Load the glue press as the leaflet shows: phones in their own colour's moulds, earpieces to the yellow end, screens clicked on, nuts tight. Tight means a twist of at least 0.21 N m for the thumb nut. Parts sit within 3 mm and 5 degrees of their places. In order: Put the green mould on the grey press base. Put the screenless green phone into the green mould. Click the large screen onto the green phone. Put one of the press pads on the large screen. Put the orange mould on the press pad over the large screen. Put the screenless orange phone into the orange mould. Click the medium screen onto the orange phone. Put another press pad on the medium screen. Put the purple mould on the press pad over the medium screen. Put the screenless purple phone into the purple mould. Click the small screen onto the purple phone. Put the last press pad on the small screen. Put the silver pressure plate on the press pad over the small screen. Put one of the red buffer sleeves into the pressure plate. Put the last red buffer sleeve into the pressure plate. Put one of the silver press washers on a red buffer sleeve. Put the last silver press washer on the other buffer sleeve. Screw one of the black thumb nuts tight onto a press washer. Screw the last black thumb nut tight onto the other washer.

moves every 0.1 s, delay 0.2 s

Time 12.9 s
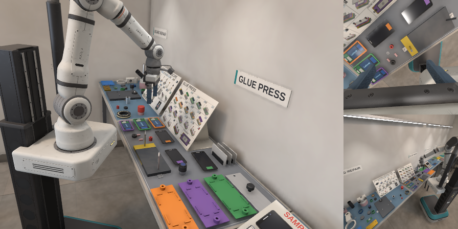C523 R486599535500600500482500402110e427490484

hold
R500506494500497500500
R500515483500493500500
R501525472500488500500
R501532464500484500500
R501536460500482500500
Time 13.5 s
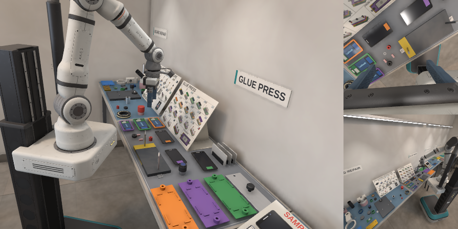C523 R486605529500600500492500400110e428490483

R501537459500482500500
R501537460500482500500
R501536460499482499500
R501531465499484499500
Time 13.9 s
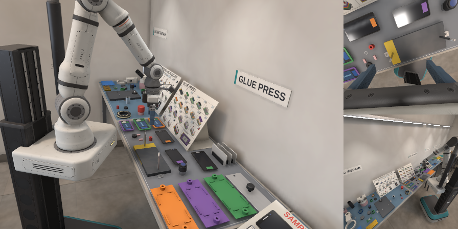C523 R487621512499600501519501402110e434492483

R501523474499488500500
R501514485500493500500
R500505494
hold
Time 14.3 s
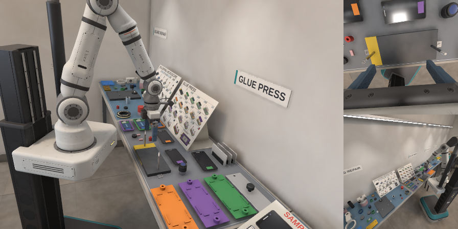C523 R488632500499600500536501407110e442494482

hold
R502500499499499500495
R510501492500494500500
R520501486500489500500
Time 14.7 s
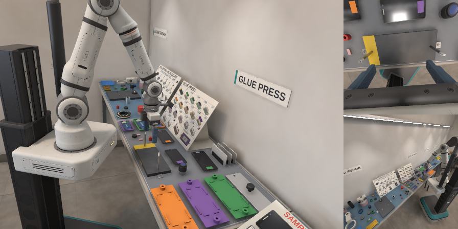C523 R488632500500600500537500407110e443494482

R528501480500485500500
R532501477500483499500
R533502476499482500500
R534502476499481500500
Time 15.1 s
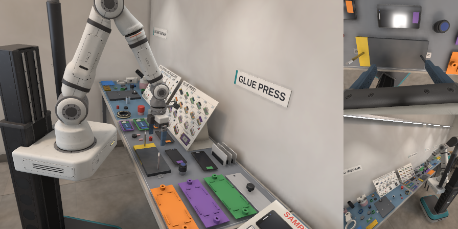C523 R499632492500600501555501417105e449496480

R534502476500481500500
R533501475500482499500
R534501475499482499500
R534502476499481500500
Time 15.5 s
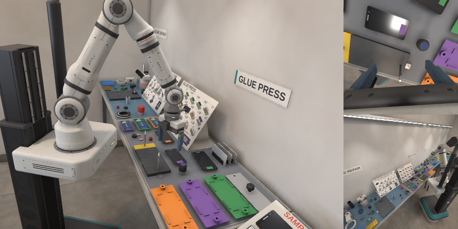C523 R512633483499600500574501433105e456499477

R534504476500481500500
R533504476500482499500
R533504476500482499500
R534505476499481500500
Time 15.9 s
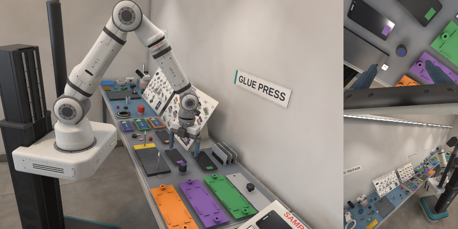C523 R528634471500600500591500458105e468505471

R534505476499481500500
R534505476500481499500
R533505476500482499500
R533505476500482500500
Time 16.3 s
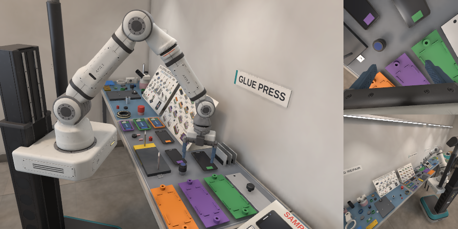C523 R543637461500600500599500486105e477512466

R534505476500482500500
R534505476500481499500
R533505476499481499500
R532505476499482500500
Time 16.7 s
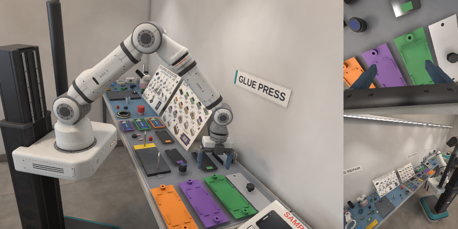C523 R558639451500600500599500513105e486521461

R528504480500485500500
R521503485500489499500
R511502492500494499500
hold
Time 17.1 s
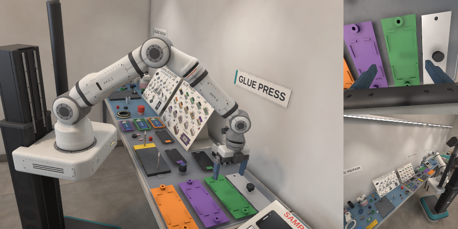C523 R570641443500600500594500535105e493531457

R500500500
hold
hold
hold
R500514500
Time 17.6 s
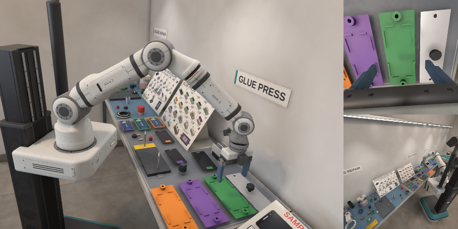C523 R571641442500600500593500537105e494531456

R499529501
R499537501
R499536500
R499530500
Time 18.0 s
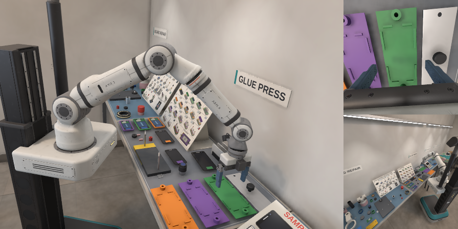C523 R571651442500600500593500537105e497536456

R500522500
R500511500
R500504500
hold
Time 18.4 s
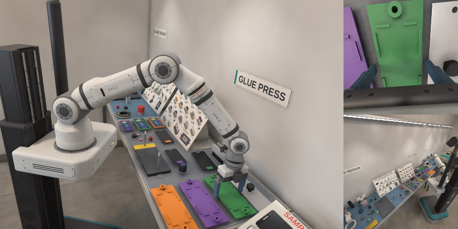C523 R570661442500600500593500537105e500542455

hold
R500499500500500500481
hold
hold
hold
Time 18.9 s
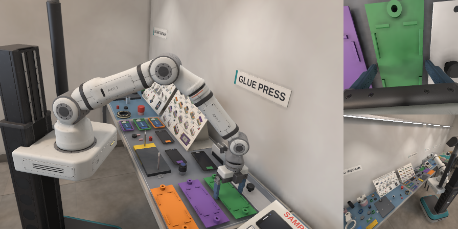C523 R570661442500600500593500537104e500542455

hold
R499500500
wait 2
R500500500
hold
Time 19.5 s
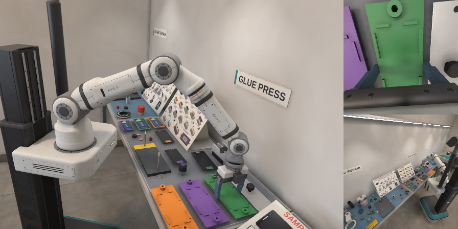C523 R570661442500600500593500537093e500542455

hold
R500485500
R498470502
R490460508
R479461515
R469470523
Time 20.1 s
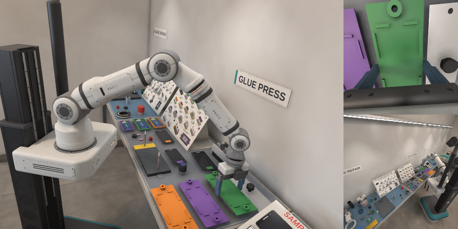C523 R570653443500600500593500537093e496535457

R462482528
R458488531
R457489531
R457489531
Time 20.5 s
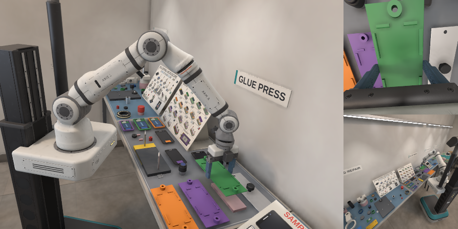C523 R556642453501600500593500537093e485520463

R458490531
R458490531
R458490532
R458491532
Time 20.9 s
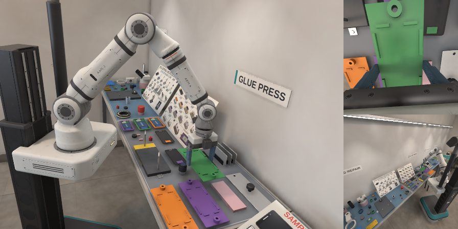C523 R537638466501600500593500537093e473509470

R458493531
R457495531
R457496531
R457496531
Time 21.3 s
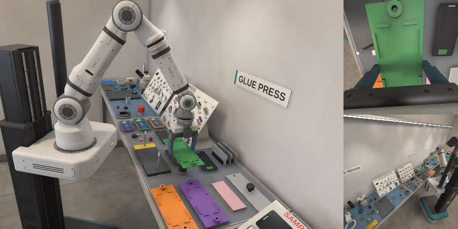C523 R519635479501600500593500537093e461501476

R458496531
R459497531
R462498529
R472504521
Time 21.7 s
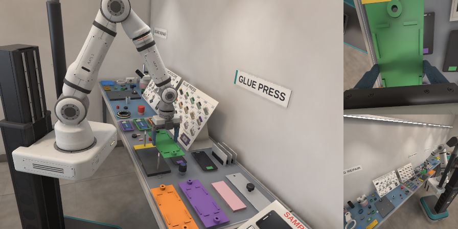C523 R500633492501600500593500537093e449496481

R483509512
R493508505
hold
hold
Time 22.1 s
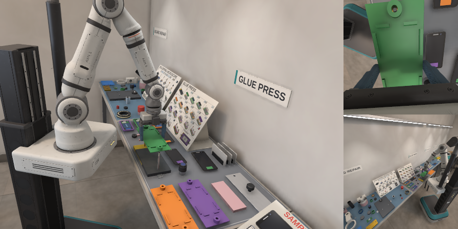C523 R490636500500600500593500537093e447495484

hold
hold
hold
R500501501
R500503501
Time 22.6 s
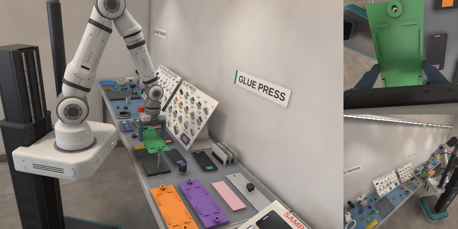C523 R490636500500600500593500537093e447496484

R501505501
R500506500
R500505500
R500505500
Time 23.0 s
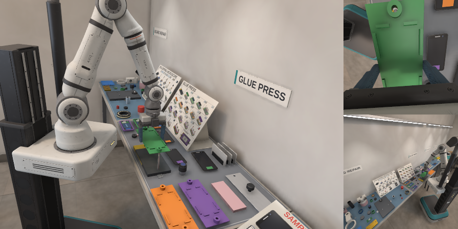C523 R490637501500600500593500537093e449496485

R500505500
R500505500
R500505500
R500505500
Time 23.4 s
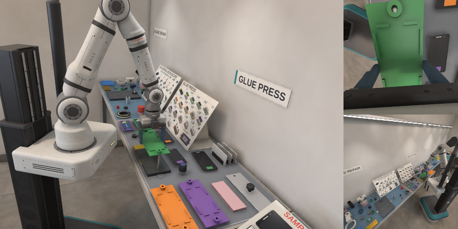C523 R490640501500600500593500537093e452498486

R500505500
R500506500
R499506499
R499504499
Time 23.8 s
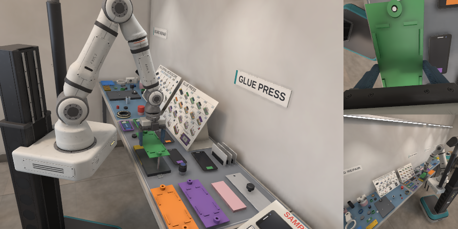C523 R490642501500600500593500537093e453499487

R500501500
hold
hold
R500509500
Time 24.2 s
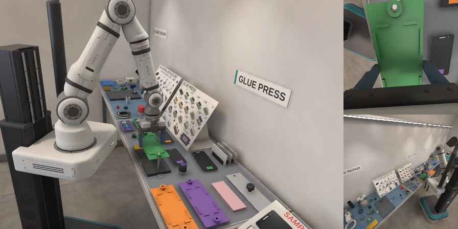C523 R490644500500600500593500537093e455500487

R500518500
R500522500
R500522500
R500520500
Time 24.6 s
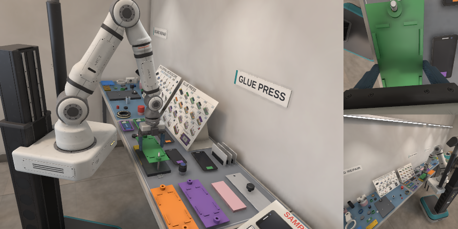C523 R490650500500600500593500537093e462503490

R500518500
R500513500
R500509500
R500505500
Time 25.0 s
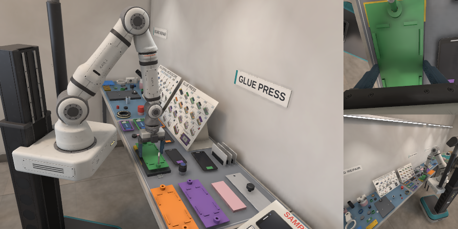C523 R490658500500600500593500537093e468508492

R499501500500500500511
hold
hold
R500500500
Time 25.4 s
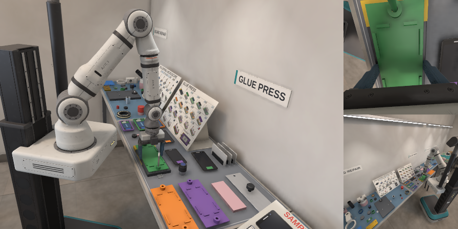C523 R490659501500600500593500537098e470510493

hold
hold
R500485500
R500470502500500500483
R497459510
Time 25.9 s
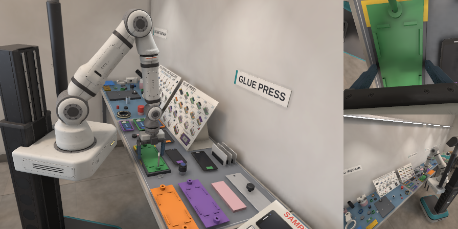C523 R490659501500600500593500537104e470510493

R496457521
R494461532
R492469540
R491479547
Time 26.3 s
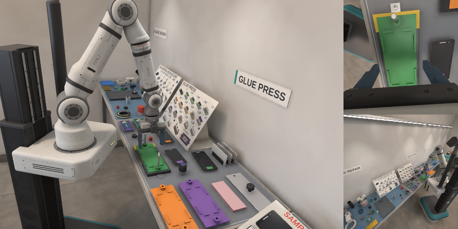C523 R489642507500600500593500537087e450498490

R491488551
R490496552
R490502552
R490507552
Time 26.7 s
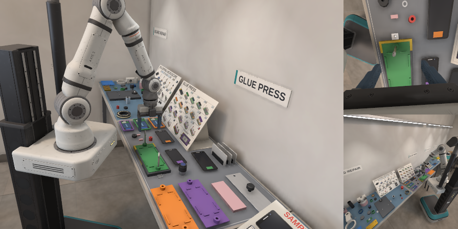C523 R484633527500600499593500537087e444497497

R491510552
R490512552
R490513552
R490514552
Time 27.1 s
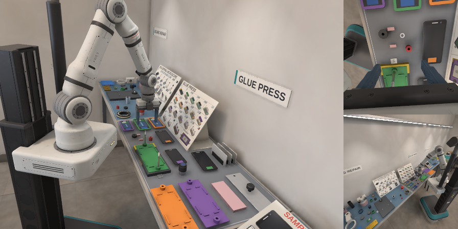C523 R479636549500600499593500537087e444502510

R491514551
R491514551
R491513549
R492514539
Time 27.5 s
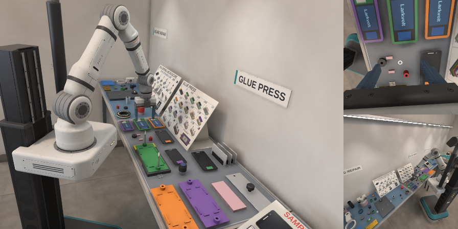C523 R475642571500600499593500537087e444510525

R495513526
R498508512
R499503504
hold
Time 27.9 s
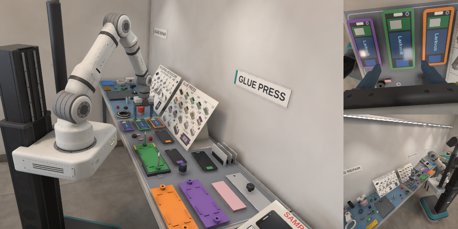C523 R471647586500600499593500537087e444517533

hold
R498508507
R496517513
R495523516
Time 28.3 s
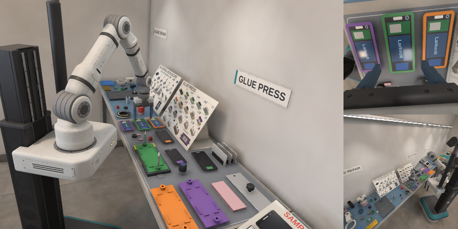C523 R471648586500600500593500537087e444518535

R496523513
R498520509
R499517505
R499509502
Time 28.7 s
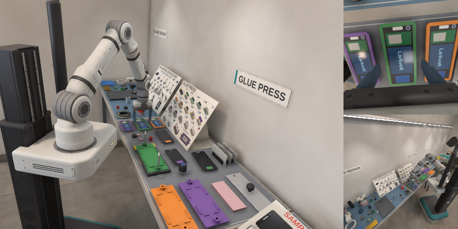C523 R469657592500600499593500537087e445526542

R499503500
hold
R500500500500500500483
hold
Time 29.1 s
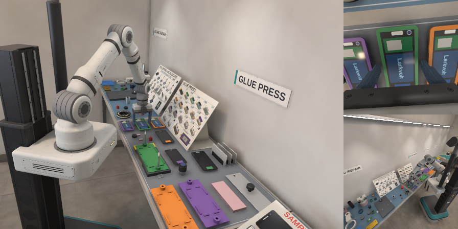C523 R469661593500600500593500537087e445527543

hold
hold
hold
hold
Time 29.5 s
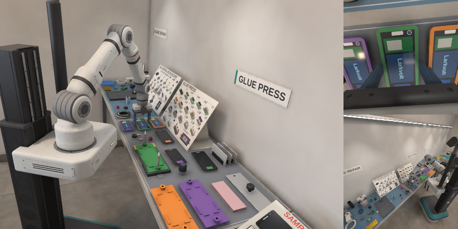C523 R469661593500600500593500537076e445527543

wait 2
R500485499
R501470497
R503459488
R505459477
R507467464
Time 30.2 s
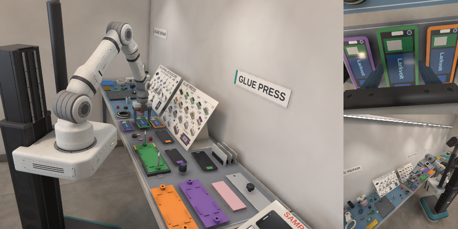C523 R469653592500600500593500537076e444520537

R509476454
R510482451
R510484450
R510486449500500500500
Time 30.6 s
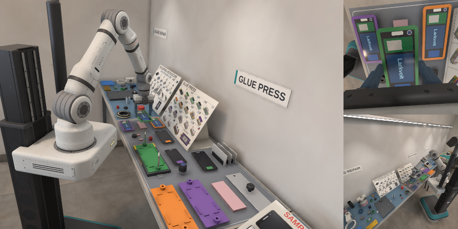C523 R472641579500600500593500537076e443511526

R511487449
R511490448
R511494448
R511497448
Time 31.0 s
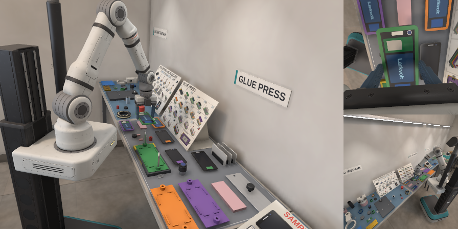C523 R477635557500600501593500537076e443502511

R511499448
R511500447
R511500447
R511500448
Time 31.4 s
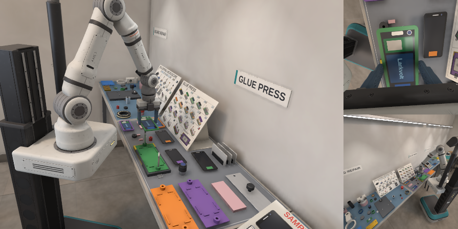C523 R482633535500600501593500537076e443497499

R511503449
R510513453
R509524460
R507536474
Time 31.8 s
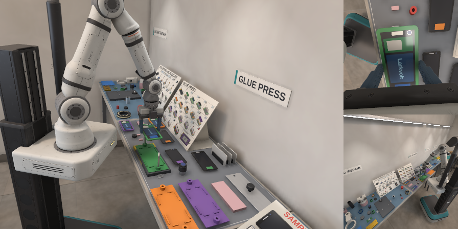C523 R488634510500600501593500537076e447496487

R503542487
R501538496
R500528499
R500515500
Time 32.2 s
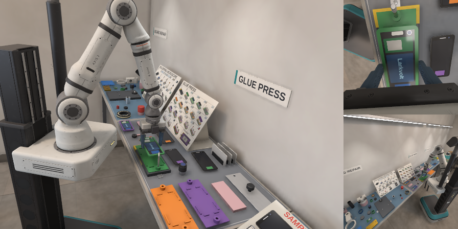C523 R490650500500600500593500537076e463504490

hold
hold
hold
R499502500
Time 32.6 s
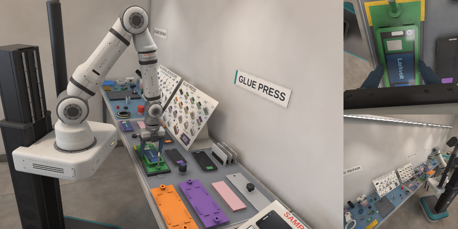C523 R490656500500600500593500537076e467507492

R499505500
R499506500
R500505500
hold
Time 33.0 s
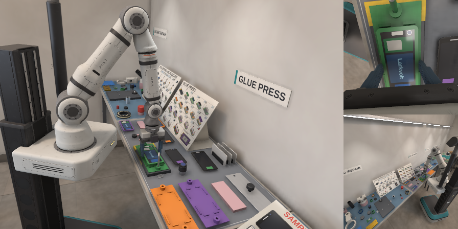C523 R490657500500600500593500537076e468508492

R500501500500500500510
hold
hold
hold
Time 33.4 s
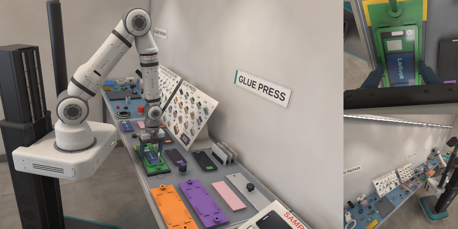C523 R490658500500600500593500537078e469509493

hold
hold
R501486500
R505472499
R518468497500501500500
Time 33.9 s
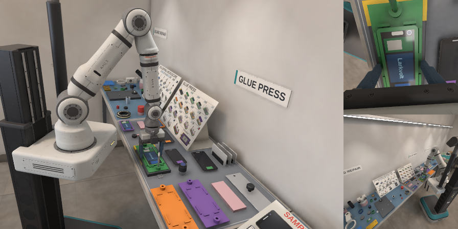C523 R490656500500600500593500537086e467507492

R533474496
R546485496500501500500
R550494494500501500500
R551499494499502500500
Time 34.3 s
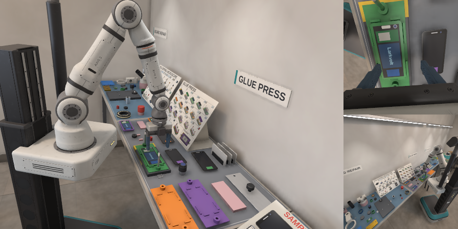C523 R503645499500600500593500536086e463503487

R552499494
R552499494500502499500
R552499494
R552499494500502500500
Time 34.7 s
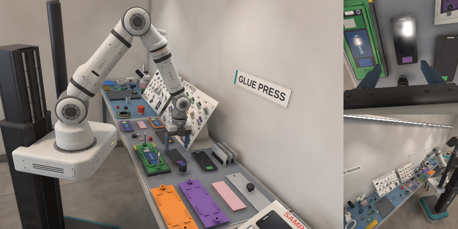C523 R525645497500600500594500533086e473510485

R551499494
R551499494500501499500
R548500494500501499500
R534506496
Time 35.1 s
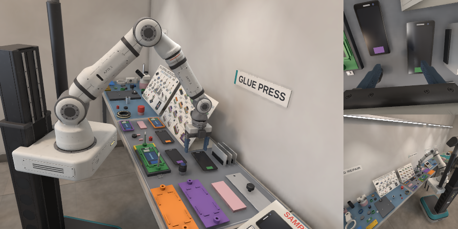C523 R547644494500600500595500531086e483519483

R518513498
R506510500500501499500
hold
hold
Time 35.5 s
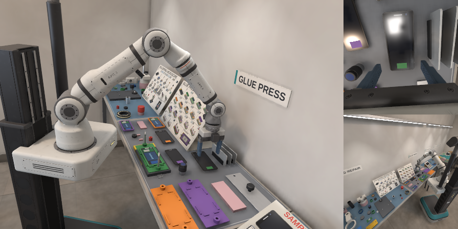C523 R557648493500600500595500530086e489526483

hold
R500500500
R499505502
R497514508
R496521511
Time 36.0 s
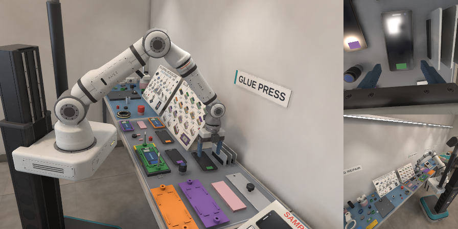C523 R557648493500600500595500530086e490526483

R497523511
R498521508
R498519505
R499513502
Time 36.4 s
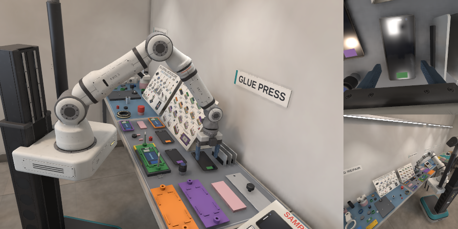C523 R556657498500600500595500530086e493531486

R500506501
hold
hold
R499499500500500500484
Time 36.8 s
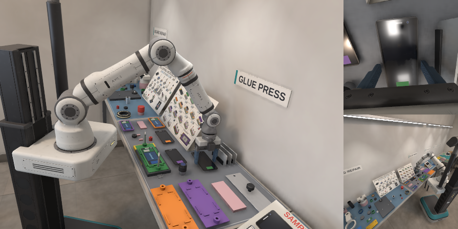C523 R555662499500600500595500530086e494533487

R499500500
hold
hold
hold
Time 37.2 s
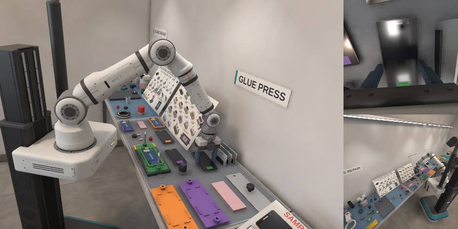C523 R555662499500600500595500530076e494533487

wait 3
R500484500
R498467500
R486457499
R472458499500499500500
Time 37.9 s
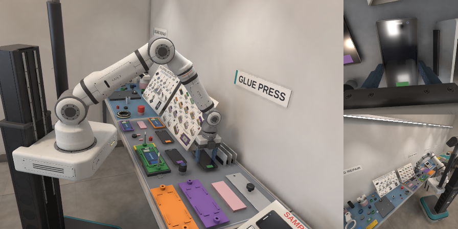C523 R555655499500600500595500530075e491529487

R459467500500498501500
R450477500
R446483499500499501500
R445484499500498500500
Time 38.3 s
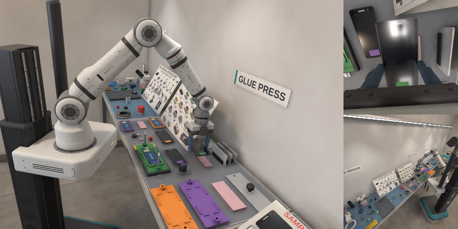C523 R539641498500600500595500532075e477513485

R444486499500498500500
R444488500500498501500
R444491499500498501500
R445496499500498501500
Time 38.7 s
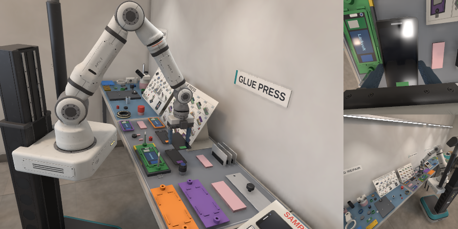C523 R518635497501600500594499534075e465504484

R450508499
R458521500500499501500
R475534500
R490540500500499500500
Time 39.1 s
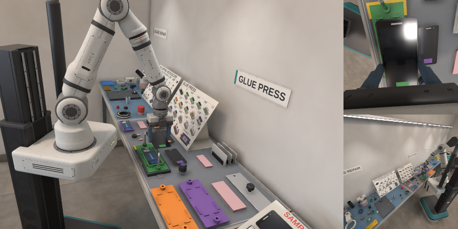C523 R494638497500600500593500536075e452497484

R498538500
R499529500
R499515500
R500505500
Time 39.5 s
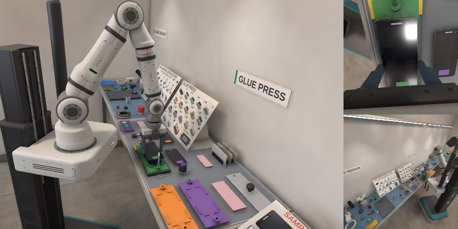C523 R491654497500600500593500537075e466505489

hold
hold
R500504500
R500507500
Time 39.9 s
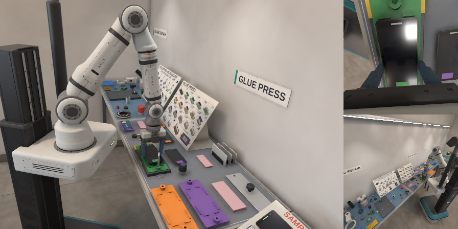C523 R491655497500600500593500537075e467506489

R500506500
R500502500500500500510
R500500500500500500509
hold
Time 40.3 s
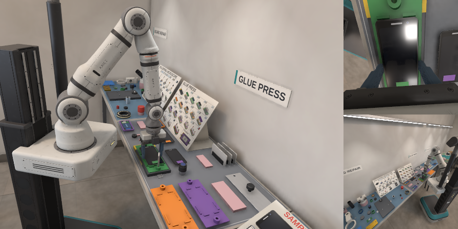C523 R491657497500600500593500537075e469508490

hold
R500499500
R500496500
R500494500
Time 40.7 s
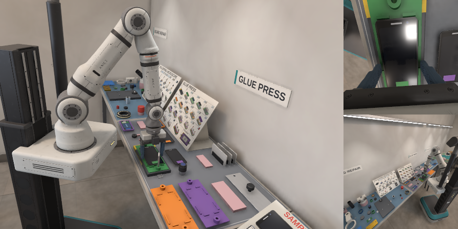C523 R491657497500600500593500537084e469508490

R499494500
R500495500
hold
R500499500
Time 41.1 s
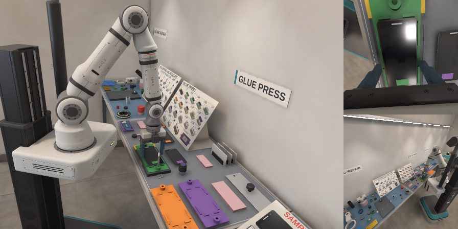C523 R491655497500600500593500537084e467506489

R500500500500500500460
R500500500500500500460
R500500500500500500460
R500500500500500500460
R500500500500500500466
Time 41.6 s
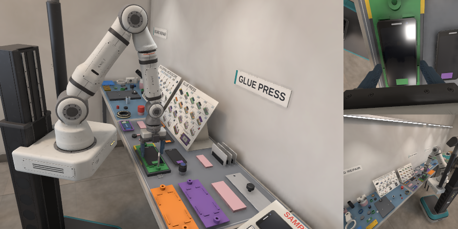C523 R491655497500600500593500537074e467506489

hold
hold
hold
hold
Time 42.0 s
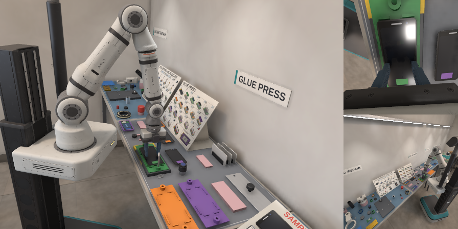C523 R491655497500600500593500537040e467506489

hold
R498502504
R496504508
R496505508
R498505506
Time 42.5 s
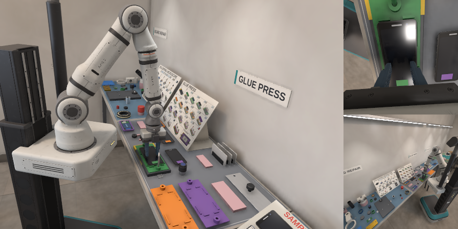C523 R491656499500600500593500537040e467507491

R499505503
R500505501
R500507500
R500509500
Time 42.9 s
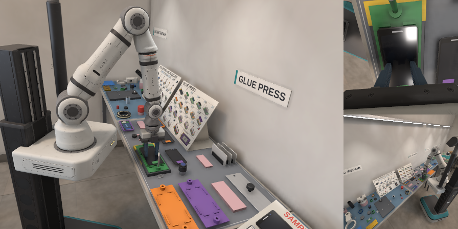C523 R490657500500600500593500537040e468508492

hold
hold
R501493501
R504478501500500500480
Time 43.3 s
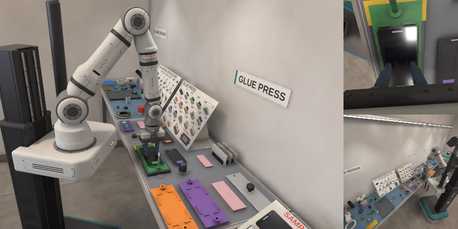C523 R490657500500600500593500537040e469508492

R518469500
R533469500
R547480502
R552490502
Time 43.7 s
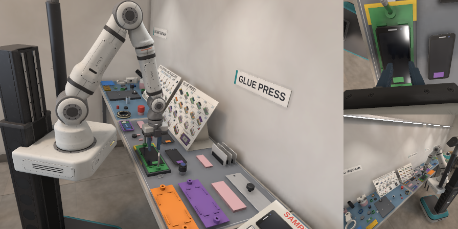C523 R495648500500600500593500537029e462504489

R554495502
R555495502
R555495502
R554495502
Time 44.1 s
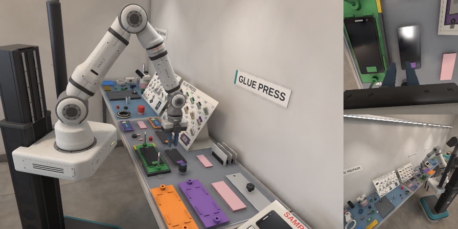C523 R520643502500600500593500537020e469508487

R554496501
R554496501
R555495502
R555495502
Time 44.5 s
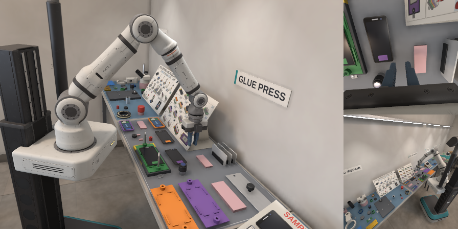C523 R544641503499600500593501537020e480516488

R554496502
R552496502
R544496502
R533497501
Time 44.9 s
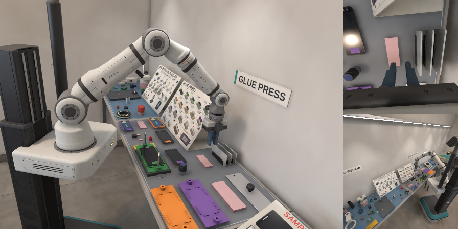C523 R567639504499600500593501537020e491528488

R517498500
R505499500
R500499500
hold
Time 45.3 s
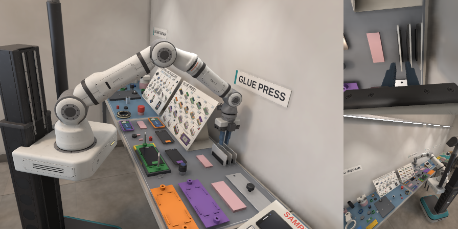C523 R575638504500600500593500537020e495535488

R500501501
R498508505
R496517510
R495522511
R496522510
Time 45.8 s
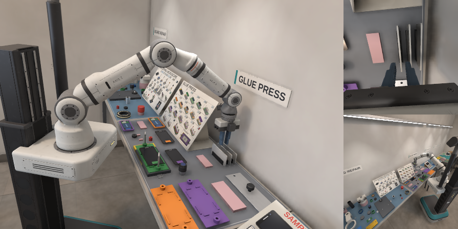C523 R575639505500600500593500537020e495535489

R497519506
R498515503
R499509501
hold
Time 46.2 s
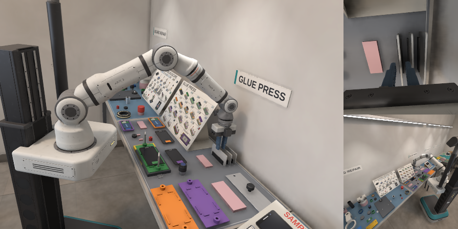C523 R573649509500600500593500537020e498540492

hold
R500499500500500500480
R500500500
hold
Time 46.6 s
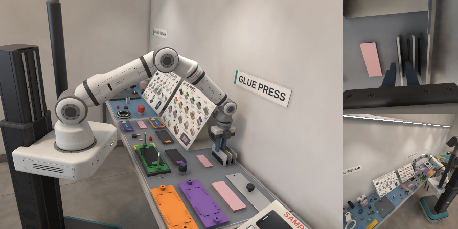C523 R573651509500600500593500537020e498540492

hold
hold
hold
hold
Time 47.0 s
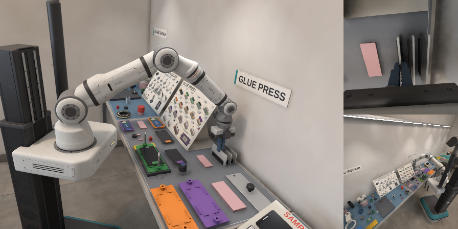C523 R573651510500600500593500537003e498540492

hold
R500485500
R499469500
R494457499500500501500
R486455499499500503500
R471463498497500507500
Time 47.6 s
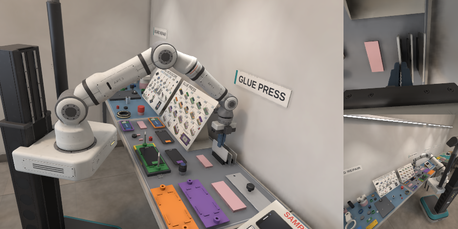C523 R572640509500600500593500537003e494534491

R456474496496500511500
R448484495496500512500
R445488495495500513500
R443490496495500514500
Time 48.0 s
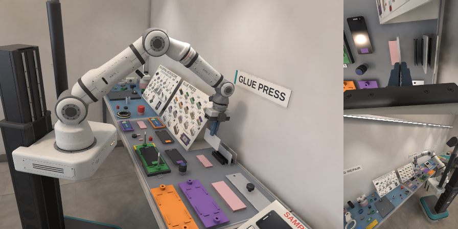C523 R556628508487599495592514537003e486523490

R443490496495500514500
R444490495495500513500
R444490495495500513500
R443490495495500514500
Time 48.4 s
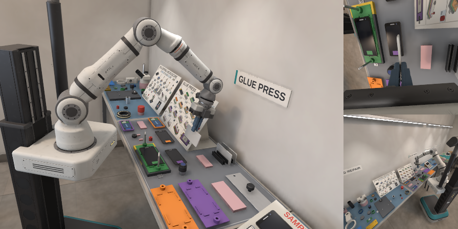C523 R532623505469594488588533535003e477515491

R444491495495500514500
R446498496495500513500
R448508496495500512500
R455522496496500511500
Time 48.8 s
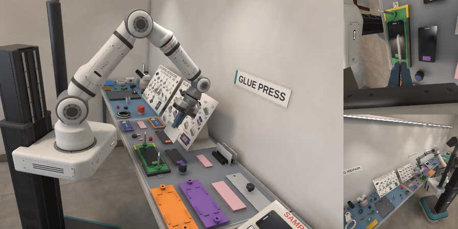C523 R512620503454587482581550532003e471510491

R464534497497500509500
R476540498498500506500
R487540499499500503500
R494535500
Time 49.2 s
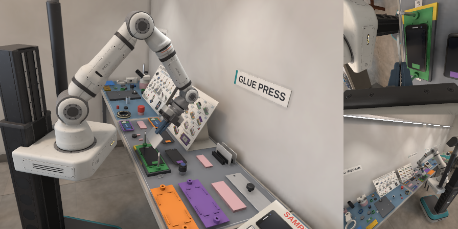C523 R493633501441578476572563529003e474514495

R498527500
R500514500500500500500
hold
R500500500
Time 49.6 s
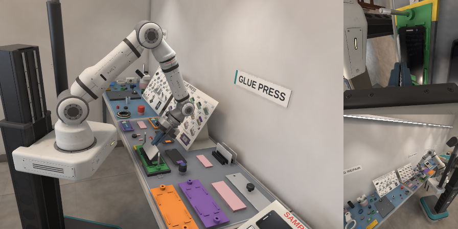C523 R492645501440577476571564528003e481520498

hold
hold
R499501500
R497503499
R496505499
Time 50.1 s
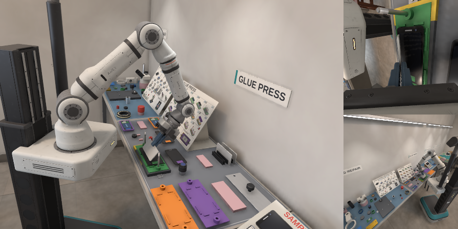C523 R491645501440577476571564528003e481520498

R496504499500500500511
R497502499
hold
R500500500
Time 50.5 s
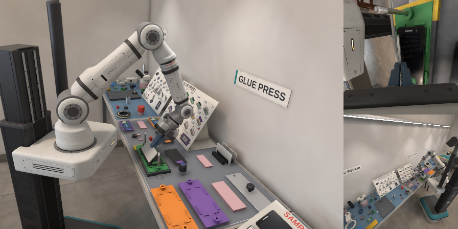C523 R490647501440577476571564528008e481521498

R501501500
R503504501
R506507502
R507510503
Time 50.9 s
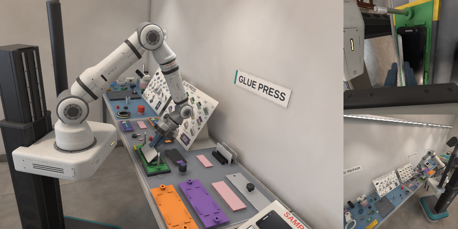C523 R490648501441577476571564528014e482522498

R506510503
R505511502
R505510502
R505508502
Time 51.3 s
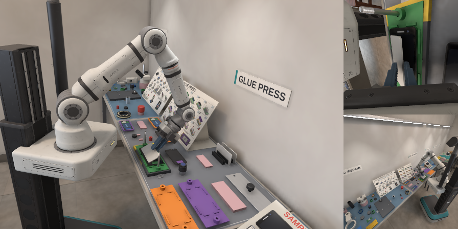C523 R493651502440577476571564528014e484525499

R505505502
R505501502
R506498502
R505491500501500497500
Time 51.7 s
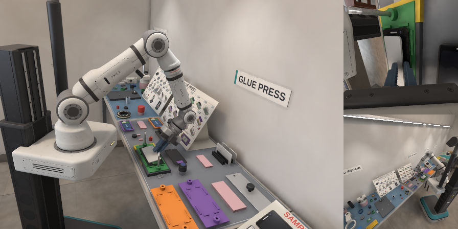C523 R495654503440577476571564528014e487528500

R502483498503500493540
R498480495505500488540
R496483494506501485540
R495484493506501484540
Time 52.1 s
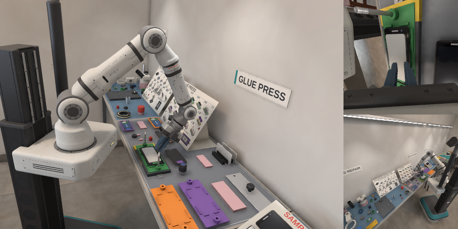C523 R497650503446581479575558530014e484524499

R496484493506500484540
R496485493505499486535
R497488494504500488500
R498493497502500493500
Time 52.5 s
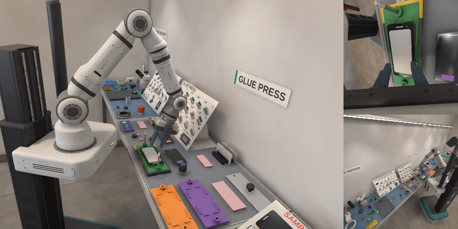C523 R495642499468594488587534535051e467507490

hold
R500500500500500500500
hold
R500499498500500500537
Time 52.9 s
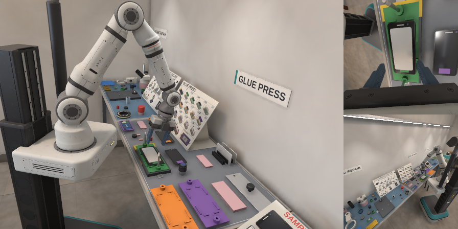C523 R494640498475596490589527535068e463504489

R503493488501500499500
R507487474501500498500
R509484461501500496500
R511486454501500495500
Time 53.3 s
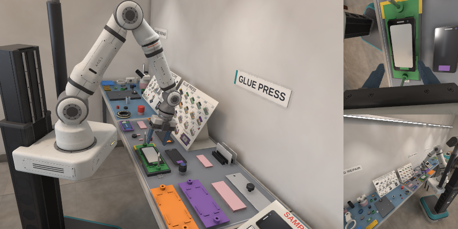C523 R496637493476597491590526536081e461502485

R512491450502500495500
R513497449502500496500
R513501448501500495500
R513504448501500495500
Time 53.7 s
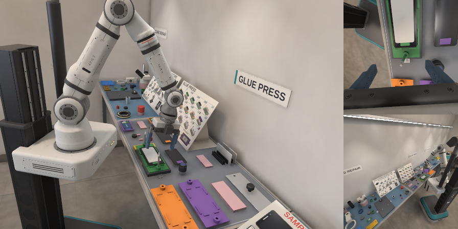C523 R501633472483598494591518536105e458499473

R512507449501500495500
R513509449501500495500
R513509449501500495500
R513509448501500495500
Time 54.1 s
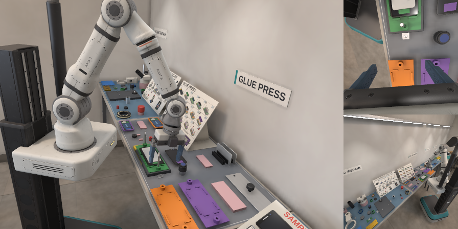C523 R507636450490599497593511536105e461501462

R513509448501500495500
R513509450501500495500
R511508459501500496500
R507506470501500497500
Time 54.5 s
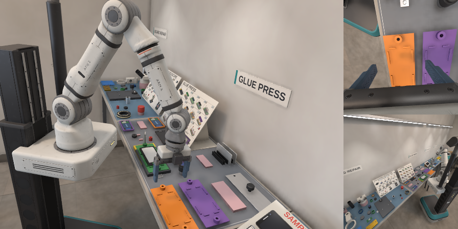C523 R513640428497600500593503536105e464505450

R504503484500499498500
hold
hold
hold
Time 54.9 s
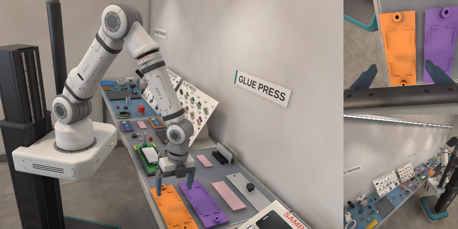C523 R515641420500600501593500537105e466508445

R500513500
R500528500500501500500
R500536500
R500536500
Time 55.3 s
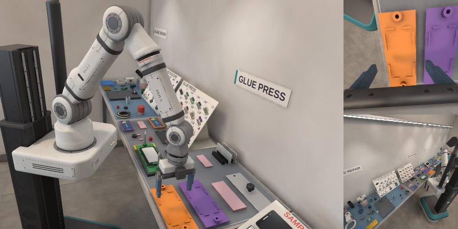C523 R515647420500600500593500537105e469511443

R499530500
R500522500
R500511500
hold
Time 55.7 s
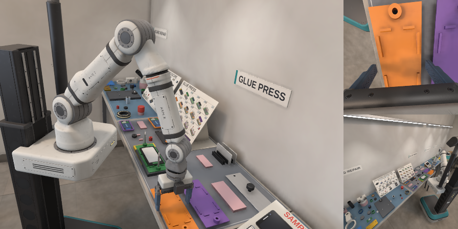C523 R515660420500600500593500536105e477519439

hold
R500500500500500500481
hold
hold
hold
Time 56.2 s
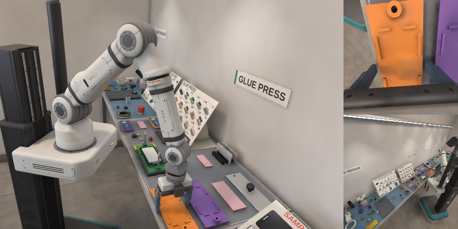C523 R515661420500600500593500536101e478519439

hold
hold
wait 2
R500486500
R499470502
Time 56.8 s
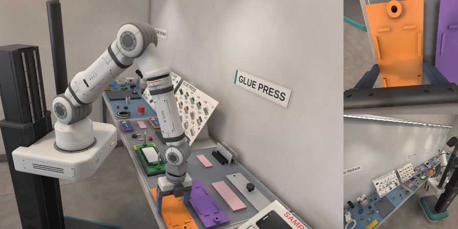C523 R515661420500600500593500536093e478519439

R496459510
R494456519
R492461529
R489470539
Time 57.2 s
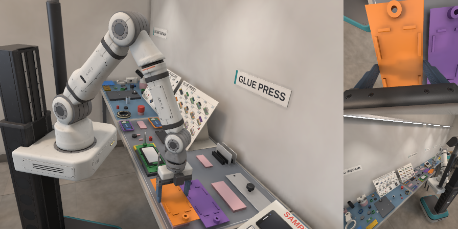C523 R513646424500600500593500536093e468509445

R486479545
R486484548
R485490549
R485494550
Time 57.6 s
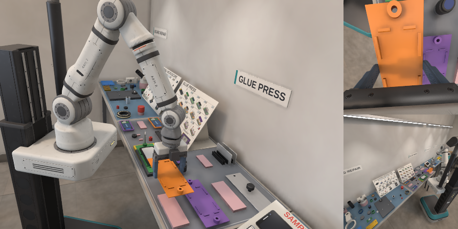C523 R508636442500600500593500536093e457500458

R486497550
R486497550
R485498550
R485497550
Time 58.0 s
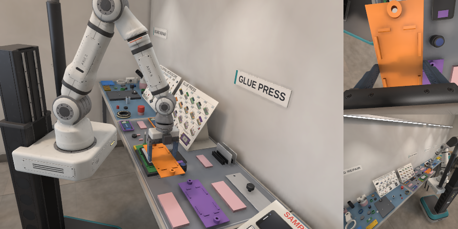C523 R501634464500600500593500536093e451496468

R485498551
R486498551
R486498549
R487499545
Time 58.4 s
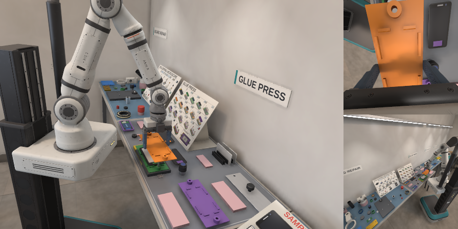C523 R494633485500600500593500536093e446494477

R491505534
R495510521
R498508509
hold
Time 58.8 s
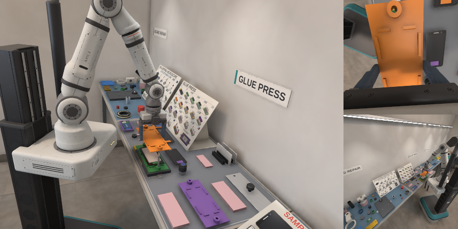C523 R490634500500600500593500536093e446495484

R500500500
hold
hold
hold
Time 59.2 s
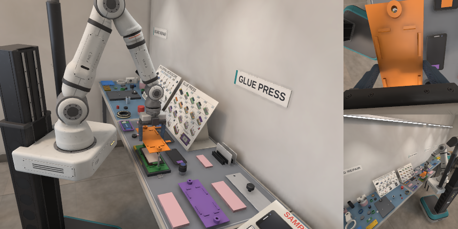C523 R490635501500600500593500536093e447495484

R499501500
R499503500
R499505500
R500505500
R500505500
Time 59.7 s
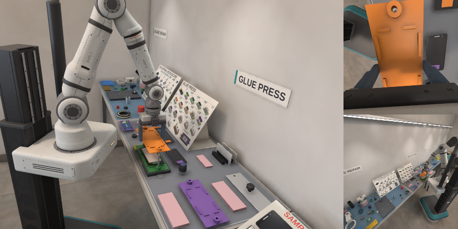C523 R490636501500600500593500536093e448496485

R500505500
R500506500
R500506500
R500505500
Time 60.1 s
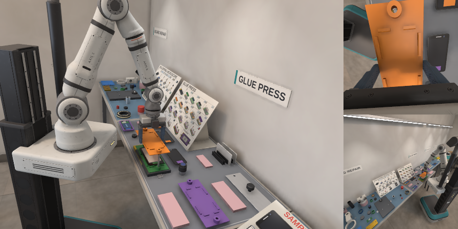C523 R490639501500600500593500536093e451497486

R500505500
R500505500
R500505500
R500505500
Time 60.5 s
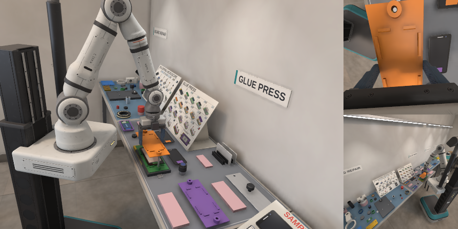C523 R490641501500600500593500536093e453498487

R500505500
R500503500
hold
hold
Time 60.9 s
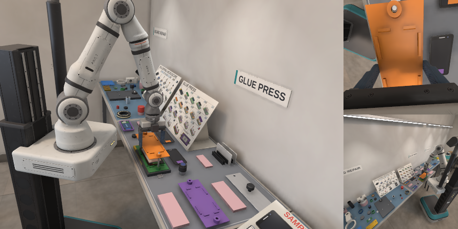C523 R490644501500600500593500536093e455500487

R500510500
R500520500
R500523500500500500500
R499521499
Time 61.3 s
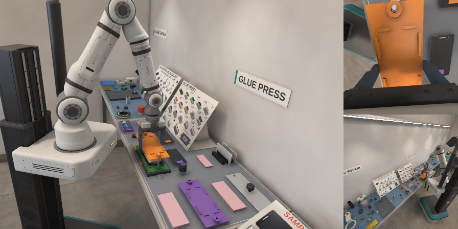C523 R490647501500600500593500536093e460502489

R499516499
R499511500
R499505500
R499501500500500500511
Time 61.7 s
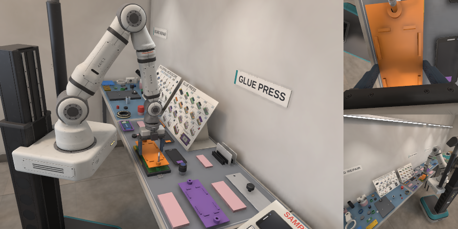C523 R490655501500600500593500536093e467507492

hold
hold
hold
R501500500
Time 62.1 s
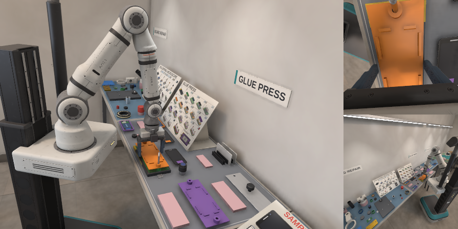C523 R489656501500600500593500536104e467507492

hold
hold
hold
R500484502
R500469507500500500475
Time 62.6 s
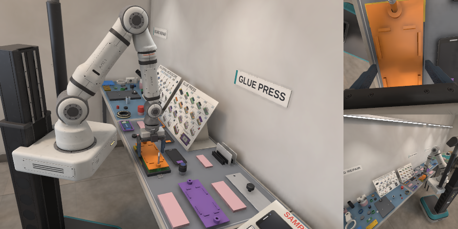C523 R490656501500600500593500536104e467507492

R500460518
R501460531
R502467542
R503475548
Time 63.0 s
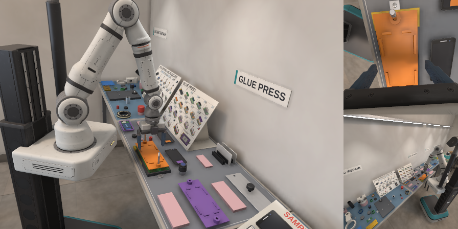C523 R490643506500600500593500536096e452499490

R503486553
R503495555
R503501556
R503504556
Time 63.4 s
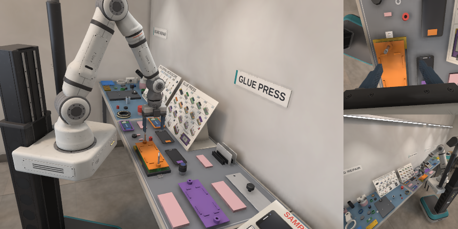C523 R490634527500600500593500536079e447499498

R503508555
R503511555
R503512555
R503512555
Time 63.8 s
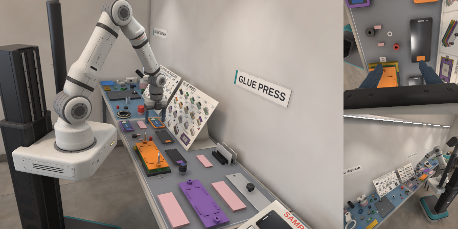C523 R491636551500600500593500536079e450505511

R503512554
R504512554
R503512555
R503512553
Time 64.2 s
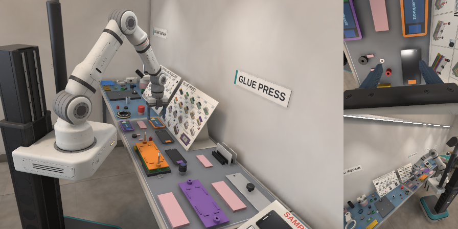C523 R492641574500600500593500536079e453515526

R502513542
R502513529
R501508514
hold
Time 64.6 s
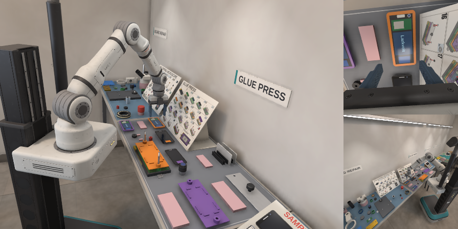C523 R492646595500600500593500536079e454526537

R500499500
hold
R500501501
R498509505
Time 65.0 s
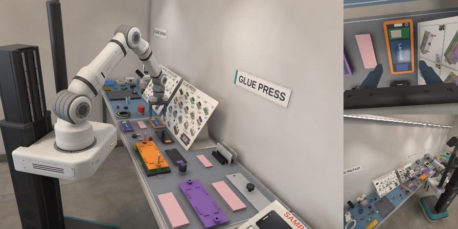C523 R492647597500600500593500536079e455527538

R497518510
R497523511
R498523509
R498520505
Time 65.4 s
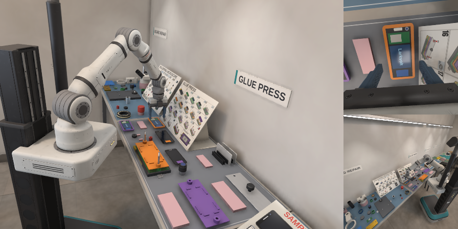C523 R491654600500600500593500537079e455532542

R499516503
R500509502
hold
hold
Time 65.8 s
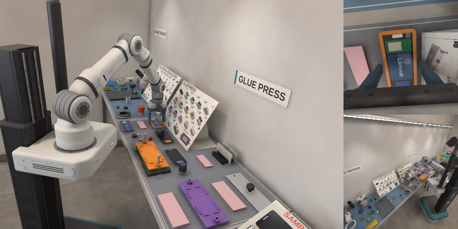C523 R491661602500600500593500536079e456537545

R499499499500499500486
hold
R500500500
hold
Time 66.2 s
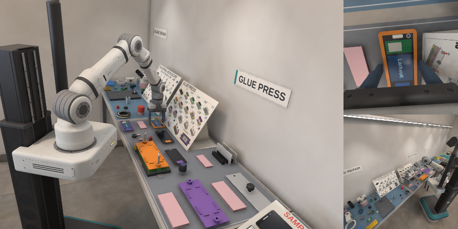C523 R491661602500600500593500537071e456537545

hold
hold
R500485500
R500470497
R500460487
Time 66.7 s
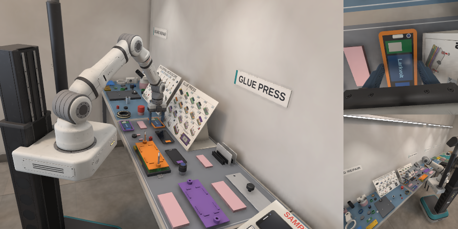C523 R491660602500600500593500537071e456537545

R499460474
R499468461
R498479452
R498485448
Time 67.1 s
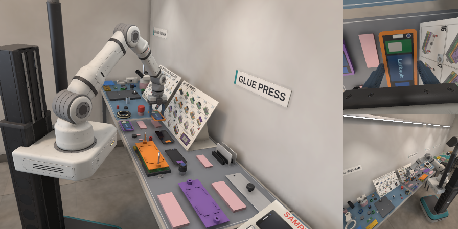C523 R491643592500600501593499537071e453522534

R499486448
R499486447
R498487447
R498489447
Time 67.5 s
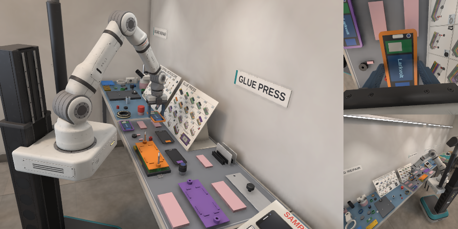C523 R491637569500600501593500537071e451510520

R498491447
R499494447
R499496446
R498498446
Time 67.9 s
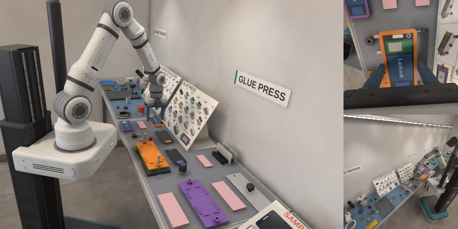C523 R490633547500600501593500537071e448502506

R498499446
R499500446
R499501446
R499504448
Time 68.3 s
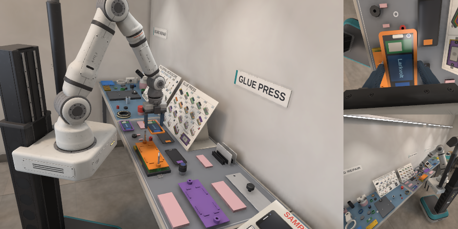C523 R490633523500600501593500537071e447497494

R499511451
R499526463
R500539477
R501538489
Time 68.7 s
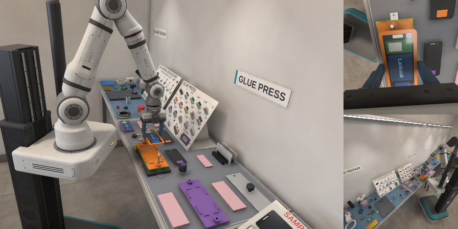C523 R490639503500600501593500537071e451497487

R500528496
R499514499
hold
hold
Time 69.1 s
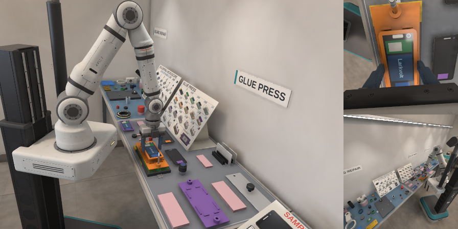C523 R490651500500600500593500537071e463504490

hold
hold
R500503500
R500505500
R500506500
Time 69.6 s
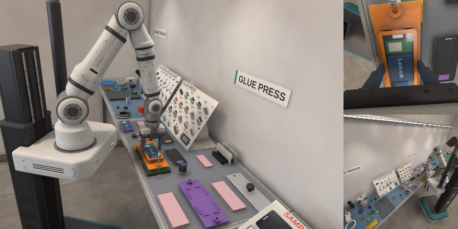C523 R490652500500600500593500537071e463504490

R500505500
R500503500
R500501500500500500510
hold
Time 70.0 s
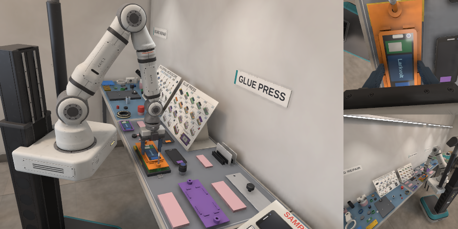C523 R490654500500600500593500537071e466506491

hold
hold
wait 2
R501486503
R503473508
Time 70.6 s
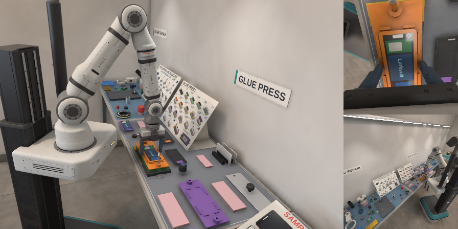C523 R490654500500600500593500537081e466506491

R507466518
R511467529
R515471538
R515476542
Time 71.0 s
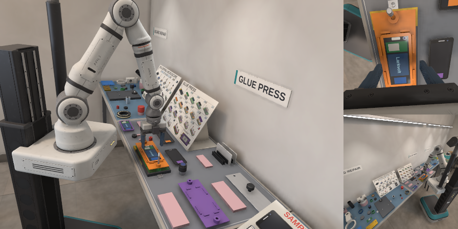C523 R492643506500600500593500537081e454500490

R517484545
R518492547500500500500
R518504547
R517513546
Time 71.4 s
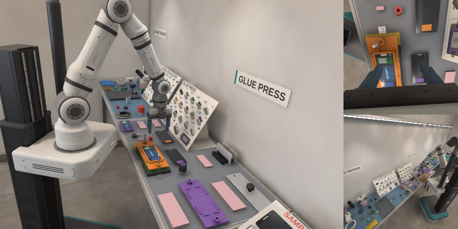C523 R498634522500600500593500537081e452499494

R516522543
R515527538
R511526528
R506521517
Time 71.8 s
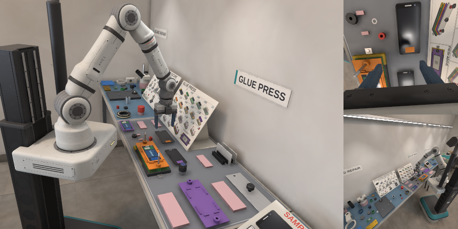C523 R505639542500600499593500537081e459507507

R502512507
R501504502
hold
hold
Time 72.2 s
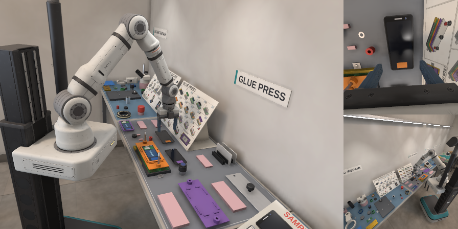C523 R508648550500600500593500537081e464515515

hold
R498509506
R496518511500501500500
R496523513
R497522510
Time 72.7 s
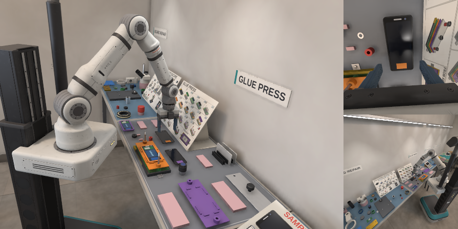C523 R507651552500600500593500537081e466517517

R498520507
R499516504
R499509501
hold
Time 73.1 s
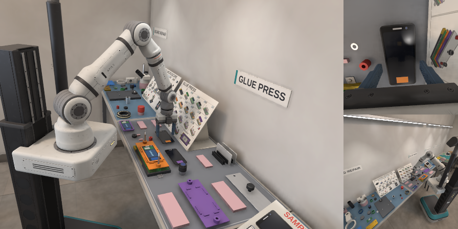C523 R506660556500600500593500536081e468523522

R500500500
R500500500500500500484
hold
hold
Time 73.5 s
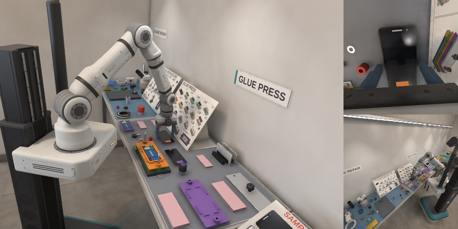C523 R506661556500600500593500536080e469524523

R500500500
hold
hold
R500486500
R500471498
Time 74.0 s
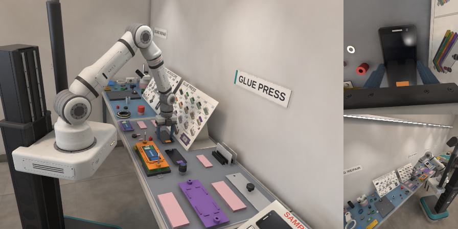C523 R506661556500600500593500536070e469524523

R497459490
R495457481
R492462470
R488470461
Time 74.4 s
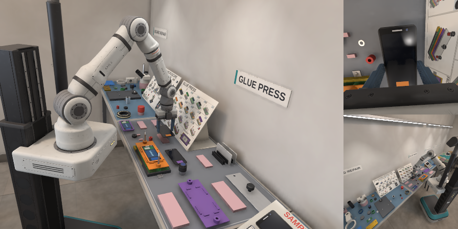C523 R505649553500600500593500536070e464517518

R487477456
R487481453
R486487451
R486493450
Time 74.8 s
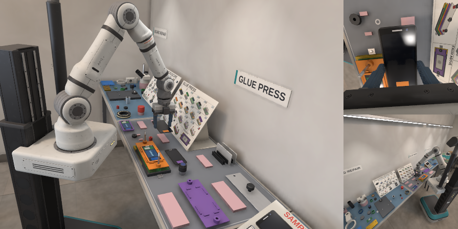C523 R500635533500600500593500536070e454502501

R486497450
R486500451
R486506452
R487514457
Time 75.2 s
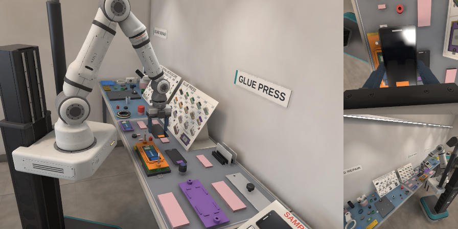C523 R494634512500600500593500536070e448497489

R492526471
R496534486
R499533495
R499526499
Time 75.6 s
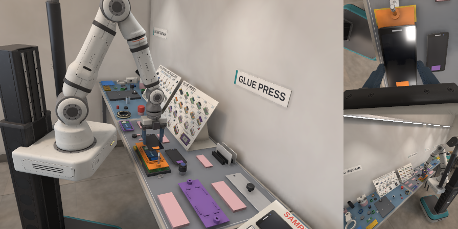C523 R491644499500600500593500536070e456500486

R500514500
hold
R500500500
hold
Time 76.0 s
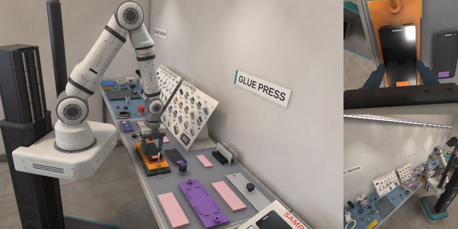C523 R491651498500600500593500536070e463504489

hold
R500504500
R500507500
R500506500
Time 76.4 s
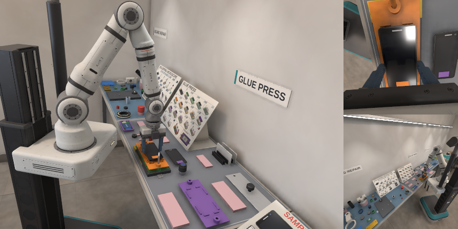C523 R491652498500600500593500536070e464504489

R500502500500500500510
R500500499500500500509
hold
R500500500
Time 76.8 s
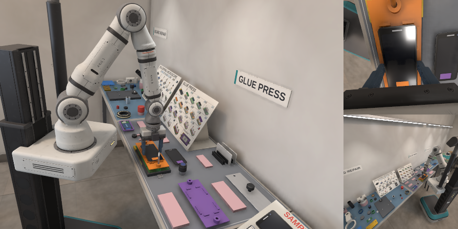C523 R491653498500600500593500536075e465505490

hold
R499497500
R500494500
R500494500
R500495500
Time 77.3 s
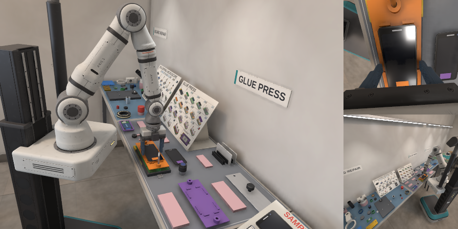C523 R491652498500600500593500536079e464505489

hold
hold
R500500500500500500461
hold
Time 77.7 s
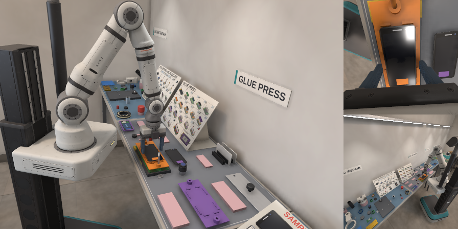C523 R491651498500600500593500536079e463504489

hold
hold
hold
hold
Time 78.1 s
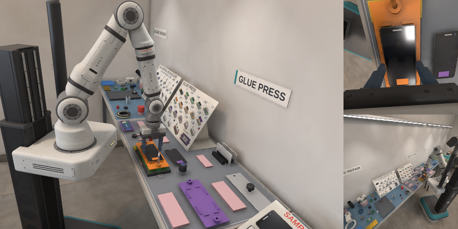C523 R491651498500600500593500536058e463504489

R500500500
hold
hold
hold
R498503504
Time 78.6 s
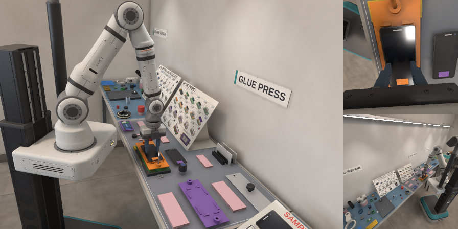C523 R491651498500600500593500536040e463504489

R497507507
R498508506
R500507502
R500507500
R500509500
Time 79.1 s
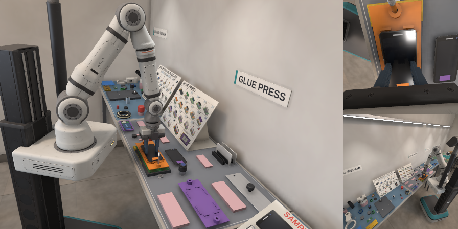C523 R490653500500600500593500536040e464505491

hold
hold
R504494500
R512480500500500500480
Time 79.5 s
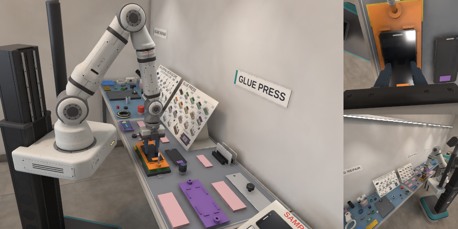C523 R490653500500600500593500536040e465505491

R528475501
R544480503
R554489504
R556494503
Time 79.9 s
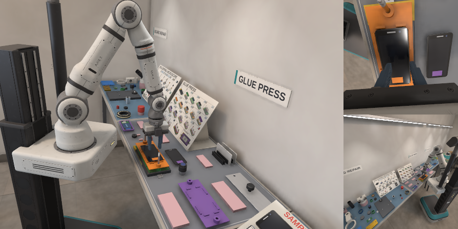C523 R498646501500600500593500536030e462503488

R555495503
R556495503
R556495503
R556495503
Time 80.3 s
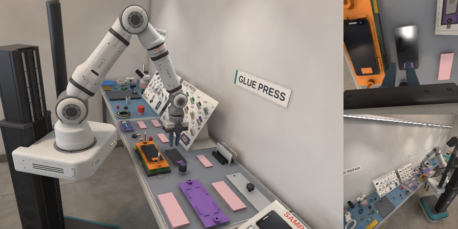C523 R522643503500600500593500536020e471509488

R556496503
R556496503
R555496504
R555495504
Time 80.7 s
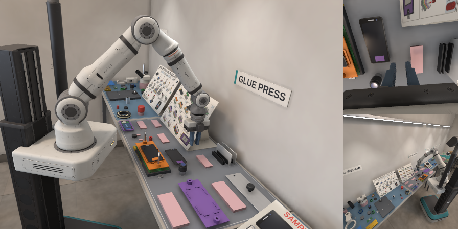C523 R546641504500600500593500536020e483519488

R556495503
R555495503
R545496503
R533497502
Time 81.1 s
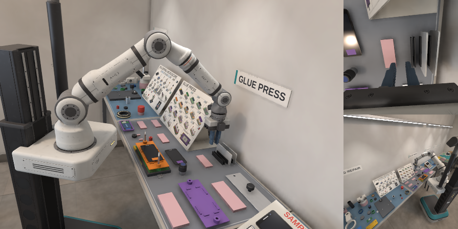C523 R570639506499600500593501536020e494533489

R518498501
hold
R501499500
R500499500
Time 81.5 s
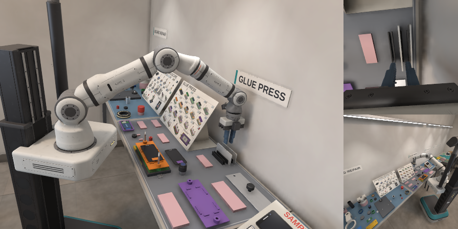C523 R582638507500600500593500537020e499541490

R500501501
R498509505
R496517510
R495522511500499500500
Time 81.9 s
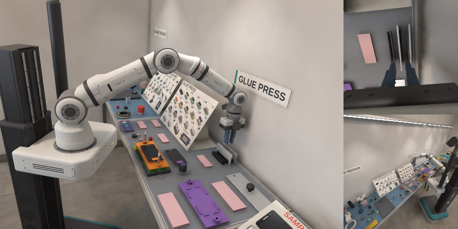C523 R582638507500600500593500536020e499541490

R496522510
R498519506
R499516503
R499509501
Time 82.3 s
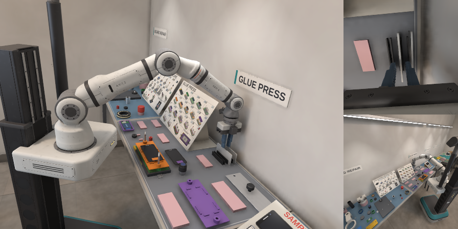C523 R580647512500600500593500537020e500545493

hold
R500499500
R500500500500500500480
hold
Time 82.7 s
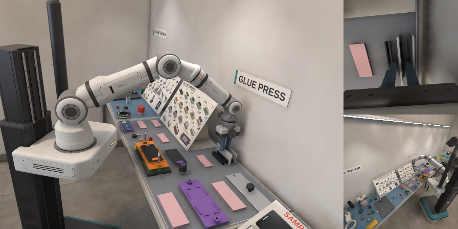C523 R580651512500600500593500537020e501546493

R500500500
hold
hold
hold
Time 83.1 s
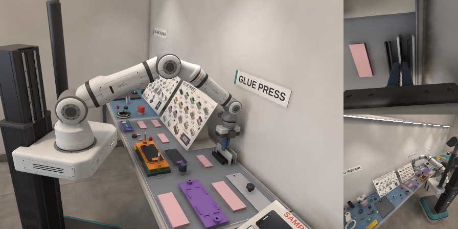C523 R580651512500600500593500537003e501546493

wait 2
R500485500
R499469499
R493456499500500501500
R485454498499500503500
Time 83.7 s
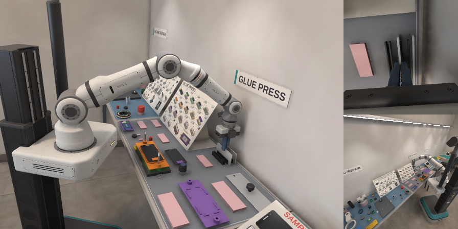C523 R580649512500600500593500537003e500545493

R469463497498500507500
R454476495496500510500
R446486494495500512500
R444490494495500512500
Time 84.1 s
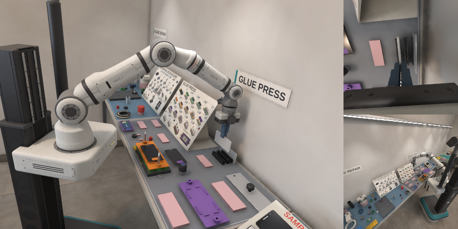C523 R570630511494600498593507537003e491530492

R443491494496500513500
R442491494496500513500
R443491494495500513500
R443491494495500513500
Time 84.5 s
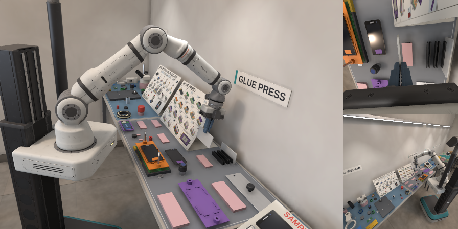C523 R547626508477597491590525536003e482520491

R443491494495500513500
R443491494495500513500
R443491494495500513500
R444495494496500512500
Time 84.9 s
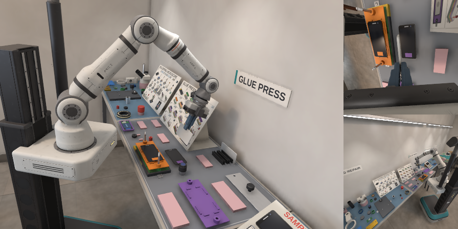C523 R523622505460590484584543533003e474512491

R449510494496500511500
R456526495496500510500
R467537497497500508500
R477539498498500506500
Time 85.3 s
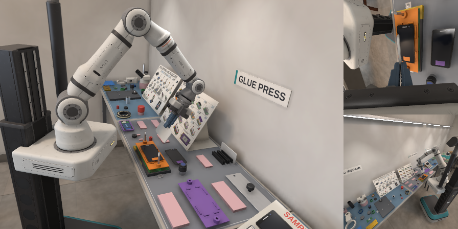C523 R500623502446581479576558530003e471510493

R487534499
R495527500
R499515500
hold
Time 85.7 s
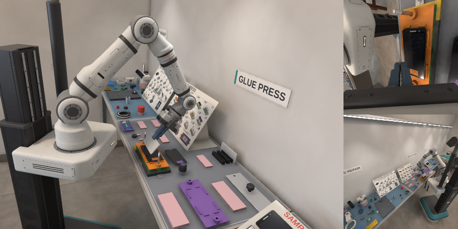C523 R492639501440577476571564528003e478517497

hold
hold
R499501500
R497503499
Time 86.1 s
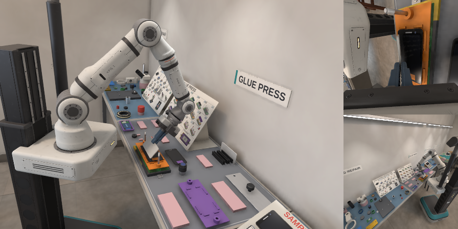C523 R492641501441577476571564528003e479518497

R496504499
R496504499500500500511
hold
hold
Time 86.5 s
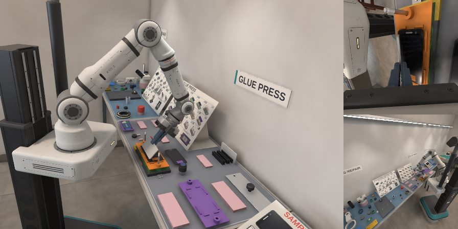C523 R490643501441577476571564528003e479518497

hold
R501500501
R503503502
R506507502
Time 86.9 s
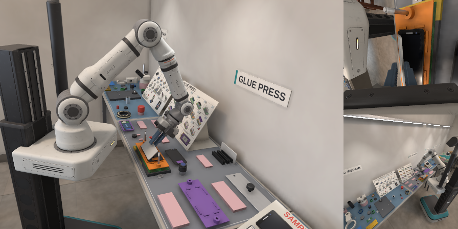C523 R490643501441577476571564528014e479519497

R507510502
R506511502
R505511502
R504510502
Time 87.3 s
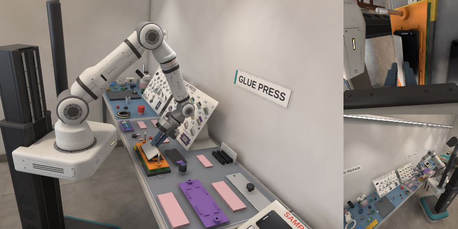C523 R492646501440577476571564528014e482521498

R505508502
R505505502
R506501502
R506497502
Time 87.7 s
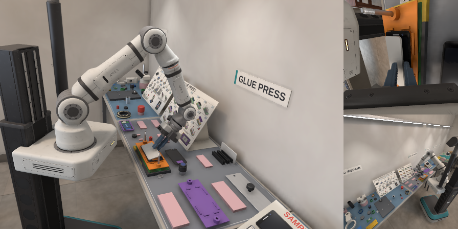C523 R495650503440577476571564528014e485525499

R504490501501500497500
R502483498503500493540
R498481495505500488540
R496483493506500485540
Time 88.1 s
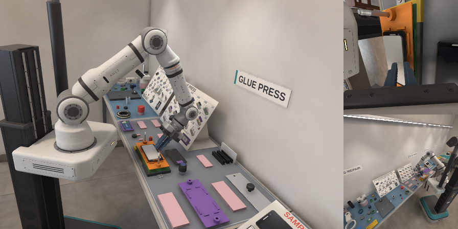C523 R497648503443579477573562529014e482521498

R495484493506500484540
R495484493506500484535
R496486493505500486500
R497488494504500488500
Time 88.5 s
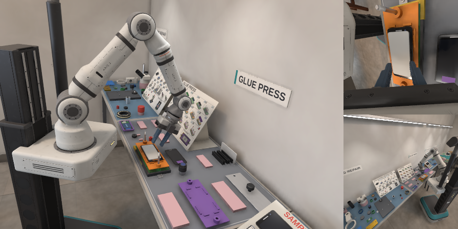C523 R495640500461591485584542534047e468507491

R499493497502500493500
hold
hold
hold
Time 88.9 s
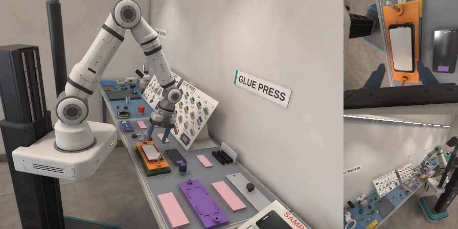C523 R494636498475596490590527535068e460502488

R507497488501500499537
R517494475502500497500
R525493464502500496500
R529494459501500496500
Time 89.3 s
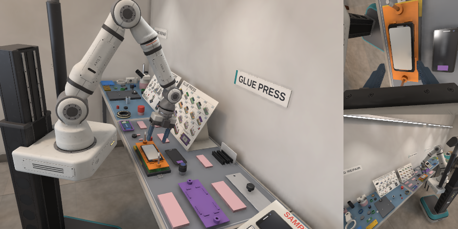C523 R497636495476597491590526536068e461502484

R530496457501500495500
R531499456501500495500
R531502456502500495500
R531505456502500495500
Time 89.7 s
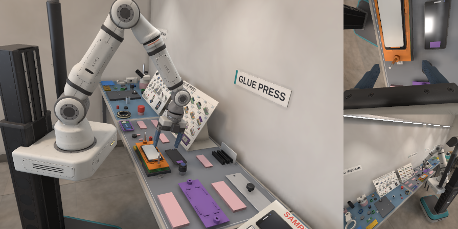C523 R508633480481598493591520536097e462502477

R531507456501500495500
R531508456501500494500
R531509456501500494500
R530509456501500495500
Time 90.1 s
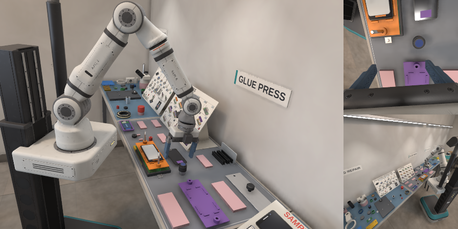C523 R523636459489599497592512537105e470507465

R530509457501500495500
R530509458501500495500
R525507465501500496500
R518505475501500497500
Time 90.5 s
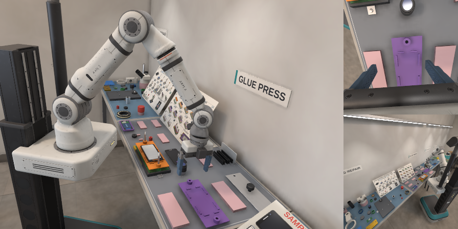C523 R536640440496600499593504537105e477514455

R509503487
hold
hold
hold
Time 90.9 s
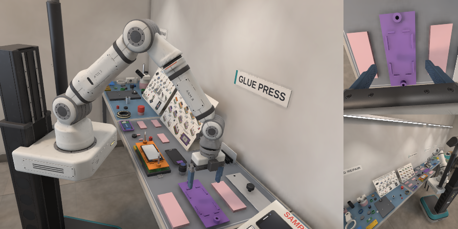C523 R543642431499600501593500537105e480517450

R500499500
hold
R500499500
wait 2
R500514500
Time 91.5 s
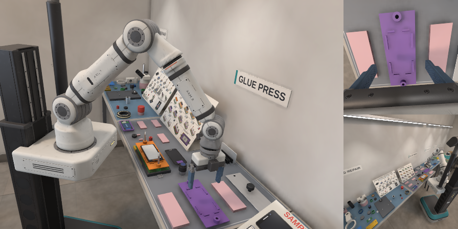C523 R543641431500600500593500537105e480517451

R499528500
R500536500
R500535500500500499500
R499530500
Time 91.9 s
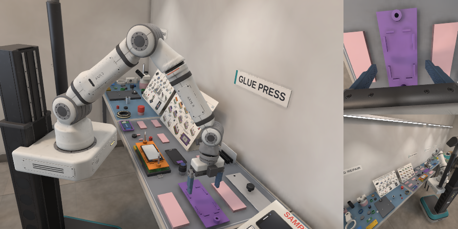C523 R543651431499600500593500537105e484522449

R499522500
R500511500
hold
hold
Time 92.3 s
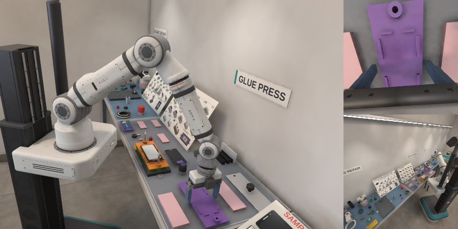C523 R543661431500600500593500537105e489528448

R500500500500500500481
hold
hold
hold
hold
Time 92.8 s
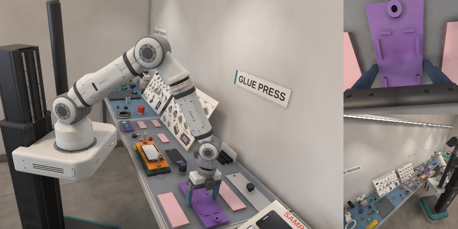C523 R543661431500600500593500537094e489528448

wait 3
R499485500
R498469502
R494458508
R487456517
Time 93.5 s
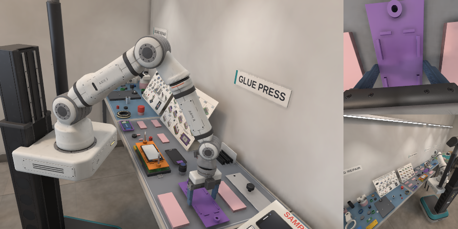C523 R543657431500600500593500537093e486524449

R480461527
R474470535
R470479539
R469485541
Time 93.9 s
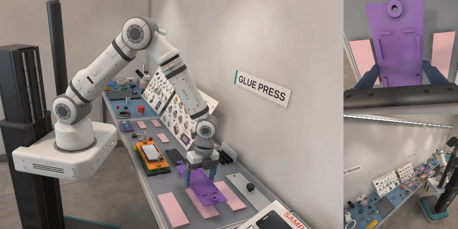C523 R536640440501600500593499537093e474511456

R468490543
R468495543
R468497543
R468497543
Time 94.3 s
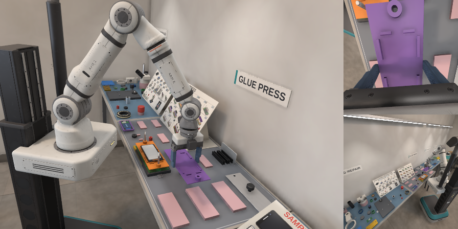C523 R522634457501600500593499537093e463502466

R468497543
R468497543
R467497543
R468497543
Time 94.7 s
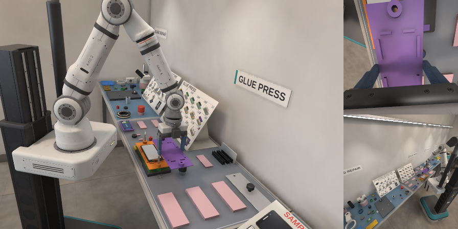C523 R508633476501600500593500537093e454497474

R469498542
R471500539
R479505529
R487509518
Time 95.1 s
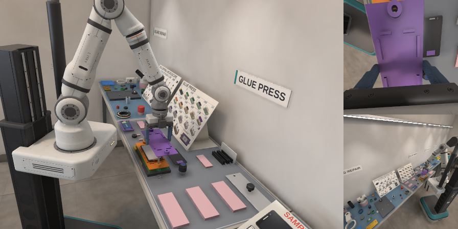C523 R494633494501600500593500537093e446495481

R495508508
hold
hold
hold
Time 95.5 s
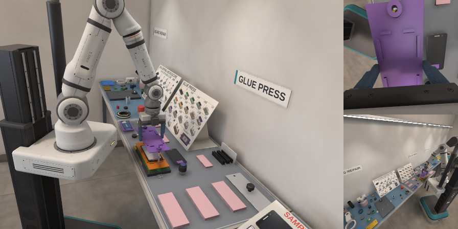C523 R489636500500600500593500537093e447495484

hold
hold
R500501500
R501503500
R501505501
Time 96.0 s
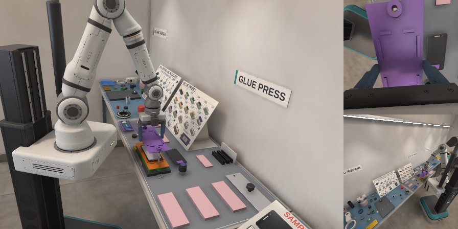C523 R489636500500600500593500537093e447495484

R501505501
R500505500
R500505500
R500505500
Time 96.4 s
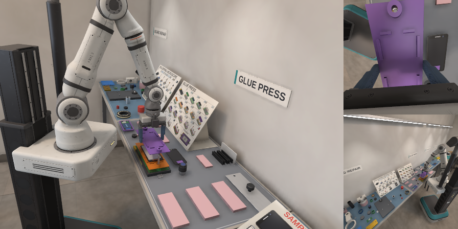C523 R490638500500600500593500537093e449497485

R500505500
R500505500
R500506500
R500505500
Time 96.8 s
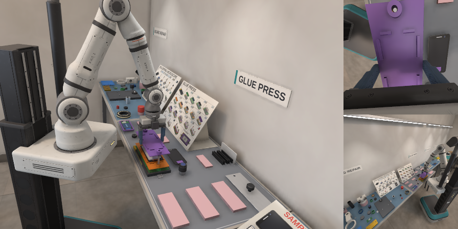C523 R490640500500600500593500537093e452498486

R500505500
R500505500
R500506500
R500505500
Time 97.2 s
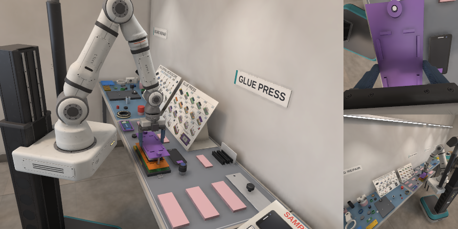C523 R490643501500600500593500537093e454499487

R500505500
R500505500
R499505500
R499505500
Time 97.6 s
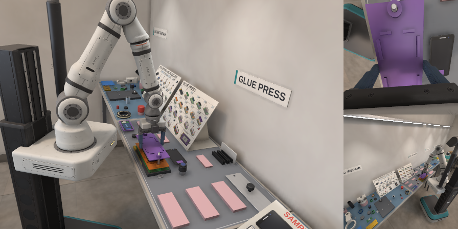C523 R490645501500600500593500537093e457500488

R500505500
R501505500
R500505500
R500505500
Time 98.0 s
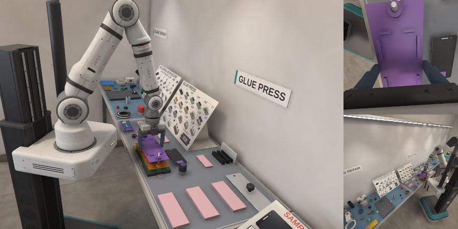C523 R490648501500600500593500537093e459502489

R500505500
R500505500
R500506499
R499506499
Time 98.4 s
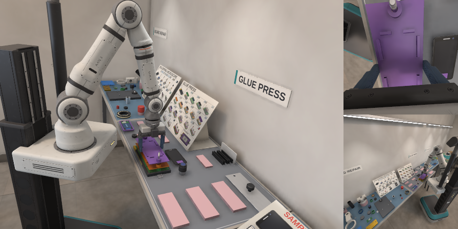C523 R490650501500600500593500537093e462503490

R500503500
R500501500500500500511
hold
hold
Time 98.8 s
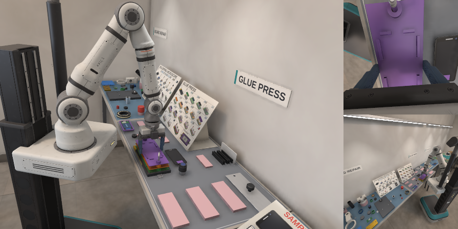C523 R490652500500600500593500537093e463504490

hold
hold
hold
R497485505
R494470512500500500473
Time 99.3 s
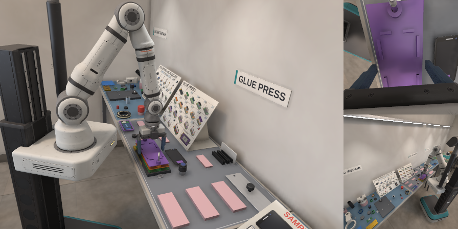C523 R490652500500600500593500537104e463504490

R488463524
R483466534
R479474542
R476482547
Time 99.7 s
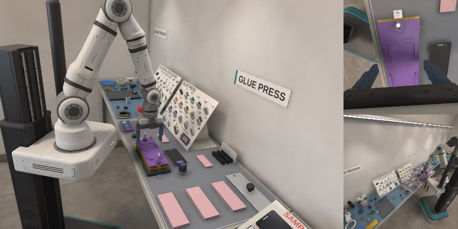C523 R485638510501600500593499537089e447497490

R475491550
R475499551
R475505550
R475509550
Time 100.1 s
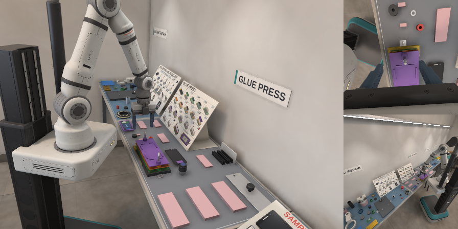C523 R474633530501600500593499537077e439495496

R475511550
R475513551
R475514550
R475515550
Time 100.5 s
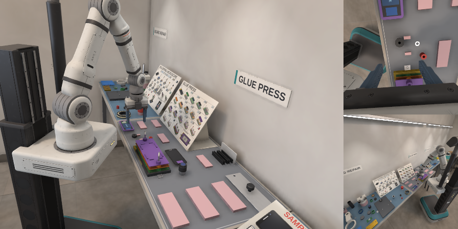C523 R463637551501600500593499537077e437500510

R476515550
R477515548
R481515539
R486514527
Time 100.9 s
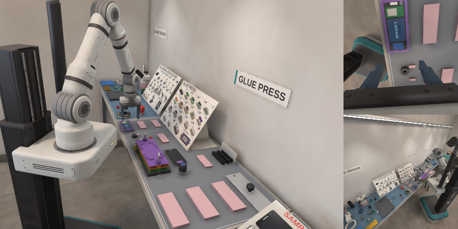C523 R452643572501600500593500537077e433507525

R493509514
hold
hold
hold
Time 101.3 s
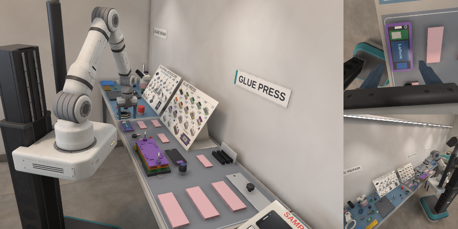C523 R448647580500600500593500537077e432511531

hold
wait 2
R501501500
hold
hold
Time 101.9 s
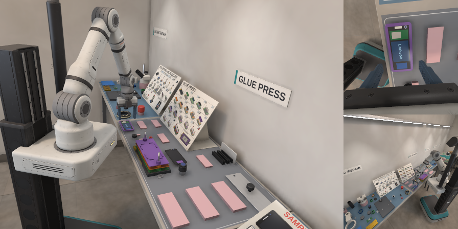C523 R449647579500600500593500537077e432511531

hold
R498509505
R496518510
R495523511
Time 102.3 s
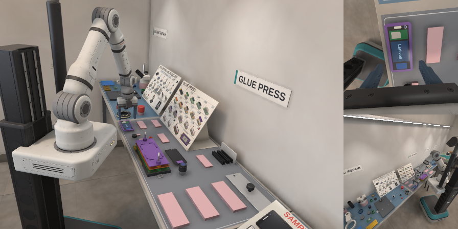C523 R448649580500600500593500537077e432512532

R496523510
R498520506
R499516503
R499509501
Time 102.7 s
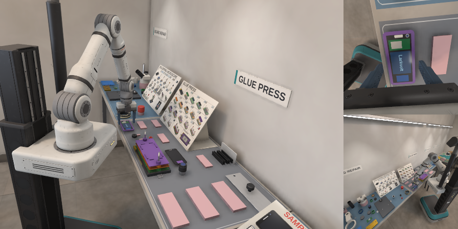C523 R447659584500600500593500537077e433519540

R500503500
hold
R500500500500500500483
hold
hold
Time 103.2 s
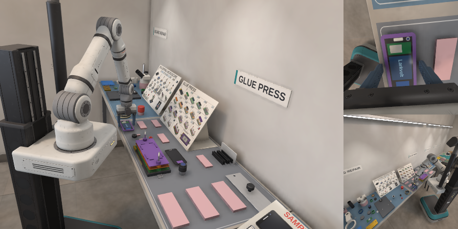C523 R447661584500600500593500537077e433521541

hold
hold
hold
hold
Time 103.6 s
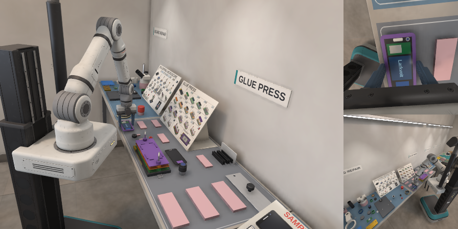C523 R446661585500600500593500537066e433521542

hold
R500485499
R501469497
R506459489
R511459478
R517468466
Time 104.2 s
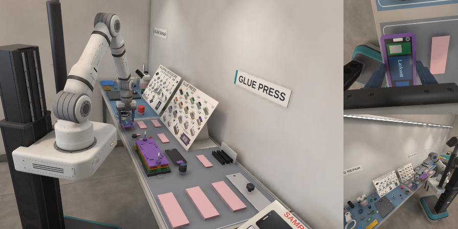C523 R447650583500600500593499537066e432513534

R521478458
R523484454
R523485453
R523486453
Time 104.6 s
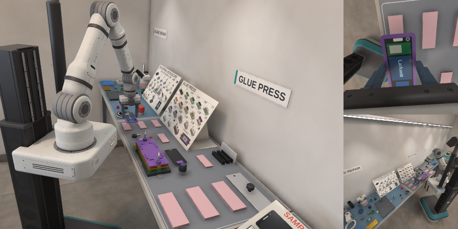C523 R456639566500600501593500537066e434503519

R523487453
R523490452
R523493451
R524497451
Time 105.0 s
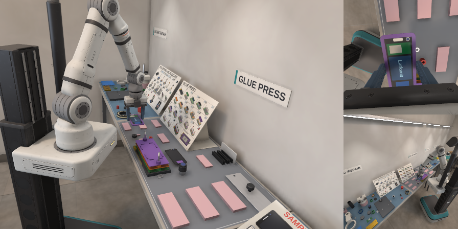C523 R466634546500600501593500537066e436497504

R525499452
R525500452
R524500451
R524502451
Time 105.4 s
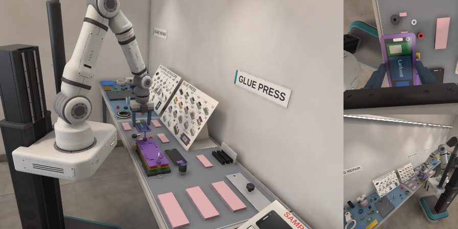C523 R477633525500600501593500537066e440495494

R524506453
R521518459
R516530468
R511532480
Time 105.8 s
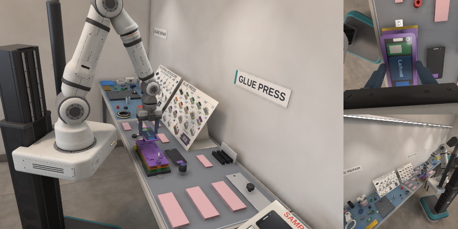C523 R487637506500600501593500537066e447496487

R506527490
R502515496
R500505499
hold
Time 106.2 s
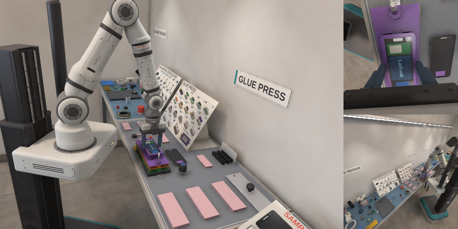C523 R490648500500600500593500537066e459502489

hold
R500502501
R499505501
R499506500
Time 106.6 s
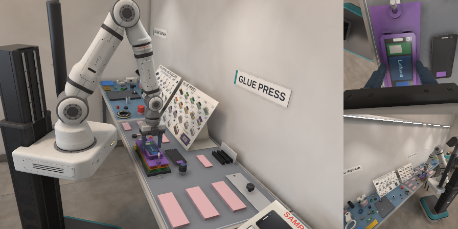C523 R490648500500600500593500537066e460502489

R500505500
R500503500
R500501500500500500510
hold
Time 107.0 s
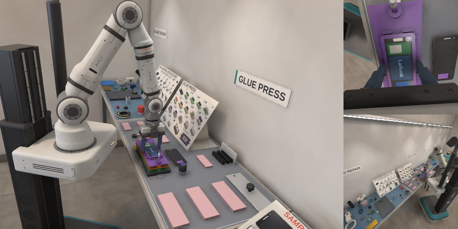C523 R490650500500600500593500537066e462503490

hold
hold
hold
hold
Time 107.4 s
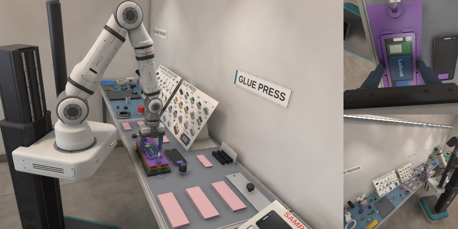C523 R490651500500600500593500537076e462503490

R510491500
R521484501
R535487501500499500500
R547494502
R553499502500499501500
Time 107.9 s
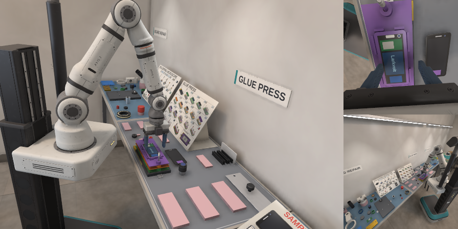C523 R498646501500600500593500537076e461503488

R551501502500499500500
R539505501
R526508501
R513507501500499500500
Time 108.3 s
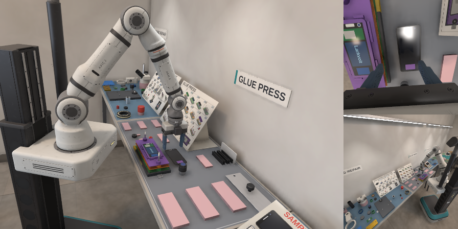C523 R519646502500600500592500538076e471509488

hold
hold
hold
hold
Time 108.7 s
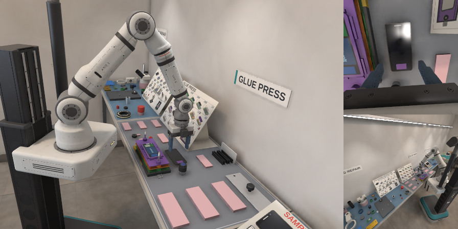C523 R522648502499600500592500539076e474511488

R498509505
R496518510
R495523512
R496523510
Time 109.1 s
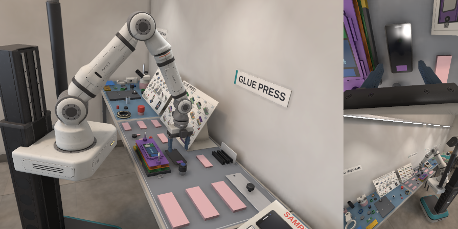C523 R521652504500600500592500539076e476513490

R497520506
R499516503500500499500
R499509501
hold
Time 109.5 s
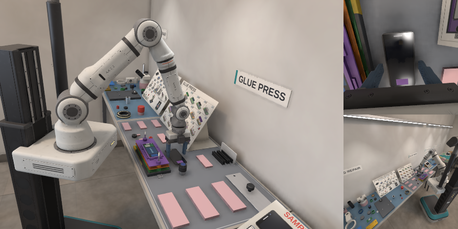C523 R520661507500600500592500539076e480519494

hold
R500500500500501500484
hold
R500500500500500500500
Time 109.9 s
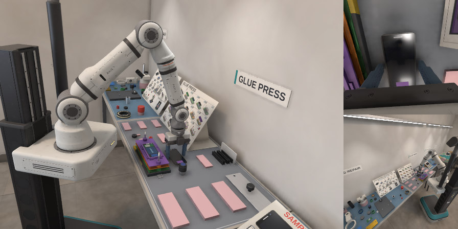C523 R520662507500600500592500539076e481519494

hold
hold
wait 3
R500486500
R499470500
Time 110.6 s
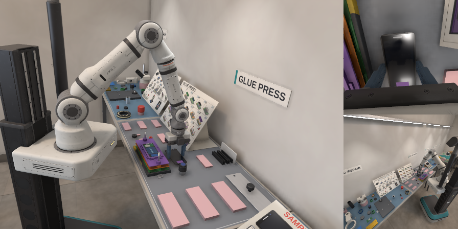C523 R520662507500600500592500539065e481519494

R494458498
R487454497
R476456495
R466463493500501501500
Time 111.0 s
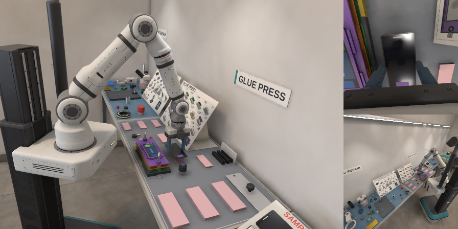C523 R518648507501600500592499539065e469508490

R458475490
R455488489
R458508491500501500500
R466525493
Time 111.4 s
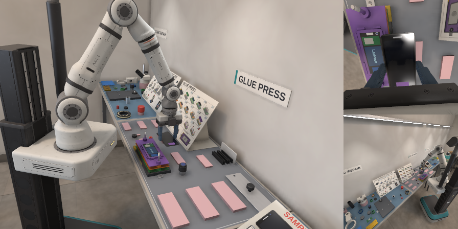C523 R503635503500600500593500538065e452498485

R478531495
R489527497
R495515499
hold
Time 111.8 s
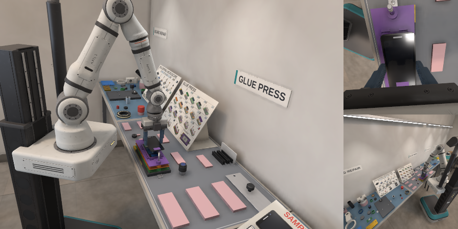C523 R491644500500600500593500537065e457501488

R500500500
hold
hold
R500502500
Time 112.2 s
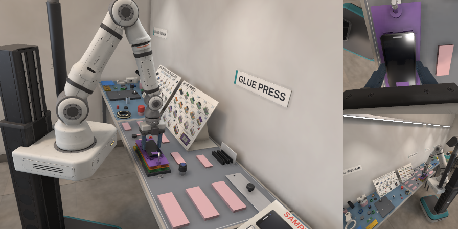C523 R490647500500600500593500537065e459501488

R500505500
R501506500
R501505500
hold
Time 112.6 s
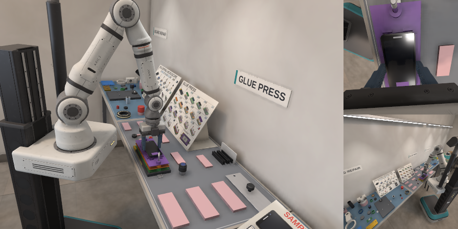C523 R490649500500600500593500537065e460502489

R500501500500501500510
R500500500500501500509
hold
hold
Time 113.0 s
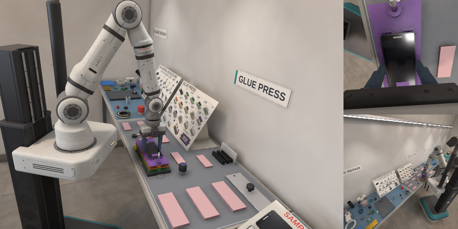C523 R490650500500600500593500537065e461503489

R499499500
R499497500
R500494500
R500494500
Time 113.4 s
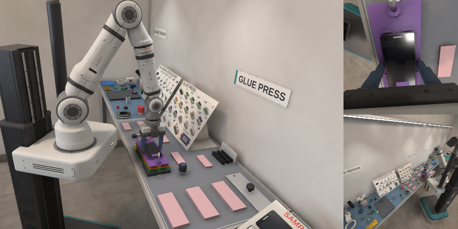C523 R490649500500600500593500536074e461503489

R500495500
R500497500
hold
hold
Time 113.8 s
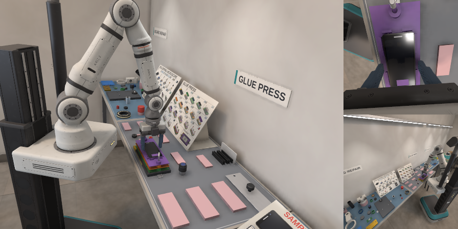C523 R490647500500600500593500536074e459501488

R500500500500500500466
hold
hold
hold
hold
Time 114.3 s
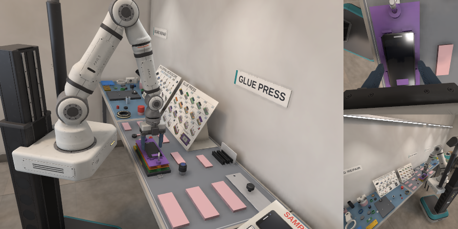C523 R490647500500600500593500536065e459501488

hold
hold
hold
hold
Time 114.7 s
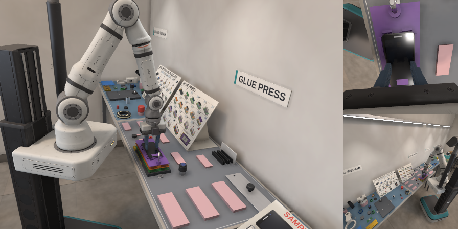C523 R490647500500600500593500536040e459501488

hold
R499504501
R499508501
R500509501
R500506501
R500507500
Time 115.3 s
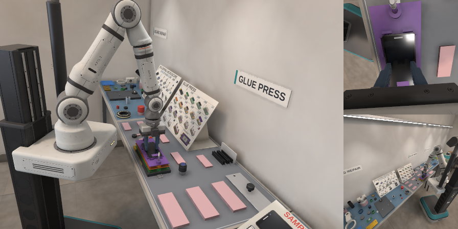C523 R490649500500600500593500536040e461503489

R500509500
hold
hold
R509498501
R521488502500500499480
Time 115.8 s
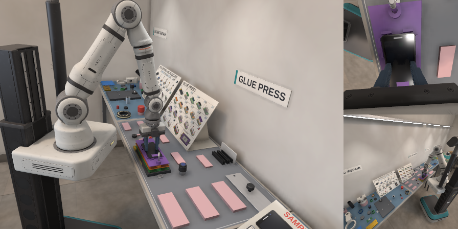C523 R490649500500600500593500536040e461503489

R537486503501500497500
R549488503501499496500
R556493504501499496500
R557495504502500496500
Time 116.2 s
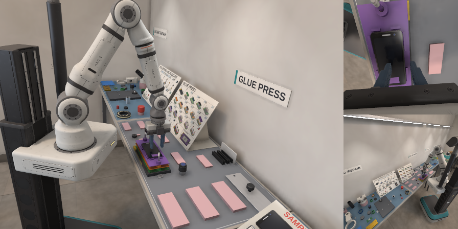C523 R501645501503600501593497536032e462503488

R556496504502500496500
R556496503501500496500
R556496504501500495500
R556496504502500495500
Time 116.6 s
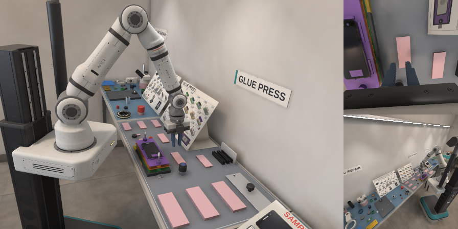C523 R525643503508600503593492537020e471509487

R556496504502500495500
R556496504501500496500
R556495504501500496500
R556495504502500495500
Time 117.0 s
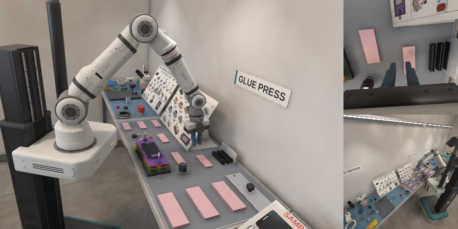C523 R550641506514599506592485537020e480517487

R556496504502500495500
R554496504501500496500
R545496503501500496500
R533497502
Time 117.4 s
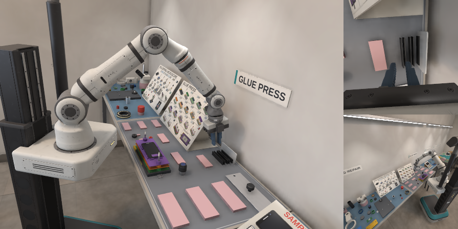C523 R573639508519598508591479536020e490528488

R518498501
hold
hold
hold
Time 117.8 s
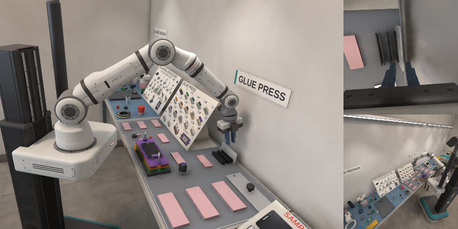C523 R586639509522597508590477536020e494533488

hold
hold
R499500500
hold
hold
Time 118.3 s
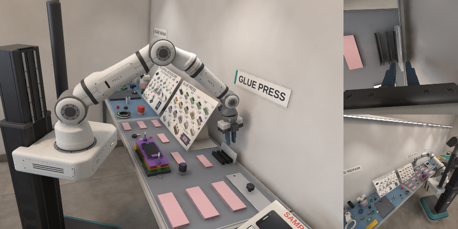C523 R585639509522597509590476536020e494533488

hold
R500508506
R500516512
R501521513500500499500
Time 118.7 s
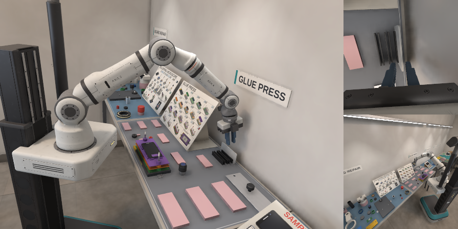C523 R585640509522597509590476536020e495534488

R502520510
R502518507
R503515505
R501509502
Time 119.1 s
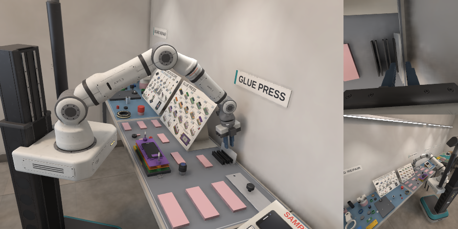C523 R586647514523597509590476536020e497538491

R500502500
hold
R500499500501500500480
hold
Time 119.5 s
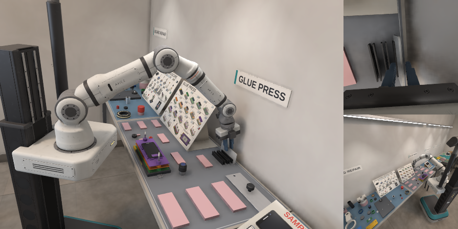C523 R586651515523597509590476536020e498541492

R500500500
R500500500
hold
hold
hold
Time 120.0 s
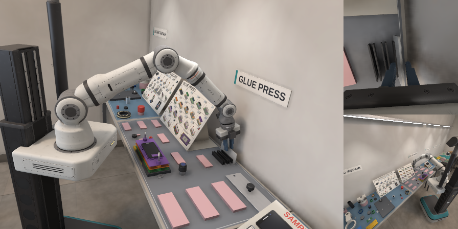C523 R586651515523597509590475536020e498541492

hold
hold
hold
hold
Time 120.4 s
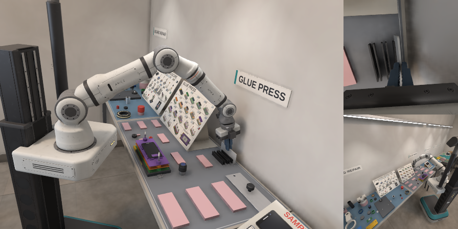C523 R586651514522597509590476536004e498541492

hold
R501484501
R500467500
R494453500499500501500
R483452498498500504500
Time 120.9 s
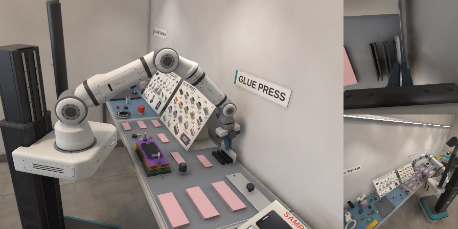C523 R586647514521597509590477536005e496538491

R464468496496500509500
R448485494495500514500
R440496493494500516500
R439500493494500517500
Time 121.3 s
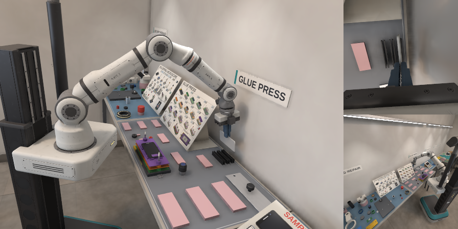C523 R575631513513599505592486537003e488526491

R439500493494500517500
R439500492494500517500
R439500492493500517500
R439501493493500517500
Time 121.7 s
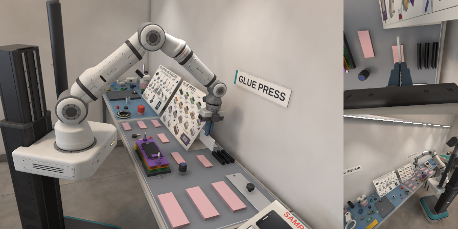C523 R550631509490599496592511537003e481518491

R439501493494500517500
R439500493494500518500
R439499493494500517500
R440500493494500517500
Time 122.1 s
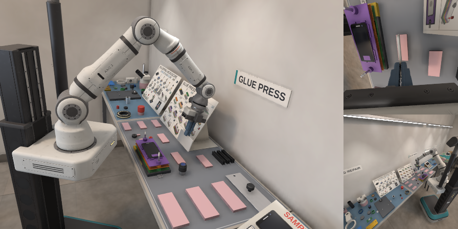C523 R524631506466593487587536534003e476514492

R444503493494500516500
R451506494495500514500
R466512497496500510500
R481515498498500506500
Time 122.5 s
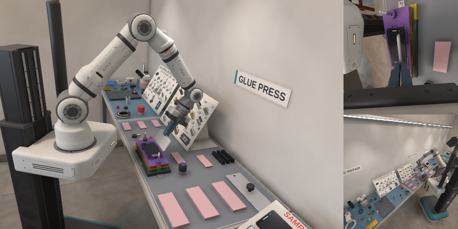C523 R500632502446582479576558530003e474513494

R493511499
R498504499
hold
R500500500
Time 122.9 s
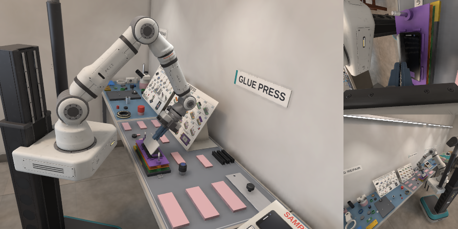C523 R493637502440577476571564528003e477516496

hold
hold
R499501500
R497503500
R496504499
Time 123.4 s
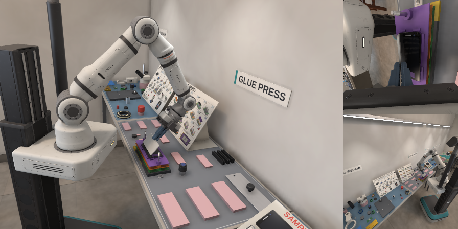C523 R492637502440577477571564529003e477516496

R497504499500500500511
R498502499
hold
hold
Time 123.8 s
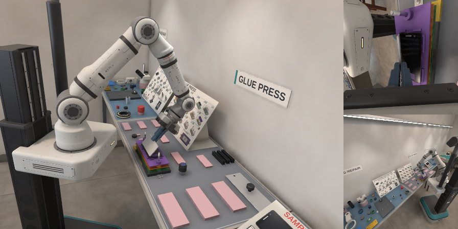C523 R491638501440577477571564529003e477516496

hold
hold
R500501500
R502505501
R503509502
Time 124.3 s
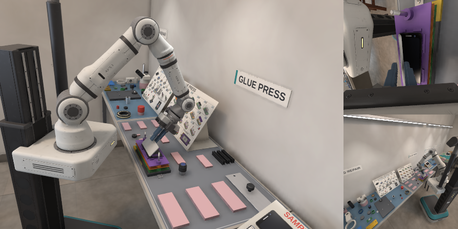C523 R491638501440577477571564529014e477516496

R505511502
R506510502
R506510502
R505511502
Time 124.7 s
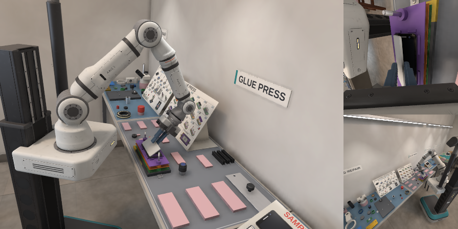C523 R493643502440577477571564529014e480520498

R505509502
R505506502
R505502502
R505498502
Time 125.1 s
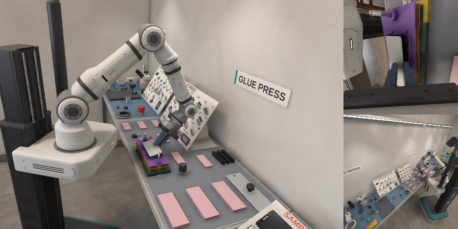C523 R495647503440577477571564529014e483523499

R504490501501500497500
R502483498502500493540
R498481495504500489540
R496483493506500485540
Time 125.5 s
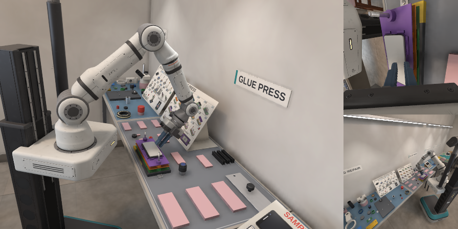C523 R497643503444580478574560529014e480519497

R495484492506500483540
R495484492506500484540
R495485493505500486535
R497488494504500488500
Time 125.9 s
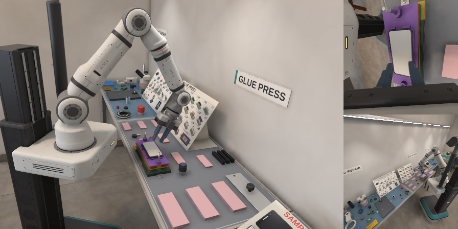C523 R495637500461591485585542533038e469509492

R498493497503500493500
hold
R501500500
hold
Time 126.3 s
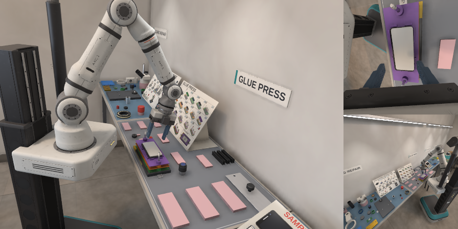C523 R494633498474596490589527535068e458500487

R499501500500500499500
R497507502502500495500
R495514503503500490500
R493518504505500487500
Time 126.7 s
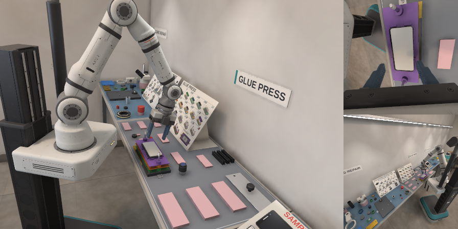C523 R494634499477597491590524536068e457500487

R493520505505499486500
R494520504504499488500
R496520503503500491500
R498518501502500495500
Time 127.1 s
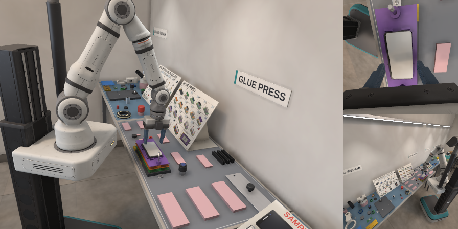C523 R491642500496600498593505537068e456500488

R499516500
R499509500
hold
hold
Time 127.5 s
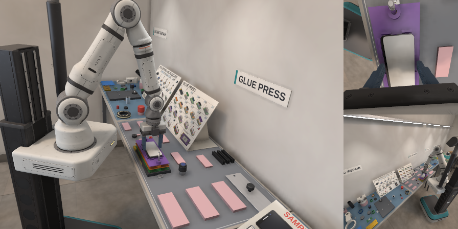C523 R491649501500600499593500537068e461503490

R500500500501500500487
hold
hold
hold
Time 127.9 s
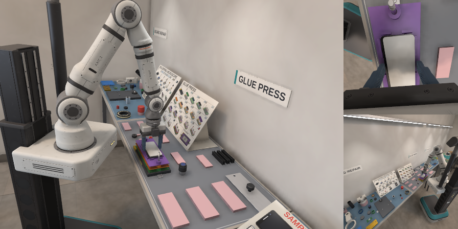C523 R490649501500600500593500537060e461503489

hold
R499499499
R497499498
hold
R499500500500501500510
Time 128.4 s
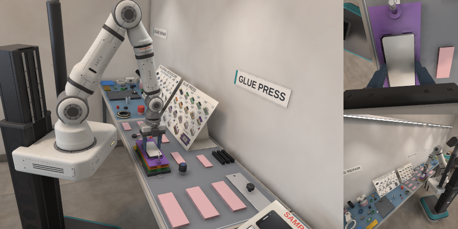C523 R490649500500600500593500537059e460502489

R500500500500501500509
hold
hold
R500498500
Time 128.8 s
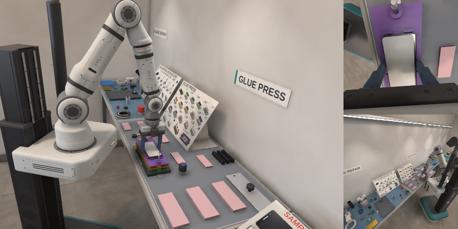C523 R490649500500600500593500537068e460502489

R501491500
R501482498
R501475495
R502472493
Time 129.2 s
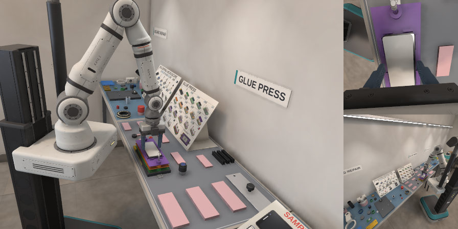C523 R490645500500600500593500537068e457500487

R503475493
R502482495
R501490497
hold
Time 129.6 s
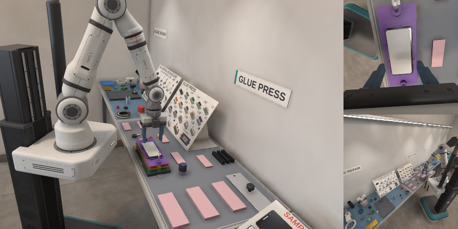C523 R491635497500600501593500537068e447495482

hold
hold
R513500494499500500524
R527499488
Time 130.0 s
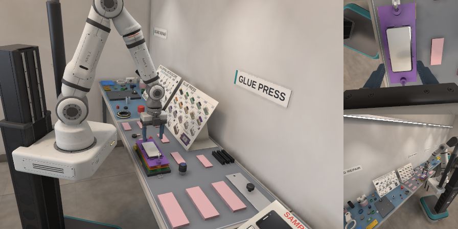C523 R491634497500600500593500537068e446495482

R539499482500500500500
R545499479
R547499478
R548500479
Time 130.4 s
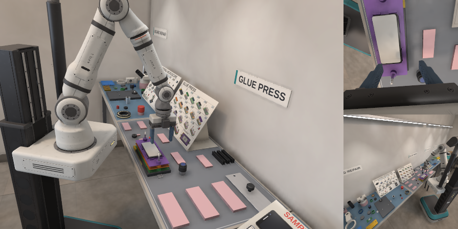C523 R506633490500600500593500537087e454498480

R548501478
R547503478
R547505478
R547506478
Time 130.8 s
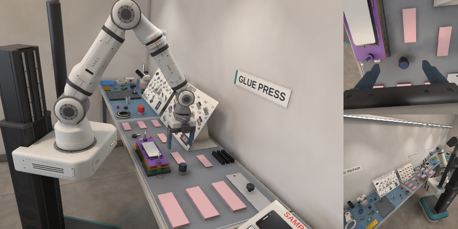C523 R527634481500600500593500537092e467504476

R547506478
R547506478
R547507479
R547507479
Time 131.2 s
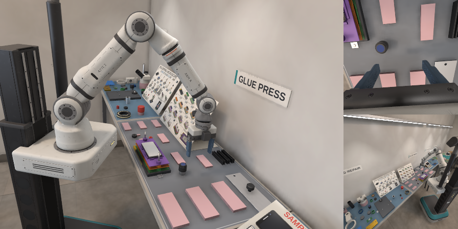C523 R547637472500600500593500537092e479514472

R548506478
R548506478
R547507478
R547507478
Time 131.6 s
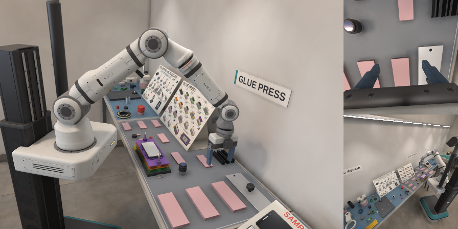C523 R568639463500600500593500537092e492527467

R547507478
R546506479
R538505483
R528504488
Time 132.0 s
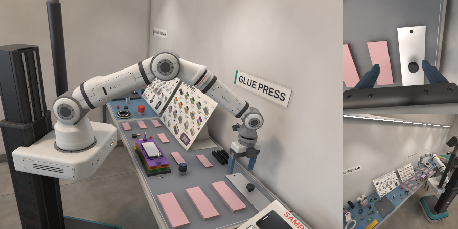C523 R588642454499600500593501537092e503546462

R515501493
hold
hold
hold
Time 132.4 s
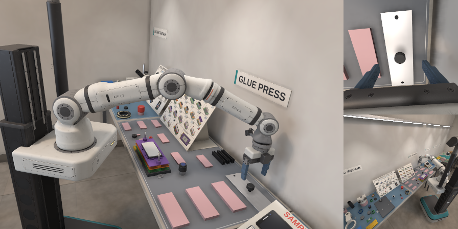C523 R595644451500600500593500537092e507556461

R500514500
R499528500
R498536500
R498535500
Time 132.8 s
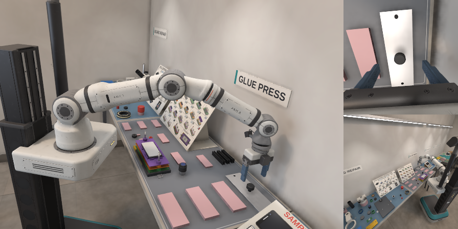C523 R595649451500600500593500537092e508559461

R499529500
R500522500
R500511500
hold
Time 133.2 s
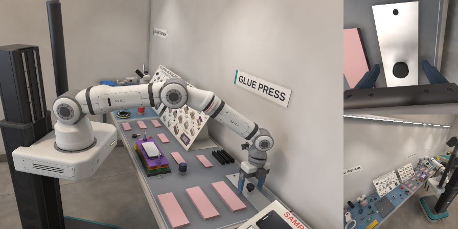C523 R595661451500600500593500537092e510565461

hold
R500499500500501500480
hold
R500500500
hold
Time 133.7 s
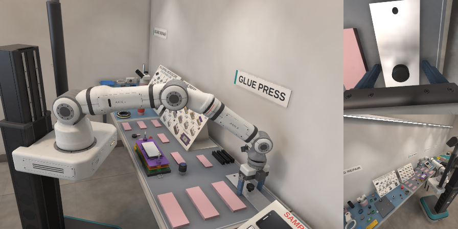C523 R595663451500600500593500536091e510567460

hold
hold
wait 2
R500484500
R498468501
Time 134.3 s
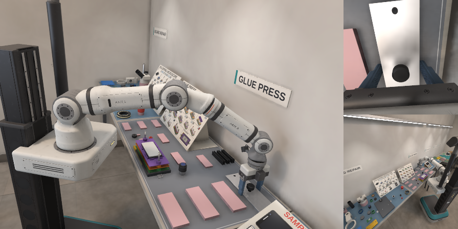C523 R595663451500600500593500536080e510567460

R490454505
R478454511
R466465517
R455480522
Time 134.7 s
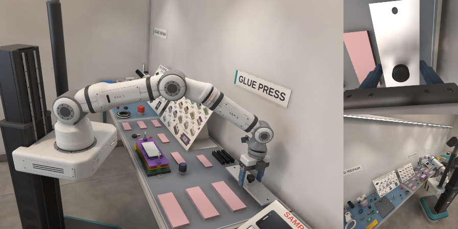C523 R592650452500600500593500536080e508558461

R450489524
R449491525
R449491525
R449491525500499500500
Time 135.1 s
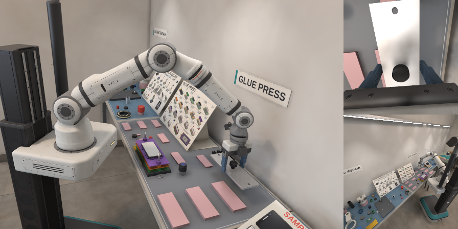C523 R570642462501600500593500536080e494530467

R449491524
R450492524
R450492524
R450491525
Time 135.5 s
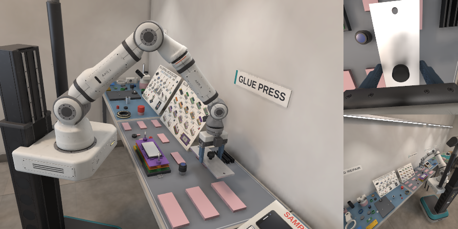C523 R551639471501600500593499537080e484518471

R450491525
R450492524
R450492524
R450492524
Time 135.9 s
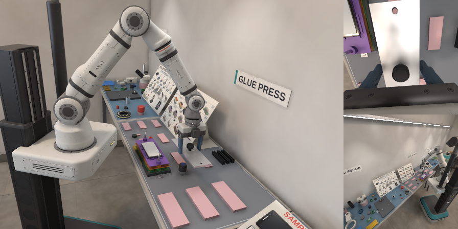C523 R527636483501600500593499537080e468505477

R450492525
R450493525
R451493524
R454495522
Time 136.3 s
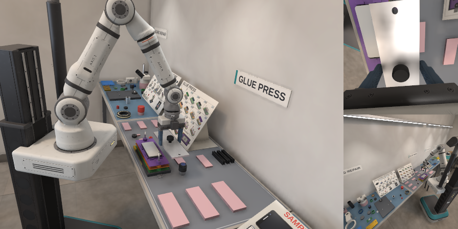C523 R505633493501600500593499537080e453498481

R466502516
R480508510
R492507505
R497501502
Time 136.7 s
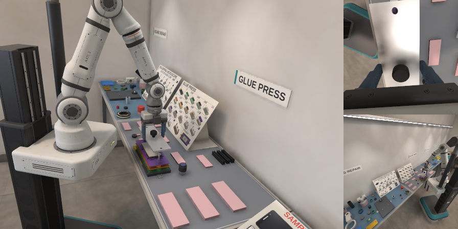C523 R490634500501600500593499537080e446495483

hold
hold
hold
hold
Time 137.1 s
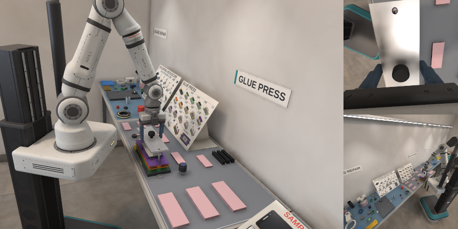C523 R489635500501600500593500537080e446495484

R500500500
R501502500
R501504500
R501504500
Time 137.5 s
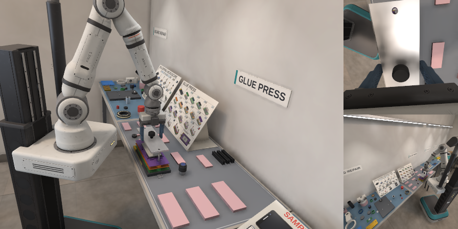C523 R490636500500600500593500537080e447495484

R500504500
R500505500
R500498500
hold
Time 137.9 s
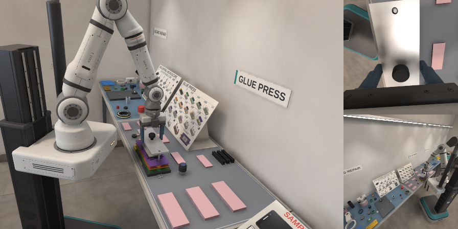C523 R490638500501600500593500537080e449497485

hold
hold
hold
hold
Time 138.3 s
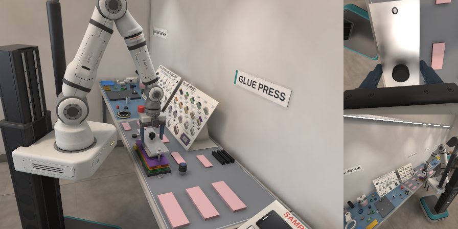C523 R490637500501600500593500537080e449496485

R499499500
R499500501
hold
R499499499
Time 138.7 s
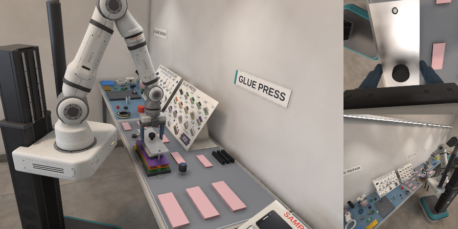C523 R490637501501600500593500537080e449496485

hold
R500499498
R501499499
hold
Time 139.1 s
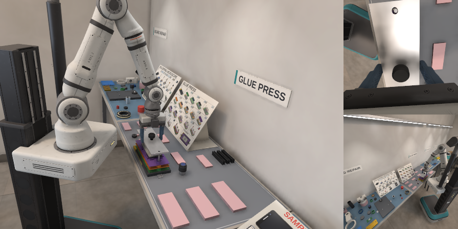C523 R490638500501600500593500537080e449496485

R502499499
R502499500
R502499500500500500500
R500498501
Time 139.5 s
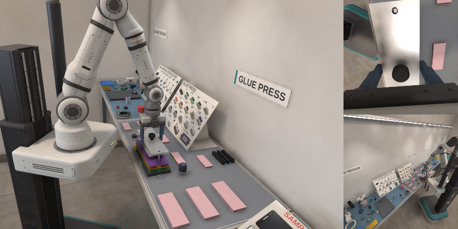C523 R490638500500600500593500537080e449496485

hold
R499499500
hold
R500499499
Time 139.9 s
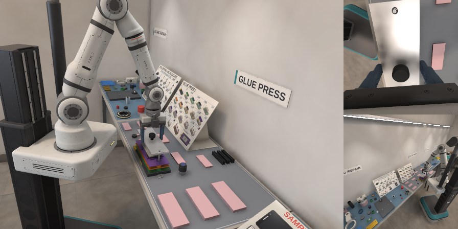C523 R490638501500600500593500537080e449496485

R500498499
hold
hold
hold
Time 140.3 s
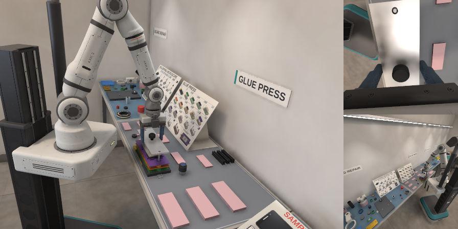C523 R490638500500600500593500537080e449496485

R500501500
R500503500
R500504500
R499504500
R499505500
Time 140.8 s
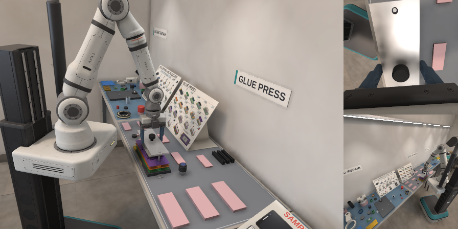C523 R490639500500600500593500537080e451497486

R500505500
R500504500
R500504500
R500504499
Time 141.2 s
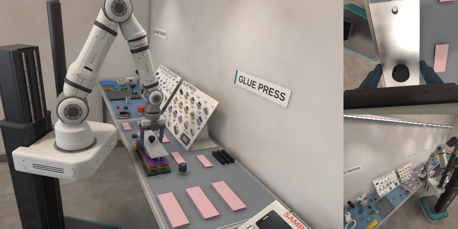C523 R490642500500600500593500537080e453498487

R500504499
R500504500
R500504500
R500504500
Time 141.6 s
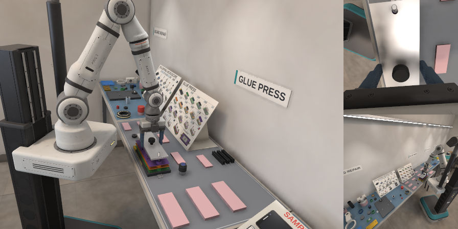C523 R490644500500600500593500537080e456500488

R499504499
R499505499
R500503500
R500501500
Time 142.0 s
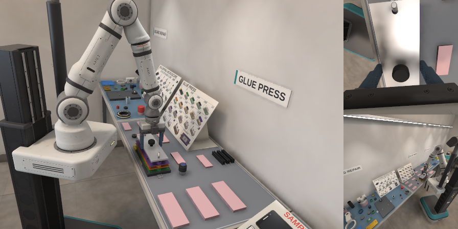C523 R490646500500600500593500537080e457501488

R500500500500500500512
hold
hold
hold
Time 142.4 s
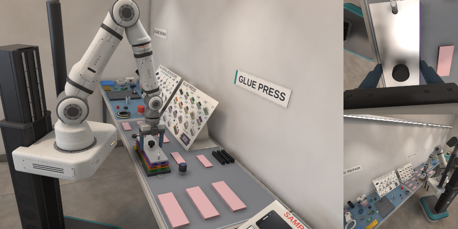C523 R490647500500600500593500537090e459501489

hold
hold
R500487500
R500474503500499500460
R499468514500497500460
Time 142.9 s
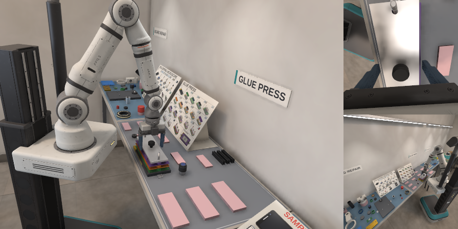C523 R490645500500600500593500537092e457500488

R499471527500495500460
R500482539500494500460
R499492546500493500460
R499499549500492501466
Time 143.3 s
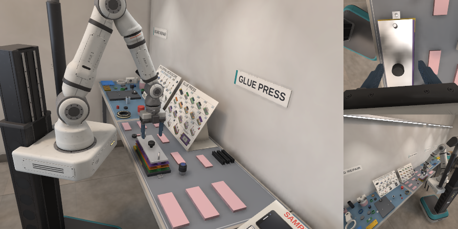C523 R489634511501600500591500542066e446496488

R499501549500492501500
R499504548501492500500
R499510547501492500500
R499523539501493500500
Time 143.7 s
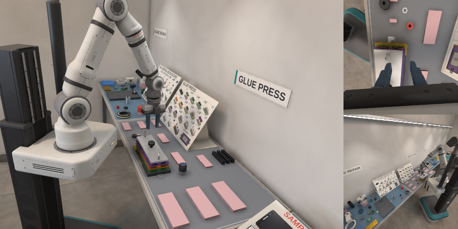C523 R488634532500600499585500553032e447499499

R500533529501495500500
R500532517
R500525508500499500500
R500514502
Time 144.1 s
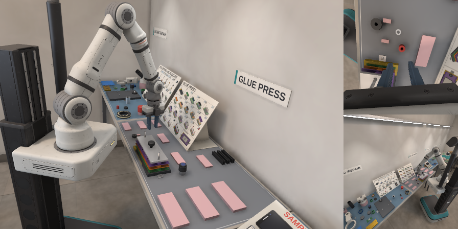C523 R488646545500600500581500559032e454507512

hold
hold
hold
hold
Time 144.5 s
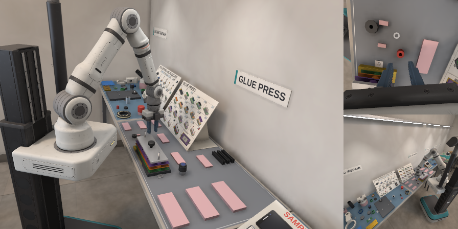C523 R488649545500600500580500559032e456509514

hold
R498508503
R496517506
R496522507
R496521505
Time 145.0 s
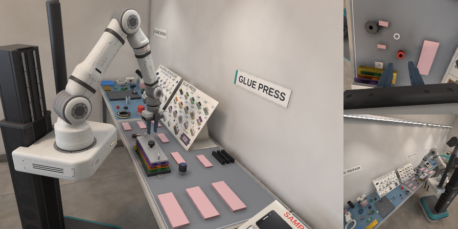C523 R487653547500600500580500559032e457511517

R498518503501500500500
R499515502
hold
R499502500
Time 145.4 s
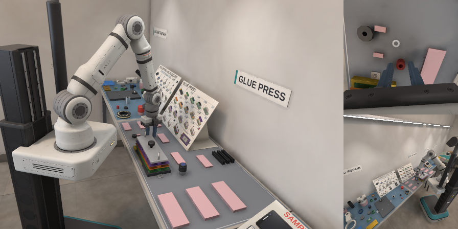C523 R486661548500600500580500559032e460517522

R500500500
R500500500500500500478
R500500500
hold
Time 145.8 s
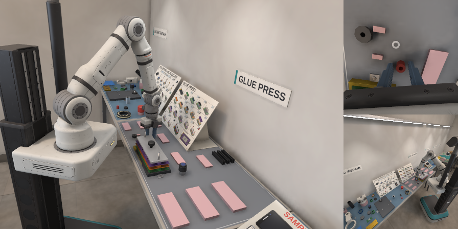C523 R486662548500600500580500559032e461517522

hold
hold
hold
hold
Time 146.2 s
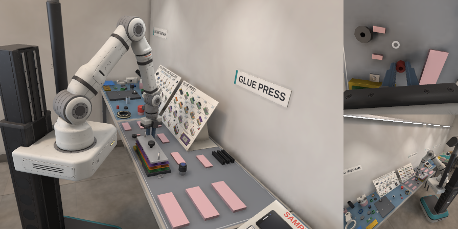C523 R486662548500600500580500559019e461517522

hold
R500485500
R500469499
R500457495
R502452489
R504454479
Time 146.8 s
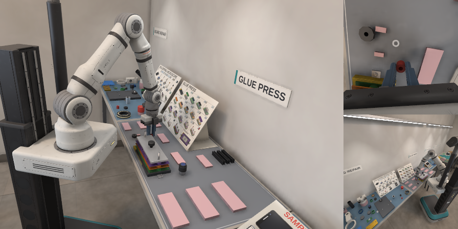C523 R486653548500600501580500559019e455510516

R505460468
R507471458
R508481452
R509489449
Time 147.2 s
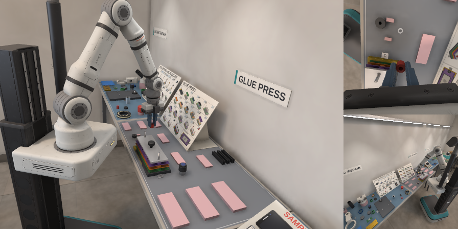C523 R488634538500600501580499559019e447499500

R509494448
R509497447
R509497446
R509497447
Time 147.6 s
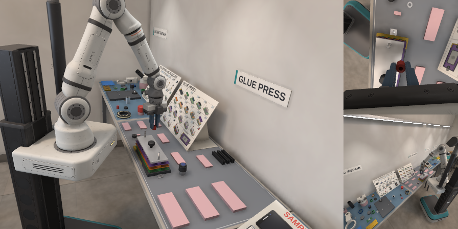C523 R492630516500600501580500559019e445495487

R509497447
R510497447
R509498448
R507498457
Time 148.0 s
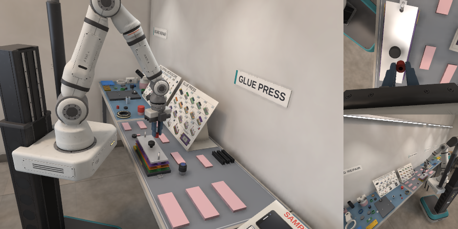C523 R496628493500600501580499559019e444494478

R506498468
R504499483
hold
hold
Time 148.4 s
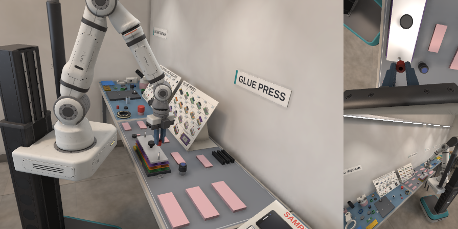C523 R499627476500600501580499559019e444494473

R500500500
R500502500
R500509500
R500515500
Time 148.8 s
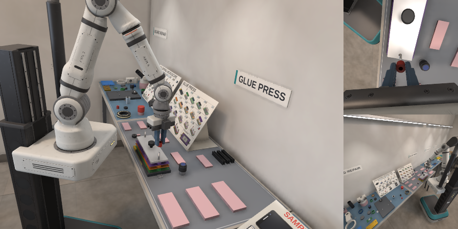C523 R500628476500600500580500560019e445494473

R500516500
R500513500
R499508500
hold
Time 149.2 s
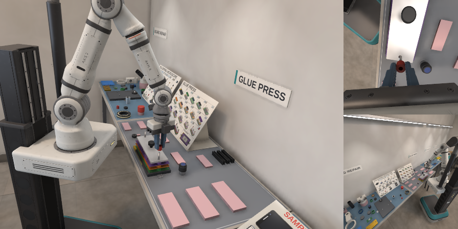C523 R500633476500600501580500559019e451496473

hold
hold
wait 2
R500502500
R500504500
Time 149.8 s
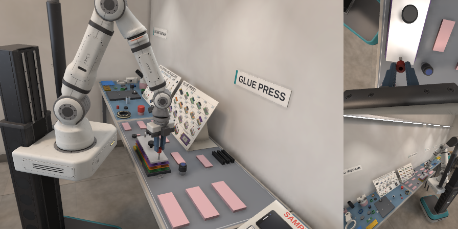C523 R499635476500600501580500559019e451496473

R500506500
R500505500
R500505500
R500506500
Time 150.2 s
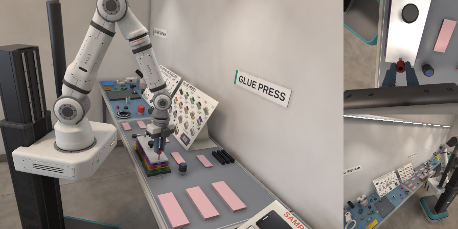C523 R499637476500600501580500559019e453497473

R500506500
R500505500
R500505500
R500506500
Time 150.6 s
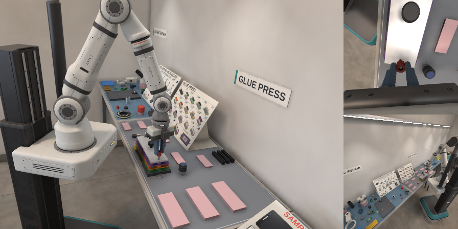C523 R500639476500600501580500559019e456498473

R500506500
R500505500
R500505500
R500506500
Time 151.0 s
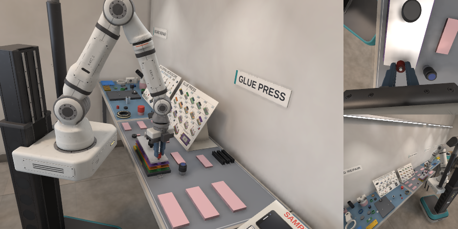C523 R500642476500600501580500559019e459500474

R500505500
hold
R500500500499500500512
hold
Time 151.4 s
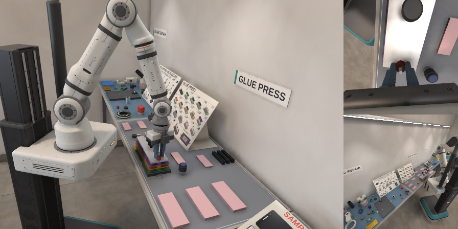C523 R500644476500600500580500559019e460501474

R500500500500500500500
hold
hold
hold
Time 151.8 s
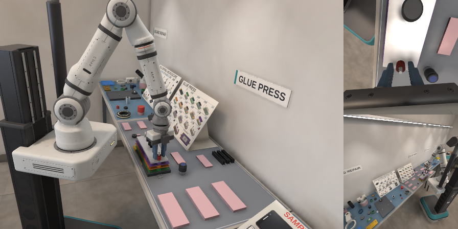C523 R500644476500600500580500560031e460501474

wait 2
R499485504
R497472510500501500500
R490473525500504500500
R486483540500506500500
R484492549500506500500
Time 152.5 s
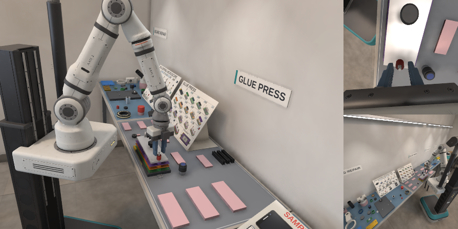C523 R499638478500600500581500559031e454498474

R483497551500506500500
R482500551501507500500
R483501552501507501500
R483500552501507501500
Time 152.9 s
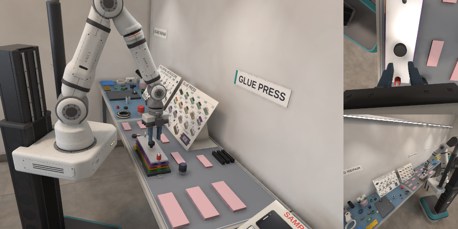C523 R491633499501600499586500551031e445495484

R483500553501507500500
R482501552501507500500
R482501552501507500500
R483501552501507501500
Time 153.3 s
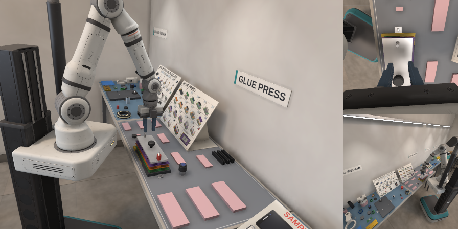C523 R483633522501600500591500541031e442496494

R483500553500507501500
R483500553500507500500
R483501553501506500500
R483501552501506500500
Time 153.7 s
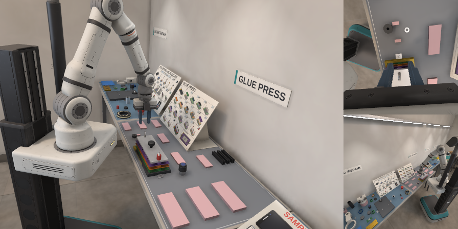C523 R475633544500600499595500531031e440499505

R483501552501507501500
R483501553501507501500
R483500552501507500500
R483500552500507500500
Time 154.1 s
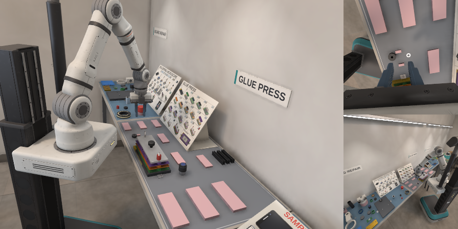C523 R469633563500600500597500523031e438502514

R483500552500507500500
R483501552501507500500
R483500552501506500500
R483500552501506501500
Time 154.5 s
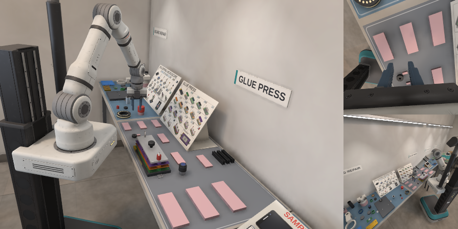C523 R460633588500600499599500512031e434510529

R483501552501507501500
R483501552500507500500
R484500550500507500500
R486500541501505500500
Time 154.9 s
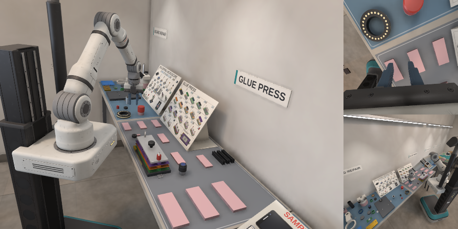C523 R453634608500600500600500503031e432517538

R490500530501504500500
R495499516
hold
hold
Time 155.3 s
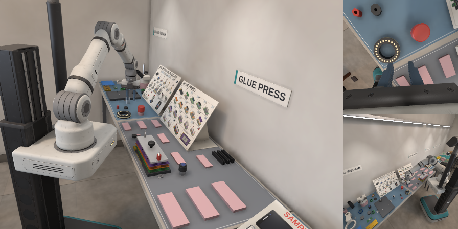C523 R447634625500600500600500495031e429526548

hold
R500500500
hold
R497500504501503500500
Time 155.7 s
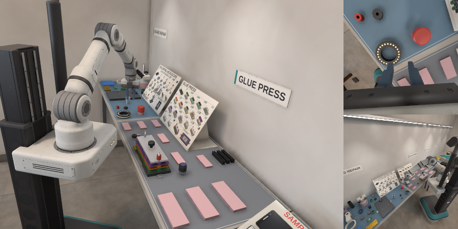C523 R446634627500600500600500494031e429527548

R491500510502509500500
R486501515502513500500
R483501518503516499500
R483501520503517499500
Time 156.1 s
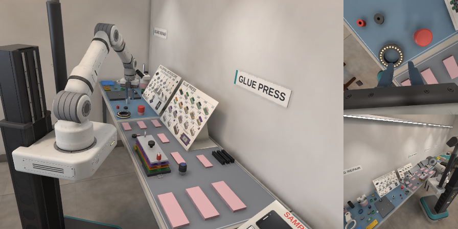C523 R443634630500600502599500483031e427529550

R482501520503517499500
R483501519503517499500
R483501519503517499500
R483500519503517499500
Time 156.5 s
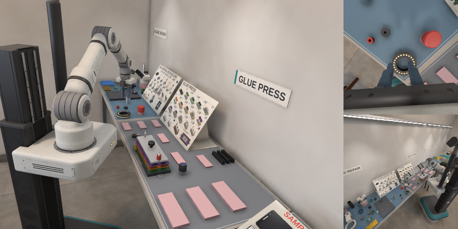C523 R435634639503600506591500459031e423532553

R482501519503517498500
R483501519503517498500
R483500519503517498500
R483500519503517498500
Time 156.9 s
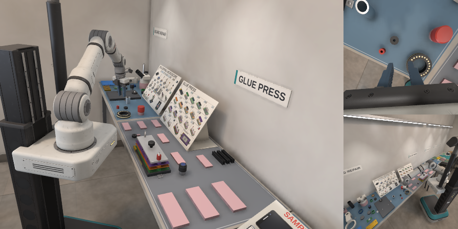C523 R427634647507599509578500437031e417538557

R482501519502517498500
R484501518502516498500
R487501515502513498500
R492500510501509499500
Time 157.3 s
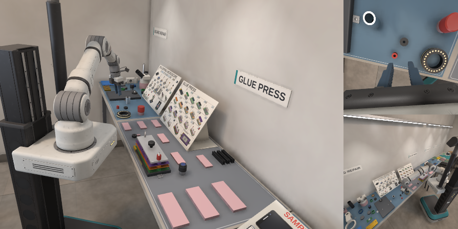C523 R420635655513599509559500420031e412545561

R496500505
R500500501500501500500
hold
hold
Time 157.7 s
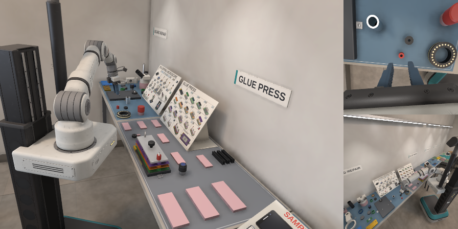C523 R418635657514599509552500415031e410549563

R500500500
R500502500
R501511500499500502500
R502523500497500504500
R503536501496500507500
R502543501496500508500
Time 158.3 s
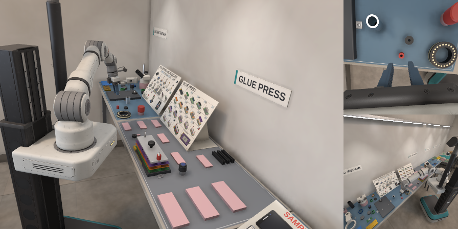C523 R418638657513599508552500415031e411553565

R502540501496500507500
R502533501497500505500
R502525500498500503500
R501519500499500502500
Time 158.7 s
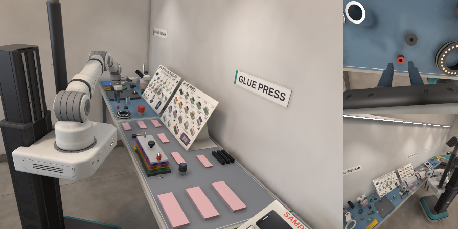C523 R419655658503600502552500415031e415568569

R500510500
hold
hold
R500500500
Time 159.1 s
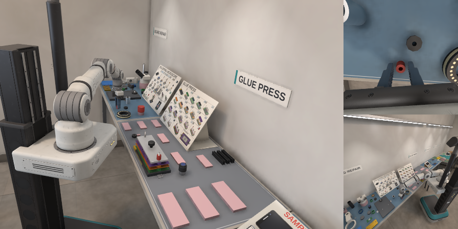C523 R419662658500600500553500415031e416572570

R500500500500500500479
R500500500
R500500500
hold
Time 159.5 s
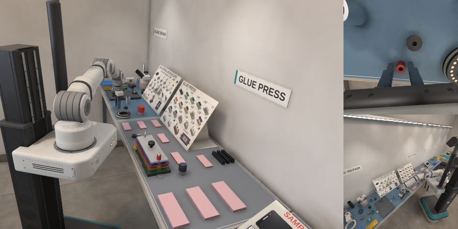C523 R419661658500600500553500415031e415572570

hold
hold
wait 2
R500484500
R501467498
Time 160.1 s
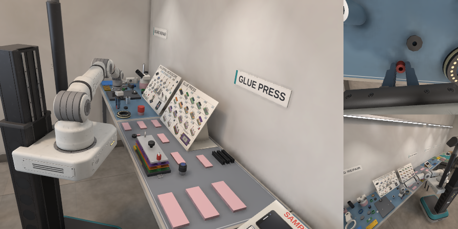C523 R419662658500600500553500415019e415572570

R505456489
R510458477
R516469464
R520483453
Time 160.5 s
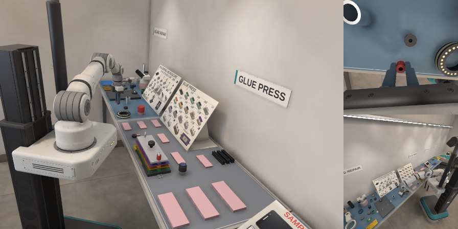C523 R421648655500600501553500415019e417555565

R522491448
R523493447
R523494447
R523494447
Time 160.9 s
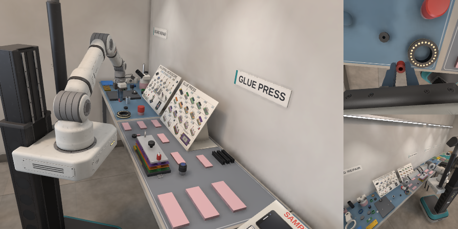C523 R429641635500600501553501415019e421532553

R522494447
R522494448
R523494448
R523494448
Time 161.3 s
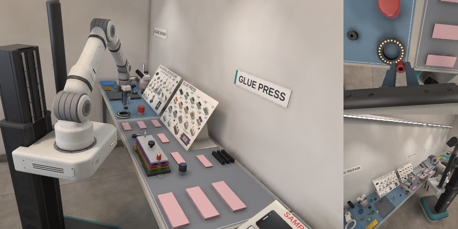C523 R440638613500600501553501415019e426518541

R522493448
R522493448
R522494448
R523494448
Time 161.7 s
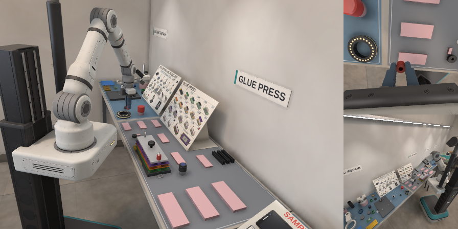C523 R450635591500600501553501415019e431508528

R523493449
R522493449
R522494448
R523494448
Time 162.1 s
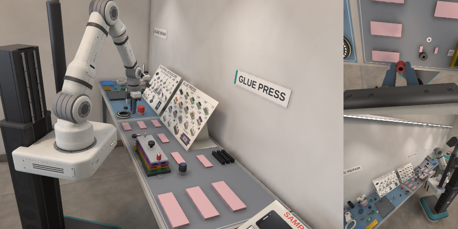C523 R460633569500600501552501415019e434501514

R523494448
R522494449
R523493449
R523493450
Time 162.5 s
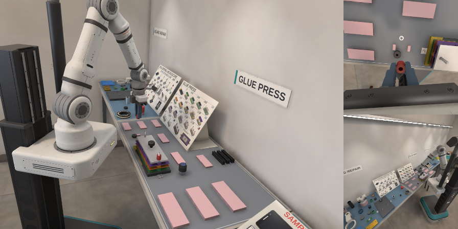C523 R470630547500600501552501415019e437496501

R519495458
R514496469
R508498484
R503499495
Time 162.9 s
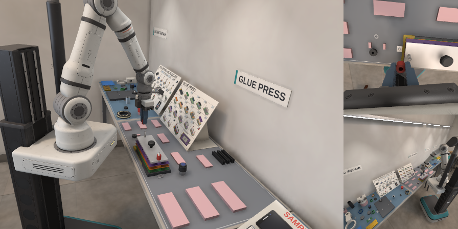C523 R479628527500600501552501415019e437494491

hold
hold
hold
hold
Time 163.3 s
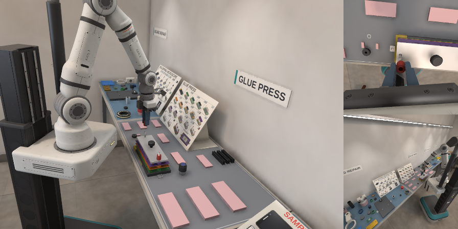C523 R480628525500600500553500415019e437493490

R500508500
R499516500
R499517501
R500513501
R500507500
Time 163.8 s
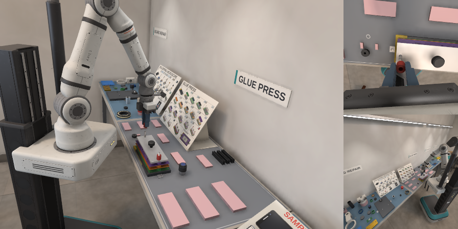C523 R480632525500600500552500415019e441495494

hold
hold
hold
R500502500
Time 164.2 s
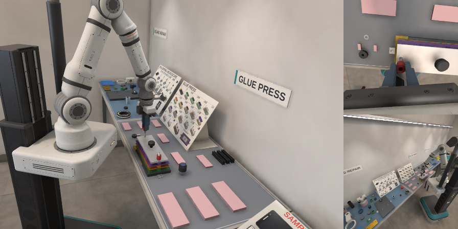C523 R480635525500600500552500415019e442496495

R500505500
R500506500
R500506500
R500505500
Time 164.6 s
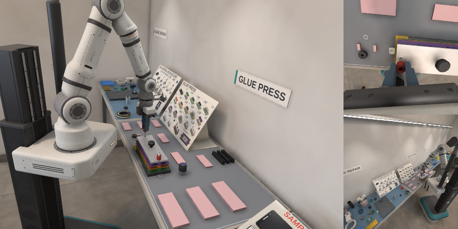C523 R480636525500600500552500415019e444497496

R500505500
R500505500
R499506499
R499506499
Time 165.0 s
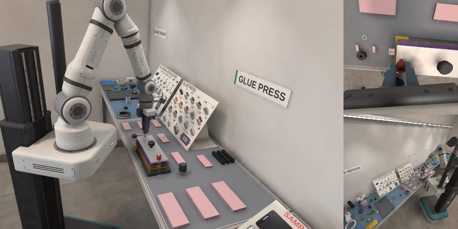C523 R480639525500600500552500415019e445498497

R500506500
R500506500
R500500500
hold
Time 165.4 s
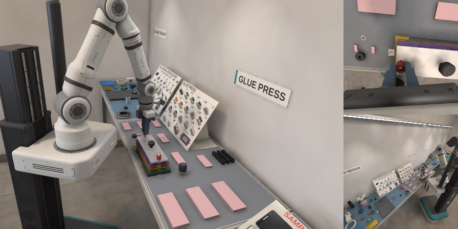C523 R480640525500600500552500415019e447498498

hold
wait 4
R501500500
hold
R499500501
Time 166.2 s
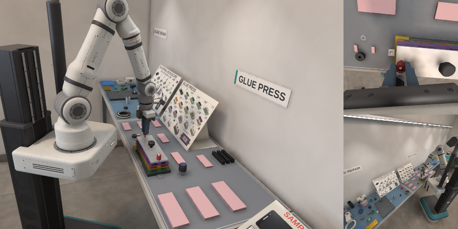C523 R480640525500600500552500415019e447499498

hold
R499500500
R499500499
R499500498
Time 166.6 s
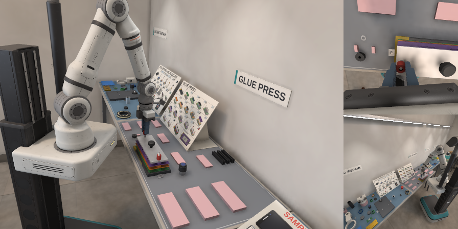C523 R480640525500600500552500415019e447499499

hold
R500500498
hold
R501500499
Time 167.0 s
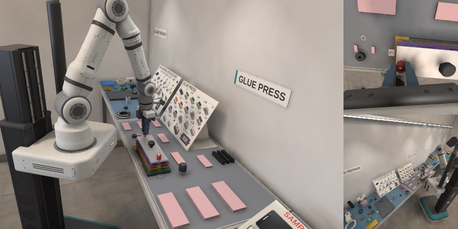C523 R480640525501600501553500415019e447498498

hold
R501500500
R500500500
R499500500
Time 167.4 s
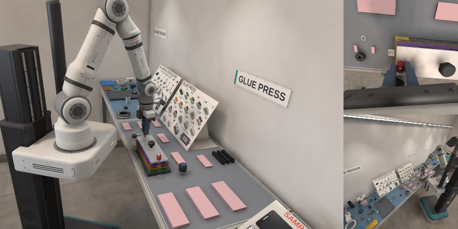C523 R480640525500600501552500415019e447499498

hold
hold
hold
R500501499
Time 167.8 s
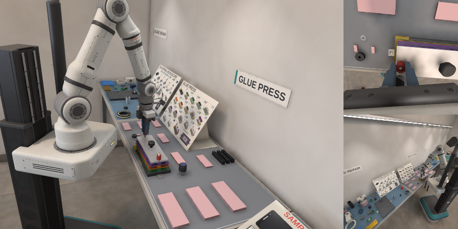C523 R480640525500600500553500415019e447499498

R500504499
R500506499
R499506499
R499505499
R499505499
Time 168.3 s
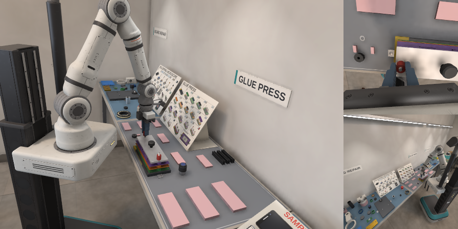C523 R480642525500600501552500415019e448500500

hold
R500501499499500500512
hold
hold
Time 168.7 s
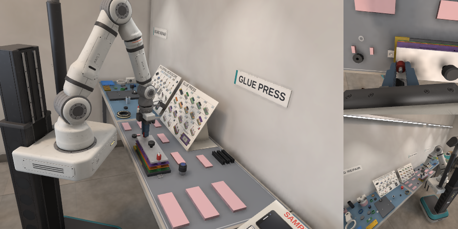C523 R480644525501600500552500415019e449500501

hold
hold
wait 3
R499485504
R498472511501500500495
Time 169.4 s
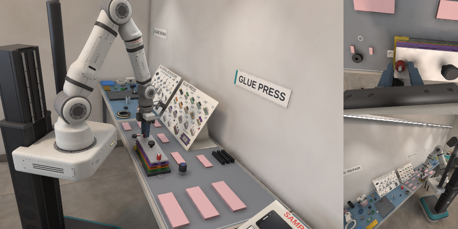C523 R480644525500600500552500415031e449500501

R496474527
R495486543500499501500
R494502551
R493515549500499500500
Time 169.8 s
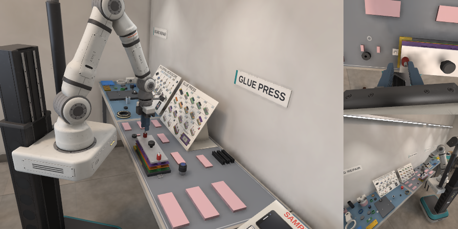C523 R479635533501600501553500415027e442497500

R495529540
R497539530501499500500
R498538517
R499530508
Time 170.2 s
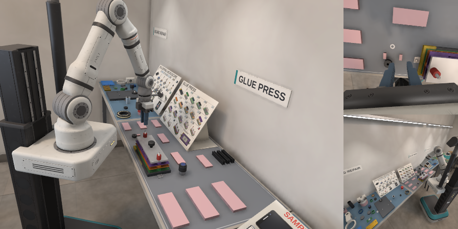C523 R476641550500600499554499416026e445503512

R499517502
hold
hold
hold
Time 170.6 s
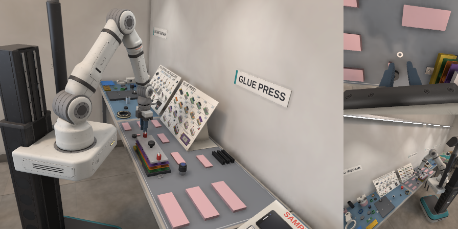C523 R475654555500600500554500416026e450511522

hold
hold
R504511503
R507523505
R507526505
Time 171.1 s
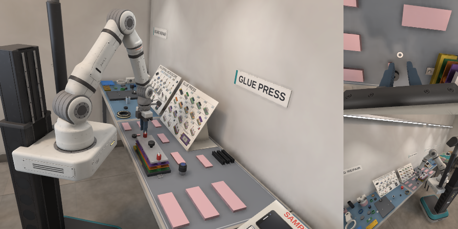C523 R475654555500600501554500416026e451512523

R504521503
R501511501
hold
R500501500
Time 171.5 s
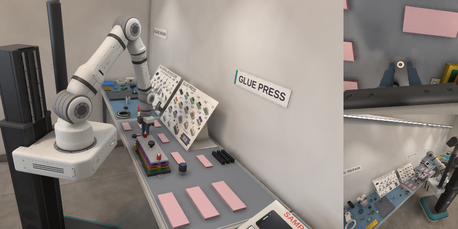C523 R478664557500600500554500416026e456519528

R500501500500500500484
hold
hold
hold
hold
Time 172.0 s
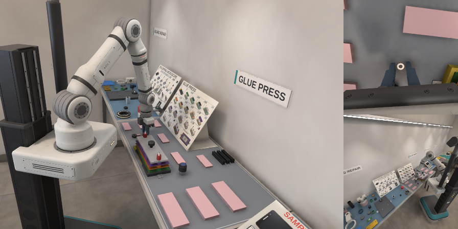C523 R478664557500600500554500416016e456519528

hold
R500486500
R500470499
R501456493500497500500
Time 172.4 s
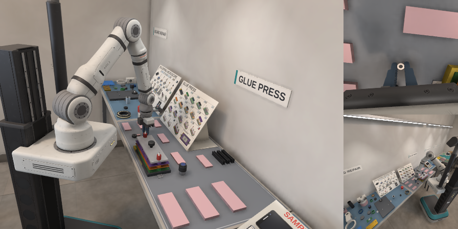C523 R478663557500600500554500416015e455518527

R503453486500492500500
R506460477500487500500
R508470469499484500500
R508479466499482500500
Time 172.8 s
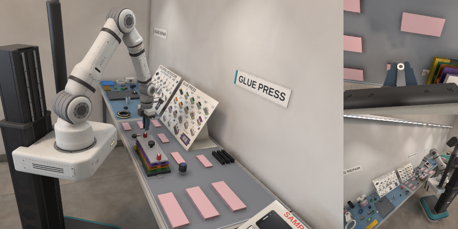C523 R479645553500600501561500421015e448505514

R508484466500481500500
R509489466500481500500
R509492465499481500500
R508494465499481500500
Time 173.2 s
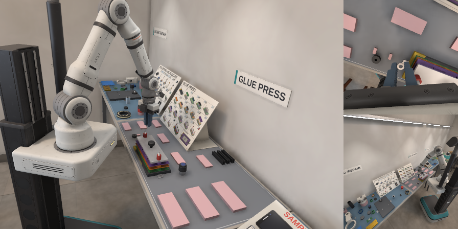C523 R483637538500600501580501440015e446499502

R508496466499481500500
R509498466499481500500
R509498466500481499500
R508498465500481499500
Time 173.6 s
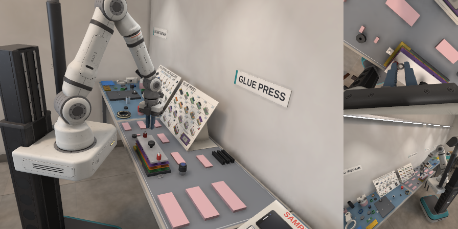C523 R487634524500600500593501464015e446497494

R508498465500481500500
R509499466499481500500
R509499466499481500500
R508499466499481499500
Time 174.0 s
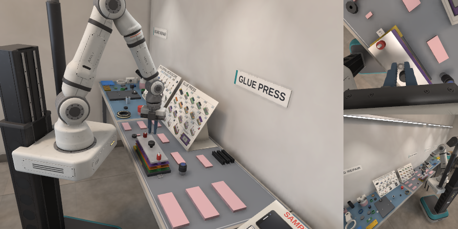C523 R491634509500600501600501492015e447496486

R508499466500481499500
R509499466500481500500
R509499465499481500500
R508499466499481500500
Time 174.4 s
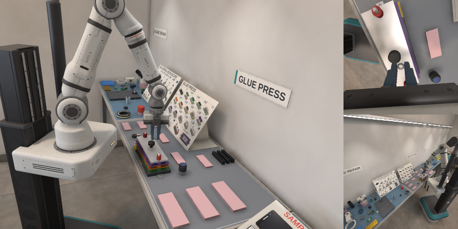C523 R495633494500600501598500520015e448495480

R508500467499481500500
R507505473499484500500
R505509481500489500500
R503507490500494500500
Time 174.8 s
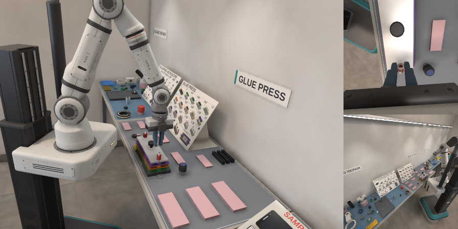C523 R498633480500600500589500546015e450496474

hold
hold
hold
R500501500
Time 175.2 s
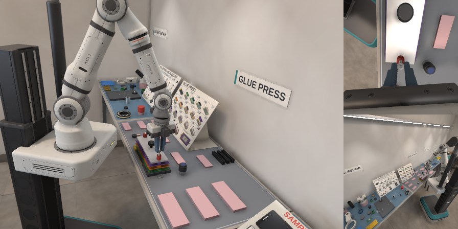C523 R500636476499600500585500553015e453497473

R499503501
R499505501
R500505500500500499500
R500505500
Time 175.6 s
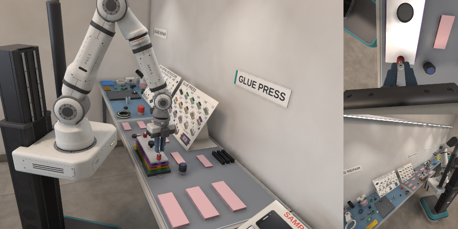C523 R499637476500600500585500553015e454497473

R500506500
R500506500
R500506500
R499505500
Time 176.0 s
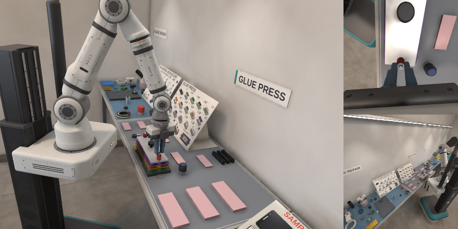C523 R500639476500600500585499553015e456498473

R500503500
R500501500500500500512
hold
hold
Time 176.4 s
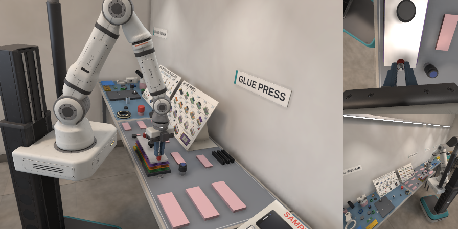C523 R500641476500600500585499553015e457499474

hold
hold
hold
R499488495500504500500
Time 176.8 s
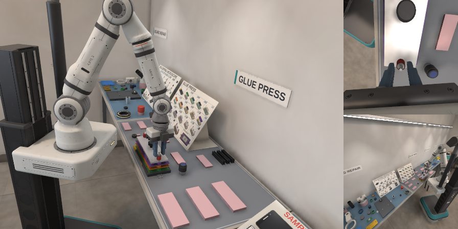C523 R499641476500600500585499553027e457499474

R498477488501508501500
R495477474502517501500
R493485461503527501500
R492491453504533501500
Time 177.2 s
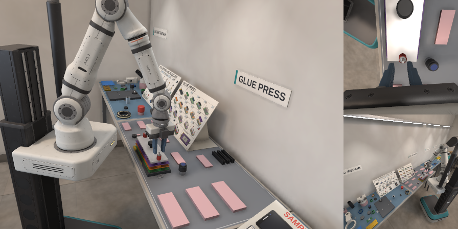C523 R499634470500600502591499541027e450496470

R491493451504534501500
R491495450504534501500
R492496449504534500500
R492495449504535499500
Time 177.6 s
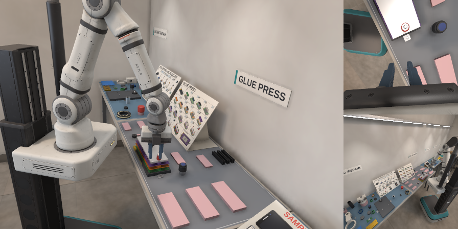C523 R495631450501600509600500493027e445494460

R492495449504535499500
R493495449503534498500
R493496448503534498500
R493495448503535497500
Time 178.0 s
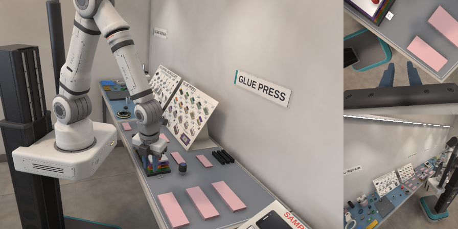C523 R492628428509599513583500445027e442495451

R493495447502535497500
R493495447501534497500
R493495447501534496500
R493495447501534496500
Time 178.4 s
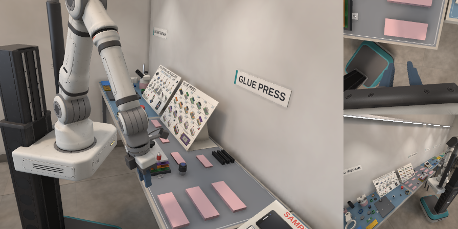C523 R490626405519598510545500411027e439496442

R493495447500534496500
R493495447500534496500
R492495446499535495500
R491494445498535496500
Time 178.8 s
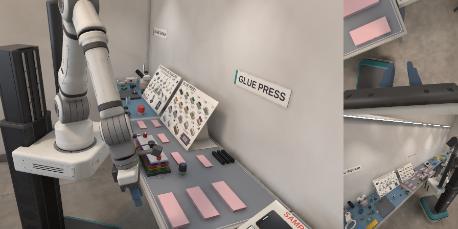C523 R487624382528596499496501400027e436498435

R491494446498534496500
R492495448497532496500
R492496453497530497500
R494496464498523498500
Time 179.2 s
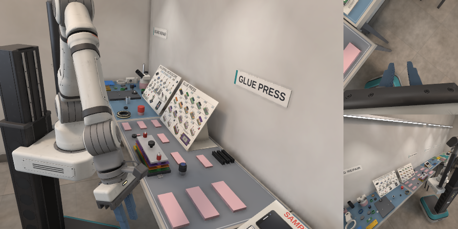C523 R483622359529594482448500415027e435501428

R496497476498515498500
R498498488498508499500
R499499496
hold
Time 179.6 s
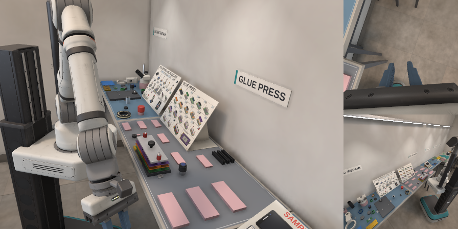C523 R482621347526593473428500431027e436503425

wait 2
R500500501 B500500503
B500500507
B500500514
B500500523
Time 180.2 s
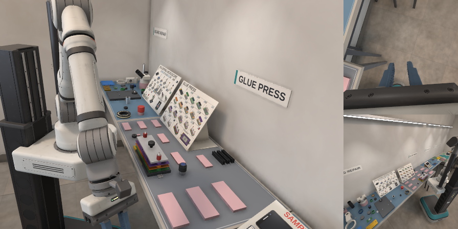C523 R482621347526593473428500431027e436503425

B500500531
R501500501 B500500538
B500500545
B500501553
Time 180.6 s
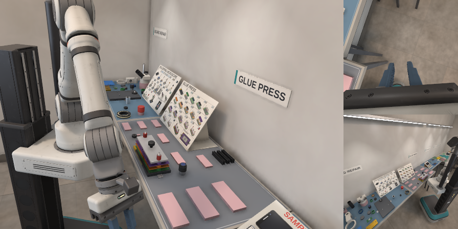C523 R487620351527593474431500428027e439503427

B500501559
R501500500 B500501565
B500502571
B500502578
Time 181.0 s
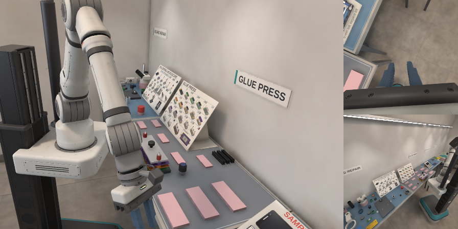C523 R500620361530593477439500421027e444503431

R500500501 B500502583
R500500501 B499503590
B500504594
B500504599
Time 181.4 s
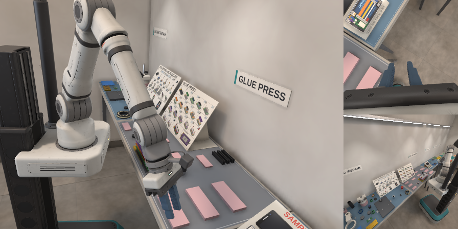C523 R517620378533593482452500412027e450503439

B500505604
R501500501500499500500 B499505609
B499506614
B500507616
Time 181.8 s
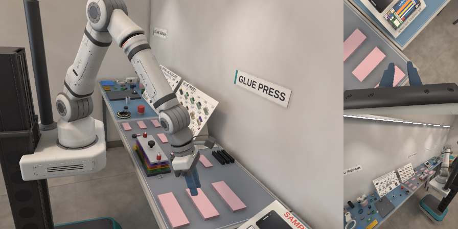C523 R531620400536593488468500405027e455503447

B499508620
B499509622
B499510623
B499512625
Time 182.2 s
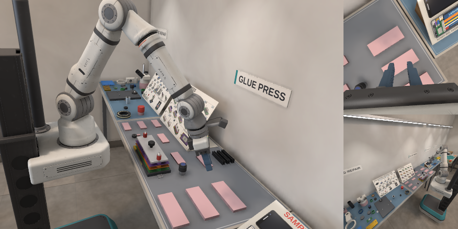C523 R546620433538593497493500400027e460503460

B499512628
B501515629
B502516628
B501514626
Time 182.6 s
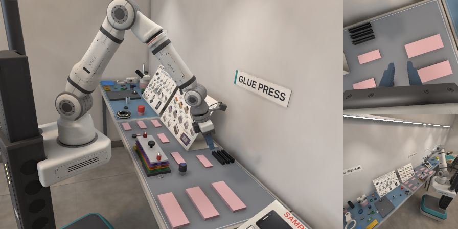C523 R552621475537593508521500402027e461503480

B502516623
B505520615
B502515608
B501516608
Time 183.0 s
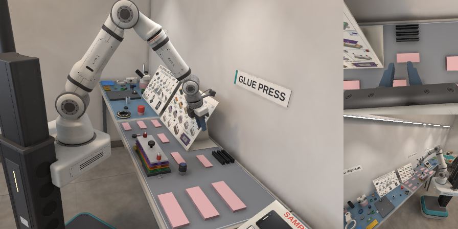C523 R544620519533593518548500412027e458503497

B503522595
B500518592
B500520595
R501500498 B502525584
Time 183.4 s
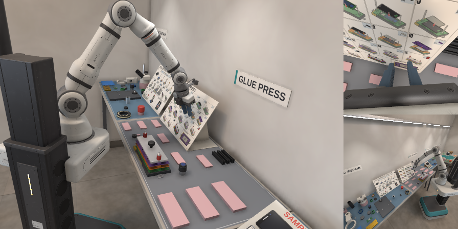C523 R529620556528593525569499428027e451503511

B499521578
B497521579
B499525573
B497524572
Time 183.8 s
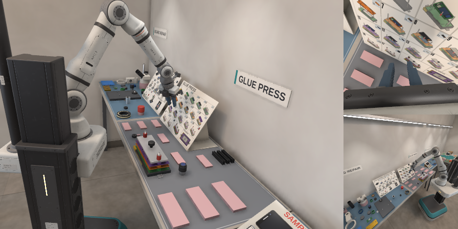C523 R512620580522593530582499442027e445503520

B496524571
B497527563
B496527560
R501500499 B496527556
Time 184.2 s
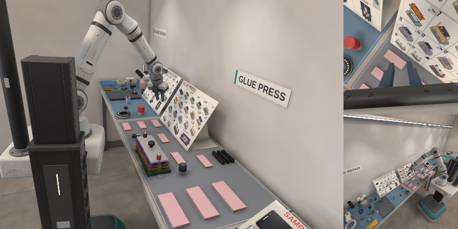C523 R491621599516593534591500458027e435503529

B497529549
B496529539
B495528535
R503500498500501501500 B496529531
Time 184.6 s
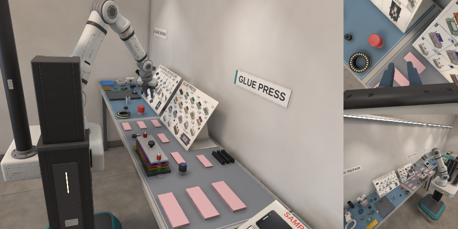C523 R474620611512593536595499470027e429503533

B496530527
R501500500 B496529522
hold
hold
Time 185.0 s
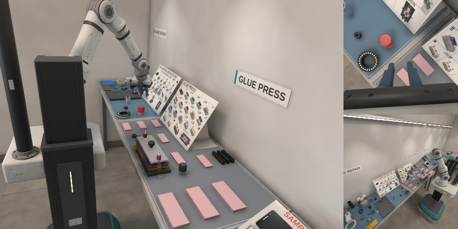C523 R469621613510593536597500474027e427503534

hold
hold
hold
hold
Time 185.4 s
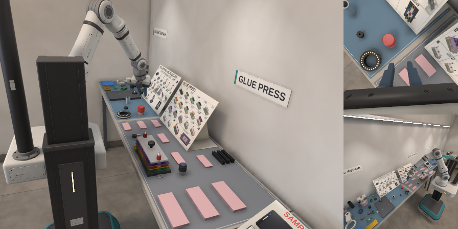C523 R467621614509593536597500475027e426503534

hold
hold
hold
B501500500
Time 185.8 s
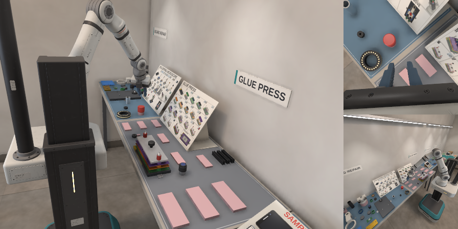C523 R467621614509593536597500476027e426503534

B503500500
B507500500
B511500500
B515500498
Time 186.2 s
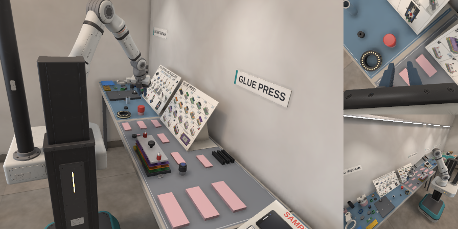C523 R467620615509593536597500476027e426503535

B518500498
B522500498
B525500498
B529499497
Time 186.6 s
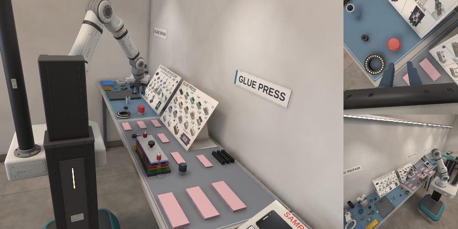C523 R463620622509593536597500476027e422503543

B532499497
B535499497
B538499498
B541499498
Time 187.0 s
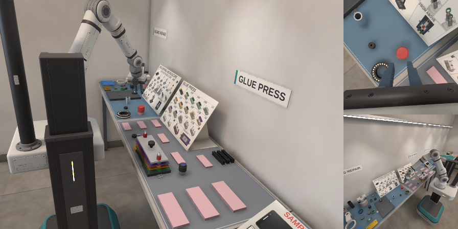C523 R458620634509593536597500476027e417503555

B544499498
B546499499
B548499499
B550499499
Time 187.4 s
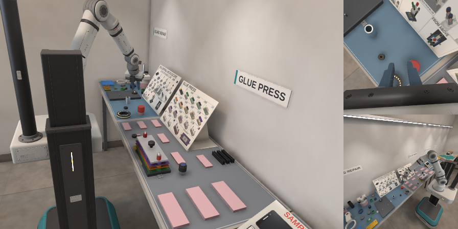C523 R451620650509593536597500476027e410503573

B551499500
B553499500
B555499501
B556499501
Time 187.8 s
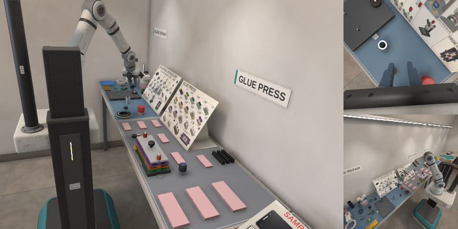C523 R443621670509593536597500476027e401503593

B556499501
B556499502
B557499502
B557499503
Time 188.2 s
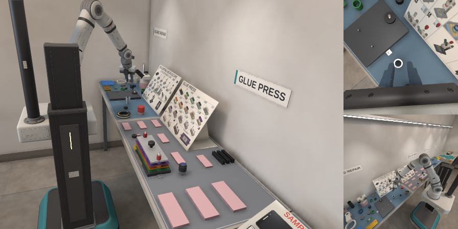C523 R434620692509593536597500476027e392503615

B556499503
B556499503
B555500504
B554500504
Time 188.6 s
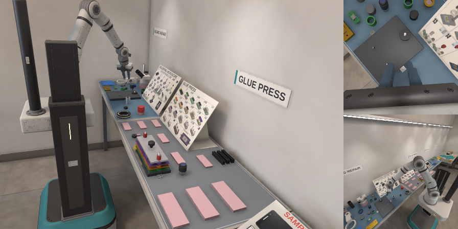C523 R425621712509593536597500476027e385503632

B553500505
B551500505
B549500505
B547500506
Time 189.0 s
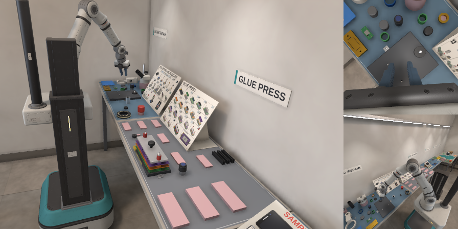C523 R415621736509593536597500476027e374503659

B545501506
B543501506
B540501505
B537501504
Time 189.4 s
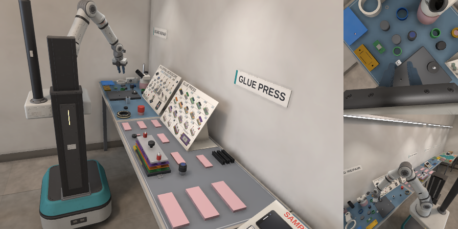C523 R407621755508593536597500477027e366503677

B534501503
B531502502
B528502501
B525502500
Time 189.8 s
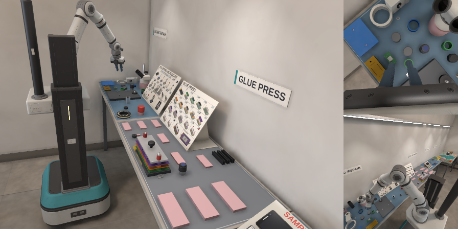C523 R400621770508593536597500478027e360503691

B521502498
B517502497
B513502497
B510502497
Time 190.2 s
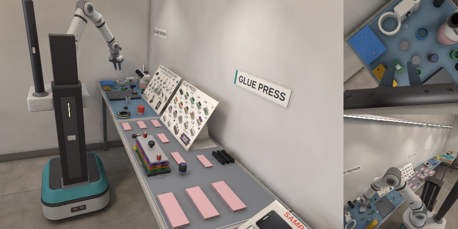C523 R395621780508593536598500478027e356503699

B506502497
hold
hold
hold
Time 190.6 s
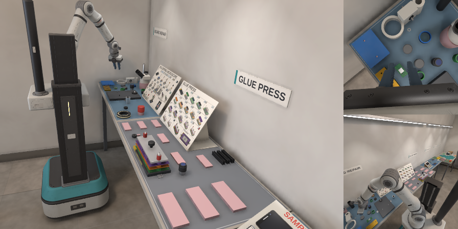C523 R394621783508593536598500478027e355503702

hold
R504504505499509501500 B500500500
R507508510497520501500
R509511514495527502500
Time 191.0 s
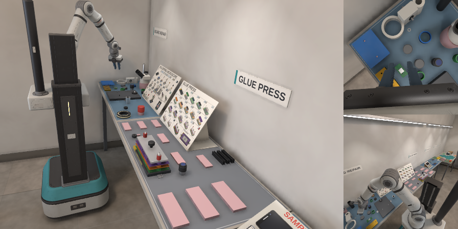C523 R394621783508593536597500477027e355503703

R511512515495531503500
R513514516495536504500
R513517519495541505500
R514518521496545506500
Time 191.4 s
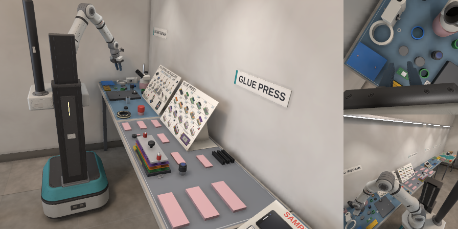C523 R399625789518595524580500440027e357510713

R514518522497546507500
R513517522498546507500
R512518523499546507500
R512518523501546508500
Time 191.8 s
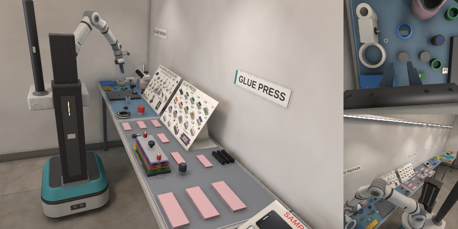C523 R404633798518598505526500403027e362524727

R512518523502546508500
R512520524503544507500
R511525524504542506500
R509527519504535505500
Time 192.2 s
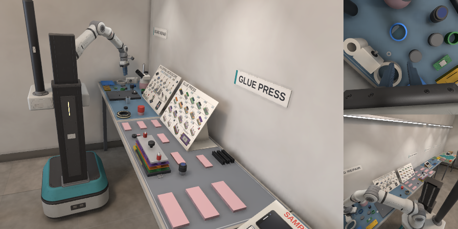C523 R409641808507600496459500409027e369542737

R506527512503522503500
R502521506502510501500
R500511502
hold
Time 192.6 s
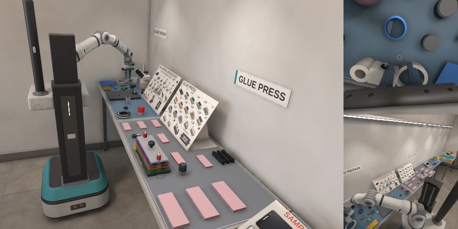C523 R412652815499600499425499434027e373555741

hold
hold
hold
hold
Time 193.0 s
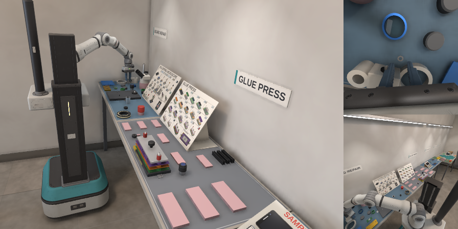C523 R412654815499600500424500435027e373555741

R500499500
hold
R500499500
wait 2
R501505499500506500500
R501510498500512500500
R502515497500514499500
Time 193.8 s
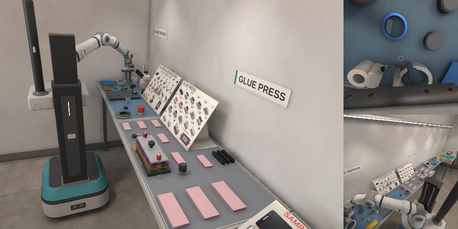C523 R412654815500600500422500437027e373555741

R502517497500513499500
R501518497500510500500
R501516498500507500500
R500509499
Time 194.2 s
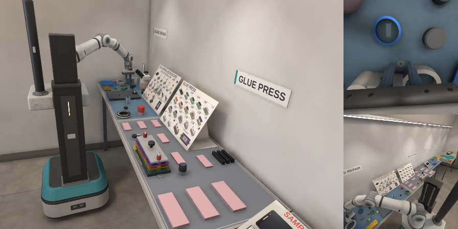C523 R413661814500600500412500452027e374558742

hold
hold
R500500500500500500483
R500501500
hold
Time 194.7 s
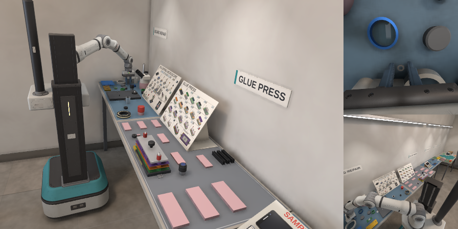C523 R413664814500600500411500455027e374559742

hold
hold
hold
R500485500
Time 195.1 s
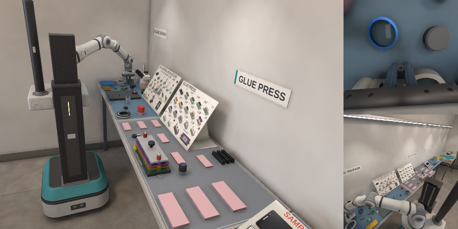C523 R413664814500600500411500455014e374559742

R500467500
R500451500
R500446498
R501446492500497501500
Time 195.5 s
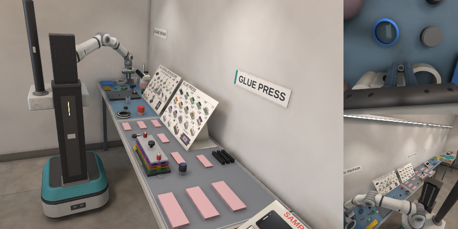C523 R413652814501600500411501455014e373552740

R502451482500493501500
R504468466500488500500
R505486453499483500500
R506496448499481500500
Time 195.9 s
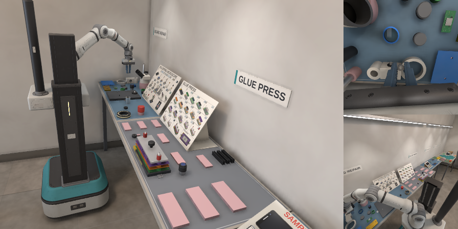C523 R414632806500600501416500446014e372536731

R506498447500481500500
R505500447500481500500
R505500447499480500500
R506500447499480500500
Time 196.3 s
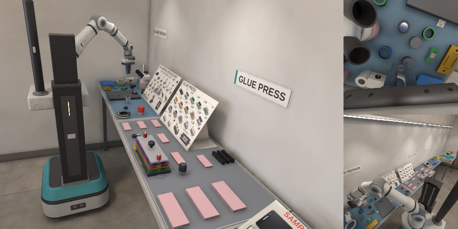C523 R417631786500600501431501427014e372525722

R506499447499480500500
R506499447499481500500
R506500447500481500500
R506500447500480500500
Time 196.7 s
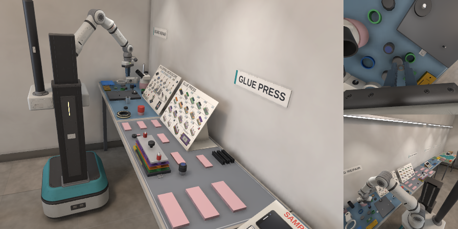C523 R420631761500600500459500409014e373513707

R506499447499480500500
R506500447499481500500
R506500447499481500500
R506500447499480500500
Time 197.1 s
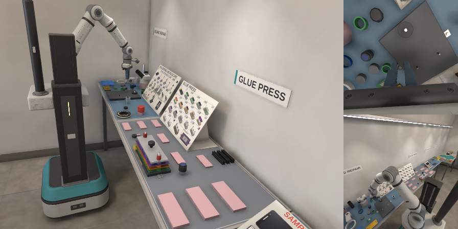C523 R423631738500600501487500401014e373506695

R506499448499480500500
R506500448500480500500
R506500447500480500500
R506500447499481500500
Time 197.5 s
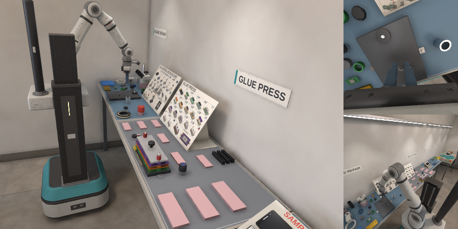C523 R426631715500600501516501401014e373502683

R506500447499481500500
R506500448499480499500
R506499448499480499500
R506500447499480500500
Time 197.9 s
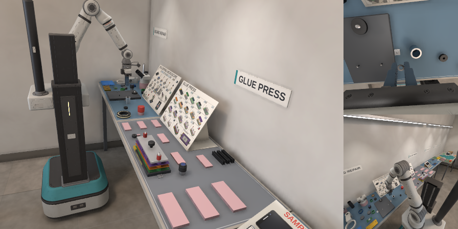C523 R429631695500600501540501408014e374500675

R506500449499481500500
R505502459499485500500
R503503472499489500500
R502503486
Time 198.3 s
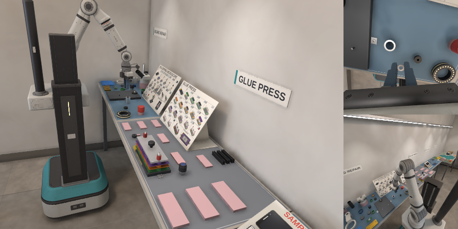C523 R432632671500600500566500425014e375499664

R501501495500498500500
hold
hold
hold
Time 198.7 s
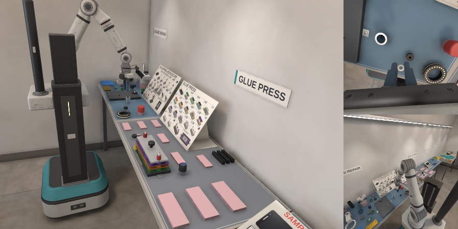C523 R432632668500600500570500428014e376500662

hold
B499500500
B496500500
B492500499
B487500498
B483500497
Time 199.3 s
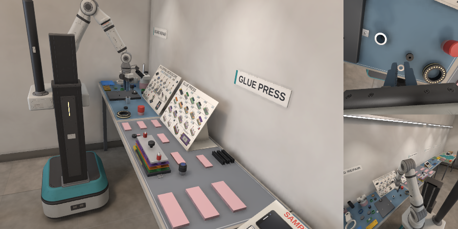C523 R433632667500600500570500428014e376500660

B478500495
B474500494
B470500492
B466500492
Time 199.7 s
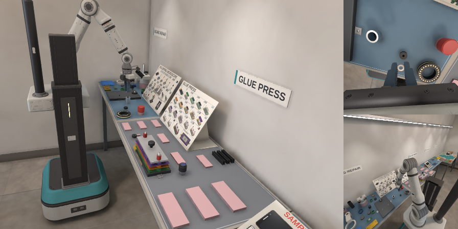C523 R436632659500600500569500428014e380500652

B463501492
B460501492
B457501493
B454501493
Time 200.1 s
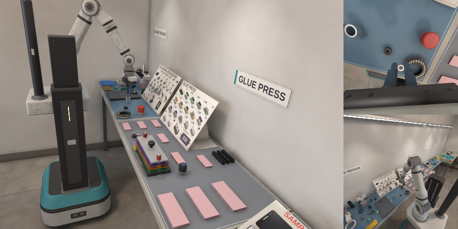C523 R442632643500600500568500427014e387500637

B452501493
B450501493
B448501493
B447502493
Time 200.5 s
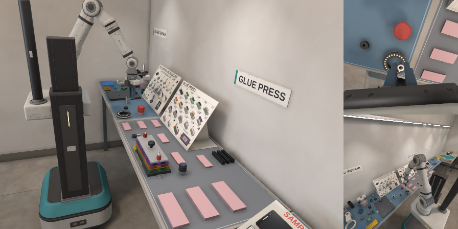C523 R450632623500600500567500425014e395500617

B447502494
B446502495
B446502496
B447502496
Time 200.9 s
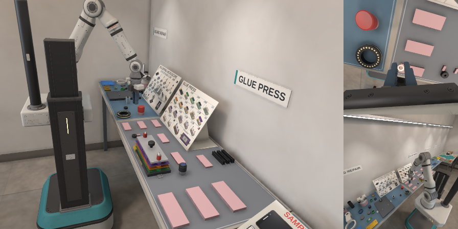C523 R459632599500600500564500424014e403500594

B447502497
B448502497
B450502498
B453502499
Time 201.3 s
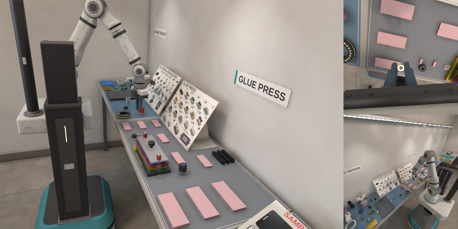C523 R467632575500600500563500422014e411500572

B455502499
B457502500
B460502500
B463503501
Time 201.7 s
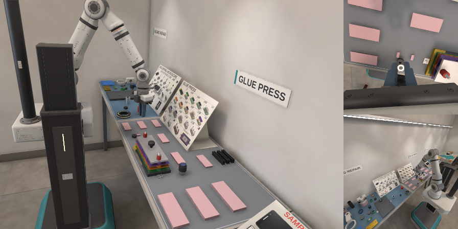C523 R474632554500600500561500421014e418500552

B467503502
B470503504
B474503505
B479503506
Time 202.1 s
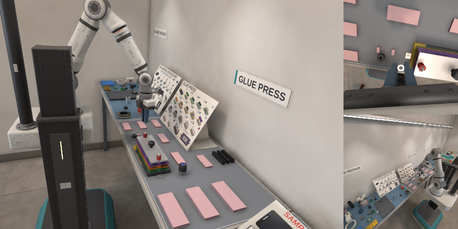C523 R478632539500600500560500420014e421500541

B483503506
B487503505
B492503505
B496503505
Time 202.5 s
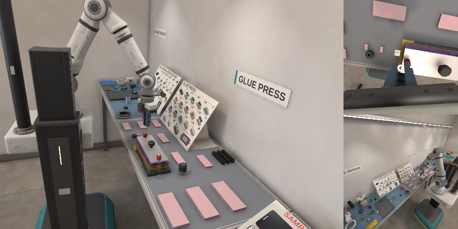C523 R481632529500600500559500419014e424500530

hold
hold
hold
hold
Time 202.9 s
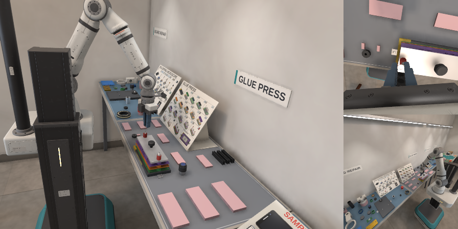C523 R481632527500600500559500419014e425500529

hold
hold
R499505495 B500500500
R498510491
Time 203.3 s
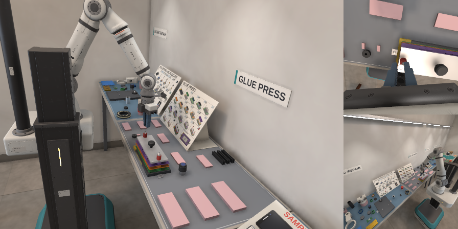C523 R481632527500600500559500420014e425500529

R498508492
hold
hold
hold
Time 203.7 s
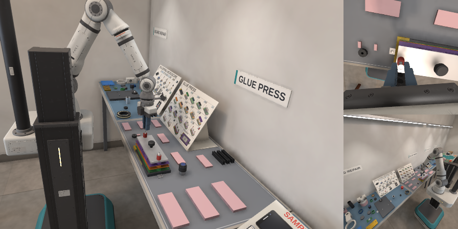C523 R481635525500600500559500420014e426501528

R500500500
R500502500
R500505501
R500506501
R500506500
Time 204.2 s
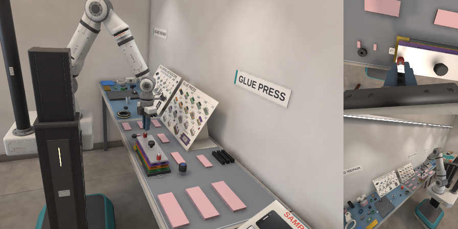C523 R481636525500600500559500420014e427501528

R500505500
R500506500
R500506500
R500506500
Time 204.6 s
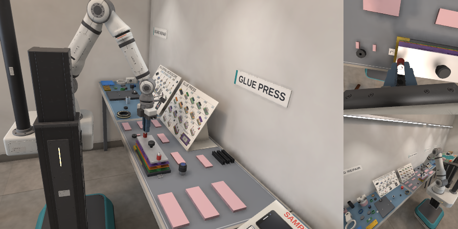C523 R481638525500600500559500420014e429502528

R500505500
R500504500
R500501500500500500513
hold
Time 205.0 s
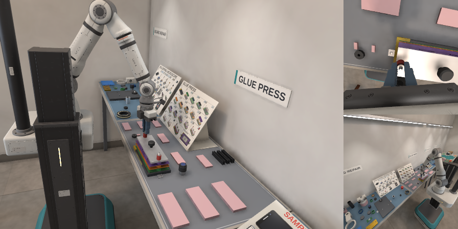C523 R481641525500600500559500420014e431503528

hold
R500500500
hold
hold
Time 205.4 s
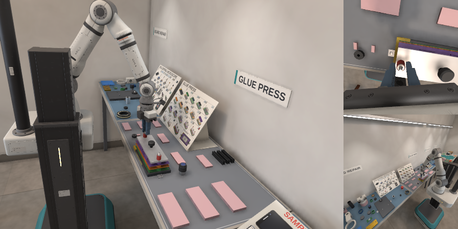C523 R481641525500600500559500420027e431503528

R496488506500497500500
R491477513500493500515
R482480523500488500500
R477491530500483500500
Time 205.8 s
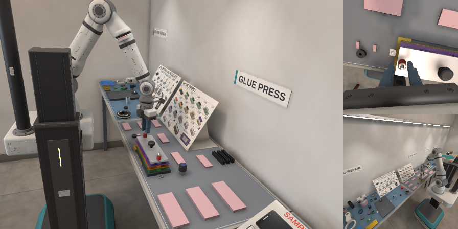C523 R479636527500600500563500422027e426500529

R475501534500481500500
R475509535500481500500
R476522533500482500500
R479533529500484500500
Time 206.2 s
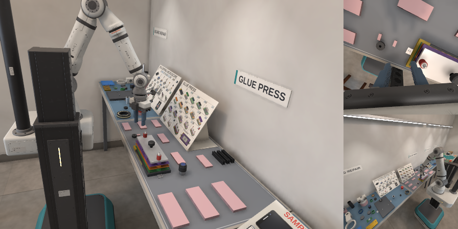C523 R468636541500600500581499442042e420497536

R485534520500489501500
R492528511501494500500
R497516504501497500500
hold
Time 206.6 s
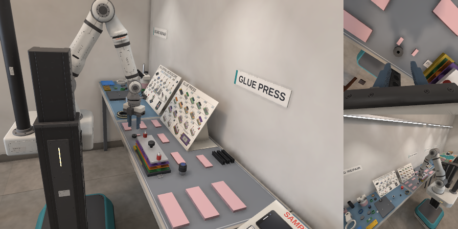C523 R462649550500600500590500457042e429503543

R500500500
hold
R500501500
R502508503
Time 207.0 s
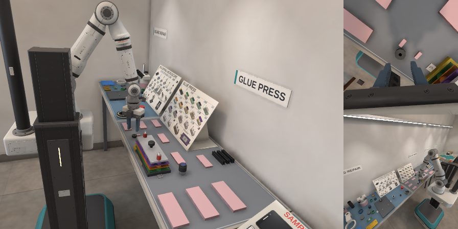C523 R461651550500600500591500458042e431504543

R503516506500501500500
R503521507
R502521505
R502518503
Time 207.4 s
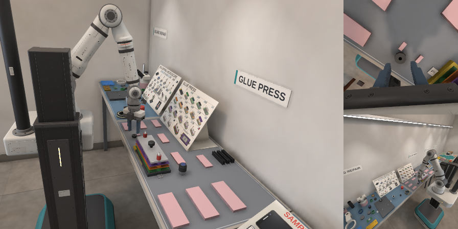C523 R462656552500600500590500457042e436508546

R502514502
R500508501
hold
hold
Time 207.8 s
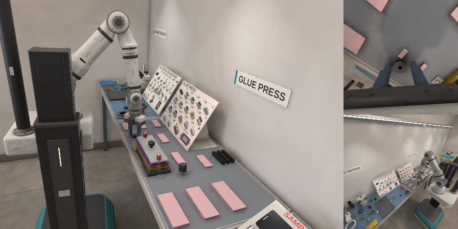C523 R463662553500600500590500457042e442513548

R500499500500500500476
hold
R500500500
hold
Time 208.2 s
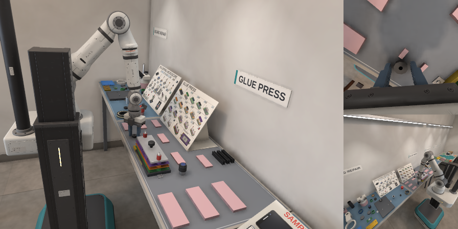C523 R463663553500600500590500457032e442513548

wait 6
R500501500
hold
hold
R500486500
R501470499500498500500
R504458493500489500500
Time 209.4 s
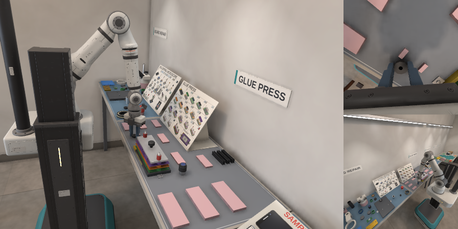C523 R463662553500600500590500457029e440511547

R508455486500479500500
R512464479500467500500
R514475474499459500500
R516483472499455500500
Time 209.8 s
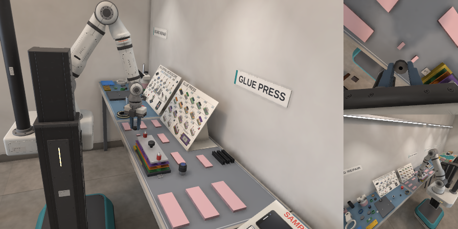C523 R465644549500600500597500478029e426501540

R516486472500454500500
R516487472500454500500
R517487472499454500500
R516489473499455500500
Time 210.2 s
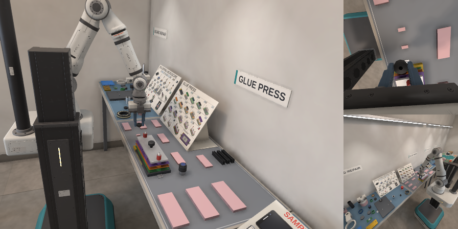C523 R471638539500600501594500534029e423499535

R514492475500459499500
R510499481500469499500
R507505488499480500500
R504505495499490500500
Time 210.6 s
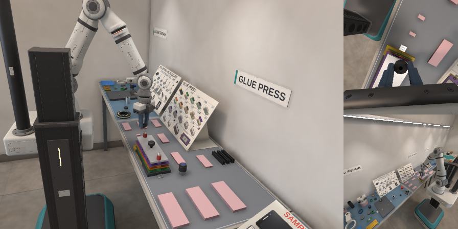C523 R479633526500600501549499587029e424499528

hold
R499500500500499500500
hold
hold
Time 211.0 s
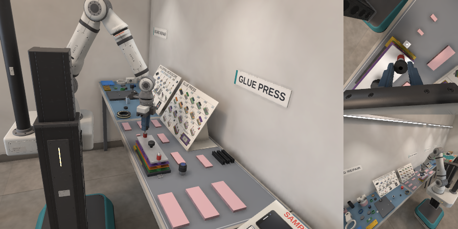C523 R480634524500600500537500593029e425500528

R500501500
R500502500
R500504501
R500505501
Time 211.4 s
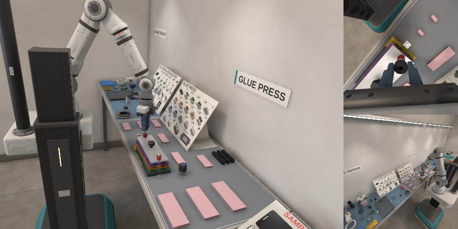C523 R480635524500600500537500593029e426500528

R500505500
R500505500
R500506500
R500506500
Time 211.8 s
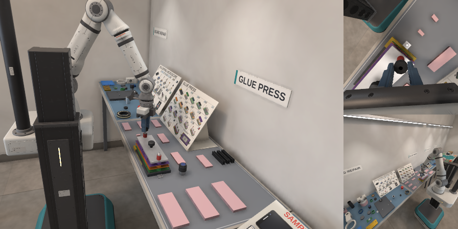C523 R480637524500600500537500593029e427501528

R500504500
R500500500
hold
hold
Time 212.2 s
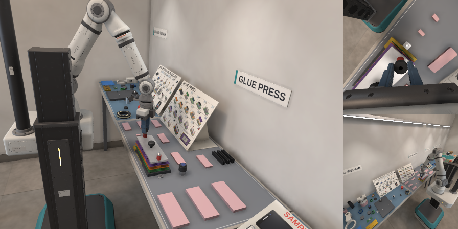C523 R480638524500600500537500593029e428502528

hold
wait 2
R500500499500523500500
R500500499500546500500
R500500500500555500500
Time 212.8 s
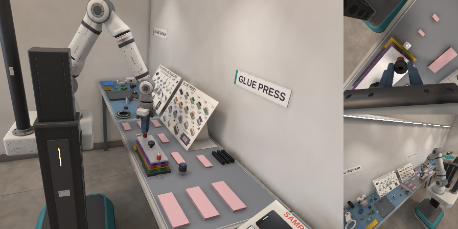C523 R480638524500600500540500592029e428502528

R500500500500555500500
R500500500500555500500
R500500500500555500500
R500500500500555499500
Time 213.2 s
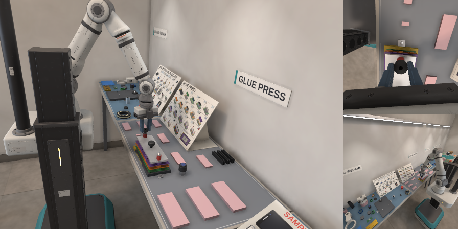C523 R480638524500600500589500545029e428502528

R500500500500555499500
R501500500500556499500
R501500500500556499500
R501500500500555499500
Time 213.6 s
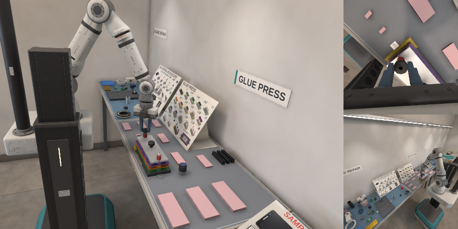C523 R480638524500600500590500456029e428502528

R501500499500555499500
R501500499500555499500
R501500499500555499500
R501500499500555499500
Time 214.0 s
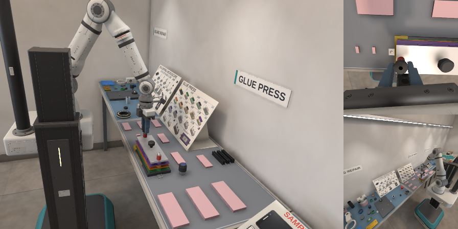C523 R480638524500600500529500404029e428502528

R501500499500556500500
R501500499500556500500
R501500499500555499500
R501500499500555499500
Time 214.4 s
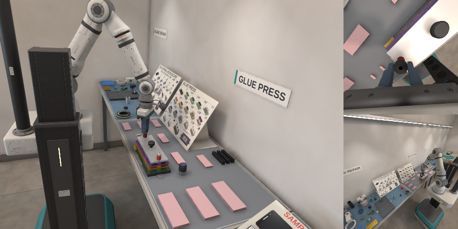C523 R480638524500600500450500413029e429502528

R501500498500555500500
R501500498500555500500
R500500498500555499500
R500500498500556499500
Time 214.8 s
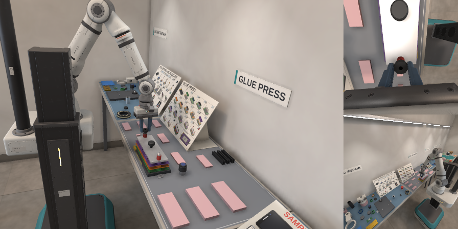C523 R480638525500600500403500477029e429502528

R500500498500556500500
R500500498500555500500
R500500499500555500500
R500500499500555500500
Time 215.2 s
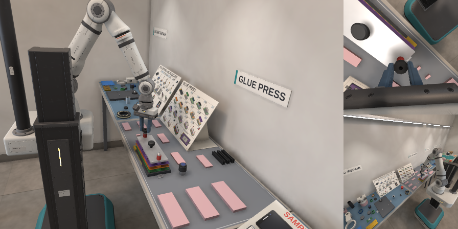C523 R480638524500600500417500556029e428502528

R500500499500551500510
R500500499500531500508
R500500499500506500500
R499500499500477500500
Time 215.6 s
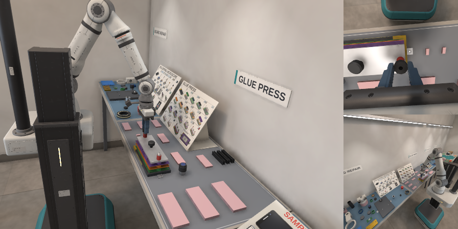C523 R480638524500600500477500597031e429502528

R499500500500457500500
R500500500500448500500
R500500500499446500500
R500500500499446500500
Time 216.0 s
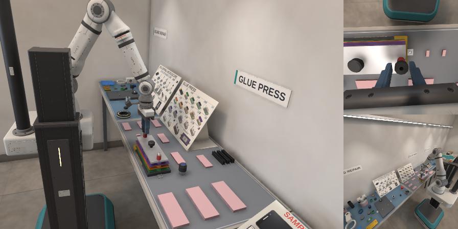C523 R480638524500600500442500581037e429502527

R500500501500446500500
R500500500500446500500
R500500500500446500500
R500499500500446500500
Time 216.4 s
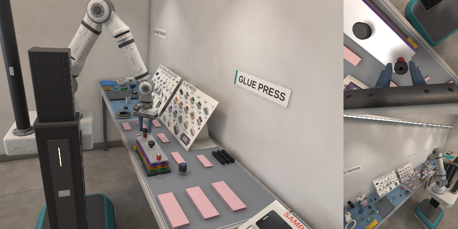C523 R480638524500600500401500514037e429502528

R500499500500446500500
R500500500500446500500
R500500500499446500500
R500500500499446500500
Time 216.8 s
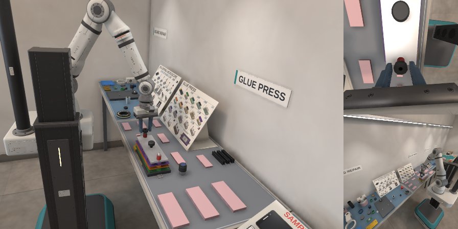C523 R480638524501600500421501439037e428502527

R500500501500446500500
R500500500500447500500
R500500500500447500500
R500500500499446500500
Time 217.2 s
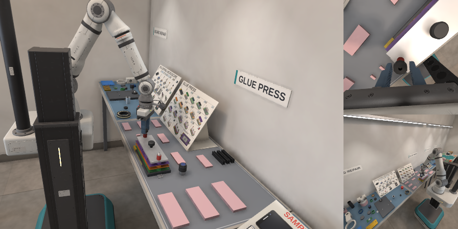C523 R480638524500600500488500401037e429502528

R500500500499446500500
R500500500500446500500
R500500500500446500500
R500500500500446500500
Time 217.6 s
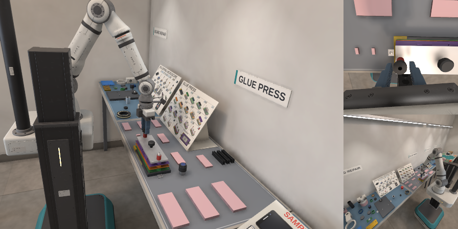C523 R480638524500600500555500416037e429502528

R500500501499446500500
R500499500499446500500
R500499500500446500500
R500500500500446500500
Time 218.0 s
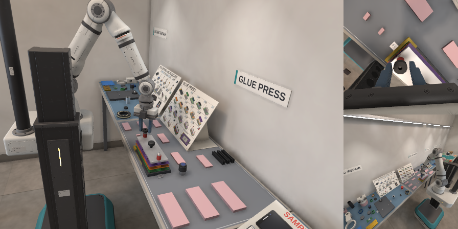C523 R480639524500600500600500491037e429502528

R500500500500447500500
R499500500500447500500
R499500500500449500483
R500500500500466500500
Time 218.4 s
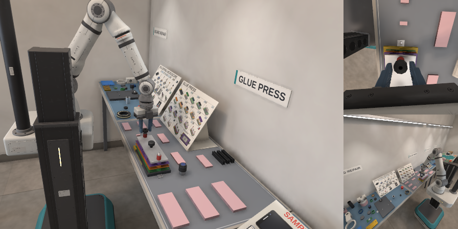C523 R480638524500600500576500565037e429502528

R500500500500485500500
R500500499500496500500
hold
hold
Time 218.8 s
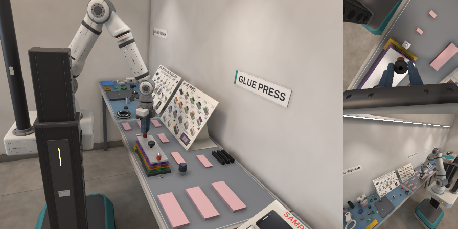C523 R480638524500600500543500590029e429502528

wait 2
R500500499500523500500
R500500500500545500500
R500500500500555500500
R500500500500555500500
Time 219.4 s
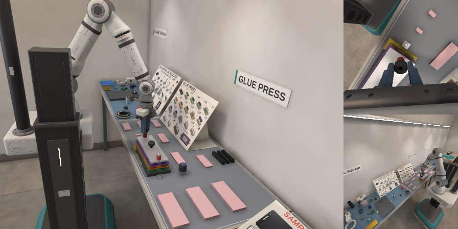C523 R480638524500600500561500579029e429502528

R500500500500555500500
R500500500500555500500
R500500500500555500500
R500500500500555500500
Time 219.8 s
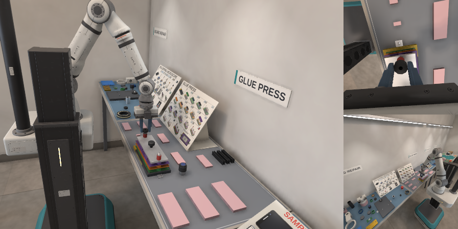C523 R480639524500600500600500510029e429502528

R501500500500555500500
R501500500500555500500
R501500500500554500500
R501500499500554500500
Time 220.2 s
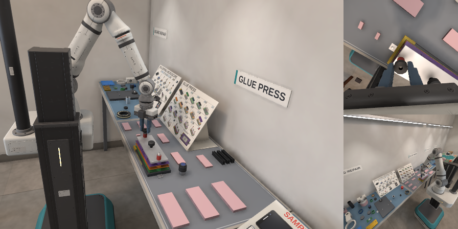C523 R480639524500600500575500434029e429502528

R501500499500555499500
R501500499500555499500
R501500499500555500500
R501500499500555500500
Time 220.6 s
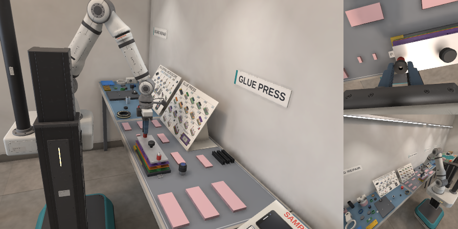C523 R480639524500600500505500400029e429502528

R501500499500555499500
R501500499500555499500
R501500498500555500500
R501500498500554500500
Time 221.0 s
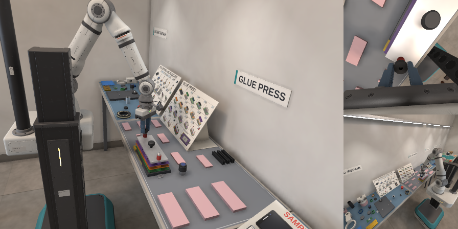C523 R480639524500600500431500428029e429502528

R501500498500554499500
R500500498500555499500
R500500498500555500500
R500500498500555500500
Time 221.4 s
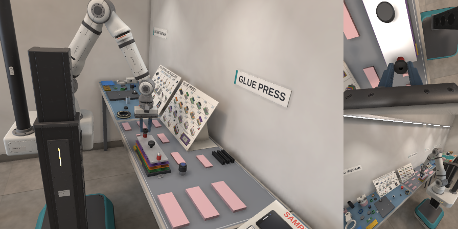C523 R480639525500600500400500500029e429502528

R500500498500555500500
R500500498500555500500
R500500499500555500500
R500500499500551500510
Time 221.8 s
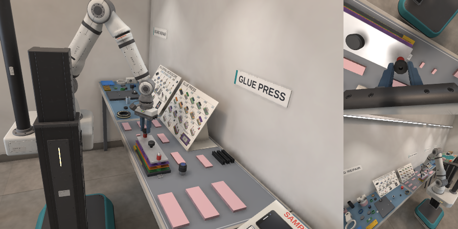C523 R480639524500600501431500573029e429502528

R500500499500530500508
R500500499500505500500
R499500499500477500500
R499500500500456500500
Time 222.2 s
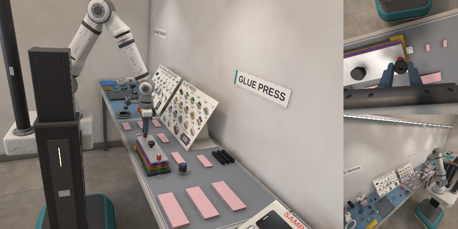C523 R480639524500600500481500598037e429502528

R500500500500448500500
R501500500500447500500
R500500500499446500500
R500500500499446500500
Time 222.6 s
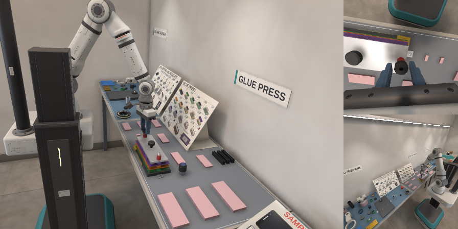C523 R480639524500600500427500569037e429502527

R500499500500446500500
R500499500500446500500
R500500500500446500500
R500500501500446500500
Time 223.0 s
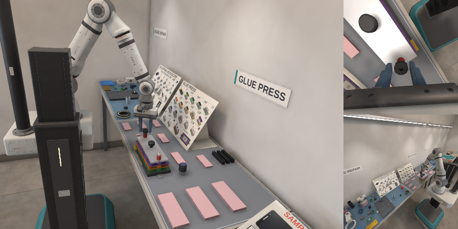C523 R480639524500600500400500496037e429502528

R500500500500446500500
R500500500500446500500
R500500500500446500500
R500500500499446500500
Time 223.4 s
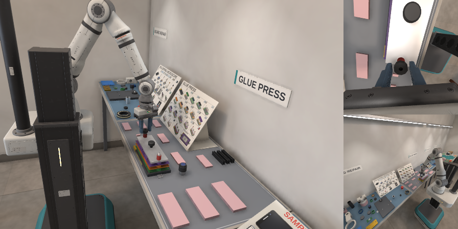C523 R480639524500600500433501425037e429502528

R500500500499446500500
R500500501500446500500
R500500500500447500500
R500500500500447500500
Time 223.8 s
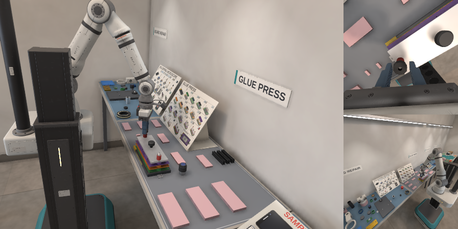C523 R480639524500600500507500400037e429502528

R500499500499446500500
R500499500499446500500
R500500500500446500500
R500500500500446500500
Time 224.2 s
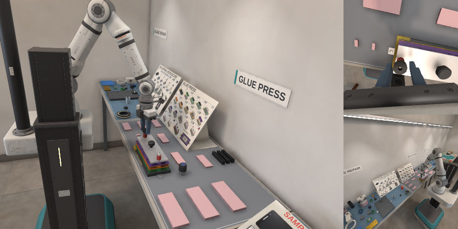C523 R480639524500600500569500428037e429502528

R500500500500446500500
R499500501500446500500
R499500500500446500500
R500500500500446500500
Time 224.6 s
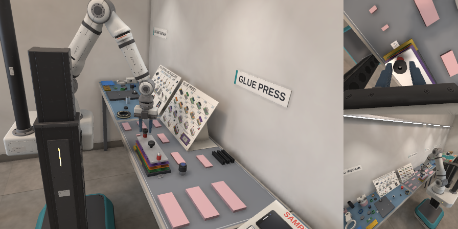C523 R480639524500600500600500509037e429502528

R500500500500446500500
R500500500499450500483
R500500500500467500500
R500499500500485500500
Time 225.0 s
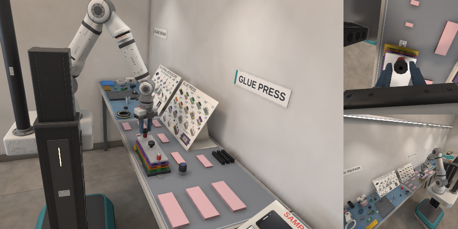C523 R480639524500600500563500578037e429502528

hold
hold
hold
hold
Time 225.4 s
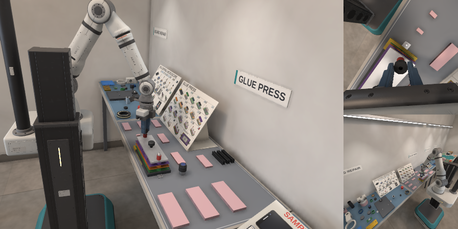C523 R480639524500600500544500590028e429502528

R499500500500523500500
R500500500500545500500
R500500500500554500500
R500500500500554500500
R500500500500554500500
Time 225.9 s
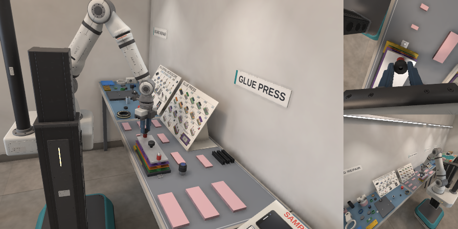C523 R480639524500600500577500564028e429502528

R500500500500555500500
R500500500500555500500
R500500500500555500500
R501500500500554500500
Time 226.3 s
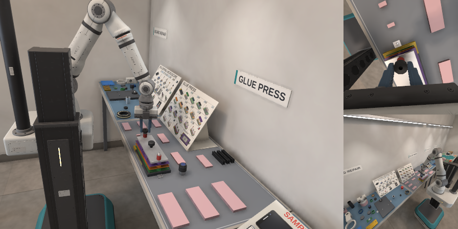C523 R480639524500600500599500488028e429502528

R501500500500554500500
R501500500500555500500
R501500500500555500500
R501500499500554500500
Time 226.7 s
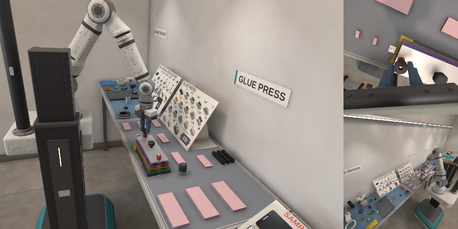C523 R480639524500600500568500427028e429502528

R501500499500554500500
R501500499500555500500
R501500499500555500500
R501500499500554500500
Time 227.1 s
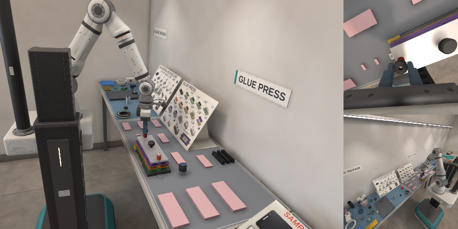C523 R480639524500600500484500401028e429502528

R501500498500554500500
R501500498500555500500
R501500498500555500500
R501500498500554500500
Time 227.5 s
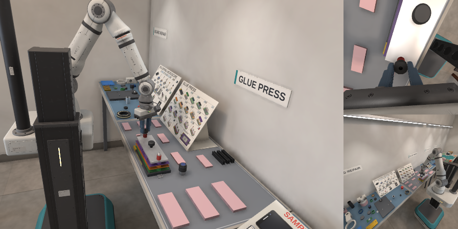C523 R480639525500600500418500443028e429502528

R500500498500554500500
R500500498500555500500
R500500498500555500500
R500500498500554500500
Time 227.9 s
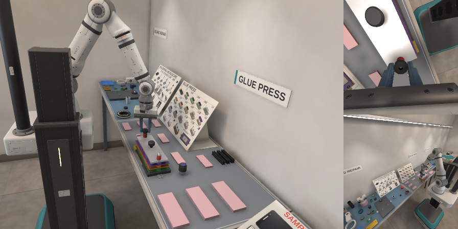C523 R480639525500600500402500520028e429502528

R500500498500554500500
R500500498500555500500
R499500499500551500510
R499500499500530500509
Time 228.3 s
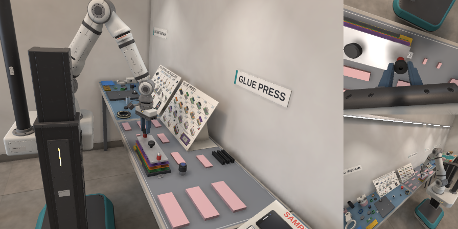C523 R480639524501600500446500584028e429502528

R499500499501505500500
R500500499500477500500
R500500500500457500500
R500500500500448500500
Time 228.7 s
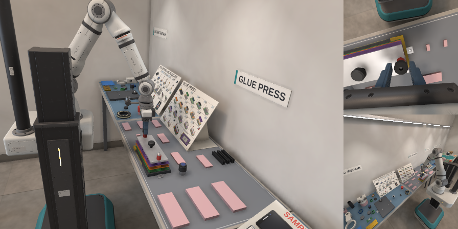C523 R480639524500600500474500597037e429502528

R500499500500446500500
R500499500500446500500
R500500500500446500500
R500500500499446500500
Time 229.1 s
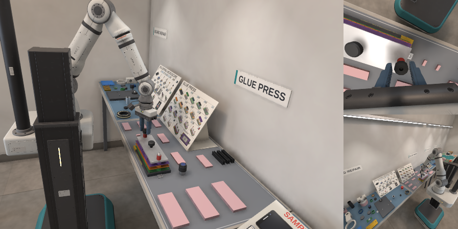C523 R480639524500600500415500552037e429502528

R501500500499446500500
R500500501500446500500
R500500500500446500500
R500500500500446500500
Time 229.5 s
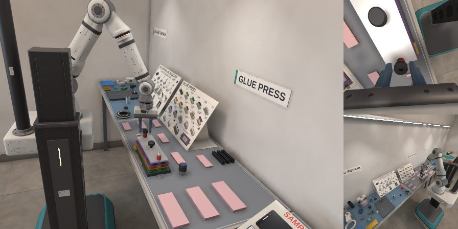C523 R480639524500600500403500475037e429502528

R500500500500446500500
R500500500500446500500
R500500500499446500500
R500500500499446500500
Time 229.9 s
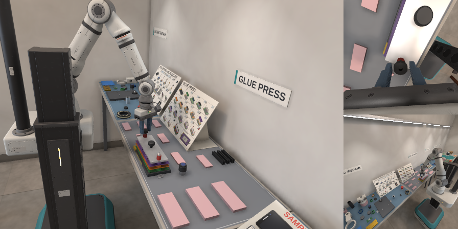C523 R480639524500600500450501413037e429502527

R500500501500446500500
R500499500500447500500
R500499500500447500500
R500500500499446500500
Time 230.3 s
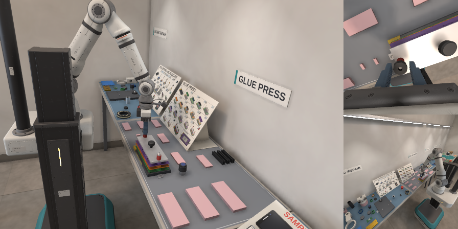C523 R480639524500600500527500404037e429502528

R500500500499446500500
R499500500500446500500
R500500500500446500500
R500500500500446500500
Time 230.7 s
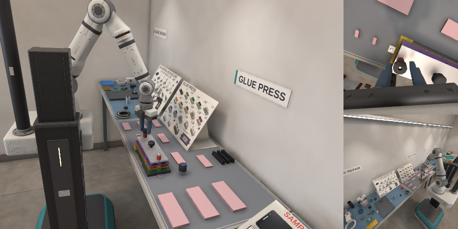C523 R480639524500600500588500452037e429502528

R500500501500446500500
R500500500500446500500
R500500500499446500500
R500500500499446500500
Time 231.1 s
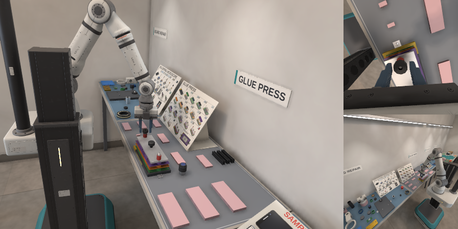C523 R480639524500600500595500530037e429502528

R499499500500450500483
R499499500500467500500
R500500500500485500500
hold
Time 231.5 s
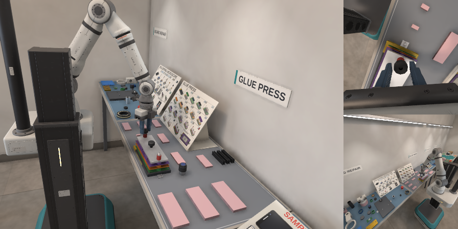C523 R480639524500600500550500587035e429502528

hold
R499500499500500500500
hold
hold
hold
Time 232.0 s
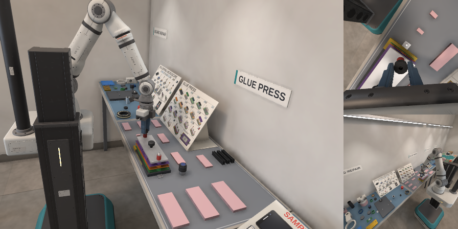C523 R480639524500600500543500590029e429502528

R499500500500523500500
R500500500500545500500
R500500500501554500500
R500500500501555500500
R500500500500555500500
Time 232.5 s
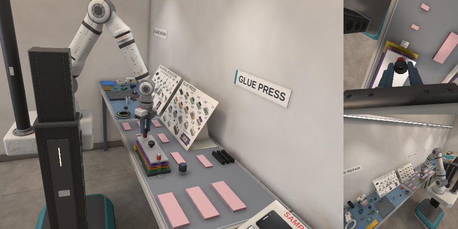C523 R480639524500600500576500565029e429502528

R500500500500555500500
R500500500500555500500
R500500500500554500500
R501501500500554500500
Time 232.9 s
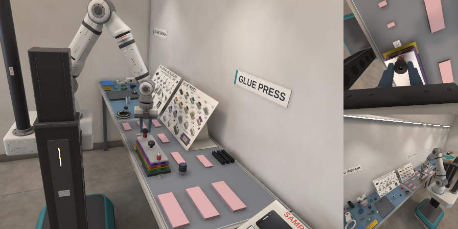C523 R480639524500600500599500489029e429502528

R501501500500555500500
R501501500500555500500
R501501500500554500500
R501501499500554500500
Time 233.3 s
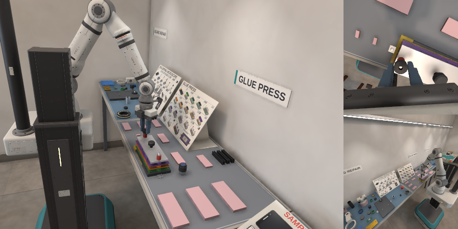C523 R480639524500600500561500421029e429502528

R501501499500555500500
R501501499500555500500
R501501499500555500500
R501501499500555500500
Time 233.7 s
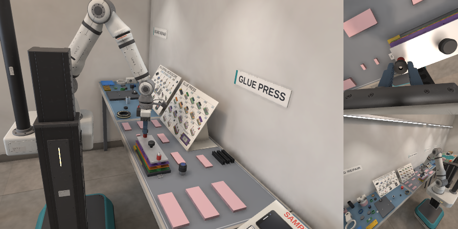C523 R480639524500600500485500401029e429502528

R501501498500554500500
R501501498500554500500
R501501498500555500500
R501501498500555500500
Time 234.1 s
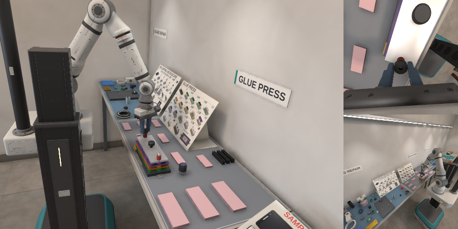C523 R480639525500600500418500442029e429502528

R500501498500555500500
R500501498500554500500
R500501498499554500500
R500501498499555500500
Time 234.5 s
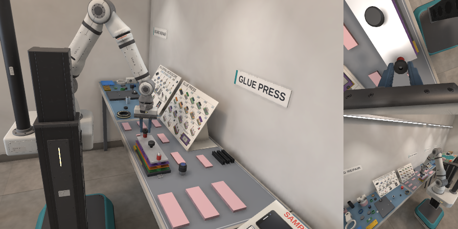C523 R480639525500600501402500520029e429502528

R500501498500555500500
R500501498500554500500
R499501499500550500510
R499501499500530500508
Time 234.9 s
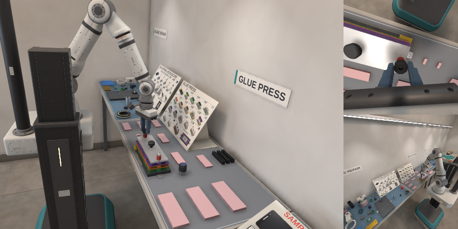C523 R480639524500600500447500585029e429502528

R499501499500505500500
R500500499500478500500
R501500500500458500500
R500500500500448500500
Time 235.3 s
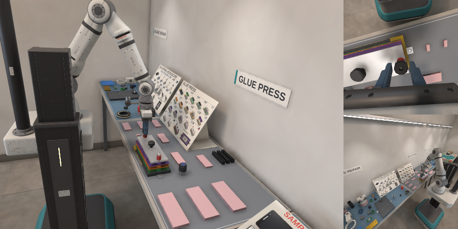C523 R480640524500600500474500597037e429502527

R500500500499447500500
R500499500499447500500
R500499500500447500500
R500500500500447500500
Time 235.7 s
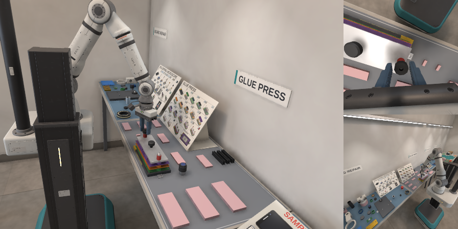C523 R480640524500600500415500553037e429502528

R500500500500447500500
R500500500500447500500
R500500500500447500500
R500500500500447500500
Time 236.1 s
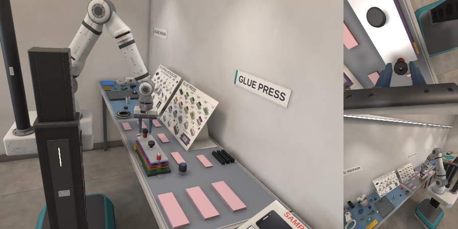C523 R480639524500600500403500477037e429502528

R500500501500447500500
R500500500500447500500
R500500500499446500500
R500500500499446500500
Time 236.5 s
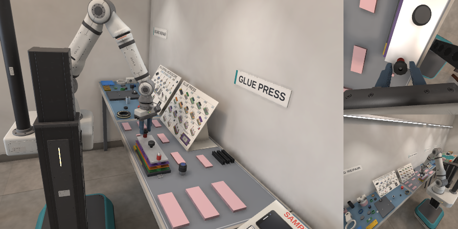C523 R480639524500600501447501415037e429502527

R500500501500447500500
R500500500500447500500
R500500500500447500500
R500500500500447500500
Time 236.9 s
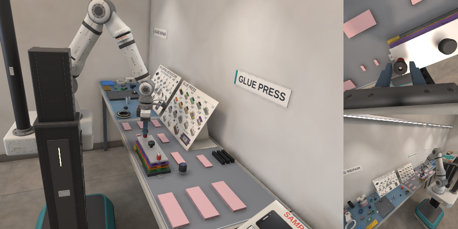C523 R480640524500600500523500403037e429502528

R500499500499447500500
R500499500499447500500
R500500500500450500483
R500500500500467500500
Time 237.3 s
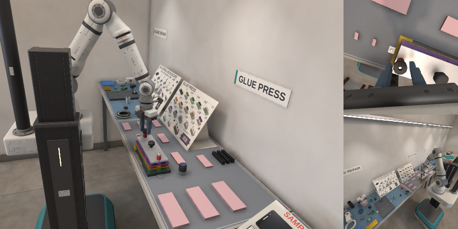C523 R480639524500600500585500448037e429502528

R500500500500485500500
hold
hold
hold
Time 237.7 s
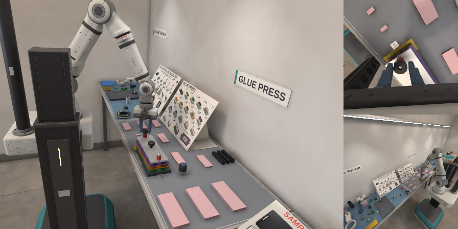C523 R480639524500600500599500486029e430502528

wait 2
R501500500500522500500
R501500500500544500500
R501500500500554500500
R501500500500555500500
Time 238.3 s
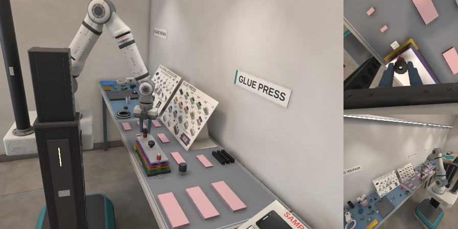C523 R480639524500600500594500466028e429502528

R501500500500555500500
R501500500500555500500
R501500499500555500500
R501500499500555500500
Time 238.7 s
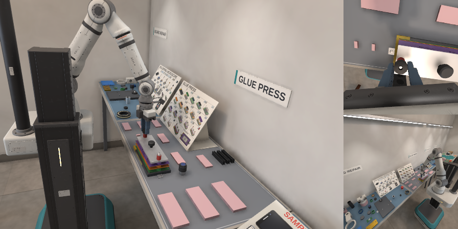C523 R480639524500600500541500409028e430502528

R501500499500555499500
R501500499500554499500
R501500499500554500500
R501500498500555500500
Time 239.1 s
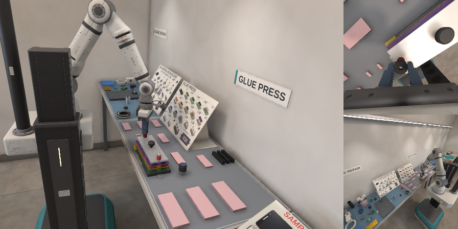C523 R480640524500600500463500407028e429502528

R501500498500555499500
R501500498500555499500
R501500498500555500500
R501500498500555499500
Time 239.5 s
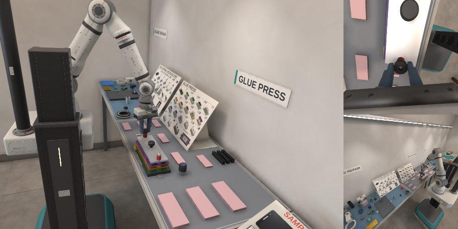C523 R480640525500600500408500461028e430502528

R500500498500556499500
R500500498500554500500
R500500498500541500500
R500500498500527500500
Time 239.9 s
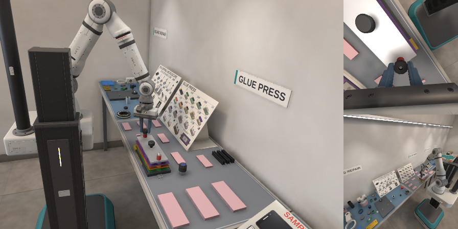C523 R480640525500600500408500539028e430502528

R500500500500492500500
hold
hold
hold
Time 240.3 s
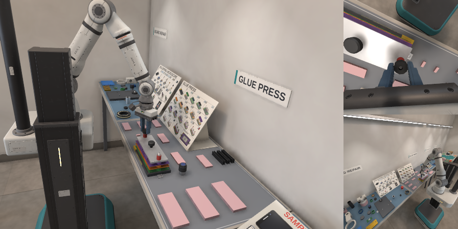C523 R480640525500600500415500553028e430502528

hold
R500500500500516500500
R500500500500534500500
R500500500500543500500
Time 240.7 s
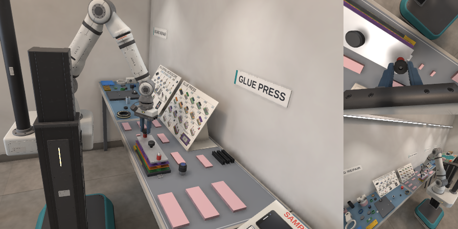C523 R480640525500600500419500559028e430502528

R500500500500541500500
R500500500500526500500
R500500500500511500500
hold
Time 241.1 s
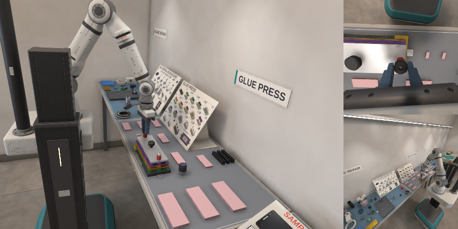C523 R480640524500600500458500591028e430502528

hold
R500500500500501500514
hold
hold
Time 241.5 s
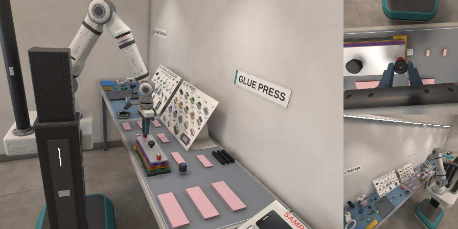C523 R480640524500600500460500592029e430502528

hold
R500498500
R500492500
R500485500
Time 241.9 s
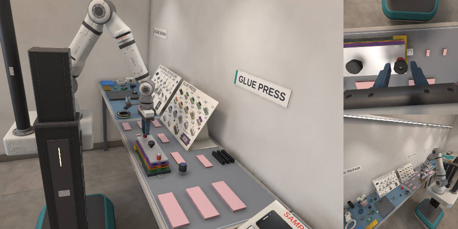C523 R480639524500600500460500592042e429502528

R499482500
R500485500
R500491500
hold
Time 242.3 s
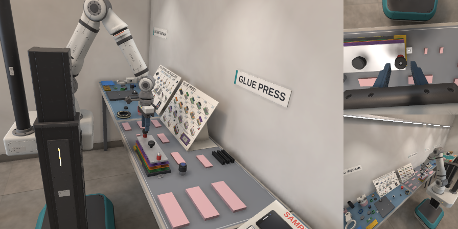C523 R480633524500600500460500592042e424499528

hold
hold
R497501509500492500500
R494501520500483500500
R490502532500472500500
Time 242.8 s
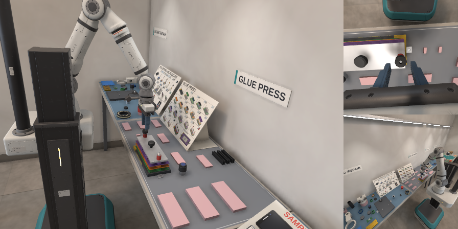C523 R480632525500600500459500591042e423499529

R487503540500463500500
R484504546500458500500
R483504549501456500500
R484504549501455501500
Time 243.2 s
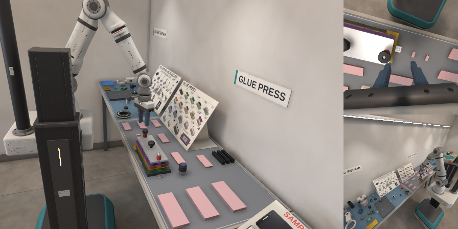C523 R475633539500600500423500564042e421498536

R485504549501455501500
R484505549500455500500
R483505549501455500500
R483504549501455500500
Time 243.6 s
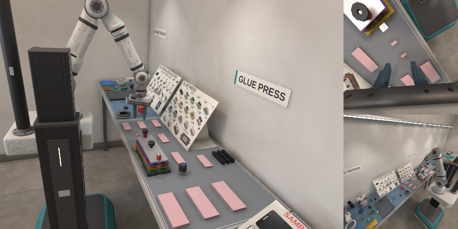C523 R468635560499600500400499503042e419498546

R485504549501456500500
R485505550501456500500
R484505550501455500500
R484505550500455500500
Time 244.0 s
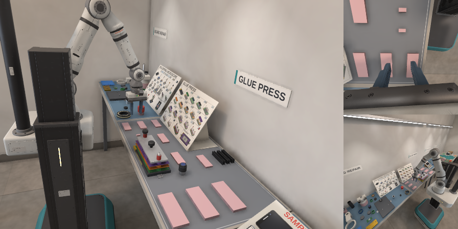C523 R460637581500600500420500440042e417500557

R485504550500455500500
R484504550501455501500
R484504549501455501500
R484505549501455500500
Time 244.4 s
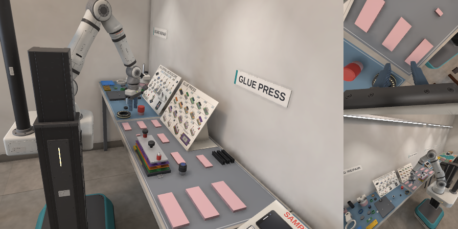C523 R453639602500600499475499403042e415503568

R484505550501455500500
R484505549500456500500
R485504549500456500500
R485504549501455500500
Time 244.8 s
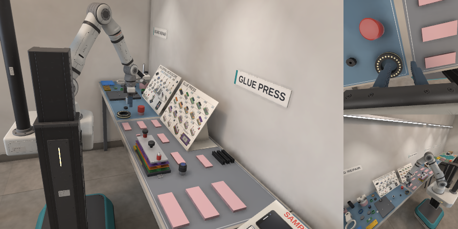C523 R445641624500600500540500408042e412508580

R484505549501455500500
R485507546501458500500
R487510540500463500500
R491514527500475500500
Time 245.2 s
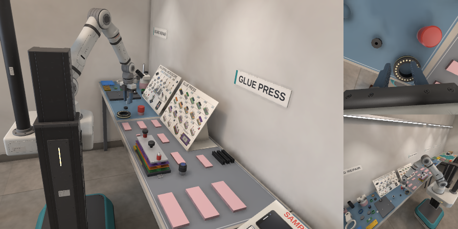C523 R438643644500600500588500453042e409515592

R495517515501486500500
R498512506501494500500
hold
R500500500
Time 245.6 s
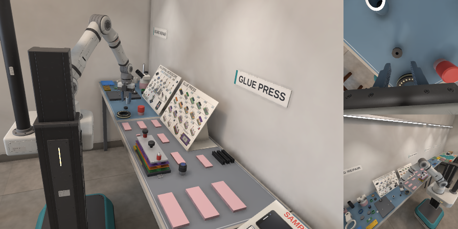C523 R435650655500600500599500484042e409521599

hold
hold
hold
R499507502500496500500
R498516505500492500500
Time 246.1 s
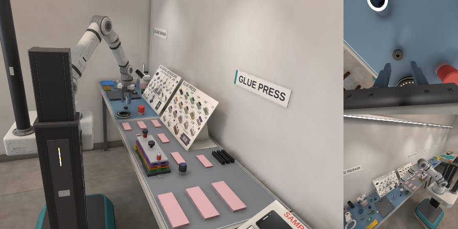C523 R434650655500600500599500484042e409521599

R498521507500490500500
R498521506500491500500
R498519503500494500500
R499516502500497500500
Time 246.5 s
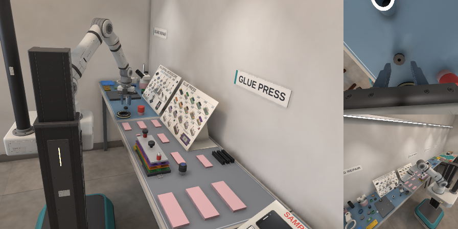C523 R434657657500600500600500495042e410527603

R500509501
R500503500
hold
R500500500500500500476
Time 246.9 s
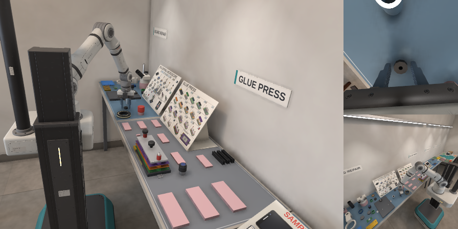C523 R433662658500600500600500499042e410530605

hold
hold
hold
hold
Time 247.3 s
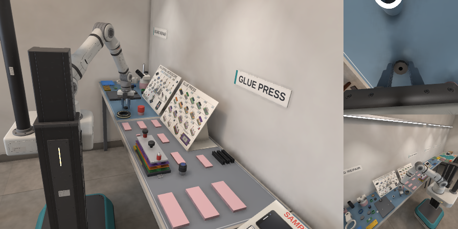C523 R433663658500600500600500500029e410530606

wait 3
R500484500
R501467498
R504457488500498500500
R508459476500496500500
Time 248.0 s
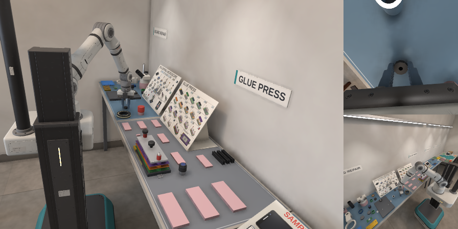C523 R433658658500600500600500499028e409526602

R512471462500495500500
R515485451500494500500
R518493447500494500500
R518495446499493500500
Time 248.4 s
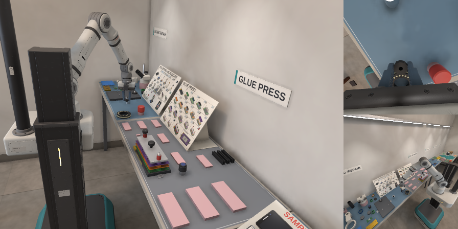C523 R437644648500600501600500504028e409516593

R517495446499493500500
R517495446499493500500
R518495446499493500500
R518495447500493500500
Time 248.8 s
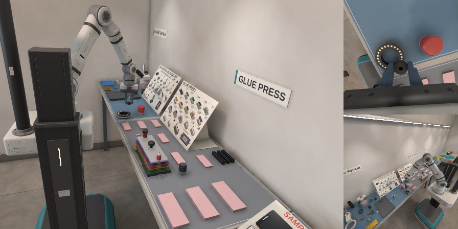C523 R445642626500600501599500514028e413508580

R518495447500493500500
R518495446499493500500
R517495446499494500500
R517495447499494499500
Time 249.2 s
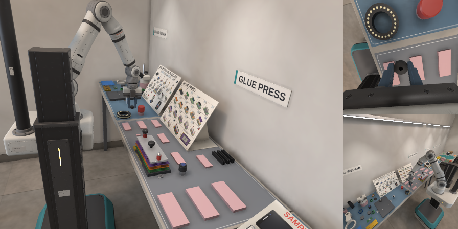C523 R454639600499600501597501526028e417502564

R518495447499493499500
R519495447499493500500
R518496446499493500500
R518495447500493500500
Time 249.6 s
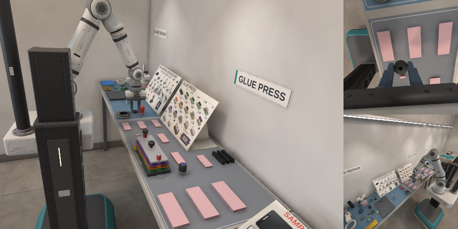C523 R462637577499600501594500535028e419499551

R518495447500493499500
R519495446499493499500
R519495446499493500500
R519495447499494500500
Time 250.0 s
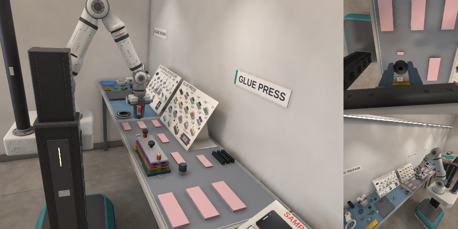C523 R470635554500600501589500545028e421498540

R519496446499494500500
R519497446499493500500
R519498446499493500500
R519498446499493500500
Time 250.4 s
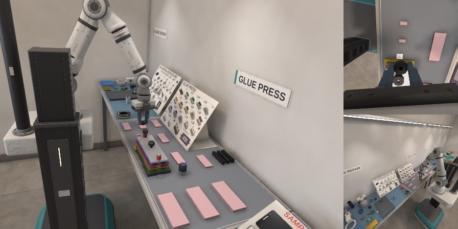C523 R478633531499600501585500553028e424499529

R519497446499493500500
R520497446499493500500
R520497446499493499500
R519498446500493499500
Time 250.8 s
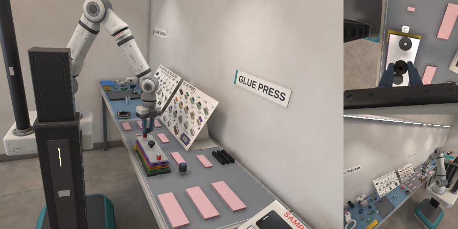C523 R486632508499600501578500562028e428502519

R518498447500493500500
R518499448499494500500
R515504459499495500500
R510509473499497500500
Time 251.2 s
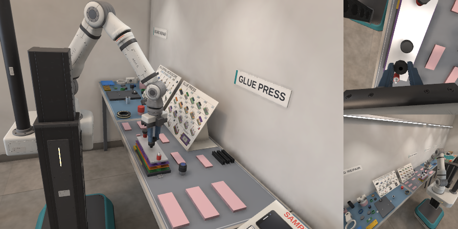C523 R494631485500600501571500570028e433508508

R505507487
R501502496500499500500
hold
hold
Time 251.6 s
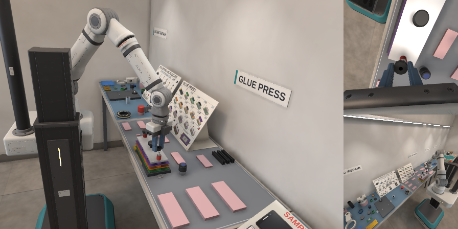C523 R498634474499600500569500573028e436511504

hold
hold
R500499501
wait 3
R501501501
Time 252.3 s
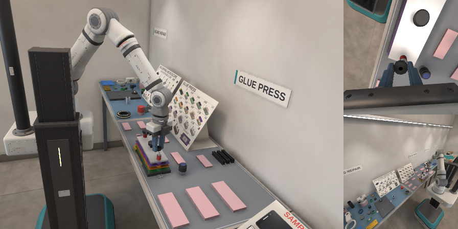C523 R497634475499600500568500573028e436511504

R502502502
R503504502
R504504501
R503505501500500499500
R501505501
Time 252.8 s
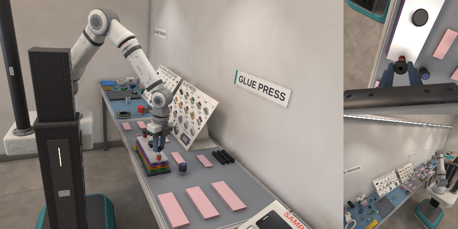C523 R499635475499600500568500573028e438512504

R500505501
R500506500
R500506500
R500505500
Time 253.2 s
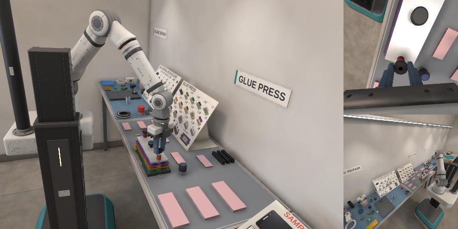C523 R499637475500600500568500573028e439513503

hold
R500500500
hold
hold
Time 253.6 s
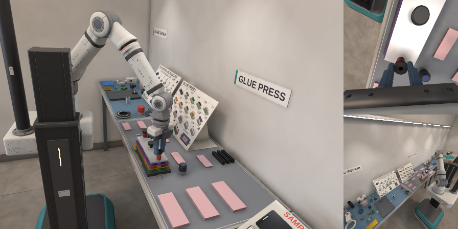C523 R499638475500600500568500573028e439514503

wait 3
R500500500500523500500
R500500500500545500500
R500500500500554500500
R500500500500555500500
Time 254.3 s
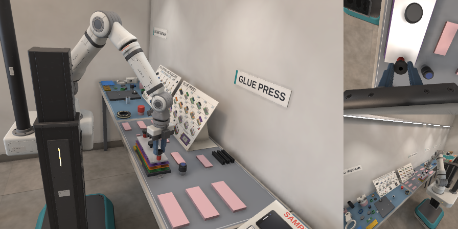C523 R499638475500600500588500548028e439514503

R500500500500556500500
R500500500500555500500
R500500500500555500500
R500500500500555500500
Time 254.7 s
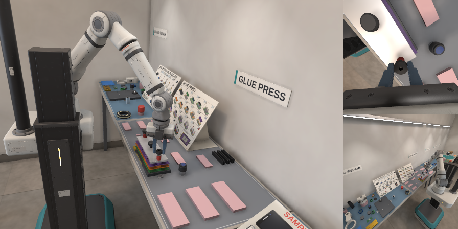C523 R499638475500600500595500469028e439514503

R500500500500555500500
R500500500500555500500
R500500500500556500500
R500500500500556500500
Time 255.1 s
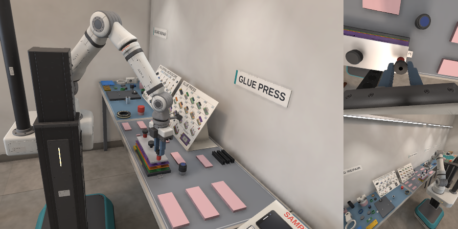C523 R499638475500600500542500409028e439514503

R500500500500555500500
R500500500500555500500
R500500500500555500500
R500500500500555500500
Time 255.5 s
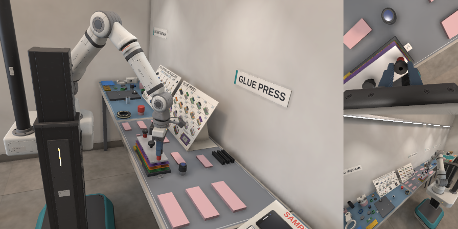C523 R499638475500600500463500407028e439514503

R500500500500555500500
R500500500500556500500
R500500500500556500500
R500500500500555500500
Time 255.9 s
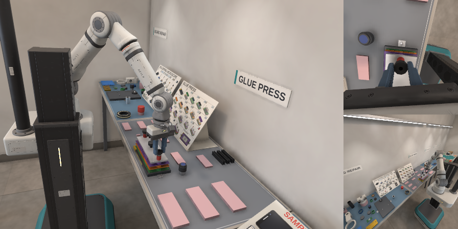C523 R499638475500600500407500464028e439514503

R500500500500555500500
R500500500500555500500
R500500500500555500500
R500500500500556500500
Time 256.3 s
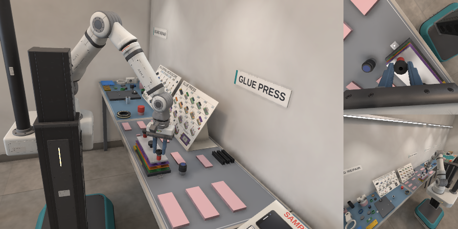C523 R499638475500600500406500534028e439514503

R500500500500556500500
R500500500500555500500
R500500500500555500500
R500500500500552500510
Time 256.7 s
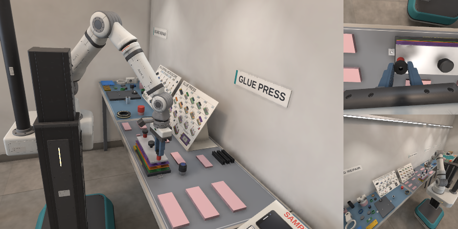C523 R499638475500600500470500595028e439514503

R500500500500531500509
R500500500500505500500
R500500500500477500500
R500500501500457500500
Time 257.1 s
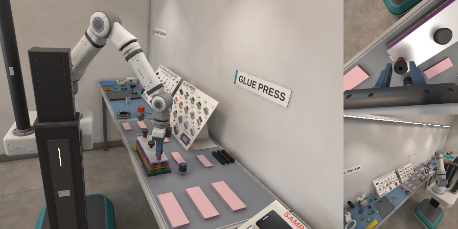C523 R499639475500600500515500599037e439514503

R500500500500448500500
R500500500500446500500
R500500500500446500500
R500500500500446500500
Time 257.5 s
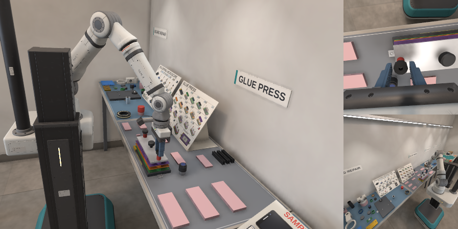C523 R499639475500600500447500585037e439514503

R500500500500446500500
R500500500500446500500
R500500501500446500500
R500499501500446500500
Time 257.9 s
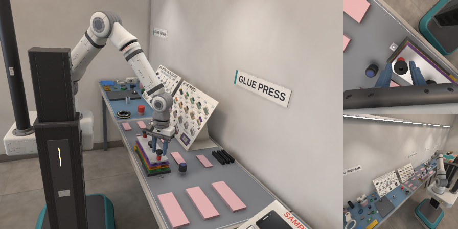C523 R499639475500600500402500522037e439514503

R500499500500446500500
R500500500500446500500
R500500500500446500500
R500500500500446500500
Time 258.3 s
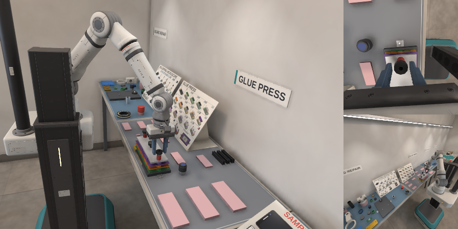C523 R499639475500600500417500445037e439514503

R500500500500447500500
R500500500500447500500
R500499500500446500500
R500499501500446500500
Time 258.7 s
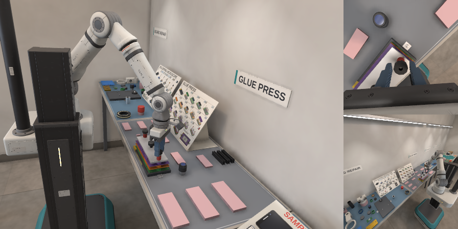C523 R499639475500600500481500402037e439514503

R500500501500446500500
R500500500500446500500
R500500500500446500500
R500500500500446500500
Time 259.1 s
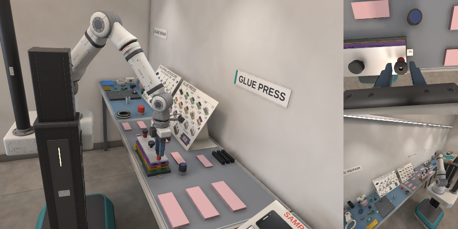C523 R499639476500600500557500418037e439514503

R500500501500446500500
R500500500500446500500
R499500500500446500500
R499500500500446500500
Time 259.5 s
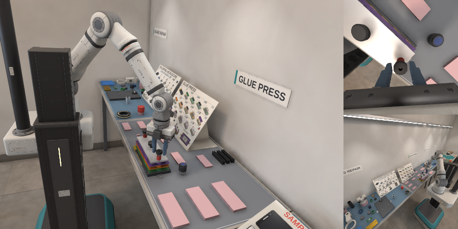C523 R499639476500600500599500484037e440514503

R500499500500447500500
R500499500500450500483
R500500500500466499500
R500500501500485499500
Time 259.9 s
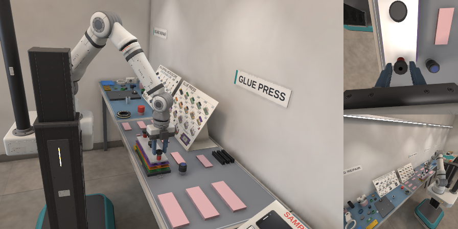C523 R499638475499600500582500557037e439514503

R500500500500496500500
hold
hold
hold
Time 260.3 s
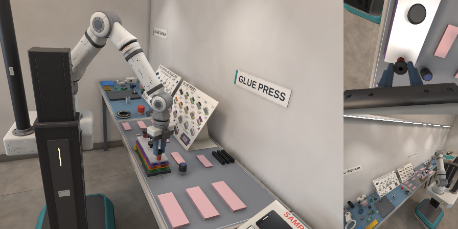C523 R499639475500600500573500568029e439514503

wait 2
R500500500500522500500
R500500500500545500500
R500500500500554500500
R500500500500554500500
R500500500500554500500
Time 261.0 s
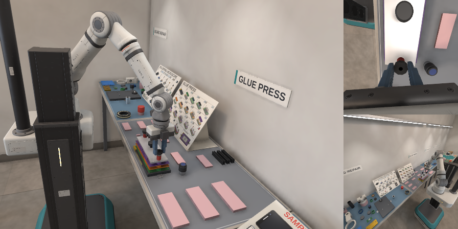C523 R499639475500600500595500532029e439514503

R500500500500555500500
R500500500500555500500
R500500500500555500500
R500500500500554500500
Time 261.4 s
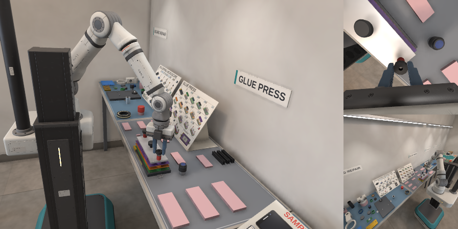C523 R499639475500600500589500454029e439514503

R500500500500554500500
R500500500500555500500
R500500500500555500500
R500500500500554500500
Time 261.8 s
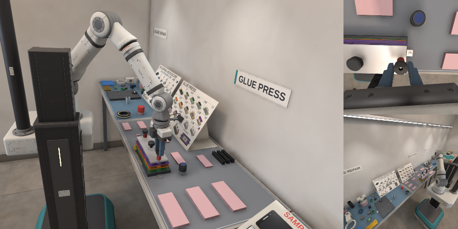C523 R499639475500600500529500404029e439514503

R500500500500554500500
R500500500500555500500
R500500500500555500500
R500500500500555500500
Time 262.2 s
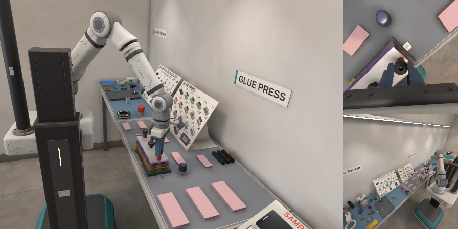C523 R499639475500600500460500409029e439514503

R500500500500555500500
R500500500500554500500
R500500500500554500500
R500500500500555500500
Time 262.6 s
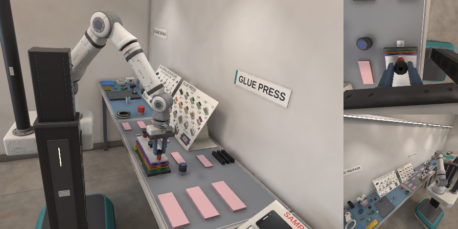C523 R499639475500600500403500476029e440514503

R500500500500555500500
R500500500500554500500
R500500500500554500500
R500500500500555500500
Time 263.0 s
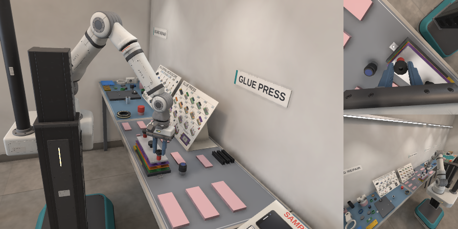C523 R499639475500600500415499553029e440514503

R500500500500555500500
R500500500500555500500
R500500500500551500510
R500500500500530500508
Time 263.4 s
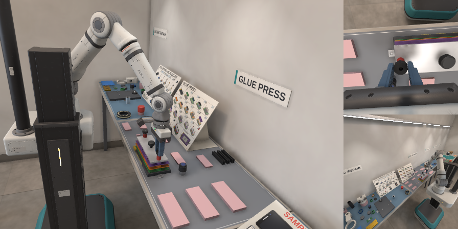C523 R499639475500600500470499596029e440514503

R500500500500505500500
R500500500500477500500
R500500501500456500500
R500500501500448500500
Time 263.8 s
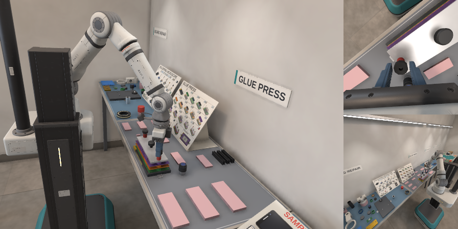C523 R499639475500600500510500599037e440514503

R500500500500446500500
R500499500500446500500
R500499500500446500500
R500500500500446500500
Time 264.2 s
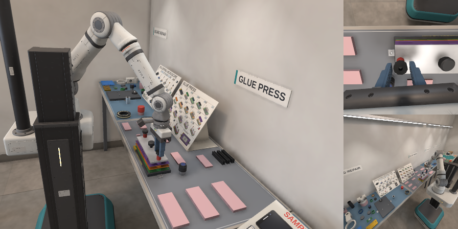C523 R499639475500600500439500579037e440514503

R500500500500446500500
R500500500500446500500
R500500500500446500500
R500500500500447500500
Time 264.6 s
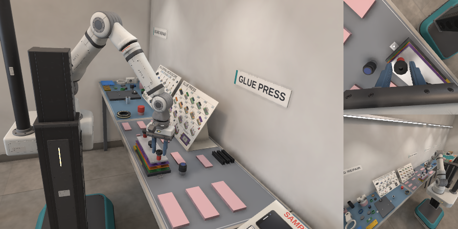C523 R499639475500600500401500511037e440514503

R500500500500447500500
R500500500500446500500
R500499501500446500500
R500499501500446500500
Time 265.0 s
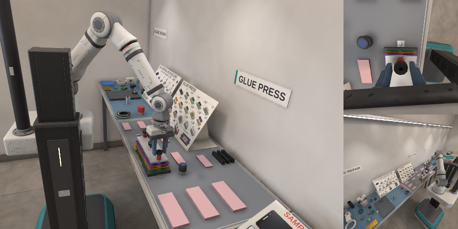C523 R499639475500600500416500445037e440514503

R500500500500446500500
R500500500500446500500
R500500500500446500500
R500500500500446500500
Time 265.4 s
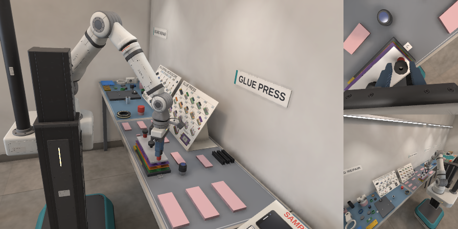C523 R499639475500600500491500400037e439514503

R500500500500446500500
R500500500500446500500
R500500501499446500500
R500500501499447500500
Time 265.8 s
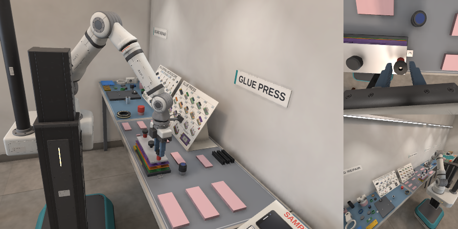C523 R499639475500600501565500424037e440514503

R500499500500447500500
R500499500500446500500
R500500500500446500500
R500500501500446500500
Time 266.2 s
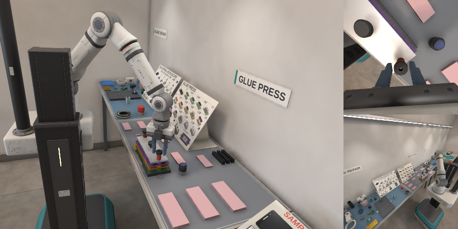C523 R499639475500600500600500493037e439514503

R500500500500449500483
R499500500500466500500
R499500500500485500500
hold
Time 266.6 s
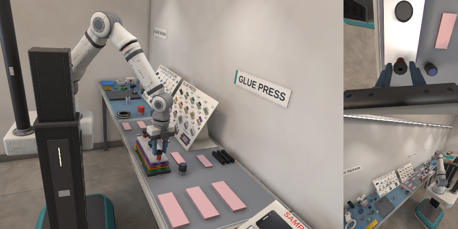C523 R499639476500600500577500563037e440514503

hold
hold
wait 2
R501499500500522500500
R501499500500545500500
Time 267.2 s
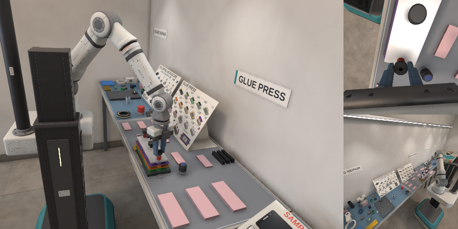C523 R499639476500600500573500568029e440514503

R501499500500554500500
R501499500500554500500
R500499500500554500500
R500500500500555500500
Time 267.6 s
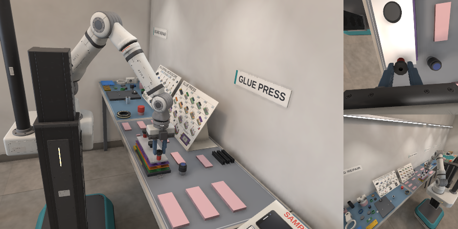C523 R499639476500600500599500513029e440514503

R500500500500555500500
R500500500500555500500
R500500500500554500500
R500500500500554500500
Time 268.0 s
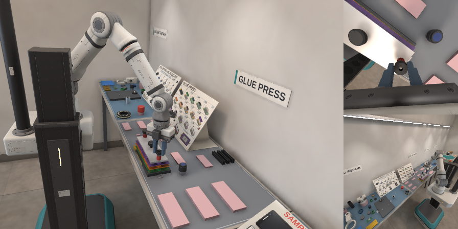C523 R499639476500600500578500438029e440514503

R500500500500555500500
R500500500500555500500
R500500500500554500500
R500500500499554500500
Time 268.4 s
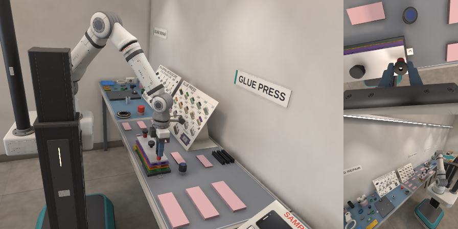C523 R499639475500600501509501400029e440514503

R500500500499555500500
R500500500500555500500
R500500501500555500500
R500500501500554500500
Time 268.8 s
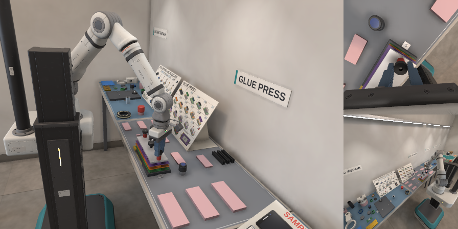C523 R499639475500600500434500425028e440514503

R500500501500554500500
R500500501500555500500
R500500501500555500500
R500500501500555500500
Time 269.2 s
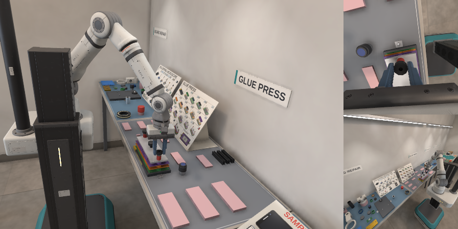C523 R499639475500600500400500495028e440514503

R500500501500554500500
R500500501500554500500
R500500501500555500500
R501500501501555500500
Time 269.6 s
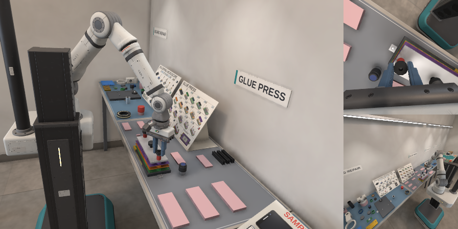C523 R499639475500600500427500569028e439514503

R501500501501554500500
R501500501501550500510
R501500500500531500509
R501500500500506500500
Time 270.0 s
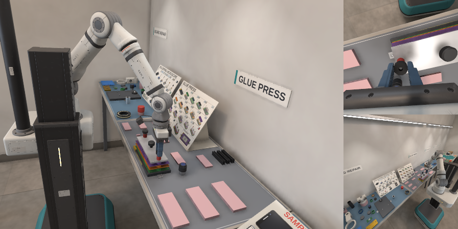C523 R499639475500600500499500600028e440514503

R501500500501477500500
R500500500501456500500
R499499500500448500500
R499499500500446500500
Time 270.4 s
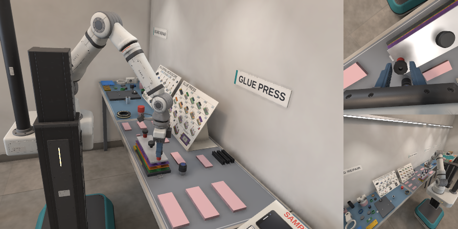C523 R499639475500600500493500600037e440514503

R500500500500446500500
R501500500500446500500
R500500501500446500500
R500500501500446500500
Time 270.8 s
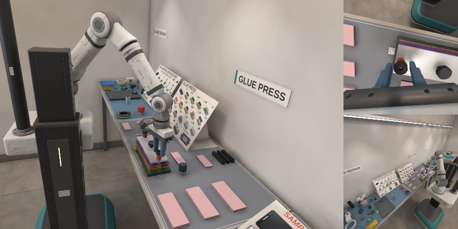C523 R499639475500600500424500565037e440514503

R500500500500446500500
R500500500500446500500
R500500500500447500500
R500499500500447500500
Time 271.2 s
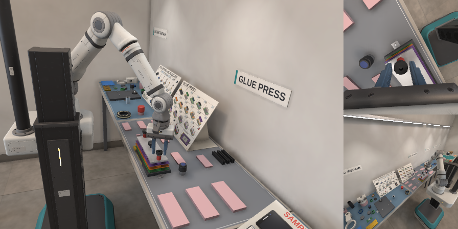C523 R499639475500600500400500490037e440514503

R500499500500446500500
R500500500500446500500
R500500500500446500500
R500500500500446500500
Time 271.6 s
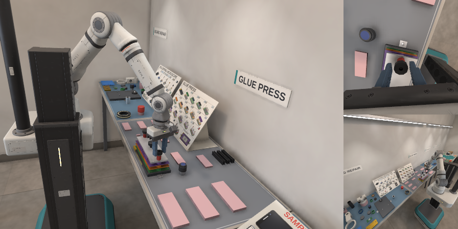C523 R499639475500600500437500422037e440514503

R500500500500446500500
R500500501500446500500
R500500501499446500500
R500500500499446500500
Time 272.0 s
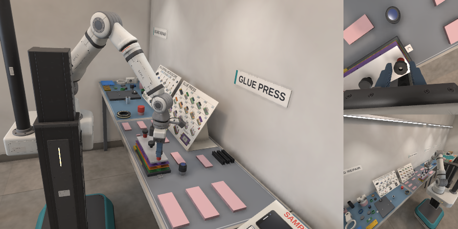C523 R499639475500600501512501401037e440514503

R500499500500446500500
R500500500500446500500
R500500500500447500500
R499500501500447500500
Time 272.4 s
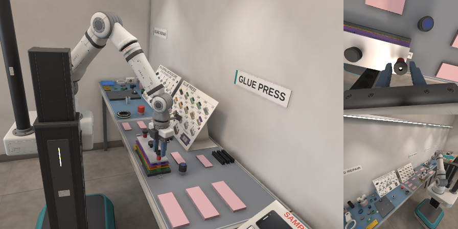C523 R499639475500600500579500439037e440514503

R500500500500446500500
R500500500500446500500
R500499500500446500500
R499499500500449500483
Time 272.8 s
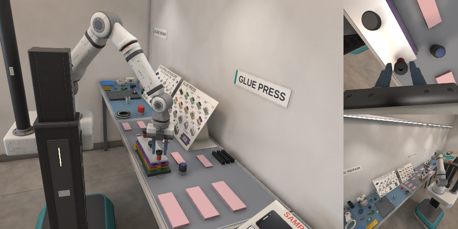C523 R499639475500600500599500514037e440514503

R499500500500466500500
R500500500500485500500
hold
hold
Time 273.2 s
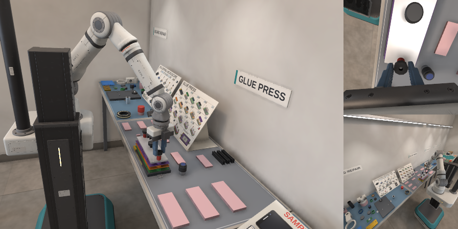C523 R499639475500600500574500568029e440514503

R500500500500500500500
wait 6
R500501500500522500500
R500501500500545500500
R500501500500554500500
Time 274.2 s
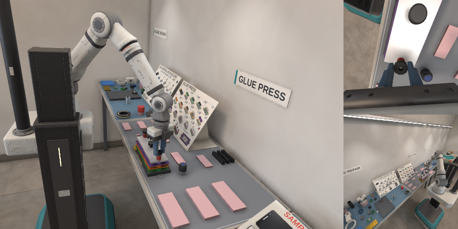C523 R499639475500600500575500566029e440514503

R500501500500555500500
R500501500500555500500
R500501500500555500500
R500501500500555500500
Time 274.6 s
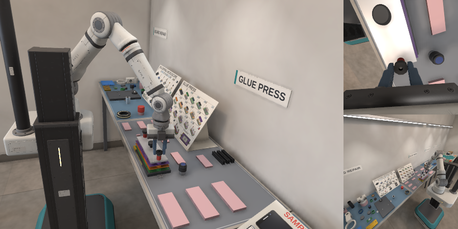C523 R499639475500600500600500494029e440514503

R500501500500555500500
R500501500500555500500
R500501500500555500500
R500501500500555500500
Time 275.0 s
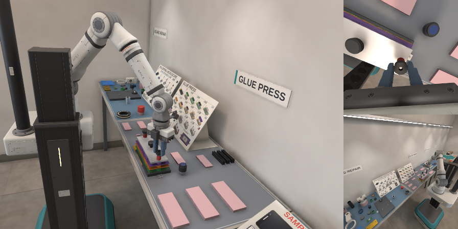C523 R499639475500600500565500424029e440514503

R500501500500555500500
R500501500500555500500
R500501500500555500500
R500501500500555500500
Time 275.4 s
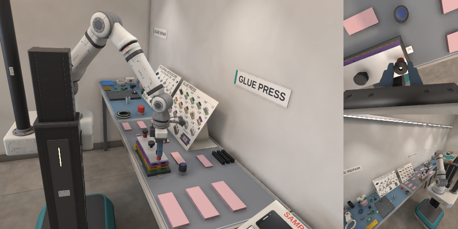C523 R499639475500600500490500401029e440514503

R500501500500555500500
R500501500500555500500
R500501500500555500500
R500501500500555500500
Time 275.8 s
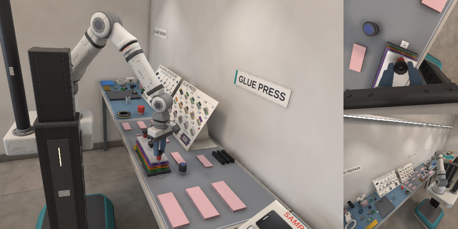C523 R499639475500600500427500431029e440514503

R500501500500555500500
R500501500500555500500
R500501500500555500500
R500501500500555500500
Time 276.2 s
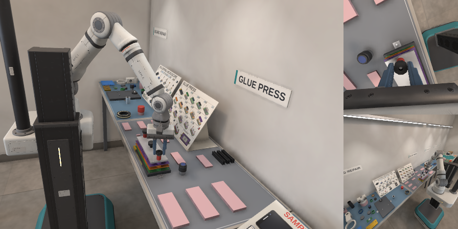C523 R499639475500600500401500515029e440514503

R500501500500555500500
R500501500500555500500
R500501500500555500500
R500501500500555500500
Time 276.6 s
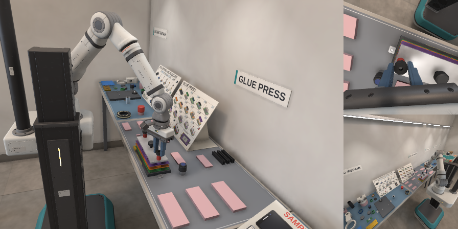C523 R499639475500600500443500582029e440514503

R500501500500551500510
R500501500500531500508
R500501500500506500500
R500501500500478500500
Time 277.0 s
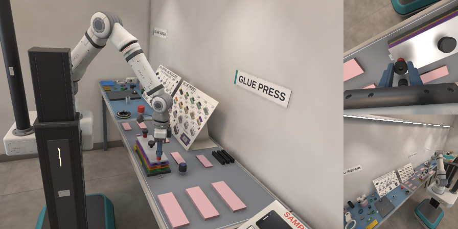C523 R499639475500600500513500599029e440514503

R500500500500457500500
R500500500500448500500
R500500500500447500500
R500500500500447500500
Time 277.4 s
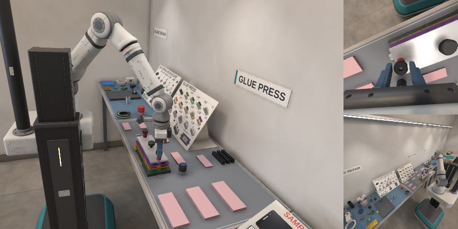C523 R499640475500600500475500597037e440515503

R500499500500447500500
R500499500500447500500
R500500500500447500500
R500500500500447500500
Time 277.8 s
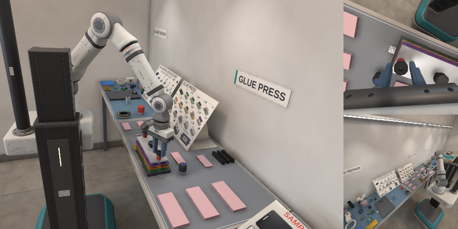C523 R499640475500600500414500550037e440514503

R500500500500447500500
R500500500500447500500
R500500500500447500500
R500500500500447501500
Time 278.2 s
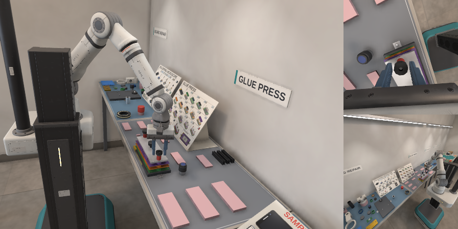C523 R499640475500600500403500474037e440514503

R500500500500447501500
R500500501500446500500
R500499501500446500500
R500499500500447500500
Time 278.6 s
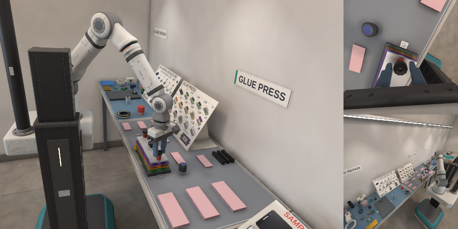C523 R499640475500600500442500419037e440515503

R501500500500447500500
R500500500500447500500
R500500501500447500500
R500500501500447500500
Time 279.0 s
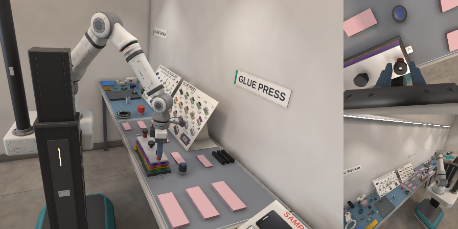C523 R499640475500600500526500404037e440515503

R500500500500450500483
R500500500500467500500
R499500500500485500500
hold
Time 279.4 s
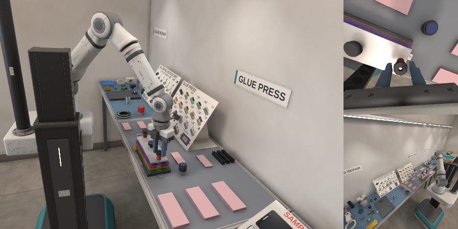C523 R499640475500600500584500446035e440515503

hold
hold
hold
R500500500500522500500
R500500500500544500500
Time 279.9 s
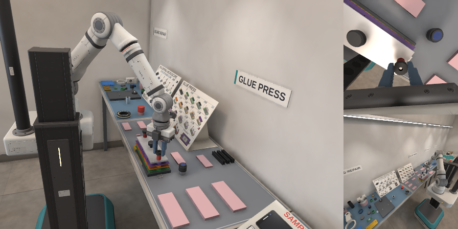C523 R499640475500600500588500452028e440515503

R500500500500554500500
R500500500500554500500
R500500500500554500500
R500500500500554500500
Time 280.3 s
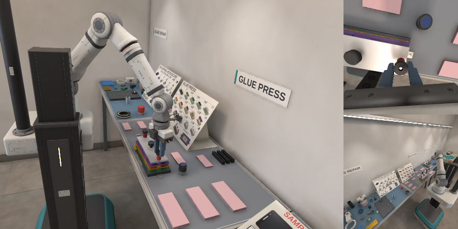C523 R499640475500600500544500410028e440515503

R500500500500554500500
R500500500500554500500
R500500500500554500500
R500500500500554500500
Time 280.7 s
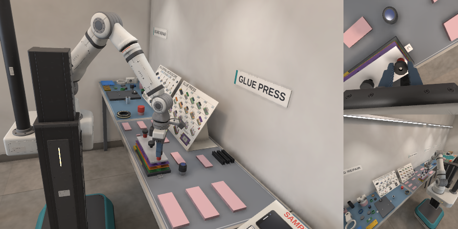C523 R499640475500600500466500406028e440515503

R500500500500554500500
R500500500500554500500
R500500500500554500500
R500500500500554500500
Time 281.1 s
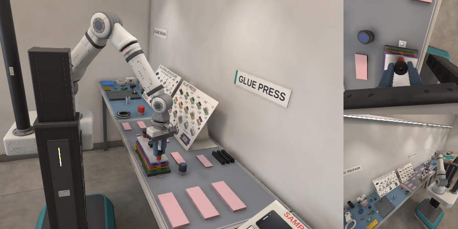C523 R499640475500600500409500458028e440515503

R500500500500555500500
R500500500500555500500
R500500500500554500500
R500500500500552500500
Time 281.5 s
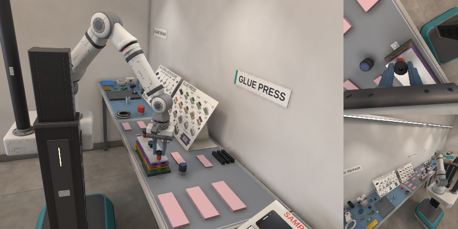C523 R499640475500600500407500536028e440514503

R500500500500540500500
R500500500500489500500
hold
R500500500500489500500
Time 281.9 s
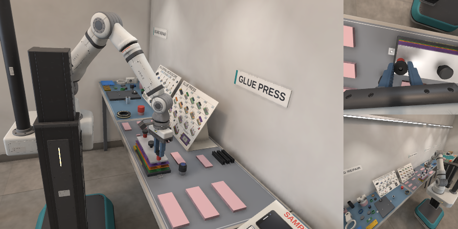C523 R499640475500600500443500582028e440515503

hold
hold
R500500500500517500500
R500500500500535500500
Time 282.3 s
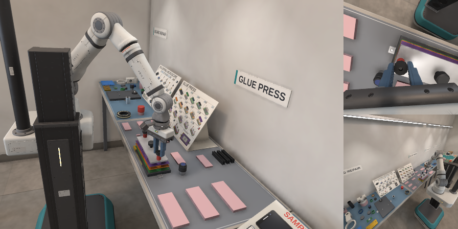C523 R499640475500600500428500569028e440514503

R500500500500543500500
R500500500500540500500
R500500500500526500500
hold
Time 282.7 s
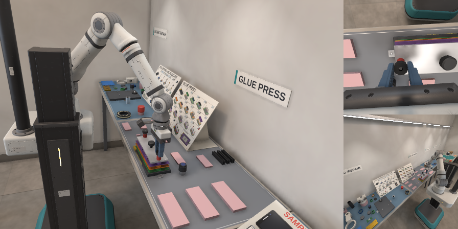C523 R499640475500600500473500596028e440515503

hold
hold
R500500500500501500514
hold
hold
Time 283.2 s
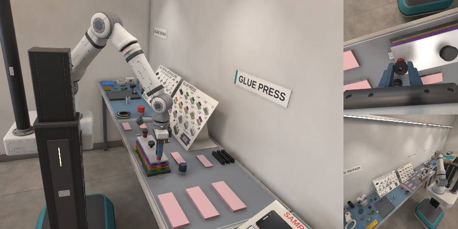C523 R499640475500600500481500598028e440515503

hold
R500493501
R499480501
R492470504
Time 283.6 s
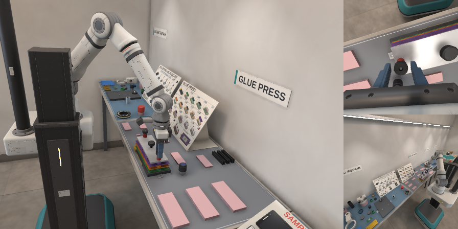C523 R499640475500600500482500598042e440514503

R481465509
R472465514
R468465516
R468466516
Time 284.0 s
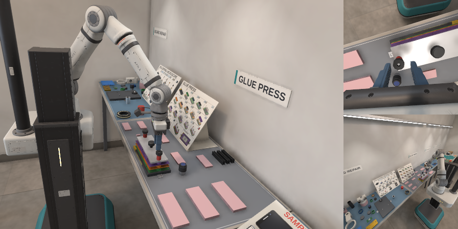C523 R495629477500600500482500598042e432508506

R468467516
R472471514
R478477511
R487486507
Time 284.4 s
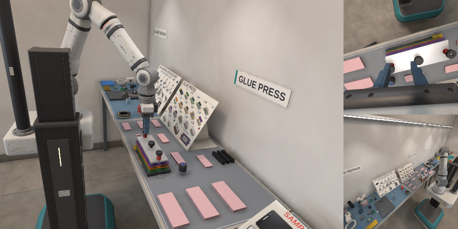C523 R480613484500600500482500598042e412495516

R494494503
hold
hold
hold
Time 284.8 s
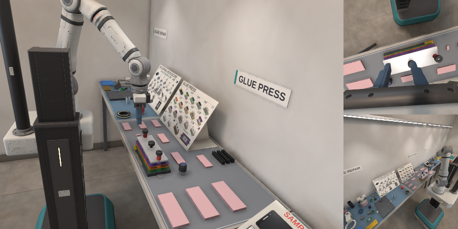C523 R475608487500600500482500598042e407493518

hold
hold
hold
hold
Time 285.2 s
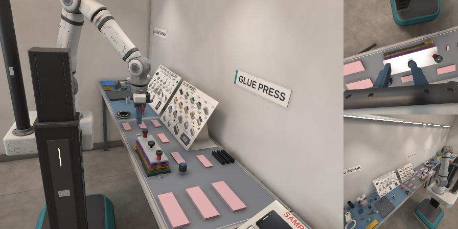C523 R475608487500600500482500598042e407493518

hold
hold
hold
hold
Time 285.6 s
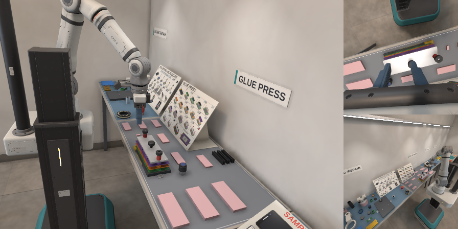C523 R475608487500600500482500598042e407493518

done
